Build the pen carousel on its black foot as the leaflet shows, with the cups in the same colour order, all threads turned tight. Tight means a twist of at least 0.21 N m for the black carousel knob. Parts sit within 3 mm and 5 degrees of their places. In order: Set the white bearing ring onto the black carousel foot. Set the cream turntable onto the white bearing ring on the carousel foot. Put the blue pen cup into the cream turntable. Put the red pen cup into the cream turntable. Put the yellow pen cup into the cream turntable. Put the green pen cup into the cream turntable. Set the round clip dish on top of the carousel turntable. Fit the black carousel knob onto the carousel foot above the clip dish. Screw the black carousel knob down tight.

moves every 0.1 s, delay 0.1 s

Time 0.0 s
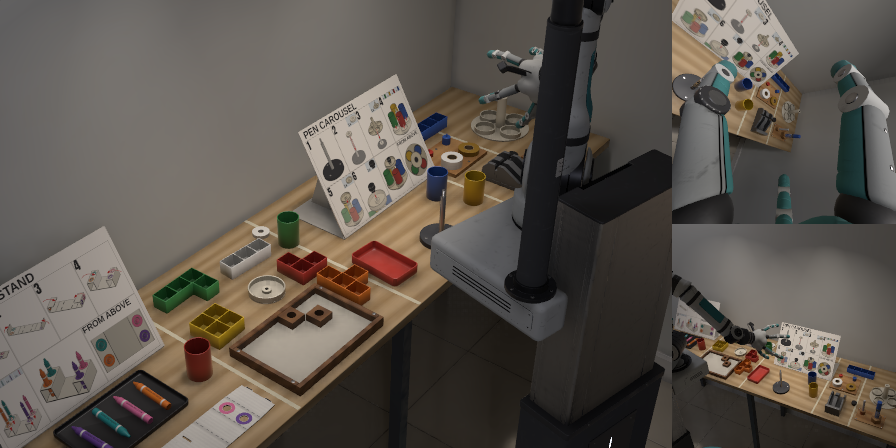C534 R601758766469553579586481547158t500410647i585472647m553573647r447573647l415472647e601652648

hold
R499501500500498498500t500504500i496501500m498497500r502497500l504501500
R496504500500496494500t500507500i493502500m496494500r504494500l507502500
R492508500499493489500t500510500i491503500m494492500r506492500l509503500
R488511500499489485500t500510500i491503500m494492500r506492500l509503500
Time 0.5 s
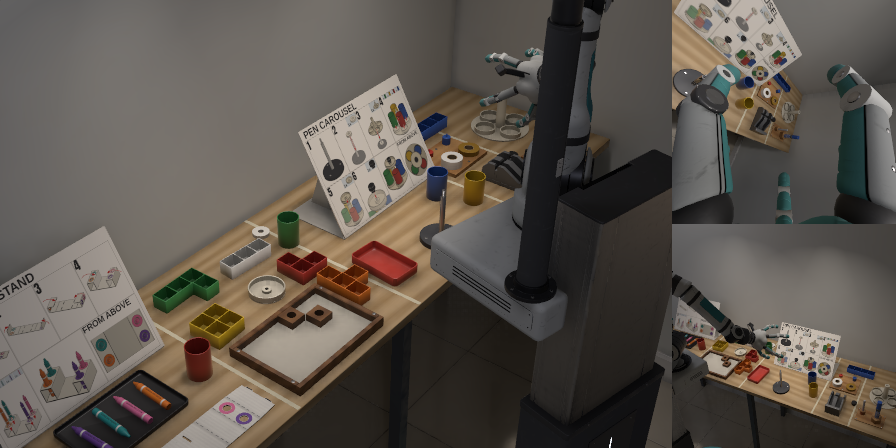C534 R600760766469555577583476550152t500416647i580474647m549568647r451568647l420474647e601652648

R485514501499485481500t500508500i491503500m494492500r506492500l509503500
R484516501499482479500t500506500i490503500m494492500r506492500l510503500
R483516501499481478500t500505500i490504500m494491500r506491500l510504500
R483516500499480479500t500506500i490504500m494491500r506491500l510504500
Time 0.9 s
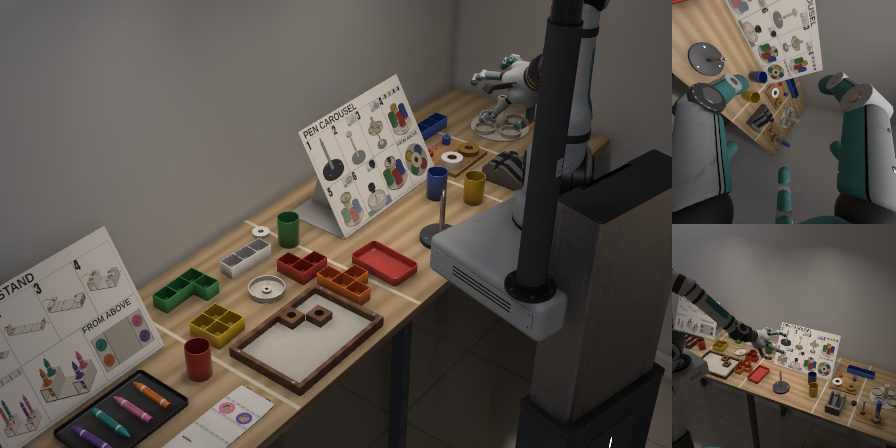C534 R593767766469566569558456568128t500427647i568478647m542558647r458558647l432478647e602653652

R483516500500479480500t500507500i490503500m494491500r506491500l510503500
R484517500500478480500t500507500i489503500m493491500r507491500l511503500
R483517500500478480500t500508500i489503500m493491500r507491500l511503500
R483517499501477481500t500508500i489504500m493491500r507491500l511504500
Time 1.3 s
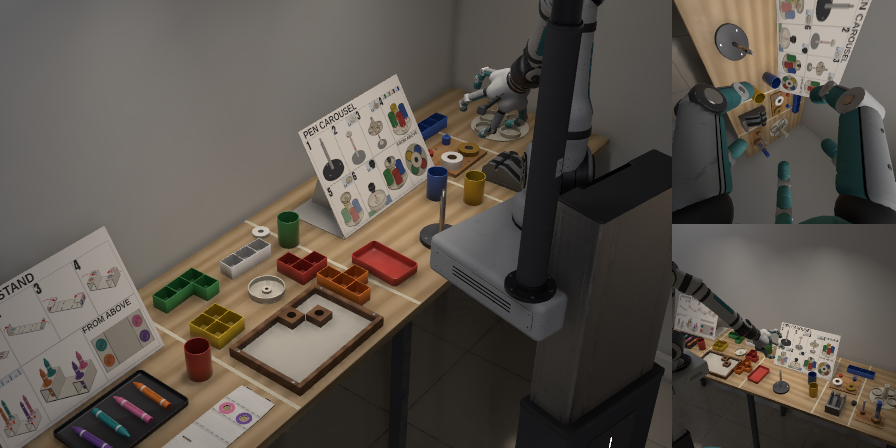C534 R585774766471575559517444581104t500435647i555482647m534547647r466547647l445482647e601653658

R483517499501476482500t500509500i489504500m493491500r507491500l511504500
R483517499501476482500t500508500i489504500m493491500r507491500l511504500
R483517500502475483500t500509500i495502500m497495500r503495500l505502500
R483517499502475483500t500510500i495502500m497495500r503495500l505502500
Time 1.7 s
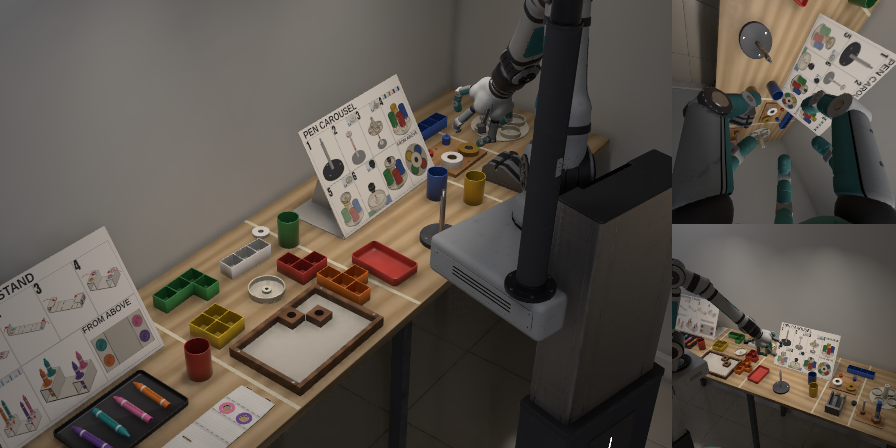C534 R578782766473582550471444578079t500446647i542486647m526536647r474536647l458486647e599655665

R483516499502475484500t500511500i496501500m497496500r503496500l504501500
R483516498502474484500t500504499i498500499m499499499r501499499l502500499
R483517498502473484500t500508497i487504496m492490496r508490496l513504496
R483517498502473485500t500503500i498500500m499499500r501499500l502500500
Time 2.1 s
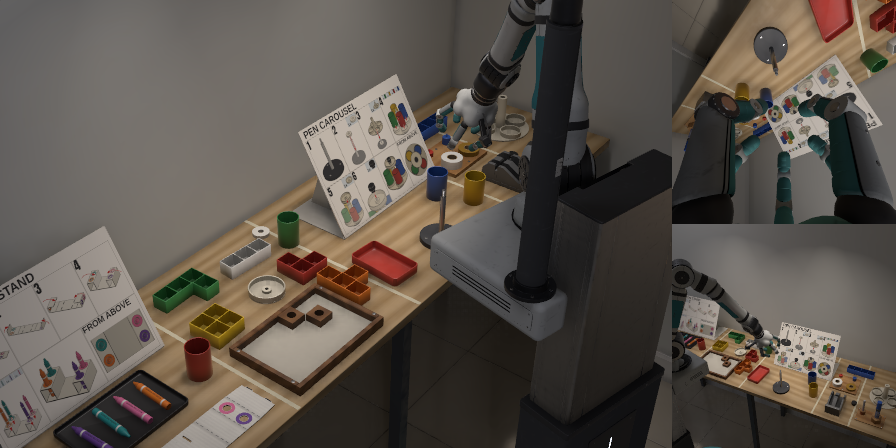C534 R570790765477587542431454556066t500456646i538488646m523532646r477532646l462488646e596657673

R483517498502473486500t500501500i499500500m499499500r501499500l501500500
R483517498503472486500t500508498i491503497m495492497r505492497l509503497
R483517498503472487500t500502501i503499501m502502501r498502501l497499501
R483517498503472487500t500500501
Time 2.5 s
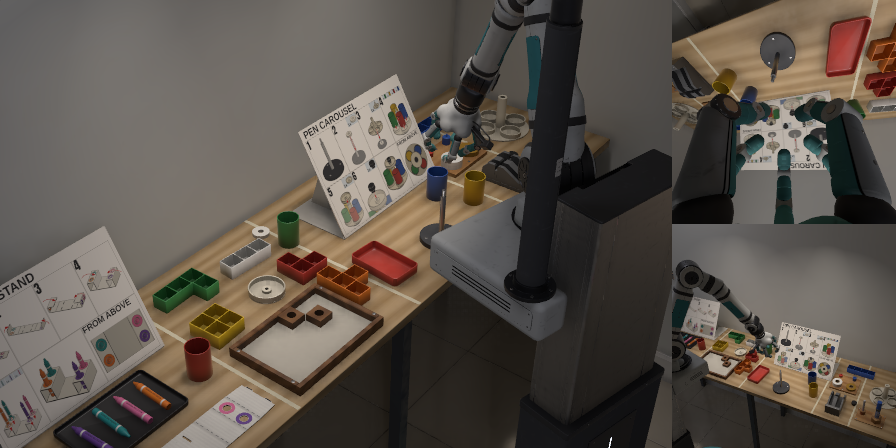C534 R562798765480591536406472519051t500463645i530490644m519525644r481525644l470490644e591661680

R483517498503471487500i507498502l493498502
R483517497504471487500
R483517497504471488500
R483517497504471489500
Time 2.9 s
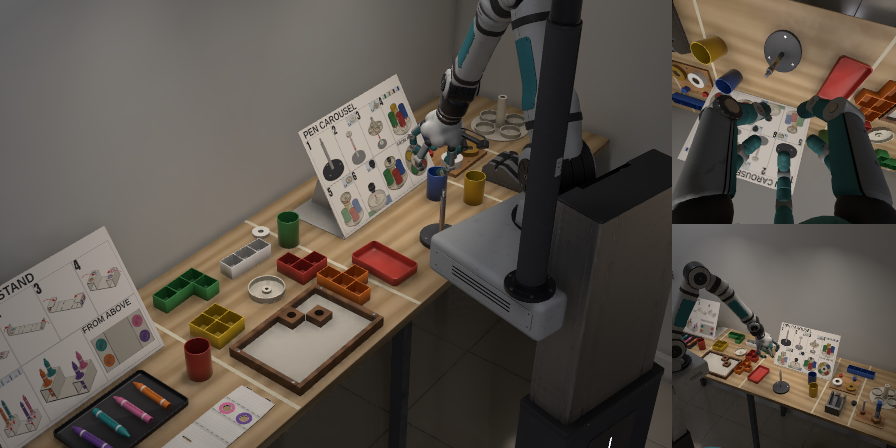C534 R554806764483593533404491475061t500461646i537488647m523531647r477531647l463488647e586665686

R484516497504473489500
R485515497504475490500
R489512497503480492500
R493507498502486495500
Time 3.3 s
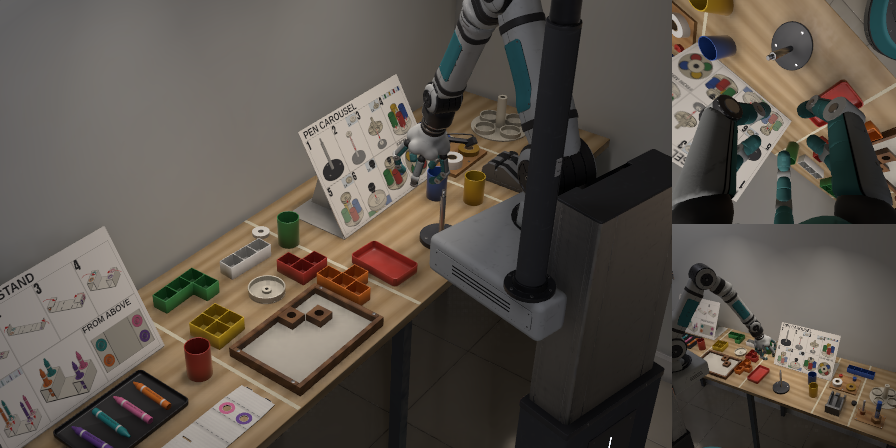C534 R547814763486594531421508439061t500461646i537488647m523531647r477531647l463488647e580669691

R496503499501492498500
hold
R501500499
R501499499500500500500
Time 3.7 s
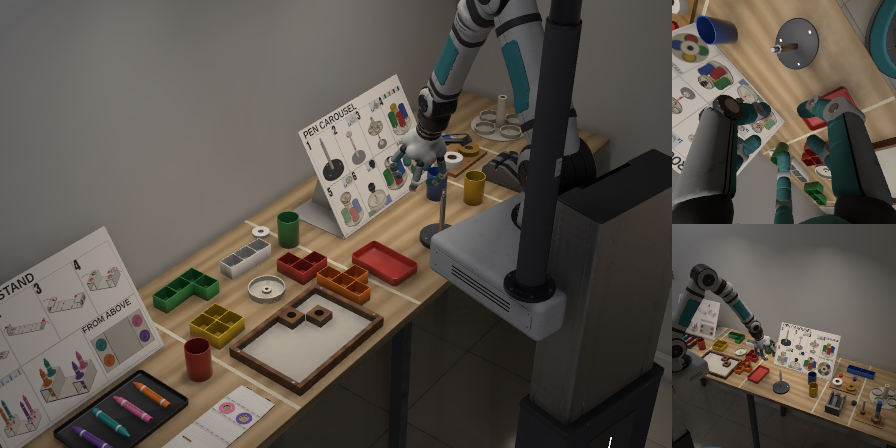C534 R546815763486594531428512432061t500461646i537488647m523531647r477531647l463488647e578671693

hold
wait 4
R502499499
hold
R502499499
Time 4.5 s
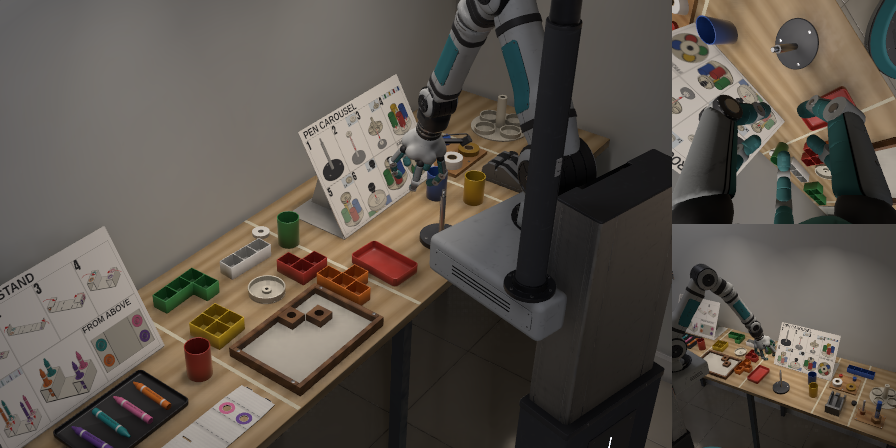C534 R546815763486594531428512432061t500461646i537488647m523531647r477531647l463488647e578671693

hold
hold
R501491500
R501484500
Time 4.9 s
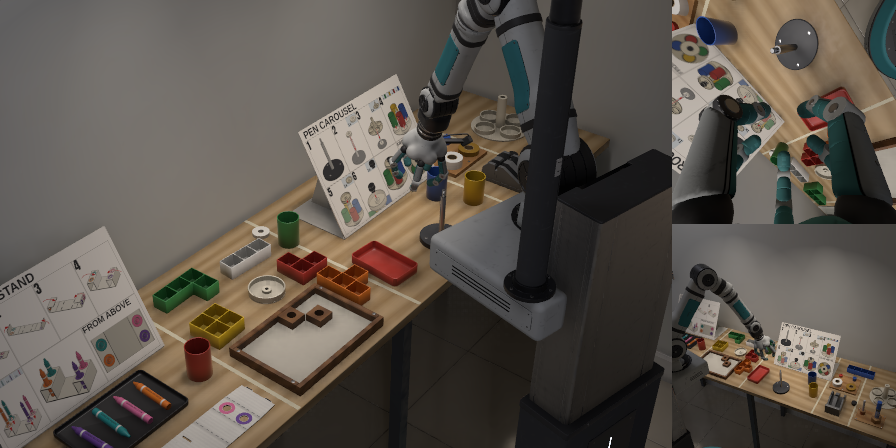C534 R546815762486594531428512431061t500461646i537488647m523531647r477531647l463488647e578671693

R501481499
R501484499
R501490500
hold
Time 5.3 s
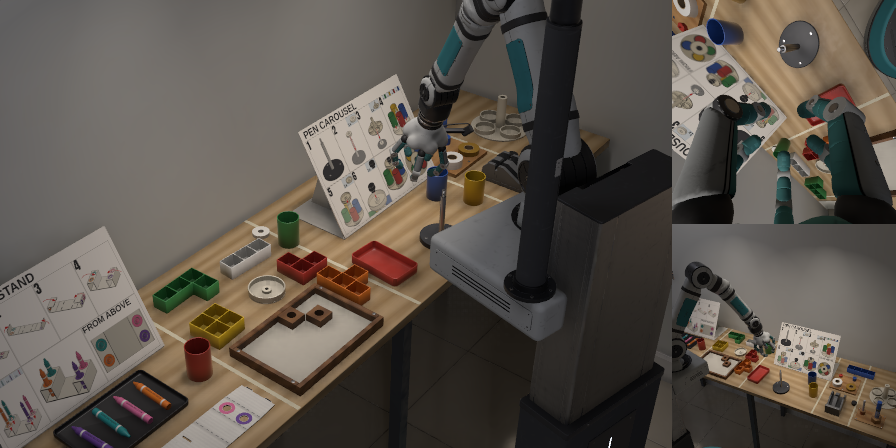C534 R546808762486594531428512432061t500461646i537488647m523531647r477531647l463488647e580667688

hold
hold
B503496500
B508488500
B514479500
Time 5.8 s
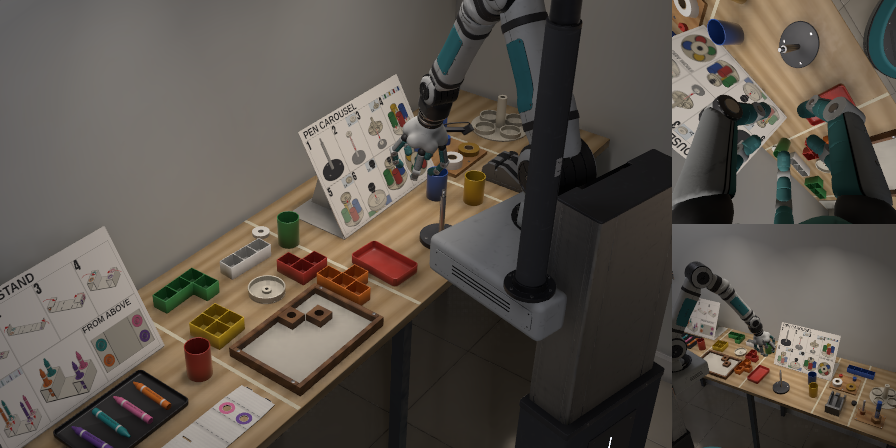C534 R546808763486594531428512432061t500461646i537488647m523531647r477531647l463488647e580667689

R502500503 B520471500
B525464500
B529458500
B533453500
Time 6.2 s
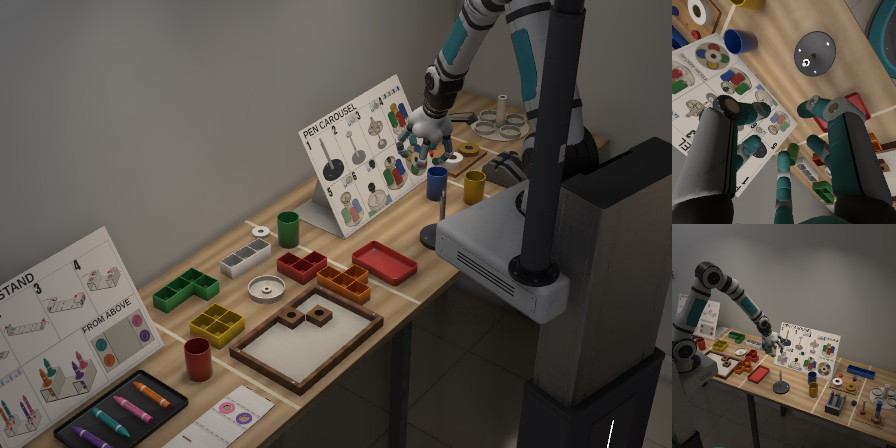C534 R551808777486594531428512432061t500461646i537488647m523531647r477531647l463488647e585667702

B536449501
B537447501
B538445500
B538445500
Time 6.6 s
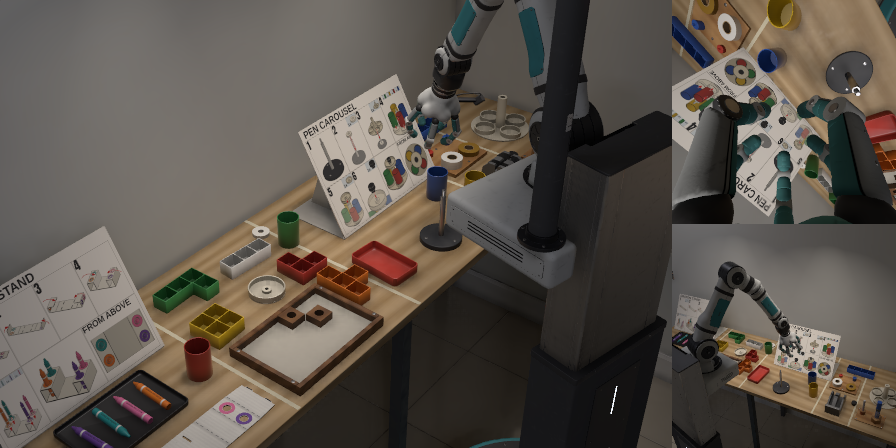C534 R558808803486594531428512431061t500461646i537488647m523531647r477531647l463488647e592667728

B537446500
B536449500
B533453500
B529458500
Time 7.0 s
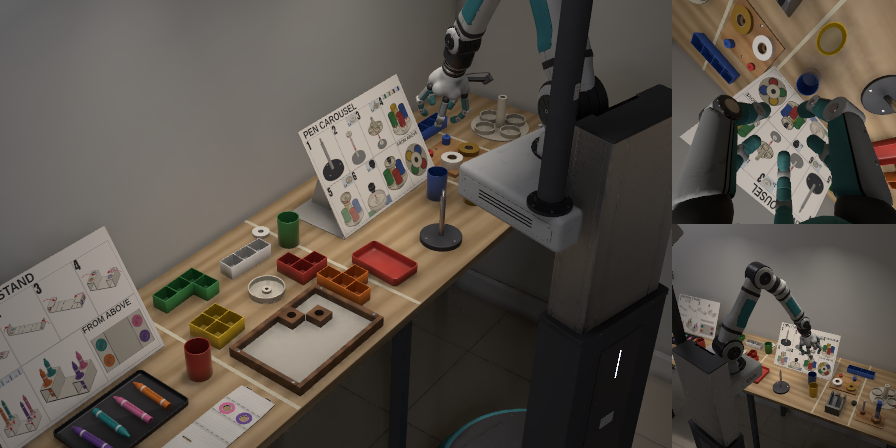C534 R567808833486594531428511431061t500461646i537488647m523531647r477531647l463488647e602667761

B525464500
B520471500
B515478501
B509487501
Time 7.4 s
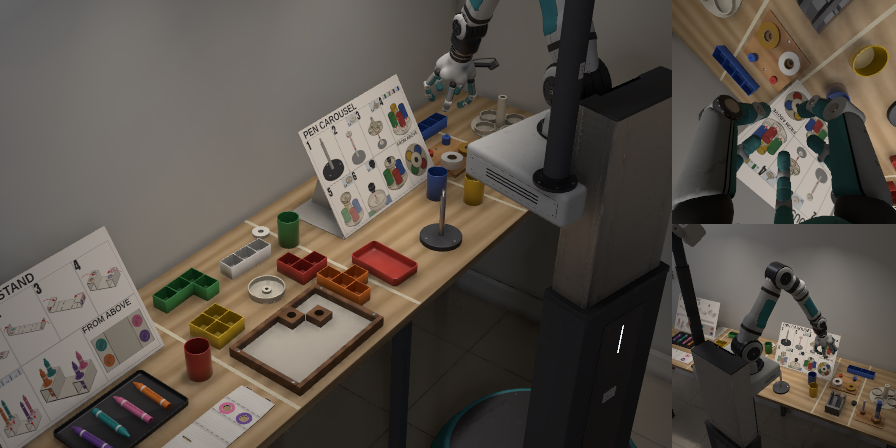C534 R572808849486594531428511431061t500461646i537488647m523531647r477531647l463488647e606667774

B504495500
B507497499
B517493500
B528489500
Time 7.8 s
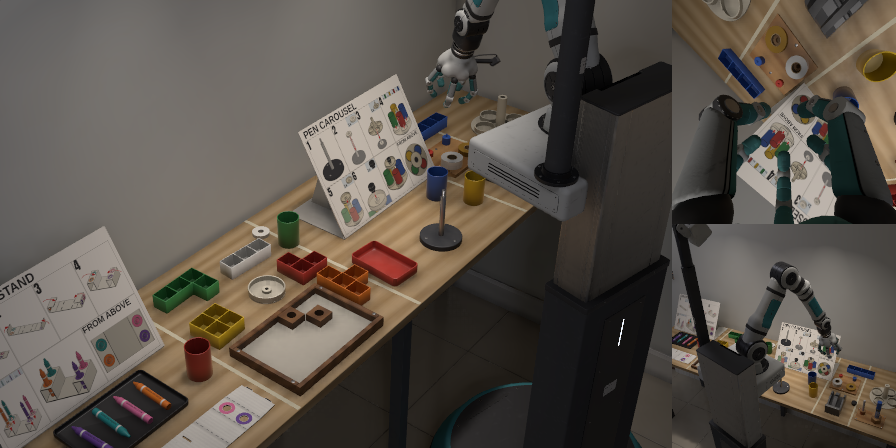C534 R573807853486594531428512431061t500461646i537488647m523531647r477531647l463488647e607667779

B536485500
B541482500
B542482500
B540484500
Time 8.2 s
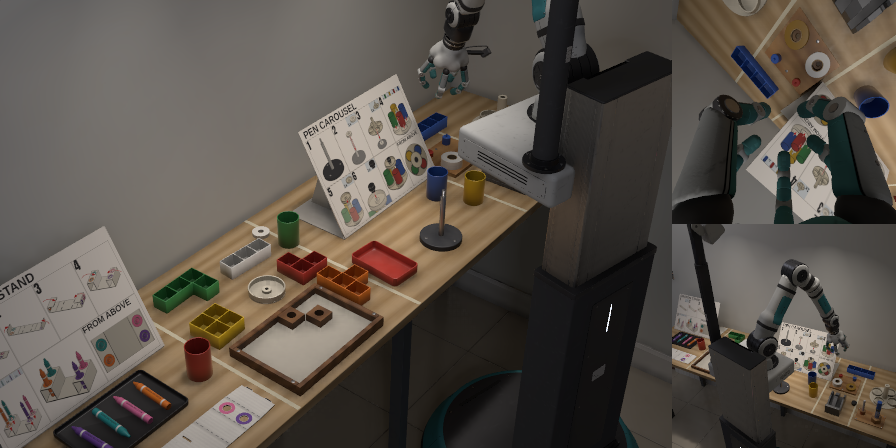C534 R568808869486594531428512431061t500461646i537488647m523531647r477531647l463488647e603667795

B534486500
B525490500
B514494500
hold
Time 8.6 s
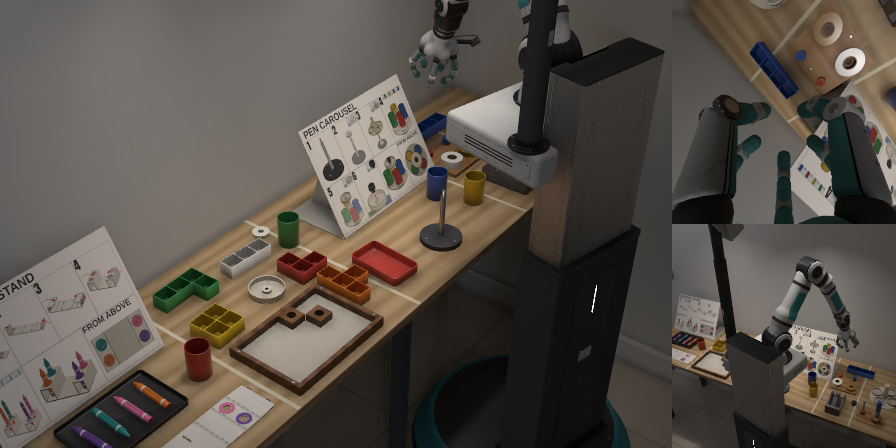C534 R564808885486594531428511431061t500461646i537488647m523531647r477531647l463488647e598667810

hold
hold
hold
hold
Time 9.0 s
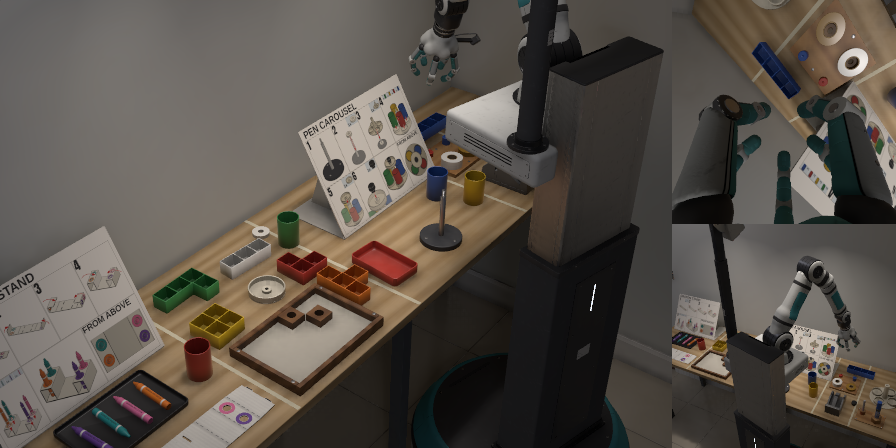C534 R564807885486594531428512431061t500461646i537488647m523531647r477531647l463488647e598667811

hold
hold
hold
R496498493500499500500
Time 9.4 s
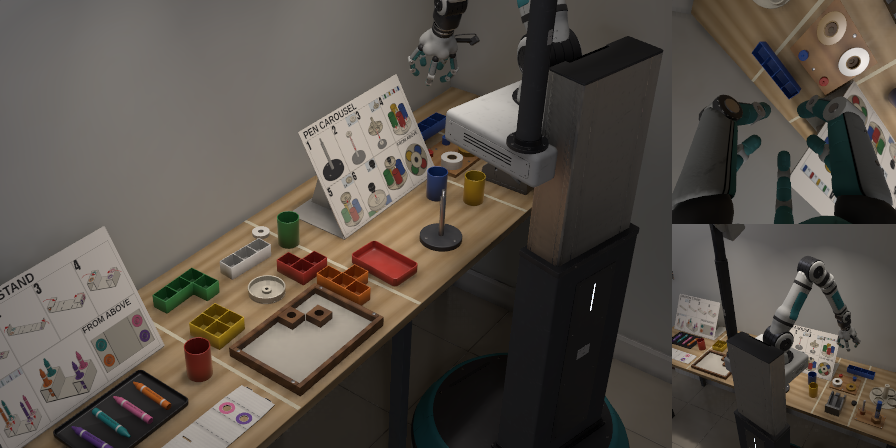C534 R564808886486594531428512431061t500461646i537488647m523531647r477531647l463488647e598667811

R489498485500498501500
R481497474500496501500
R475496466499494501500
R470494460499492501500
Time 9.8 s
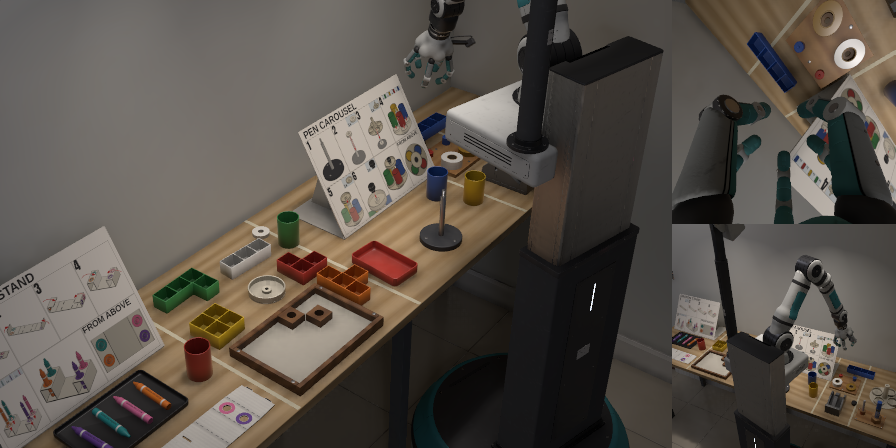C534 R559807880484594530430511429061t500461646i537488647m523531647r477531647l463488647e597665808

R467494458499492501500
R466494457499492501500
R466495457498491501500
R465494458498490501500
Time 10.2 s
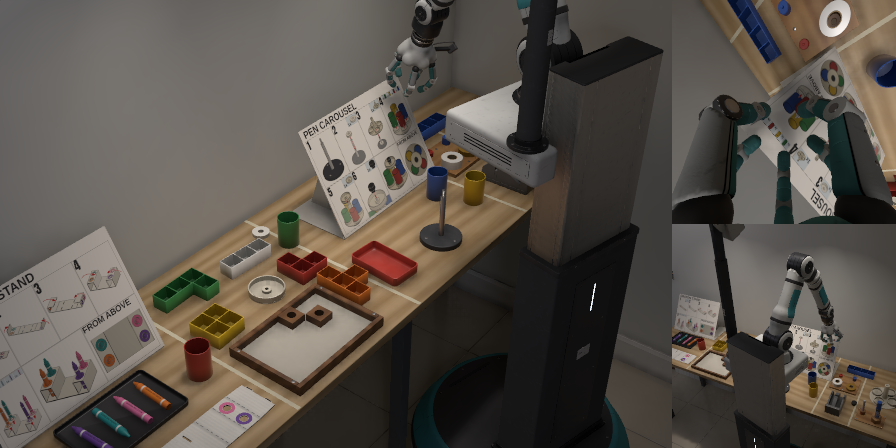C534 R544805862480594527439510421061t500461646i537488647m523531647r477531647l463488647e593662799

R464495459498490501500
R463494460497491500500
R463494460497491500500
R462494460497490500500
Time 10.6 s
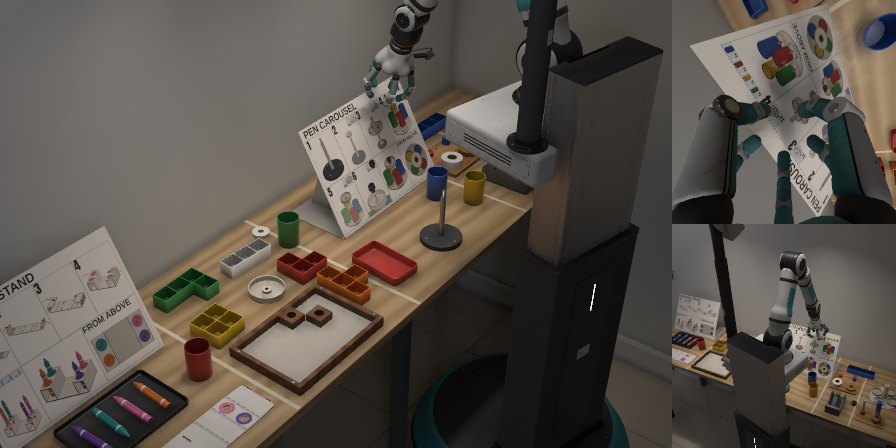C534 R528803844476595521451507413061t500461646i537488647m523531647r477531647l463488647e589661792

R462494461496491499500
R461494463496492498500
R460494464497492498500
R459494464497492498500
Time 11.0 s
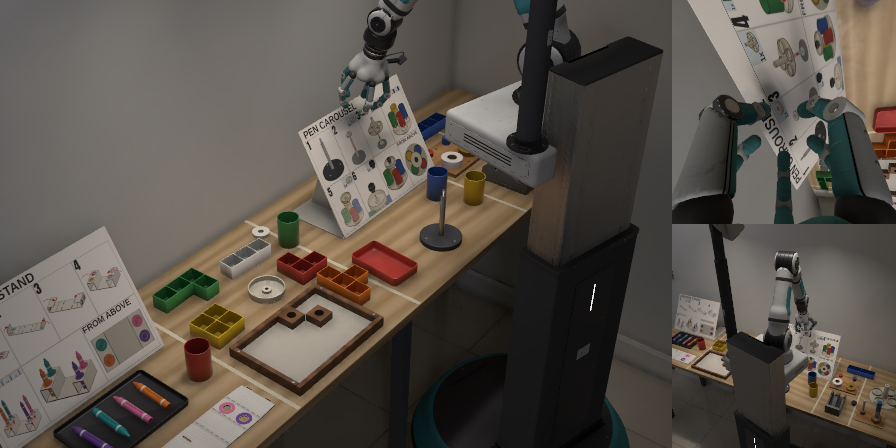C534 R510801827476596514463504407061t500461646i537488647m523531647r477531647l463488647e583662787

R459493464496492497500
R459494465496493496500
R458494466497494496500
R458494467498495496500
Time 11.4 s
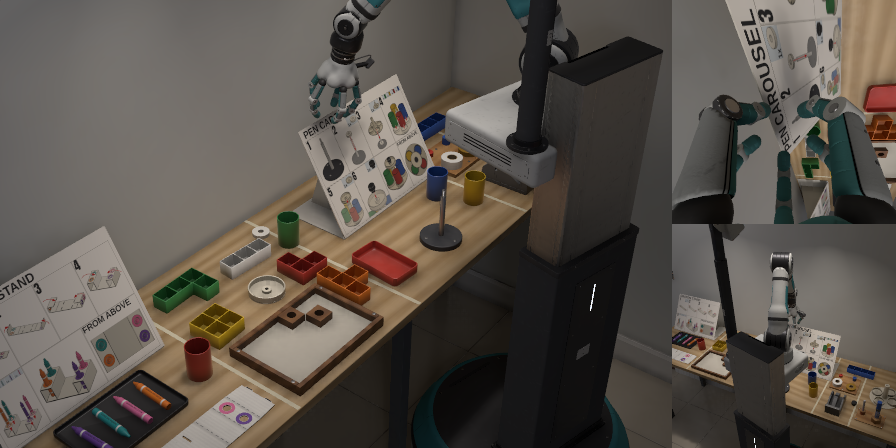C534 R492799811480598507474502403061t500461646i537488647m523531647r477531647l463488647e573666783

R457494468498496495500
R456494468497496495500
R457495469497496495500
R461499473498497495500
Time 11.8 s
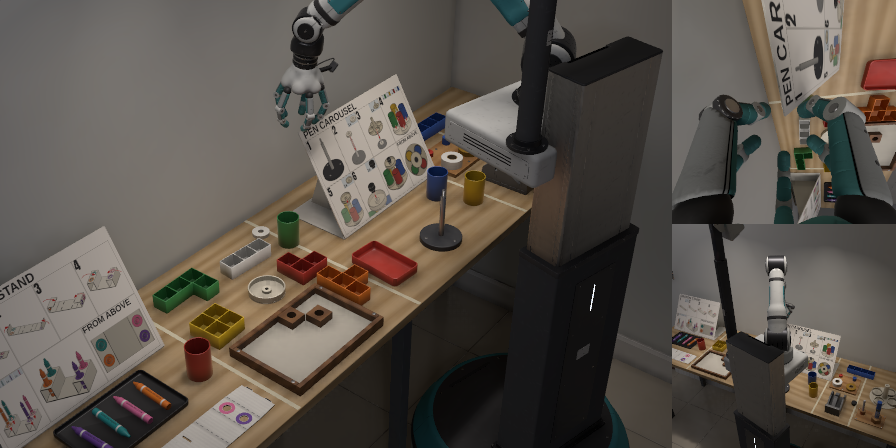C534 R472796797488599503480501402061t500461646i537488647m523531647r477531647l463488647e561674779

R466506477499498495500
R472520481499499496500
R477533484499499497500
R484540488
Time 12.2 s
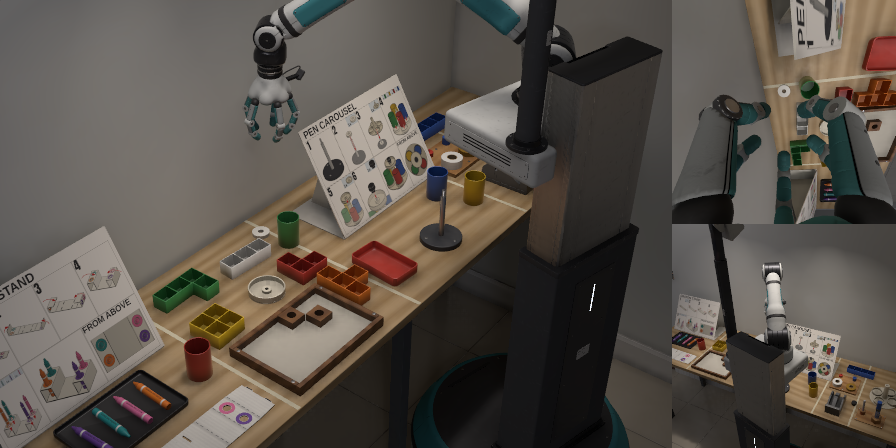C534 R455802786497600501484500401061t500461646i537488647m523531647r477531647l463488647e545692775

R489542491500499499500
R493542494
R495542496500500500500
R496540497
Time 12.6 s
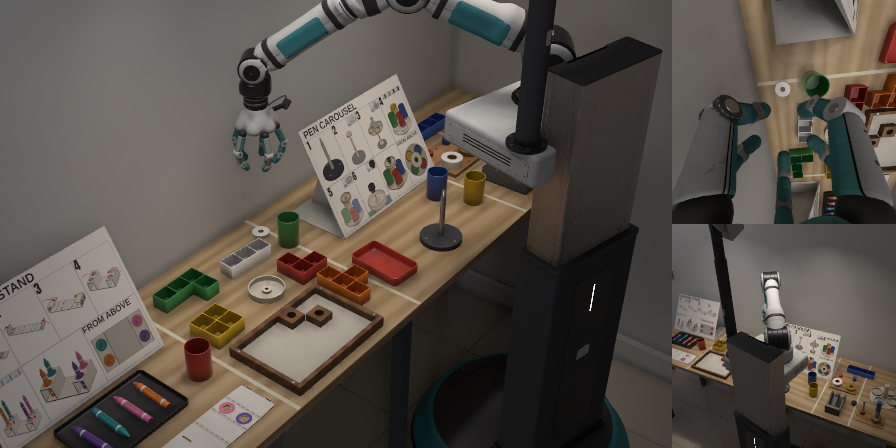C534 R450819782500600500485500401061t500461646i537488647m523531647r477531647l463488647e538704774

R497540497
R499539497500500500500
R499539498
R500538499
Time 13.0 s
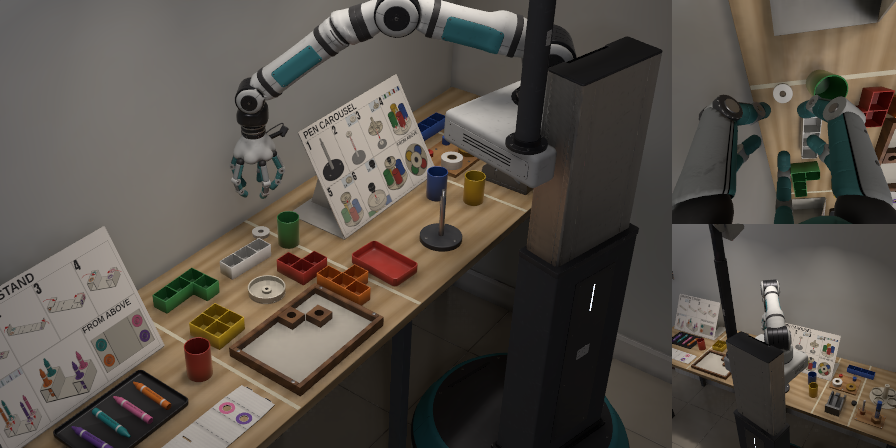C534 R448837781500600500485500401061t500461646i537488647m523531647r477531647l463488647e533718774

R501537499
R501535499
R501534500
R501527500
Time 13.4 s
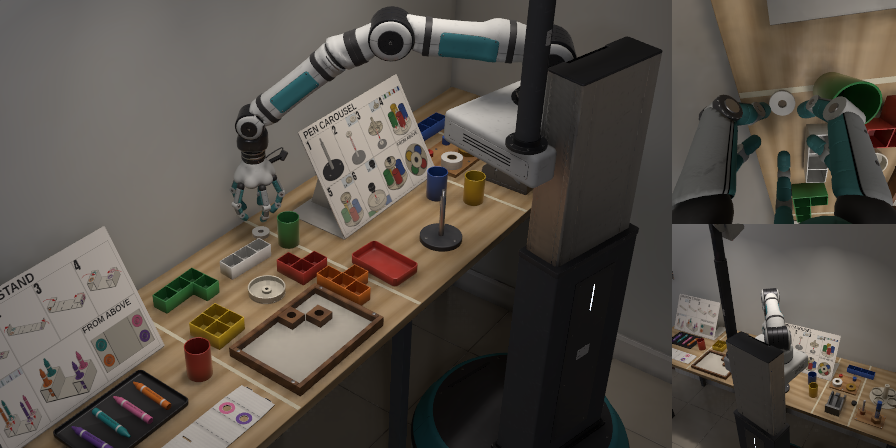C534 R447854781500600500485500401061t500461646i537488647m523531647r477531647l463488647e530732774

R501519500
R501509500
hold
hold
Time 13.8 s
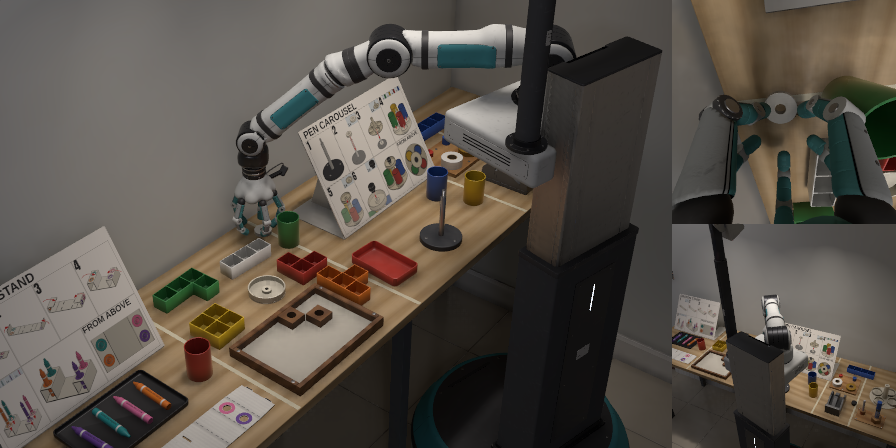C534 R447864781500600500485500401061t500461646i537488647m523531647r477531647l463488647e530741774

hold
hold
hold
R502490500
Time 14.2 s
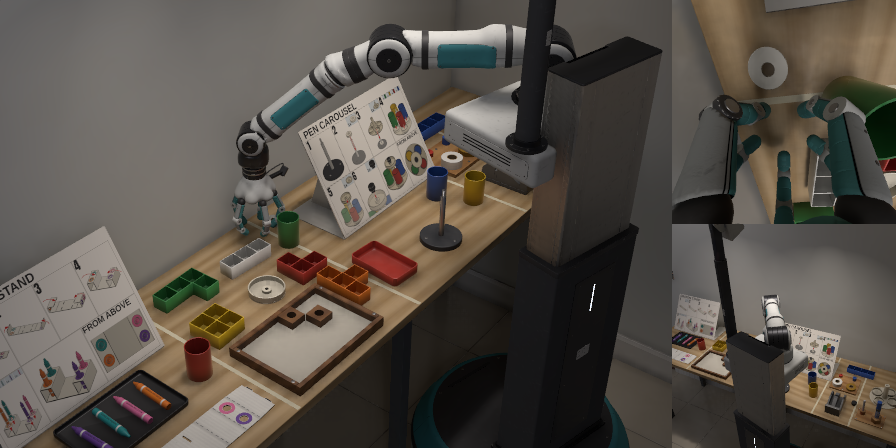C534 R447864781500600500485500401061t500461646i537488647m523531647r477531647l463488647e530740774

R502480500
R502468499
R503460499
R503454499
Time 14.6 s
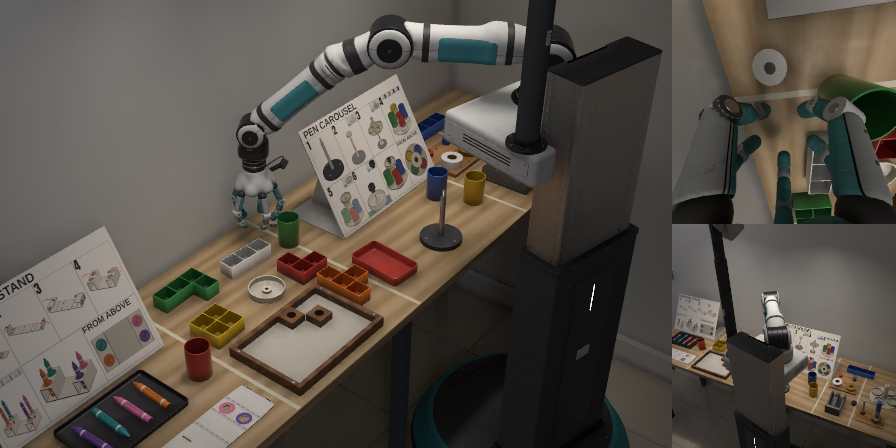C534 R447856781500600500485500401061t500461646i537488647m523531647r477531647l463488647e530733774

R504453499
R504452498
R505452497500499499500
R507452497
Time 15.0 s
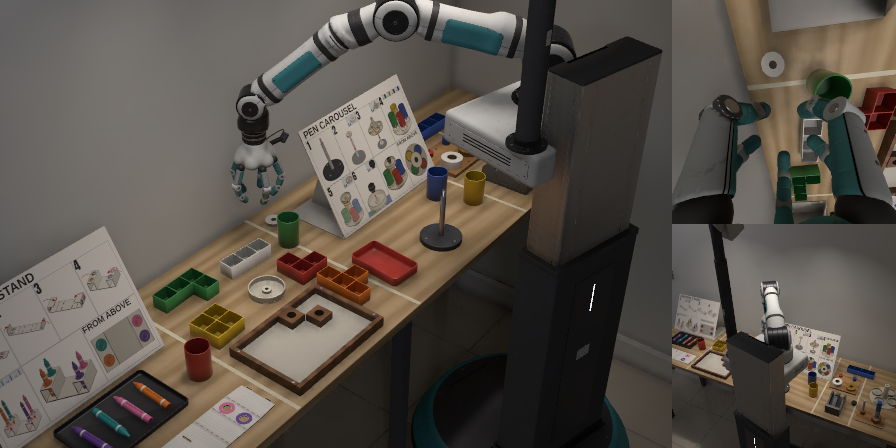C534 R448836780499600500485500401061t500461646i537488647m523531647r477531647l463488647e533716773

R510452496
R513452494500499500500
R516452492
R521456489500498500500
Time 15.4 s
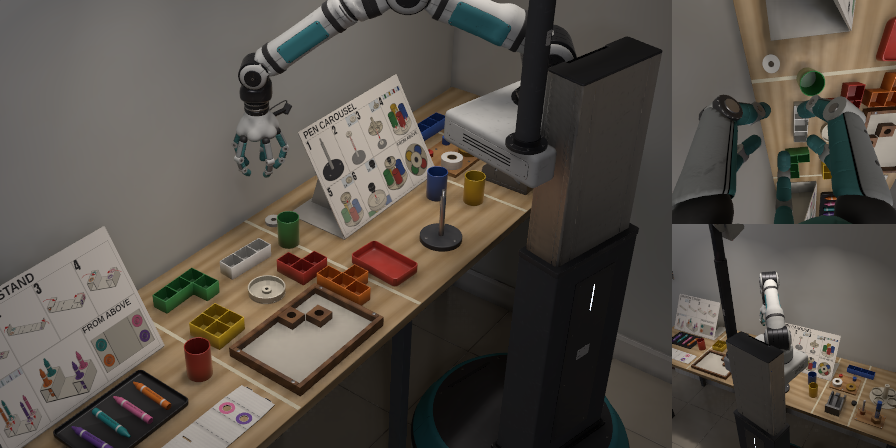C534 R452816778499600500486500401061t500461646i537488647m523531647r477531647l463488647e540700772

R528462485499497499500
R535475481499497499500
R540490478500496499500
R543505477500495499500
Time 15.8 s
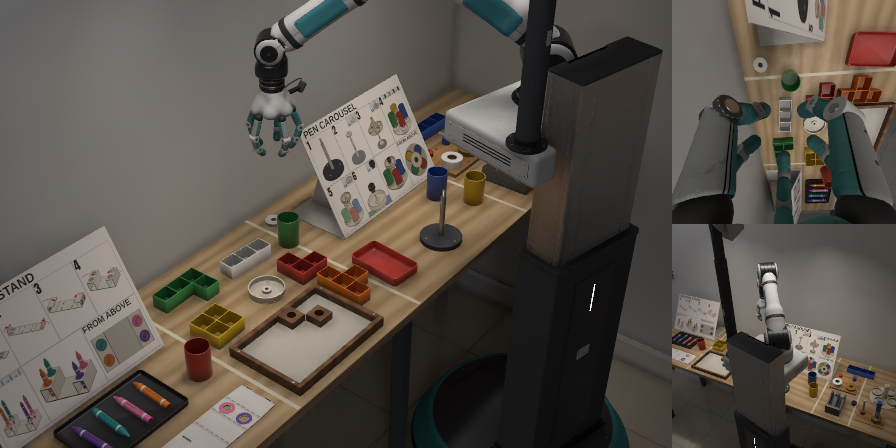C534 R463800772499600500490500401061t500461646i537488647m523531647r477531647l463488647e551683769

R542515477500495500500
R534520482500497500500
R523520489500498500500
R505520499
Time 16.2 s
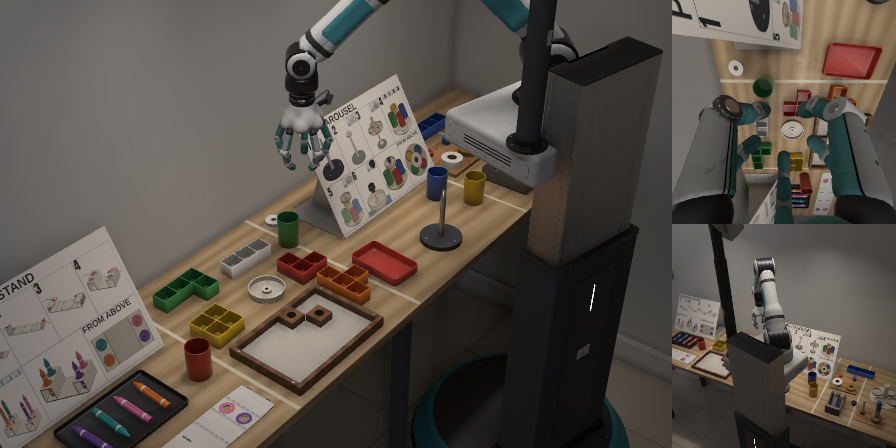C534 R480805762499600500496500400061t500461646i537488647m523531647r477531647l463488647e558676765

R489519508500501499500
R474518517500504499500
R464517525500505500500
R462517531500506501500
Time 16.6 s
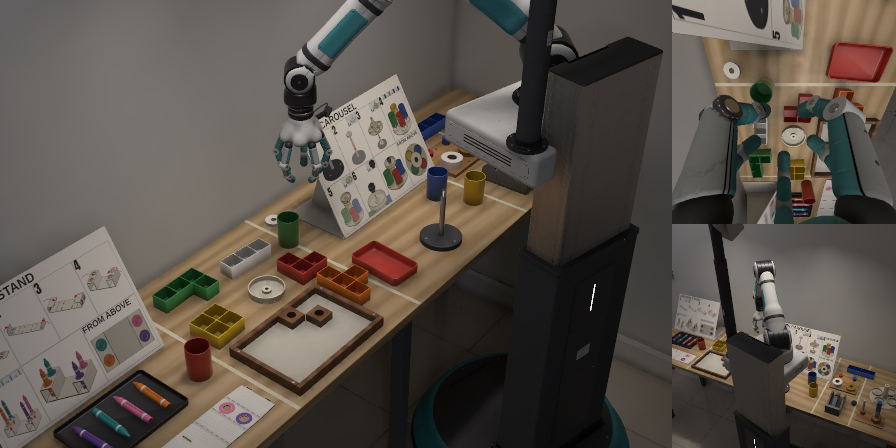C534 R476814765501600500494500400061t500461646i537488647m523531647r477531647l463488647e551683766

R466516535500507501500
R474516539500507501500
R482517541500507501500
R490523537500506501500
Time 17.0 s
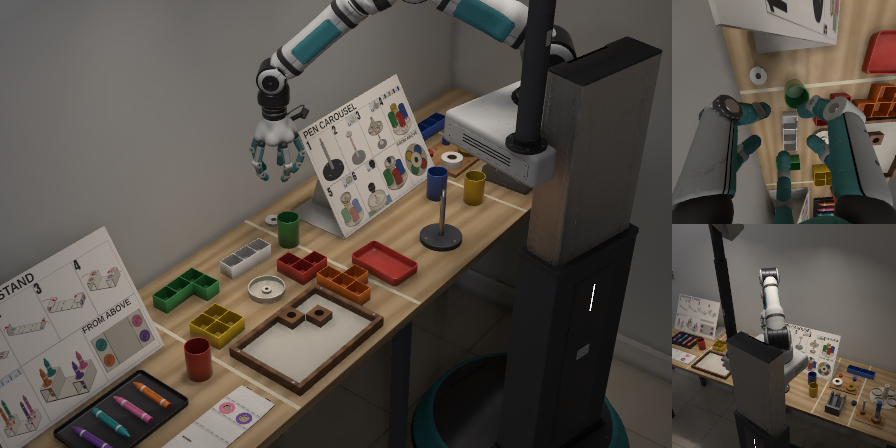C534 R461822780501600500485500401061t500461646i537488647m523531647r477531647l463488647e542697773

R494530530500505501500
R497537521500504501500
R499541513501503501500
R500541508
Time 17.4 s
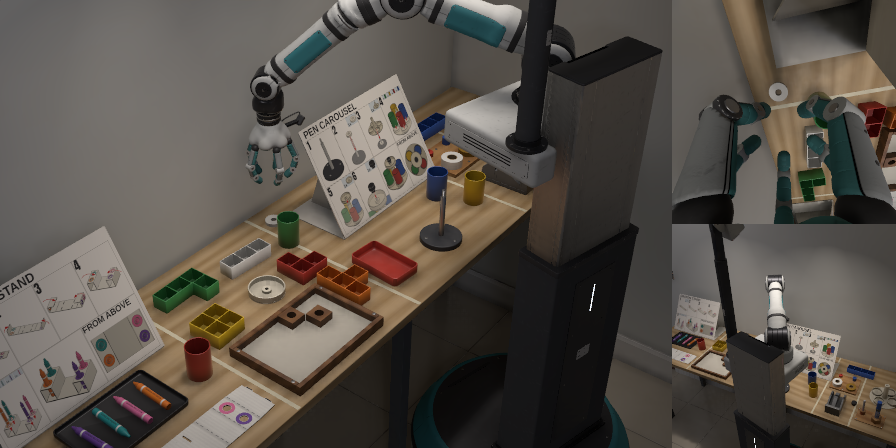C534 R457835794500600499477499403061t500461646i537488647m523531647r477531647l463488647e536710781

R500539505
R501537504500501500500
R501535502
R501528501500500501500
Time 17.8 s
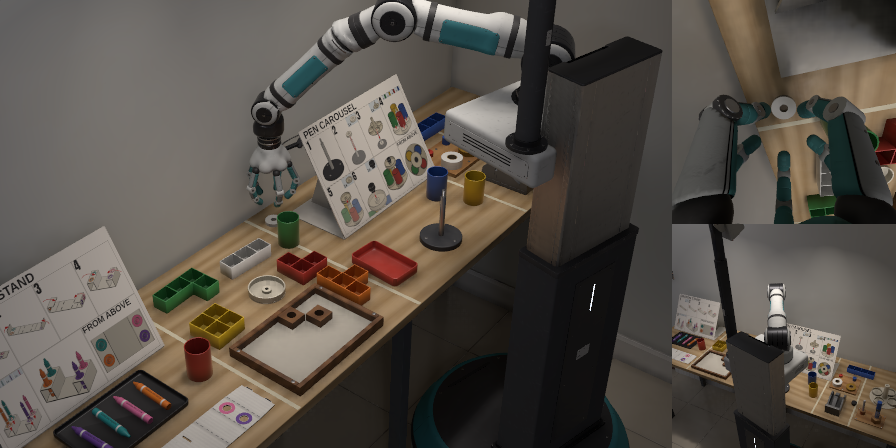C534 R456854797501600500475500403061t500461646i537488647m523531647r477531647l463488647e533724783

R502519500
R502508500
hold
hold
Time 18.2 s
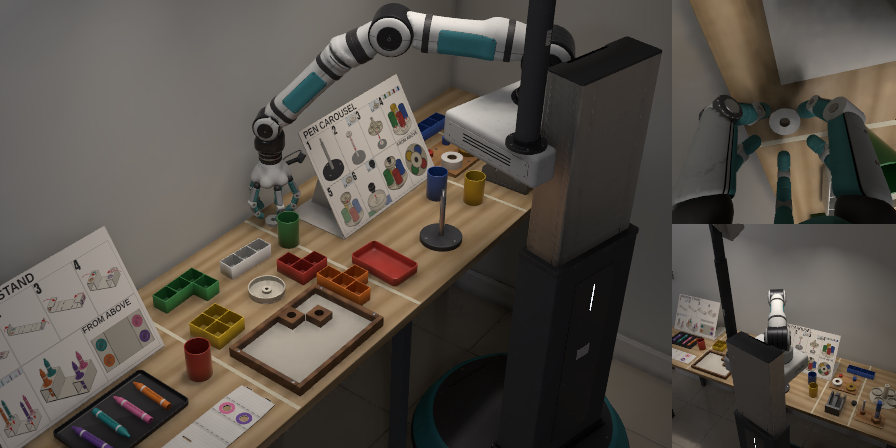C534 R456863797500600500475500403061t500461646i537488647m523531647r477531647l463488647e532732783

hold
R501499499
R501503499
R501511499
R501516500
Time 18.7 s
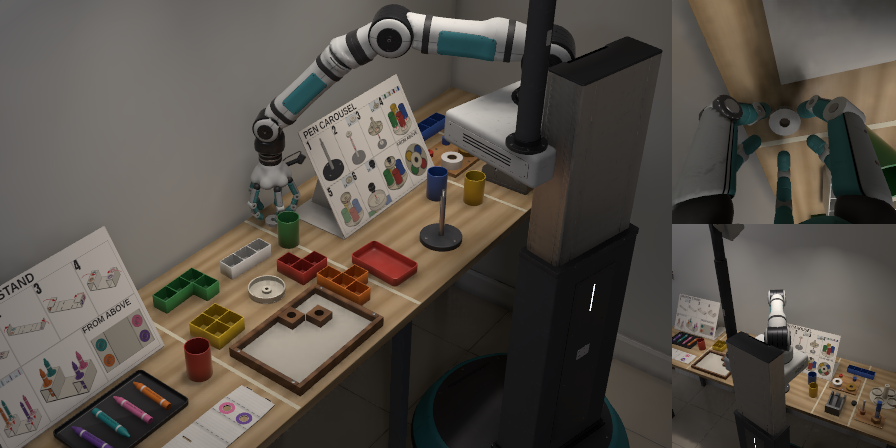C534 R456864797500600500475500403061t500461646i537488647m523531647r477531647l463488647e531732783

R500516500
R501512500
hold
Rt500501500i498501500m498499500r501499500l501501500
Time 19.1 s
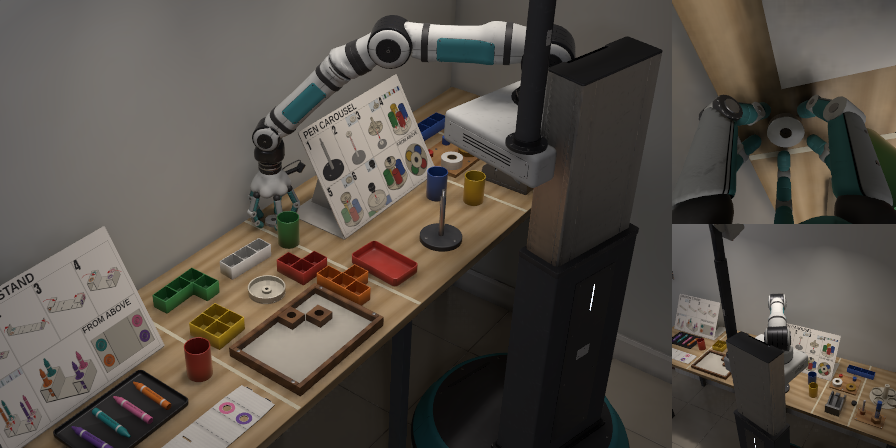C534 R456870797500600500475500403061t500461646i537488646m523531647r477531647l463488646e531739783

Rt500505500i496502500m497496500r503496500l504502500
hold
Rt500505500i496502500m497496500r503496500l504501500
Rt500505500i496501500m497496500r503496500l505501500
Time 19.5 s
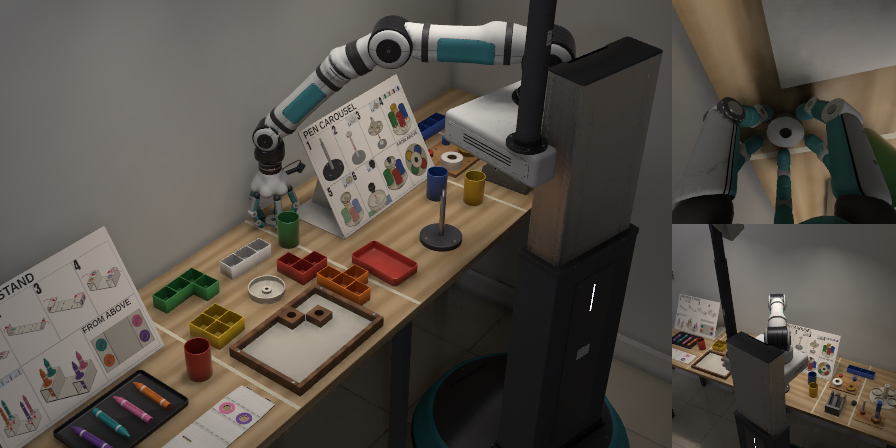C534 R456870797500600500475500403054t500466646i534489646m521528647r479528647l466489646e531739783

Rt500505500i496501500m497496500r503496500
Rt500505500i496501500m497496500r503496500l504501500
Rt500505500i496501500m497496500r503496500l504502500
Rt500505500i496501500m497496500r503496500l504502500
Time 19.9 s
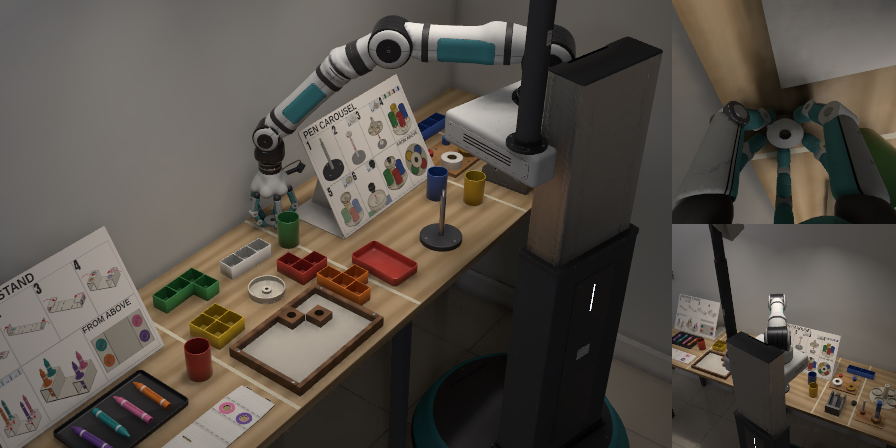C534 R456870797500600500475500403044t500471647i530490646m518525647r482524647l471490646e531739783

Rt500499500i496501500m499500500r501500500l504502500
Ri501500500r500500499l505501500
Rt500503499i498501499m498498499r502497499l501500499
Rt500508498i493502497m494493497r506492497l506502497
Rt500511496i486504494m491488494r509488494l512504494
Rt500512495i483505493m489485493r511486493l515505493
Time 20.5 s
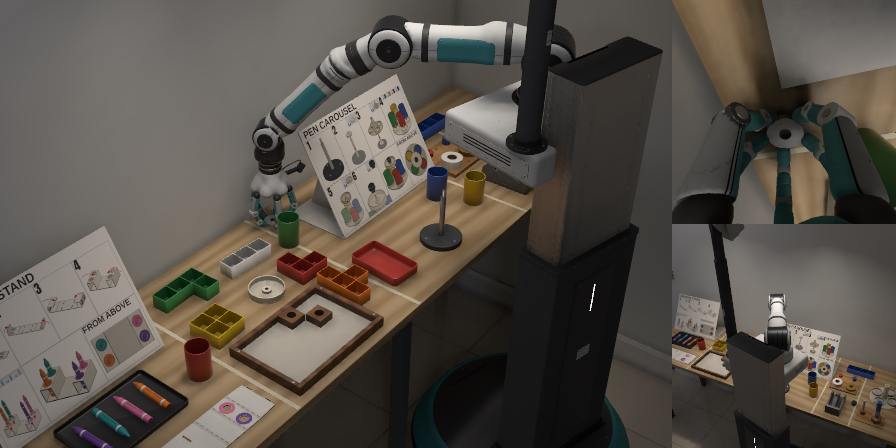C534 R456870797500600500475500403042t500472647i528491647m518524647r483523647l474492646e531739783

Ri484505493r510486492
hold
Rt500512495
hold
R502500499
R502494499
R502485498
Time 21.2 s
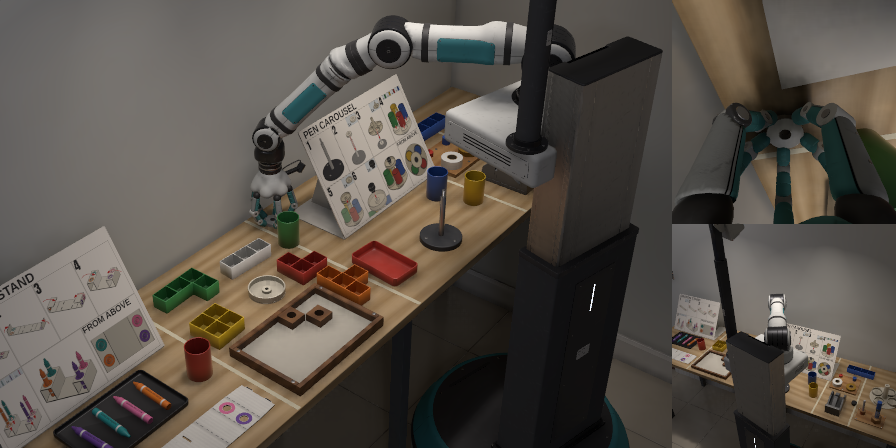C534 R456870797500600500475500403040t500473647i527491646m517523647r483522646l475492646e531739783

R501472497r511488493
R500463494500499500500
R494460486500497501500
R490460477500495501500
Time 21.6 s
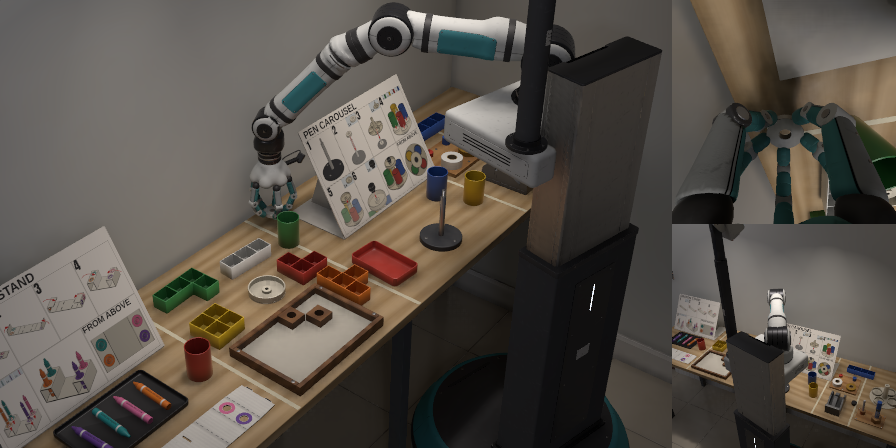C534 R456860795500600500476500403040t500473647i527491646m517523647r483522646l475492646e532729782

R487462471500493501500
R487464468500492502500
R495467470501491503500
R504470474501488504500
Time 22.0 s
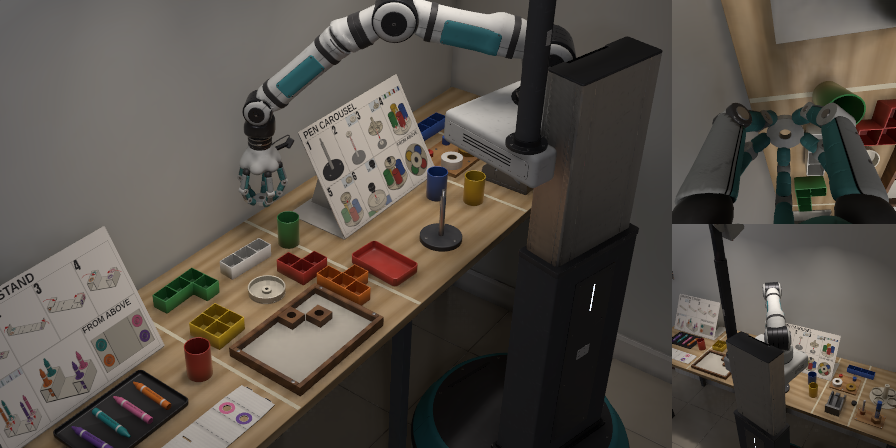C534 R450844784497600500485500401040t500473647i527491646m517523647r483522646l475492646e533719775

R514474479500485504500
R522477483501484504500
R526480484501484505500m490486492l513504494
R527482486501484505500
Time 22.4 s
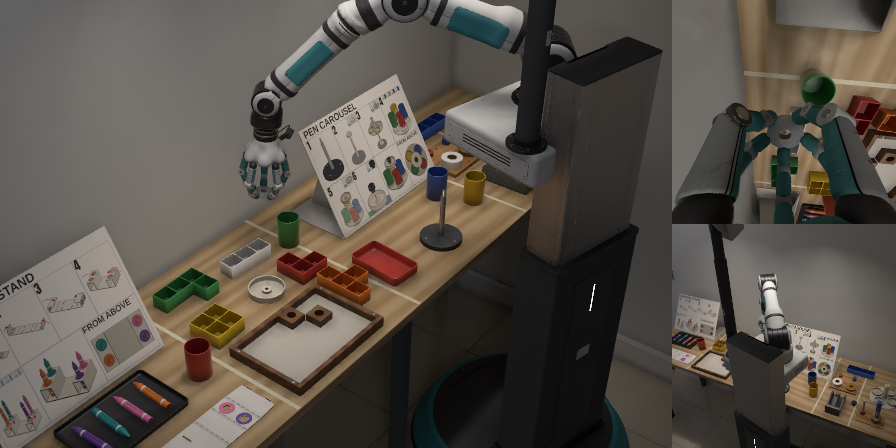C534 R454832774491600501506501400040t500473647i527491646m517523647r483522646l475492646e538703770

R528483489502483504500
R529485491503483503500
R531488495502483501500
R534490499502483500500
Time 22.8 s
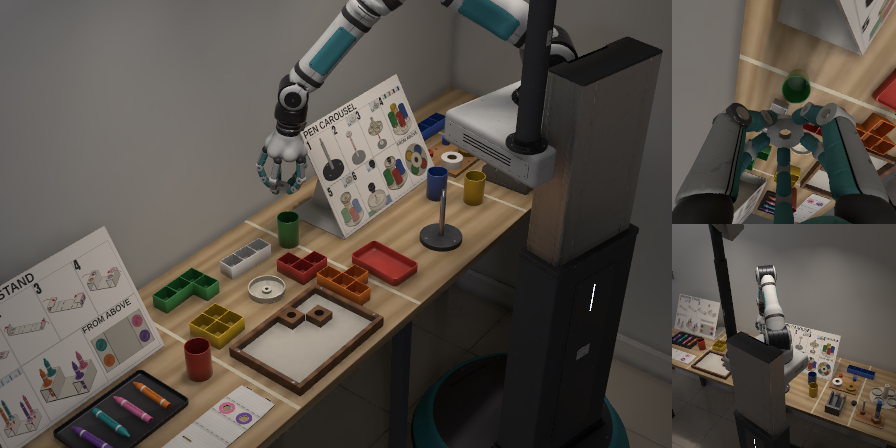C534 R466825769484599501531506405040t500473647i527491646m518523647r483522646l475492646e546689768

R536493504503483498500
R537496508503484496500
R538500513502484494500
R538502516501485492500
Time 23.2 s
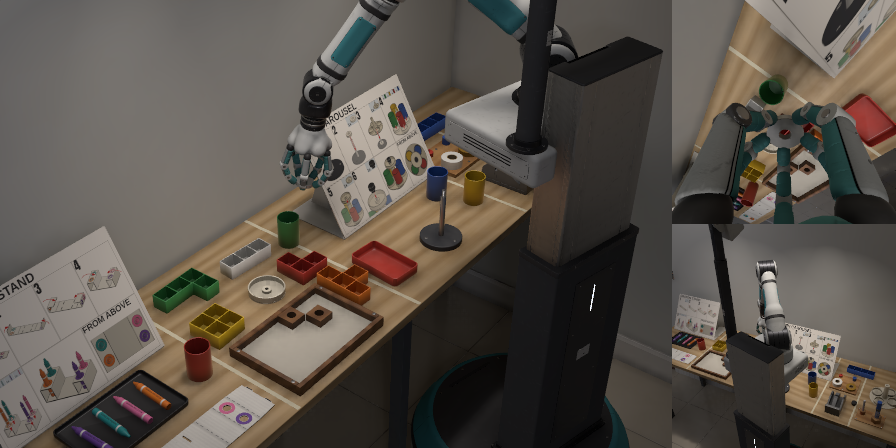C534 R481823770486599500555508417040t500473647i527491646m518523647r483522646l475492646e553681768

R536503516501487492500
R532502514501488494500
R525501510500491495500
R517500506500494496500i484504494r511488493l512505495
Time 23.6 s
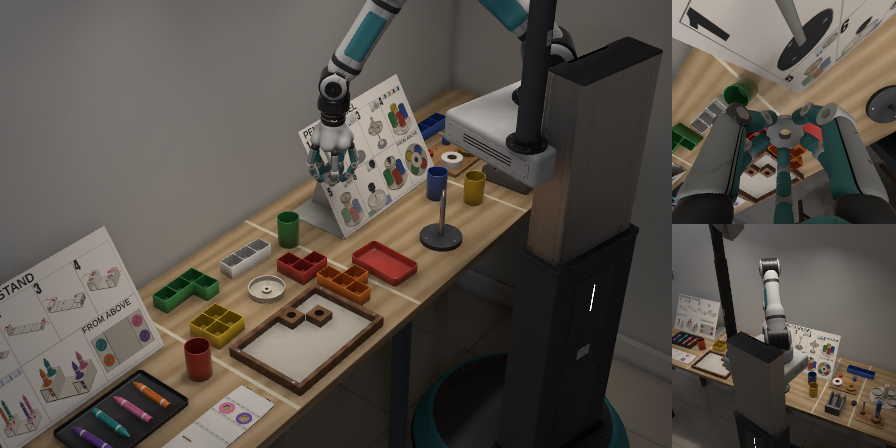C534 R496824776497600500571502430040t500473647i527491646m518523647r483522646l475492646e557677772

R509500503
hold
hold
hold
B498498500
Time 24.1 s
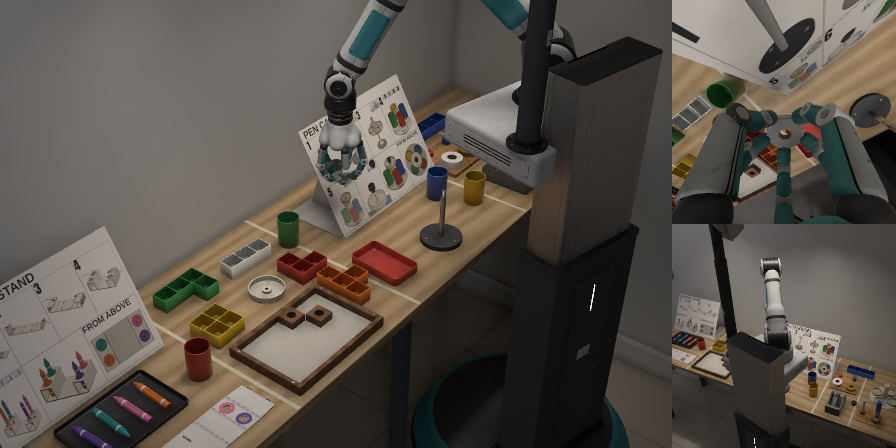C534 R501825778500600500575500434040t500473647i527491647m518523647r484522646l475492646e557677773

B493491500
B485482500
Ri484505492m489487492l512504494 B477473500
B471466500
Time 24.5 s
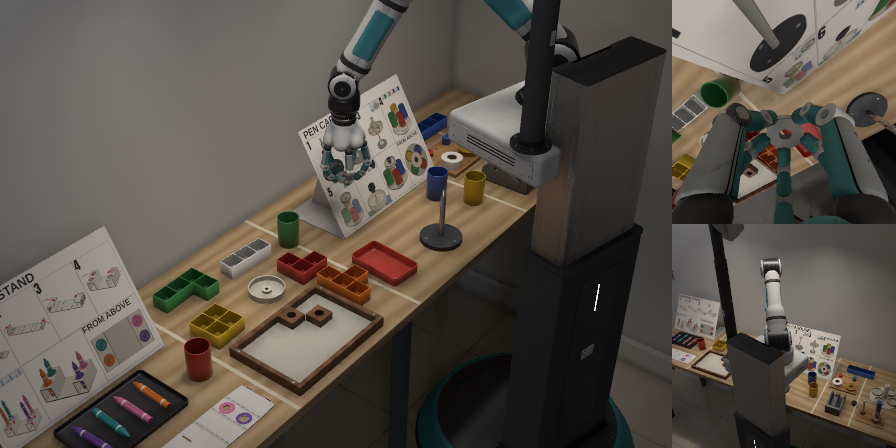C534 R505825778501600500575499434040t500473647i527491647m518523647r484522646l475492646e562677773

B466460500
B463456500
B461454500
B461454500
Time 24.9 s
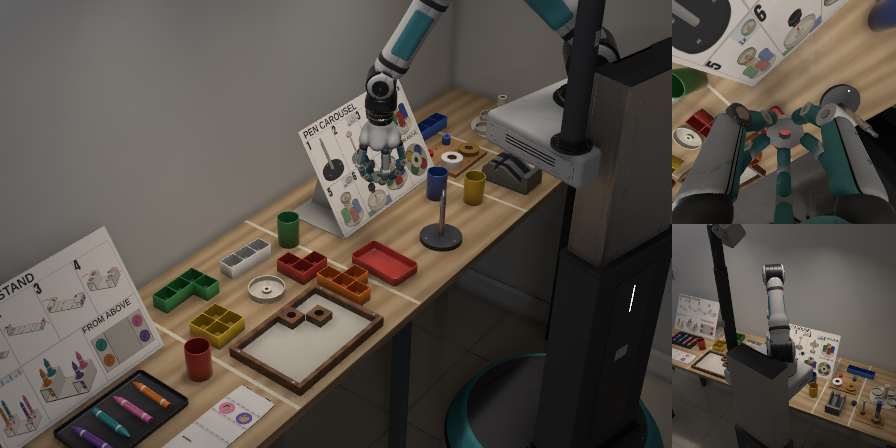C534 R528824777500600500575500434040t500473647i527491646m517523646r483522646l475492646e585677772

B463456500
B466459500
B471465500
B476472500
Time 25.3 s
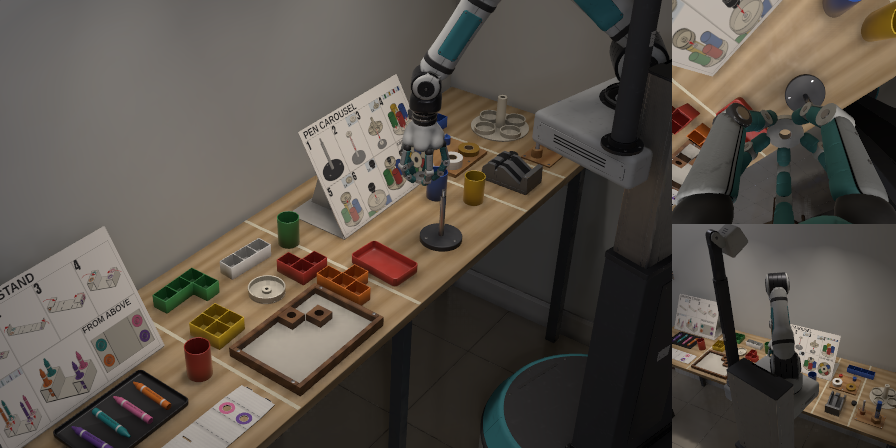C534 R553824776500600500575500434040t500473647i527491646m517523646r483522646l475492646e610677771

B483480500
B491489500
hold
hold
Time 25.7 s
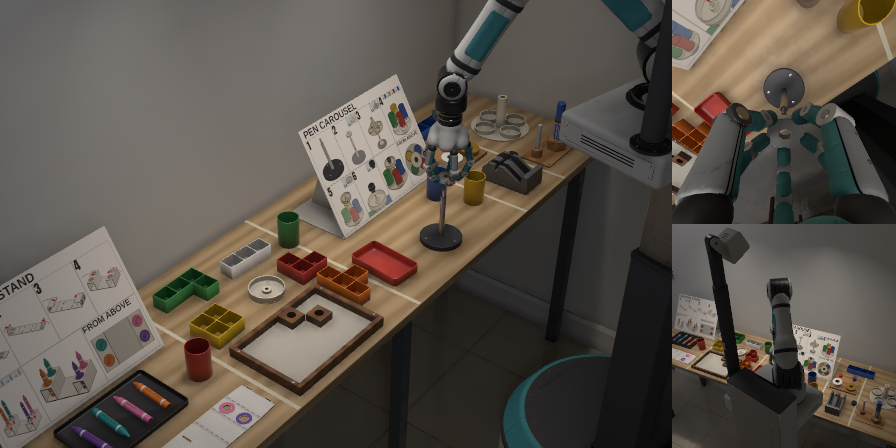C534 R566824776500600500575500434040t500473647i527491646m517523646r483522646l475492646e622677771

hold
hold
hold
hold
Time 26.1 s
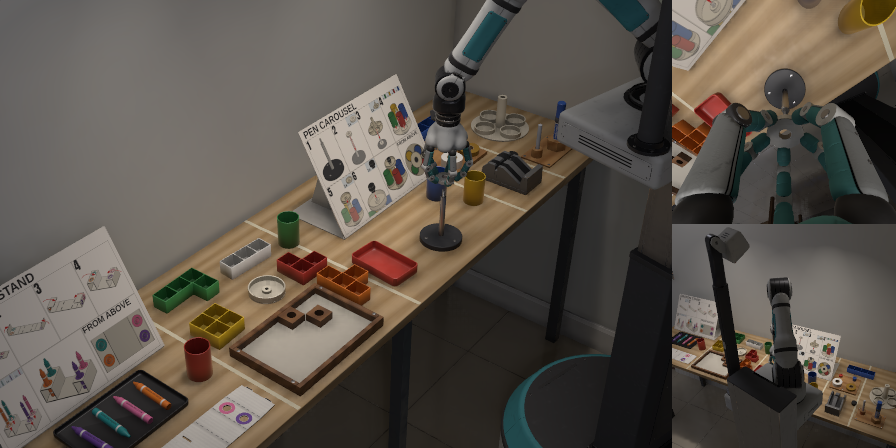C534 R565825776500600500575500434040t500473647i527491646m517523646r483522646l475492646e622677771

Rt500513494m489487492r511487493l512503495
hold
hold
R501502502
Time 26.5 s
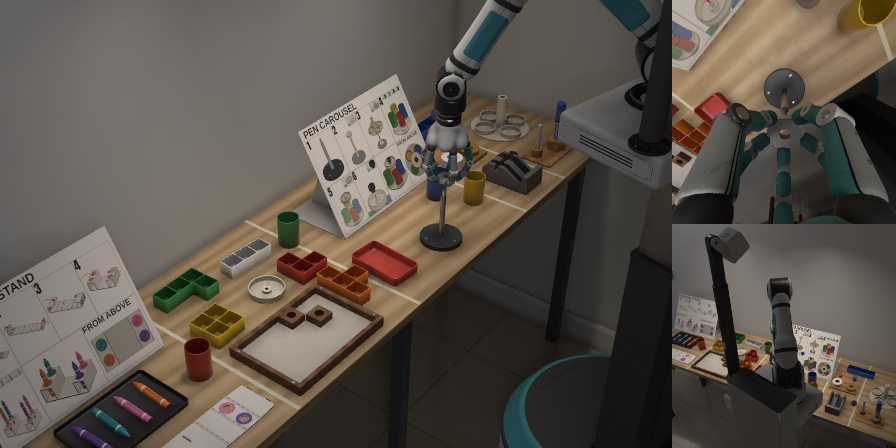C534 R565825776500600500575500434040t500473647i527492646m517524646r483522647l475492646e622677771

R500506503500501500500
R500509502
R501510501
R502511500
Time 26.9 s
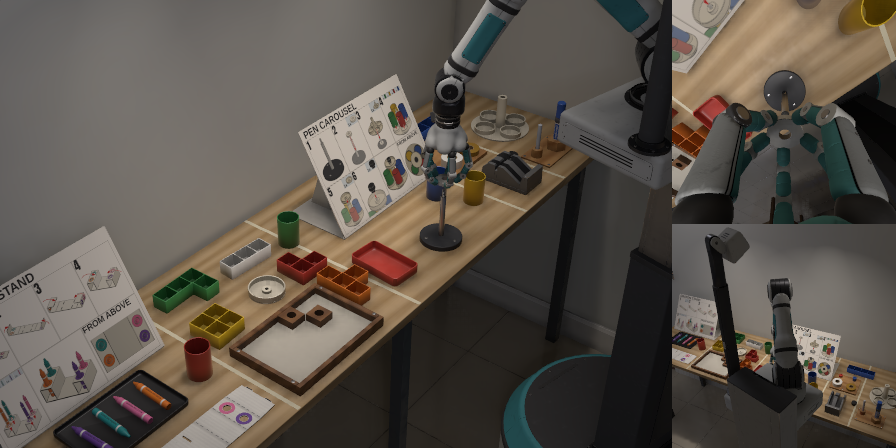C534 R565827777500600500574500433040t500473647i527492646m517524646r483522647l475492646e620679772

R502511500l512505495
R502511499
R501511500
R501511500
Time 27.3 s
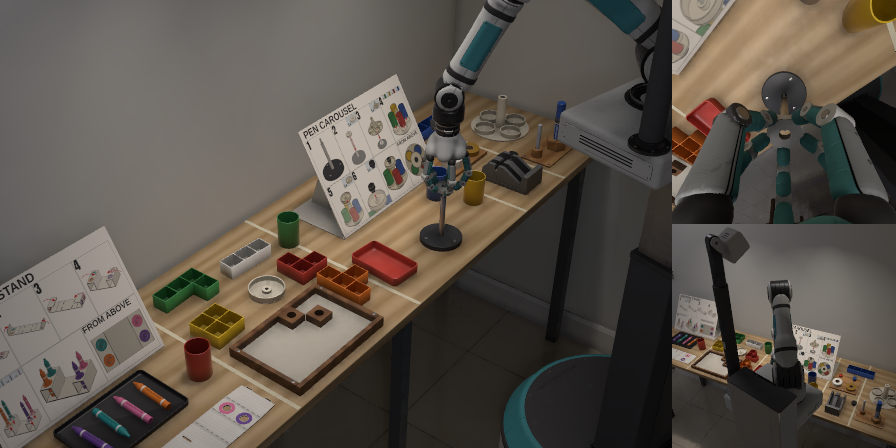C534 R565833777501600500574499433040t500473647i527492646m517524646r483522647l475492646e617682772

R502511500
R502511500
R502510500
R501506500
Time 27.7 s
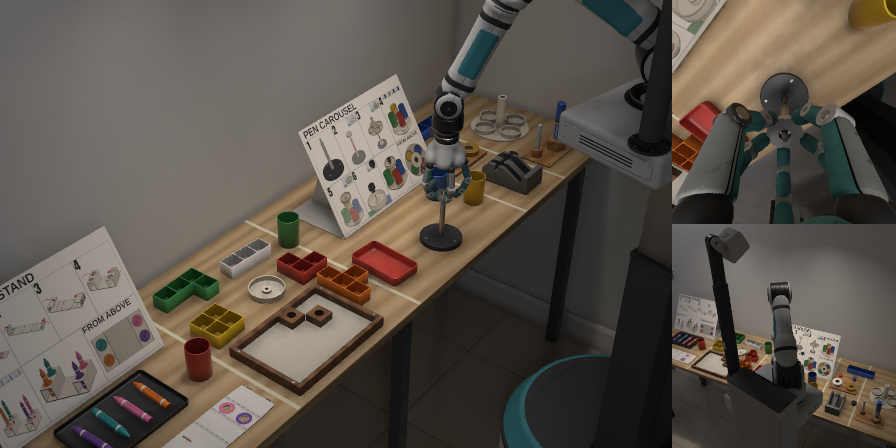C534 R565838777500600500574500433040t500473647i527492646m517524646r483522647l475492646e614686772

hold
hold
hold
R502506500500500502500t500506498i492502497m495493497r507494497l506502498
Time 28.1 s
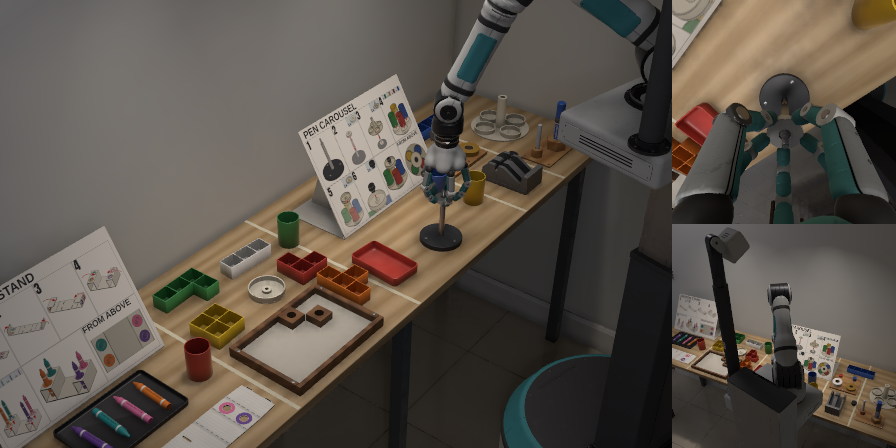C534 R565840777500600500574500433040t500473647i527492646m517524646r483522647l475492646e613687772

R502513500501500504500t500499500i499500500m500499500r500499500l501500500
R503515499501500507500i501500500m500501500r499500500l499500500
R503514499501500511500
R503515500501500514500r500500499
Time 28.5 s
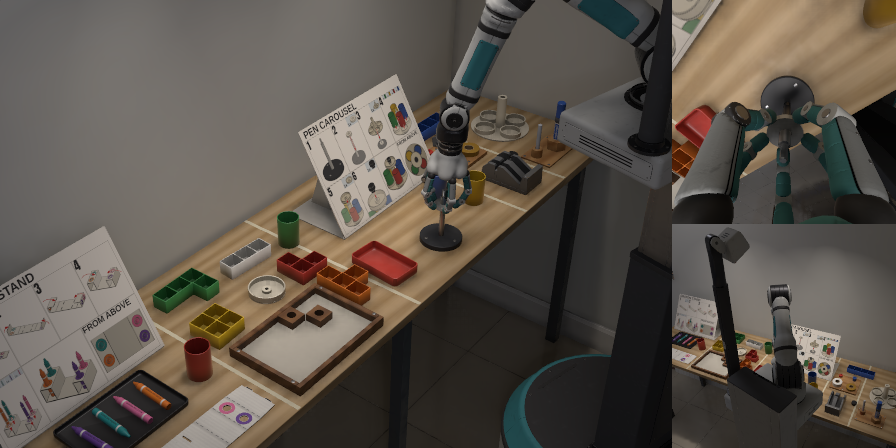C534 R565846777493600501574506433044t500471647i529491647m518525647r482523647l473492647e611689772

R504515500501500516500
R504514500502500517500r501500500
R505514499502500518500t500499500i499500500m500499500r501500500
R505515500502500518500m500498500l499499500
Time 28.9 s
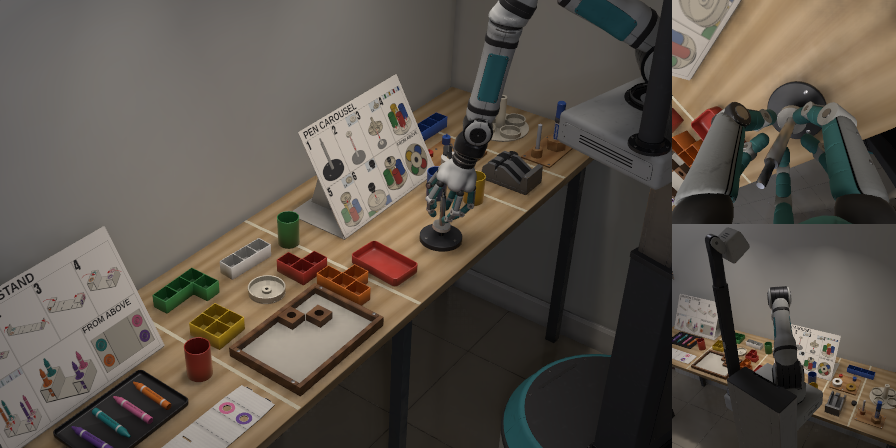C534 R565852777469595503570525434043t500472647i528492646m517525647r482523647l473492647e609693773

R505515500501500517500i499500500
R504513500501500515500
R503512500501500513500t500498500i501499500m501501500r499501500l498499500
R503512499501500508500t500495500i505498500m503504500r497504500l495498500
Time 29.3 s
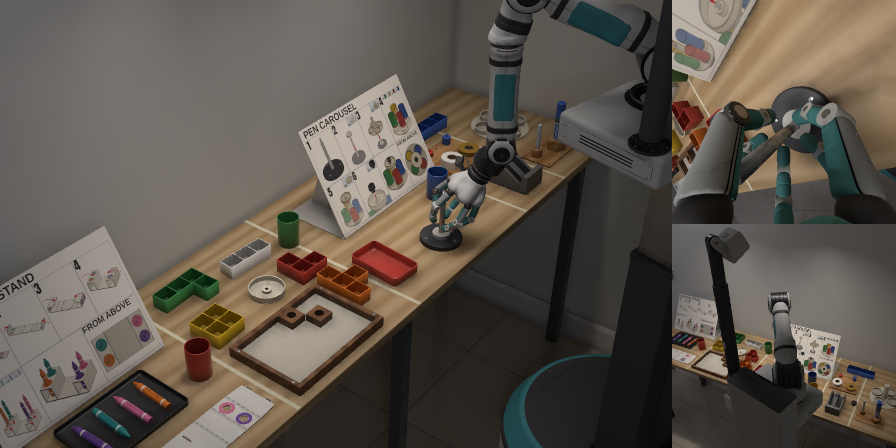C534 R566858777448585505562542434042t500471647i528491646m517523647r482523647l472491647e604702773

R502511500500500504500t500494500i506498500m503505500r497505500l494498500
R502507500500500502500
R501503500m505507502
Rm507509504
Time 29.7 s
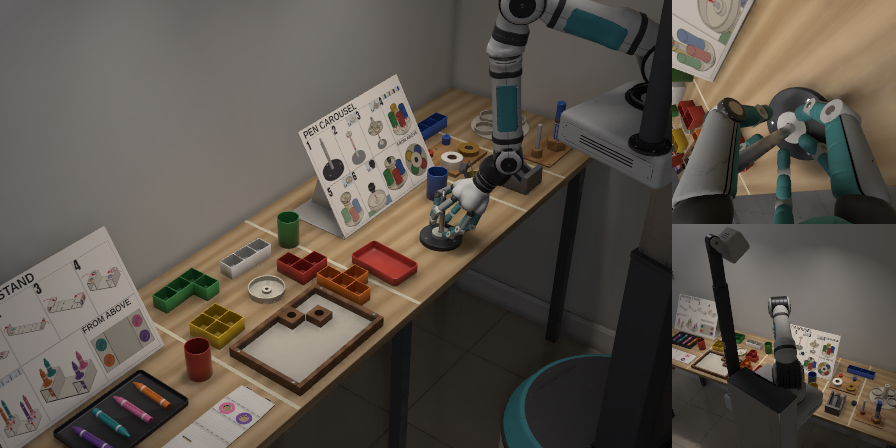C534 R566862777443582506560546435048t500465647i533489646m516522643r480528647l467489647e601709774

Rm508511505
R501501500t500499500i501499500m509513505r499502500l499500500
R506499500m510515505
R511495499500500499500t500499500m511516506
R513484499500500497500i501500500m507510503
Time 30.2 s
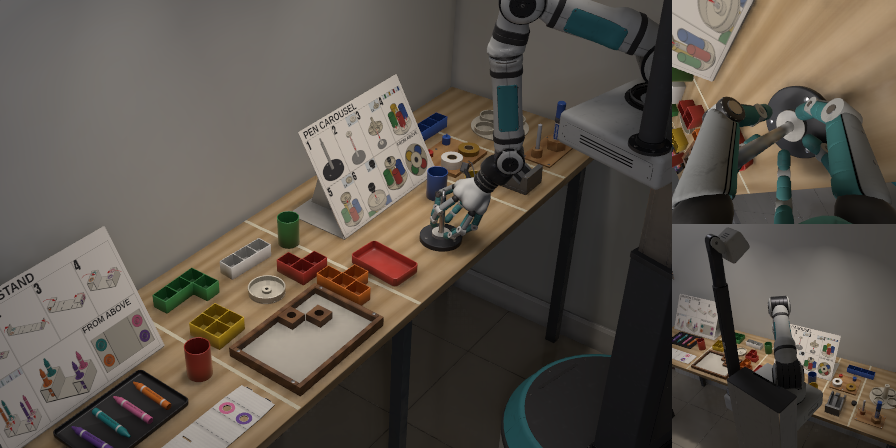C534 R568861777443582506560546435058t500464647i534489646m522531647r479530647l466489647e601708773

R513471499499500494500m500499500
R513462499499500490500m496495498
R510457499499500488500m496495498
R505455499499500487500m497496499
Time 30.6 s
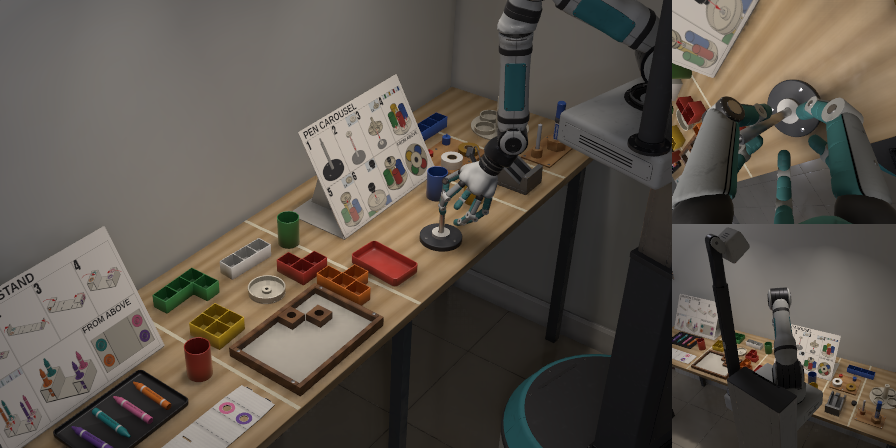C534 R573849776453588505565539434060t500464647i535489647m524532647r478530647l465489647e607695773

R501456500499500487500
R500465501499500491500
R501476504499501495500
R505484515499504498500
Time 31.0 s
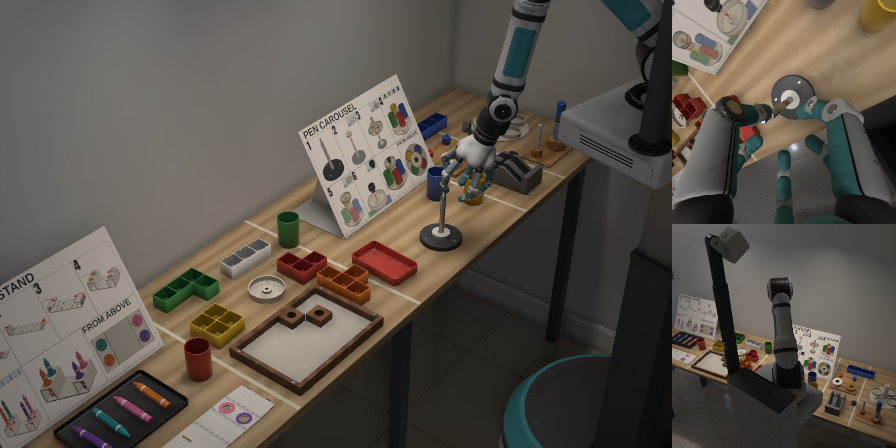C534 R574833776466594504569528433058t500464647i535489647m521530647r478530647l465489647e622677771

R509489526500507499500t500502500i499500500m499498500r501498500l502501500
R513492537500511500500t500505500i495501500m497496500r503496500l505502500
R515494544500513500500t500505500m497496500r503496500
R516497548500514500500t500504500i495502500m497496500r503496500l504501500
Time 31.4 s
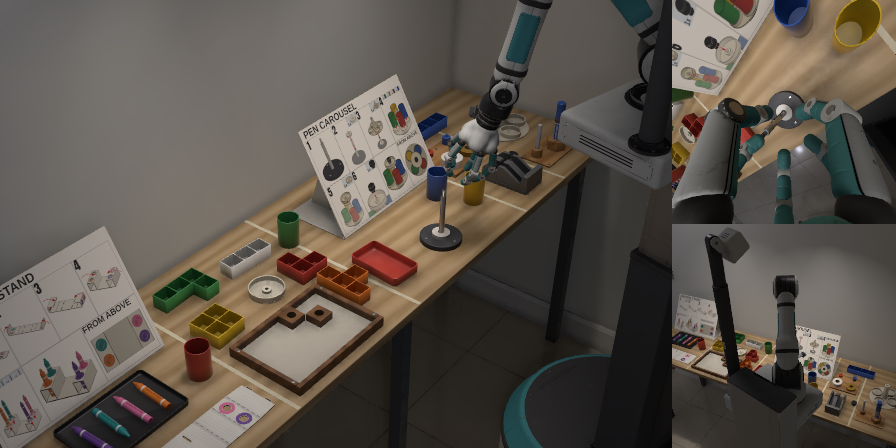C534 R578828789468594507560526425051t500467647i532489647m520527647r480528647l468490647e628672776

R517498550501514501500t500503499i497501499m498497499r502497499l504501499
R517498551501514501500t500506498i492503497m495493497r505493497l509503497
R518499551500515500500t500501500i499501500m499499500r501499500l502500500
R518500552500515500500t500499501i501500501m501501501r499501501l498499501
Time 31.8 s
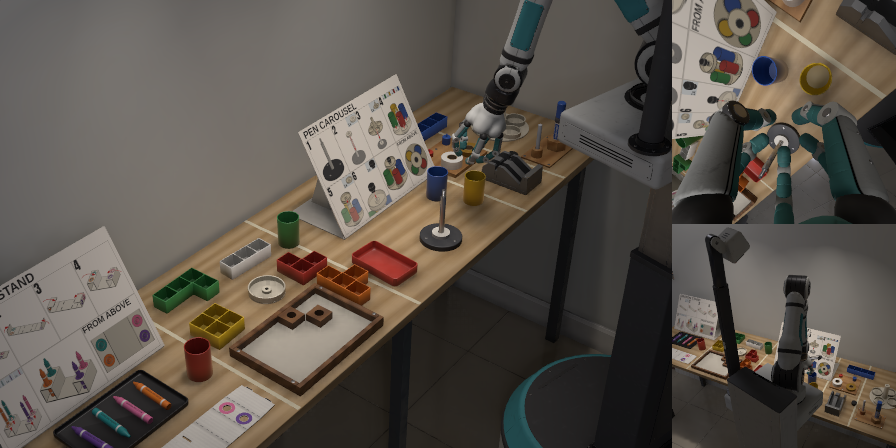C534 R586828814470594515540526412038t500473646i526492645m515521645r484522645l475492645e633672790

R518500552501514500500
R518499553500514499500
R518499552499514499500
R518499553499513499500
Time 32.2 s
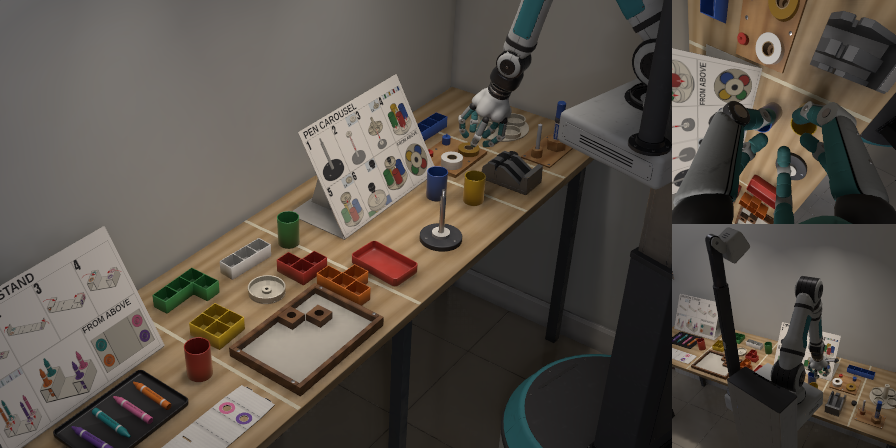C534 R592828834474595519523526406043t500471647i528491646m517524647r483524646l472491647e637673798

R519499553499512498500
R519499554498512498500
R519499554497511498500
R519499554497511497500
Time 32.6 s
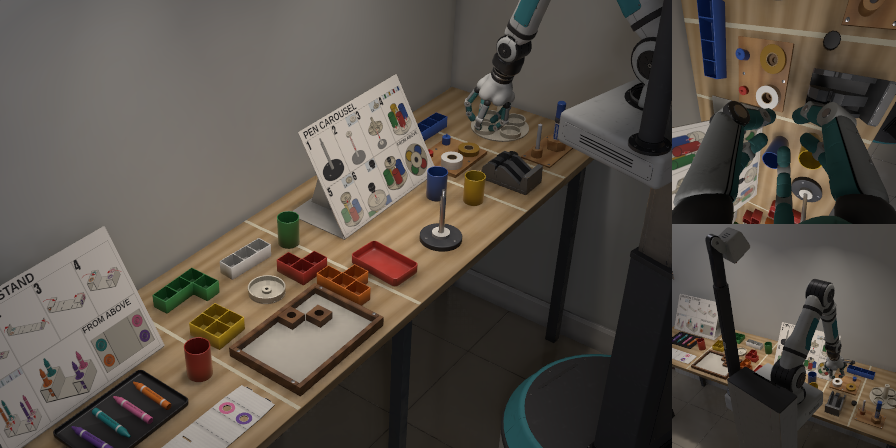C534 R600828856481596521506522403043t500471647i528491646m517524647r482524647l472491647e641676809

R519500553497511497500
R518499552496510497500
R518499551495509496500
R517500551495509496500
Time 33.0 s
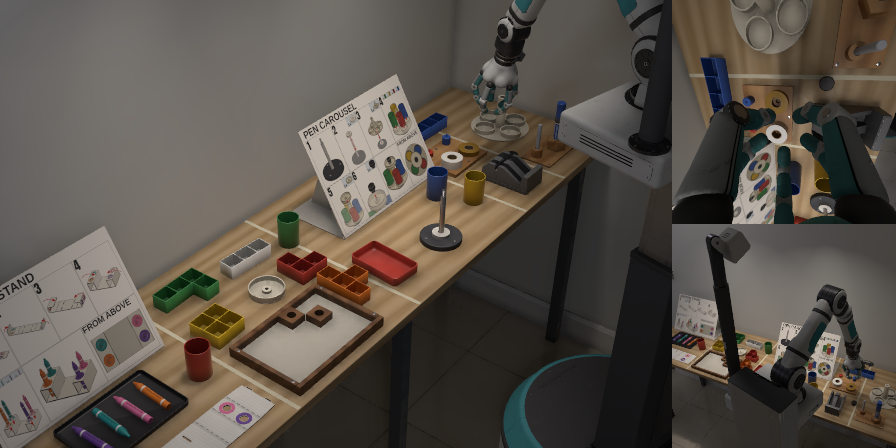C534 R608828879488598517492516402043t500471647i528491646m517524647r482524647l472491647e646682820

R517500551495509496500
R516501550495508497500
R516502548495507497500
R515505546495506497500
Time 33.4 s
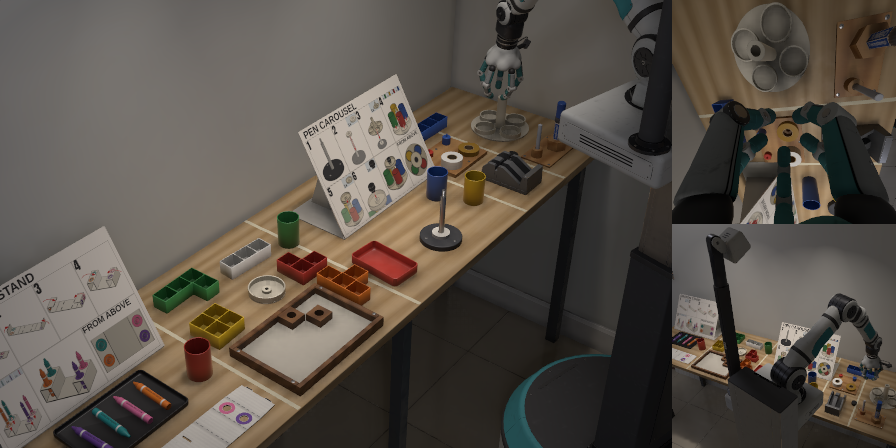C534 R615829902495599509480508402043t500471647i528491646m517524647r482524647l472491647e649692831

R515507543495506498500
R513512539496505498500
R511515533497504498500
R507516521498503499500
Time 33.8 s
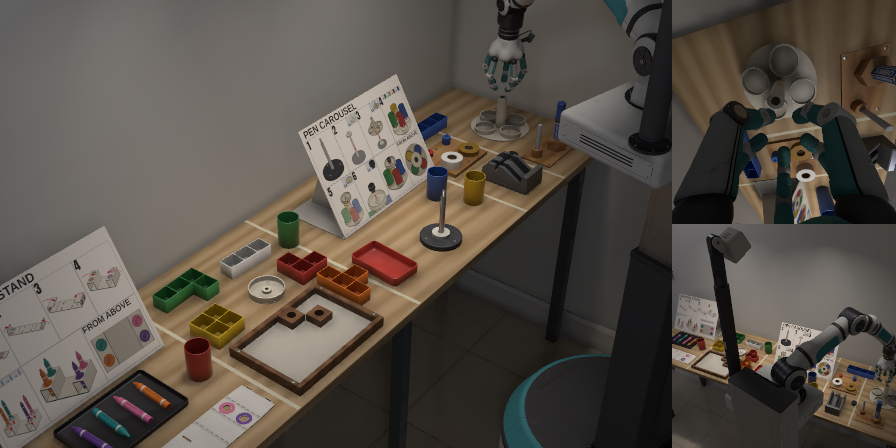C534 R621834920499600501472501404043t500471647i528491646m517524647r482524647l472491647e652708841

R504514510
R502508503
hold
R500498499500500500500
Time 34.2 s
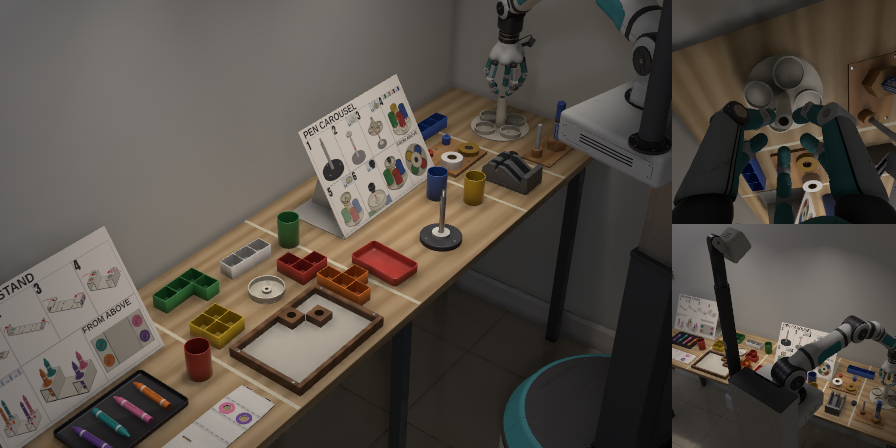C534 R623839924500600500470500405043t500471647i528491646m517524647r482524647l472491647e653718845

hold
hold
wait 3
R500499498
hold
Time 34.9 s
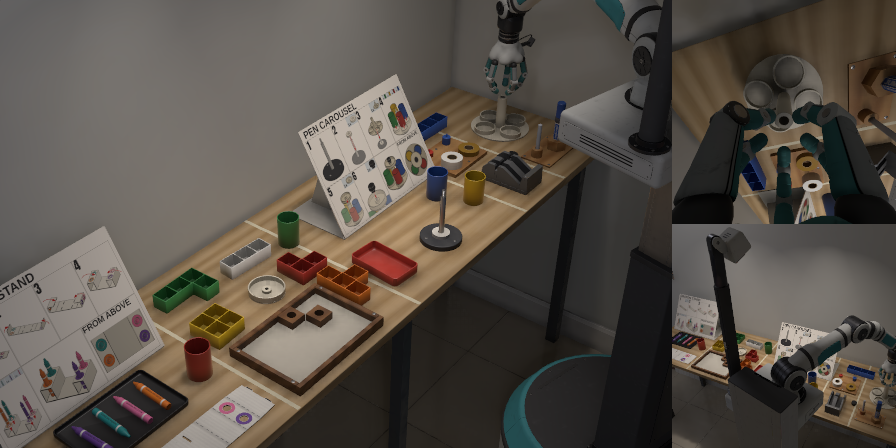C534 R622839924500600500470500405043t500471647i528491646m517524647r482524647l472491647e653719845

hold
hold
R501505500
R501512501
R501518501
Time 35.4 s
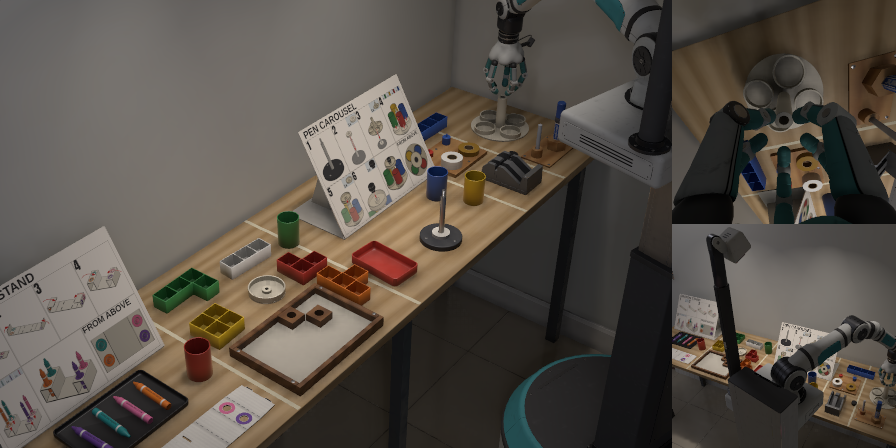C534 R622840924500600500470500405043t500471647i528491646m517524647r482524647l472491647e652719845

R501519500
R501520499
R501519499
R501516499
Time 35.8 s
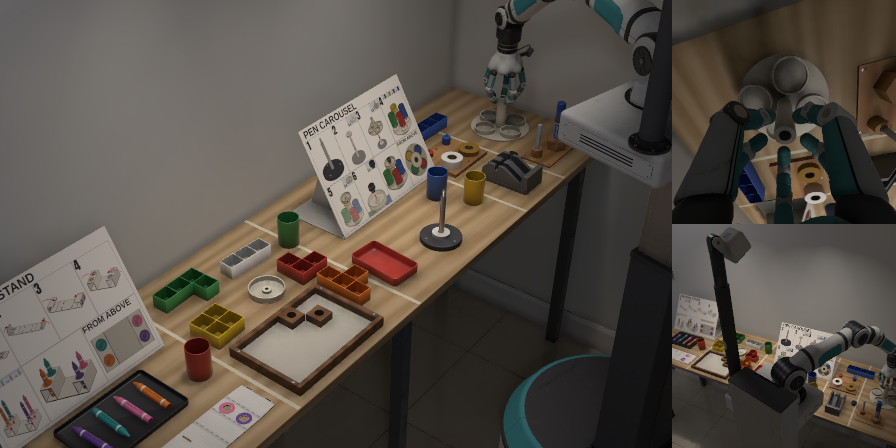C534 R622848925500600499470499405043t500471647i528491646m517524647r482524647l472491647e652726847

R501512499
R500506499
hold
hold
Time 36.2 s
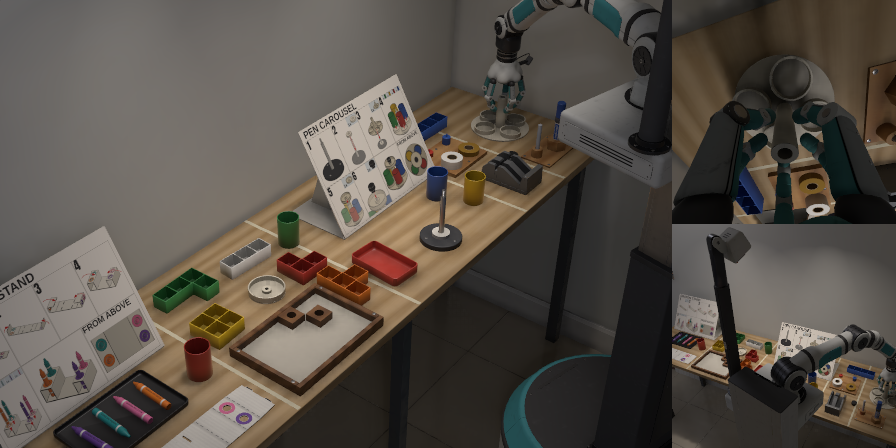C534 R623854925500600500470499405043t500471647i528491646m517524647r482524647l472491647e652731848

Rt500502500i499500500m499499500r501499500l502501500
Rt500505500i496501500m497496500r503496500l505502500
Rt500505500
Rt500505500i496501500m497496500r503496500l505502500
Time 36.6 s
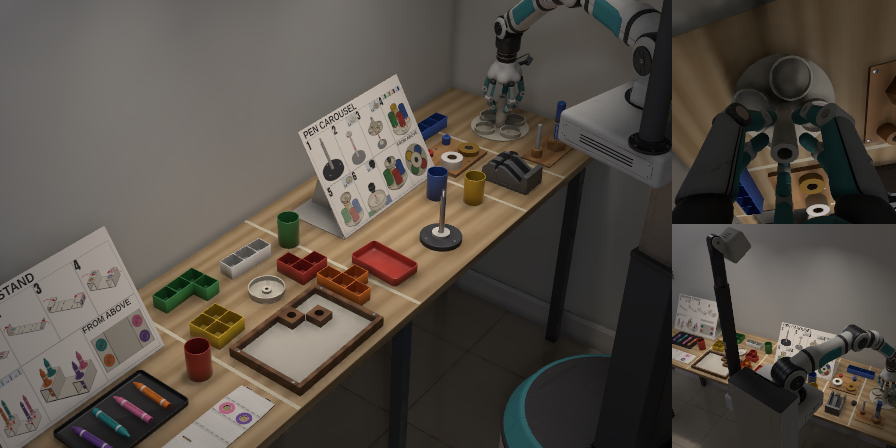C534 R622854925500600500470500405038t500474647i526491646m516522647r484522647l474492647e652731848

Rt500505500i496501500m497496500r503496500l505501500
Rt500505500i496502500m497496500r503496500l505501500
Rt500505500i496502500m497496500r503496500l505502500
Rt500500499i495502500m497496500r503496500l505502500
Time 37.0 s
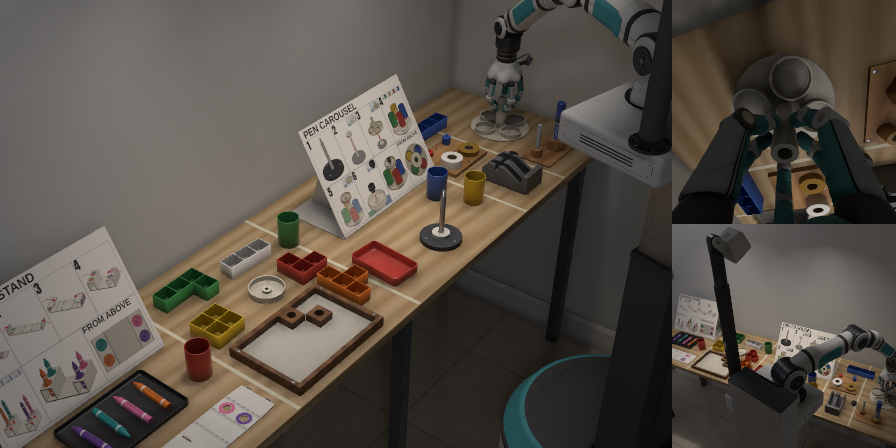C534 R622854925500600500470500405027t500479647i522493647m513517647r487518647l480493647e652731848

Ri495501500m500500499r503496500l506502500
Rt500504498i497501498m497496497r502497498l504501498
Rt500511496i489503494m492489493r507491494l512504493
Rt500515493i482506488m487483489r511484488l519506487
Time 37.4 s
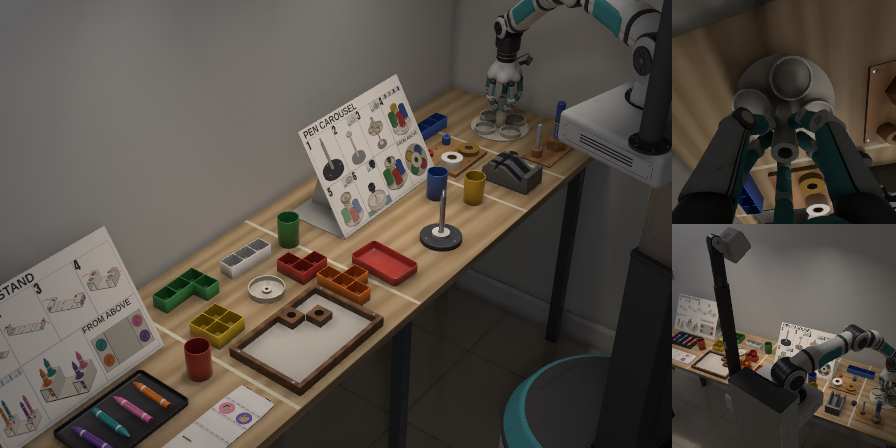C534 R622854925500600500470500405024t500480646i520494647m512517647r489516647l482494648e652731847

Rt500516492i479506487m486481487r513483487l521507486
Ri480506488
Rl520506487
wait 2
R501490499
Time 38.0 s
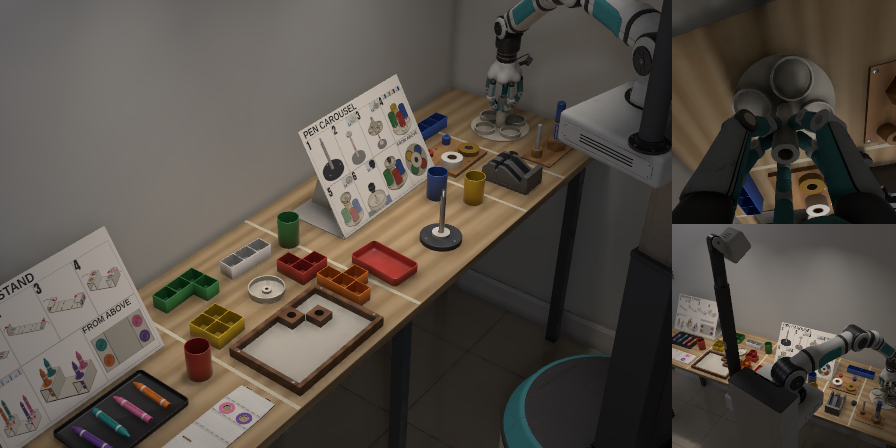C534 R622854925500600500470500405022t500482646i519495646m512516646r489515646l484495646e652731847

R500481498
R497472491500499500500
R494466482500498500500r513484488l519507488
R491465474500496500500
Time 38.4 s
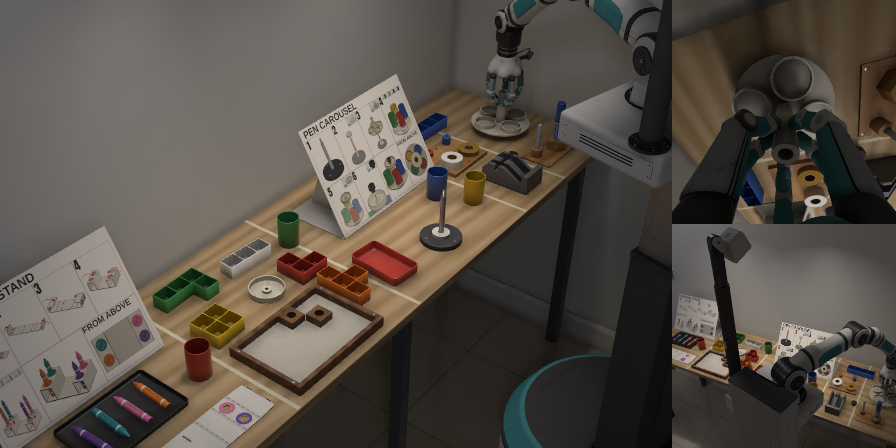C534 R622848923500600500471500404022t500482646i519495646m512516646r489515646l484495646e652724846

R488470466500495500500
R486475461500494499500
R486477460500493499500
R485480458499493500500
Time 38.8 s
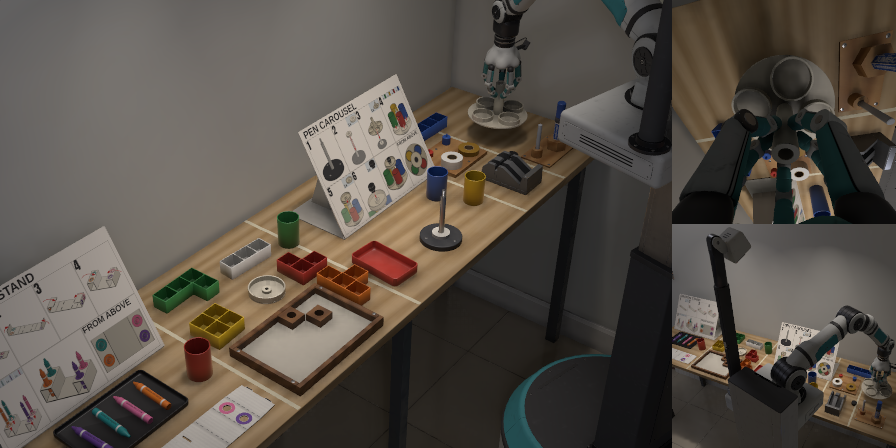C534 R617835909500600501478501403022t500482646i519495646m512516646r489515646l484495646e649705839

R484482456499493500500
R484483455499492500500t500516491i480505489m486482487r513485488
R484484455499491500500
R484485455499491500500
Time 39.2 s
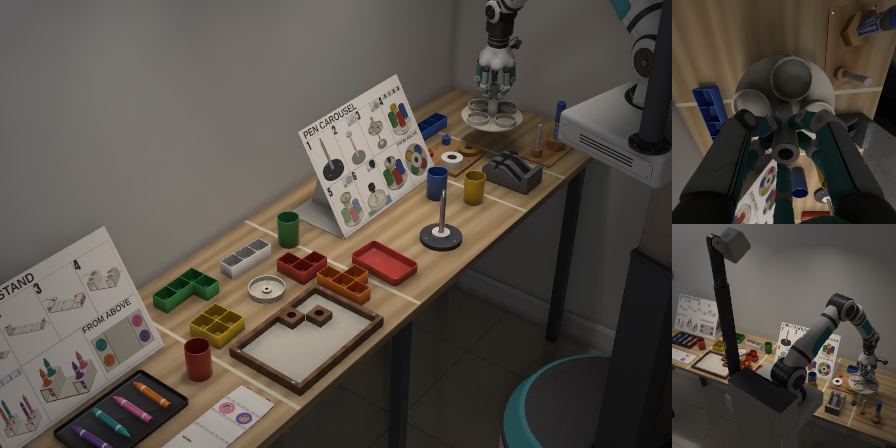C534 R609827891500600500489500401022t500482646i519495646m512516646r489515646l484495646e645691828

R483486454500491500500
R483487453500490500500
R484487452499490500500
R484488452499489501500
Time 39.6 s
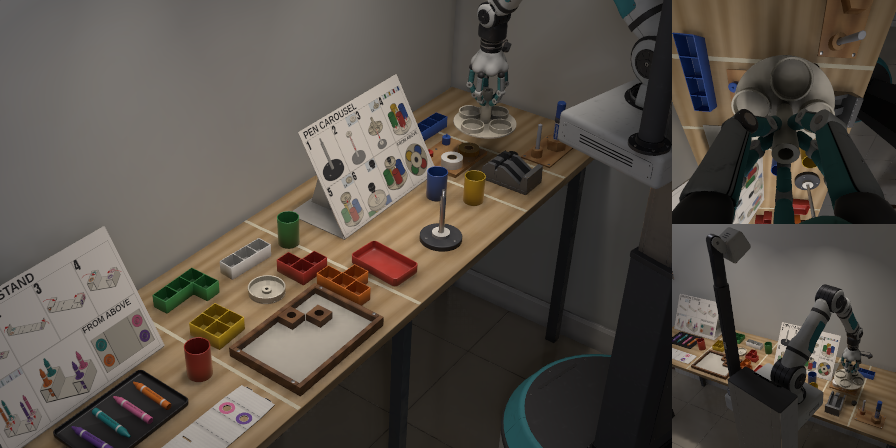C534 R601822870501600501503501400022t500482646i519495646m512516646r489515646l484495646e642682817

R483489452499488501500
R483489452499488500500
R483489452500488500500m485482487l518507489
R483490453500488500500
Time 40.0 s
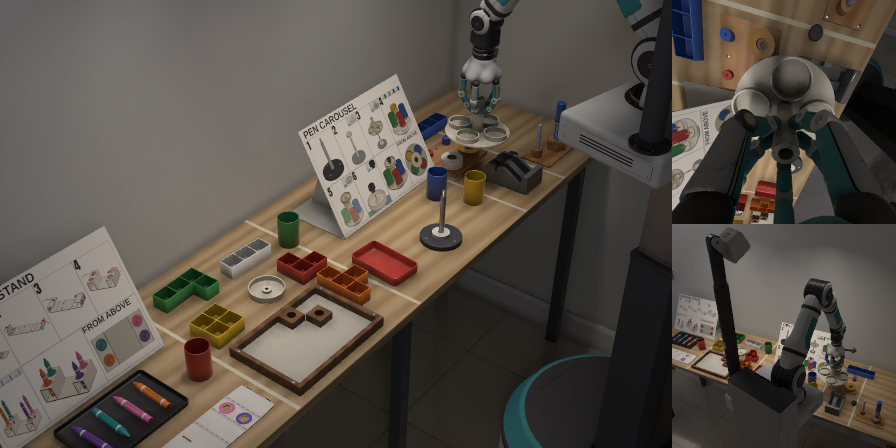C534 R593817849500600500521500402022t500482646i519495646m512516646r489515646l484495646e640675805

R483490453499488500500
R484490454499487500500
R485491455499487500500
R485492456499487500500
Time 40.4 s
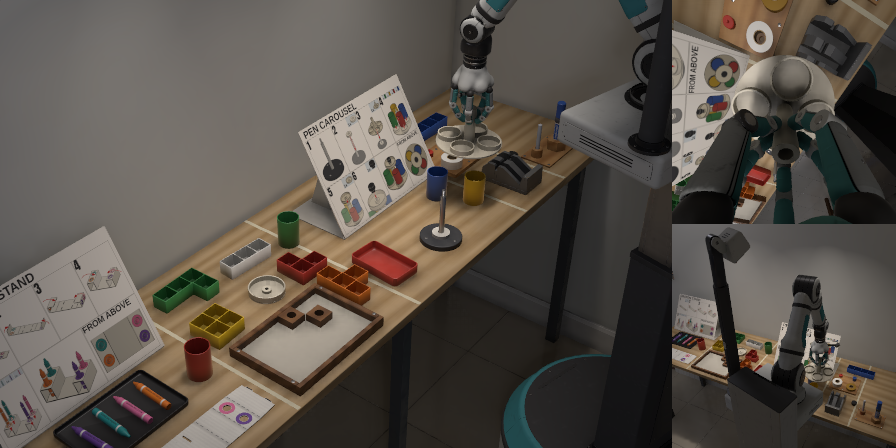C534 R585813828500600501539500408022t500482646i519495646m512516647r489515646l484495646e638670794

R485492456499487501500t500517490r514485489
R485492457499488501500
R485493458499488500500
R486495459500488500500
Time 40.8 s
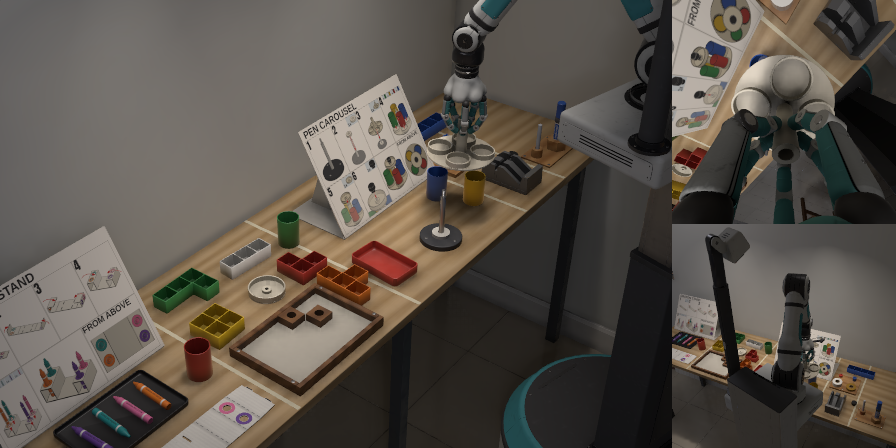C534 R577810809500600500556500417022t500482646i519495646m512517647r489515646l483495646e637668784

R486495460500489500500
R487496461499489500500
R488498463499489501500
R489501465499490501500
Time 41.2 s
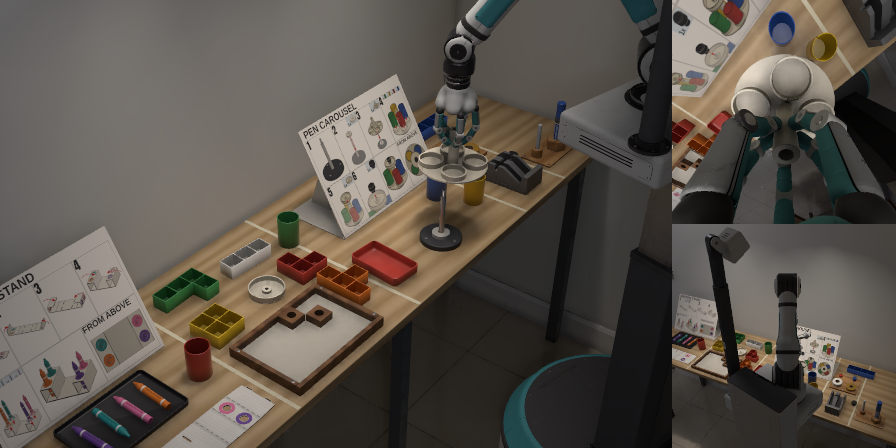C534 R571809791501600500570500429022t500482646i519495646m512517647r489515646l483496646e634668776

R490504468499491500500
R493507477500494500500
R496508487500497501500i481504489m484481486r514485488l517506490
R499505495
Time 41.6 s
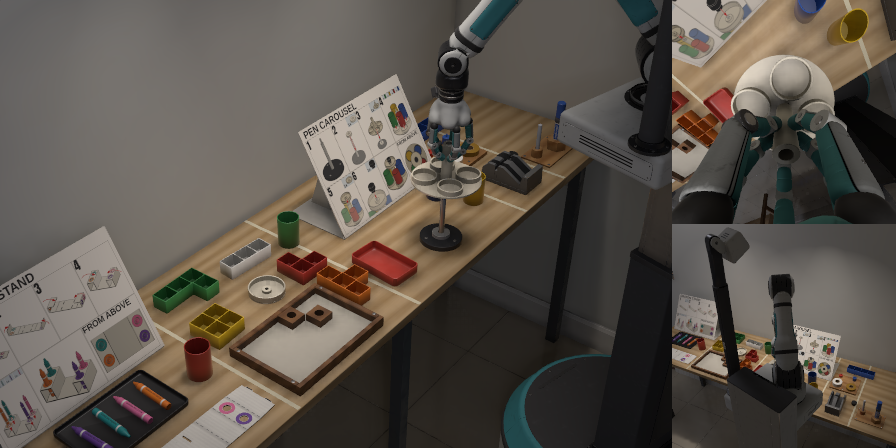C534 R565812777500600501579500439022t500482646i519495646m512517647r489515647l483496646e630670770

hold
hold
hold
hold
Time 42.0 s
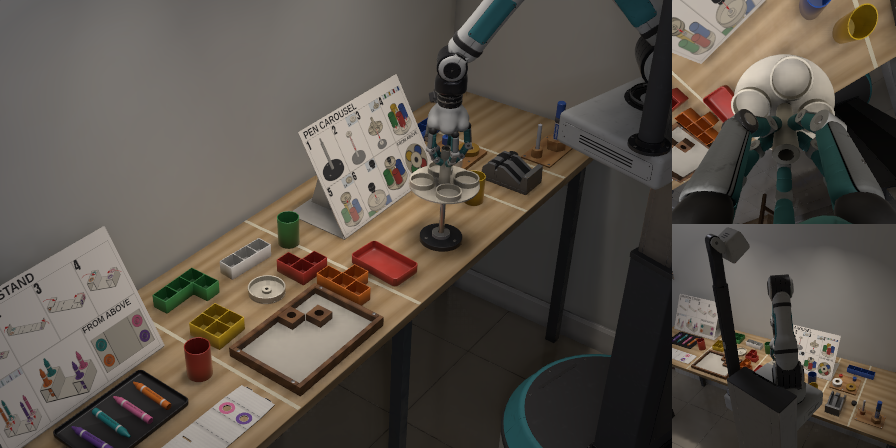C534 R565813777500600500579500439022t500482646i519495646m512517647r489515646l483496646e629671770

R502499500500499500500
R502501500
R501504500500499499500
R501507500
R501510500
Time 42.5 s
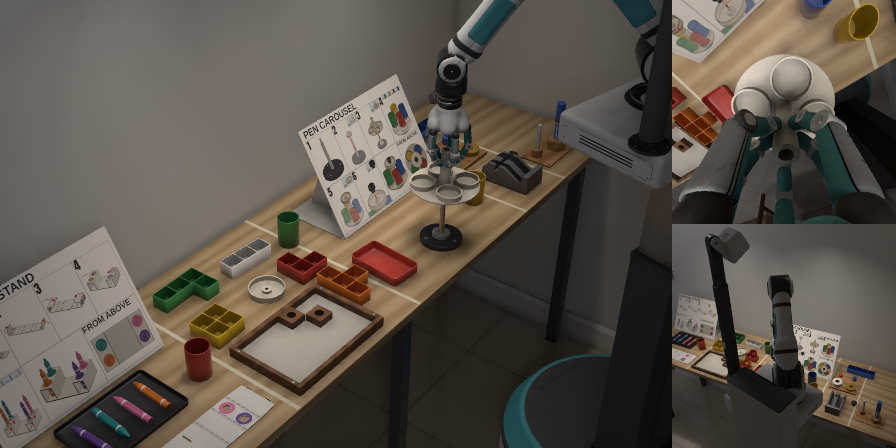C534 R565814777501600500580500440022t500482646i519495646m512517647r489515646l483496646e628671771

R501511500
R502511500
R502511500
R501512500
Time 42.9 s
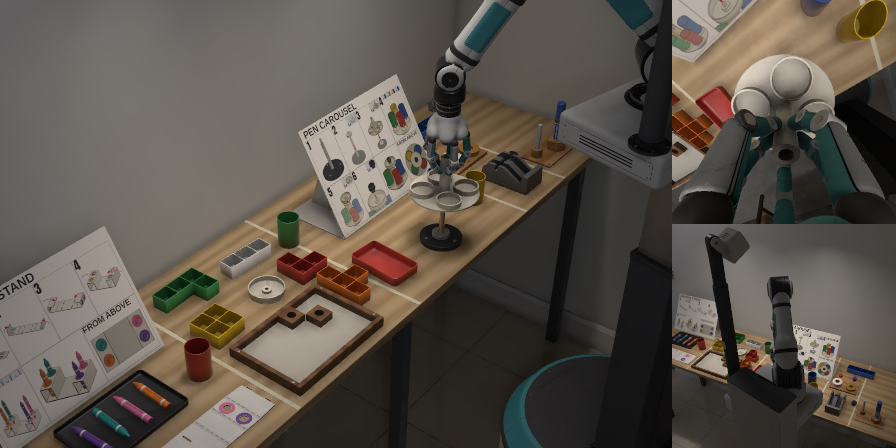C534 R565819777501600500580499440022t500482646i519495646m512517647r489515646l483496646e625674771

R501509500
hold
R502499500
hold
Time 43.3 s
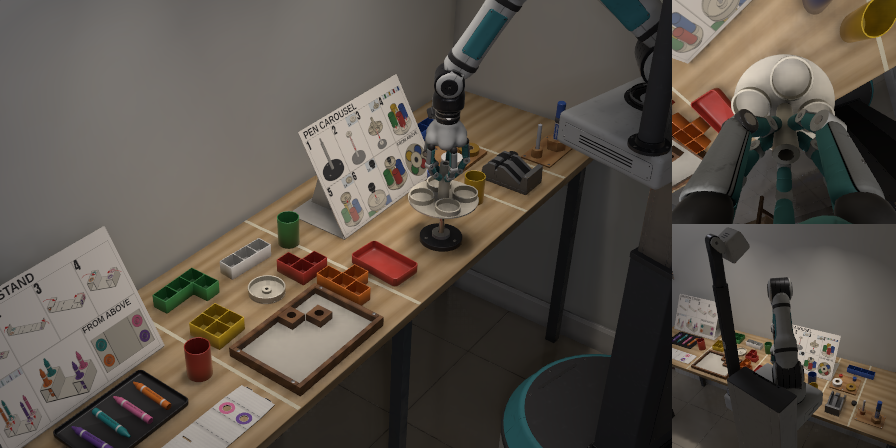C534 R565824777501600500580499440022t500482646i519495646m512517647r489515646l483496646e622677771

hold
Rt500517490i482504490m484481485r515485488l516506491
hold
hold
R502498500
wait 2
R502505500
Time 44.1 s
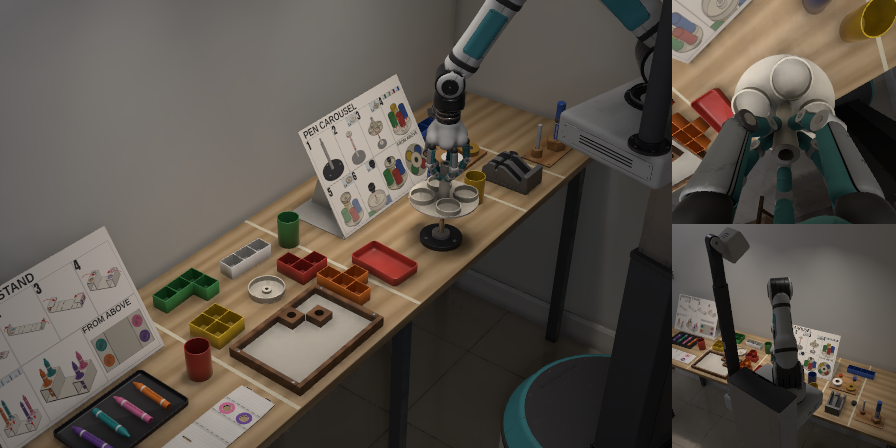C534 R565823777501600500580499440022t500482646i519495646m512517647r489515646l483496647e622676771

R502513500
R501520500
R501525500
R502528500
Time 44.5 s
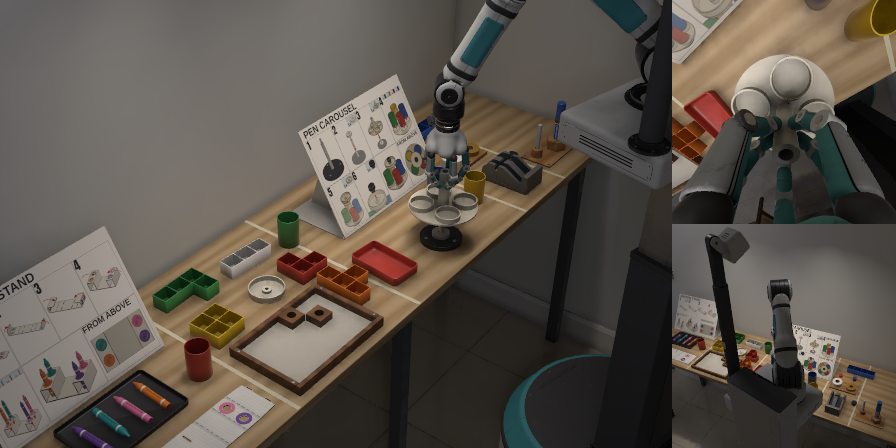C534 R565831777501600500580499440022t500482646i519495646m512517647r489515646l483496647e619680772

R502528500
R502526500
R502523500
R502517500
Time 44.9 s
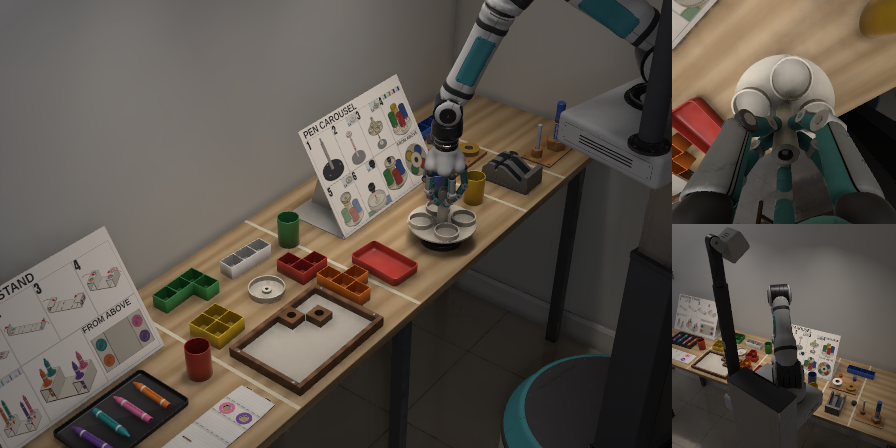C534 R565843777501600500580499440022t500482646i519495646m512517647r489515646l483496647e612689772

R502512500t500514492i487504493m487485489r512489491l512505493
R502506500t500505498i495501498m495495497r504496498l504502498
Rt500499500i501500500m501500500r500501500l499500500
hold
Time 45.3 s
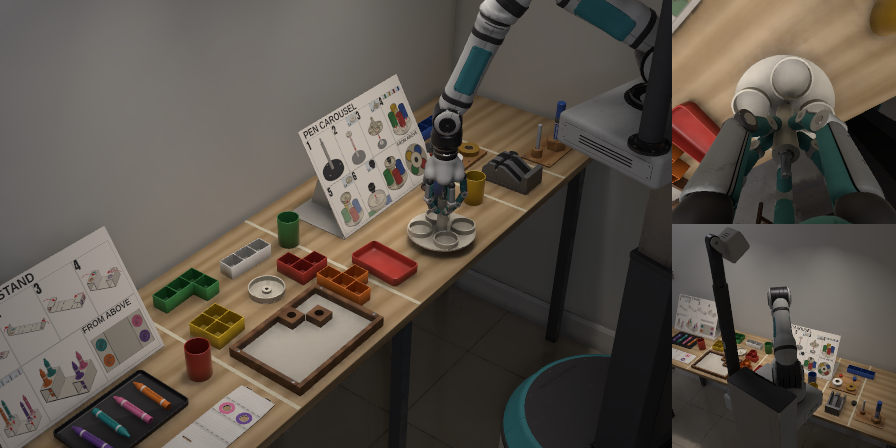C534 R565848777501600500580499440024t500482646i520495646m512517647r489516647l482495647e608693773

Rm500501500r500500499
Rt500500499i501500499m500501499r500501499l500500499
Rt500497500i503499500m501502500r499502500l498499500
Rt500493500i507497500m504505500r496506500l491497500
Rt500492500i505497500l491497499
Rt500496500i502498500m502502500l495498500
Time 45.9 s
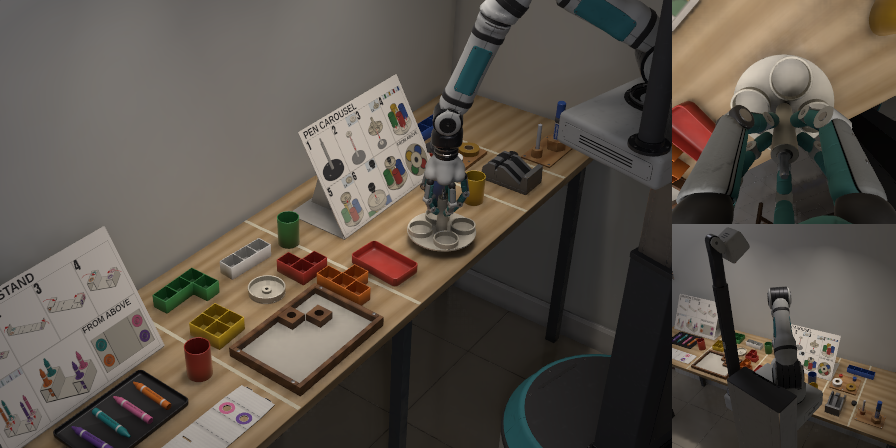C534 R565848777501600500580499440034t500475646i525493646m515521647r486520646l477493647e608693773

Rr499501500
hold
hold
R501491500
R501482500
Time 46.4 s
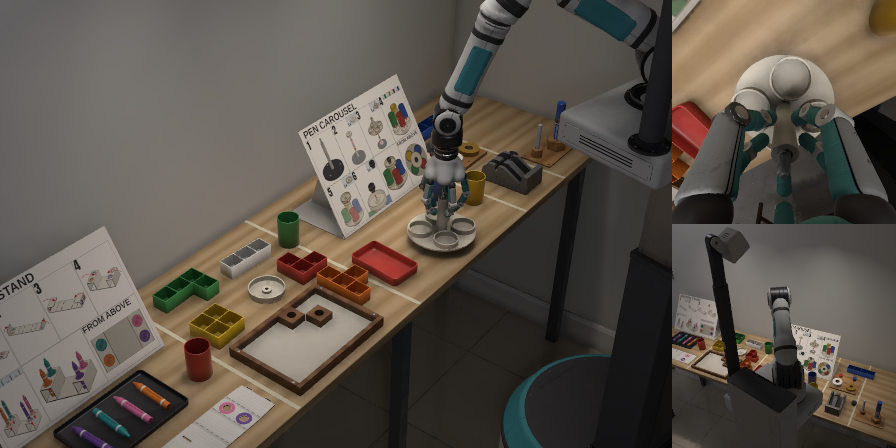C534 R565848777501600500580499440039t500473646i526492646m516522647r484522647l473492647e608693773

R501471500
R502464500
R502461503500502501500
R502463508500506502500t500498500i502499500m501502500r499502500l498499500
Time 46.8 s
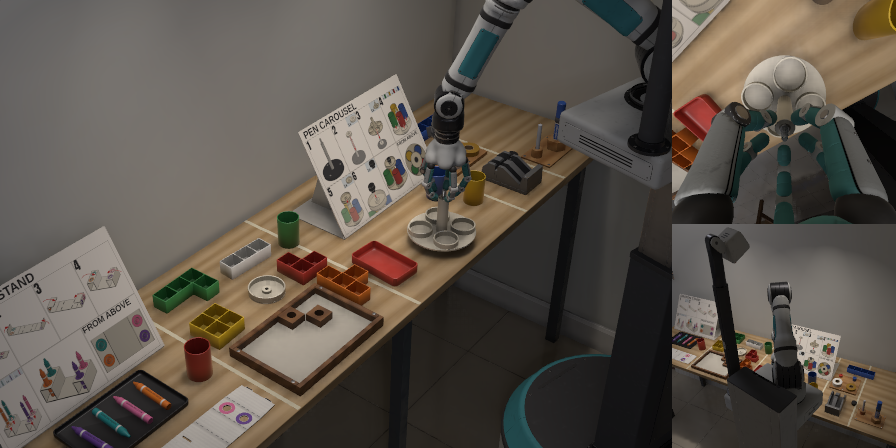C534 R565835777500600500580500440039t500473646i526492646m516522647r484522647l474492647e614685772

R502471517500511505500t500494500i506498500m503504500r497504500l495498500
R503483524500515507500t500491500i509497500m505507500r495507500l492497500
R503494530501519509500t500490500i510497500m507509500r493508500l490497500
R503502534501522510500t500490500i510497500m506509500r494508500l490497500
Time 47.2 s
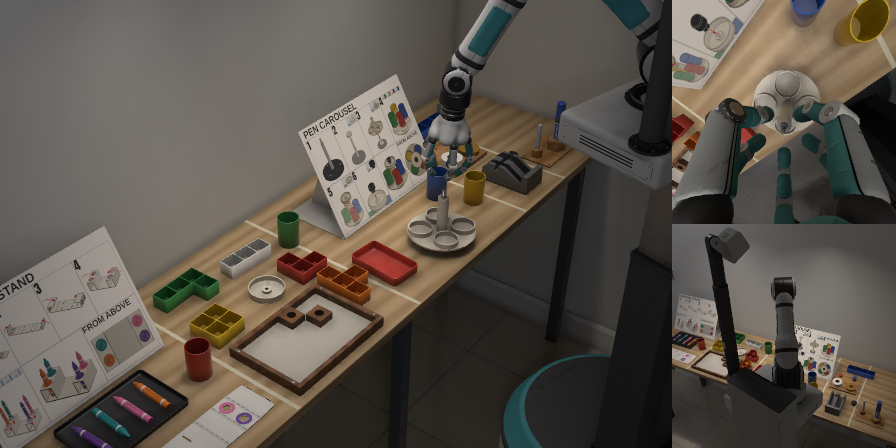C534 R565825786492600501567506426052t500465646i532489646m519527647r481527646l468490647e623676775

R503505537500524510500
R503507540500526510500m502503500
R503508543499527508500r499502500
R503509545498528506500
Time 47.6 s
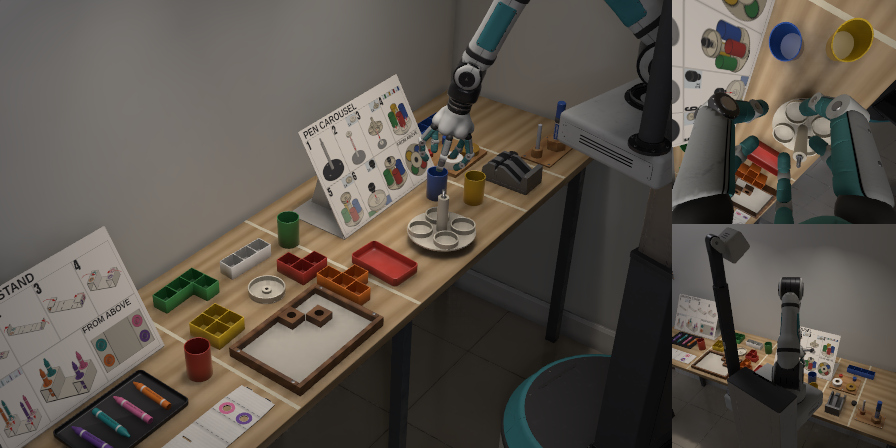C534 R566828803479597507533514407068t500457646i540487646m524534647r476534647l460487647e625676783

R503511546497528505500
R502513545497527503500
R503520537497522502500
R502525526498515501500
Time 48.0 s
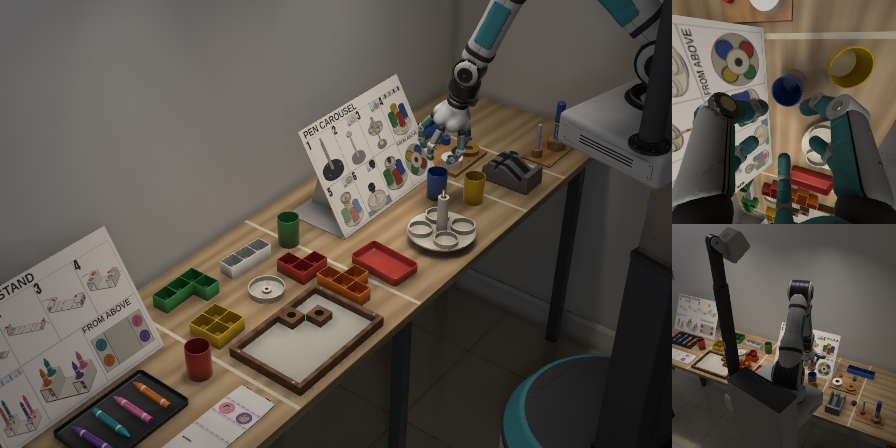C534 R566833822477597511492510401069t500457646i541487646m524534647r475535647l459487647e624681793

R502522514499508501500
R502516506500504501500
R502508501
hold
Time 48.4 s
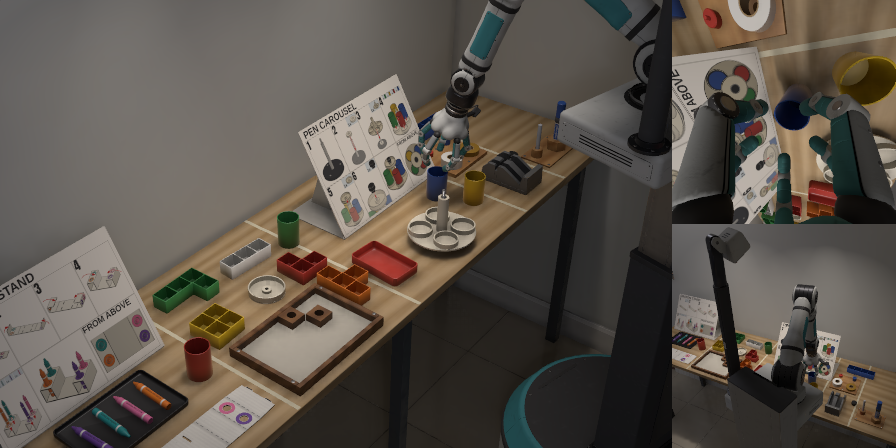C534 R567843828477597512480508402069t500457646i541487646m525534647r475535647l459487647e619689799

hold
hold
R501507500
R501516500
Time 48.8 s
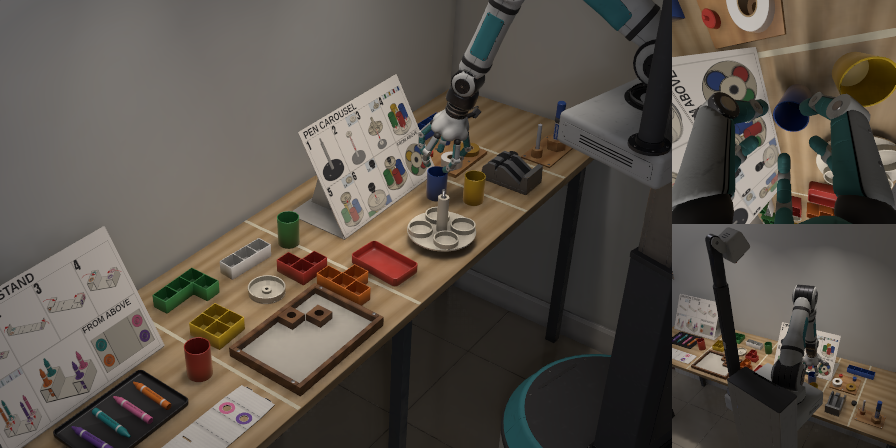C534 R566844828477597512481508402069t500457646i541487646m525534647r475535647l459487647e618691800

R501521499
R502522500
R502520500
R502516500
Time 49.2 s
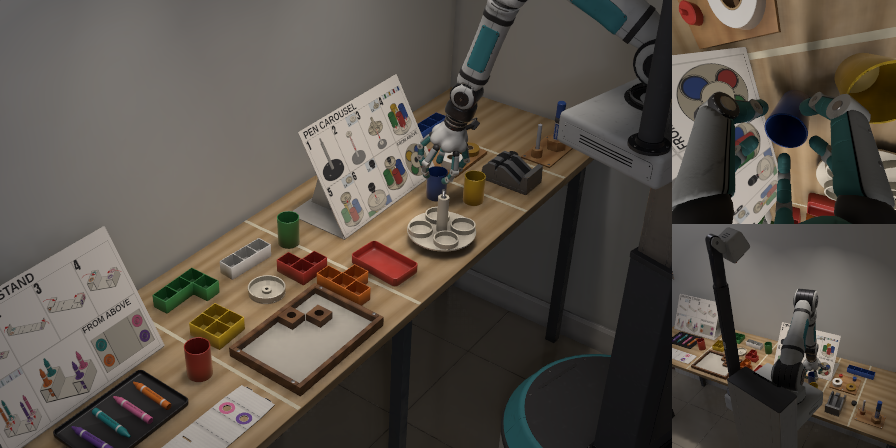C534 R567853828477597512481508402069t500457646i541487646m525534647r475535647l459487647e615697801

R501508500
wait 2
Rt500501500i499500500m499498500r501499500l502500500
Rt500504500i496501500m497495500r503496500l505501500
Rl505501500
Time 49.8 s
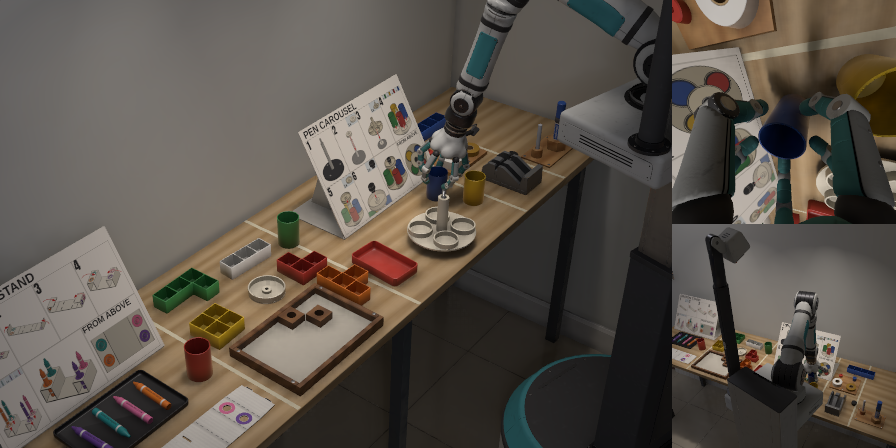C534 R566856828477597512481508402069t500457646i541487646m524534647r475534647l460487647e613700802

Rt500504500i496501500m497495500r503496500l505502500
Rt500504500i496501500m497495500r503496500l505502500
Rt500504500i496501500m497495500r503496500l505502500
Rt500504501i496502501m498498500r503496500l505502500
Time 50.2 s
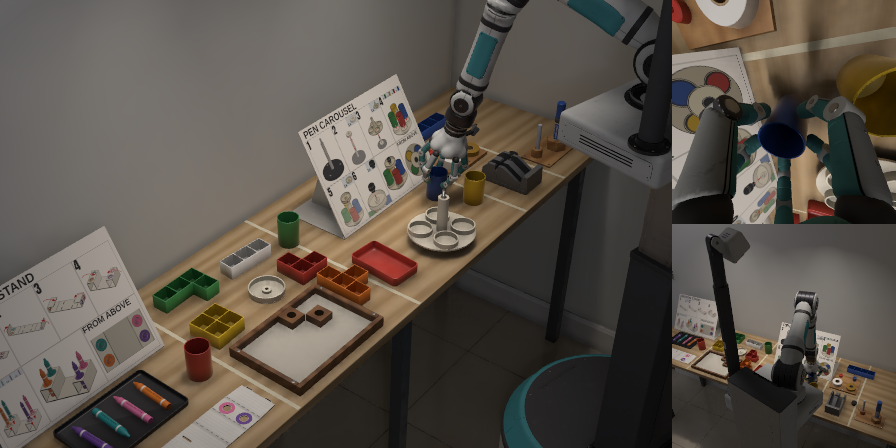C534 R566856828477597512481508402057t500463646i536488646m521528647r479530647l466489647e613700802

Rt500504500i496502500m499500499r503496500l501500499
Rt500501500i499501500m497497499r501498500l503501499
Rt500504498i494502498m494492497r503495498l508503497
Rt500507497i490503496m492488495r506491495l513504495
Rt500509496i488504495m491488494r508489494l515505494
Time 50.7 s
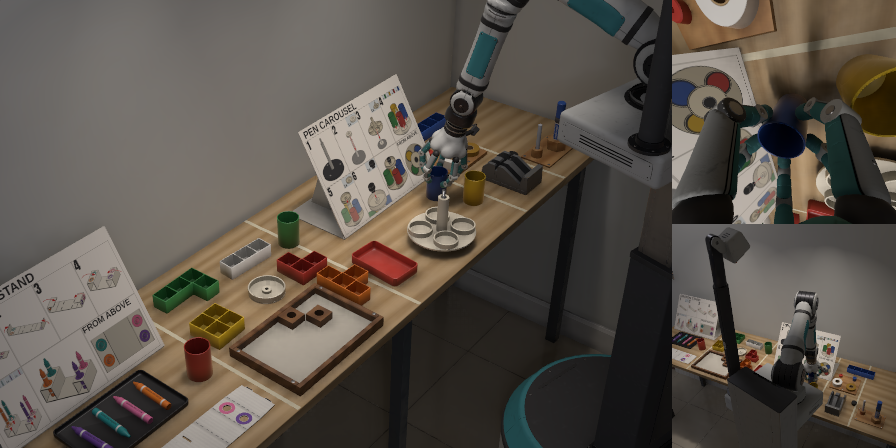C534 R566856828477597512481508402052t500465647i533489647m520527647r481527647l467489647e613700802

Rl514505495
Rt500508497r506491496
hold
hold
R502491500
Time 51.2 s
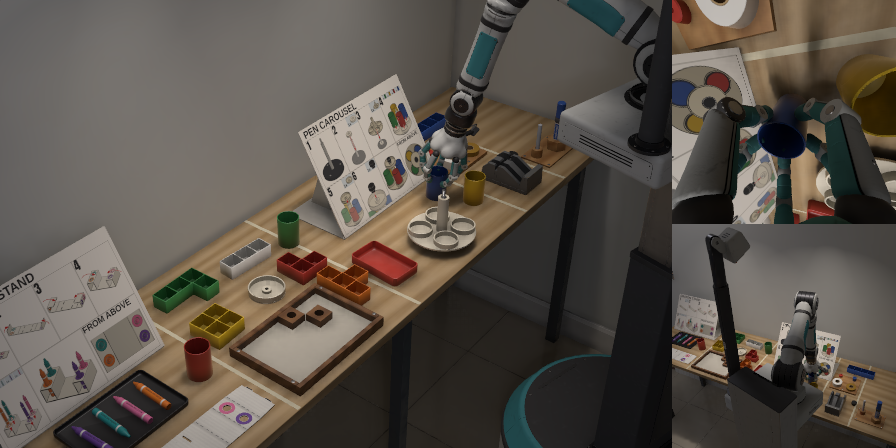C534 R566856828477597512481508402050t500466646i533489646m519526647r481526646l468489647e613700802

R501482498500499500500
R501472492500498500500
R500468483500497500500
R500471470500494500500
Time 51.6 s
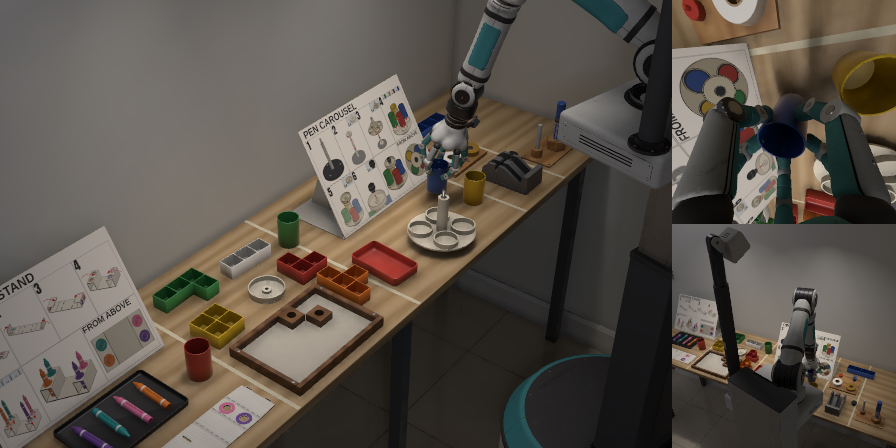C534 R566847825477597512483508402050t500466646i533489646m519526647r481526646l468489647e616694800

R499478459499491499500
R498486453499490499500
R498492451500489499500
R498497453500489499500i488503495m493488495
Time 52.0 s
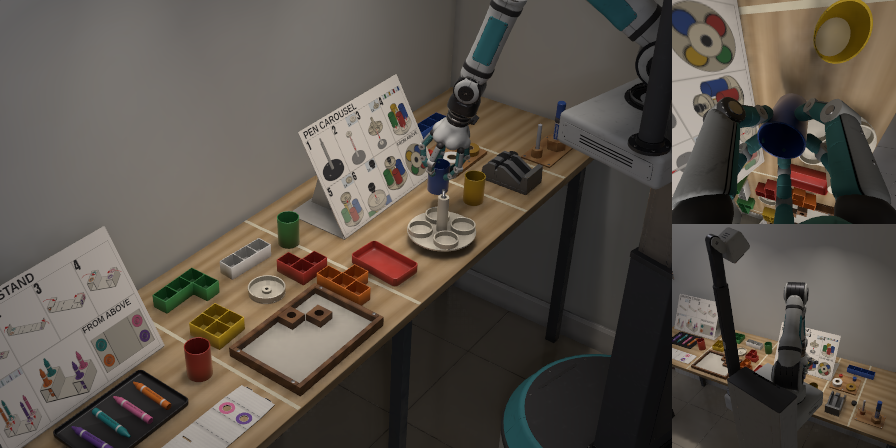C534 R565839807477597509496508400050t500466646i533489646m519527647r481526646l468490647e618685790

R499500459499491500500
R500504471499494500500
R500506482500496500500
R500504491
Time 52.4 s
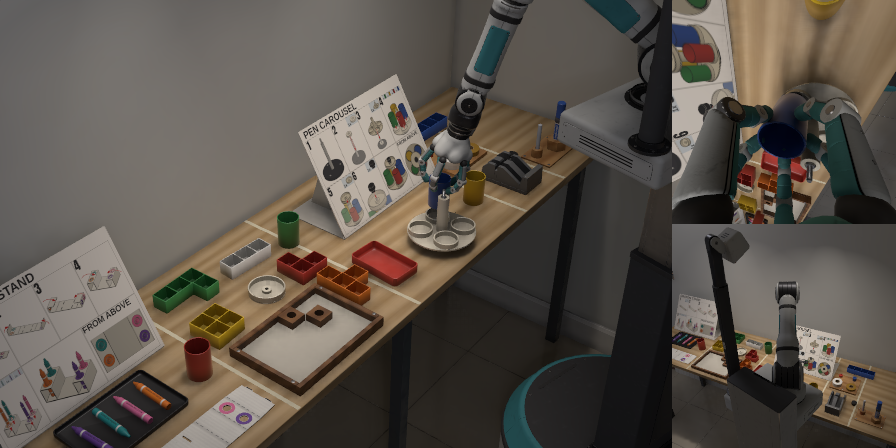C534 R564841791476597505509508401050t500466646i533489646m520526647r482526646l468490647e616685780

R501501497
hold
hold
R502502499
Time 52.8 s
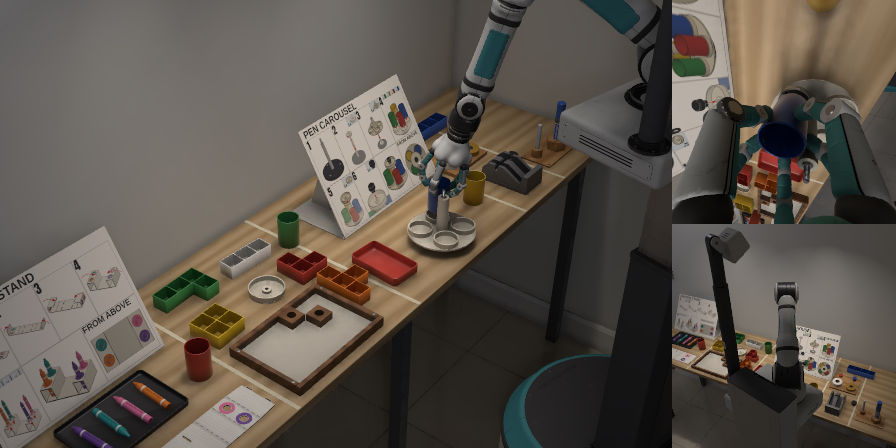C534 R564841791476597505509508401050t500466646i533489646m520526647r482526646l468490647e615685780

R502506499
R501509499
R501511500
R501512500
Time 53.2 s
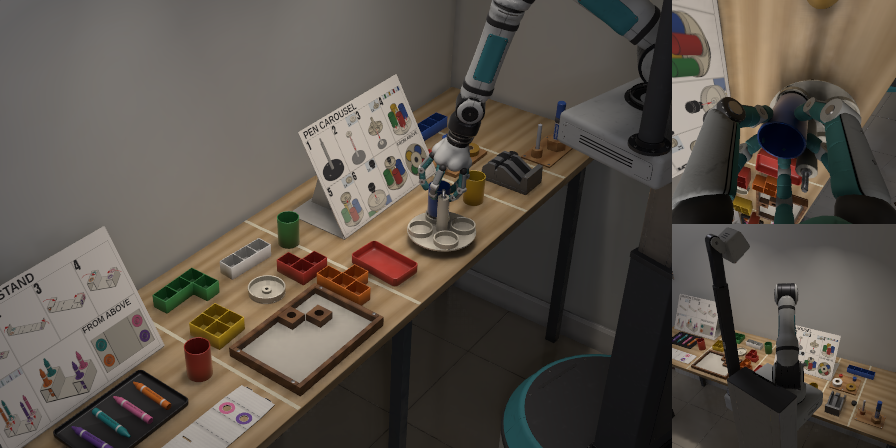C534 R564845790477597505509507401050t500466646i533489646m520526647r482526646l468490647e614687780

R502510500
R502506500
hold
R501499500500500500500i488504495m492489495r505490496l513503495
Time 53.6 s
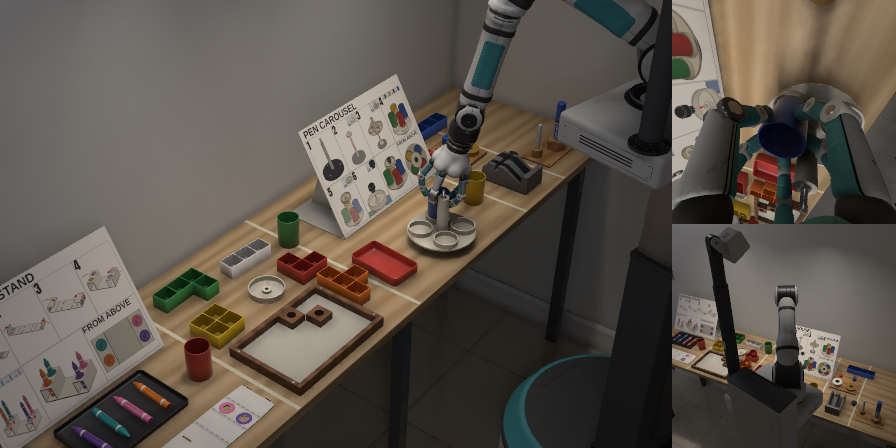C534 R564849790476597505509507401050t500466646i533489646m520526647r482526646l468490647e611691780

hold
Rt500506498i491503497m494492497r504493497l510503497
Rt500502499i497501499m498497499r502498499l503501499
Rt500499500i500499500m501500500r500501500l500501500
Ri501500500m501500500l499500500
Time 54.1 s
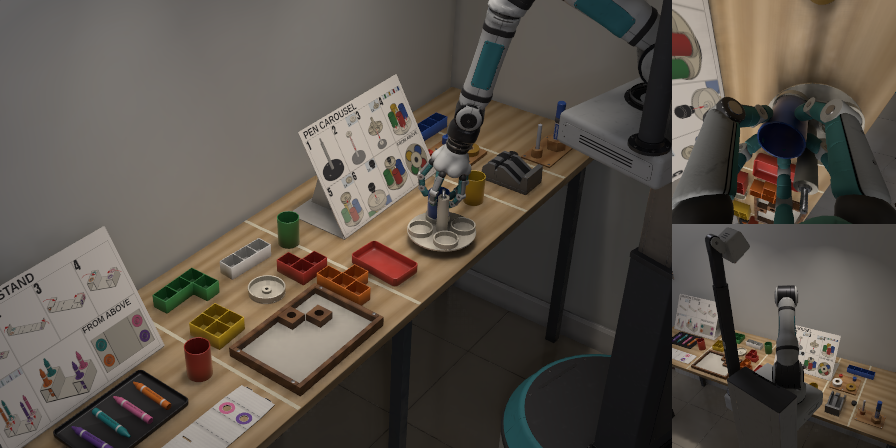C534 R564849790477597505509507401051t500465646i533489646m520527647r481526646l467489647e611691780

Ri501500500m501500500r500501500
Rt500499500i501500500m500501500r499501500l499500500
Rt500497500i503499500m502502500r498502500l497499500
Rt500494500i505499500m504506500r496505500l494498500
Ri504499500r496505500
Rt500498500m502504499
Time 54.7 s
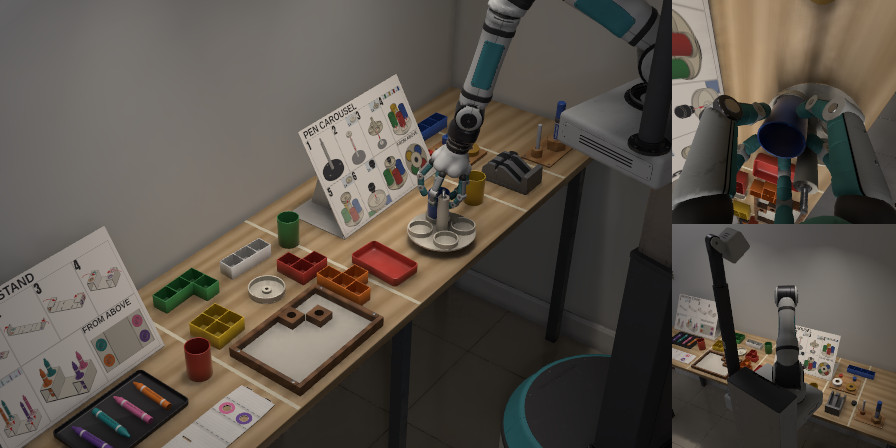C534 R564849790477597505509507401063t500459646i538487647m524531647r478531646l462488647e611691780

hold
Rr499501500
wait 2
R501491500
R501481500
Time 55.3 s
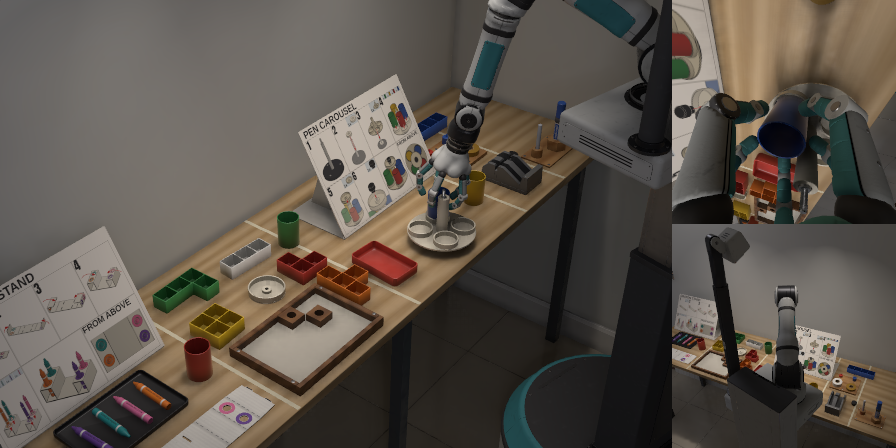C534 R564849790477597505509507401067t500458646i539487647m525534646r476534646l460487647e611691780

R502469500
R502461501
R501457501
R501459500
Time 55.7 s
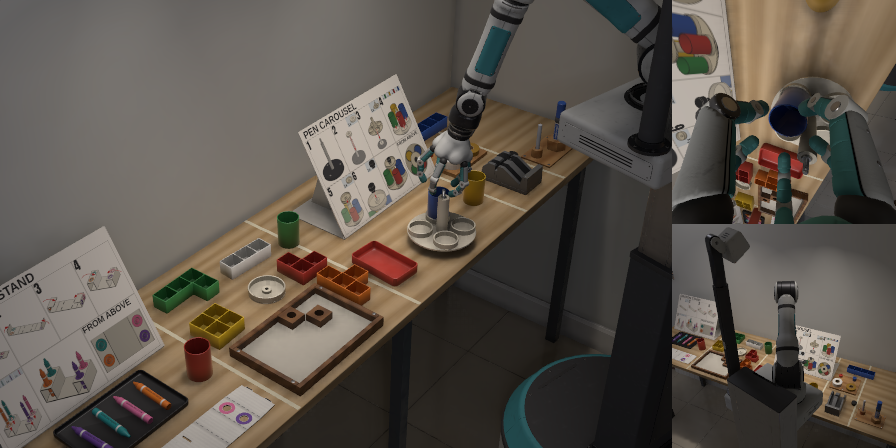C534 R564837790476597505509508401067t500458646i539487647m525534646r476534646l460487647e618682779

R501469500
R501480500
R501490500
hold
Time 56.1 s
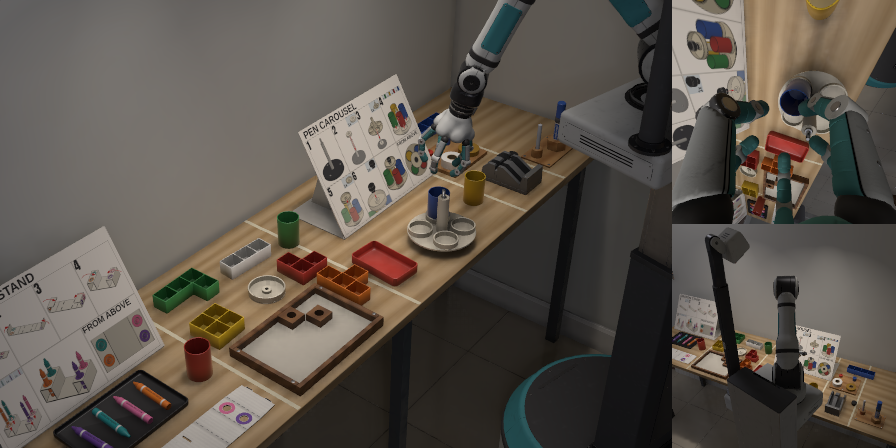C534 R564823790476597505509507401067t500458646i539487647m525534646r476534646l460487647e627673777

hold
R501499500
B500502500
B499506500
B498510500
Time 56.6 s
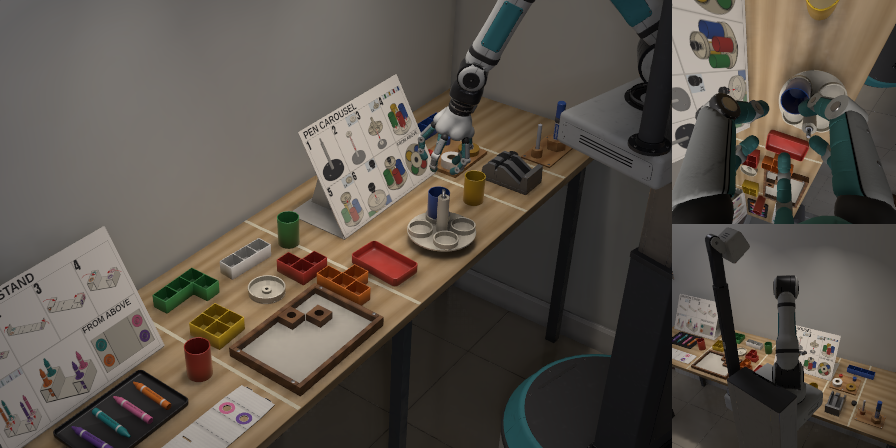C534 R564822790477597505509507401067t500458646i539487647m525534646r476534646l460487647e627673777

B497513500
B496517500
B496521500
B495525499
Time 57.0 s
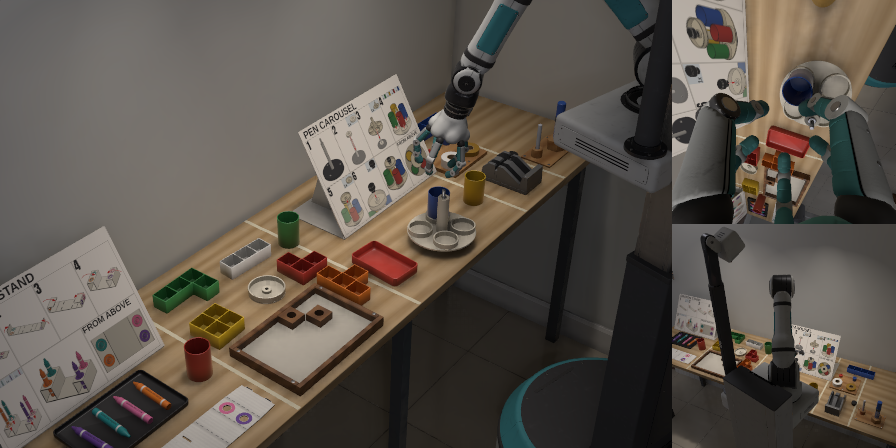C534 R560823786477597505509507401067t500458646i539487647m525534646r476534646l460487647e624673772

B494529499
B494532500
B494535500
B493538499
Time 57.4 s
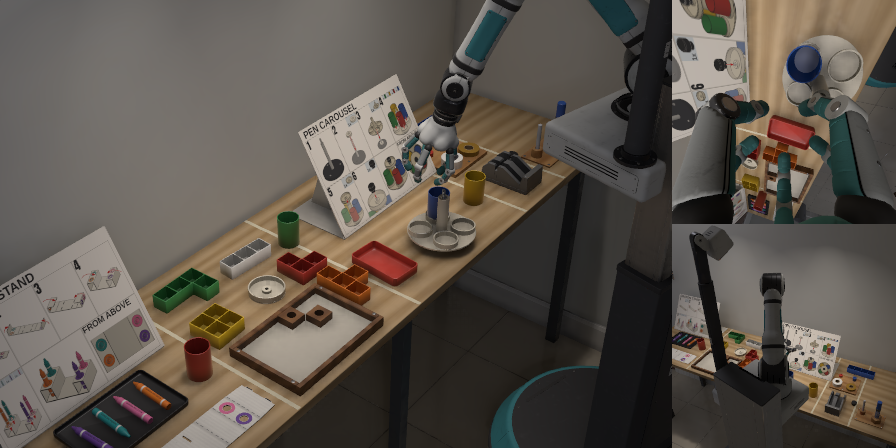C534 R552823776477597505509507401067t500458646i539487647m525534646r476534646l460487647e616673763

B492541499
B491543500
B490546500
B490548499
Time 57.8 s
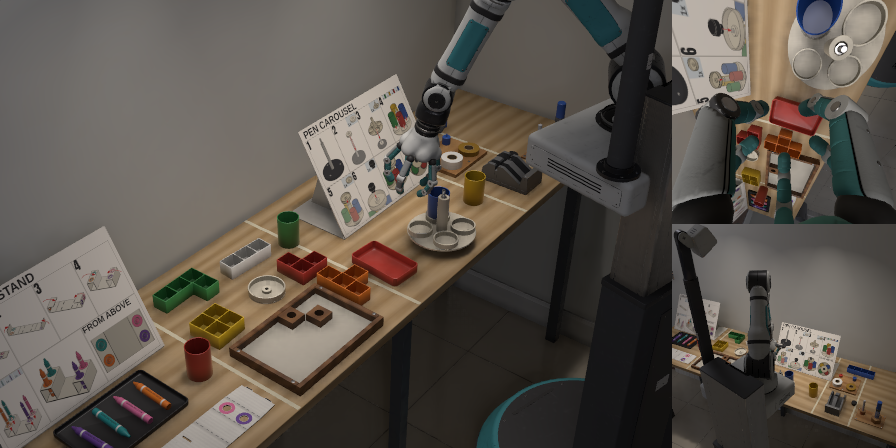C534 R540823763477597505509507401067t500458646i539487647m525534646r476534646l460487647e604673749

B490550499
B490552499
B490553499
B489554499
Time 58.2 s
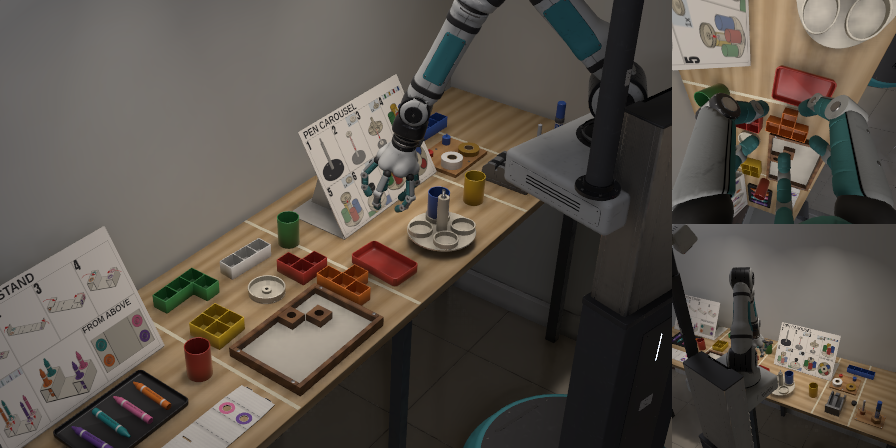C534 R526823746477597505508507401067t500458646i539487647m525534646r476534646l460487647e589673732

B489555500
B489556500
B489556499
B489556499
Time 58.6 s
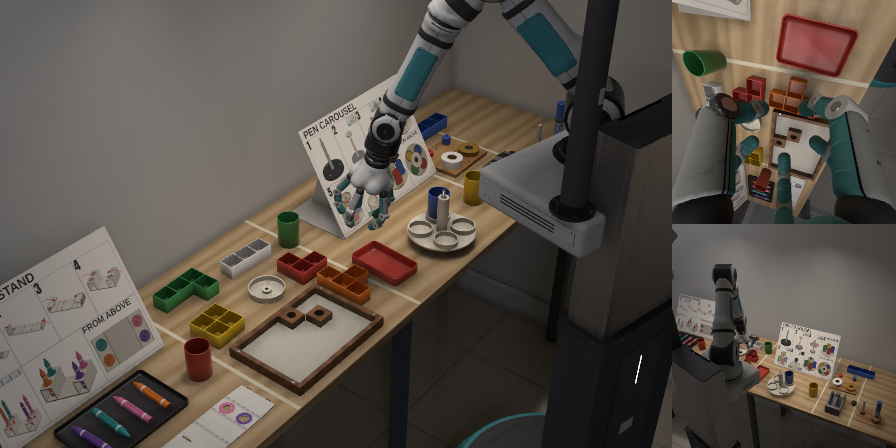C534 R510822728477597505508507401067t500458646i539487647m525534646r476534646l460487647e573673714

B489556499
B489556499
B489555499
B489554500
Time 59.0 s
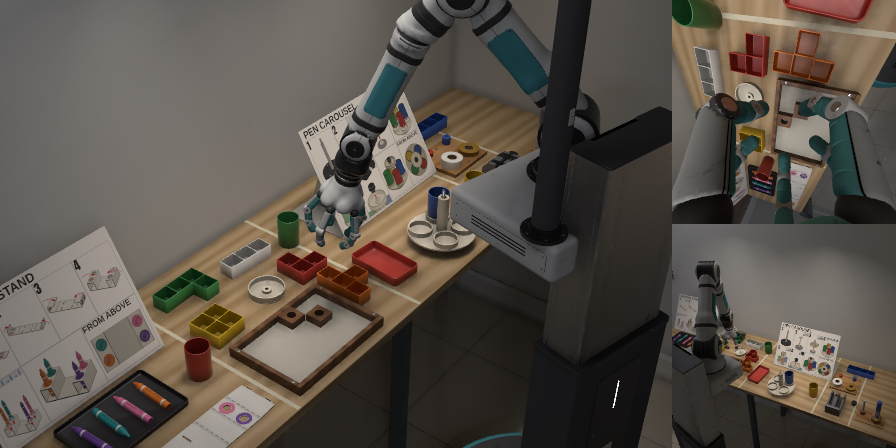C534 R494823709477597505508507401067t500458646i539487647m525534646r476534646l460487647e557673695

B489552500
B490550499
B491549499
B491547499
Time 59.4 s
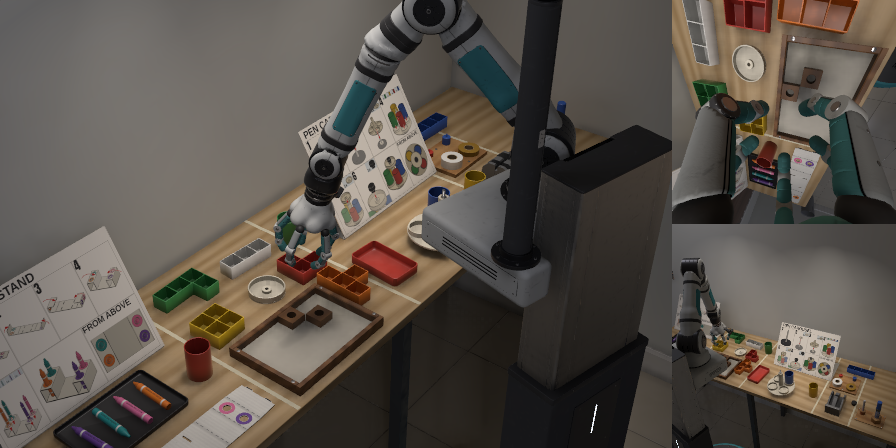C534 R478823691477597505508507401067t500458646i539487647m525534646r476534646l460487647e542672677

B491544499
B491542500
B492539500
B493536499
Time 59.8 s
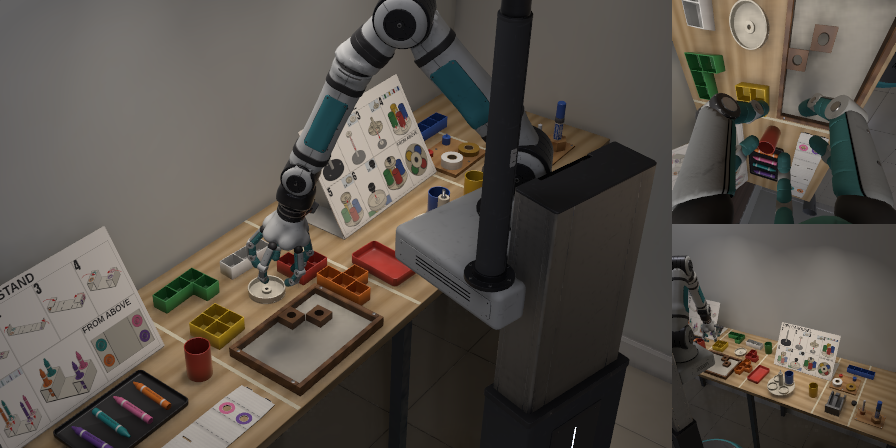C534 R465823676477597505508507401067t500458646i539487647m525534646r476534646l460487647e529672662

B494533499
B494530500
B495526500
B496522500
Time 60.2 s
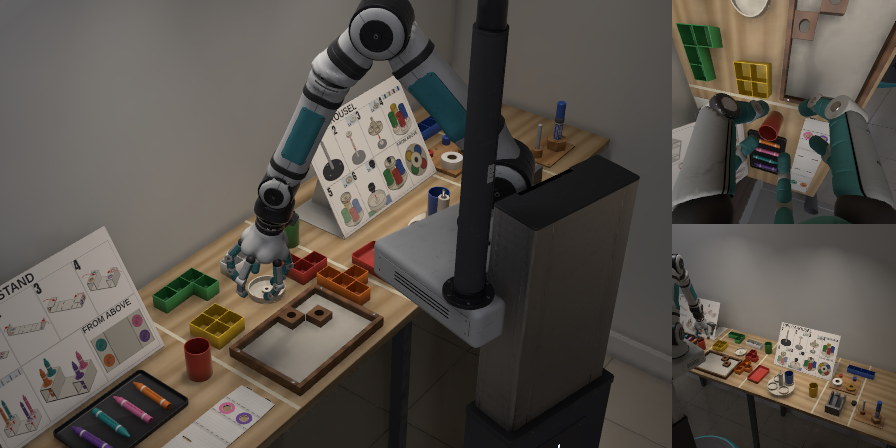C534 R455823665477597505507507401067t500458646i539487647m525534646r476534646l460487647e519672651

B496519500
B497515500
B498511499
B499507500
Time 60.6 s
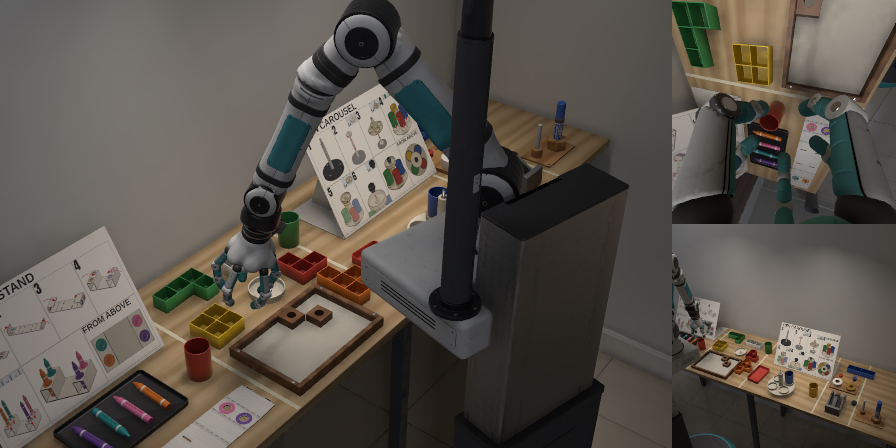C534 R449823659477597505507507401067t500458646i539487647m525534646r476534646l460487647e513672644

hold
hold
hold
hold
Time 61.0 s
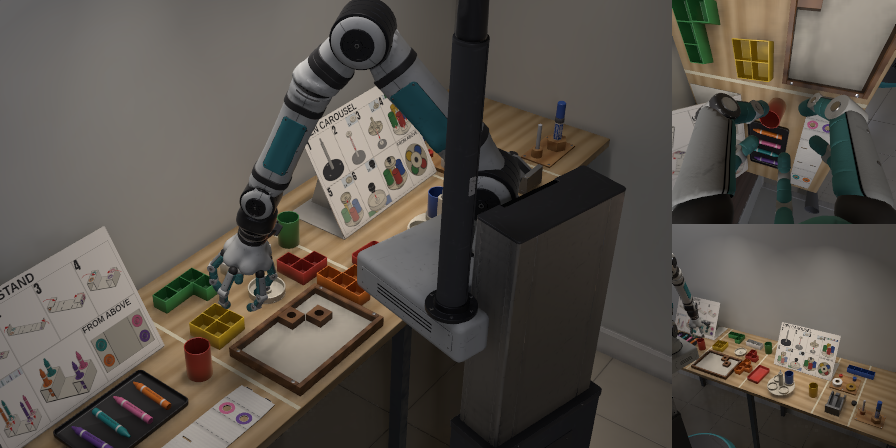C534 R448823658477597505507507401067t500458646i539487647m525534646r476534646l460487647e512672643

hold
R494502498500499498500t500499500i501500500m500501500r499501500
R487507496499498496500
R477513494499496493500
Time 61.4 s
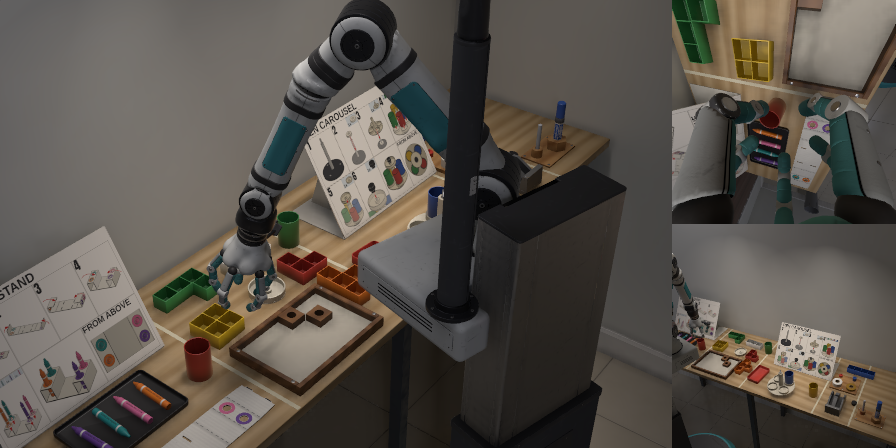C534 R446823657479598505509507401068t500458646i540487647m525534646r476534646l460487647e509675643

R469517492499495491500
R466522491498495491500
R467525491498496491500
R473527492499497492500
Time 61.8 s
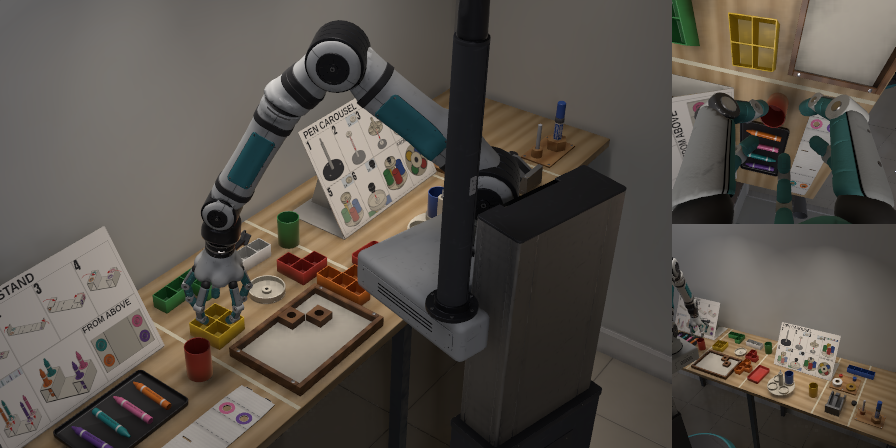C534 R434831654490599502515504401069t500458646i540487647m525534646r475535646l460487647e499685643

R479527493499497494500
R488522496499498497500
R496516499
R500507500
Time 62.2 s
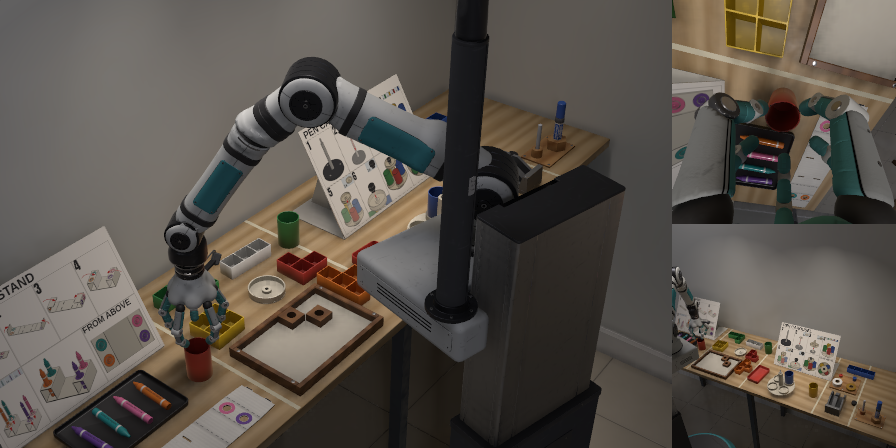C534 R425843651500600500520500402069t500458646i540487647m525534646r475535646l460487647e489700642

R501501500
hold
R501499500500500500500
hold
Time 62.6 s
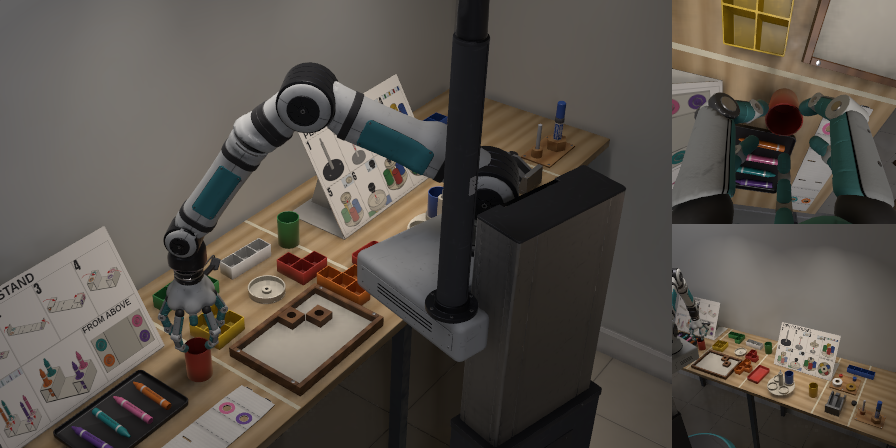C534 R424845651500600500520500402069t500458646i540487647m525534646r475535646l460487647e488702642

R501500500
R501504500
R502508500
R502513500
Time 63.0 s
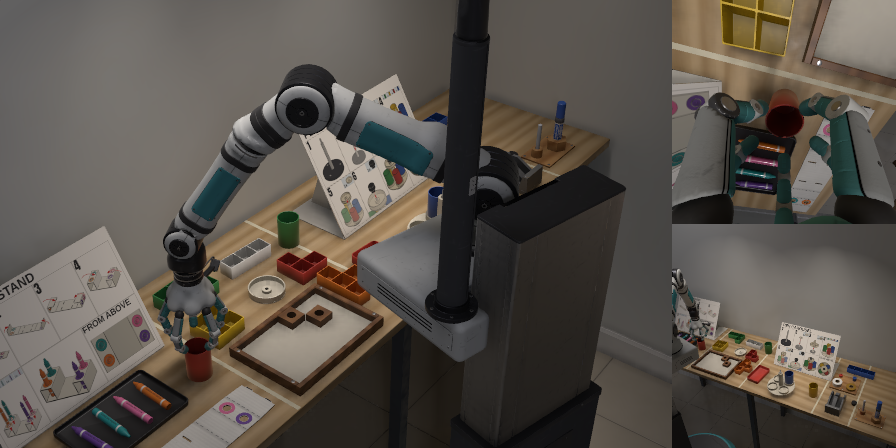C534 R424846651500600500520500402069t500458646i540487647m525534646r475535646l460487647e487703642

R502516500
R502514500
R501510500
R501504500
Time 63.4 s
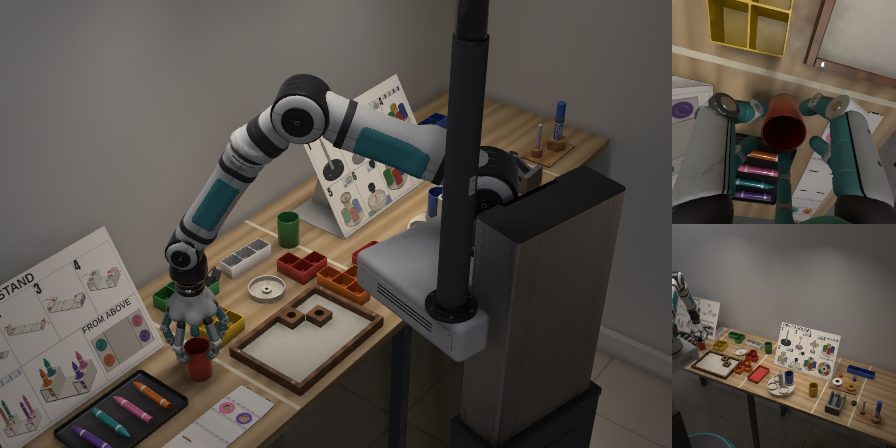C534 R424853651500600500520500402069t500458646i540487647m525534646r475535646l460487647e485708643

hold
hold
Rt500501500i498501500m500499500r501499500l503501499
Rt500504500i495502500m498496500r503496500l506502499
Rl505502500
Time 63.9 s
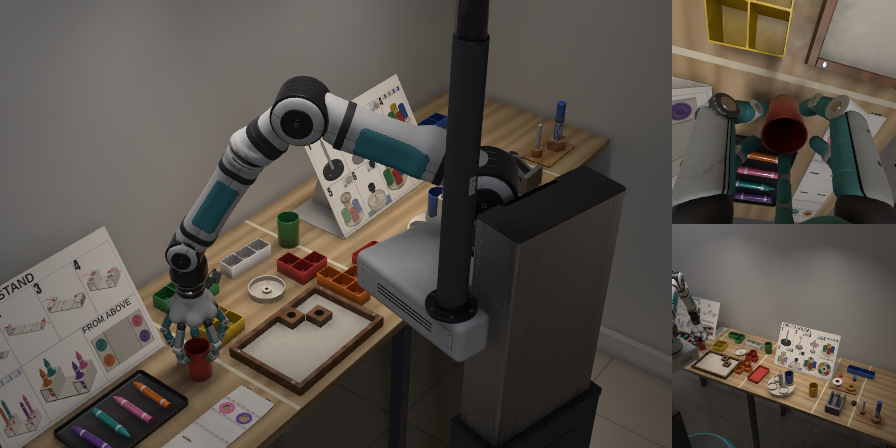C534 R424854651500600500520500402068t500458646i539487647m525534646r475534646l461488647e485709643

Rt500504500i495501500m497497500r502496500l504501500
Rt500504500i495501500m497497500r502496500l504501500
Rt500504500i495501500m497497500r503496500l505501500
Rt500504500i495502500m498497500r503496500l504501500
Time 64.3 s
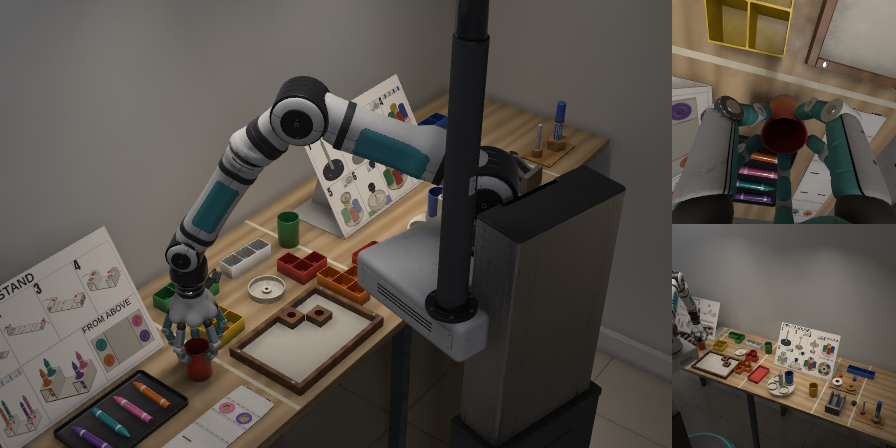C534 R424854651500600500520500402057t500464646i533489647m521530646r478529646l467489646e485709643

Rt500504500i500501500m498497500r503496500l499500500
Rt500499500m498496500r500501500l499500500
Rt500502499i494502498m498497499r503497498l505502498
Rt500506498i489503496m496494497r505493497l510503497
Rt500510497i485504495m493491496r508489495l514504495
R501499500m493491496
Rt500508497
Ri487504495
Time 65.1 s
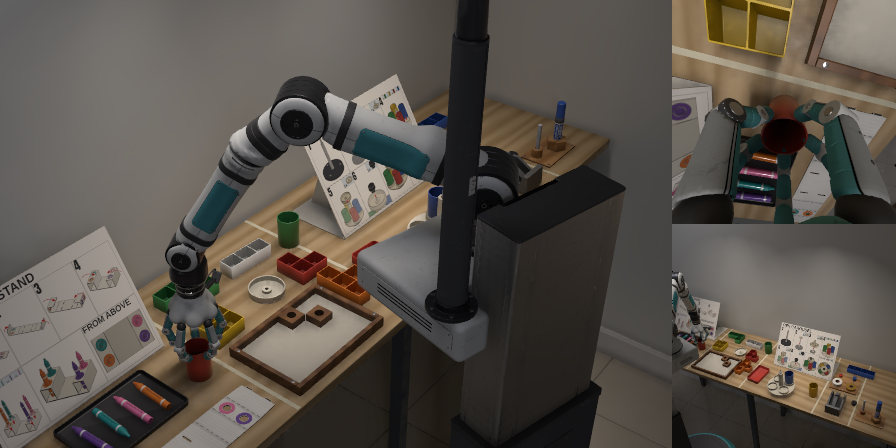C534 R424854651500600500520500402051t500467646i531490647m519527646r480527646l469490646e485709643

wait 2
R502490500
R503480501
R509471507500501501500
R517466513501503503500
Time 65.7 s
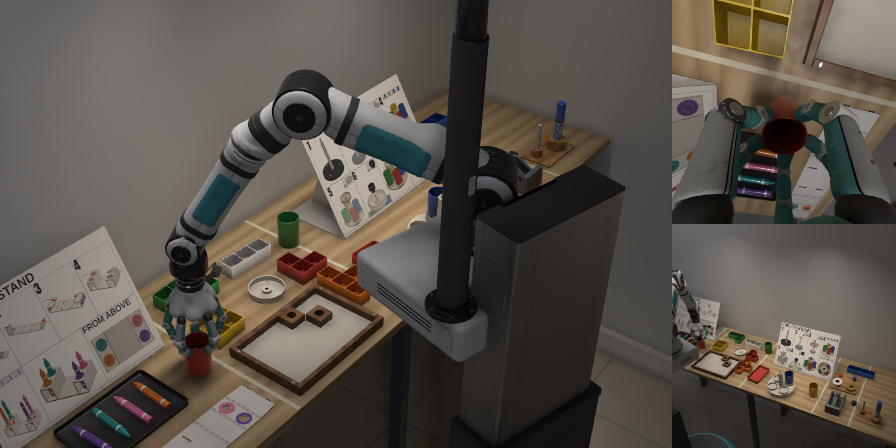C534 R425849652500600500520500402051t500467646i531490647m519527646r480527646l469490646e486706643

R527467521501506504500
R535473526501507505500
R539479531501508506500
R541483533502509506500
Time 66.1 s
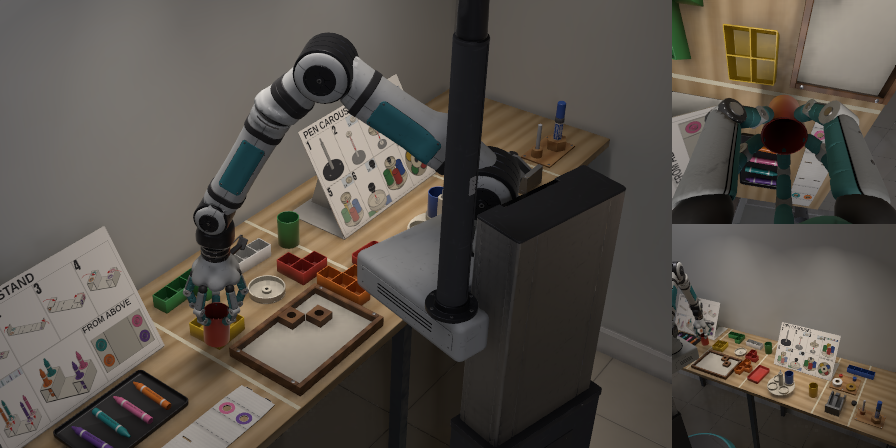C534 R437836662493600502511503401051t500467646i531490647m519527646r480527646l469490646e496690647

R543486534502510506500
R543487533502511505500
R543487534502511505500
R543487534503511504500
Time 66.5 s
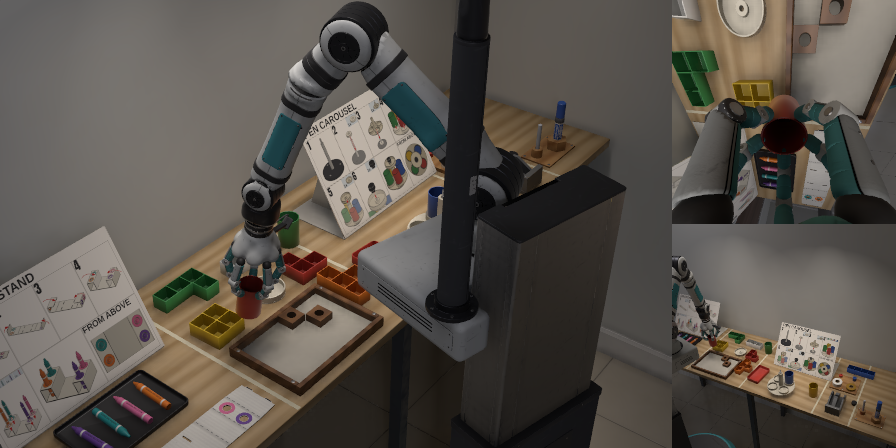C534 R455830677484599506494505400051t500467646i531490647m519527646r480527646l469490646e508679654

R544487534503512504500
R543487534502513503500m494490496l512504496
R543487534502514502500
R543487535502514502500
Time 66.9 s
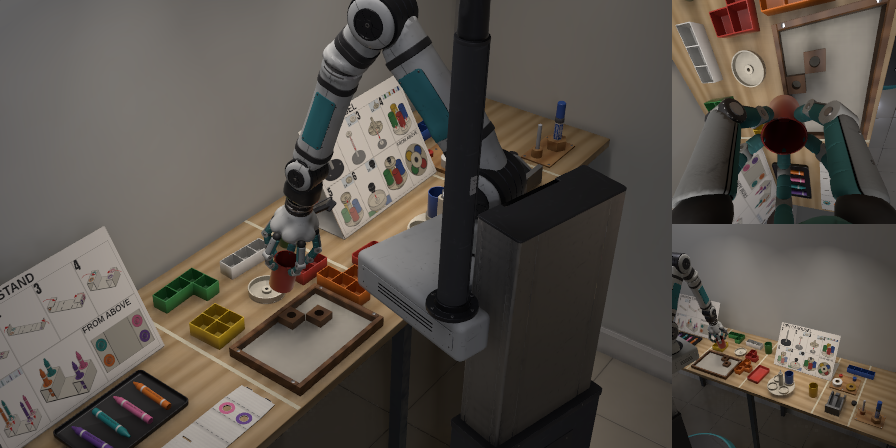C534 R474824692480597513475508403051t500467646i531490647m520527646r480527646l469490646e520671660

R544487535502514502500
R544487536501514501500
R544487536501514501500
R543487536501514501500
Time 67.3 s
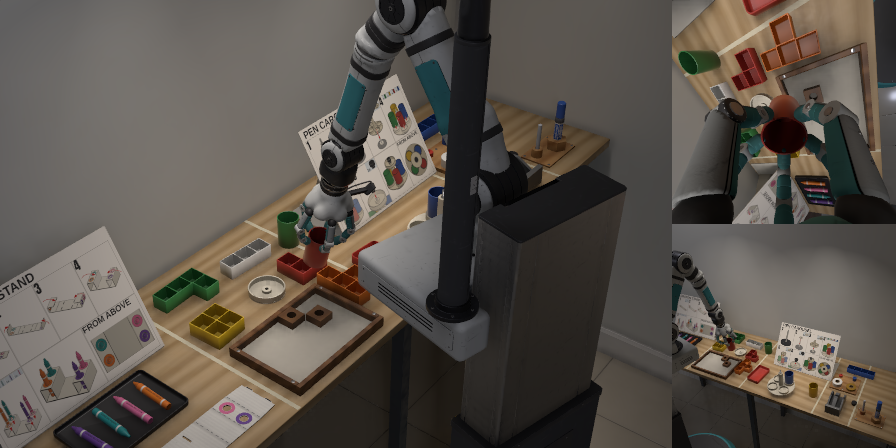C534 R492819707481596519455509411051t500467646i531490647m520527646r480527646l469490647e532667664

R544487536500515500500
R544487537500515499500
R544487537499514499500
R544487536499514499500
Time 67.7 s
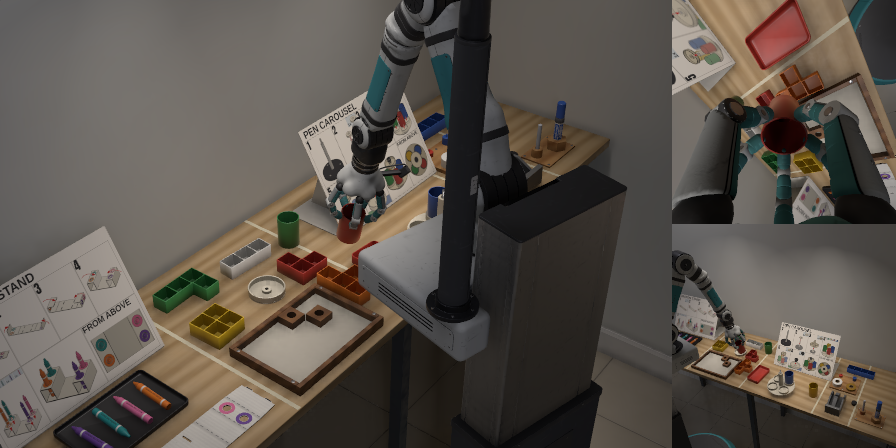C534 R511814722486596523437509423051t500467646i531490647m520527646r480527646l469490647e543664667

R544487535499514499500
R543487535498514498500
R543487536497513498500
R543487536497513498500
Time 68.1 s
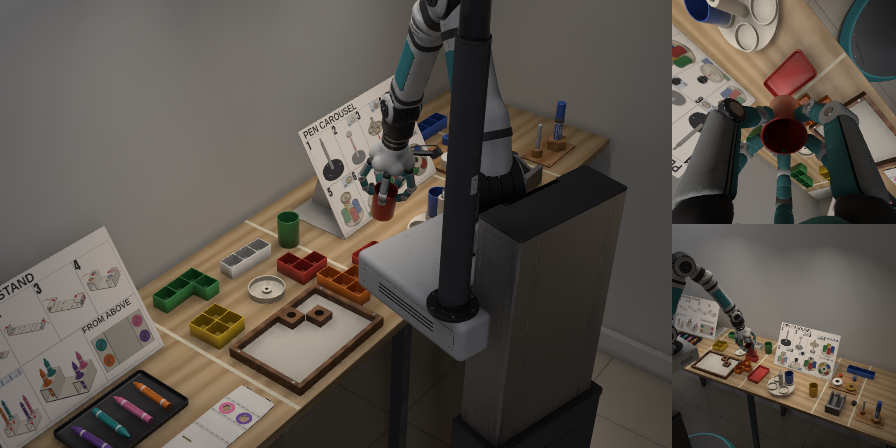C534 R529809737492597522422508438051t500467646i531490647m520527646r480527646l469490647e552663669

R542487535496513498500
R542487535495512498500
R542487535495511498500
R542487535495510499500
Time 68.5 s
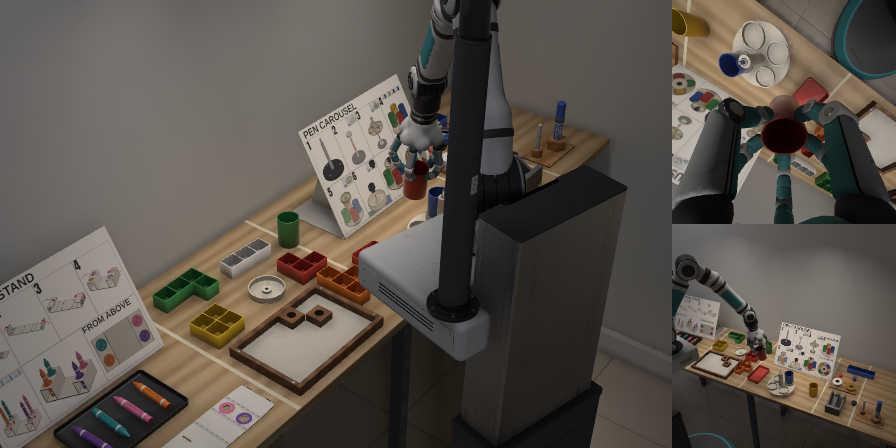C534 R548803753497599517412505453051t500467646i531490647m520527646r480527646l469490647e559665675

R542488535494510499500
R542492534494509499500
R539503531494508499500
R534514527495507500500
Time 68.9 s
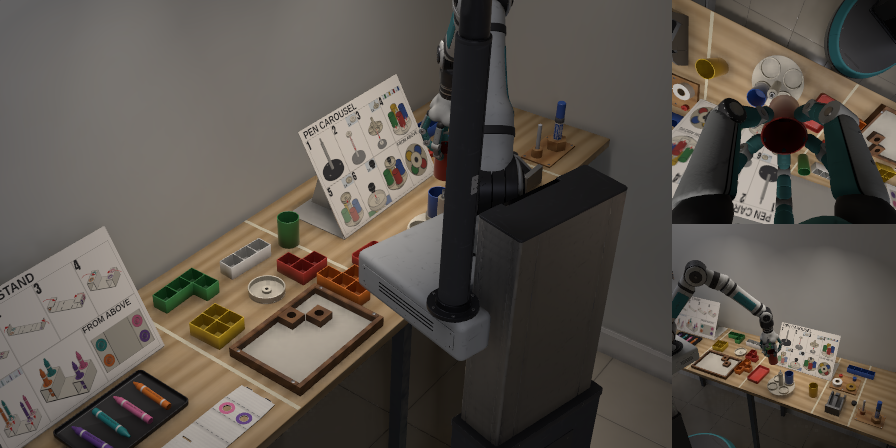C534 R566800768500600507406502465051t500467646i531490647m520527646r480527646l469490647e566670684

R527525522496506500500
R520533516498504499500
R513536510499502499500
R509536506499502500500
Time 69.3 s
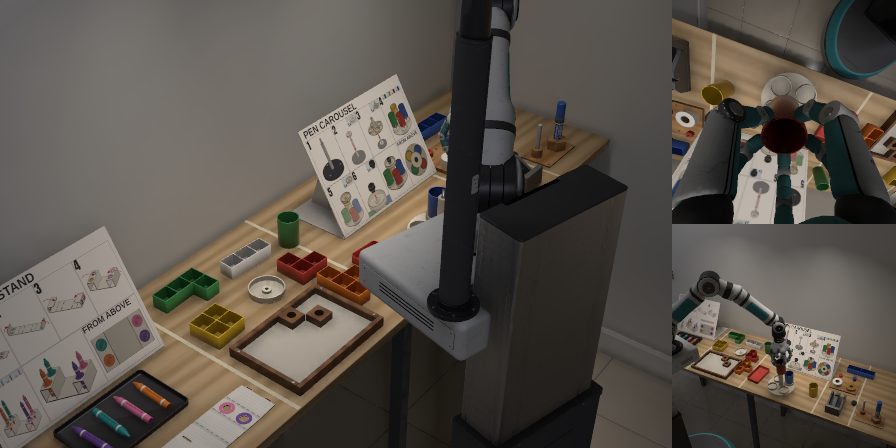C534 R577812777500600501404500473051t500467646i531490647m520527646r480527646l469490647e571682697

R506536503
R504535502
R502533501
R501531500
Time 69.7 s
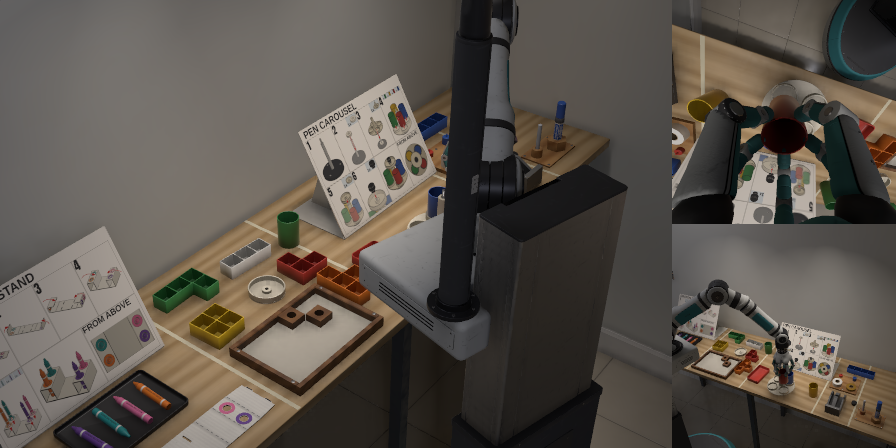C534 R580828779500600500403500474051t500467646i531490647m520527646r480527646l469490647e573693705

R501525500
R501519499500501500500
R500509499
hold
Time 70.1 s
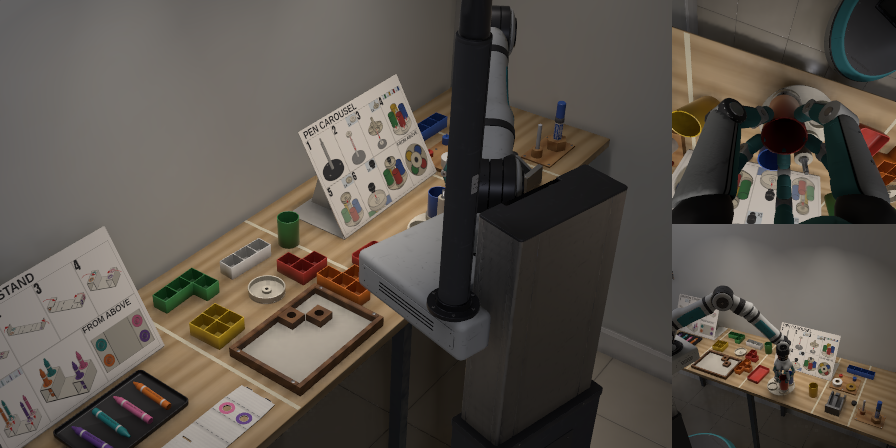C534 R580839779500600500403500475051t500467646i531490647m520527646r480527646l469490647e574701709

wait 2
R500499498
hold
R499500498
R497503497500499500500
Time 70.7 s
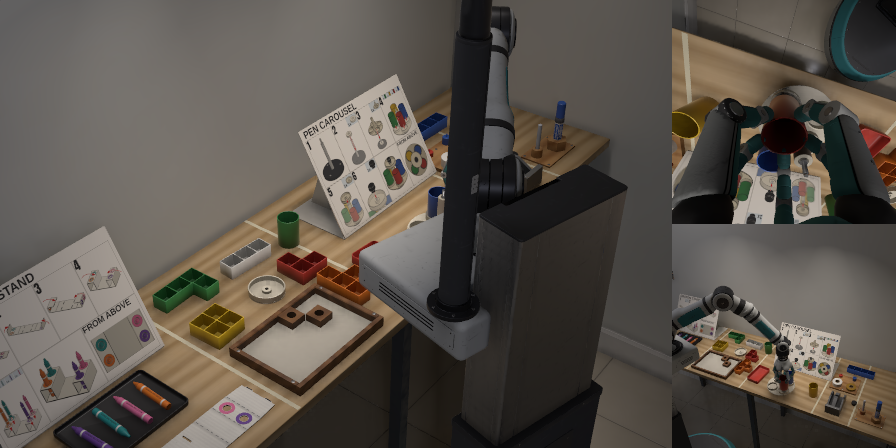C534 R580839779500600500403500475051t500467646i531490647m520527646r480527646l469490647e574702710

R497506497m493490495r508491496
R498506498
R500505499
R500507499
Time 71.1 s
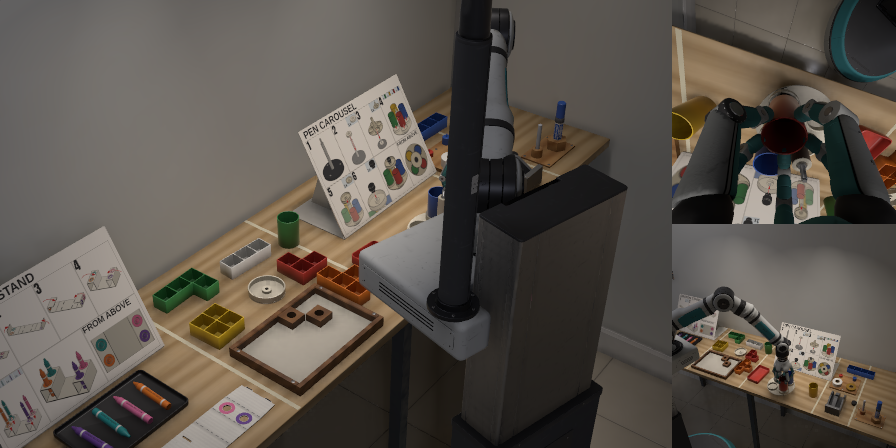C534 R579842778500600500403500474051t500467646i531490647m520527646r481527646l469490647e573704711

R500508499
R500508499
R500505499501500500500
R500502498
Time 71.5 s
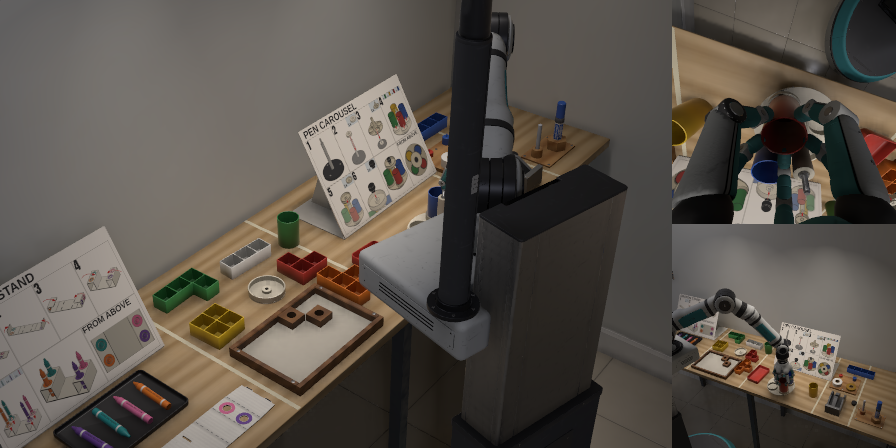C534 R579845778500600500403500474051t500467646i531490647m520527646r481527646l469490647e573706712

hold
hold
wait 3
R499499498
hold
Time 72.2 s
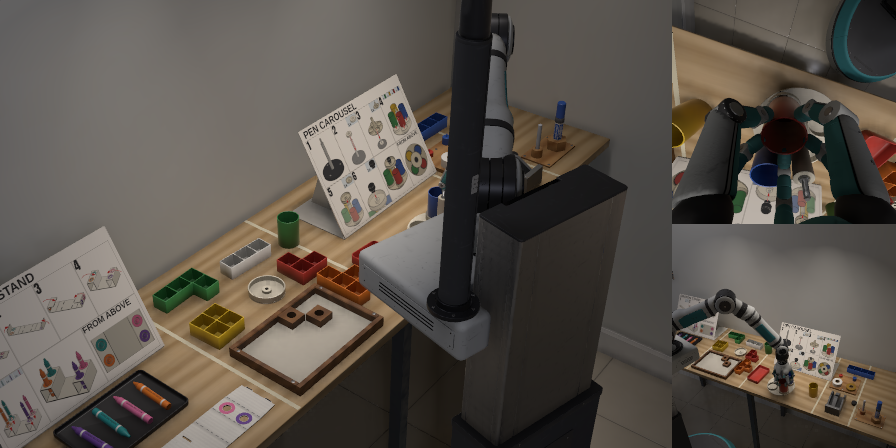C534 R579846778500600500403500474051t500467646i531490647m520527646r481527646l469490647e574706712

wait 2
Rt500504499i493502498m496495498r504495498l506502498
Rt500501500i499500500m500499500r500499500l501500500
Rt500499500i501500500m500501500r500501500l499500500
Rr500501500
R500498499t500499500i501500500m500501500r500501500l499500500
Rt500499500m501501500r499501500
Rt500497500i503499500m502502500r498502500l497499500
hold
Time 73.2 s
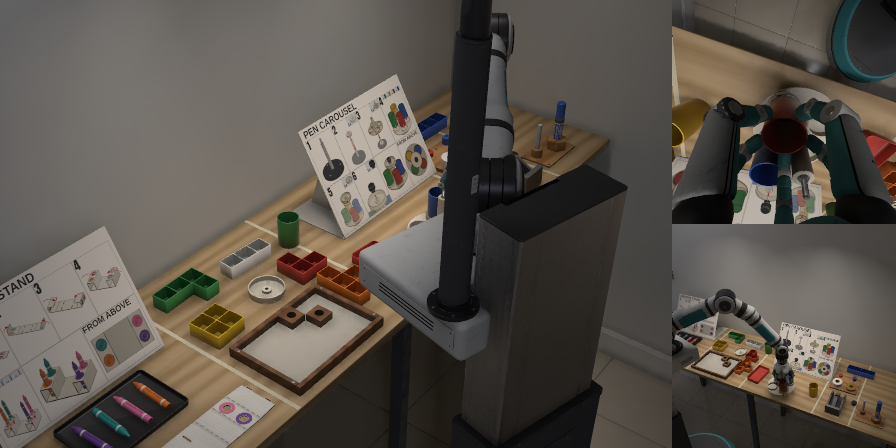C534 R579846778500600500403500474055t500465647i533489647m521529646r479529647l467490647e573706712

Ri503499500
hold
Rl499499500
hold
Rt500499500i500500499
hold
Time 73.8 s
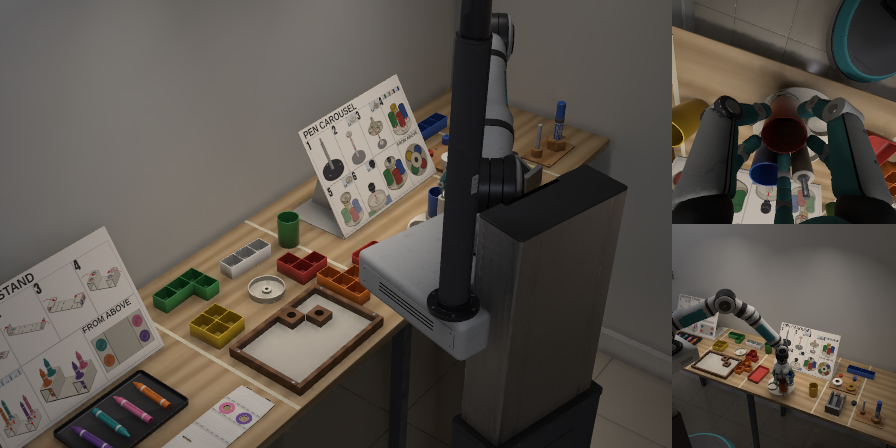C534 R579846778500600500403500474060t500462647i537488647m522531646r478531647l463488647e573706712

hold
R500491498
R500483499
R501480505501498500500
R503481512503496499500t500499500i502499500m501502500r499502500l499500500
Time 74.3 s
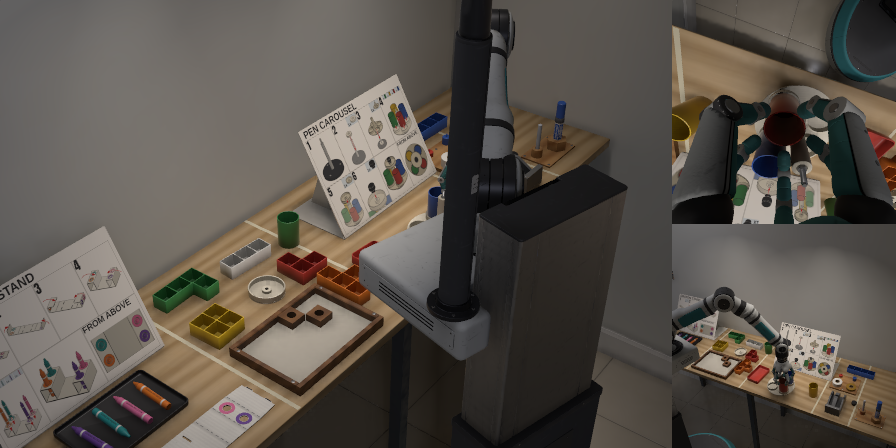C534 R579842779500600501404500474061t500461647i537488646m522531646r478531647l463488647e573703710

R507485524507493499500t500496500i504499500m503504500r497504500l496499500
R510490536510490499500
R512496542511489498500
R512499544512488496500
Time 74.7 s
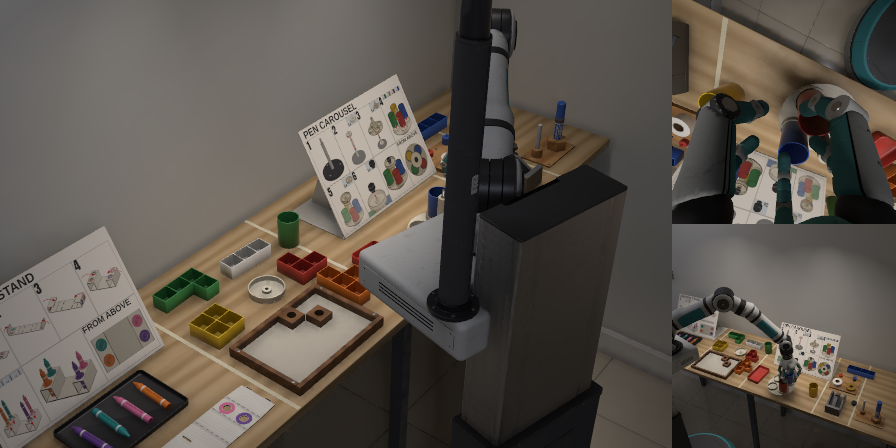C534 R583836792501599512407505462069t500458647i540487646m525534647r475534647l460487647e574703710

R512502544512487496500
R511503543512488496500
R511505539511489495500
R510506534510490495500
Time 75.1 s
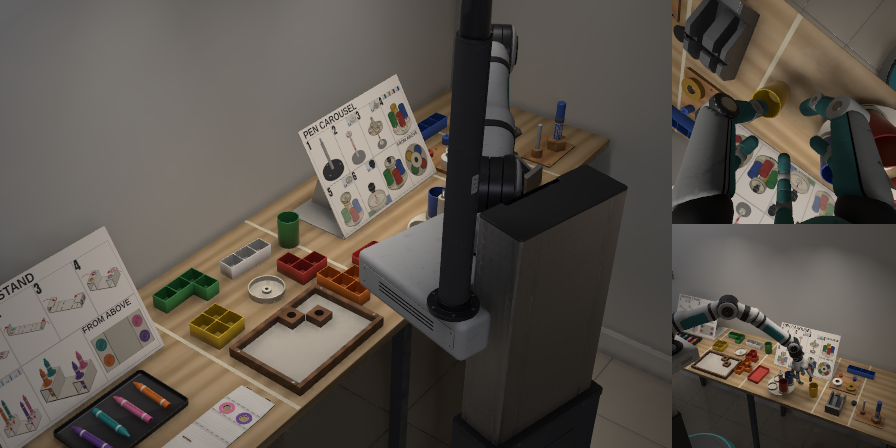C534 R588838812503596528416518448070t500457647i540487646m525535647r475535647l459487647e576713714

R506508523507493497500
R503508513505497498500
R502504505
hold
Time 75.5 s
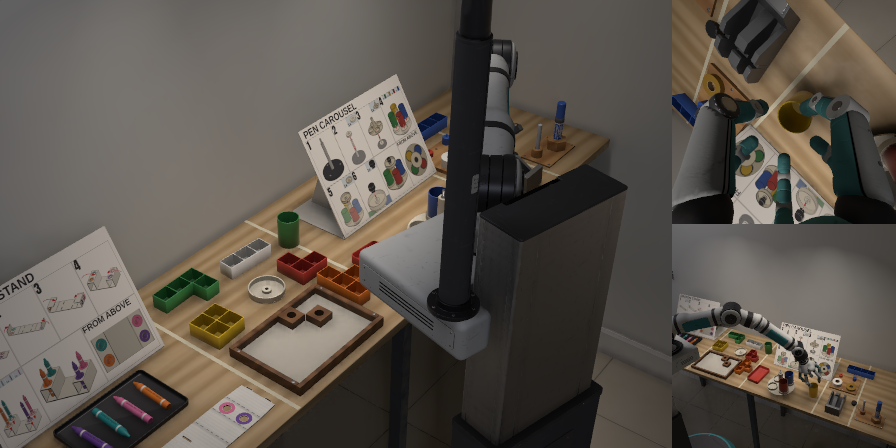C534 R591842821505593537422526443070t500457647i540487646m525535647r475535647l459487647e577722716

R500499499
hold
R499500499500499500500
R499505499
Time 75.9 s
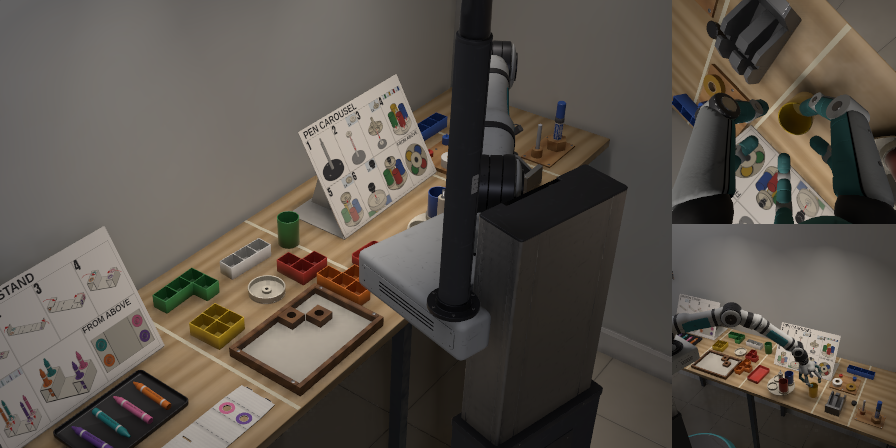C534 R591842822505593537422527443070t500457647i540487646m525535647r475535647l459487647e577723717

R500511498
R500517498
R500519499
R500520499
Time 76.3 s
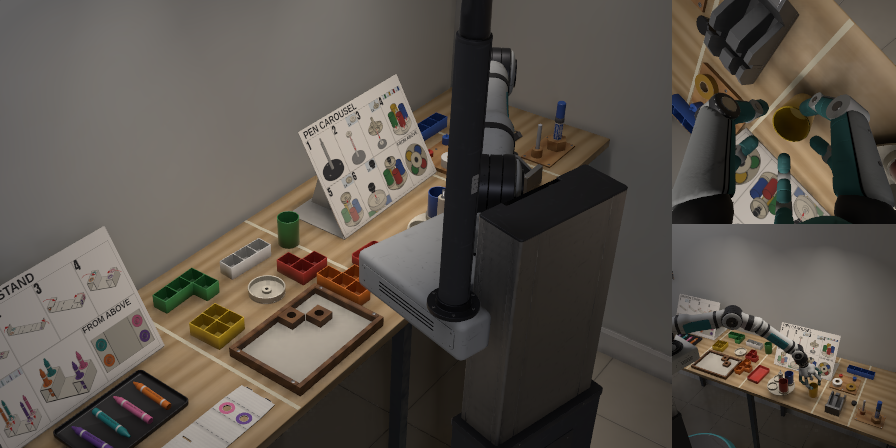C534 R591848822504593537423527442070t500457647i540487646m525535647r475535647l459487647e578727717

R500519499
R500516498
R500512498
R500506498
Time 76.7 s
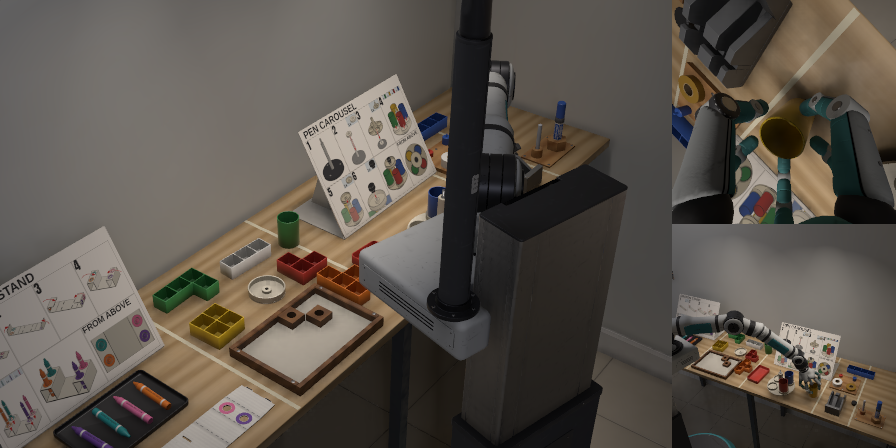C534 R591856822504593537423527442070t500457647i540487646m525535647r475535647l459487647e578735718

hold
hold
Rt500502500i499500500m499499500r501498500l503501500
Rt500505500i496501500m497496500r503495500l506502500
Rt500505500
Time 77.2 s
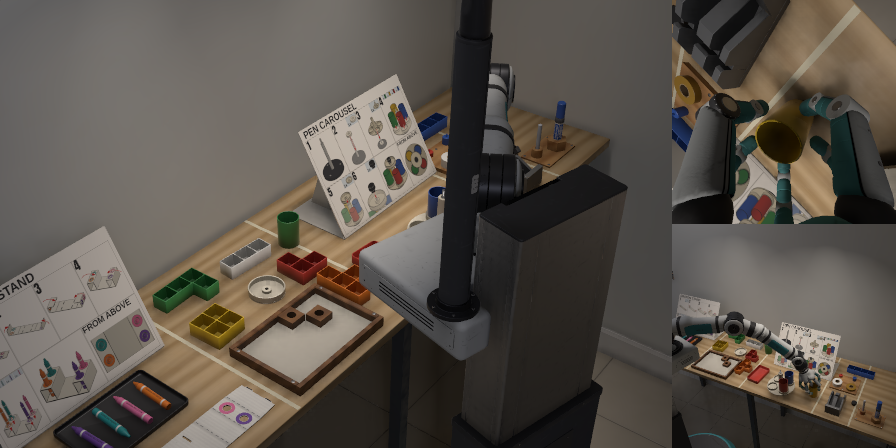C534 R591857821504593537423527442068t500459647i540487646m525534647r475534647l461487647e578736718

Rt500505500i496501500m497496500r503496500l506502500
Rt500505500i496501500m497496500r503496500l506502500
Rt500505500i496501500m497496500r503496500l506502499
Rt500500499i496501500m501500500r503496500l501500499
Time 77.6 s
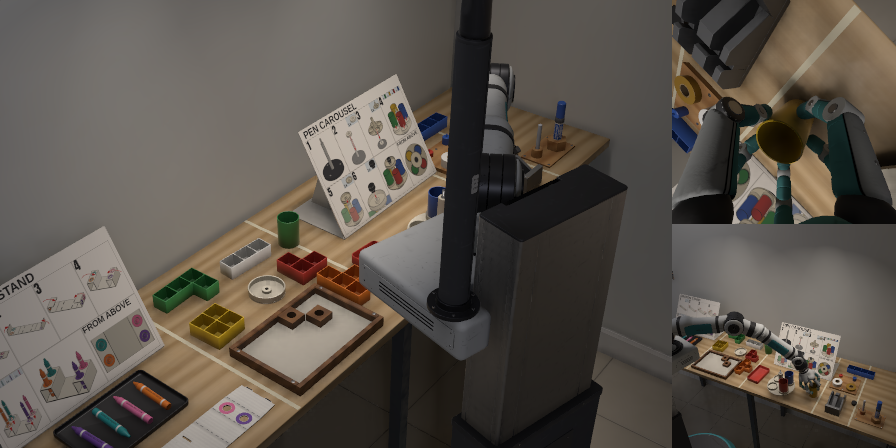C534 R591857821504593537423527442056t500465647i535489646m522530647r479528647l467489647e578736718

Rt500499499i496501500m500500499r502498499
Rt500504499i497501499m497496498r503497498l506502498
Rt500509498i493503497m493491497r505493497l511503497
Rt500512497i488504496m491488496r508490496l515505495
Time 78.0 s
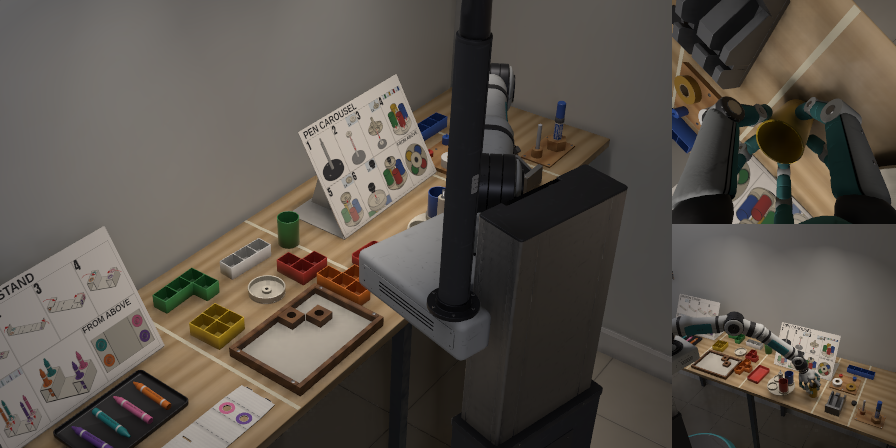C534 R591857821504593537423527442055t500465646i534489647m522530646r480527646l467490647e578736718

Rt500510497i488504496l514504495
Rr507490496
Rr507489495
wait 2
R500491499
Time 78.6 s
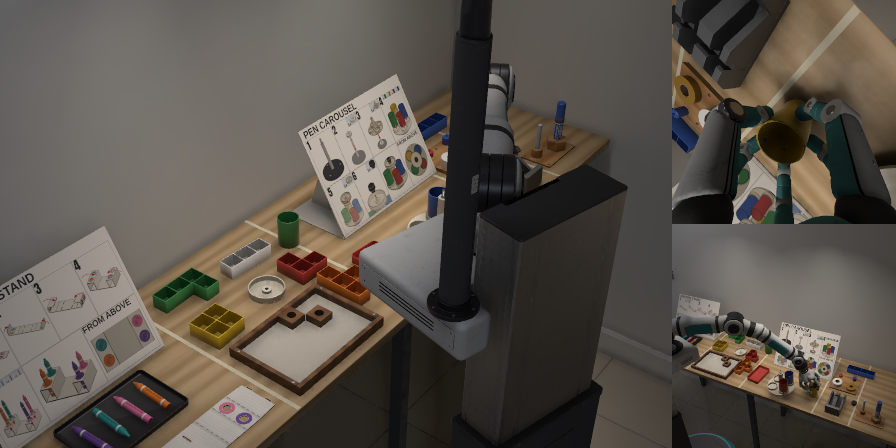C534 R591857821504593537423527442053t500466647i533489646m521529647r481526646l469490647e578736718

R499481499
R497469498
R494461495
R487456492500498500500
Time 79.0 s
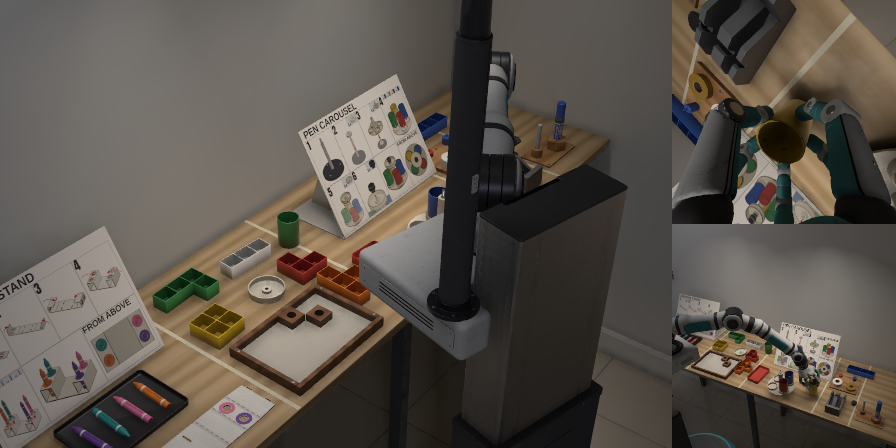C534 R590848821504593537423527442053t500466647i533489646m521529647r481526646l469490647e577729718

R480458488499497500500
R470466483499496500500
R461475479499494500500
R458481474499493500500
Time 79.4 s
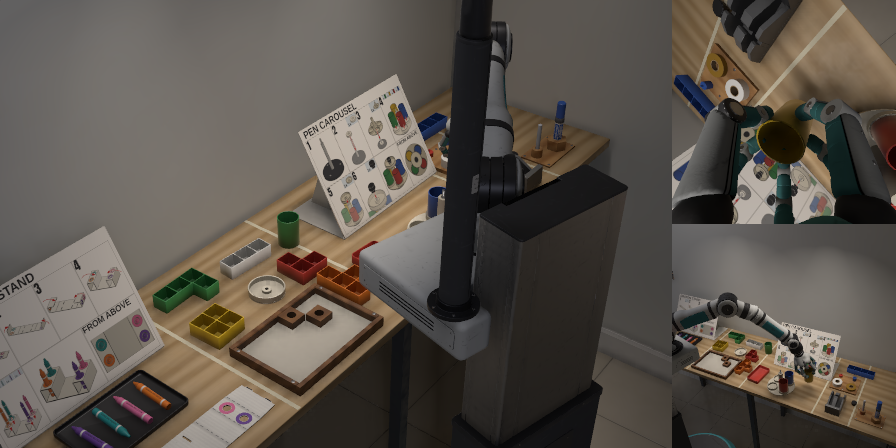C534 R579832815503593537426527438053t500466647i533489646m521529647r481526646l469490647e573711714

R459483470499494500500i488504495l513502495
R463484464499494500500
R469485459499494500500
R476485454499495500500
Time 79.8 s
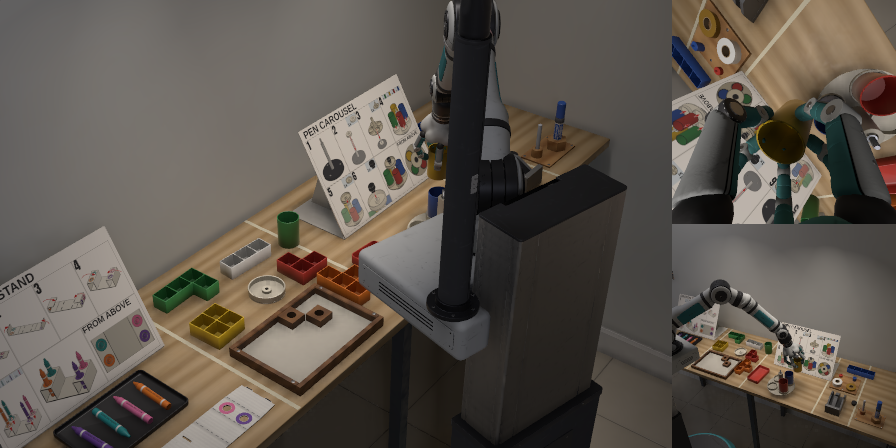C534 R562825802500593536432526431053t500466647i533489646m521529647r481526646l469490647e565697707

R481487453499496500500
R485496457499497501500
R489508463499498501500
R492521472499498500500
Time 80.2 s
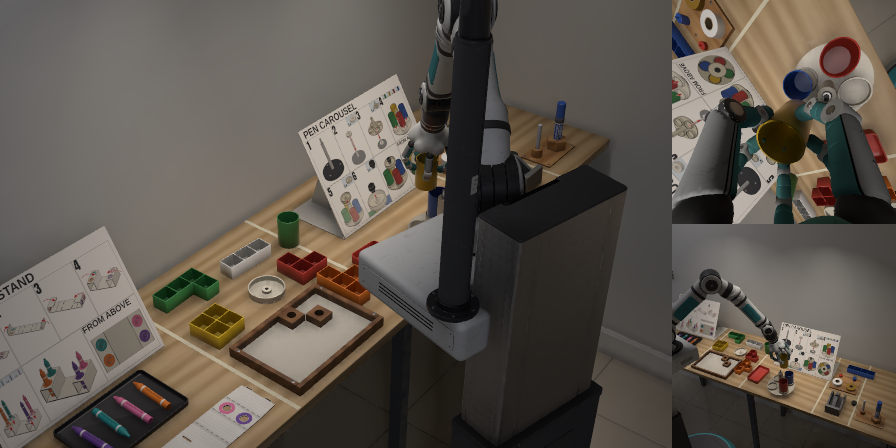C534 R554822783497593536436526428053t500466647i533489646m521529647r481526646l469490647e561684698

R494530481499498500500
R497534489
R499532494
R500526496
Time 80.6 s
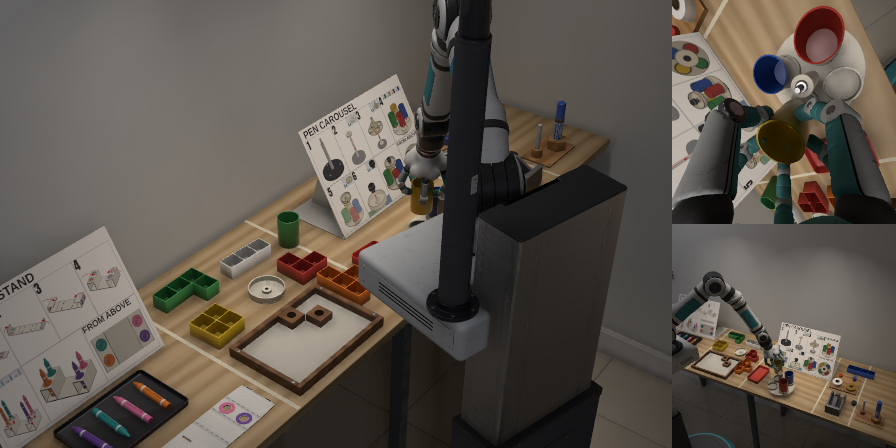C534 R551837776497594534437525426053t500466647i533489646m521529647r481526646l469490647e559690703

R500518497
R501508498
hold
R501499499
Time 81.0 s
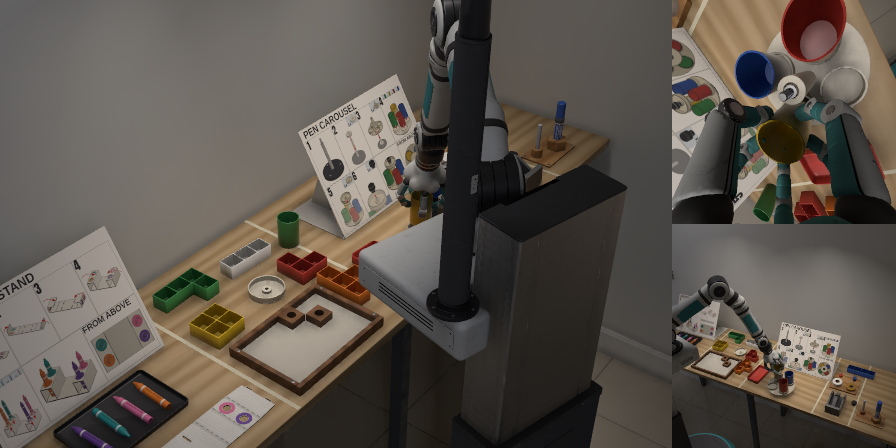C534 R551843775497594535438525426053t500466647i533489646m521529647r481526646l469490647e559694705

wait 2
R500499500
R500501500
R501504500
R501505500
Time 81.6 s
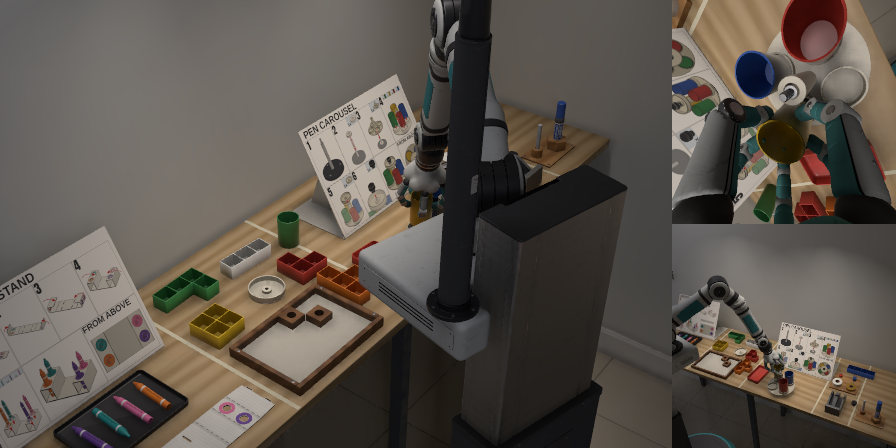C534 R551843775497594534437525426053t500466647i533489646m521529647r481526646l469490647e559695706

R501505500
R500506499
R500507499
R500508499
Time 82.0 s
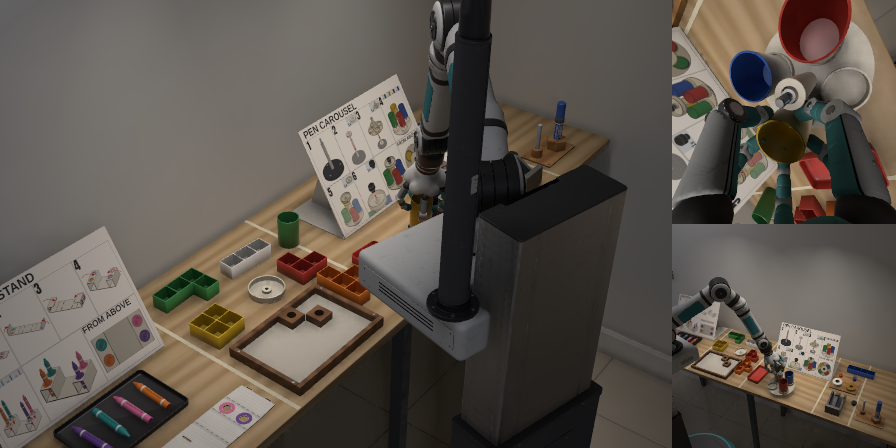C534 R551846776497594535437525426053t500466647i533489646m521529647r481526646l469490647e558697707

R501508499
R501506499
hold
Rm493488495r508491496l512503496
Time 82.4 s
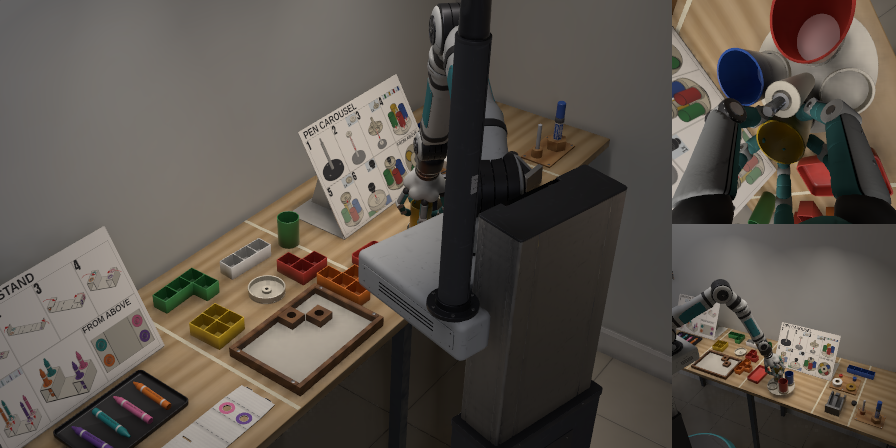C534 R551850775497594534437525426053t500466647i533489646m521529647r481526646l469490647e558699708

hold
hold
Rt500505499i494502498m496494498r504495498l506501499
Rt500499500i500501500m499500500r500499500l500499500
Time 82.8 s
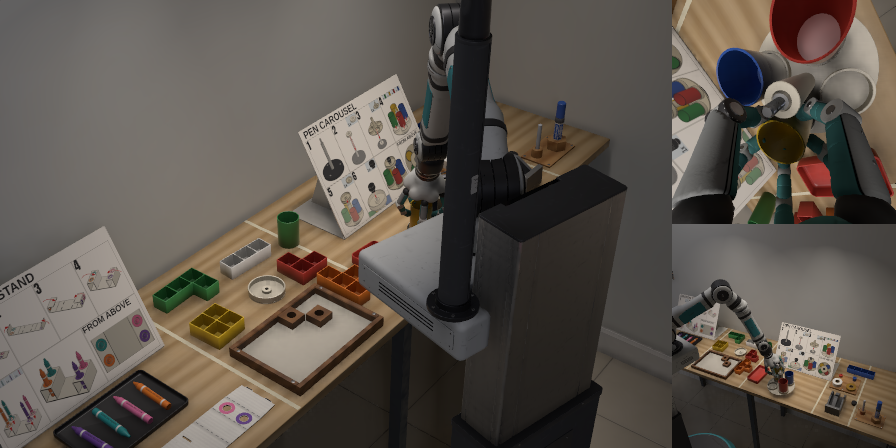C534 R551850775497594535437525426053t500466647i533489646m522529647r481527646l469490647e558700708

Ri501500500m500501500r499500500
Rr499501500l500500499
Rt500500499m500501500l500500499
Rt500499500i501500500m501501500r500501500l499500500
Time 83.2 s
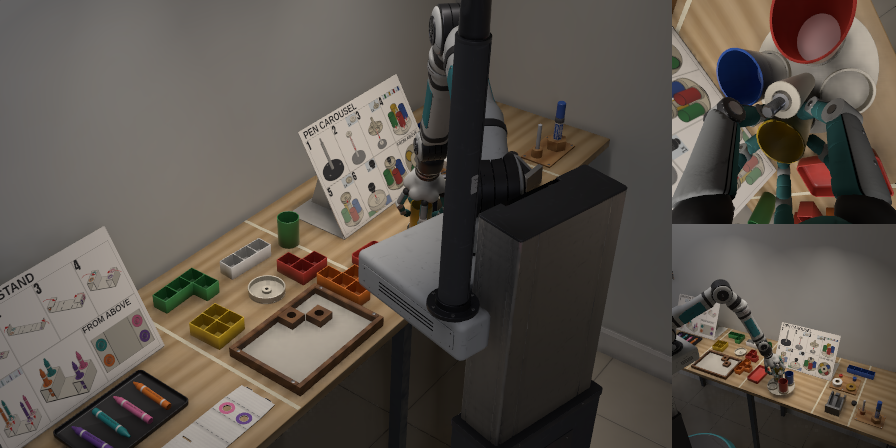C534 R551850776497594535437525426056t500464647i535489647m522531647r480528647l467490647e558699708

Rt500497500i503499500m502502500r499502500l497499500
hold
Ri501500500m500501500
Ri499500500m499499500r499502500
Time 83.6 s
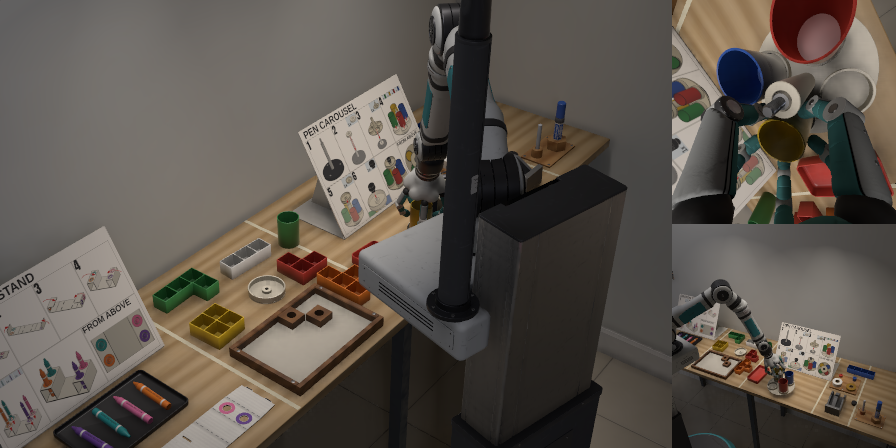C534 R551850776497594535437525426061t500462647i537488647m524533647r479530647l464489647e558699708

Ri499500500l499499500
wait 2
R500491499
R500482499
R499477499500499500500
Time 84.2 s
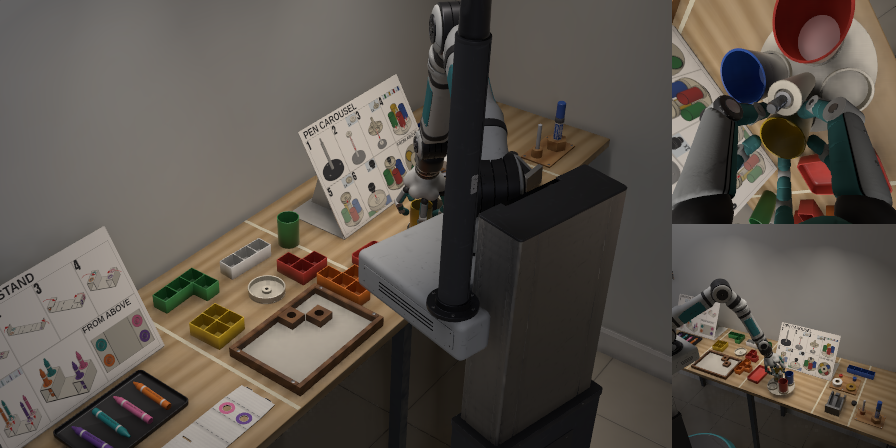C534 R551847776497594535437525426061t500462647i536488647m523532647r478531647l463488647e558698708

R496476498
R484478497499497500500
R470482496500494500500t500499500i501500500m501501500r499501500l499500500
R459488494500491500500t500496500i504499500m502503500r497503500l496499500
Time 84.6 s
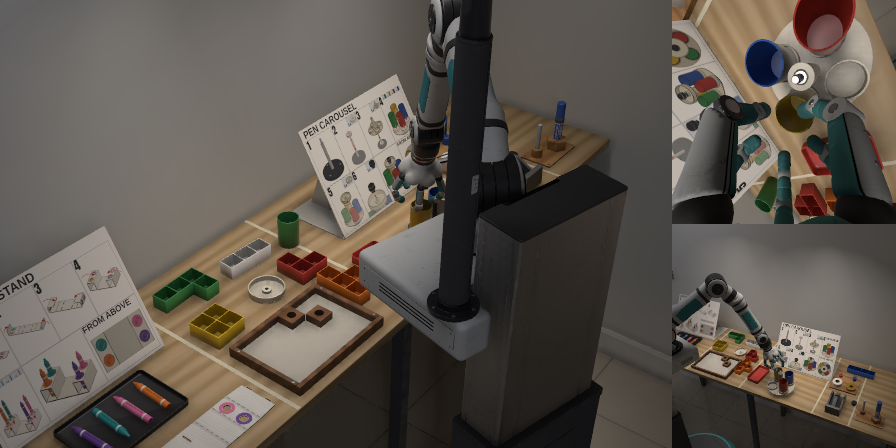C534 R546838775495594534440525424061t500462647i536488647m523532647r478531647l463488647e557691703

R453491493500490500500
R450493493500489500500i503499500
R448496492500489500500
R448497493501490500500
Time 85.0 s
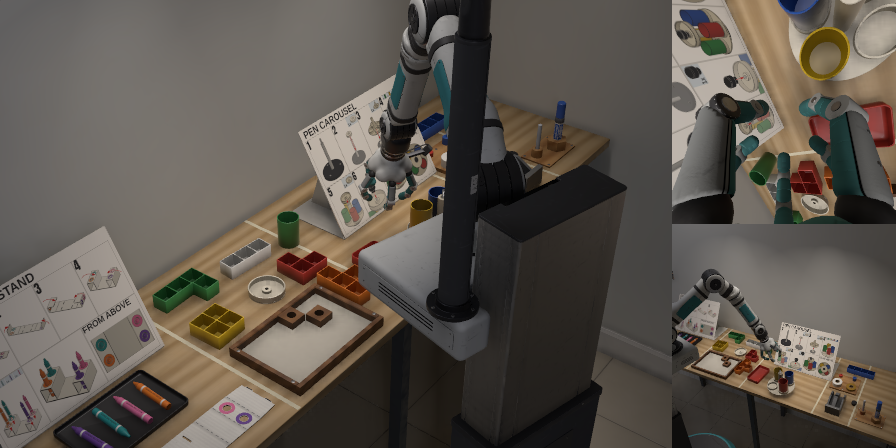C534 R522834772490594533455525414069t500458647i540487647m525534647r475534647l460487647e545689699

R447497494501490500500
R447497494500489500500
R447496495500490501500
R448496497500491501500
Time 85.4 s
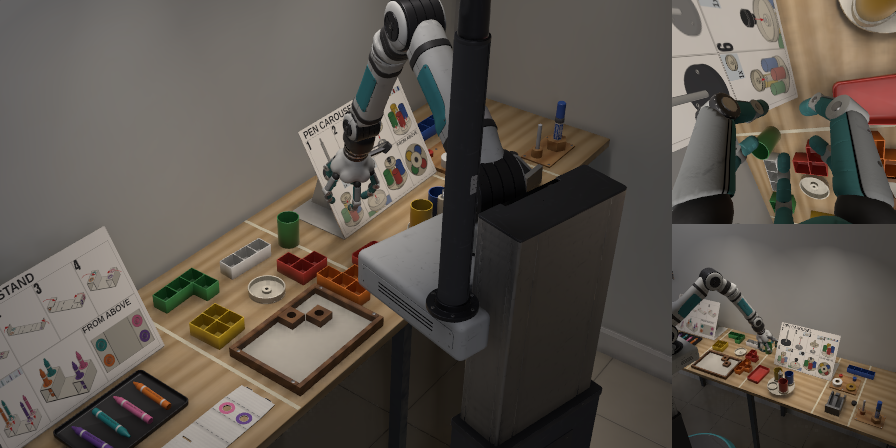C534 R502833770486594532467526409069t500458647i540487647m525534647r475534647l460487647e537691697

R448497500501491500500
R449499503501491500500
R451502504500492501500
R460509505500494501500
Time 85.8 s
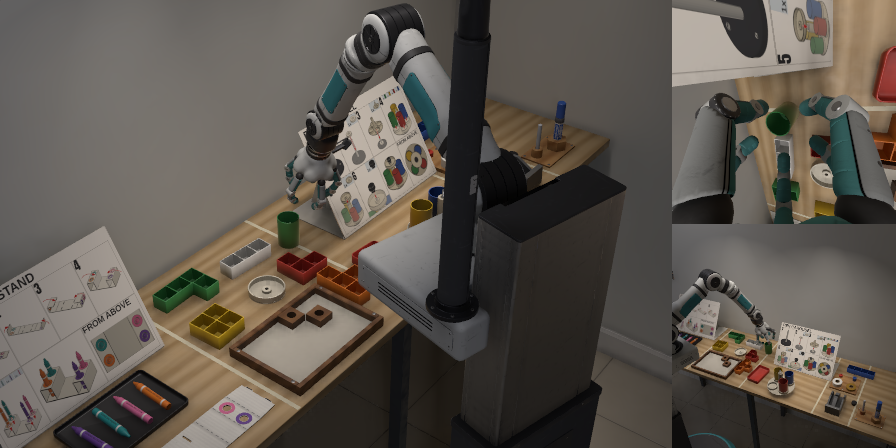C534 R478833771482594530479527406069t500458647i540487647m525534647r475534647l460487647e527696696

R472517504501496501500
R485519502
R495516501500499501500
R500508500
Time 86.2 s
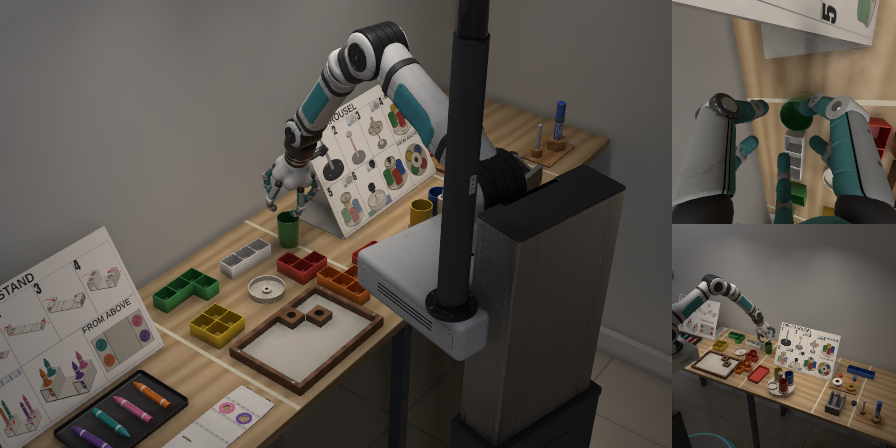C534 R467840773480593530484527405069t500458647i540487647m525534647r475534647l459487647e520706697

R502502500
hold
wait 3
R502499500
hold
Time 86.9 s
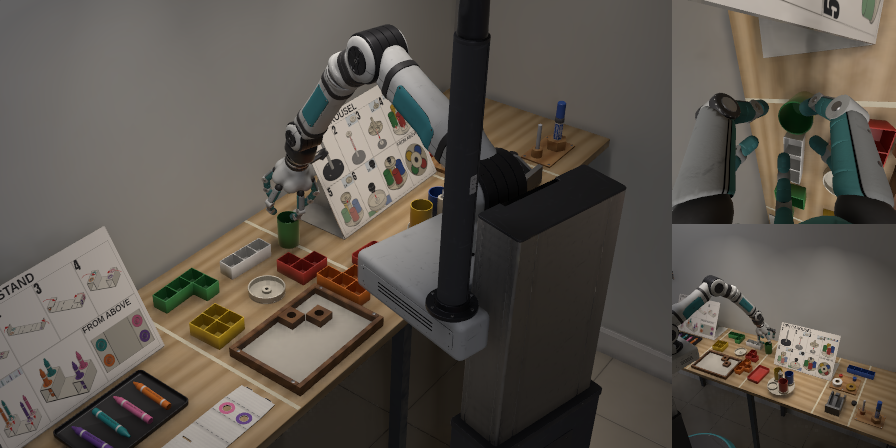C534 R467842773480593529484526405069t500458647i540487647m525534647r475534647l460487647e520708698

R502499500
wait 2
R502505500
R502512500
R502517500
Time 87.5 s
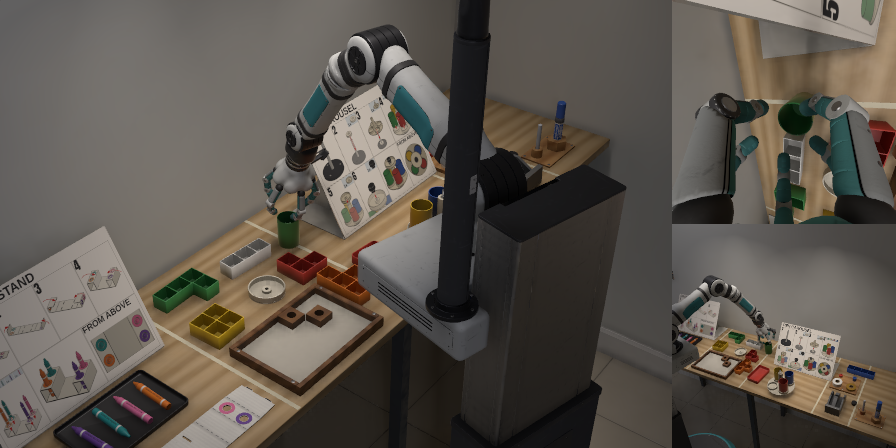C534 R468843773480593529484526405069t500458647i540487647m525534647r475534647l460487647e520708698

R501519500
R501520499
R501519499
R501515500
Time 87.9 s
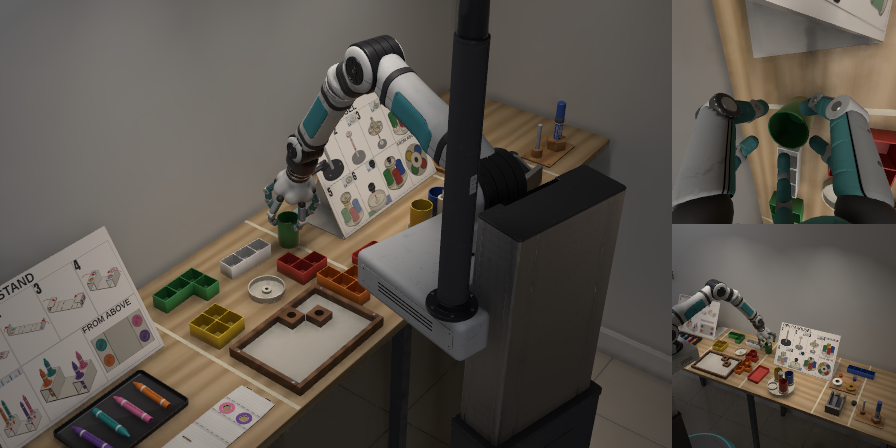C534 R468852773480593529484526405069t500458647i540487647m525534647r475534647l460487647e518715700

R501512500
R501506499
hold
hold
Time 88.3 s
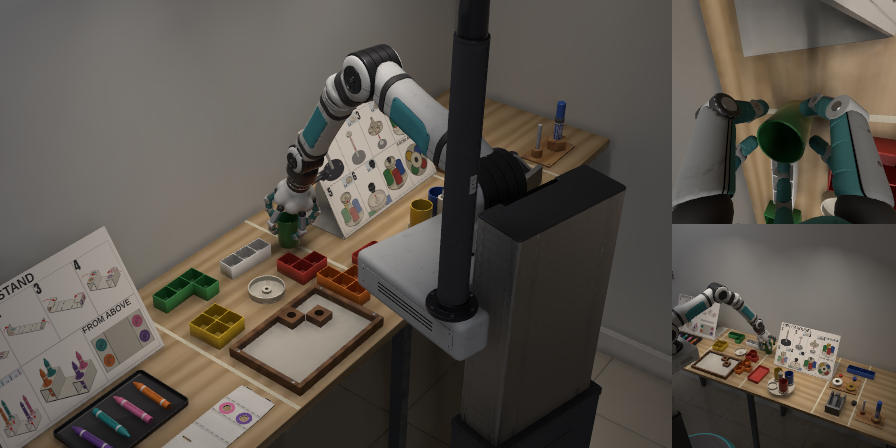C534 R468857773480593529484526405069t500458647i540487647m525534647r475534647l460487647e518720701

Rt500502500i498500500m499498500r502498500l502501500
Rt500505500i495501500m497495500r504495500l505502500
Rt500505500
Rt500505500i495502500m496495500r504495500l505501500
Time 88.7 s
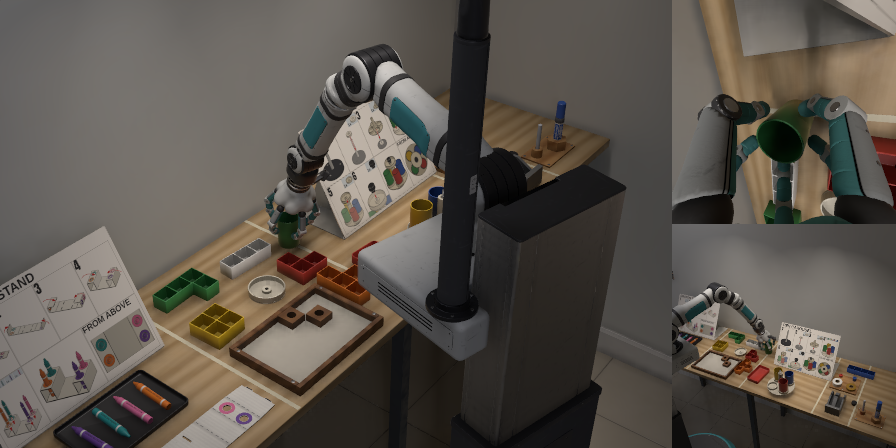C534 R468857773480593529484526405062t500461647i538487647m523532647r477531647l462488647e517719701

Rt500505500i495502500m496495500r504495500l505501500
Rt500501500i495502500m499499500r504495500l505501500
Ri495502500r504495500l501500500
Rt500504499i497501499m496495498r503496498l504501499
Rt500508498i492503497m493490496r505493496l509503497
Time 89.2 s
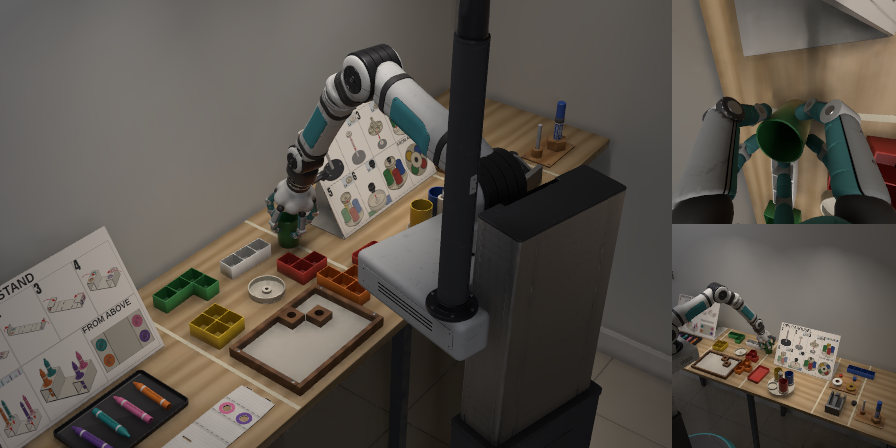C534 R468857773480593529484526405055t500463647i533489647m521530648r481527648l466489647e518719701

Rt500511496i488504495m491487494r508489494l514505495
hold
Ri488504495
hold
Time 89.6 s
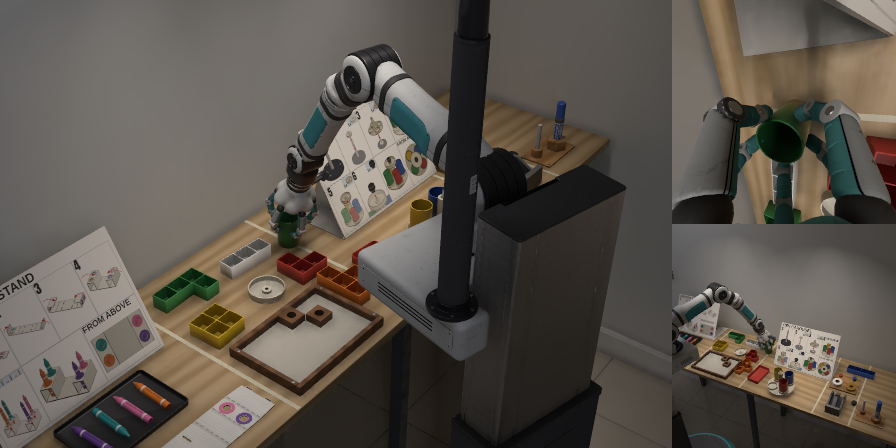C534 R468857773480593529484526405052t500465647i532489646m521528647r481526647l467489647e517719701

hold
R502491500
R503481499
R510471497500501500500
R519466493500502500500
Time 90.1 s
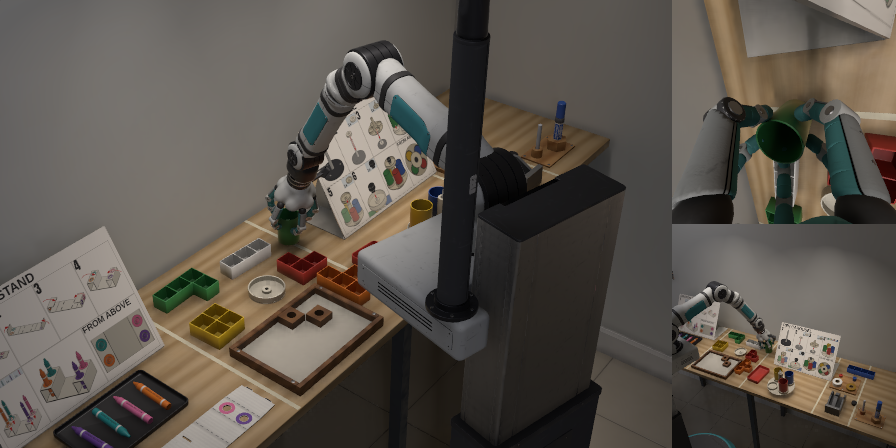C534 R468853773480593529484527405052t500465646i532489646m521528647r481526647l467489647e518716701

R530467490500503500500
R539472486500504500500
R545478484499505499500
R548483483499506499500
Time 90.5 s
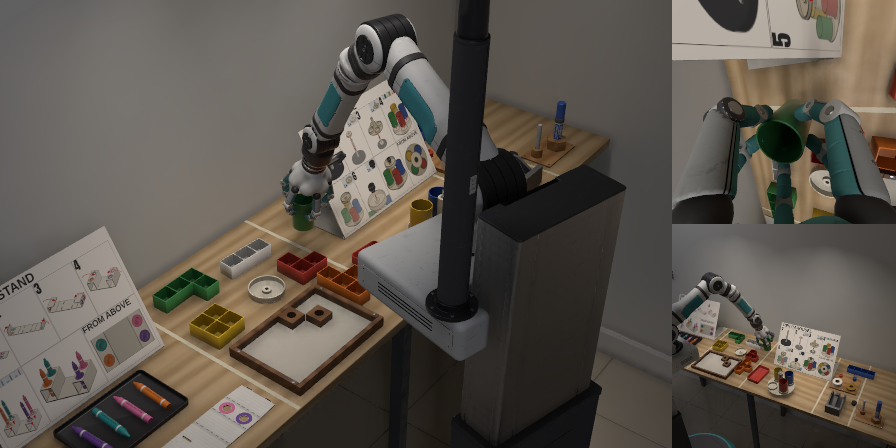C534 R480840769481593531480527406052t500465646i532489646m521528647r481526647l467489647e525700697

R550486484499507500500
R551486485499507500500
R552486487499508499500
R552487490499509499500
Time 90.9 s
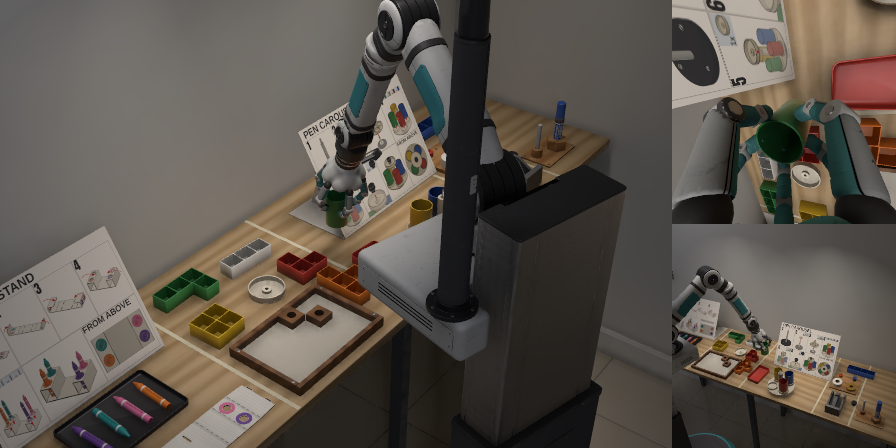C534 R501833761484594532471526408052t500465646i532489646m521528647r481526647l467489647e535688694

R553487494500509500500
R554486497500510500500
R554486500499511500500
R554486503499511499500
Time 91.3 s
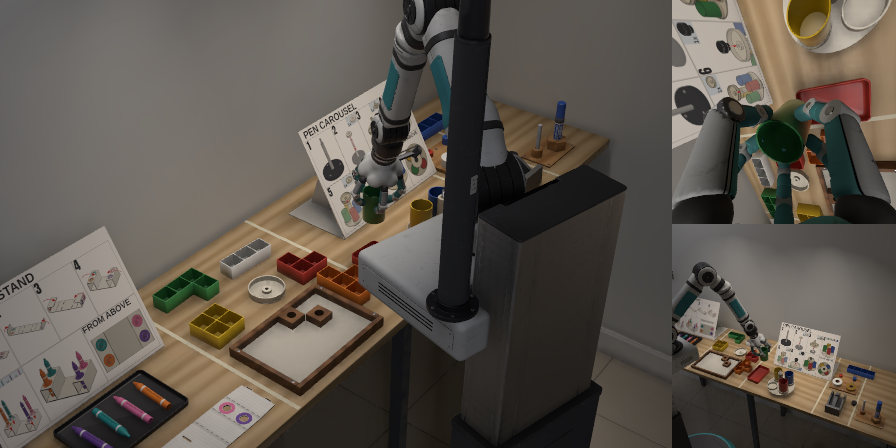C534 R524828758489594533458526413052t500465646i532489646m521528647r481526647l467489647e546679691

R554488506499511499500
R553490507499511500500
R551497508500511500500
R547506507500510500500
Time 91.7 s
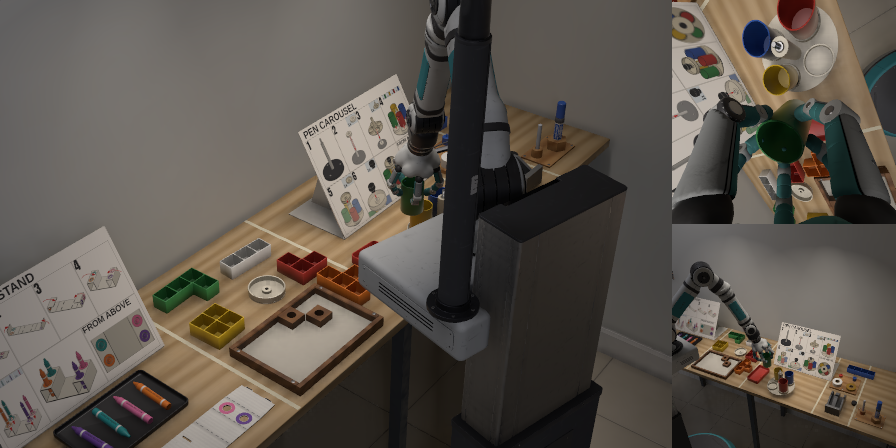C534 R547823760495594533444525421052t500465646i532489646m521528647r481526647l467489647e558675689

R538518505500508500500
R529526504500506499500
R519531502500504499500
R511531501i489505495r508488494l513503495
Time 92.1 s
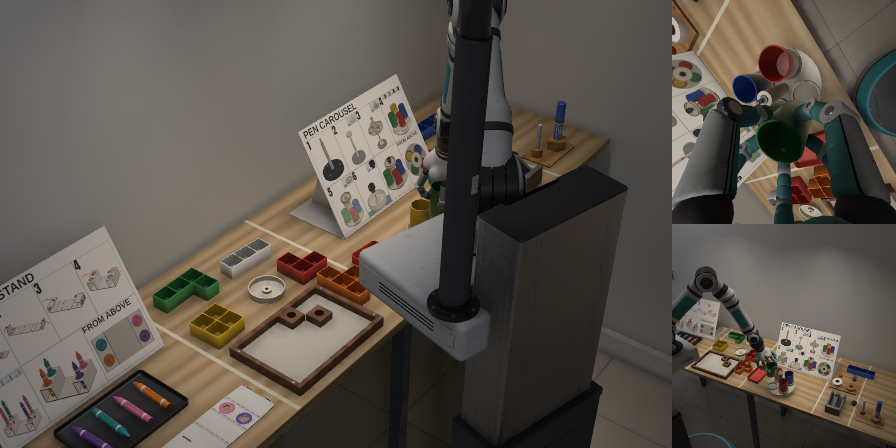C534 R563830763499594533435524428052t500465646i532489646m521528647r481526647l467489647e565680695

R506526499500501500500
R504518499
R502509498
hold
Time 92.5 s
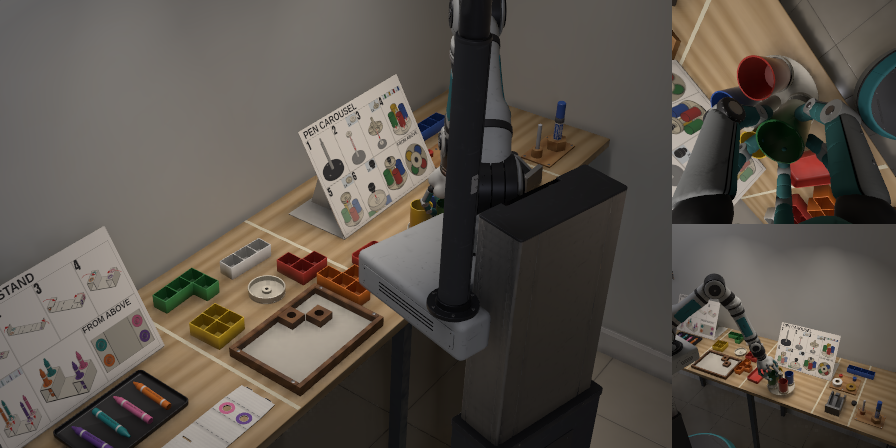C534 R566842763500594533433524430052t500465646i532489646m521528647r481526647l467489647e566689702

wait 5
R500499499
hold
hold
R499502498
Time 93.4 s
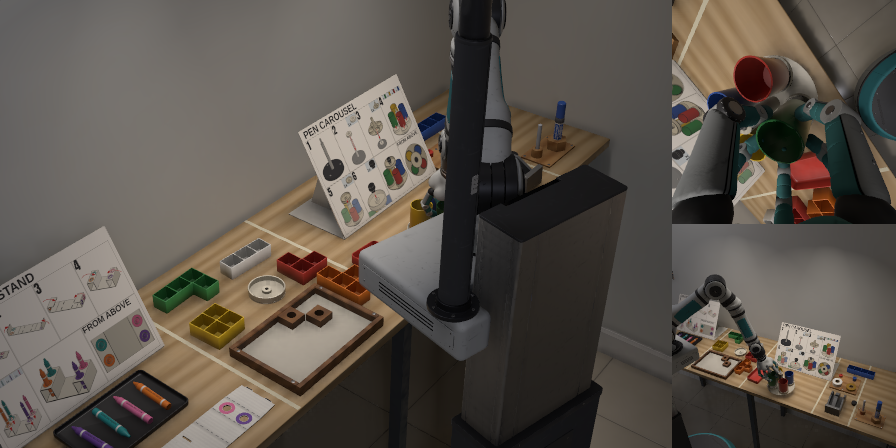C534 R566842763500594533433525430052t500465646i532489646m521528647r481526647l467489647e566689702

R499505498501500500500m491488495l512505495
R499506499
R500506499
R501507499
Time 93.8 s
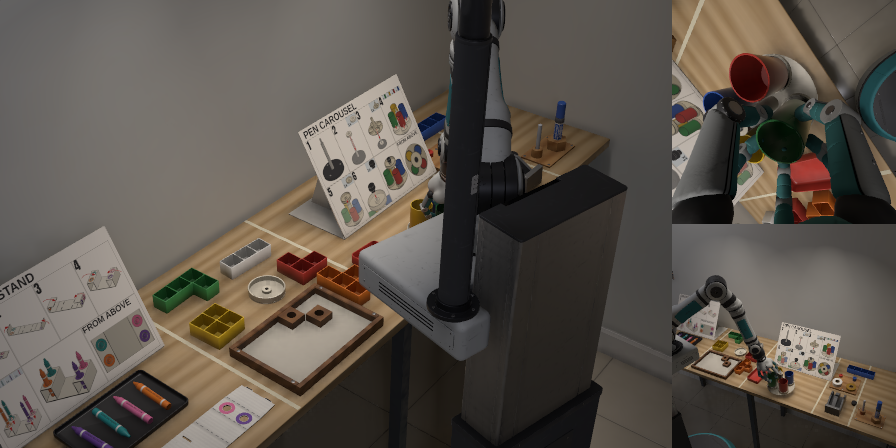C534 R566845763500594534433525430052t500465646i532489646m521528647r481526647l467489646e566691704

R501508499
R500509499
R500508499
R500506499
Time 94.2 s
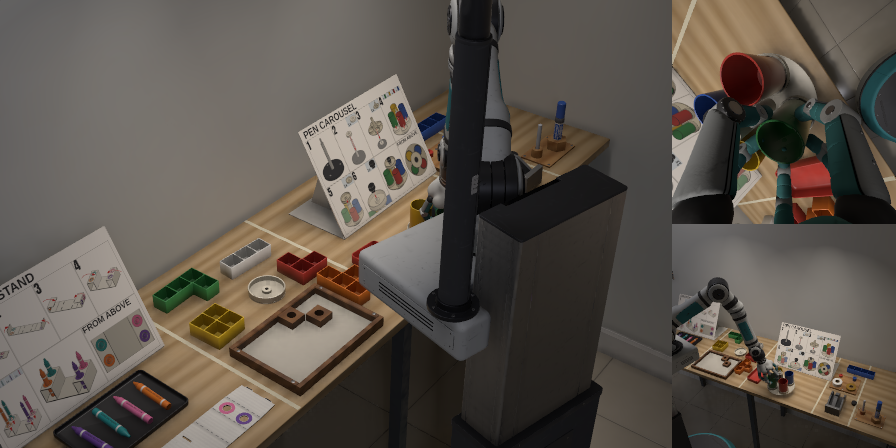C534 R566848763500594534433525430052t500465646i533490646m521528647r481526646l468489646e566694705

Ri487504496r508491496l509505497
hold
hold
R502498500501498499500
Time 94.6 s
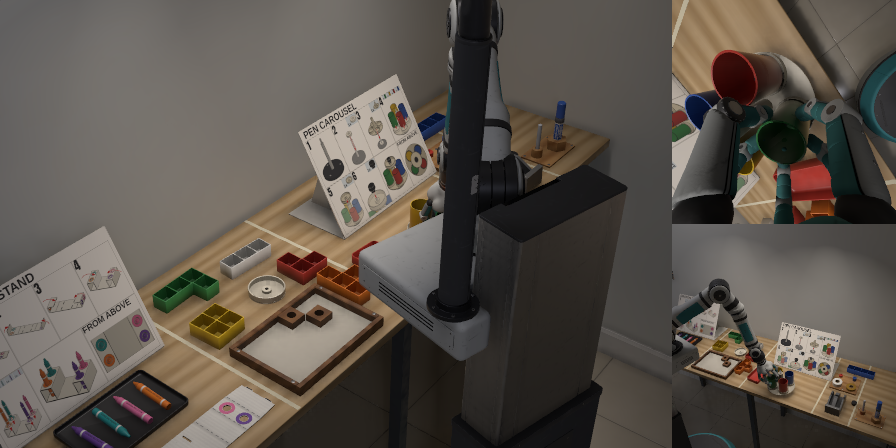C534 R566850763500594533433525430052t500466646i533490646m521528647r481525646l469489646e566695706

R503498500501497499500
R503499501501497499500
R502499501500498499500t500507498i490503497m494491497r507493497l507504497
Rt500502499i496501499m498497499r502498499l503501499
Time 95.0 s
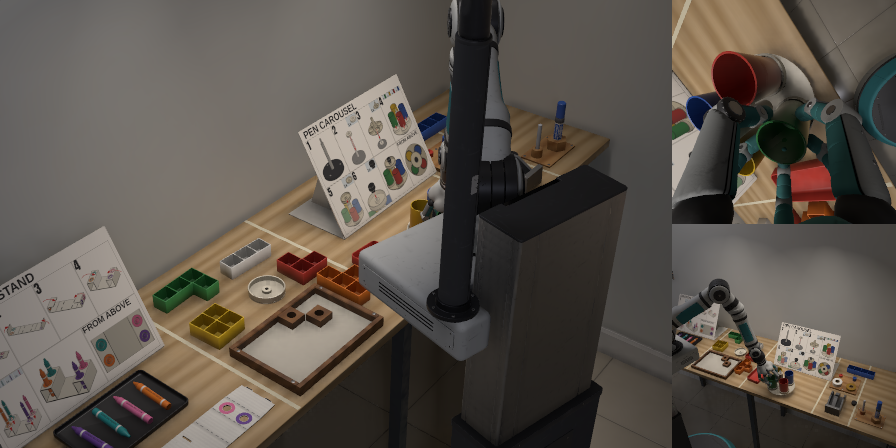C534 R567850763500594534436526428052t500466646i533490646m521528647r481526646l469489646e567695706

Rt500499500i501500500m500500499r499500500l500499500
R500499500501499500500m500500499l499499500
Rt500499500m500501500r499500500l499500500
Rt500499500i500499500r500501500l499500500
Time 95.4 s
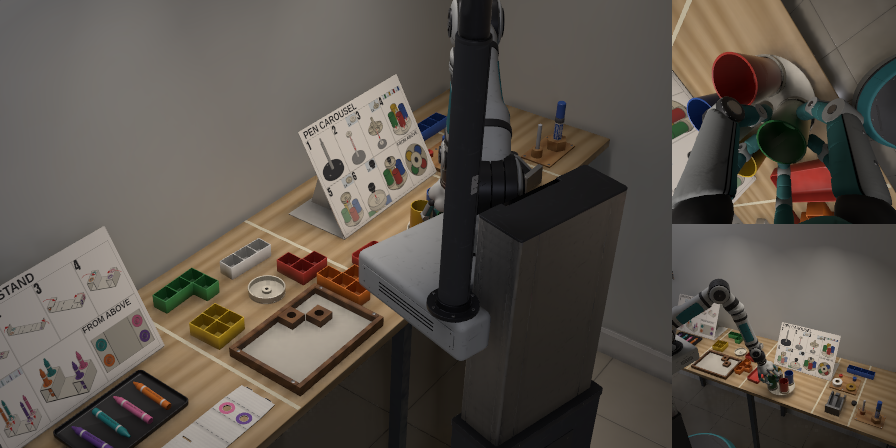C534 R567850763500594533437526427055t500464646i535489646m522530647r481527646l468488646e567695706

Rt500498500i502499500m501501500r499502500l498500500
Rm501501500
Ri501500500
Rr499501500l499500500
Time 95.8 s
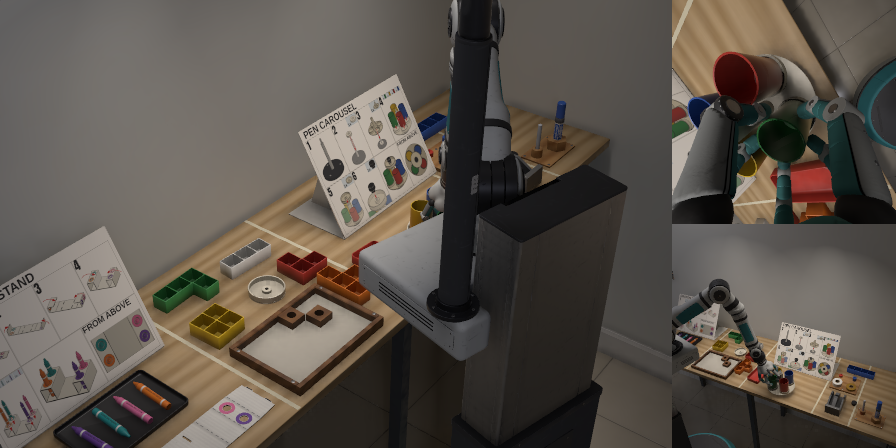C534 R567850763500594534437526427058t500462647i536489647m522531647r480528646l466488646e567695706

Rr498502500l498500500
Rr498502500
Ri500499500
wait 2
R501491498
R500482498
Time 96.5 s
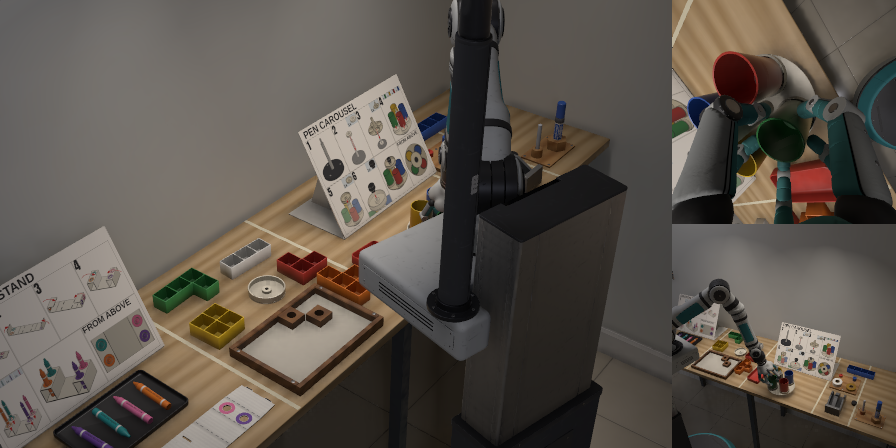C534 R567850763500594534437526427061t500462647i537488647m523531647r477531647l464488647e567695706

R498472498
R494468496500499500500
R483471493500497500500
R471479488500496501500t500498500i502500500m501501499r499502500l498499500
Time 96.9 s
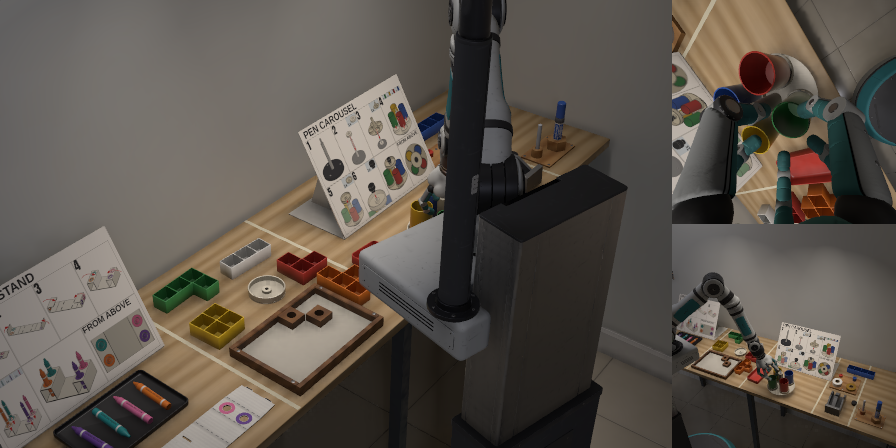C534 R565838762500594534438526426061t500462647i537488647m523532647r477531647l464488647e566687701

R461488484500494501500t500495500i505499500m503504499r497505500l495498500
R455496482500492501500t500492500i508498500m505506500r495507500l492497500
R452502481500492501500t500490500i510497500m506508500r494508500l490497500
R451506481500492501500t500489500i510496500m507509500r493509500l489497500
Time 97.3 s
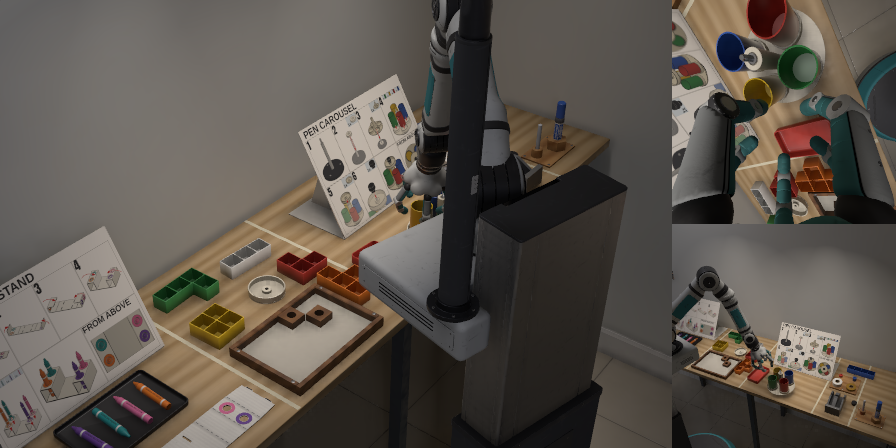C534 R547834756495594534445526420073t500455647i542486647m526536647r474536647l458486647e558681695

R451508481499491501500t500489500i511496500m507510500r493509500l489497500
R450508480499491501500t500489500i511496500m507510500r493509500l489496500
R450508480498491501500
R451508480497491501500
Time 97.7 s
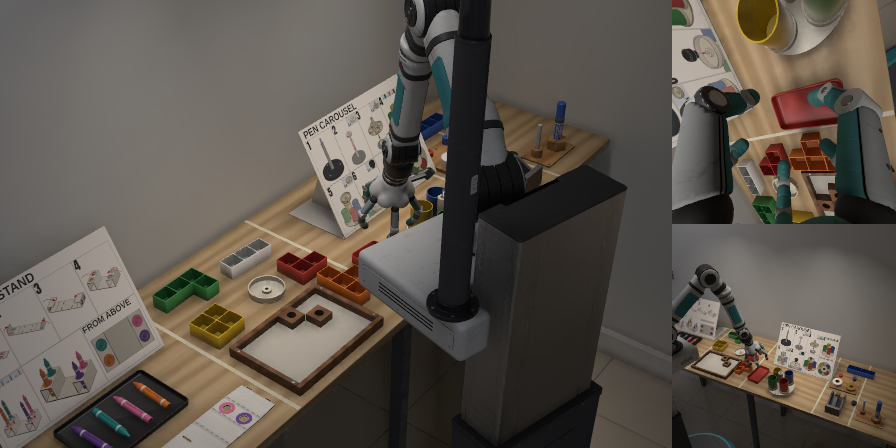C534 R525838747490594531456524414101t500441647i555482647m534547647r466547647l445482647e546683694

R451507482496491500500m501501500r499502500
R450508481495491499500
R450508481495492499500
R450508480495492498500
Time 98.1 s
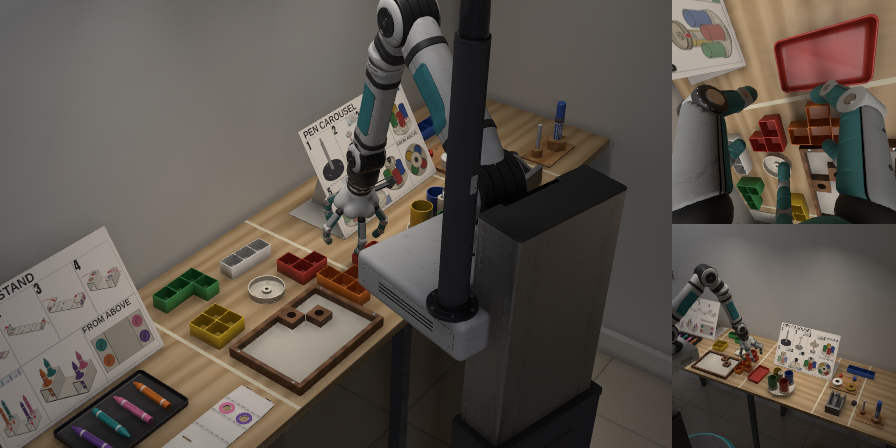C534 R504842740487596523468518407106t500439647i558481647m536549647r464549647l442481647e533686692

R450508480494492496500
R450508481493492496500
R452509482493492496500
R454510482493493495500
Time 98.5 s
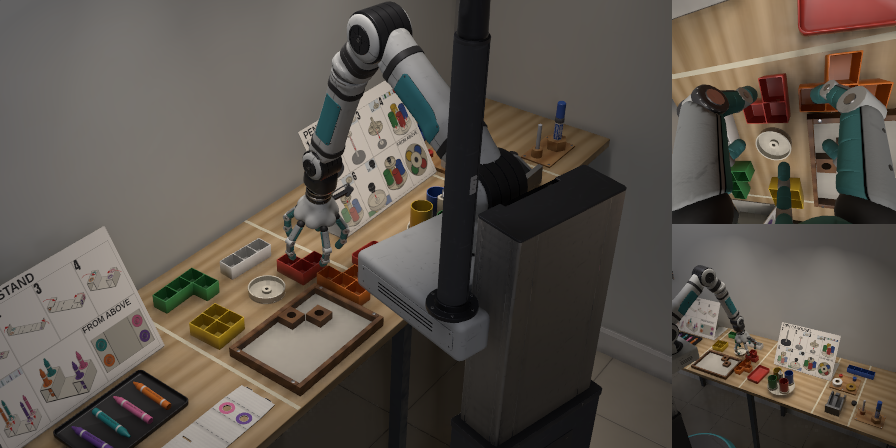C534 R482846731490599513481511402106t500439647i558481647m536549647r464549647l442481647e520692688

R457512483493494495500
R460514485494494496500
R466518487495495497500
R473521490497497497500
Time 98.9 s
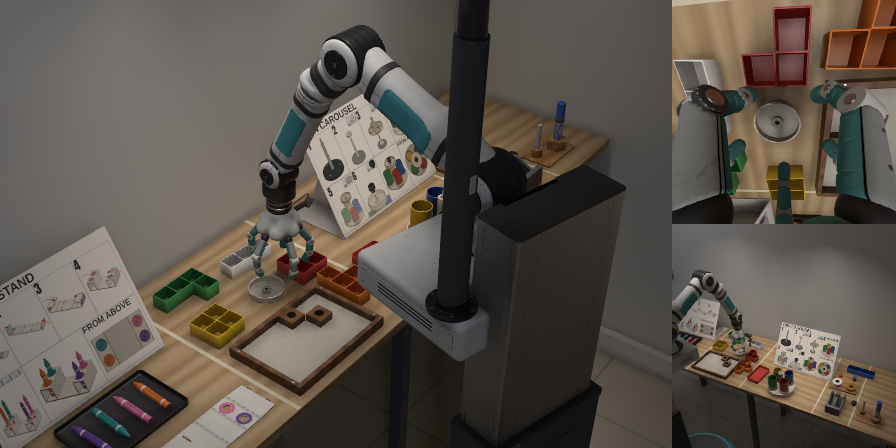C534 R463852724497600503491503400106t500439647i558481647m536549647r464549647l442481647e508703685

R483520494498498498500
R493516497
R499508499
hold
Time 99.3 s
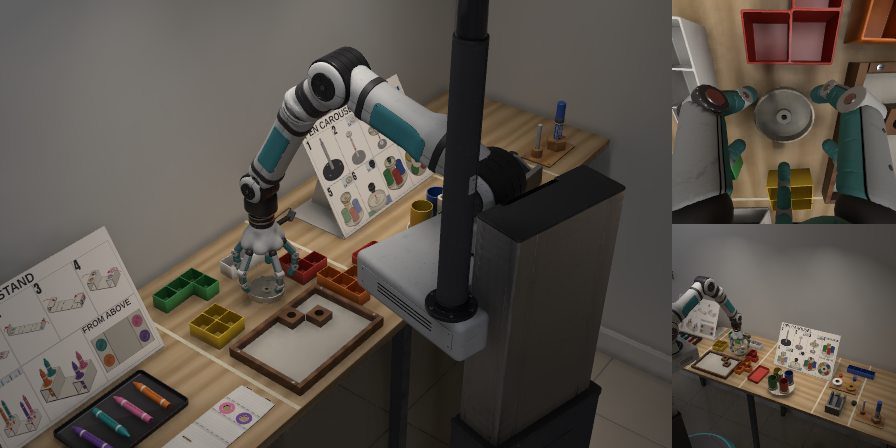C534 R456860722500600500493500400106t500439647i558481647m536549647r464549647l442481647e502713684

hold
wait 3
R502499500
R503499500
hold
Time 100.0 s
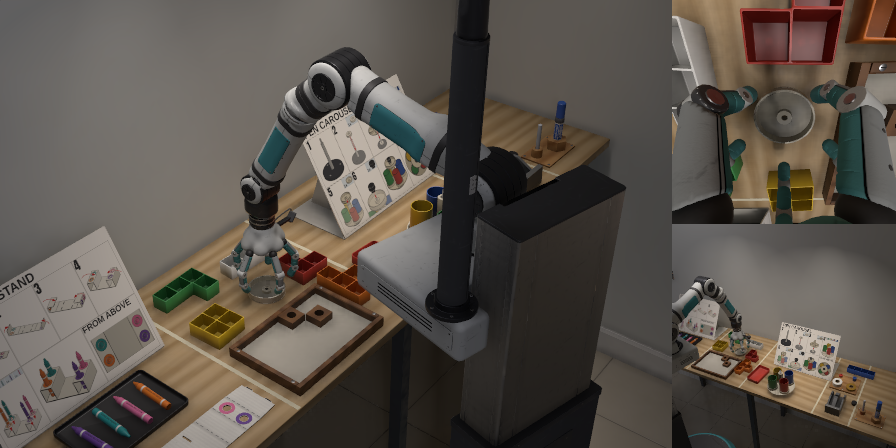C534 R456860722500600500493500400106t500439647i558481647m536549647r464549647l442481647e501714684

R501499500
hold
R501500500
R502504500
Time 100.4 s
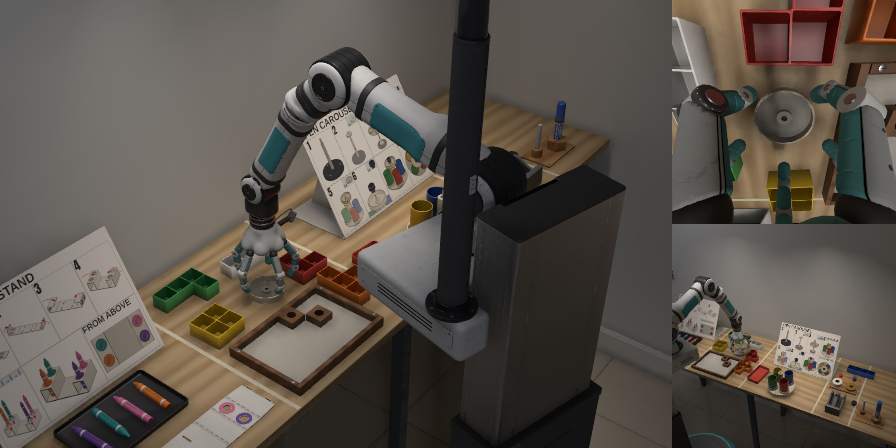C534 R456860722500600500493500400106t500439647i558481647m536549647r464549647l442481647e502714684

R502509501
R501514501
R501516500500500500500
R501515499
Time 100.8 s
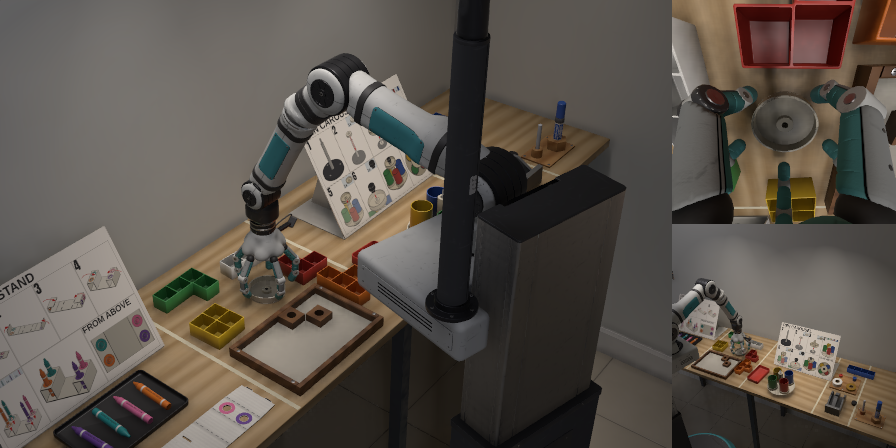C534 R456866722500600500493500400106t500439647i558481647m536549647r464549647l442481647e501717685

R501510500
R501505500
hold
hold
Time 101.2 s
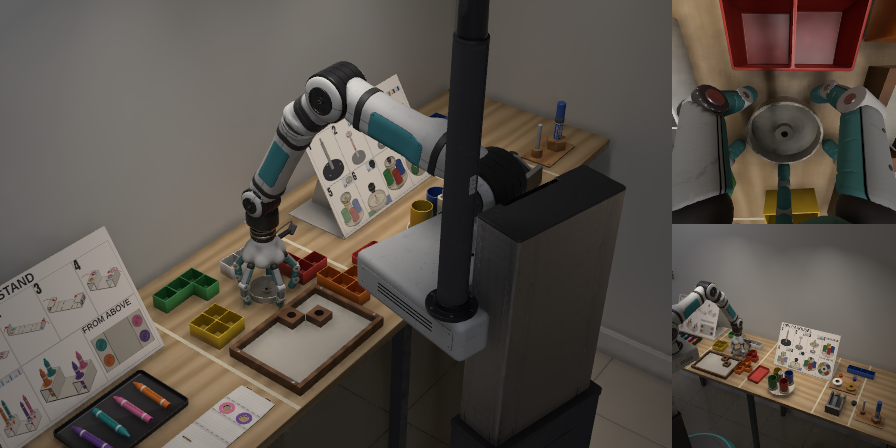C534 R456870722500600500493500400106t500439647i558481647m536549647r464549647l442481647e500722686

Rt500502500i498501500m499499500r501499500l502501500
Rt500505500i495502500m497496500r503496500l505502500
Rt500505500
Rt500505500i495502500m497496500r503496500l505502500
Rt500505500i495502500m497496500r503496500l505502500
Rt500505500i495501500m497496500r503496500l505501500
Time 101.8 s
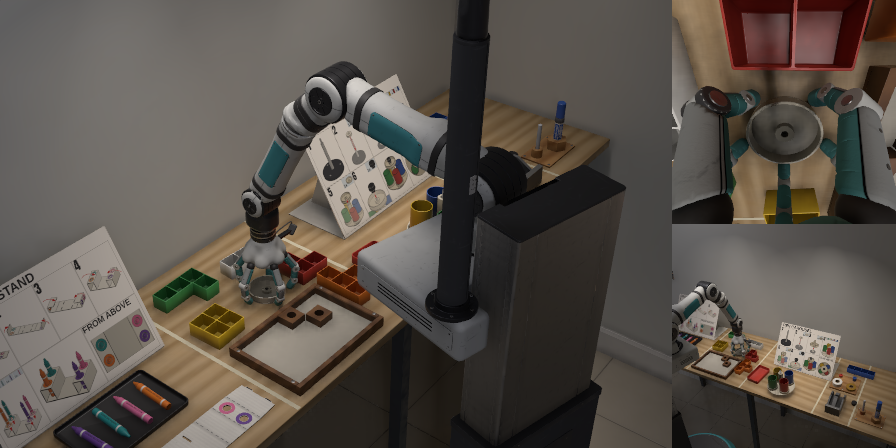C534 R456870722500600500493500400096t500444647i553483647m533545647r467546647l447483647e500722686

Rt500505500i495501500m497496500r503496500l505501500
Rt500505500i495501500m497496500r503496500l505501500
Rt500501500i499500500m499500500r500499500l501500500
Rt500503499i495502499m497496499r503496499l505502499
Rt500507498i490503498m494492498r506491498l510503498
Rt500510498i487504497m492488497r509488497l513505497
hold
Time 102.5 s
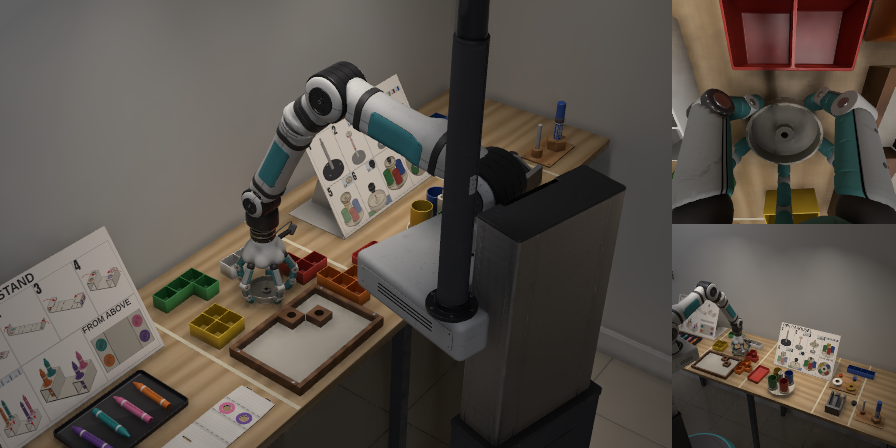C534 R456870722500600500493500400085t500450646i547484646m530541646r470541646l452484646e500722686

hold
R502491500m492490498
R503482501r507489498l512504498
R509473504501502502500
R517468507502504503500
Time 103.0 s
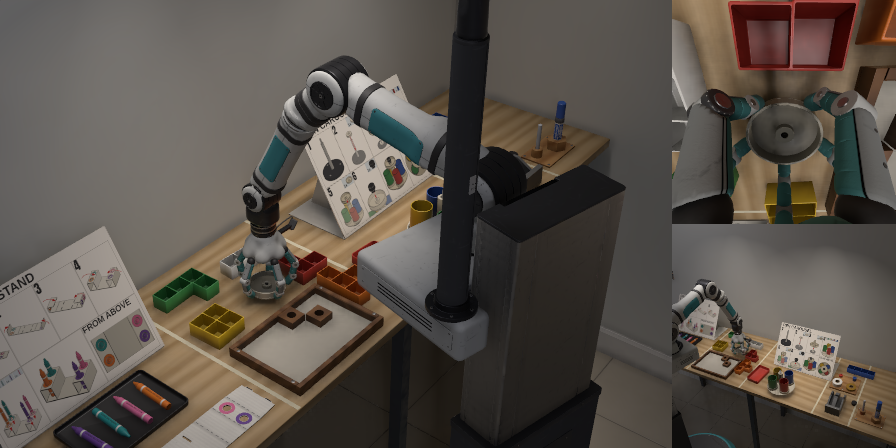C534 R457865723500600501493501400085t500451646i547484646m530541646r470541646l453484646e501719686

R527468512504505504500
R535473517505507505500
R540478519506508506500
R542481520507509506500
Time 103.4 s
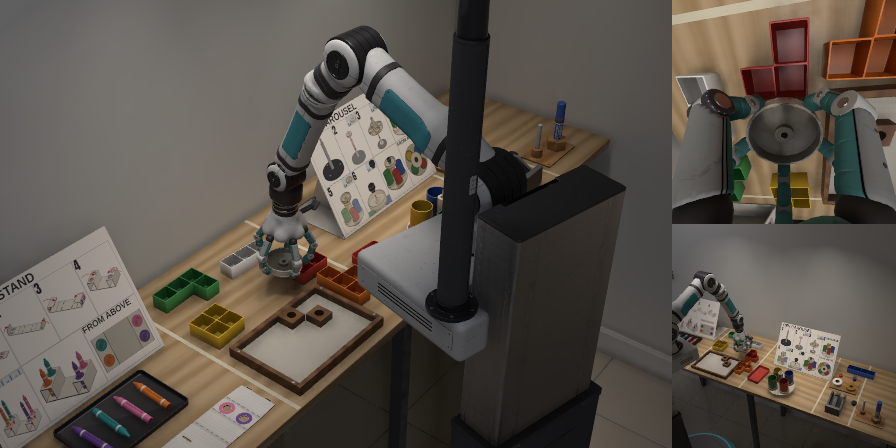C534 R469852729493599507483506402085t500451646i547485646m530541646r470541646l453484646e509704687

R544483520507510506500
R545485521507510506500
R546486522507510505500
R546486522507511504500
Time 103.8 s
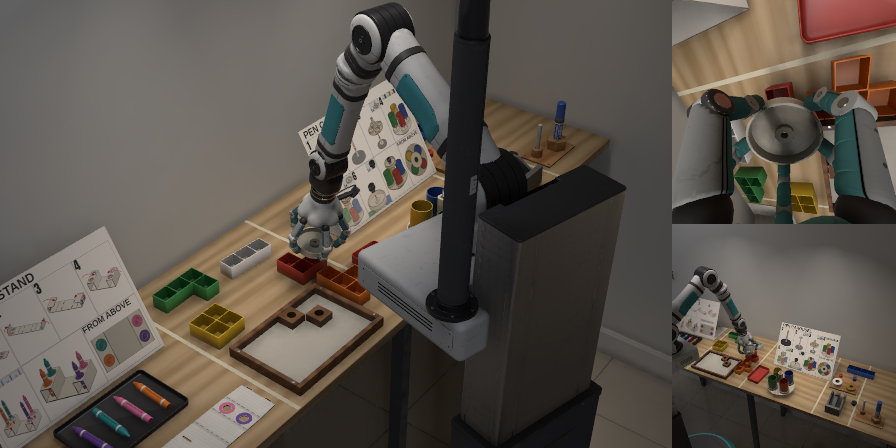C534 R488846738486597520468514406085t500451646i547485646m530541646r470541646l453484646e521693690

R546486522505511503500
R546487523503511502500
R547487524502511501500
R547486524500511500500
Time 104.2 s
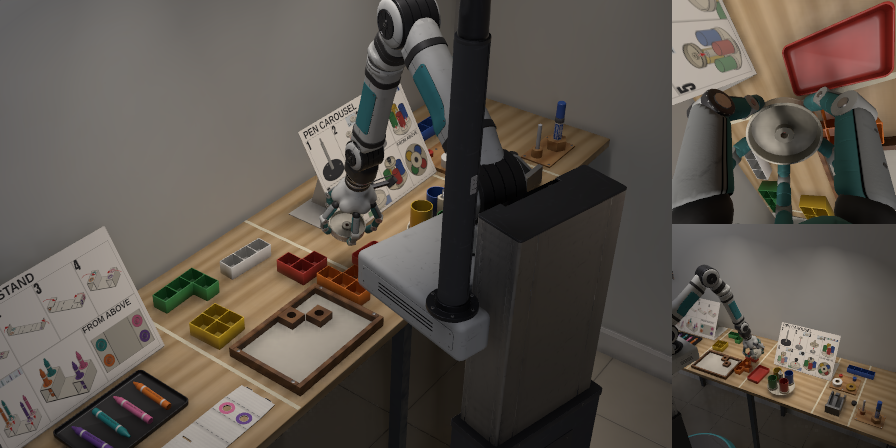C534 R507840748486595529452519414085t500451646i547485646m530541646r470541646l453484646e533688693

R547485524498511499500
R546485525496511498500
R546486524494510498500
R546486524493510498500
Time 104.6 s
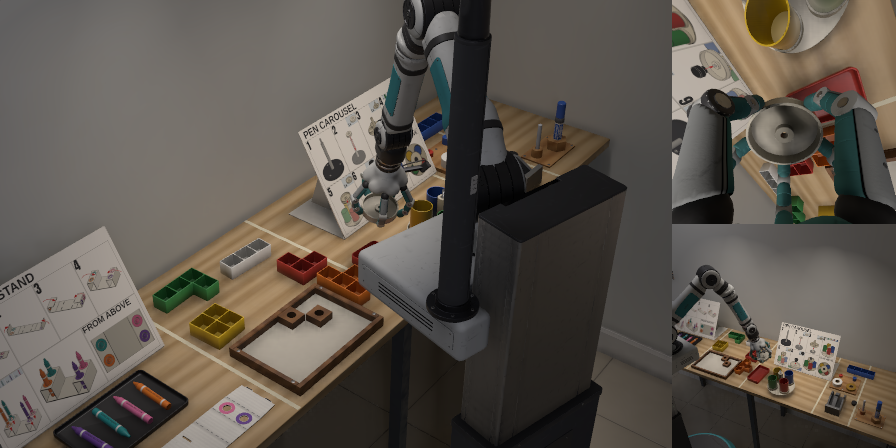C534 R527834758492596527439516423085t500451646i547485646m530541646r470541646l453484646e545684695

R545486523492510498500
R544487523491510498500
R542488522490510498500
R540490520491509498500
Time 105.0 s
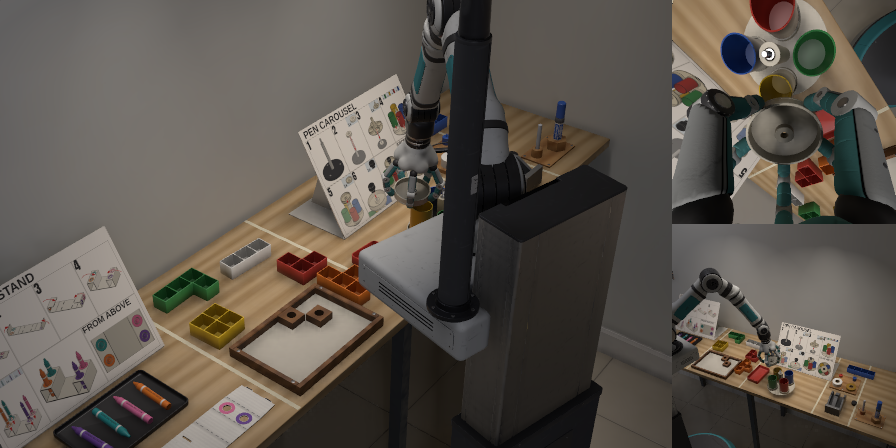C534 R547829768497599515428508431084t500451646i547485646m530541646r470541646l453484646e556684698

R537492519492508498500
R533494517492507499500
R525499512494505499500
R516503507497503499500
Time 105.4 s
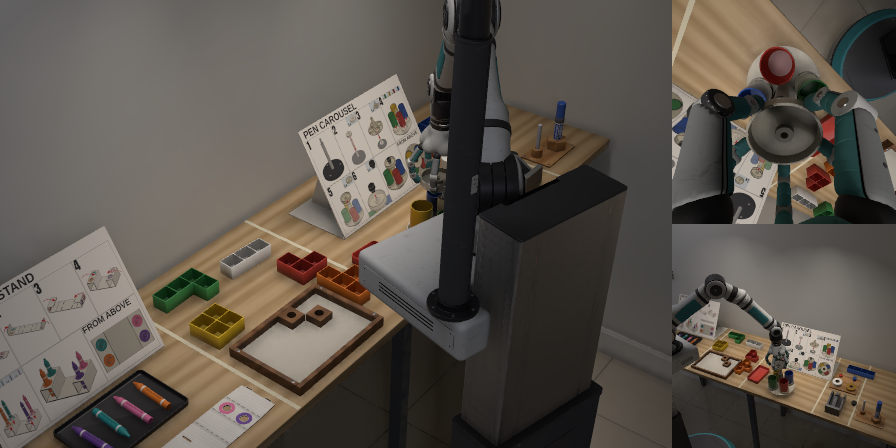C534 R563826776499600502421501439084t500451646i547485646m530541646r470541646l453484646e564690703

hold
R501500499
R500499499
hold
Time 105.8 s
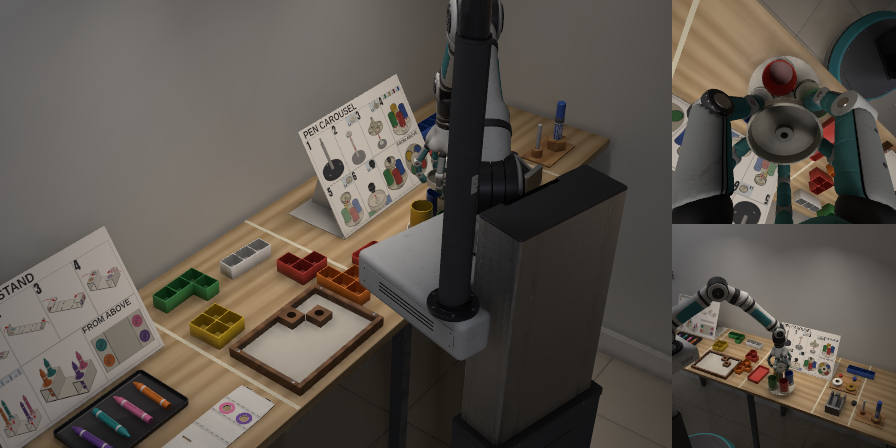C534 R565827777500600500420500441084t500451646i547485646m530541646r470541646l453484646e566692705

hold
R500502499
R500505498m493489498l512505498
R500508498
R500510499
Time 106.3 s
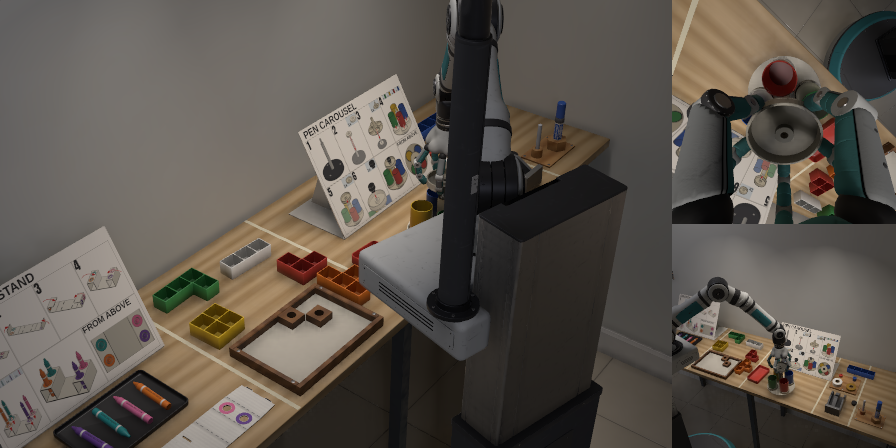C534 R565829777500600500420500441084t500451646i547484646m530541646r470541646l453484646e566693705

R500511499
R500510499
hold
R500501499
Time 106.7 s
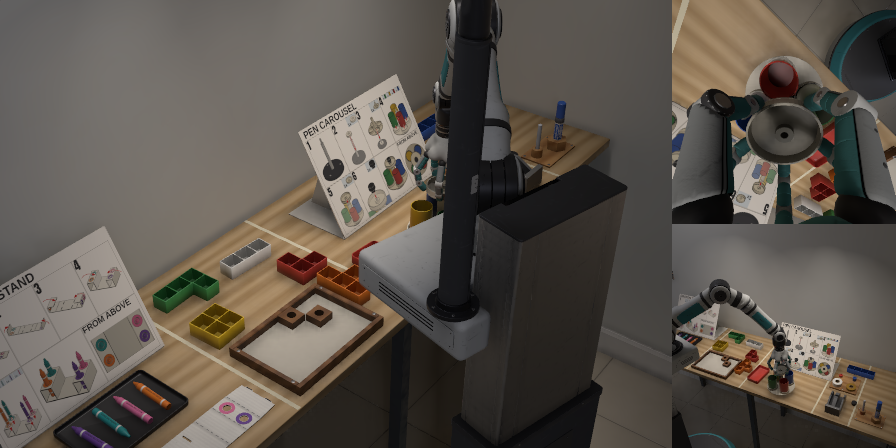C534 R565834777500600500420500441084t500451646i547484646m530541646r470541646l453484646e566696707

hold
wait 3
R500498498
R499498498
hold
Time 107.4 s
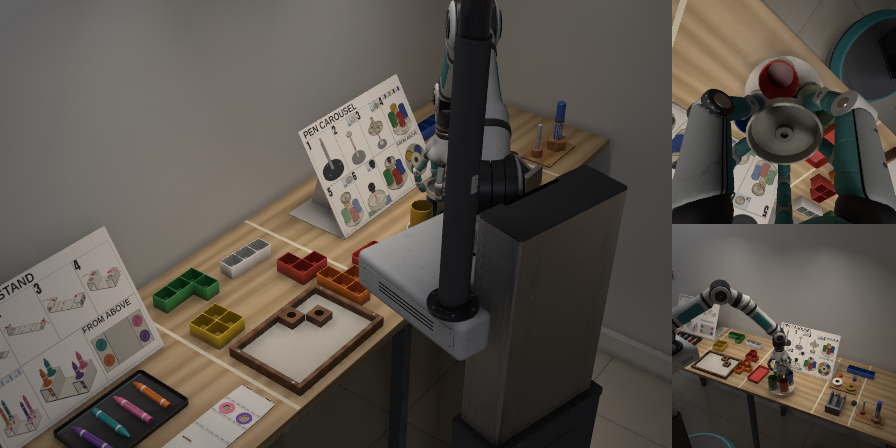C534 R565834777500600500420500441084t500451646i547484646m530541646r470541646l453485646e566697707

hold
R500502499
R500505498
R500506498
R500505499t500507499i491503499m494492499r505492498l509503498
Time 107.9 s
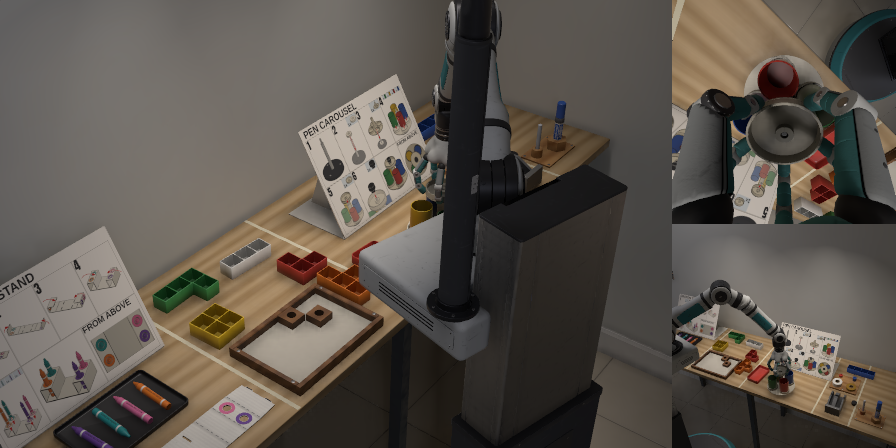C534 R565835777500600500420500441084t500450646i547484646m530540646r470541646l453484646e566697708

R500503499t500502500i497501500m498497500r502497500l503501500
Rt500499500i501500500m500501500r500501500l499500500
hold
Rt500499500m500501500r499501500l499500500
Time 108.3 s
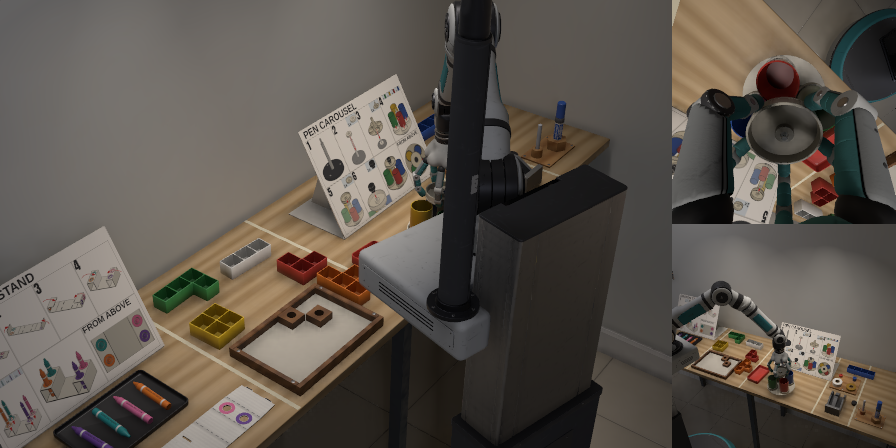C534 R565837777500600500420500441087t500449647i549484647m531542647r470542647l451484647e566699708

Ri501500500m501501500
Rt500497500i503499500m502502500r498502500l497499500
Rt500495500i505498500m503504500r497504500l495498500
Ri504499500
Rl497499500
Rl499500500
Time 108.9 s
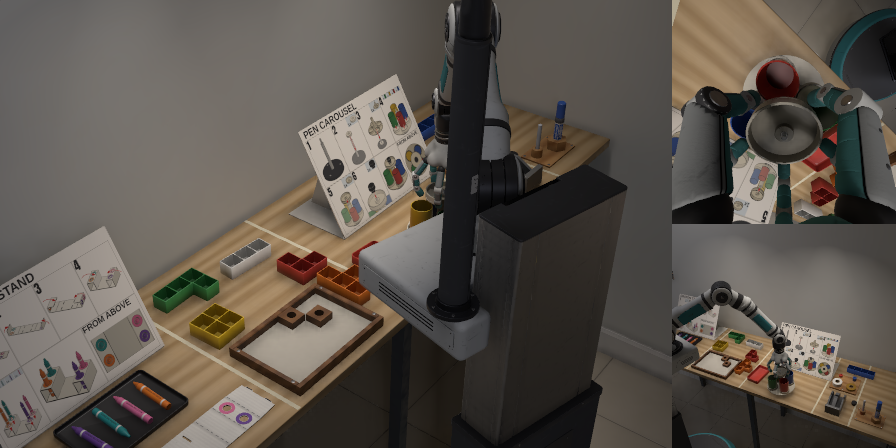C534 R565837777500600500420500441098t500444647i554483646m534546647r467546647l446482647e566698708

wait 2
R500493499
R500486499
R500480499
R500477499
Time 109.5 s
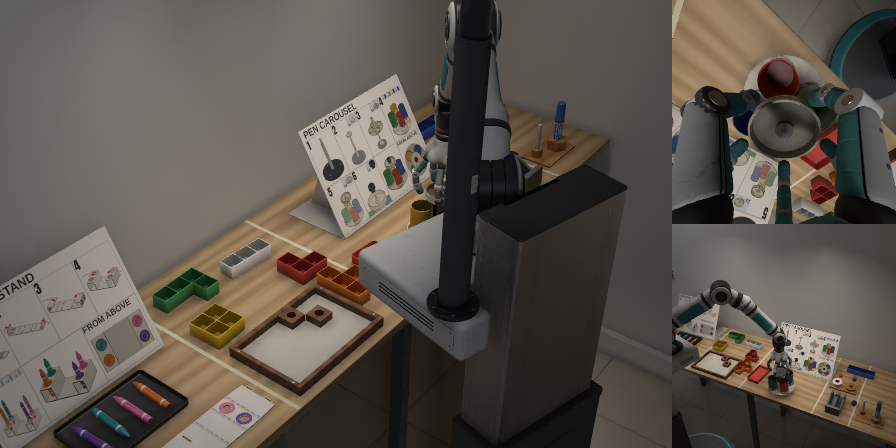C534 R565834777500600500420501441098t500444647i554483646m534546647r466546647l446482647e566697707

R500479499
R500485499
R500492498
hold
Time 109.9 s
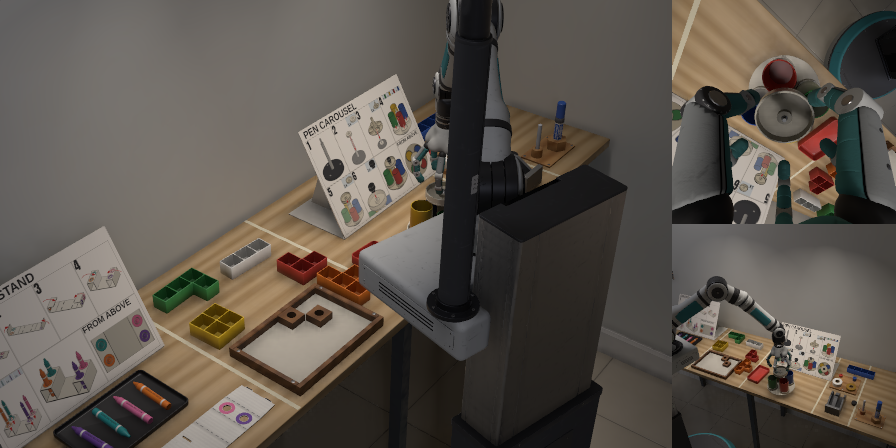C534 R565826777500600501420501441098t500443647i554483646m534546647r466546647l446482647e566692704

hold
hold
B500498500
B502492500
B503482500
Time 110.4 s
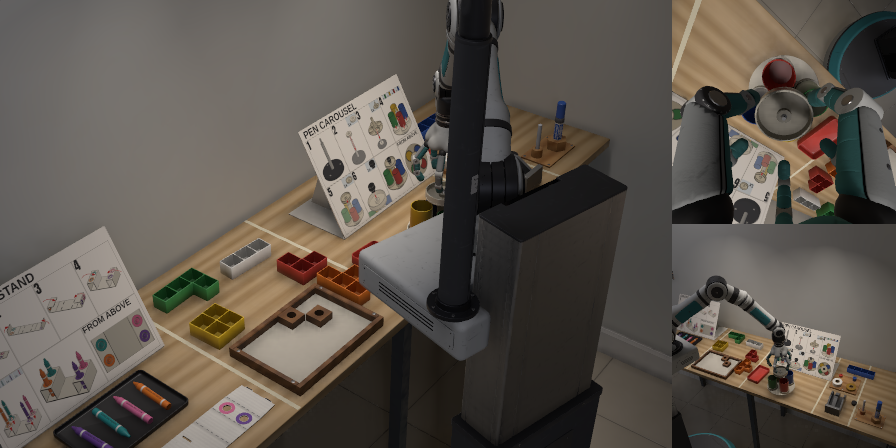C534 R565826777500600500420501441098t500443647i554483646m534546647r466546647l446482647e566691704

B505473500
B507464500
B508457500
B509450500
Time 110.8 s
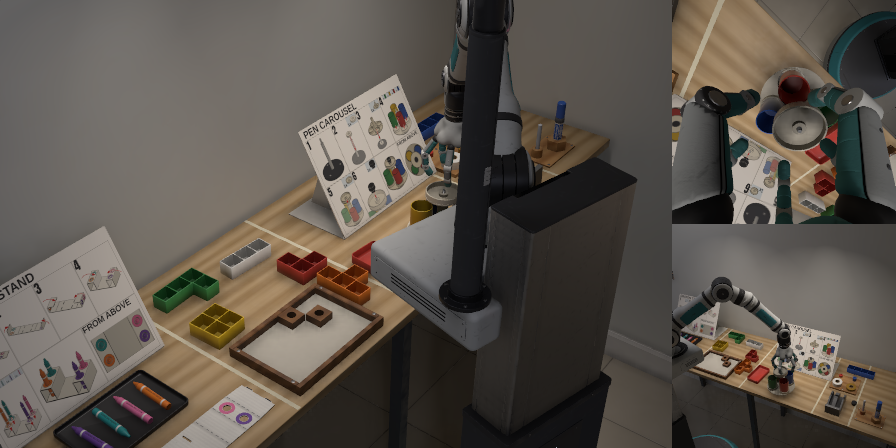C534 R572826785501600501420501441098t500443647i554483646m534546647r466546647l446482647e573691712

B511444500
B512439500
B512436500
B512434500
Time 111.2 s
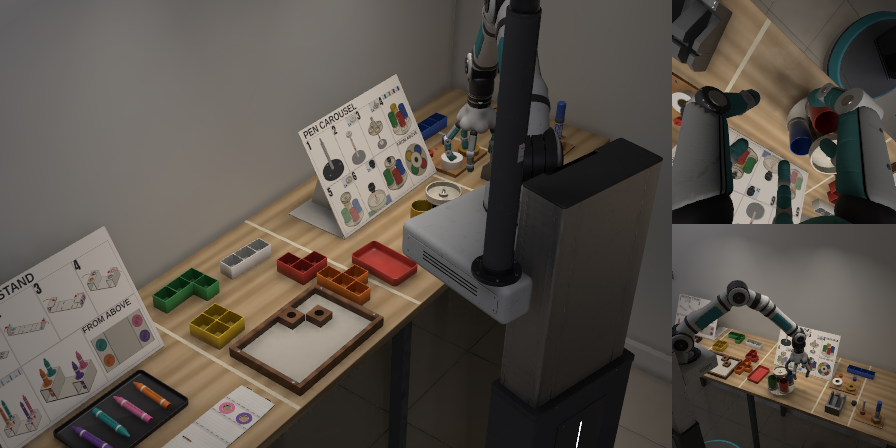C534 R589826804501600500420501441098t500443647i554483646m534546647r466546647l446482647e590691731

R501499499 B512433500
B512433500
B512435500
B512438500
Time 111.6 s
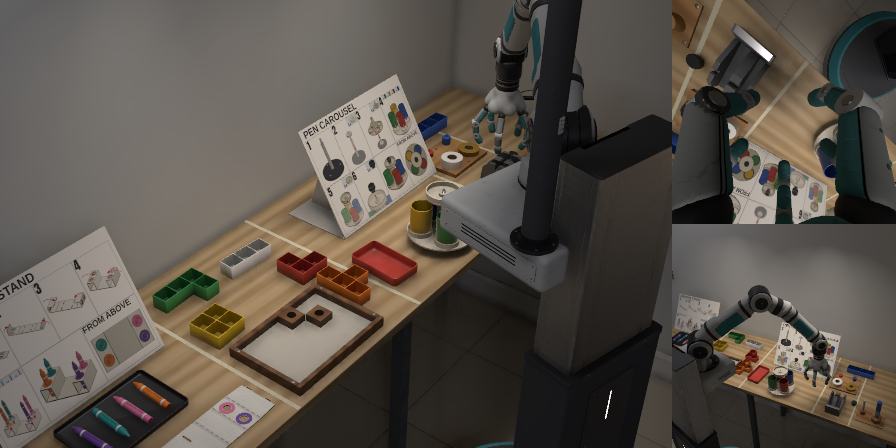C534 R609826826500600500420500441098t500443647i554483646m534546647r466546647l446482647e610691753

B511442500
B510448500
B509454500
R499498498500500500500 B507462500
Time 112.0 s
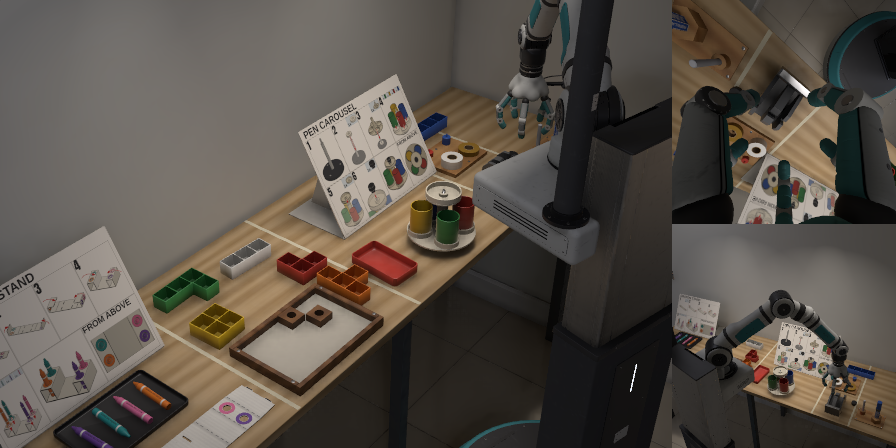C534 R628826848500600500420500441098t500443647i554483646m534546647r466546647l446482647e630691776

B505470500
B504479500
B503488500
hold
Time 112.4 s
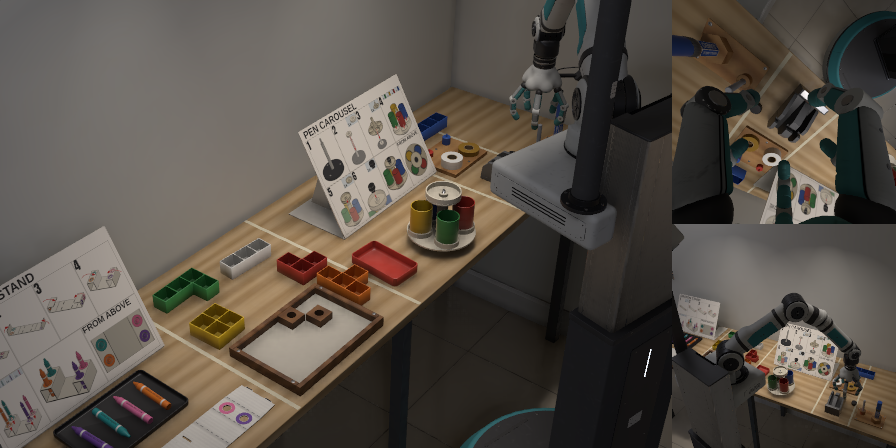C534 R636826856500600500420500441098t500443647i554483646m534546647r466546647l446482647e636691783

hold
hold
hold
hold
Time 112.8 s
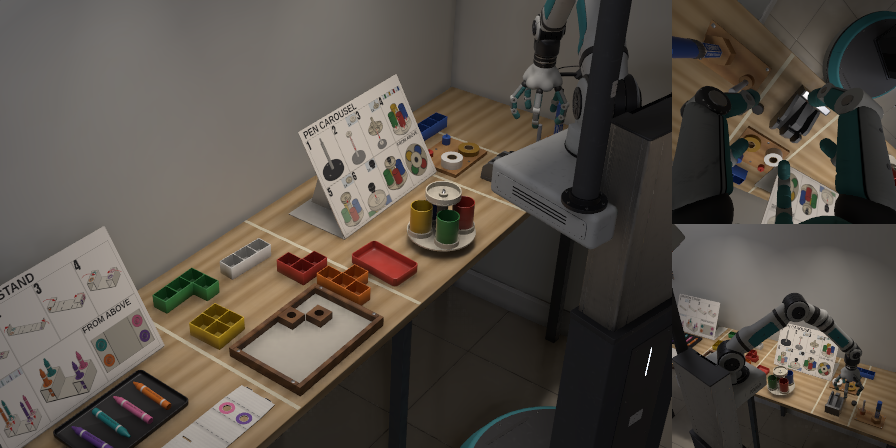C534 R636825856500600500420500441098t500443647i554483646m534546647r466546647l446482647e637691784

hold
hold
hold
R498502502500504500500t500503500i497501500m498498500r502498500l503501500
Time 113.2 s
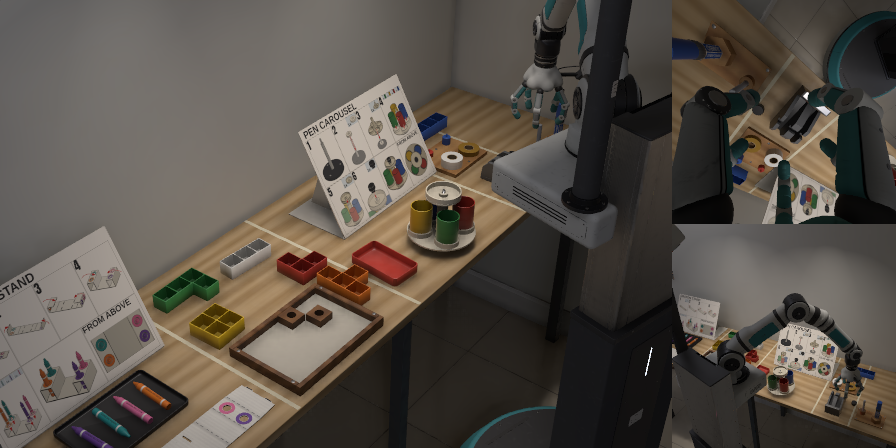C534 R636826857500600500420500441098t500443647i554483646m534546647r466546647l446482647e637691784

R496506506500509500500t500506500i494502500m496495500r504495500l506502500
R493511511500516500500t500509500i491503500m494492500r505492500l509503500
R490515515500521500500t500511500i490503500m493491500r506491500l510504500
R488519518501525500500t500511500i489504500m493491500r507491500l511504500
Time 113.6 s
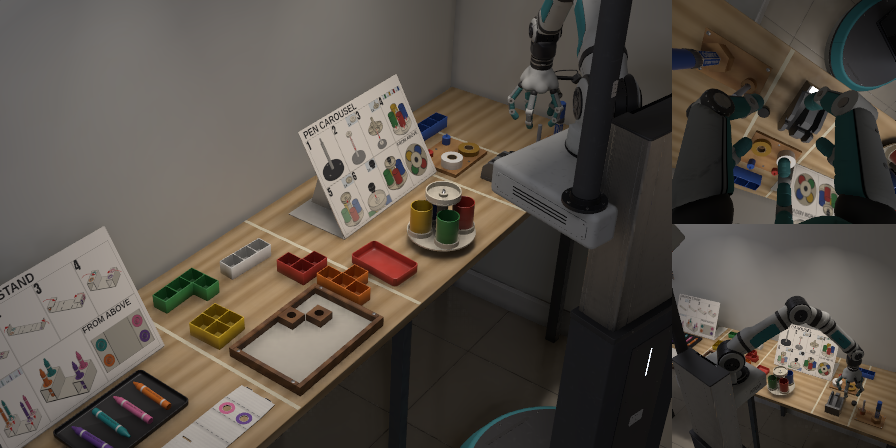C534 R634830861500600500410500456084t500451647i547485647m529540647r470541647l453484647e636695786

R487523520501528500500t500511500i489504500m493491500r507491500l511504500
R487526521501529500500t500511500i489504500m493491500r507490500l511503500
R488529520501528501500i490503500m494491500r507490500l511503500
R489530517500523501500t500505500i495501500m497496500r503495500l505502500
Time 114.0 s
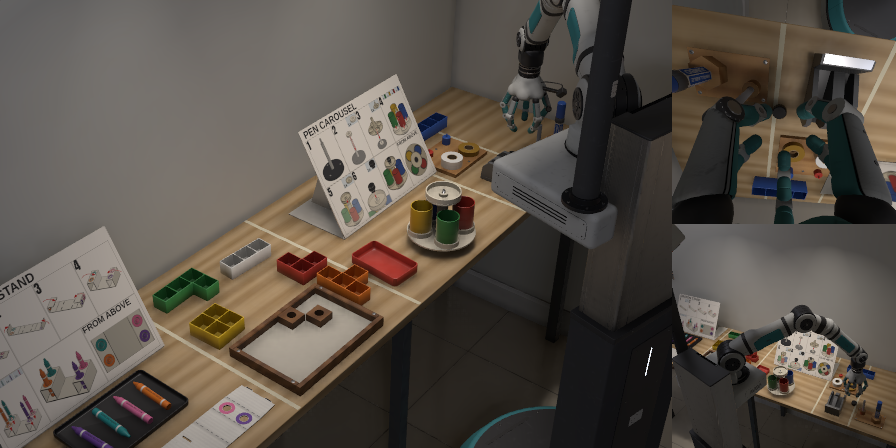C534 R628841870500600500400500497056t500465647i534489647m521529647r479529647l466489647e633709793

R492530512500518500500t500501500
R496523506501511500500t500504499i495502498m497496498r503496498l505502498
R498515502t500502500i499501500m499499500r501498500l502500500
R500507500501501500500t500502499i498501499m499498499r502498499l503501499
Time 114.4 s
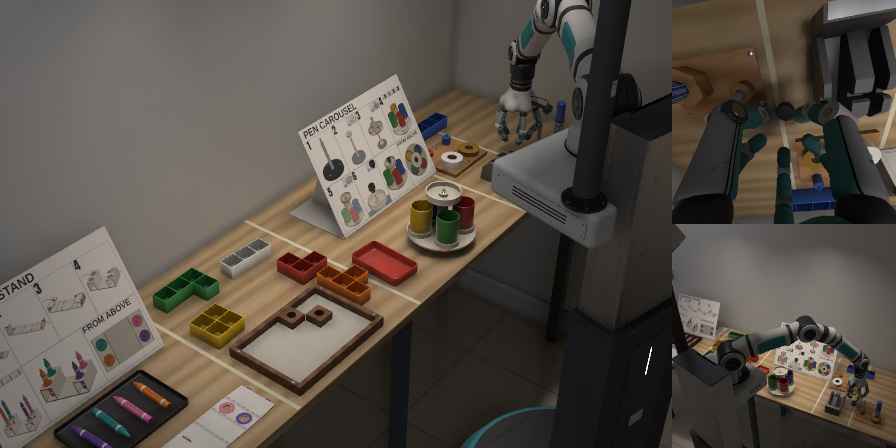C534 R625853875500600500402500519045t500470646i528491646m518525646r482524646l471491646e631723797

R500502499t500504498i494502498m496495498r504495498l506502498
Rt500500501i500500501m500499500r500501500l499500500
Rt500499501m501501501r499502501l498499501
R500500499t500498501
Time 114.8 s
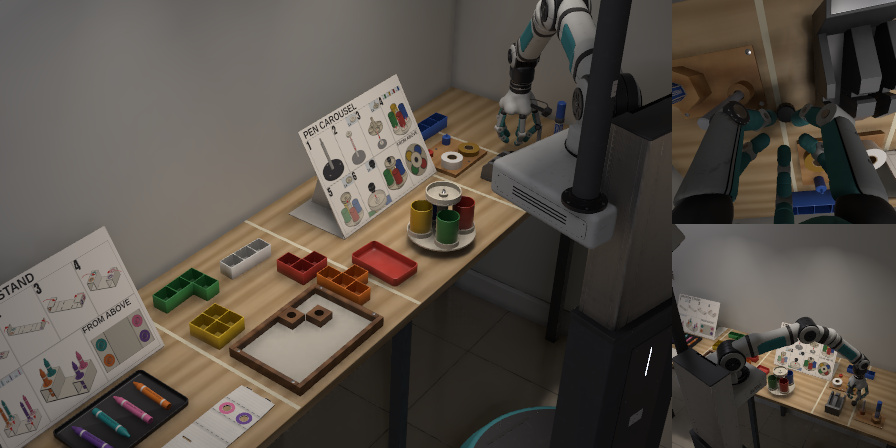C534 R625854875500600500402500520040t500471646i526492646m516522645r484522645l474492645e631725797

R500507498500501500500
R500515497
R500521497500501500500
R500524498
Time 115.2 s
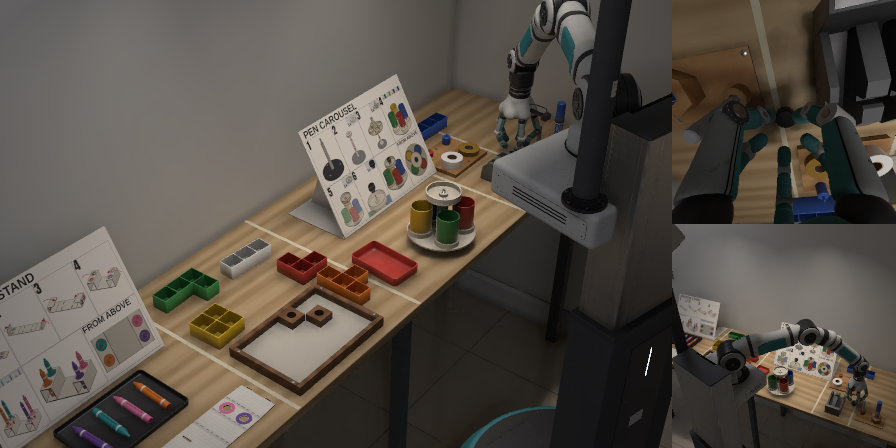C534 R625859875500600500402500521044t500470646i528491647m518524646r483524646l472491646e631728798

R500522498
R500516499
R500508499
hold
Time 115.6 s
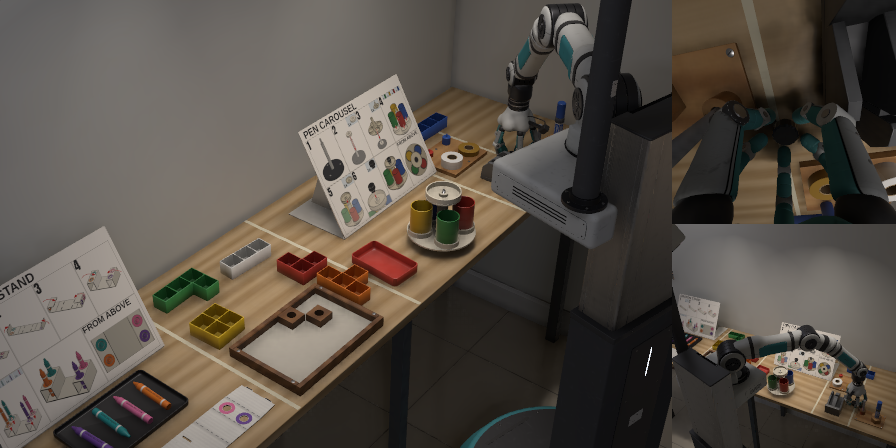C534 R625868875500600500402500521044t500470646i528491647m518524646r483524646l472491646e631737798

hold
Rt500502500i498500500m500499500r501499500l501501500
Rt500505500i495501500m498497500r502496500l504502500
hold
Rt500505500i494502499m497497500r503496500l505501500
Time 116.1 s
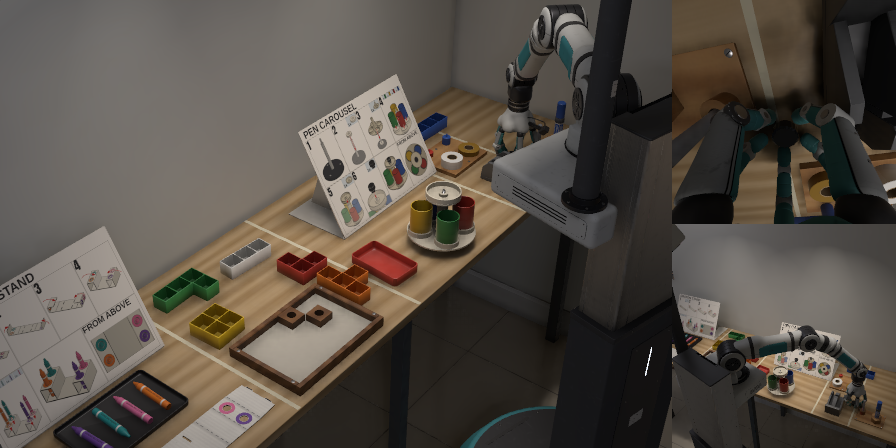C534 R625868875500600500402500521041t500472647i526491647m517523646r483523646l473492646e631737798

Rt500505500i494502499m497497500r503496500l505501500
Rt500505500i495502500m497497500r503496500l505501500
Rt500505500i496502500m498496500r503496500l505502500
Rt500500499i501500500m498496500r500500499l501500500
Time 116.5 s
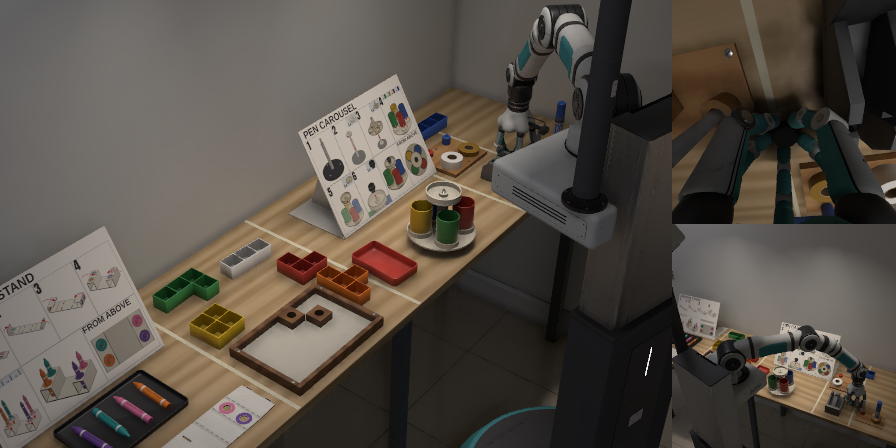C534 R625868875500600500402500521030t500479647i521493647m514520646r486519647l478493647e631737798

Rt500503498i495502497m498497498r503496497l504501497
Rt500507496i489504494m495493495r507491494l510503494
Rt500511495i484505491m492489492r510487492l515505492
Ri484505492m491488493r510487493
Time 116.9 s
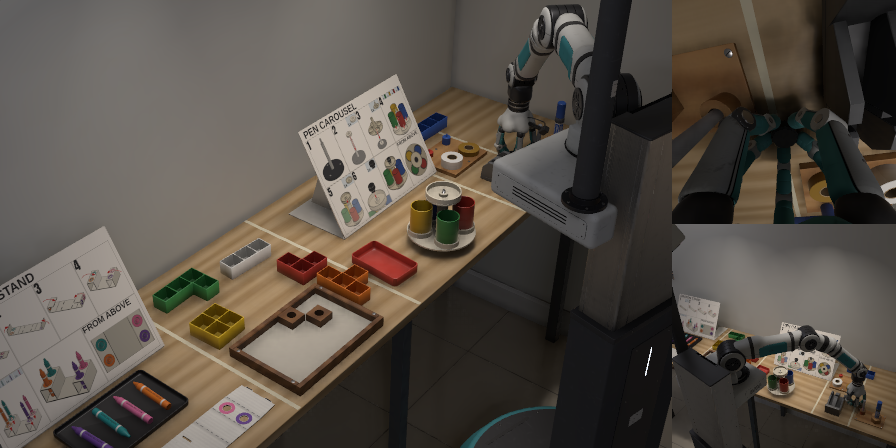C534 R625868875500600500402500521028t500480646i520493646m513518646r487518646l480493646e631737798

hold
hold
R500491499r509487492
R500482498l514505493
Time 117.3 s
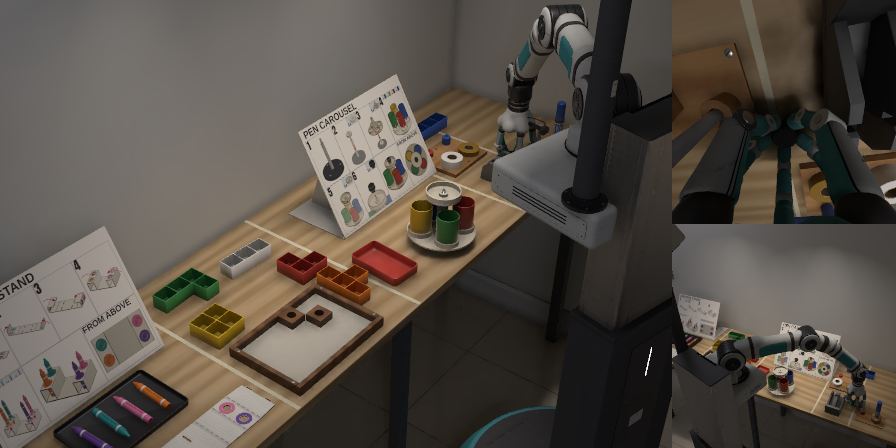C534 R625868875500600500402500521027t500480646i519493646m513518646r487518646l480493646e631737798

R499471495501498500500
R497464489502496500500
R494461481504491500500
R491464473506487500500
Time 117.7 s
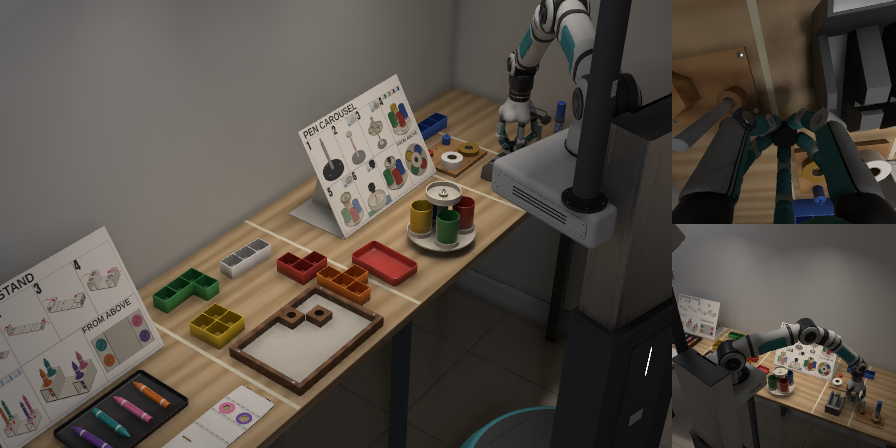C534 R625857873500600502402500519027t500480646i519493646m513518646r487518646l480493646e631724797

R489469465507483500500
R487475459508480500500
R486481455509478499500
R485485453510476498500
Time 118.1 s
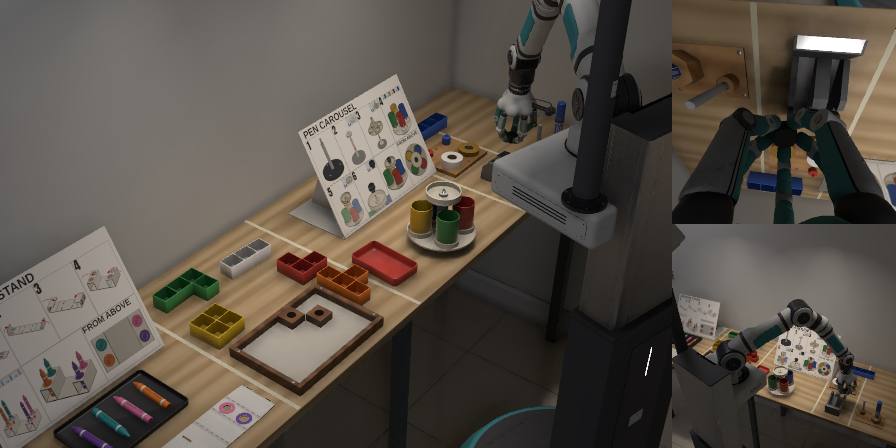C534 R620843859498599513400499494027t500480646i519493646m513518646r487518646l480493646e628701789

R484488452510475497500
R483490451510475497500
R481490452508474496500
R480490453506473496500
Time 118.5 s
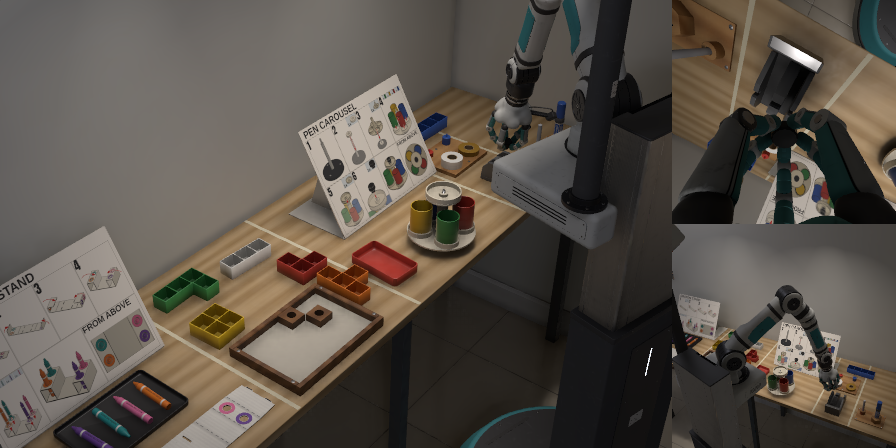C534 R612838839495596527410507458027t500480646i519493646m513518646r487518646l480493646e624686778

R477490454504472495500
R474490455503471494500
R473490458501471493500
R473491460499471493500
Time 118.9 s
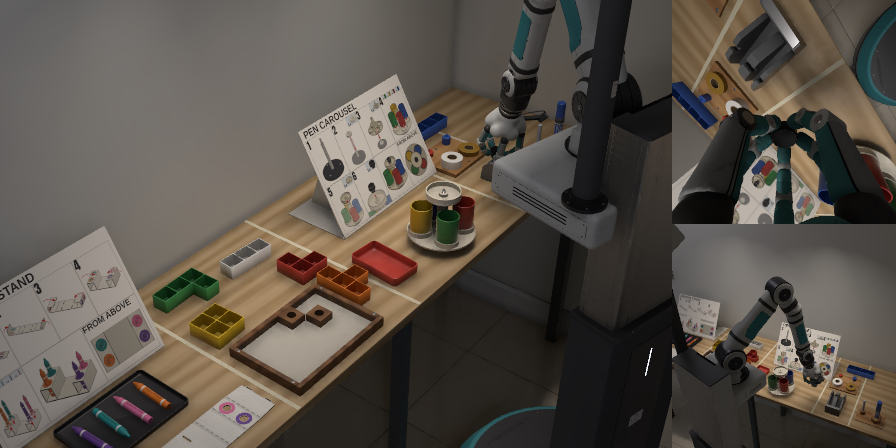C534 R602833819490594531436518425027t500480646i519493646m513518646r487518646l480493646e619677769

R473491464498471493500
R474491467497472493500
R475492471496476494500
R477493476495479494500
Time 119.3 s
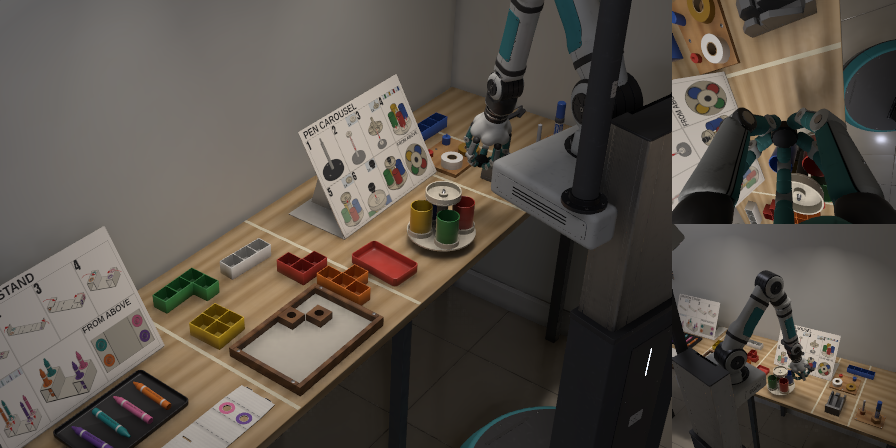C534 R590830803488596524476521405027t500480646i519493646m513518646r487518646l480493646e612672760

R477493476495478494500
R474493474495475494500i485506492m492488493r508486492l513506493
R473493472495474494500
R473494472494474494500
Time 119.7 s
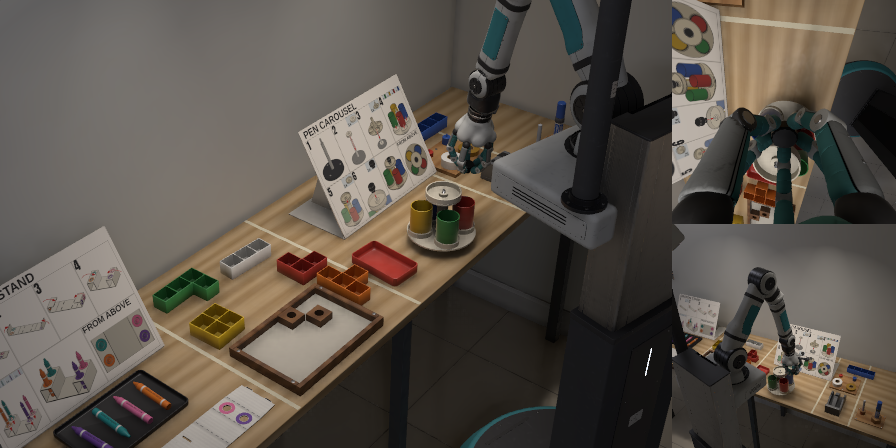C534 R580827792491599513512514402027t500480646i519493646m513518646r487518646l480493646e607670754

R475495473494475494500
R478497477495477495500
R483500481496481496500
R489503487497487497500
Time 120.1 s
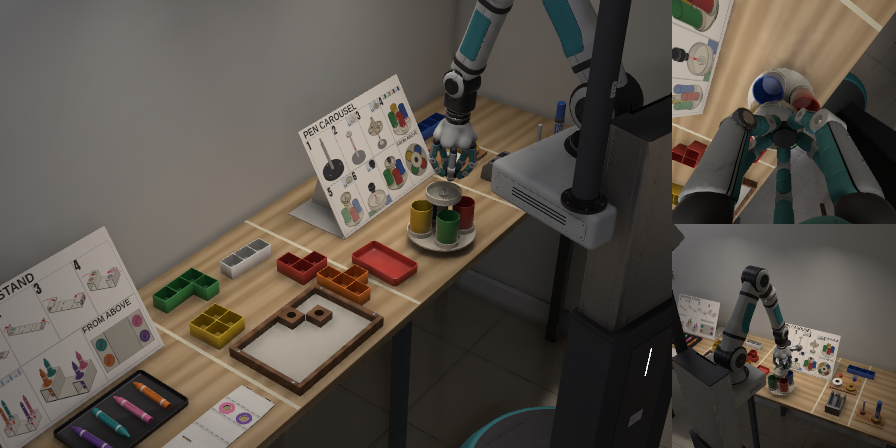C534 R568825780497600503549504413027t500480646i519493646m513518646r487518646l480493646e600670748

R495504493498493499500
R499502497
hold
hold
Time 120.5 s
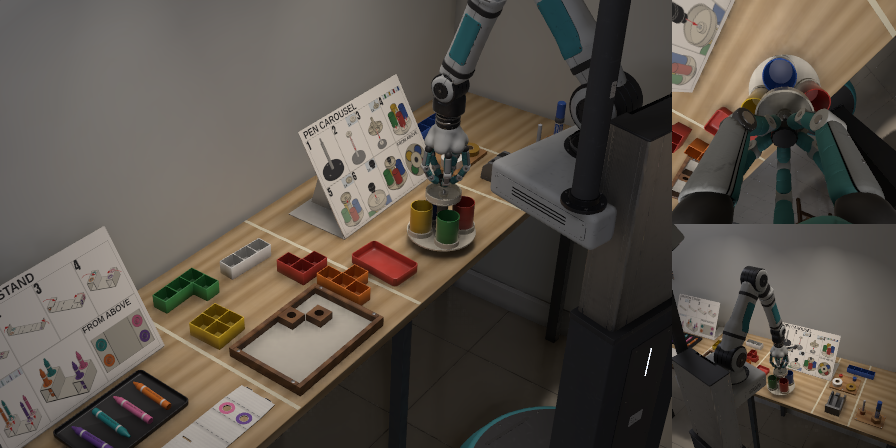C534 R565827777500600500560500420027t500480646i519493646m513518646r487518646l480493646e597672747

R501499500500500500500
hold
hold
hold
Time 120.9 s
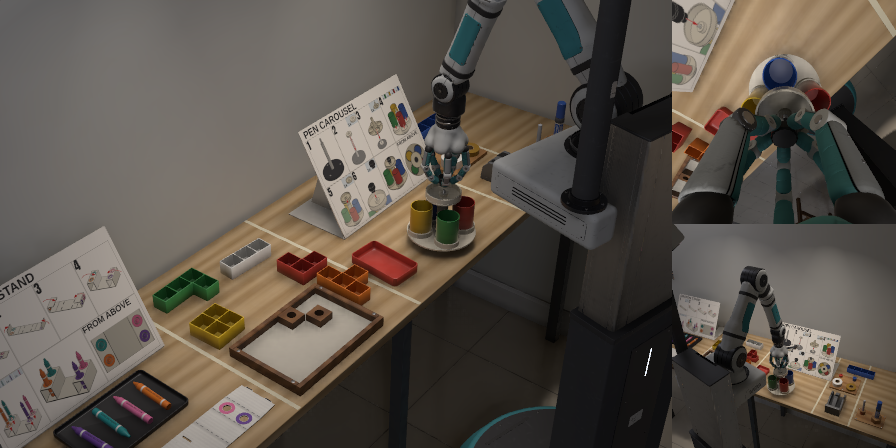C534 R565827777500600500560500420027t500480646i519493646m513518646r487518646l480493646e597672747

R502499500
R503499501
hold
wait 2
R501503501
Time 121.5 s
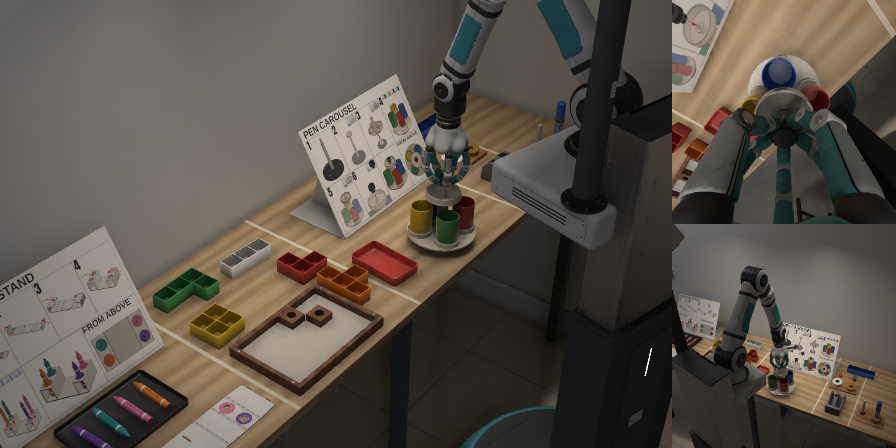C534 R565827777500600500560500420027t500480646i519493646m513518646r487518646l480493646e597672747

R501506501
R501506501
R502505501
R502506500
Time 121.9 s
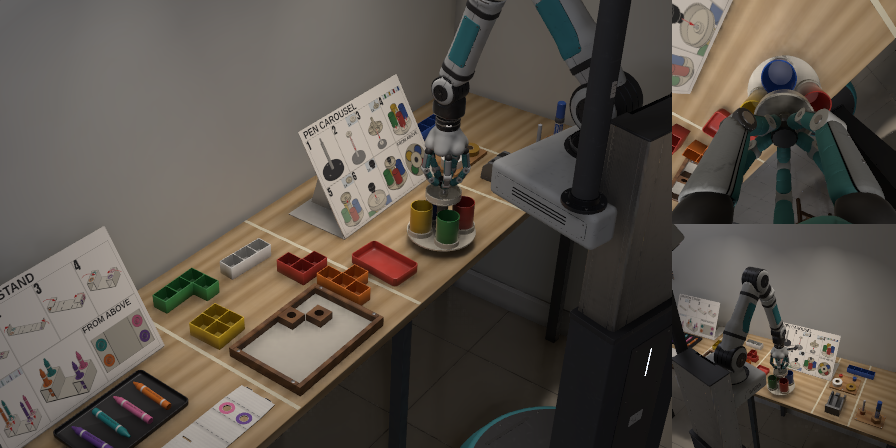C534 R565829777500600500560500420027t500480646i519493646m513518646r487518646l480493646e596673749

R501506500
R501504500
hold
hold
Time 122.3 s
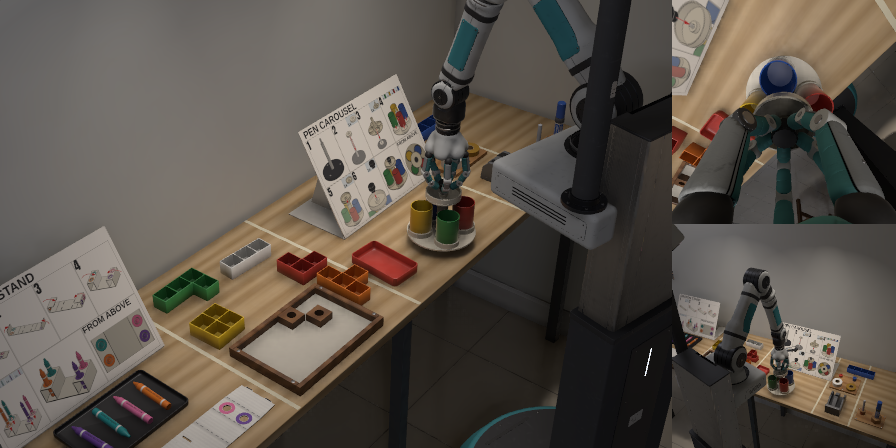C534 R565831777500600500560500420027t500480646i519494646m513518646r487518646l480493646e595675750

R501501500500508500500
R501501500500518500500
R501501500500532500500
R501500500500545501500
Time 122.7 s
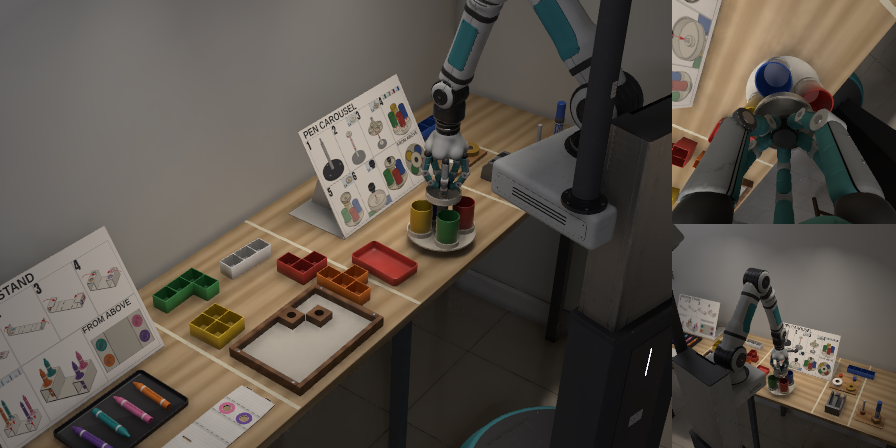C534 R565831777500600500536500407027t500480646i519493646m513518646r487518646l480493646e594675750

R501500500500551501500
R501501500500552500500
R500501500500552500500
R500500500500552500500
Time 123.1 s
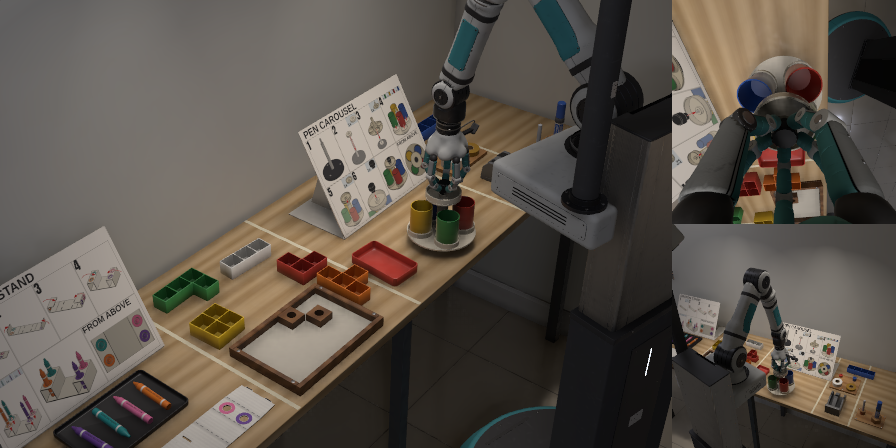C534 R565831777500600500470500405027t500480646i519493646m513518646r487518646l480493646e595675750

R500500500500553500500
R500500500500553501500
R500500500500552501500
R500500500500552500500
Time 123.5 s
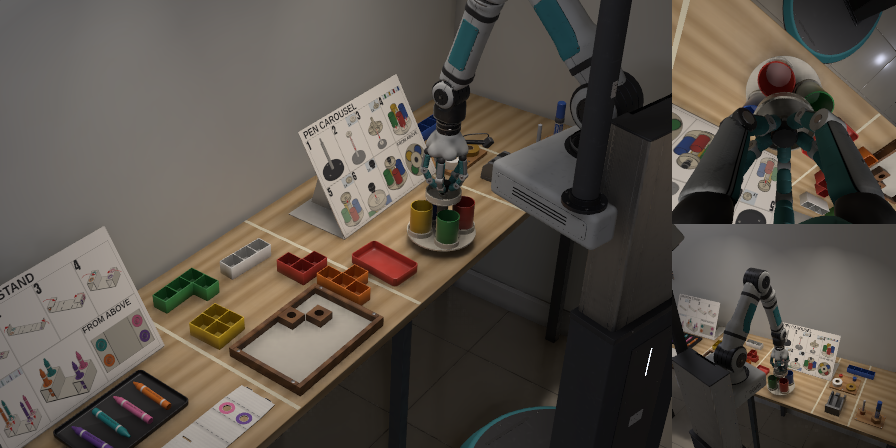C534 R565831777500600500411500454027t500480646i519493646m513517646r487518646l480493646e595675750

R500500500500552500500
R500500500500552500500
R500500501500552500500
R500500501501552501500
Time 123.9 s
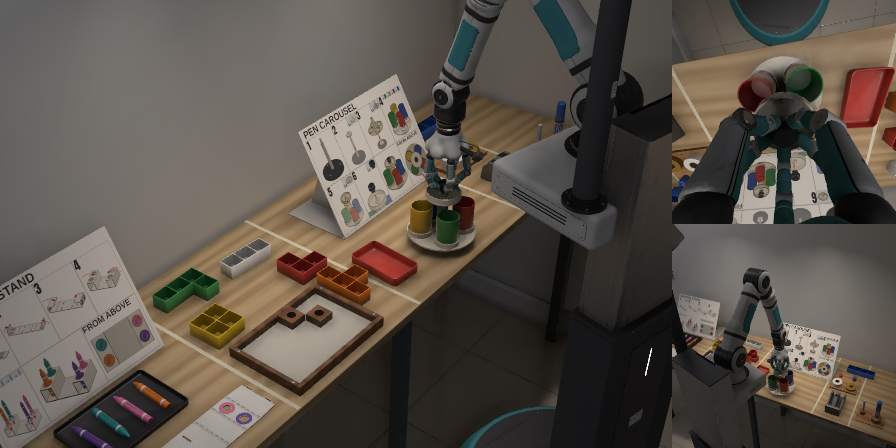C534 R565831777500600500404501529026t500480646i519493646m513517646r487517646l480493646e595675750

R500500501501552501500
R500500501500552501500
R500500501500553500500
R500500501500553500500
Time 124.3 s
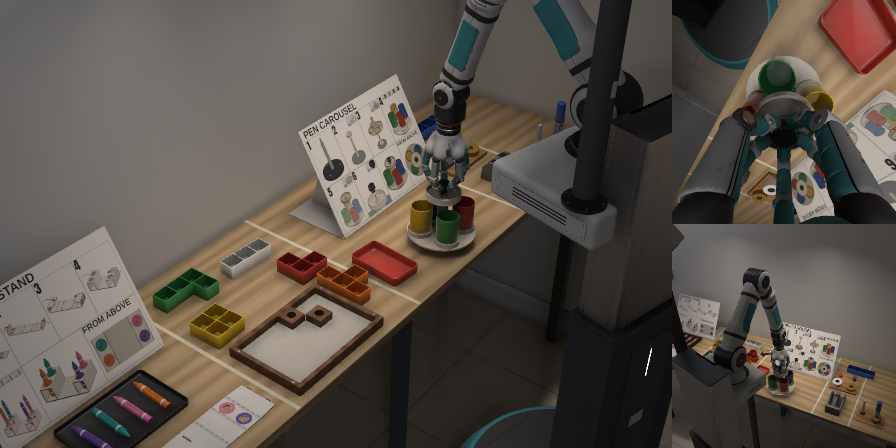C534 R565831777500600500462500593026t500480646i519493646m513517646r487517646l480493646e594675750

R500500501500552501500
R500500501500552501500
R501500501500552500500
R501500501500552500500
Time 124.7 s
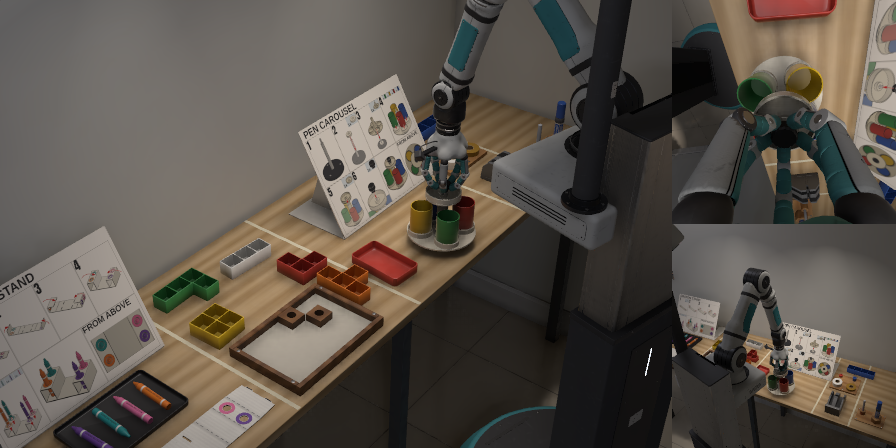C534 R565831777500600500529500596026t500480646i519493646m513517646r487517646l480493646e594675750

R501500501501552500500
R501500501501552500500
R501500501500552501500
R501500501500553501500
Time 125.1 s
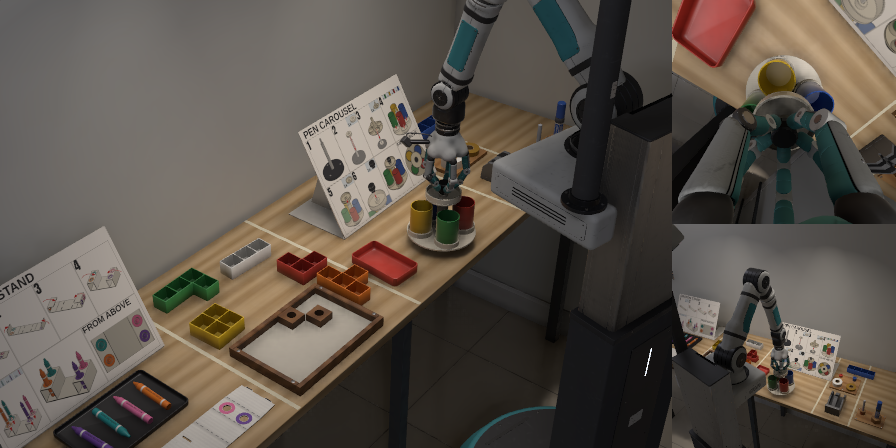C534 R565831777500600500588500548026t500480646i519493646m513518646r487517646l480493646e594675750

R501500501500553500500
R501500501500551500500t500508496i489505494m493491494r506490495l510504495
R501500500500546500500t500503499i496502498m498497498r502496498l504501498
R501500500500538500500t500499500i500499500m501500500r500500499l499500500
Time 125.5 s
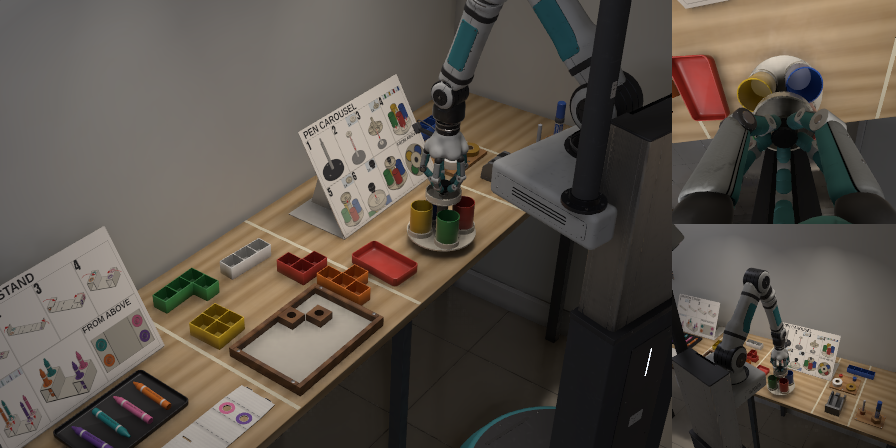C534 R565831777500600500596500473027t500480646i519493646m513518646r487518646l480493646e594675750

R501500500500522500500i501500500r500500499
Rt500499500i501500500m500500499
Rt500499500i501500500m500501500r499500500l499499500
Rt500497500i503499500m501502500r498501500l497498500
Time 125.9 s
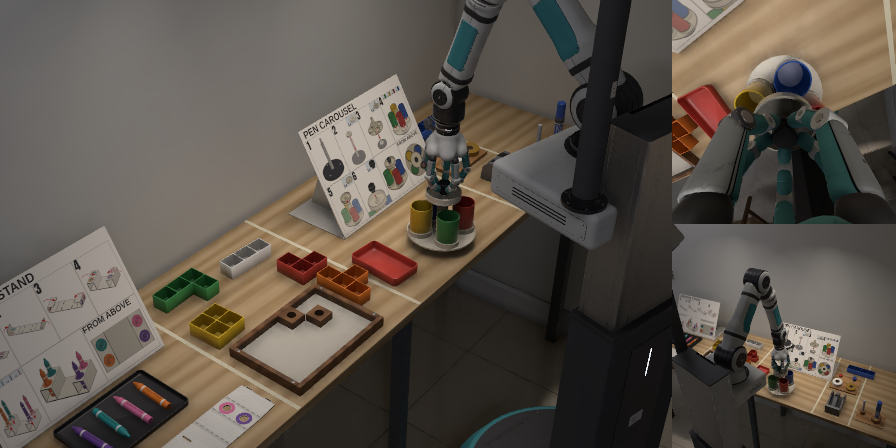C534 R565831777500600500586500448030t500478646i521492647m514519646r486520646l479493646e594675750

Rt500494500i506498500m503505500r496504500l495498500
R502499500i505499500r496504500
Rm502502500r498502500
R502499500500497500500m500500501r500500501
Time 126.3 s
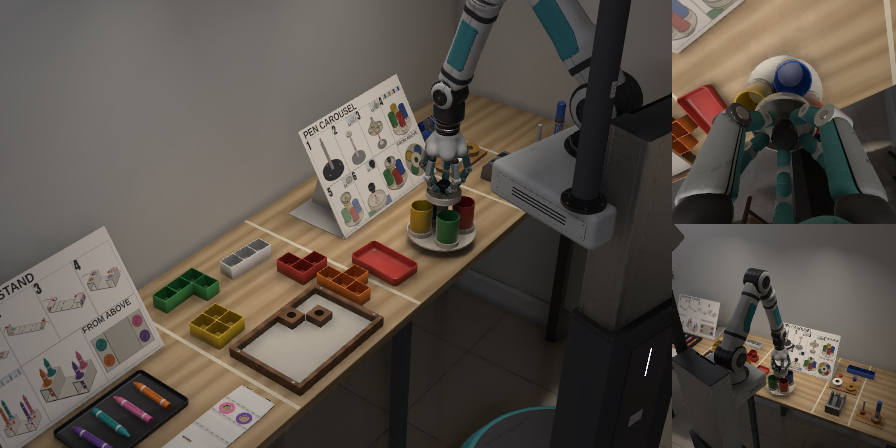C534 R565831777500600500586500448041t500473646i526491647m517523646r483523646l474491646e594675750

R501500499500490500500r501499500
R501500499500478501500
R501500499500462501500
R502499500501452500500
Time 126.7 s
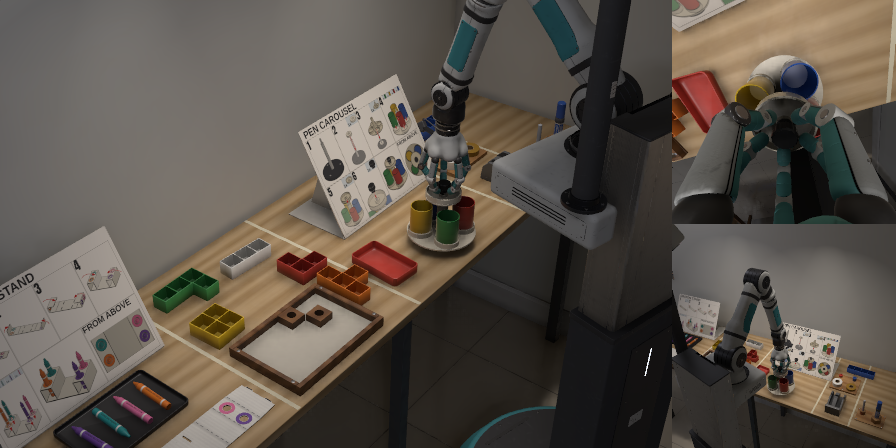C534 R565832777500600500596500471040t500472646i527491647m517523647r483523646l474491646e594675750

R502499500501449500500
R501499500500449500500
R501499500500449500500
R501499500500448500500
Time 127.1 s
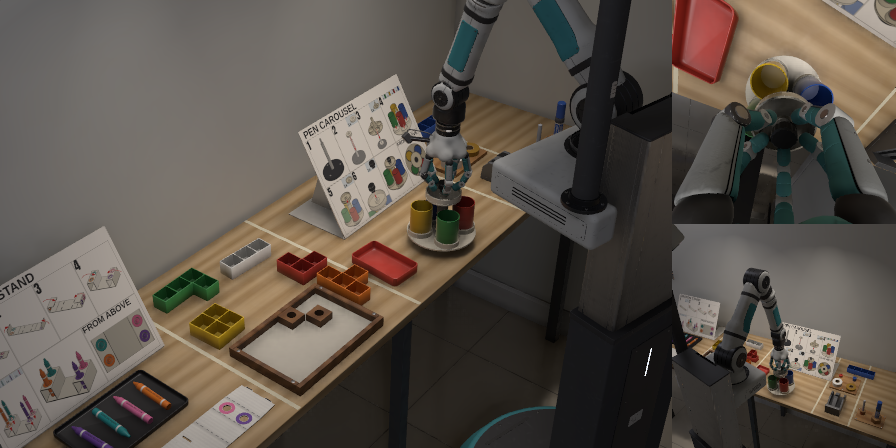C534 R565832777500600500589500546040t500472646i527491647m516523647r483523646l474491646e594675750

R502499500500448500500
R502500500500449500500
R501500500500449500500
R501499500500449500500
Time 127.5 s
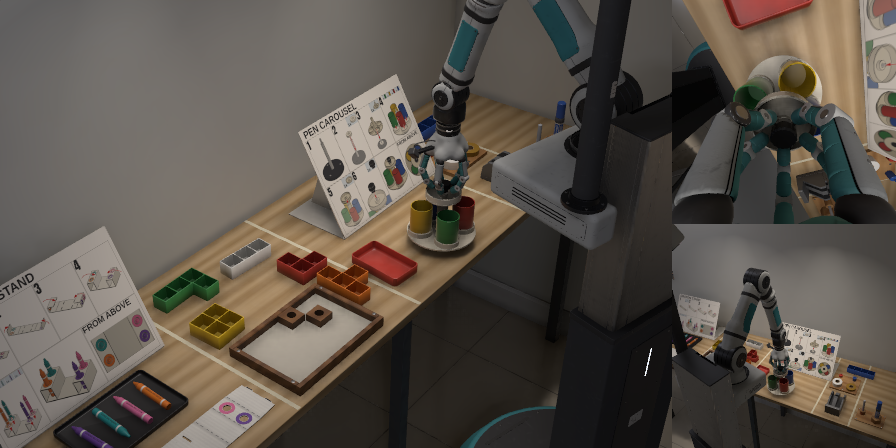C534 R565832777500600500530500595040t500472646i527491647m516523647r483523646l474491646e594675750

R501499500500449500500
R502499500500448500500
R502499500500448500500
R501499500500449500500
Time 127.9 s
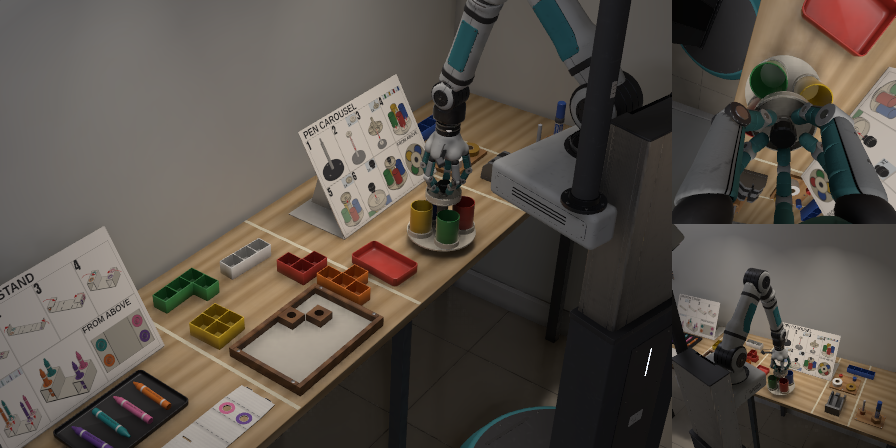C534 R565832777500600500454500589040t500472646i527491647m516523647r483523646l474491646e594675750

R501499500500449500500
R501499499500448500500
R501499500500448500500
R502500500501449500500
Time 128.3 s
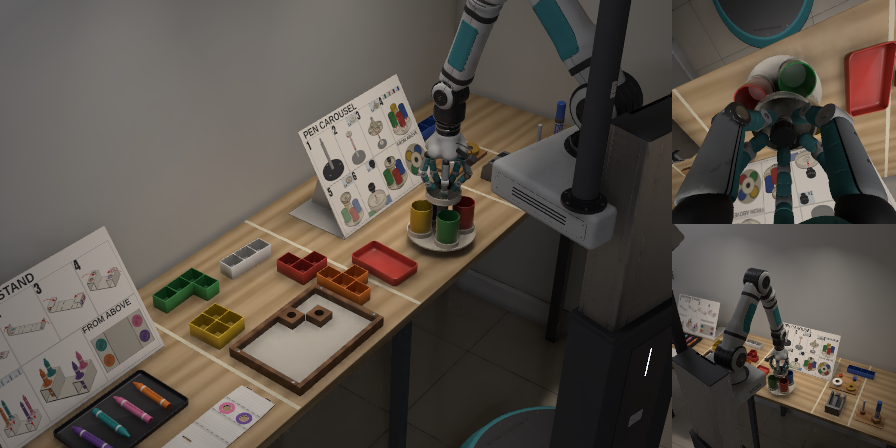C534 R565832777500600500405500530040t500472646i527491647m516523647r483523646l474491646e594675750

R502500500501449500500
R501499499500449500500
R501499500500449500500
R501499500500448500500
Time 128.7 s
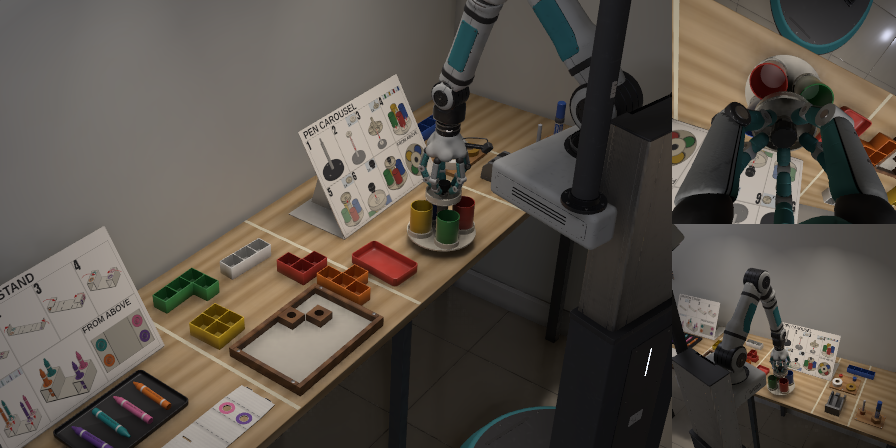C534 R565832777500600500411500455040t500472646i527491647m516523647r483523646l474491646e594675750

R502499500500448500500
R502499500500449500500
R501499500501449500500
R501499500501448500500
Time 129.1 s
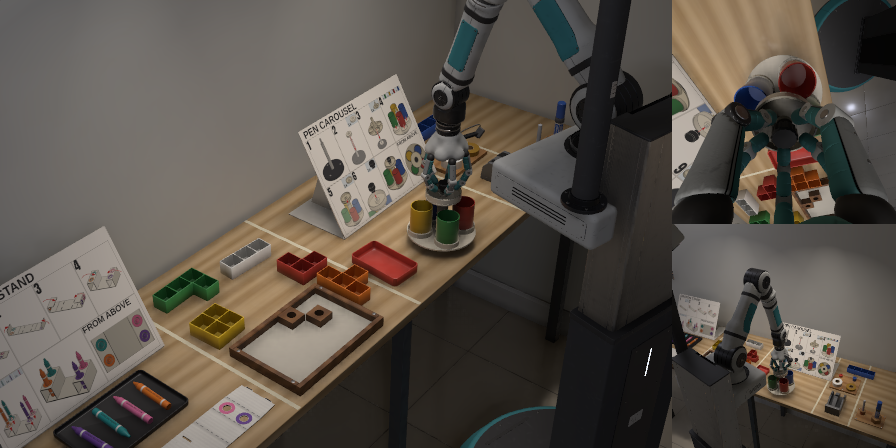C534 R565832777500600500469500405040t500472646i527491647m516523647r483523646l474491646e594675750

R501499499500448500500
R502499500500452500500t500503500i497501500m498497500r502498500l503501500
R502499500500458500500t500505500i495502500m497496500r503497500l504502500
R501499500500469500500i495502500m497495500r503496500l504502500
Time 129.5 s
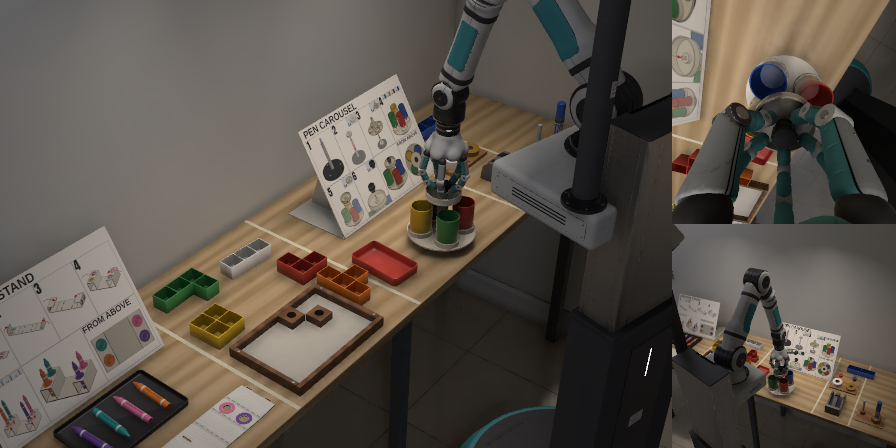C534 R565832777500600500542500409037t500474646i525491647m516522647r484522646l475491647e594675750

R501499500500485500500t500505500i495502500m497495500r503496500l505502500
R501500500500496500500t500505500i495502500m498497500r503496500l505502500
Rt500505500i499500499m500499499r503496500l505501500
Rt500502499i496501498m497495497r502497498l503501498
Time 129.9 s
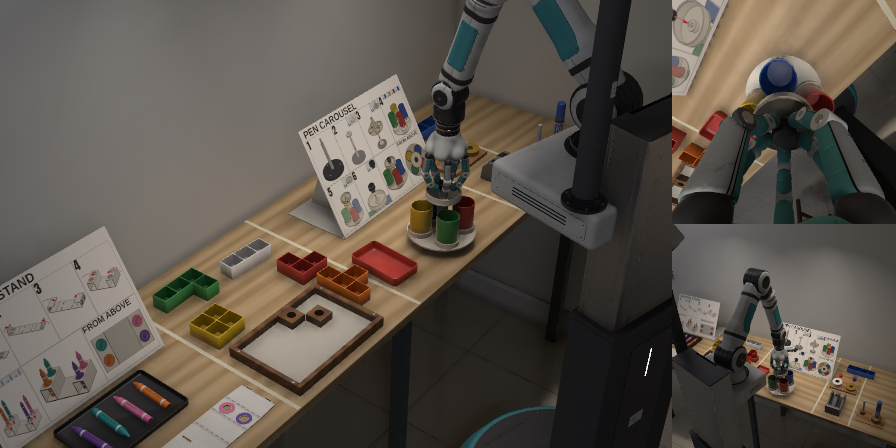C534 R565832777500600500560500420029t500479647i521493648m513519648r487518647l479493647e594675750

R502500499500504500500t500505496i490503495m493489494r505492495l509503495
R502500500500511500500t500509494i484505492m490485491r509488492l513504492
R502499500500523501500t500507496i488504494m492489494r506491495l510503495
R501499500500538501500i489505495
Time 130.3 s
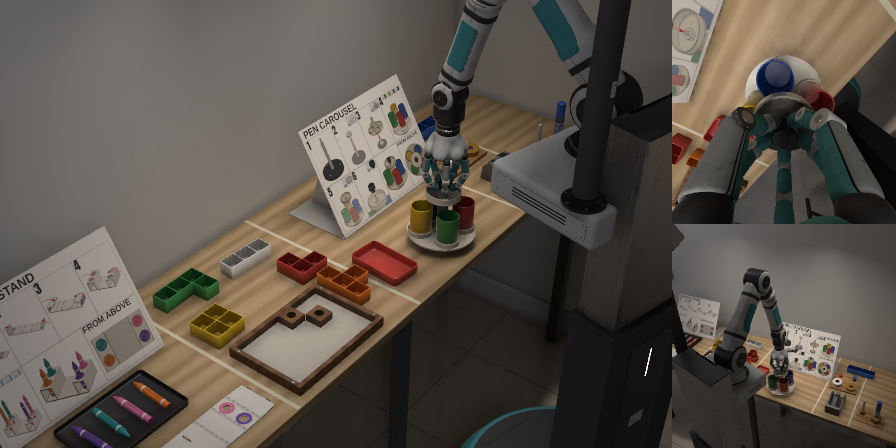C534 R565832777500600500550500413027t500480646i520493647m513518647r488518646l480494646e594675750

R501499500500548500500
R501499500500551500500t500508496i488506493m492489493r506490494l511503494
R501499500500551500500t500509496i487506493m491487493r507489494l513504494
R501499500500551500500t500510495i485507491m490486491r508488492l514504492
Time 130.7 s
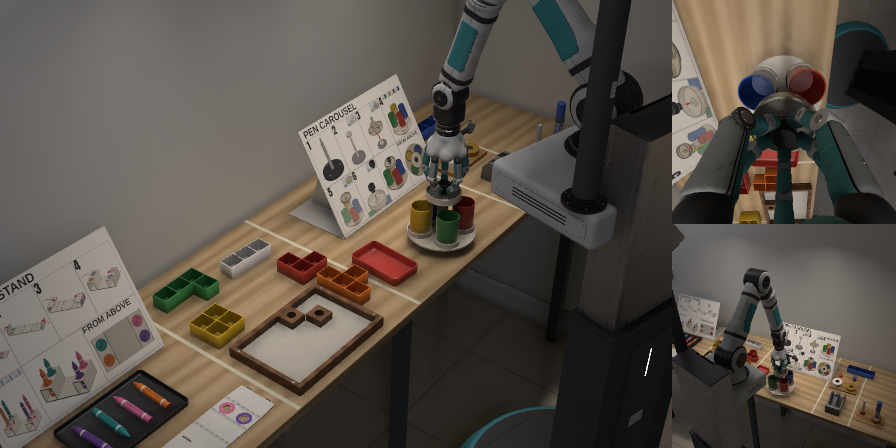C534 R565832777500600500481500402027t500479646i520493647m513518647r488517646l480494646e594675750

R501499499500552501500i485507492m490486492
R501499499500552501500
R501498500500552500500m490487492r508488493
R501498500500551500500
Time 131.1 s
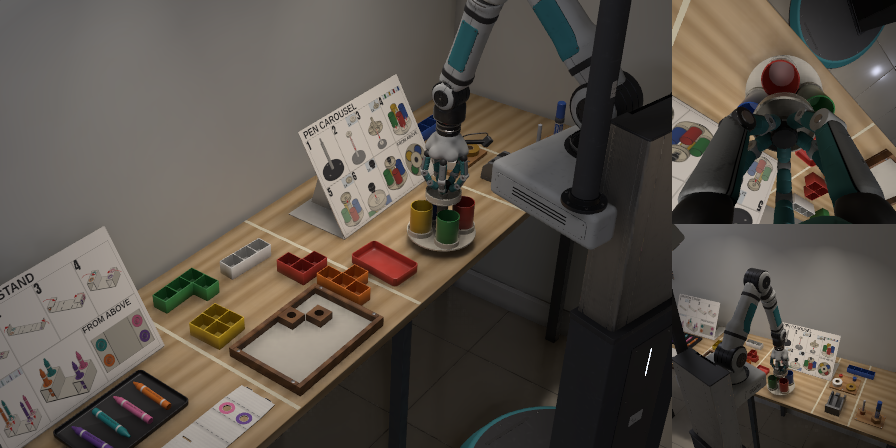C534 R565832777500600500417500444026t500479646i520493647m513517647r488517646l480493646e594675750

R501498500500551500500
R501498500500552501500
R500498500500552501500
R500498500500552500500
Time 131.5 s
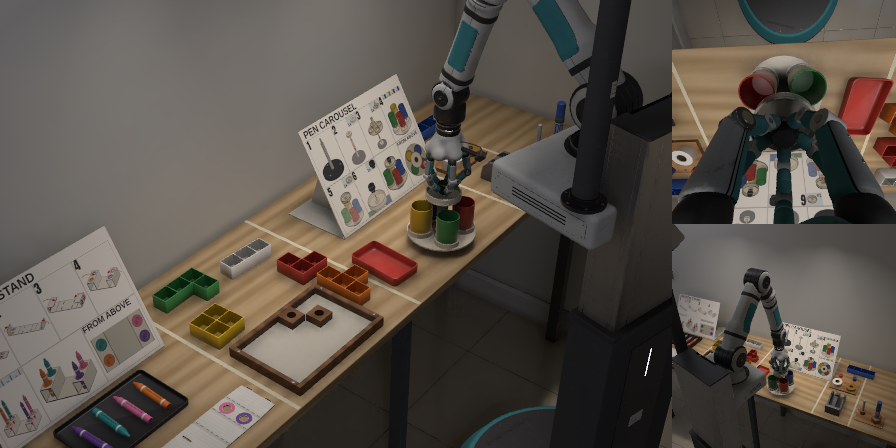C534 R565832777500600500402500519026t500479646i520493647m512517647r488517646l480493646e594675750

R500498500500551500500
R500498500500551501500
R501498500500552501500
R501498500500552500500
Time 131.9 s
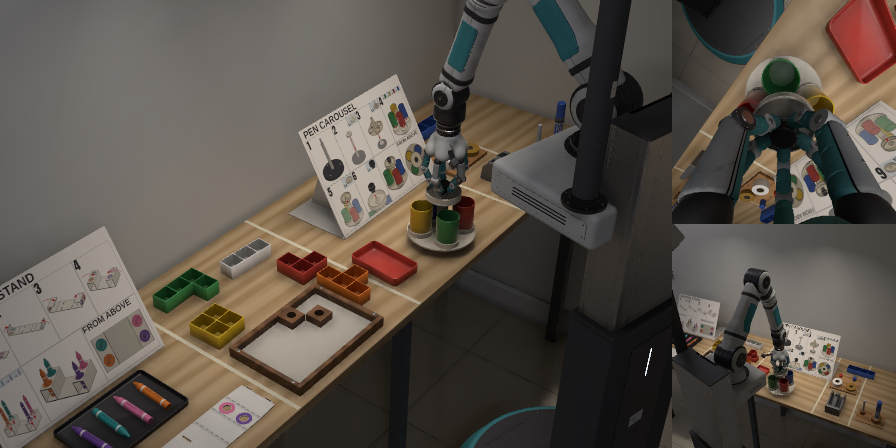C534 R565832777500600500443500582026t500479646i520493646m512517647r487517646l480493646e594675750

R500498500500551500500
R500498500500551500500
R501498500500552500500i486508492m492487492l515505492
R501498500500552500500
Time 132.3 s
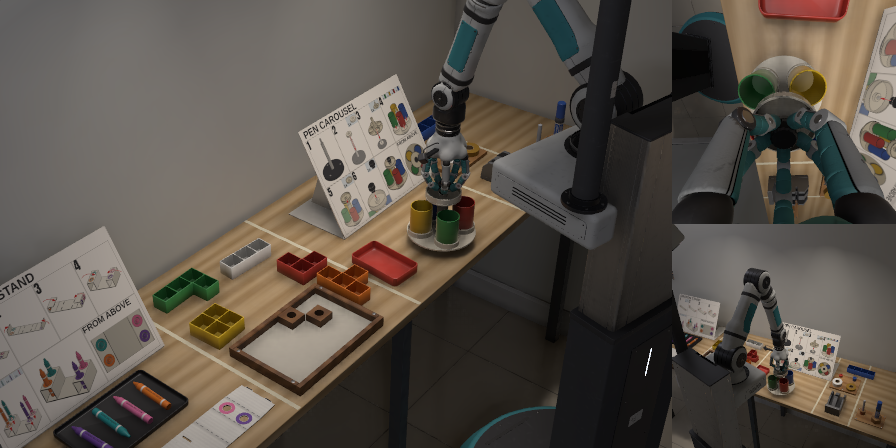C534 R565832777500600500518500598026t500479646i519493646m512518647r487517646l480493646e594675750

R501498500501552501500
R501498500501551501500
R501498500500551500500
R501498500499552500500
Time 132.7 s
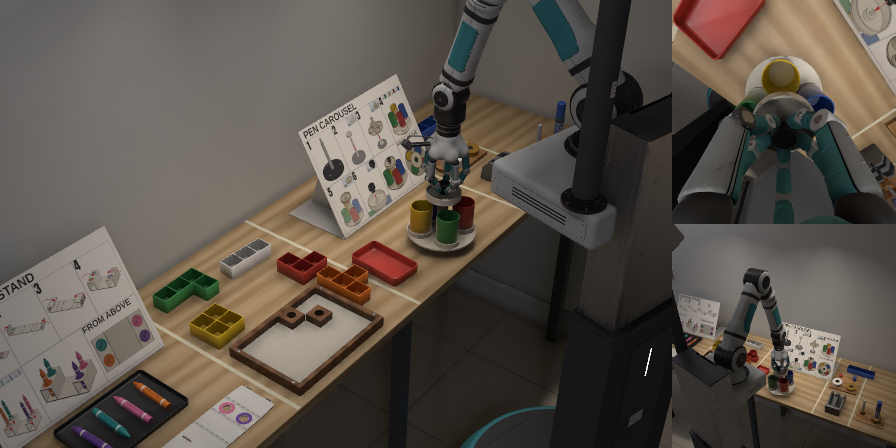C534 R565832777500600500582500557026t500479646i520493646m512518647r487517646l480493646e594675750

R501498500500552500500
R501498500500551500500
R501498500500548501500t500506497i492504496m496492496r505493496l508503496
R501498500500543501500t500501500i499500500m499499500r500499500l501500500
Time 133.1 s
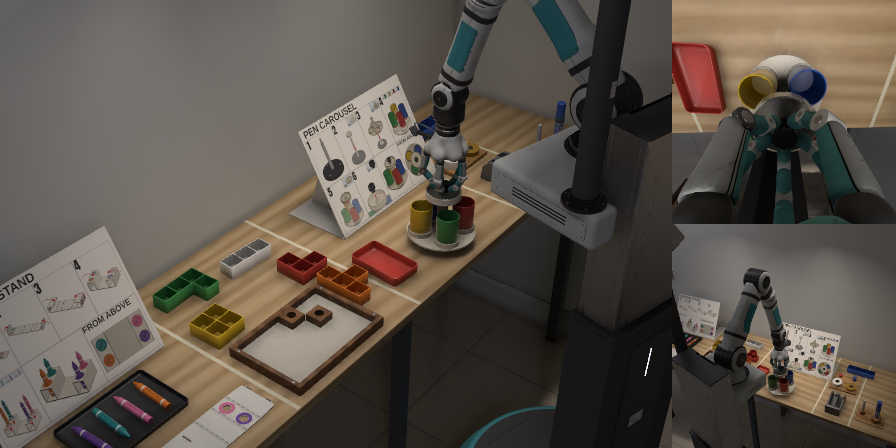C534 R565832777500600500599500483027t500480646i520493647m512518647r487517646l480494646e594675750

R501498500500532500500t500499500i501500500m500501500r499500500l499500500
R501498500500515500500r499500500
R501499500500504500500t500499499i500500499m500500499r499500499l499499499
Ri501500499m500500499r499500499
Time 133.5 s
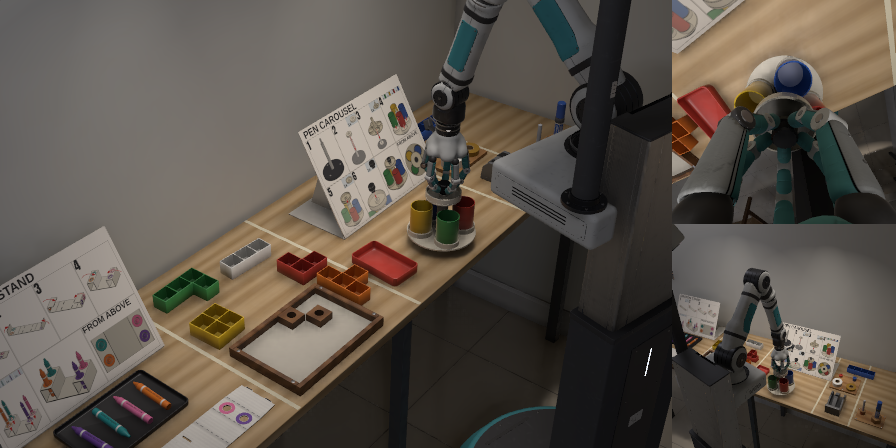C534 R565832777500600500585500448031t500478646i521493647m514520647r486519647l478493647e594675750

Rt500496500i504499499m502503499r497503499l496498500
Rt500495501i505499500m503504500r497504500
Rm503503500
R502499499500496500500m501501500r499501500
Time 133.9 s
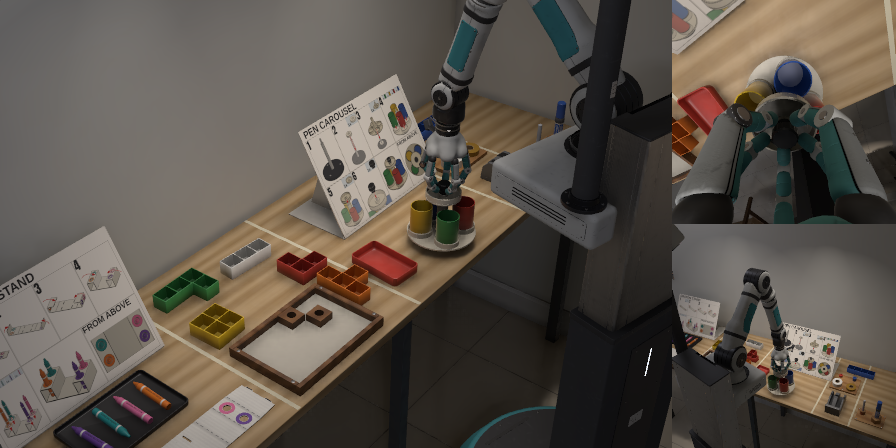C534 R565832777500600500585500448038t500474646i525492646m516523647r484522646l475492646e594675750

R502500499500489500500t500499500l499500500
R502500500500477500500t500499500
R501500500500463500500
R501499500500453500500
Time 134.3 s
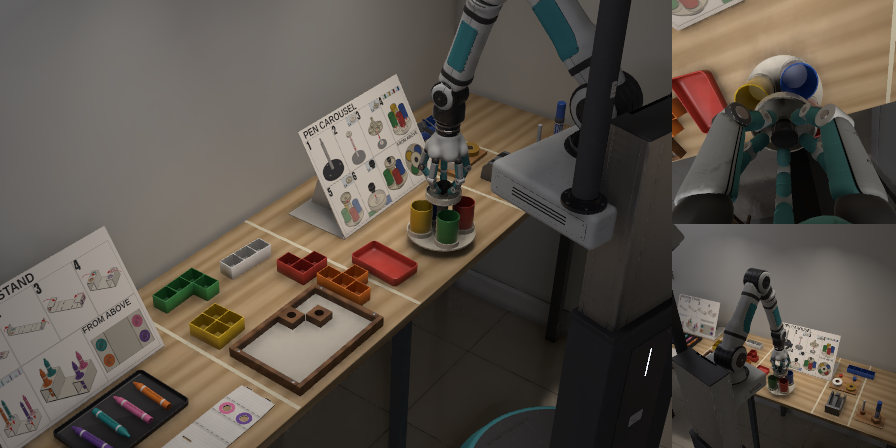C534 R565832777500600500596500472040t500472646i526492646m516523647r483523646l474492646e594675750

R502499500500449500500
R502499500500448500500
R501499500500448500500
R501499500500449501500
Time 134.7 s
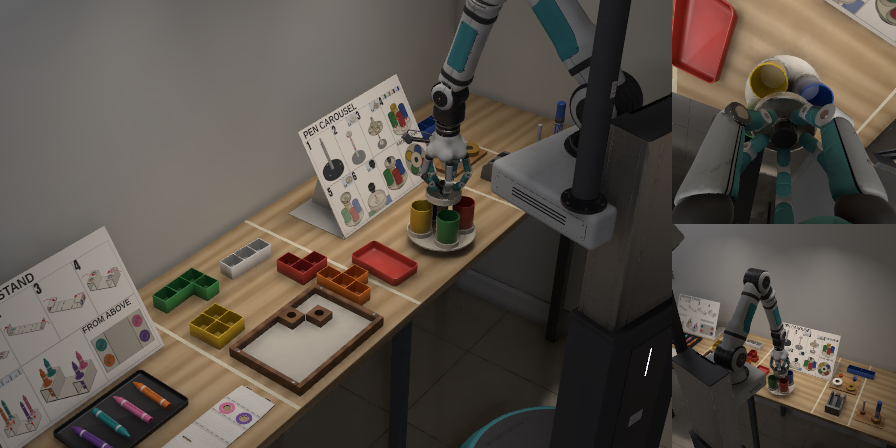C534 R565832777500600500589500546040t500472647i526492647m516523647r483523646l474492646e594675750

R501499500500449500500
R502499500500449500500
R501499500500448500500
R501499500500448500500
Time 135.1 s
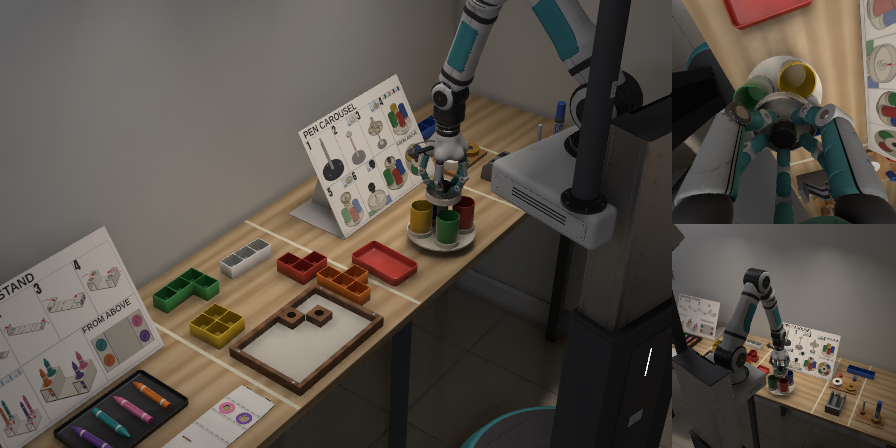C534 R565832777500600500530500595040t500472647i526492647m516523647r483523646l474492646e594675750

R501499499500449500500
R502500499500449500500
R502500500500449500500
R502499500500449500500
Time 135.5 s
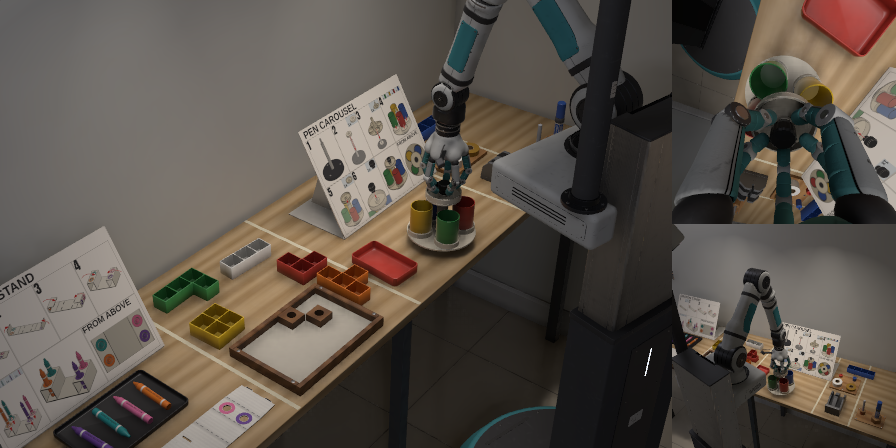C534 R565832777500600500454500589040t500472647i526492647m516523647r483523646l474492646e594675750

R501499500500448500500
R501499500500448500500
R501499500500449500500
R501499500500449500500
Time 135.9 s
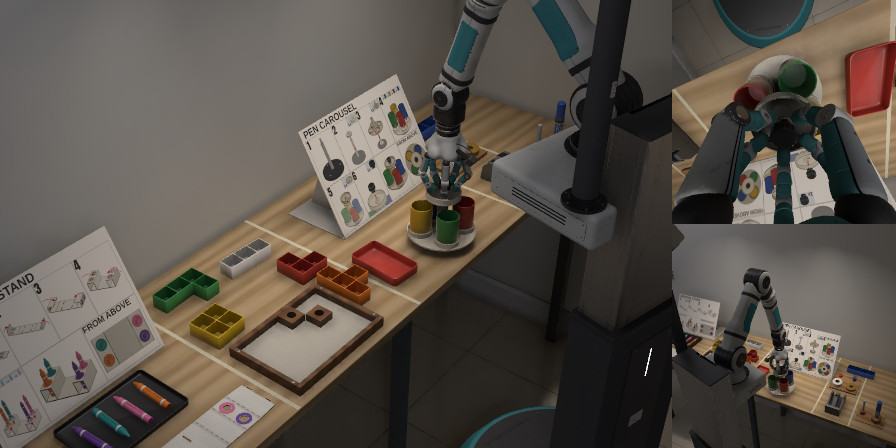C534 R565832777500600500405500531040t500472647i526492647m516523647r483523646l474492646e594675750

R501499500500448500500
R502499500500448500500
R502499500501449500500
R502499500501449500500
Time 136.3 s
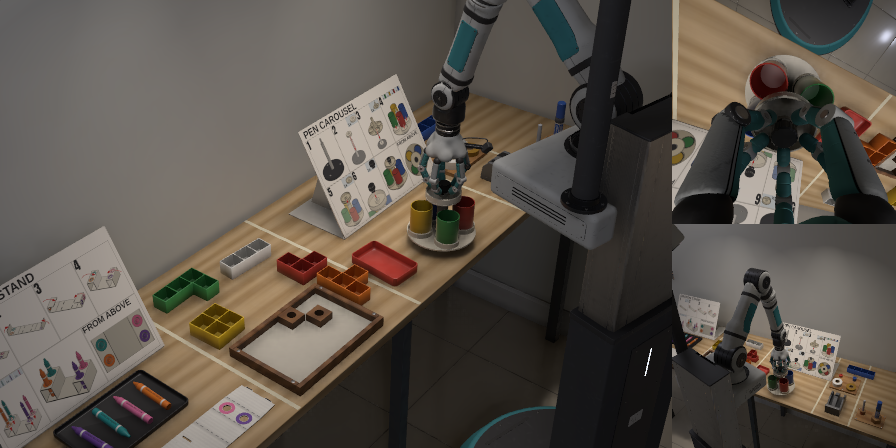C534 R565832777500600500411500454040t500472647i526492647m516523647r483523646l474492646e594675751

R501499499500449500500
R501499500500449500500
R501499500500448500500
R501499500500448500500
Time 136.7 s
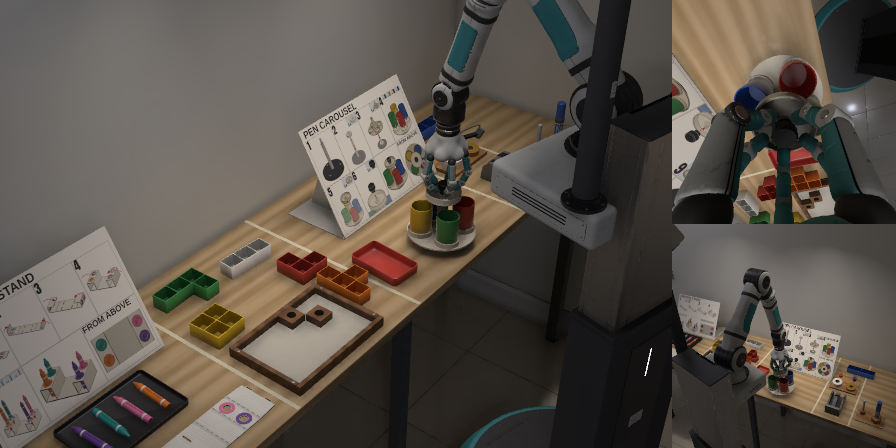C534 R565832777500600500469500405040t500472647i526492647m516523647r483523646l474492646e594675750

R501500500500449500500
R502500500500452500500t500503500i497501500m498497500r502499500l502501500
R502499499500457500500t500505500i495501500m497496500r503497500l504501500
R502499499500469500500t500505500m497496500l504501500
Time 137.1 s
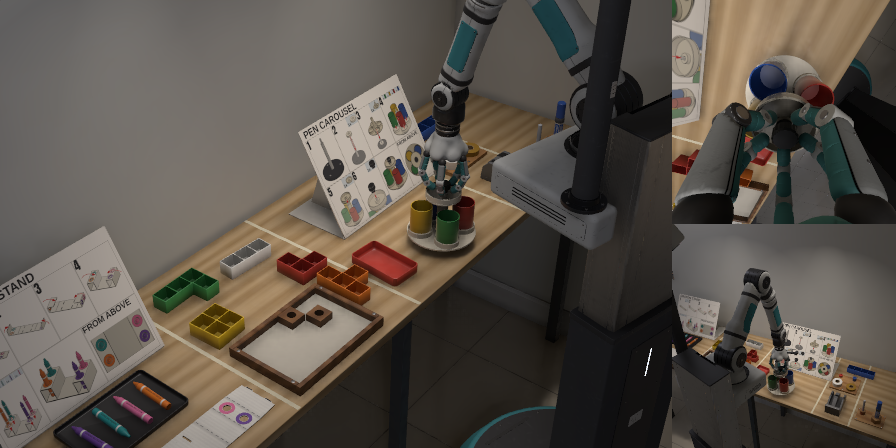C534 R565832777500600500542500409038t500474647i525492647m515522647r484522646l475492646e594675751

R501499500500485500500t500505500i495502500m497496500r502497500l504501500
Rt500505500i495502500m497496500r502497500l504501500
Rt500499500i499500500m500499500r502497501l504501501
Rr502496500l502501500
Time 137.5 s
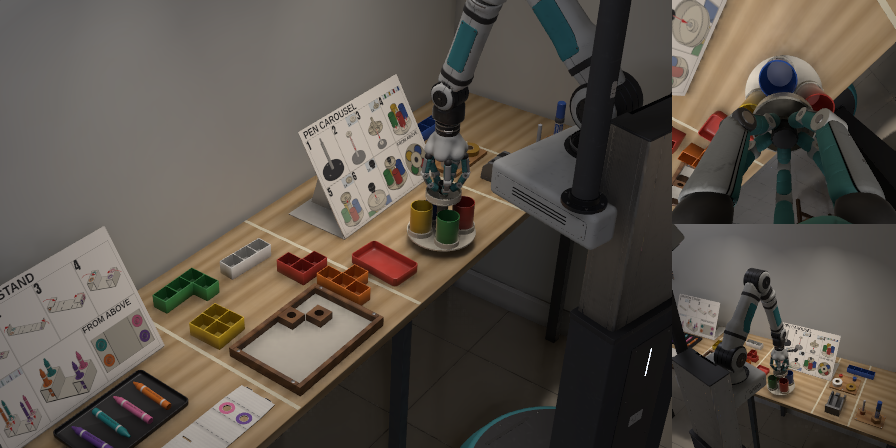C534 R565832777500600500560500420030t500479647i521493647m513519648r486519646l479493647e594675750

R501499499500504501500t500505498i494502497m496493497r502497498l505501497
R501500500500511501500t500510496i487504494m492488494r506492495l510503494
R502500500500522500500t500510496i486505493r505492494l510504494
R501499500500537500500m492489494l510503495
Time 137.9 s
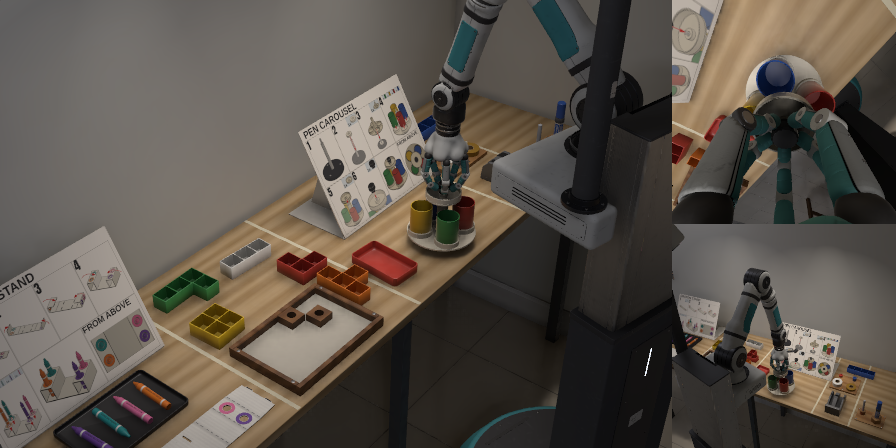C534 R565832777500600500550500413027t500479647i520493647m513518647r488518646l480494646e594675751

R501499500500548500500i488505494r505492495
R501499500500552500500t500509496i487505493m491488493r506491495l512503494
R501499500500552500500t500511495i485506492m491487492r507489494l513503493
R501499499500551501500t500512494i484506491m490485491r507488493l514504492
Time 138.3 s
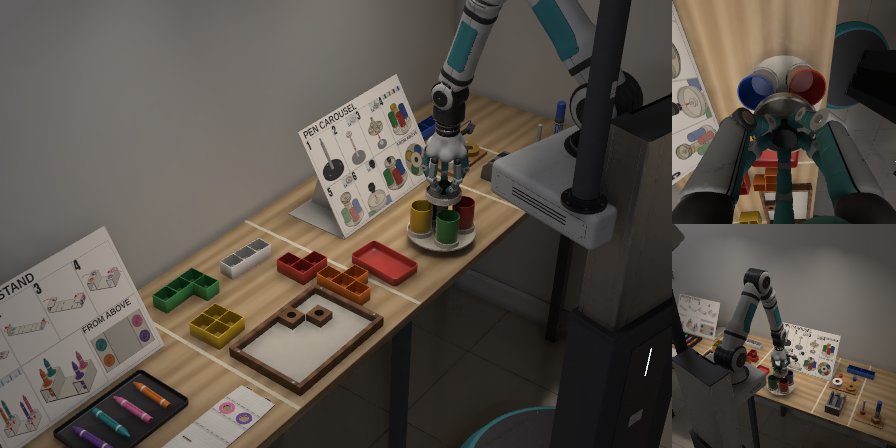C534 R565832777500600500481500402027t500479647i520493647m513518647r488517646l480494646e594675751

R501499499500551501500
R501499500500552500500m490486491
R501499500500552500500
R501498499500551500500
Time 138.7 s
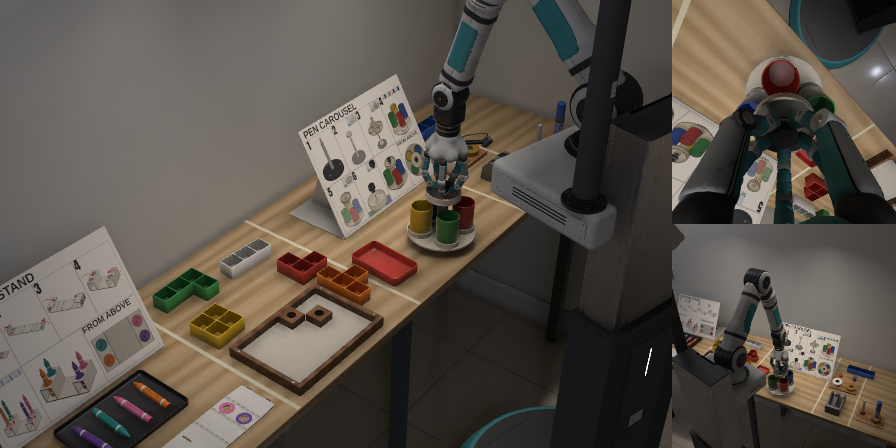C534 R565832777500600500417500444026t500479647i520493647m512518647r488517646l480494646e594675751

R501498500500551501500
R500499500500552501500
R500498500500552501500
R500498500500552500500
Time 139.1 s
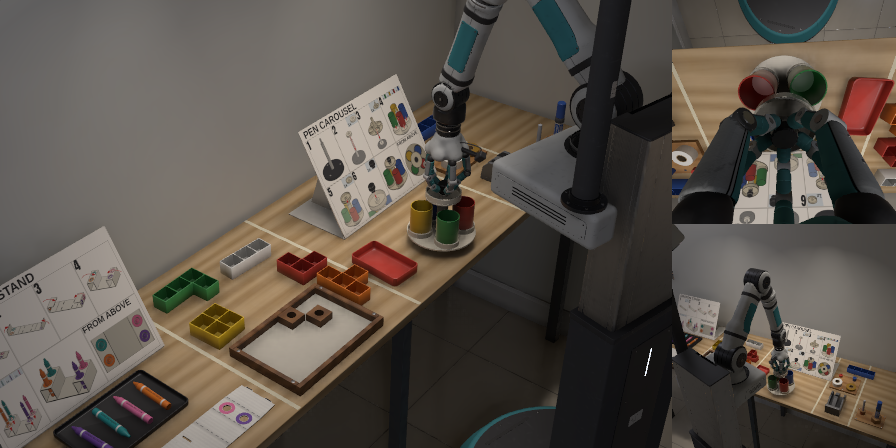C534 R565832777500600500402500519026t500479647i520493646m512518647r487517646l480494646e594675751

R500498500500552500500
R500498500500551501500
R500498500500551501500
R500498500500552501500i485507492r508490494
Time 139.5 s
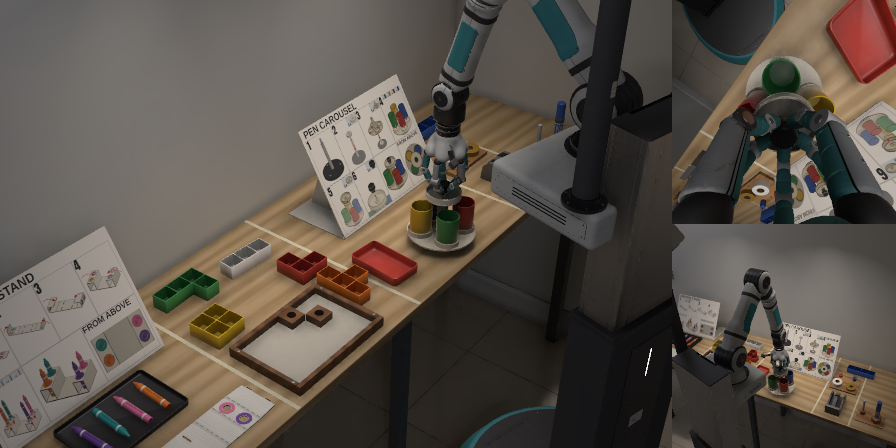C534 R565832777500600500443500582026t500479647i520493646m512518647r487517646l480494646e594675751

R500498500500552500500
R500498500501551500500
R501498500501551500500
R501498501500552501500
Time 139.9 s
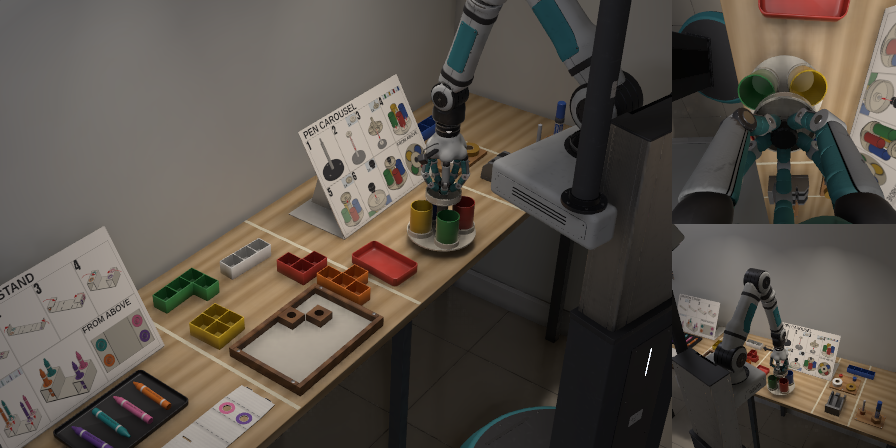C534 R565832777501600500518500598027t500480646i520494647m512518647r487517646l480494646e594675750

R501498501500552501500
R501498500500551501500
R501498500500551500500
R501498500500552500500
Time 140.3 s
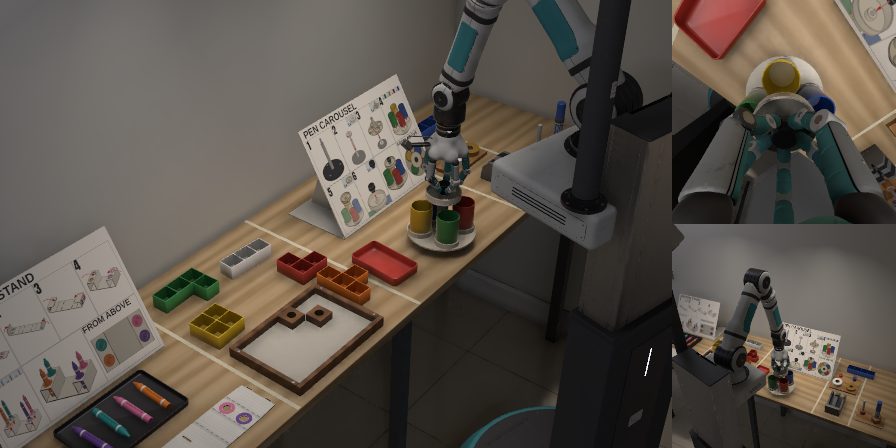C534 R565832777500600500582500557027t500480646i520494647m512518647r487517646l480494646e594675751

R501498500500552500500
R501498500500552500500
R501498500500548500500t500507497i491504496m495491496r504494497l508502497
R501498500500542500500t500501500i499500500m499499500r500499500l501500500
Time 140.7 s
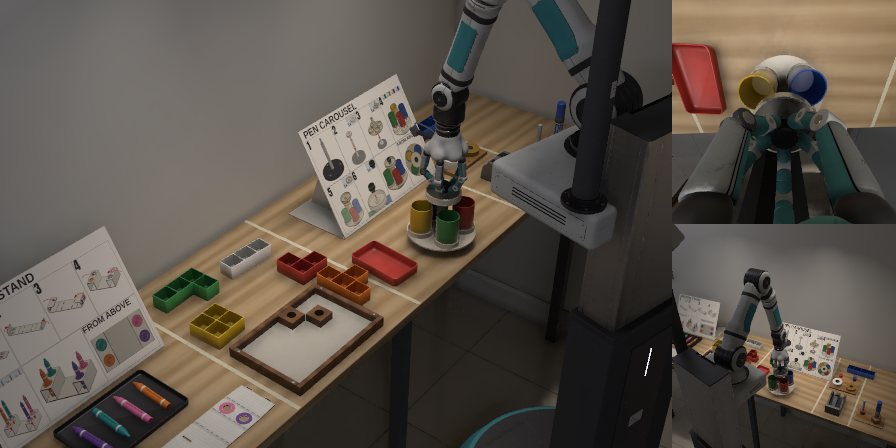C534 R565832777500600500598500483027t500480646i520494647m512519647r487517646l480494646e594675751

R501498500500532500500t500499500i501500500m500501500r499500500l499500500
R502498500501516500500m500500499r500500499
Rt500499499i500500499m500500499r500500499l500500499
Ri501500499m500501499r500501499l500499499
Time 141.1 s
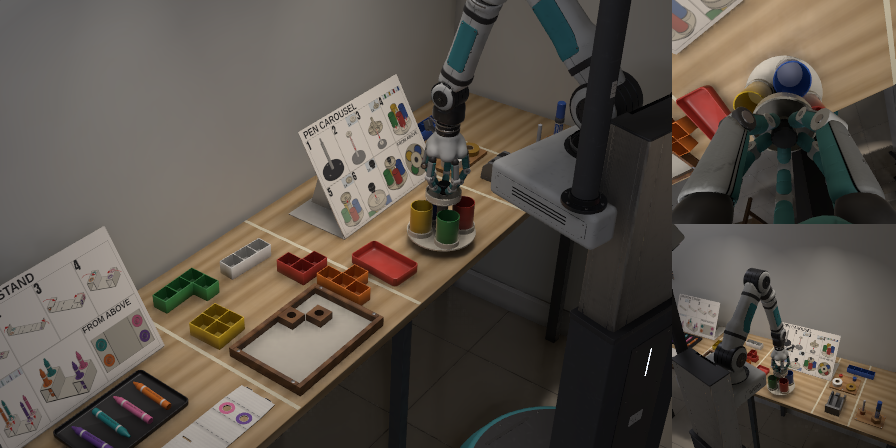C534 R565832777500600501585500447030t500478647i521493647m513520647r486519646l478494647e594675750

Rt500496500i504499500m503504500r497503500l496498500
Rt500495500i506498500m503503500r496504500l494497500
Ri504498500r497503500l496498500
R501500500500499500500i502499500r499501500
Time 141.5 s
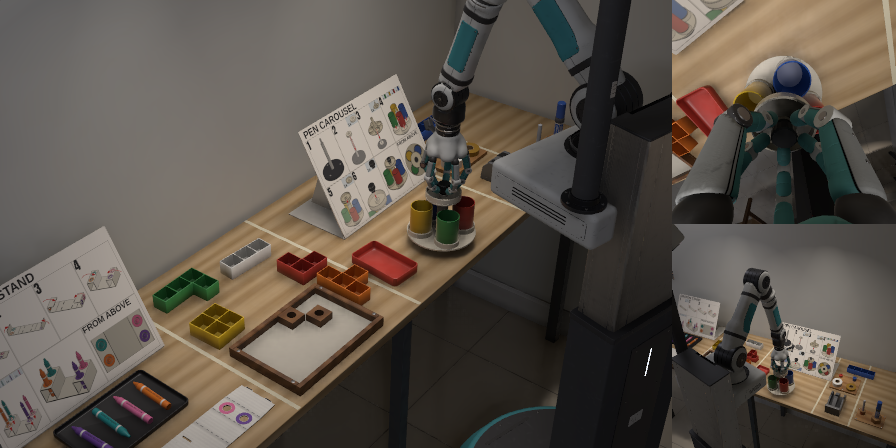C534 R565832777500600501585500448038t500474646i526492647m515523647r484522646l474492646e594675750

R501500500500493500500t500499500m501500500
R501500499500484500500
R501500499500470500500
R502500500499456500500
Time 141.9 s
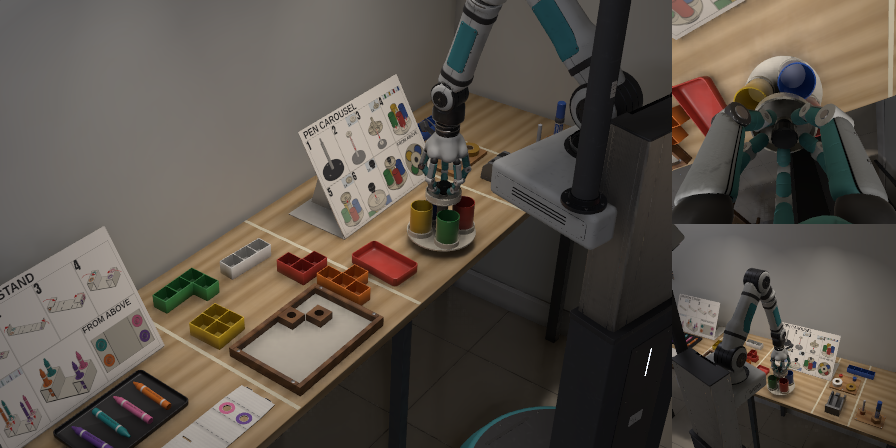C534 R565832777500600501593500464040t500472646i526491647m516523647r483523646l473491646e594675750

R502499500499450500500
R501499500500449501500
R501499500500448501500
R502499500500448500500
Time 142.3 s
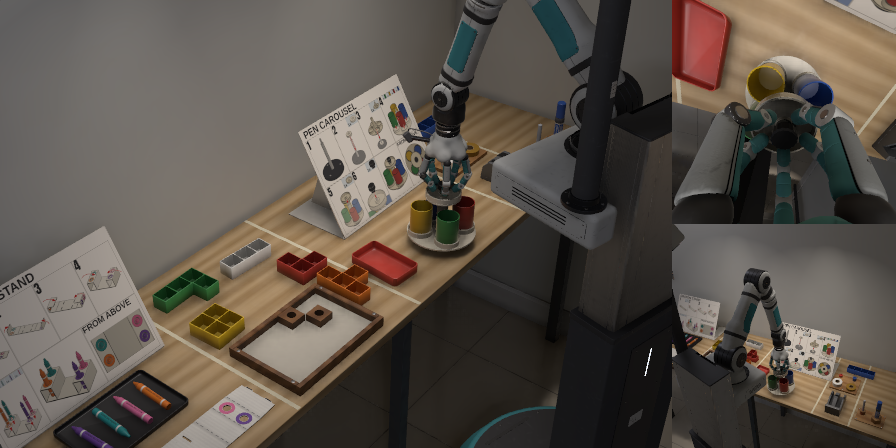C534 R565832777500600500593500537040t500472646i526491647m516523647r483523646l473491646e594675751

R502499500500449500500
R501499500500449500500
R501499500500449500500
R501499500500449500500
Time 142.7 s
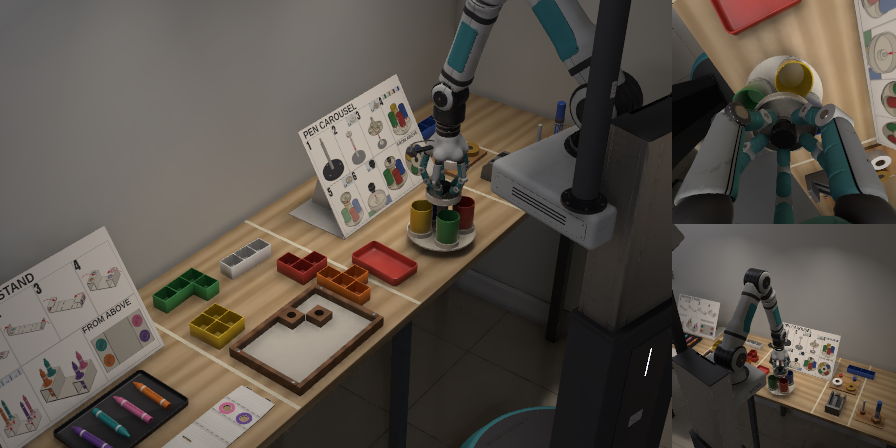C534 R565832777500600500539500592040t500472646i526491647m516523647r483523646l473491646e594675751

R501499500500448500500
R501499500500448500500
R502499499500449500500
R502500499500449500500
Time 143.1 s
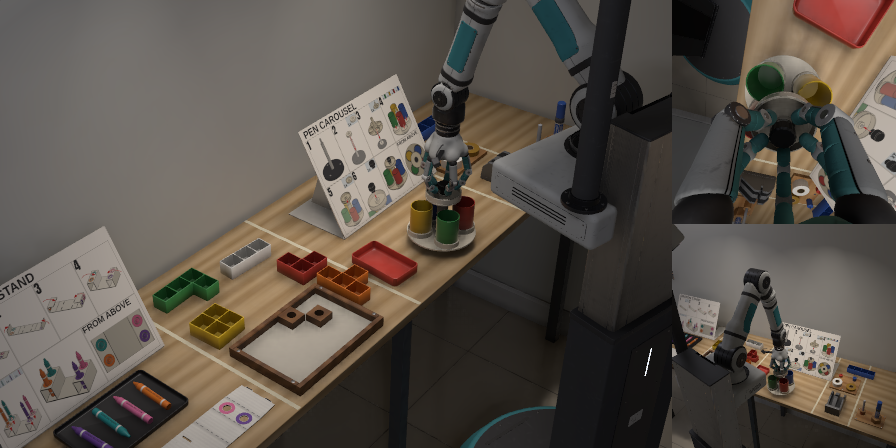C534 R565832777500600500463500593040t500472646i526491647m516523647r483523646l473491646e594675751

R501499500500449500500
R501499500500449500500
R501499500500448500500
R502499500500448500500
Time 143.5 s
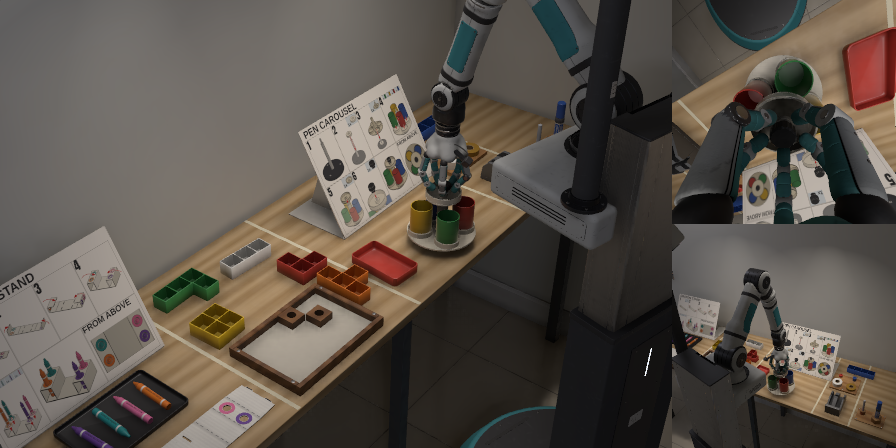C534 R565832777500600500408500540040t500472646i526491647m516523647r483523646l473491646e594675751

R502499500500449500500
R501499500500449500500
R501499500500448500500
R501500500500448500500
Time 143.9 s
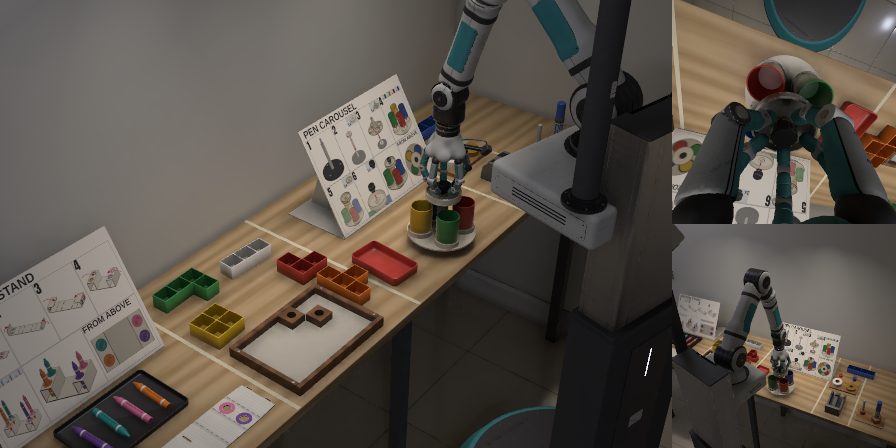C534 R565832777500600500407500464040t500472646i526491647m516523647r483523646l473491646e594675751

R502500500500449500500
R502499500500449500500
R501499499500449500500
R501499499500449501500
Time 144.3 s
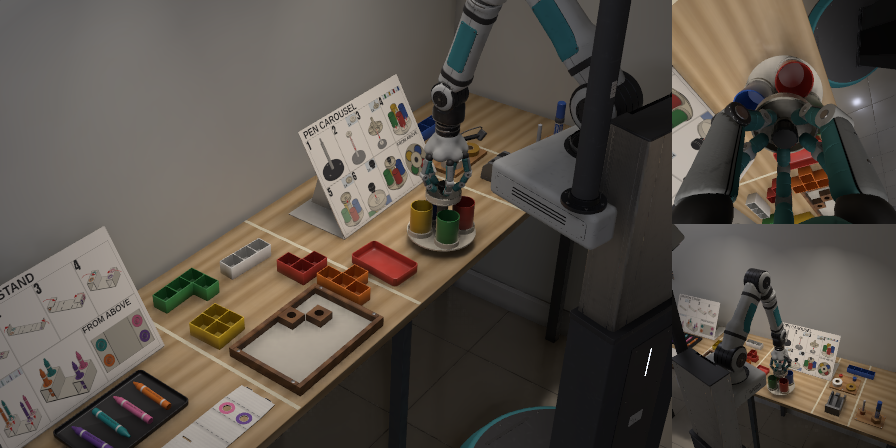C534 R565832777500600500460500408040t500472646i526491647m516523647r483523646l473491646e594676751

R501499500500448501500
R502499500501449500500t500501500i498501500m499498499
R502499500501454500500t500504500i495502500m497495499r502497500l504501500
R501499500500462500500
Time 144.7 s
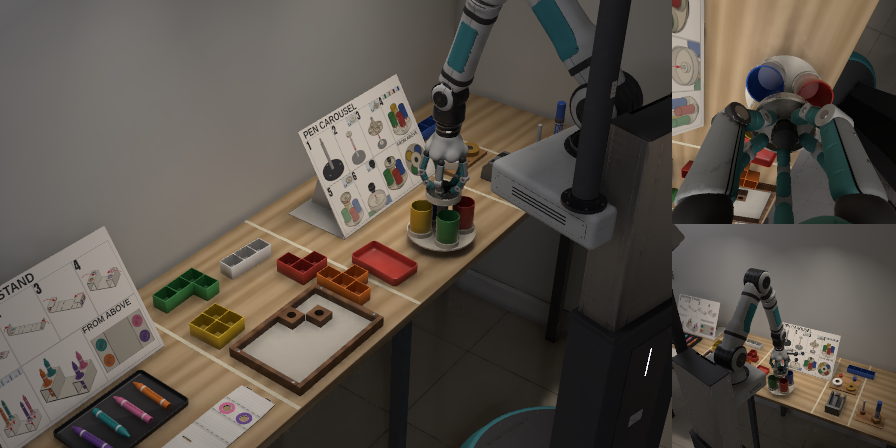C534 R565832777500600500535500406039t500473646i526492647m516522647r483522646l473491646e594675751

R501499500500477500500t500505500i495502499m497496500r503497500l504501500
R501499500500492500500t500505500i495502499m499499500r503497500l504501500
Rt500505500i499500500m501501500r503497500l504501500
Rt500499500r502497500l504501500
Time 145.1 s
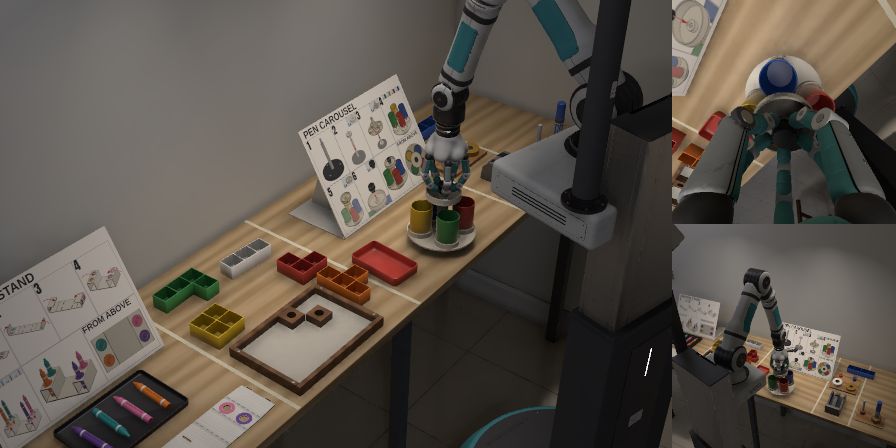C534 R565832777500600500560500420030t500478647i522494647m514520647r486519646l478493646e594675750

Rr500501500l504502500
R502500500500507500500t500503499i496500499m499497499r501498499l502501499
R502500500500516500500t500508497i491502496m495493496r505493496l507502496
R502499500500530501500t500510496i488504494m493490495r507490495l510503494
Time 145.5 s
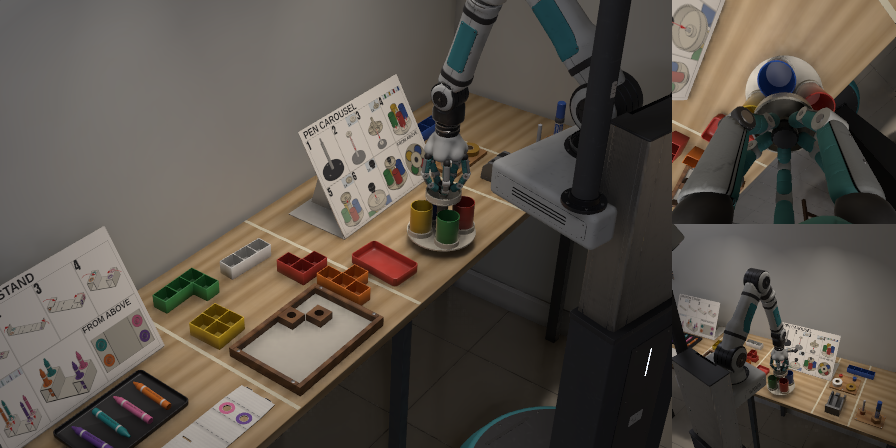C534 R565832777500600500550500413029t500479647i521493647m514519646r487518646l480494646e594675751

R502499500500544501500
R502499499500551500500t500509496i488504494m493492495l511502495
R501499499500551500500t500510496i487505494m492491495r507489494l512502494
R501499499500551500500t500511495i486506493m491490494r507488493l514503493
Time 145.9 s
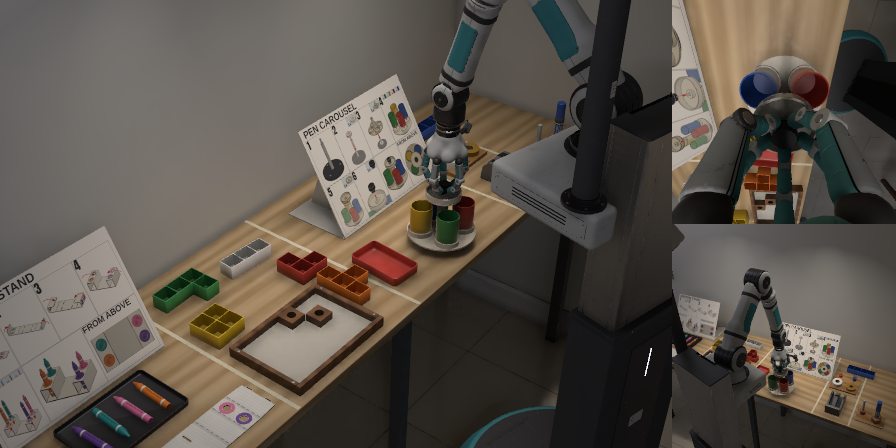C534 R565832777500600500490500400027t500479647i520493646m514518646r488518646l480494646e594675751

R501499499500552500500t500512494i485506492m491489494r508488493
R501499499499552501500
R501499499500551501500
R501499500500551500500
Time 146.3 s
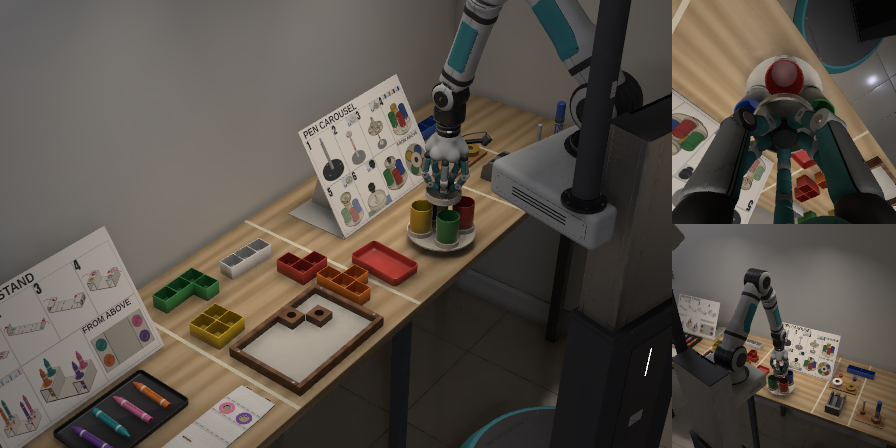C534 R565832777500600500423500436027t500480647i520493646m513518646r488517646l480494646e594675751

R500499499500552500500
R500499499500552501500
R500498500500551501500
R500498500500551500500
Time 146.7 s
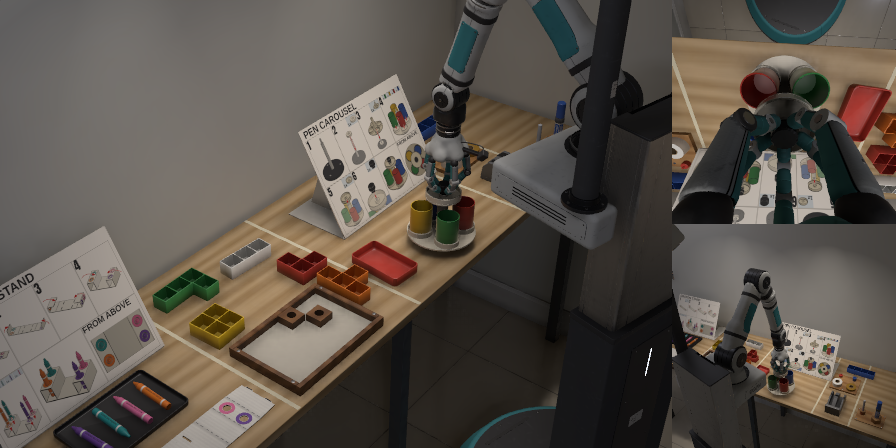C534 R565832777500600500400500509027t500480647i520493646m513518646r487517646l480494646e594675751

R500499500500552500500
R500499500500552501500
R500498500500551501500
R500498500500551501500
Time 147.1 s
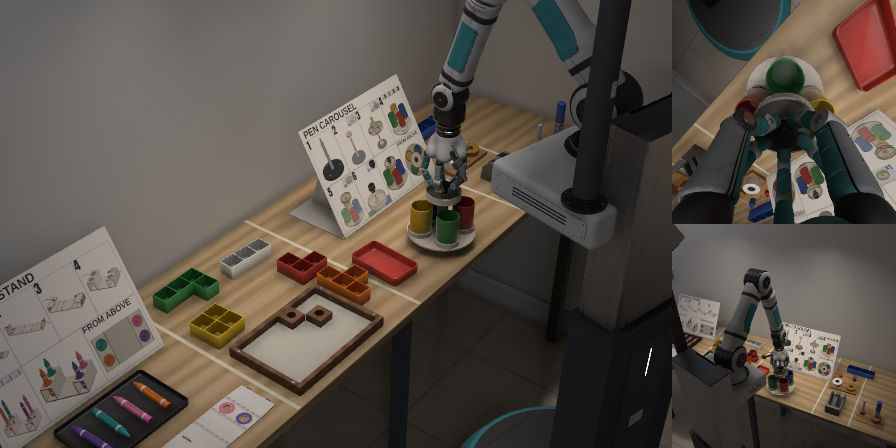C534 R565832777500600500443500582027t500480647i520493646m513518646r487517646l480494646e594676751

R500498500500552501500
R500498501500552501500
R500498501500552500500i486506492l515502492
R500498501500551500500
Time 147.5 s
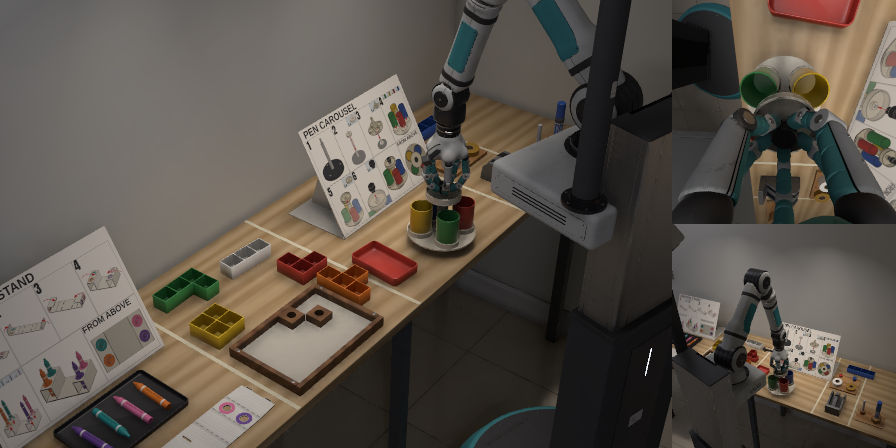C534 R565833777500600500509500600027t500480647i520493646m513518646r487517646l480494646e594676751

R500498501501551500500
R501498501501552501500
R501498501500552501500
R501498501500552501500
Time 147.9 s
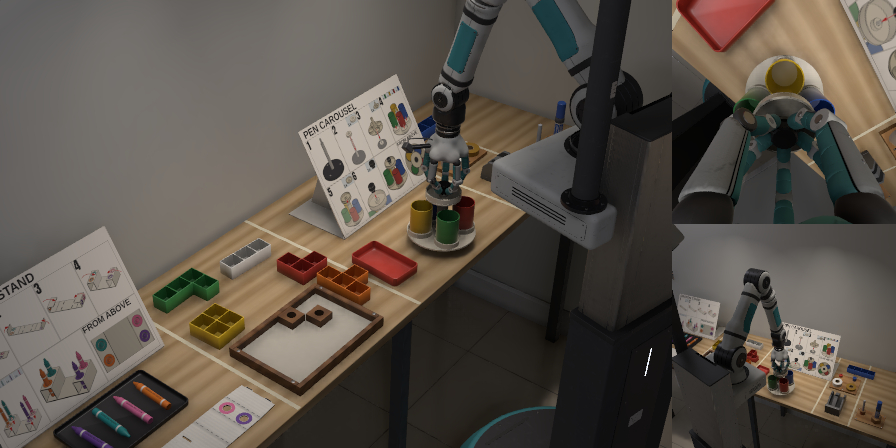C534 R565833777500600500576500565027t500480647i520493646m513518646r487517646l480494646e594676751

R501498500500551500500
R501498500500551500500
R501498500500551500500t500510495i489505494m493491494r507490494l512502494
R501498500500546500500t500504498i496502498m497497498r503496498l504501498
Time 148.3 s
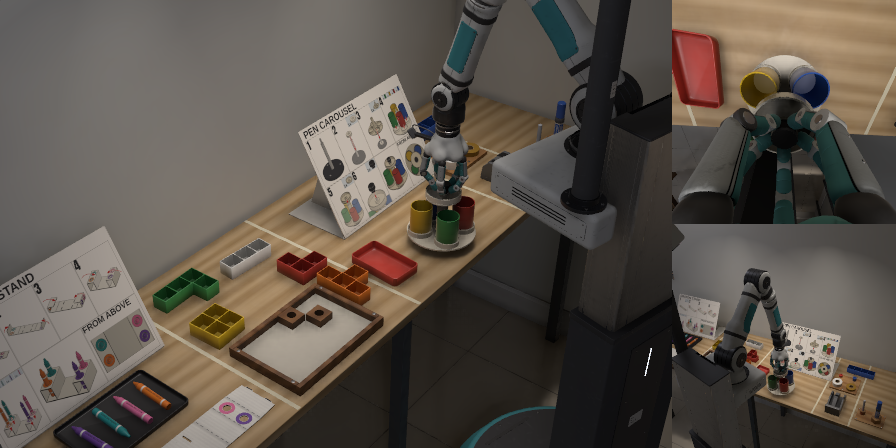C534 R565833777500600500600500492027t500480647i520494646m513518646r487517646l480494646e594676751

R501498500500538500500t500499500i500499500m500501500r499500500l499500500
R502498500501523500500i501500500
R502498500501509500500t500499500m500500499r499500500
Rt500499500i501500500m500501500l500499500
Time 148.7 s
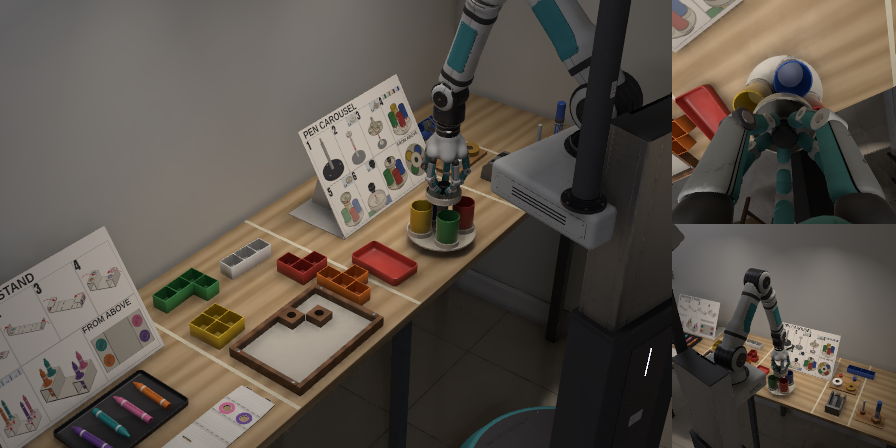C534 R565832777500600500585500448031t500478647i522493647m514520646r486519647l478494647e594675751

R501499500t500498500i502499500m502502500r499502500l498498500
Rt500494499i505499499m503504500r497505499l495497499
hold
Rt500497500i503499500m501502500r498502500l497499500
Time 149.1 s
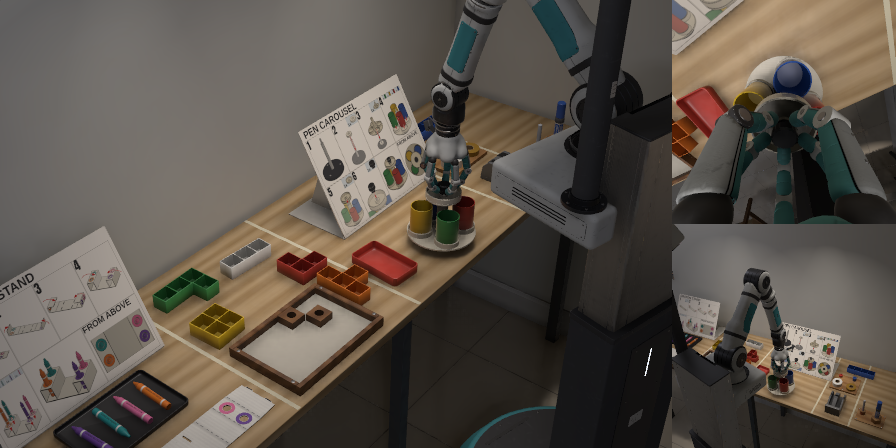C534 R565832777500600501585500448038t500474647i524492646m516522646r484521646l475492646e594675750

R502500499500497500500m500500501
R502500500500490500500m500499500
R501500500500478500500
R501500500500464500500
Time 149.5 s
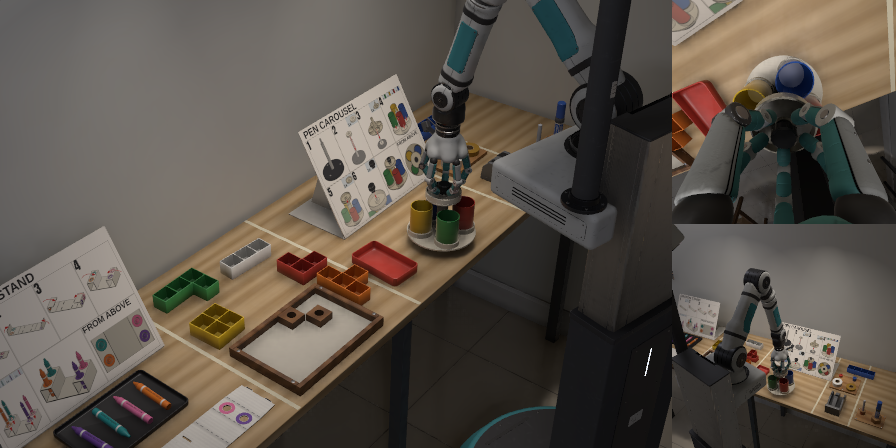C534 R565832777500600501591500458040t500472647i526491646m516523647r483523646l473491646e594676751

R501499500500453500500
R502499500500449500500
R502499499499449500500
R502499499499449500500
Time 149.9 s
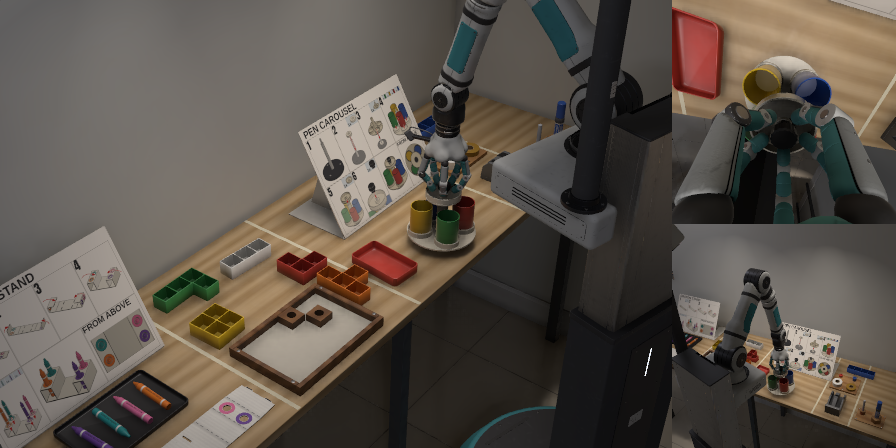C534 R565833777500600501596500526040t500472647i526491647m516522646r483523647l473491646e594676751

R501499500500449500500
R501499500500449500500
R501499500500448500500
R501499500500448500500
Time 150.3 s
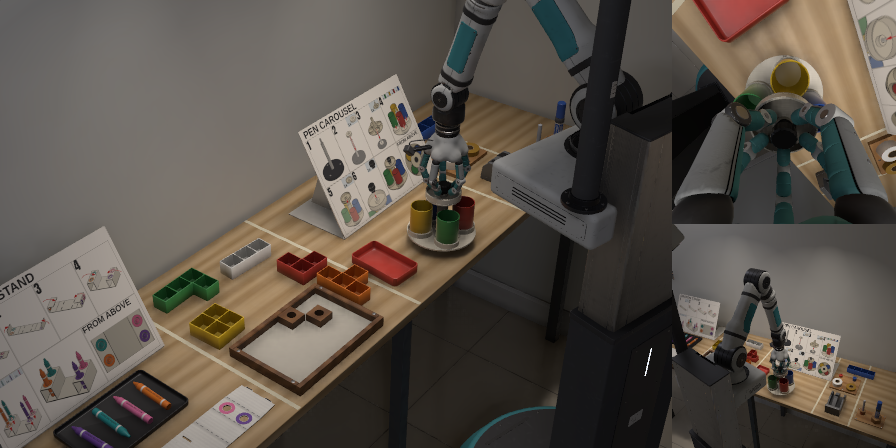C534 R565833777500600500550500586040t500472647i526491647m516522646r483523647l473491646e594676751

R502499500500449500500
R502499500500449500500
R501500500500449500500
R501500500500449500500
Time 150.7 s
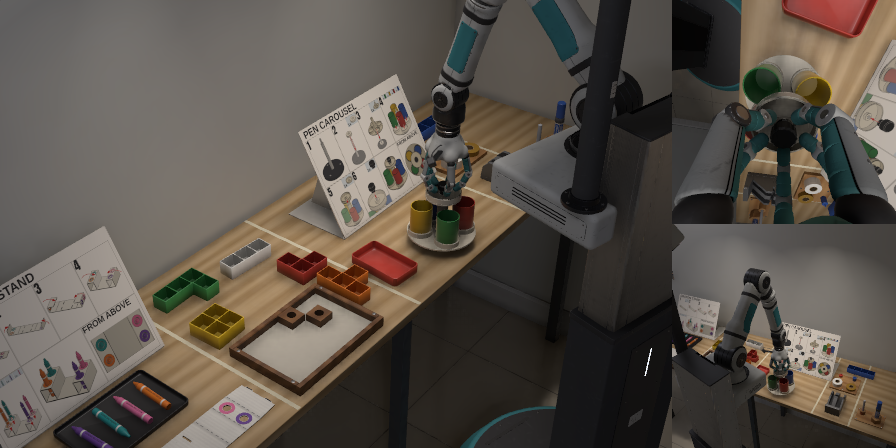C534 R565833777500600500475500597040t500472647i526491647m516522646r483523647l473491646e594676751

R501499500500448500500
R502499500500448500500
R502499500500449500500
R501499500500449500500
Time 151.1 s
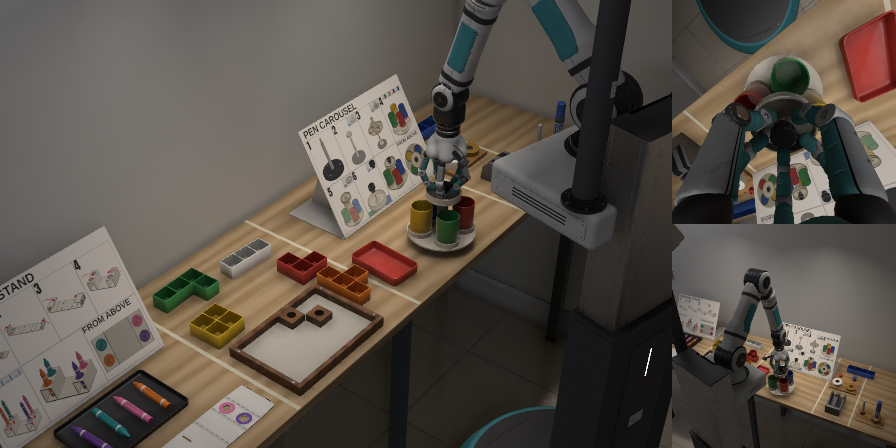C534 R565833777500600500414500550040t500472647i526491647m516522646r483523647l473491646e594676751

R501499500500449500500
R501499499500449500500
R502499499500451500500t500503500i498501500m499498500r502498500l502501500
R502499500500456500500t500506500i495502500m497497500r503496500l504501500
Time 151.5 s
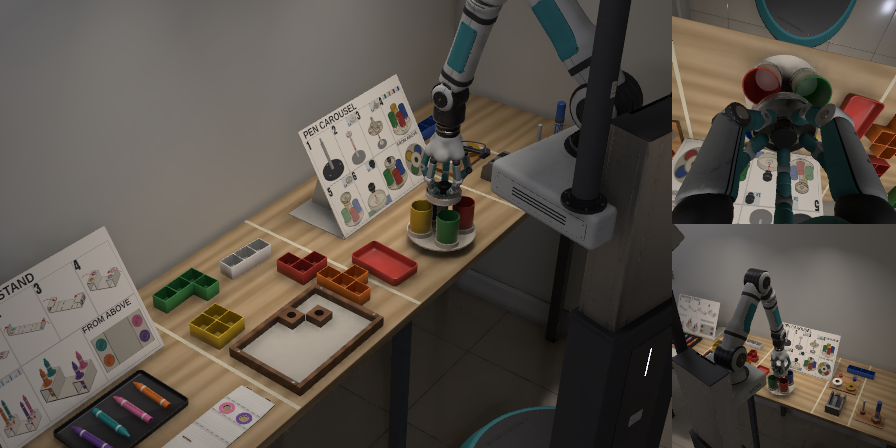C534 R565833777500600500403500476040t500472647i526491647m516522646r483523647l473491646e594676751

R501499500500467500500m497497500r503496500l504501500
R501499500500483500500t500506500i495502500m497496500r503496500l504501500
Rt500501499i495502500m497496500r503496500l504502500
Rt500500499i495501500m497496500r503496500l504502500
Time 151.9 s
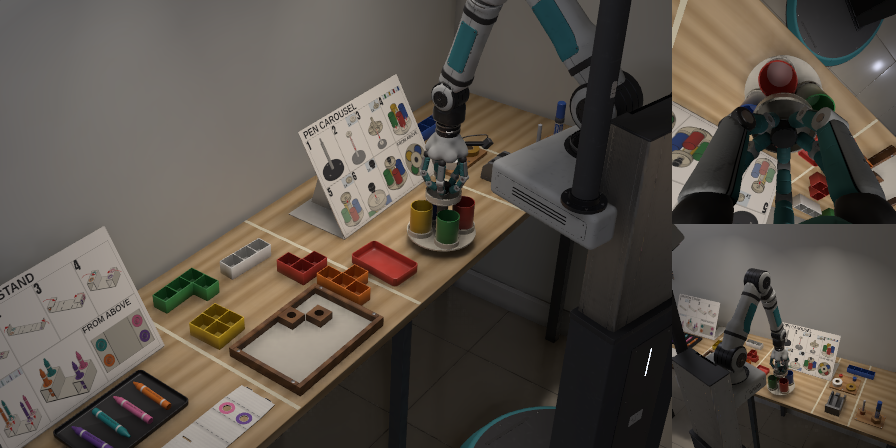C534 R565833777500600500420500440030t500477648i522493647m513519647r486518647l478493646e594676751

Ri500500499m501500500r501500500l505502500
R501500500500503500500t500506498i494502497m497496497r504496497l504501498
R501500500500510500500t500511496i488504493m493491494r507491494l509503494
R501500500500521500500i486504493m492490494r507490494l510503494
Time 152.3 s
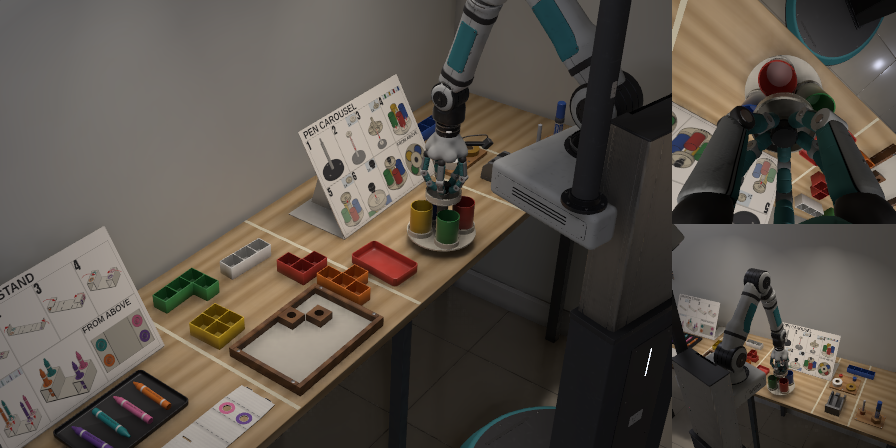C534 R565833777500600500418500443028t500478647i521493647m513517647r488517647l480493647e594676751

R501499500500537500500
R501499500500547500500t500510495i486505493m491490493r507489493l511502494
R501499500501551501500t500511494i485506492m490489492r508488492l513503493
R501499500501552501500t500512494i484506492m490488492r508487492l514503493
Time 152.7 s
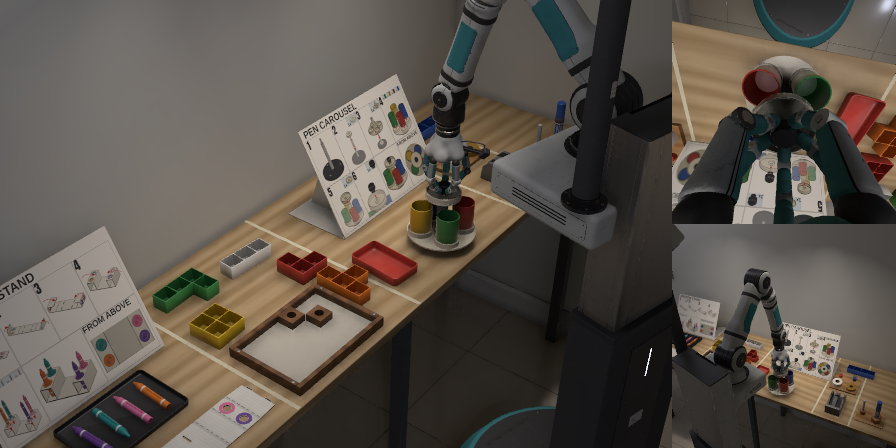C534 R565833777500600500400500497027t500478647i520493646m513517646r488517646l480494646e594676751

R501499500500551500500
R501499500499551500500
R501499500500552501500
R501499500500552501500
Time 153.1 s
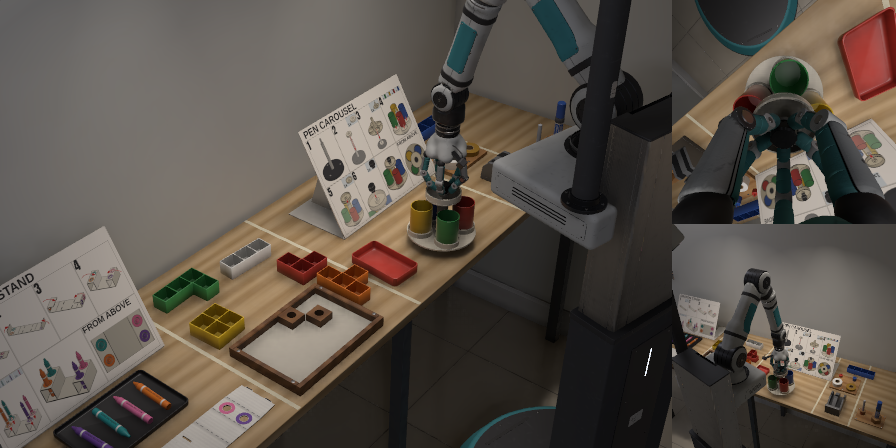C534 R565833777500600500427500569026t500478646i520494647m512517646r487516646l480494646e594676751

R501499500500551500500
R501499500500551500500
R501498500500551501500
R501498500500552501500
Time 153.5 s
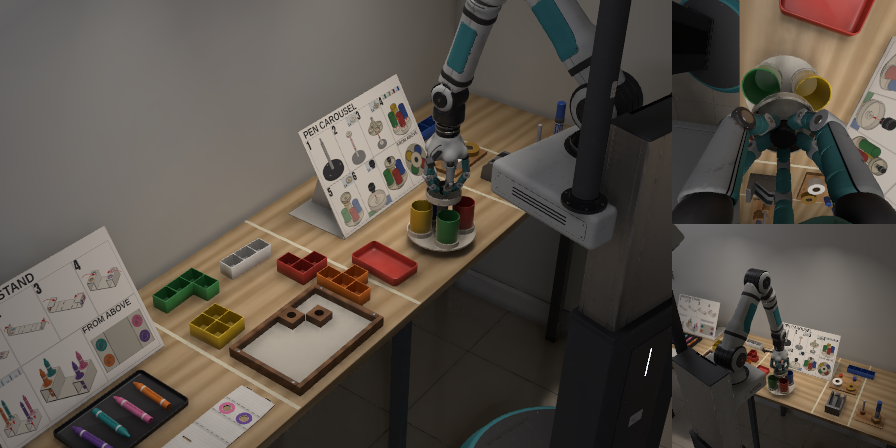C534 R565833777500600500497500600026t500479646i519494647m512517646r487517646l480494646e594676751

R501499500500552500500t500510495i487505493m492490494r508489493l513502493
R501498500500551500500t500511495i486506492m491489493r509488493l514501493
R501498500500551500500m489489493l515500493
R501499500500550500500i486509491r506485492l516498492
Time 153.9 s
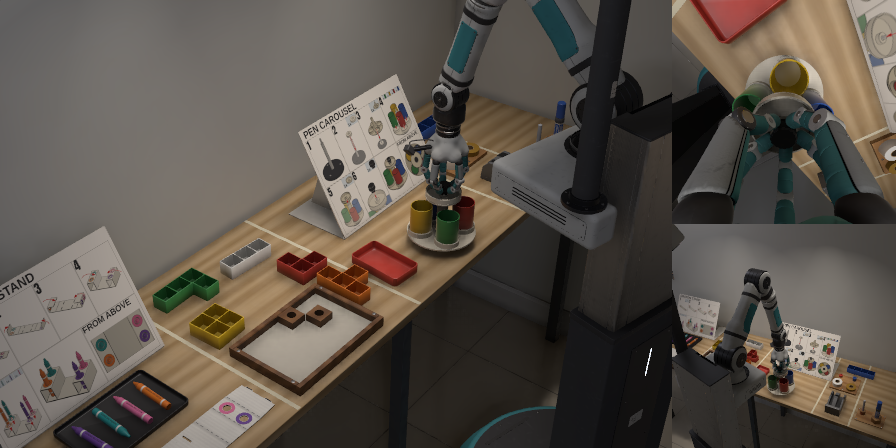C534 R565833777500600500568500574026t500479646i519491647m514516646r490518646l479496646e594676751

R501498500501544500500i487512491m486491492r504484492l516496492
R501498500501534500500i488514491m485492492r502483492l517493492
R501498500500518501500i488515492m484493493r501482493l517491493
R501498500i489517491m483494492r499481492l517490492
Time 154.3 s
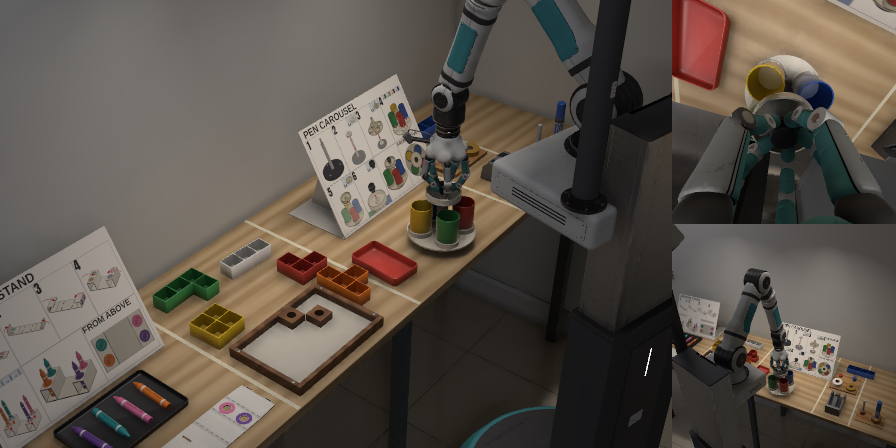C534 R565833777500600500597500526026t500479646i517489646m516514646r493520646l479496646e594676751

R501498500500502500500i490517492m482494492r498480492l516494493
hold
hold
R502498500500510500500t501510495m482495492r498479491l517496492
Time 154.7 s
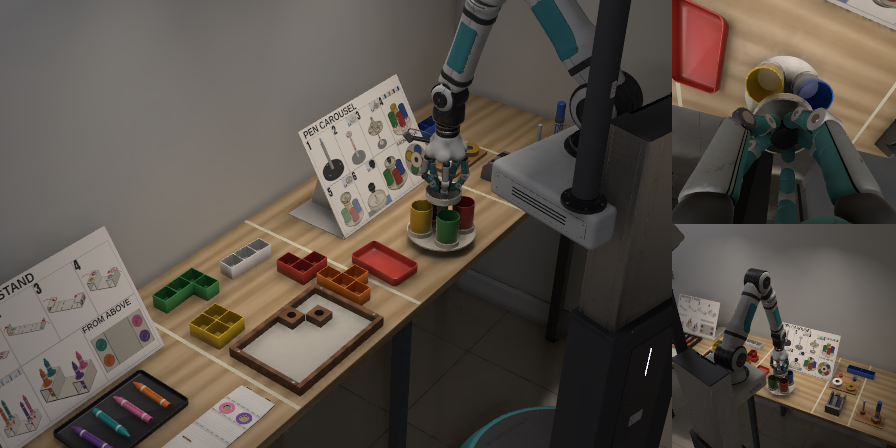C534 R565833777500600500597500525027t500480646i517490646m515514646r492521646l480493646e594676751

R502498500500519500500
R502498499500532501500
R502499499500543501500
R501499499500545500500
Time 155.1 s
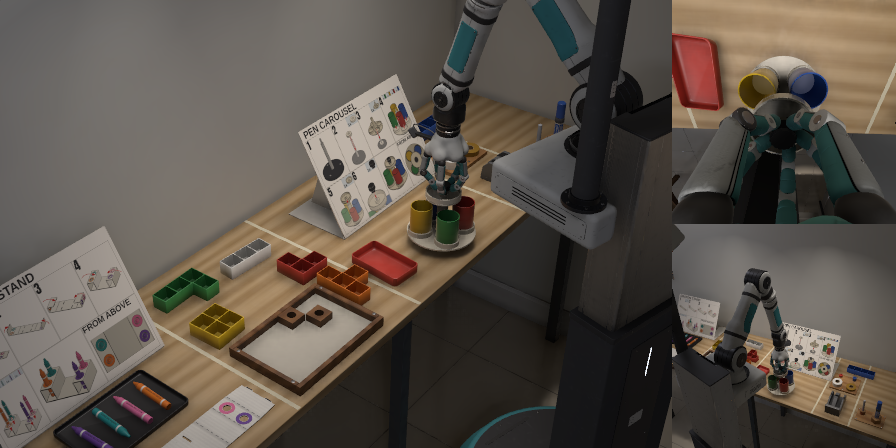C534 R565833778500600500600500491026t500480646i518494646m514514646r494521646l478496646e594676751

R501498498500539500500
R501498498500525500500
hold
R500498497t501510495i492509494m482500494
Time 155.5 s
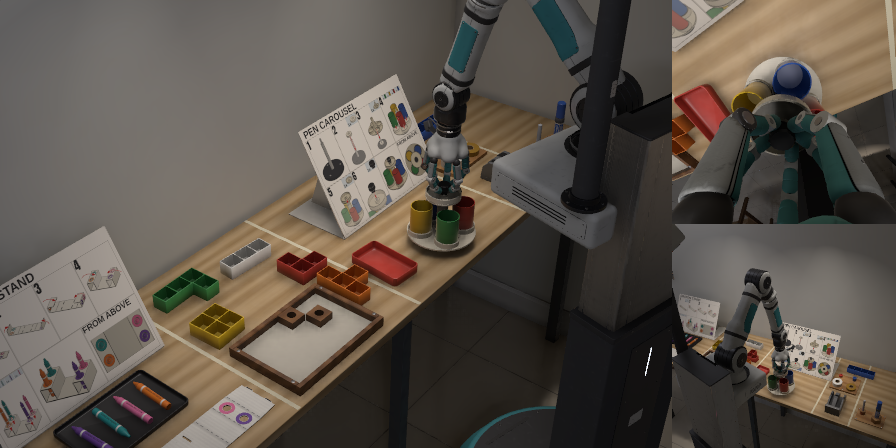C534 R565833778500600500586501450025t500480646i517497645m515511645r497522645l477495646e594676751

hold
Rt501508497i493505496m490497496r498484495l514500494
Rt500503499i498502499m496500499r499495499l505499498
Rt500499500i500501500m500501500r499500500l500499500
Ri500500499r498500500l499499500
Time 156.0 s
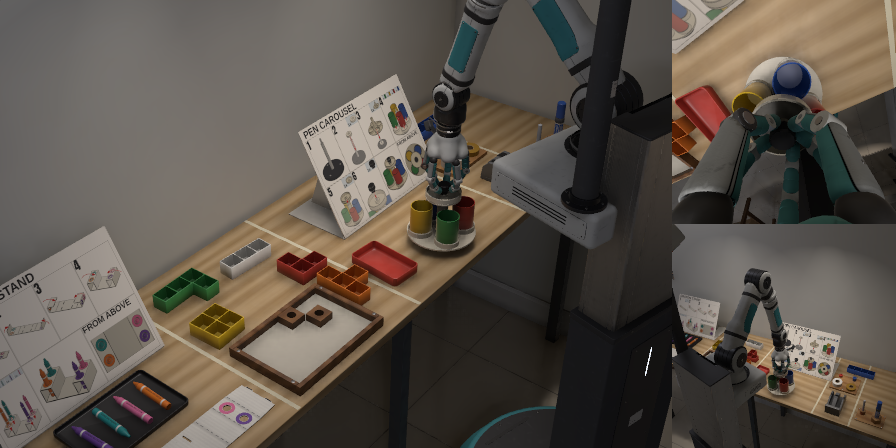C534 R565833778499600500586501449027t500479647i519496646m517511645r499523645l477496646e594676751

Ri500500499m499501499r497500500l499499500
Rt500499499i500500499m498501499l499499500
Rt500497499i501500499m499503499r497501499l497499500
Rt500494500i505498500m500506500r493503500l496498500
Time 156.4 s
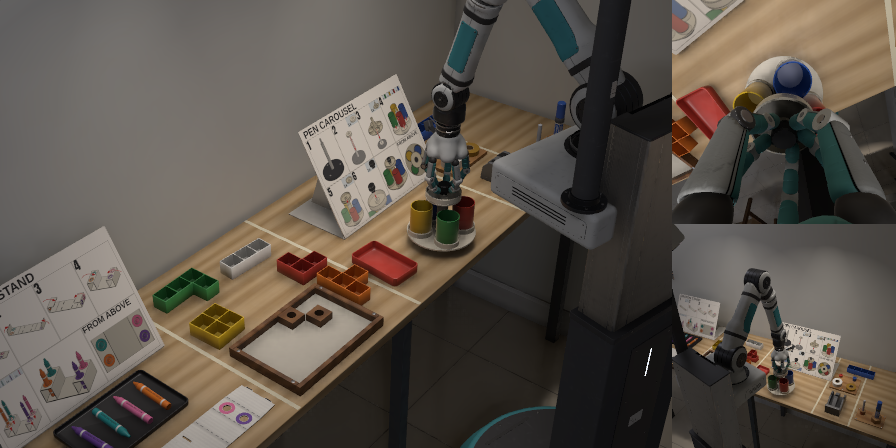C534 R565833777500600500585500448031t500478646i521495646m519513645r496524645l476495646e594676751

Ri506497500m500508501r490501501l497498500
Ri505496500m498508501r491499501l499498500
Ri502498501m498504501r494498501
Rl501499500
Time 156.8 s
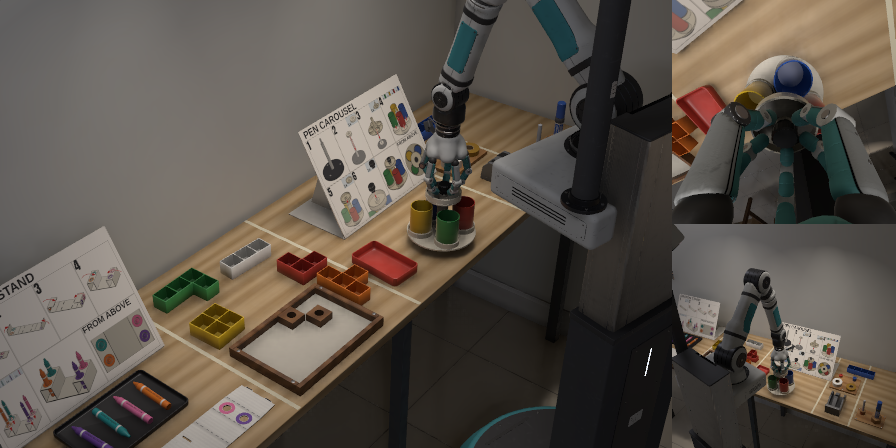C534 R565833777500600500585500448040t500472646i527492646m517522646r486524646l473492646e594676751

hold
Rr499499500
hold
R501498500
R501493500
R501486500
R502478499501500501500
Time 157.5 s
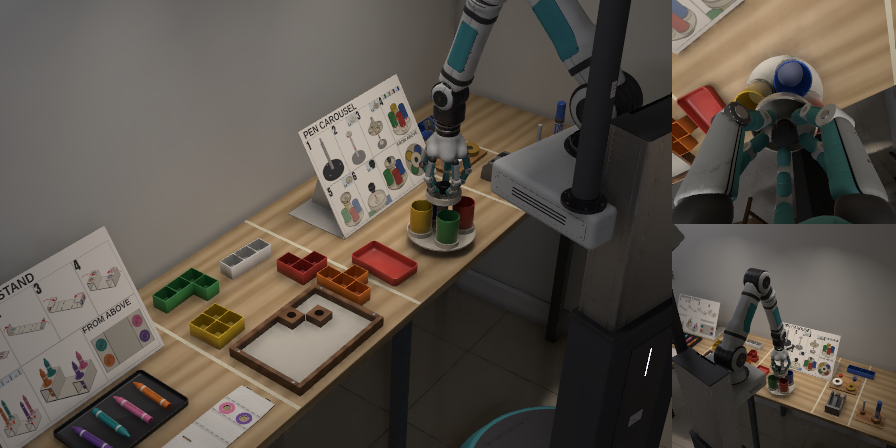C534 R565831777500600500585500448040t500472646i527492647m517522646r484523646l473492646e595674749

R503472499502500502500t500498500i502499500m501502500r499501500l498499500
R503471499504500505500t500495500i505498500m503505500r497504500l495498500
R502474499506500507500t500491500i508497500m505507500r495507500l492497500
R502481500505500506500t500492500i508497500m505507500r495507500l492497500
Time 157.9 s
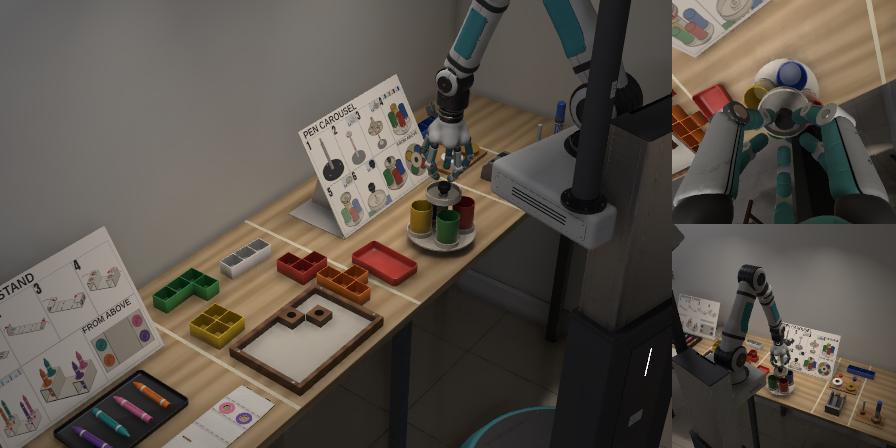C534 R565821777496600504585506448044t500470646i529491647m517524646r483524646l472491646e602667743

R501488500503500504500i505498500
hold
hold
hold
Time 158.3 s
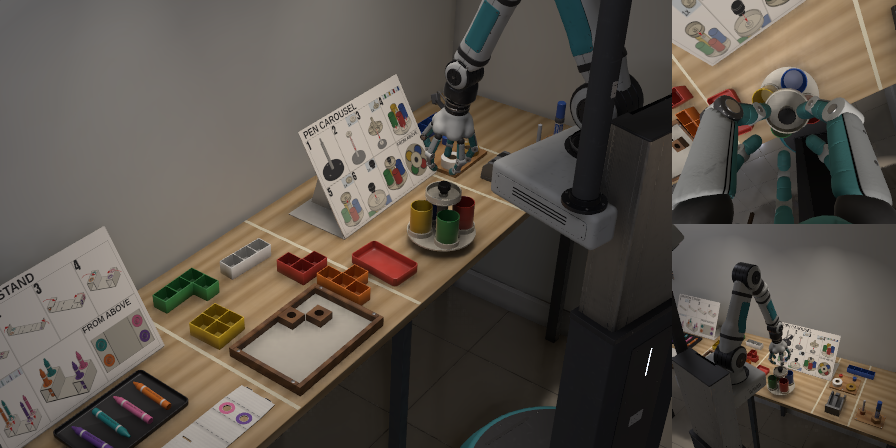C534 R565815777489599509585514448060t500462647i536488647m522531646r478531646l464488646e607663739

R502499500
hold
hold
hold
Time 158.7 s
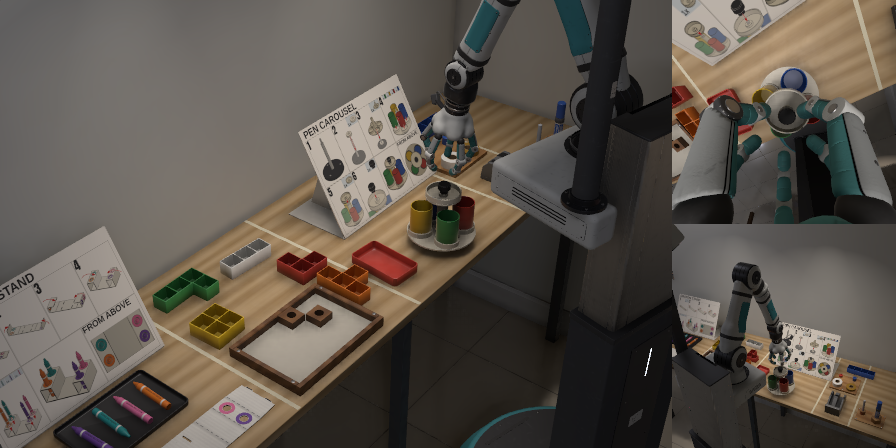C534 R565815777490599509585514448061t500462647i536488647m522531646r478531646l464488646e607663739

hold
hold
hold
hold
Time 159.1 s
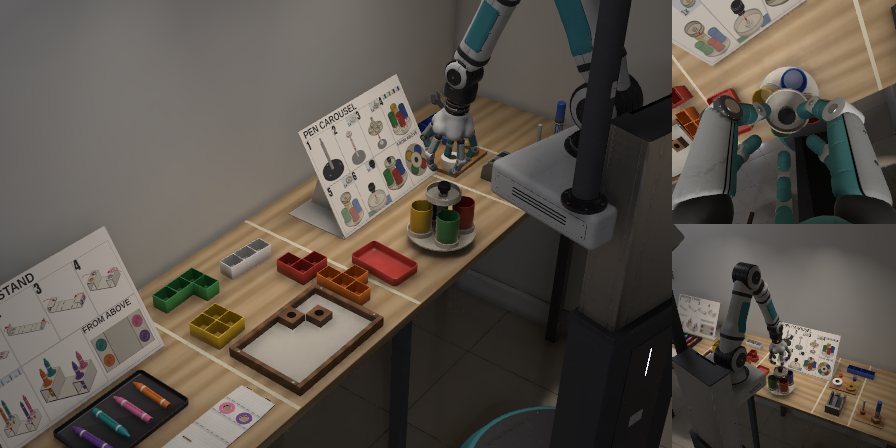C534 R565815777490599509585513448061t500462647i536488647m522531646r478531646l464488646e607663739

done
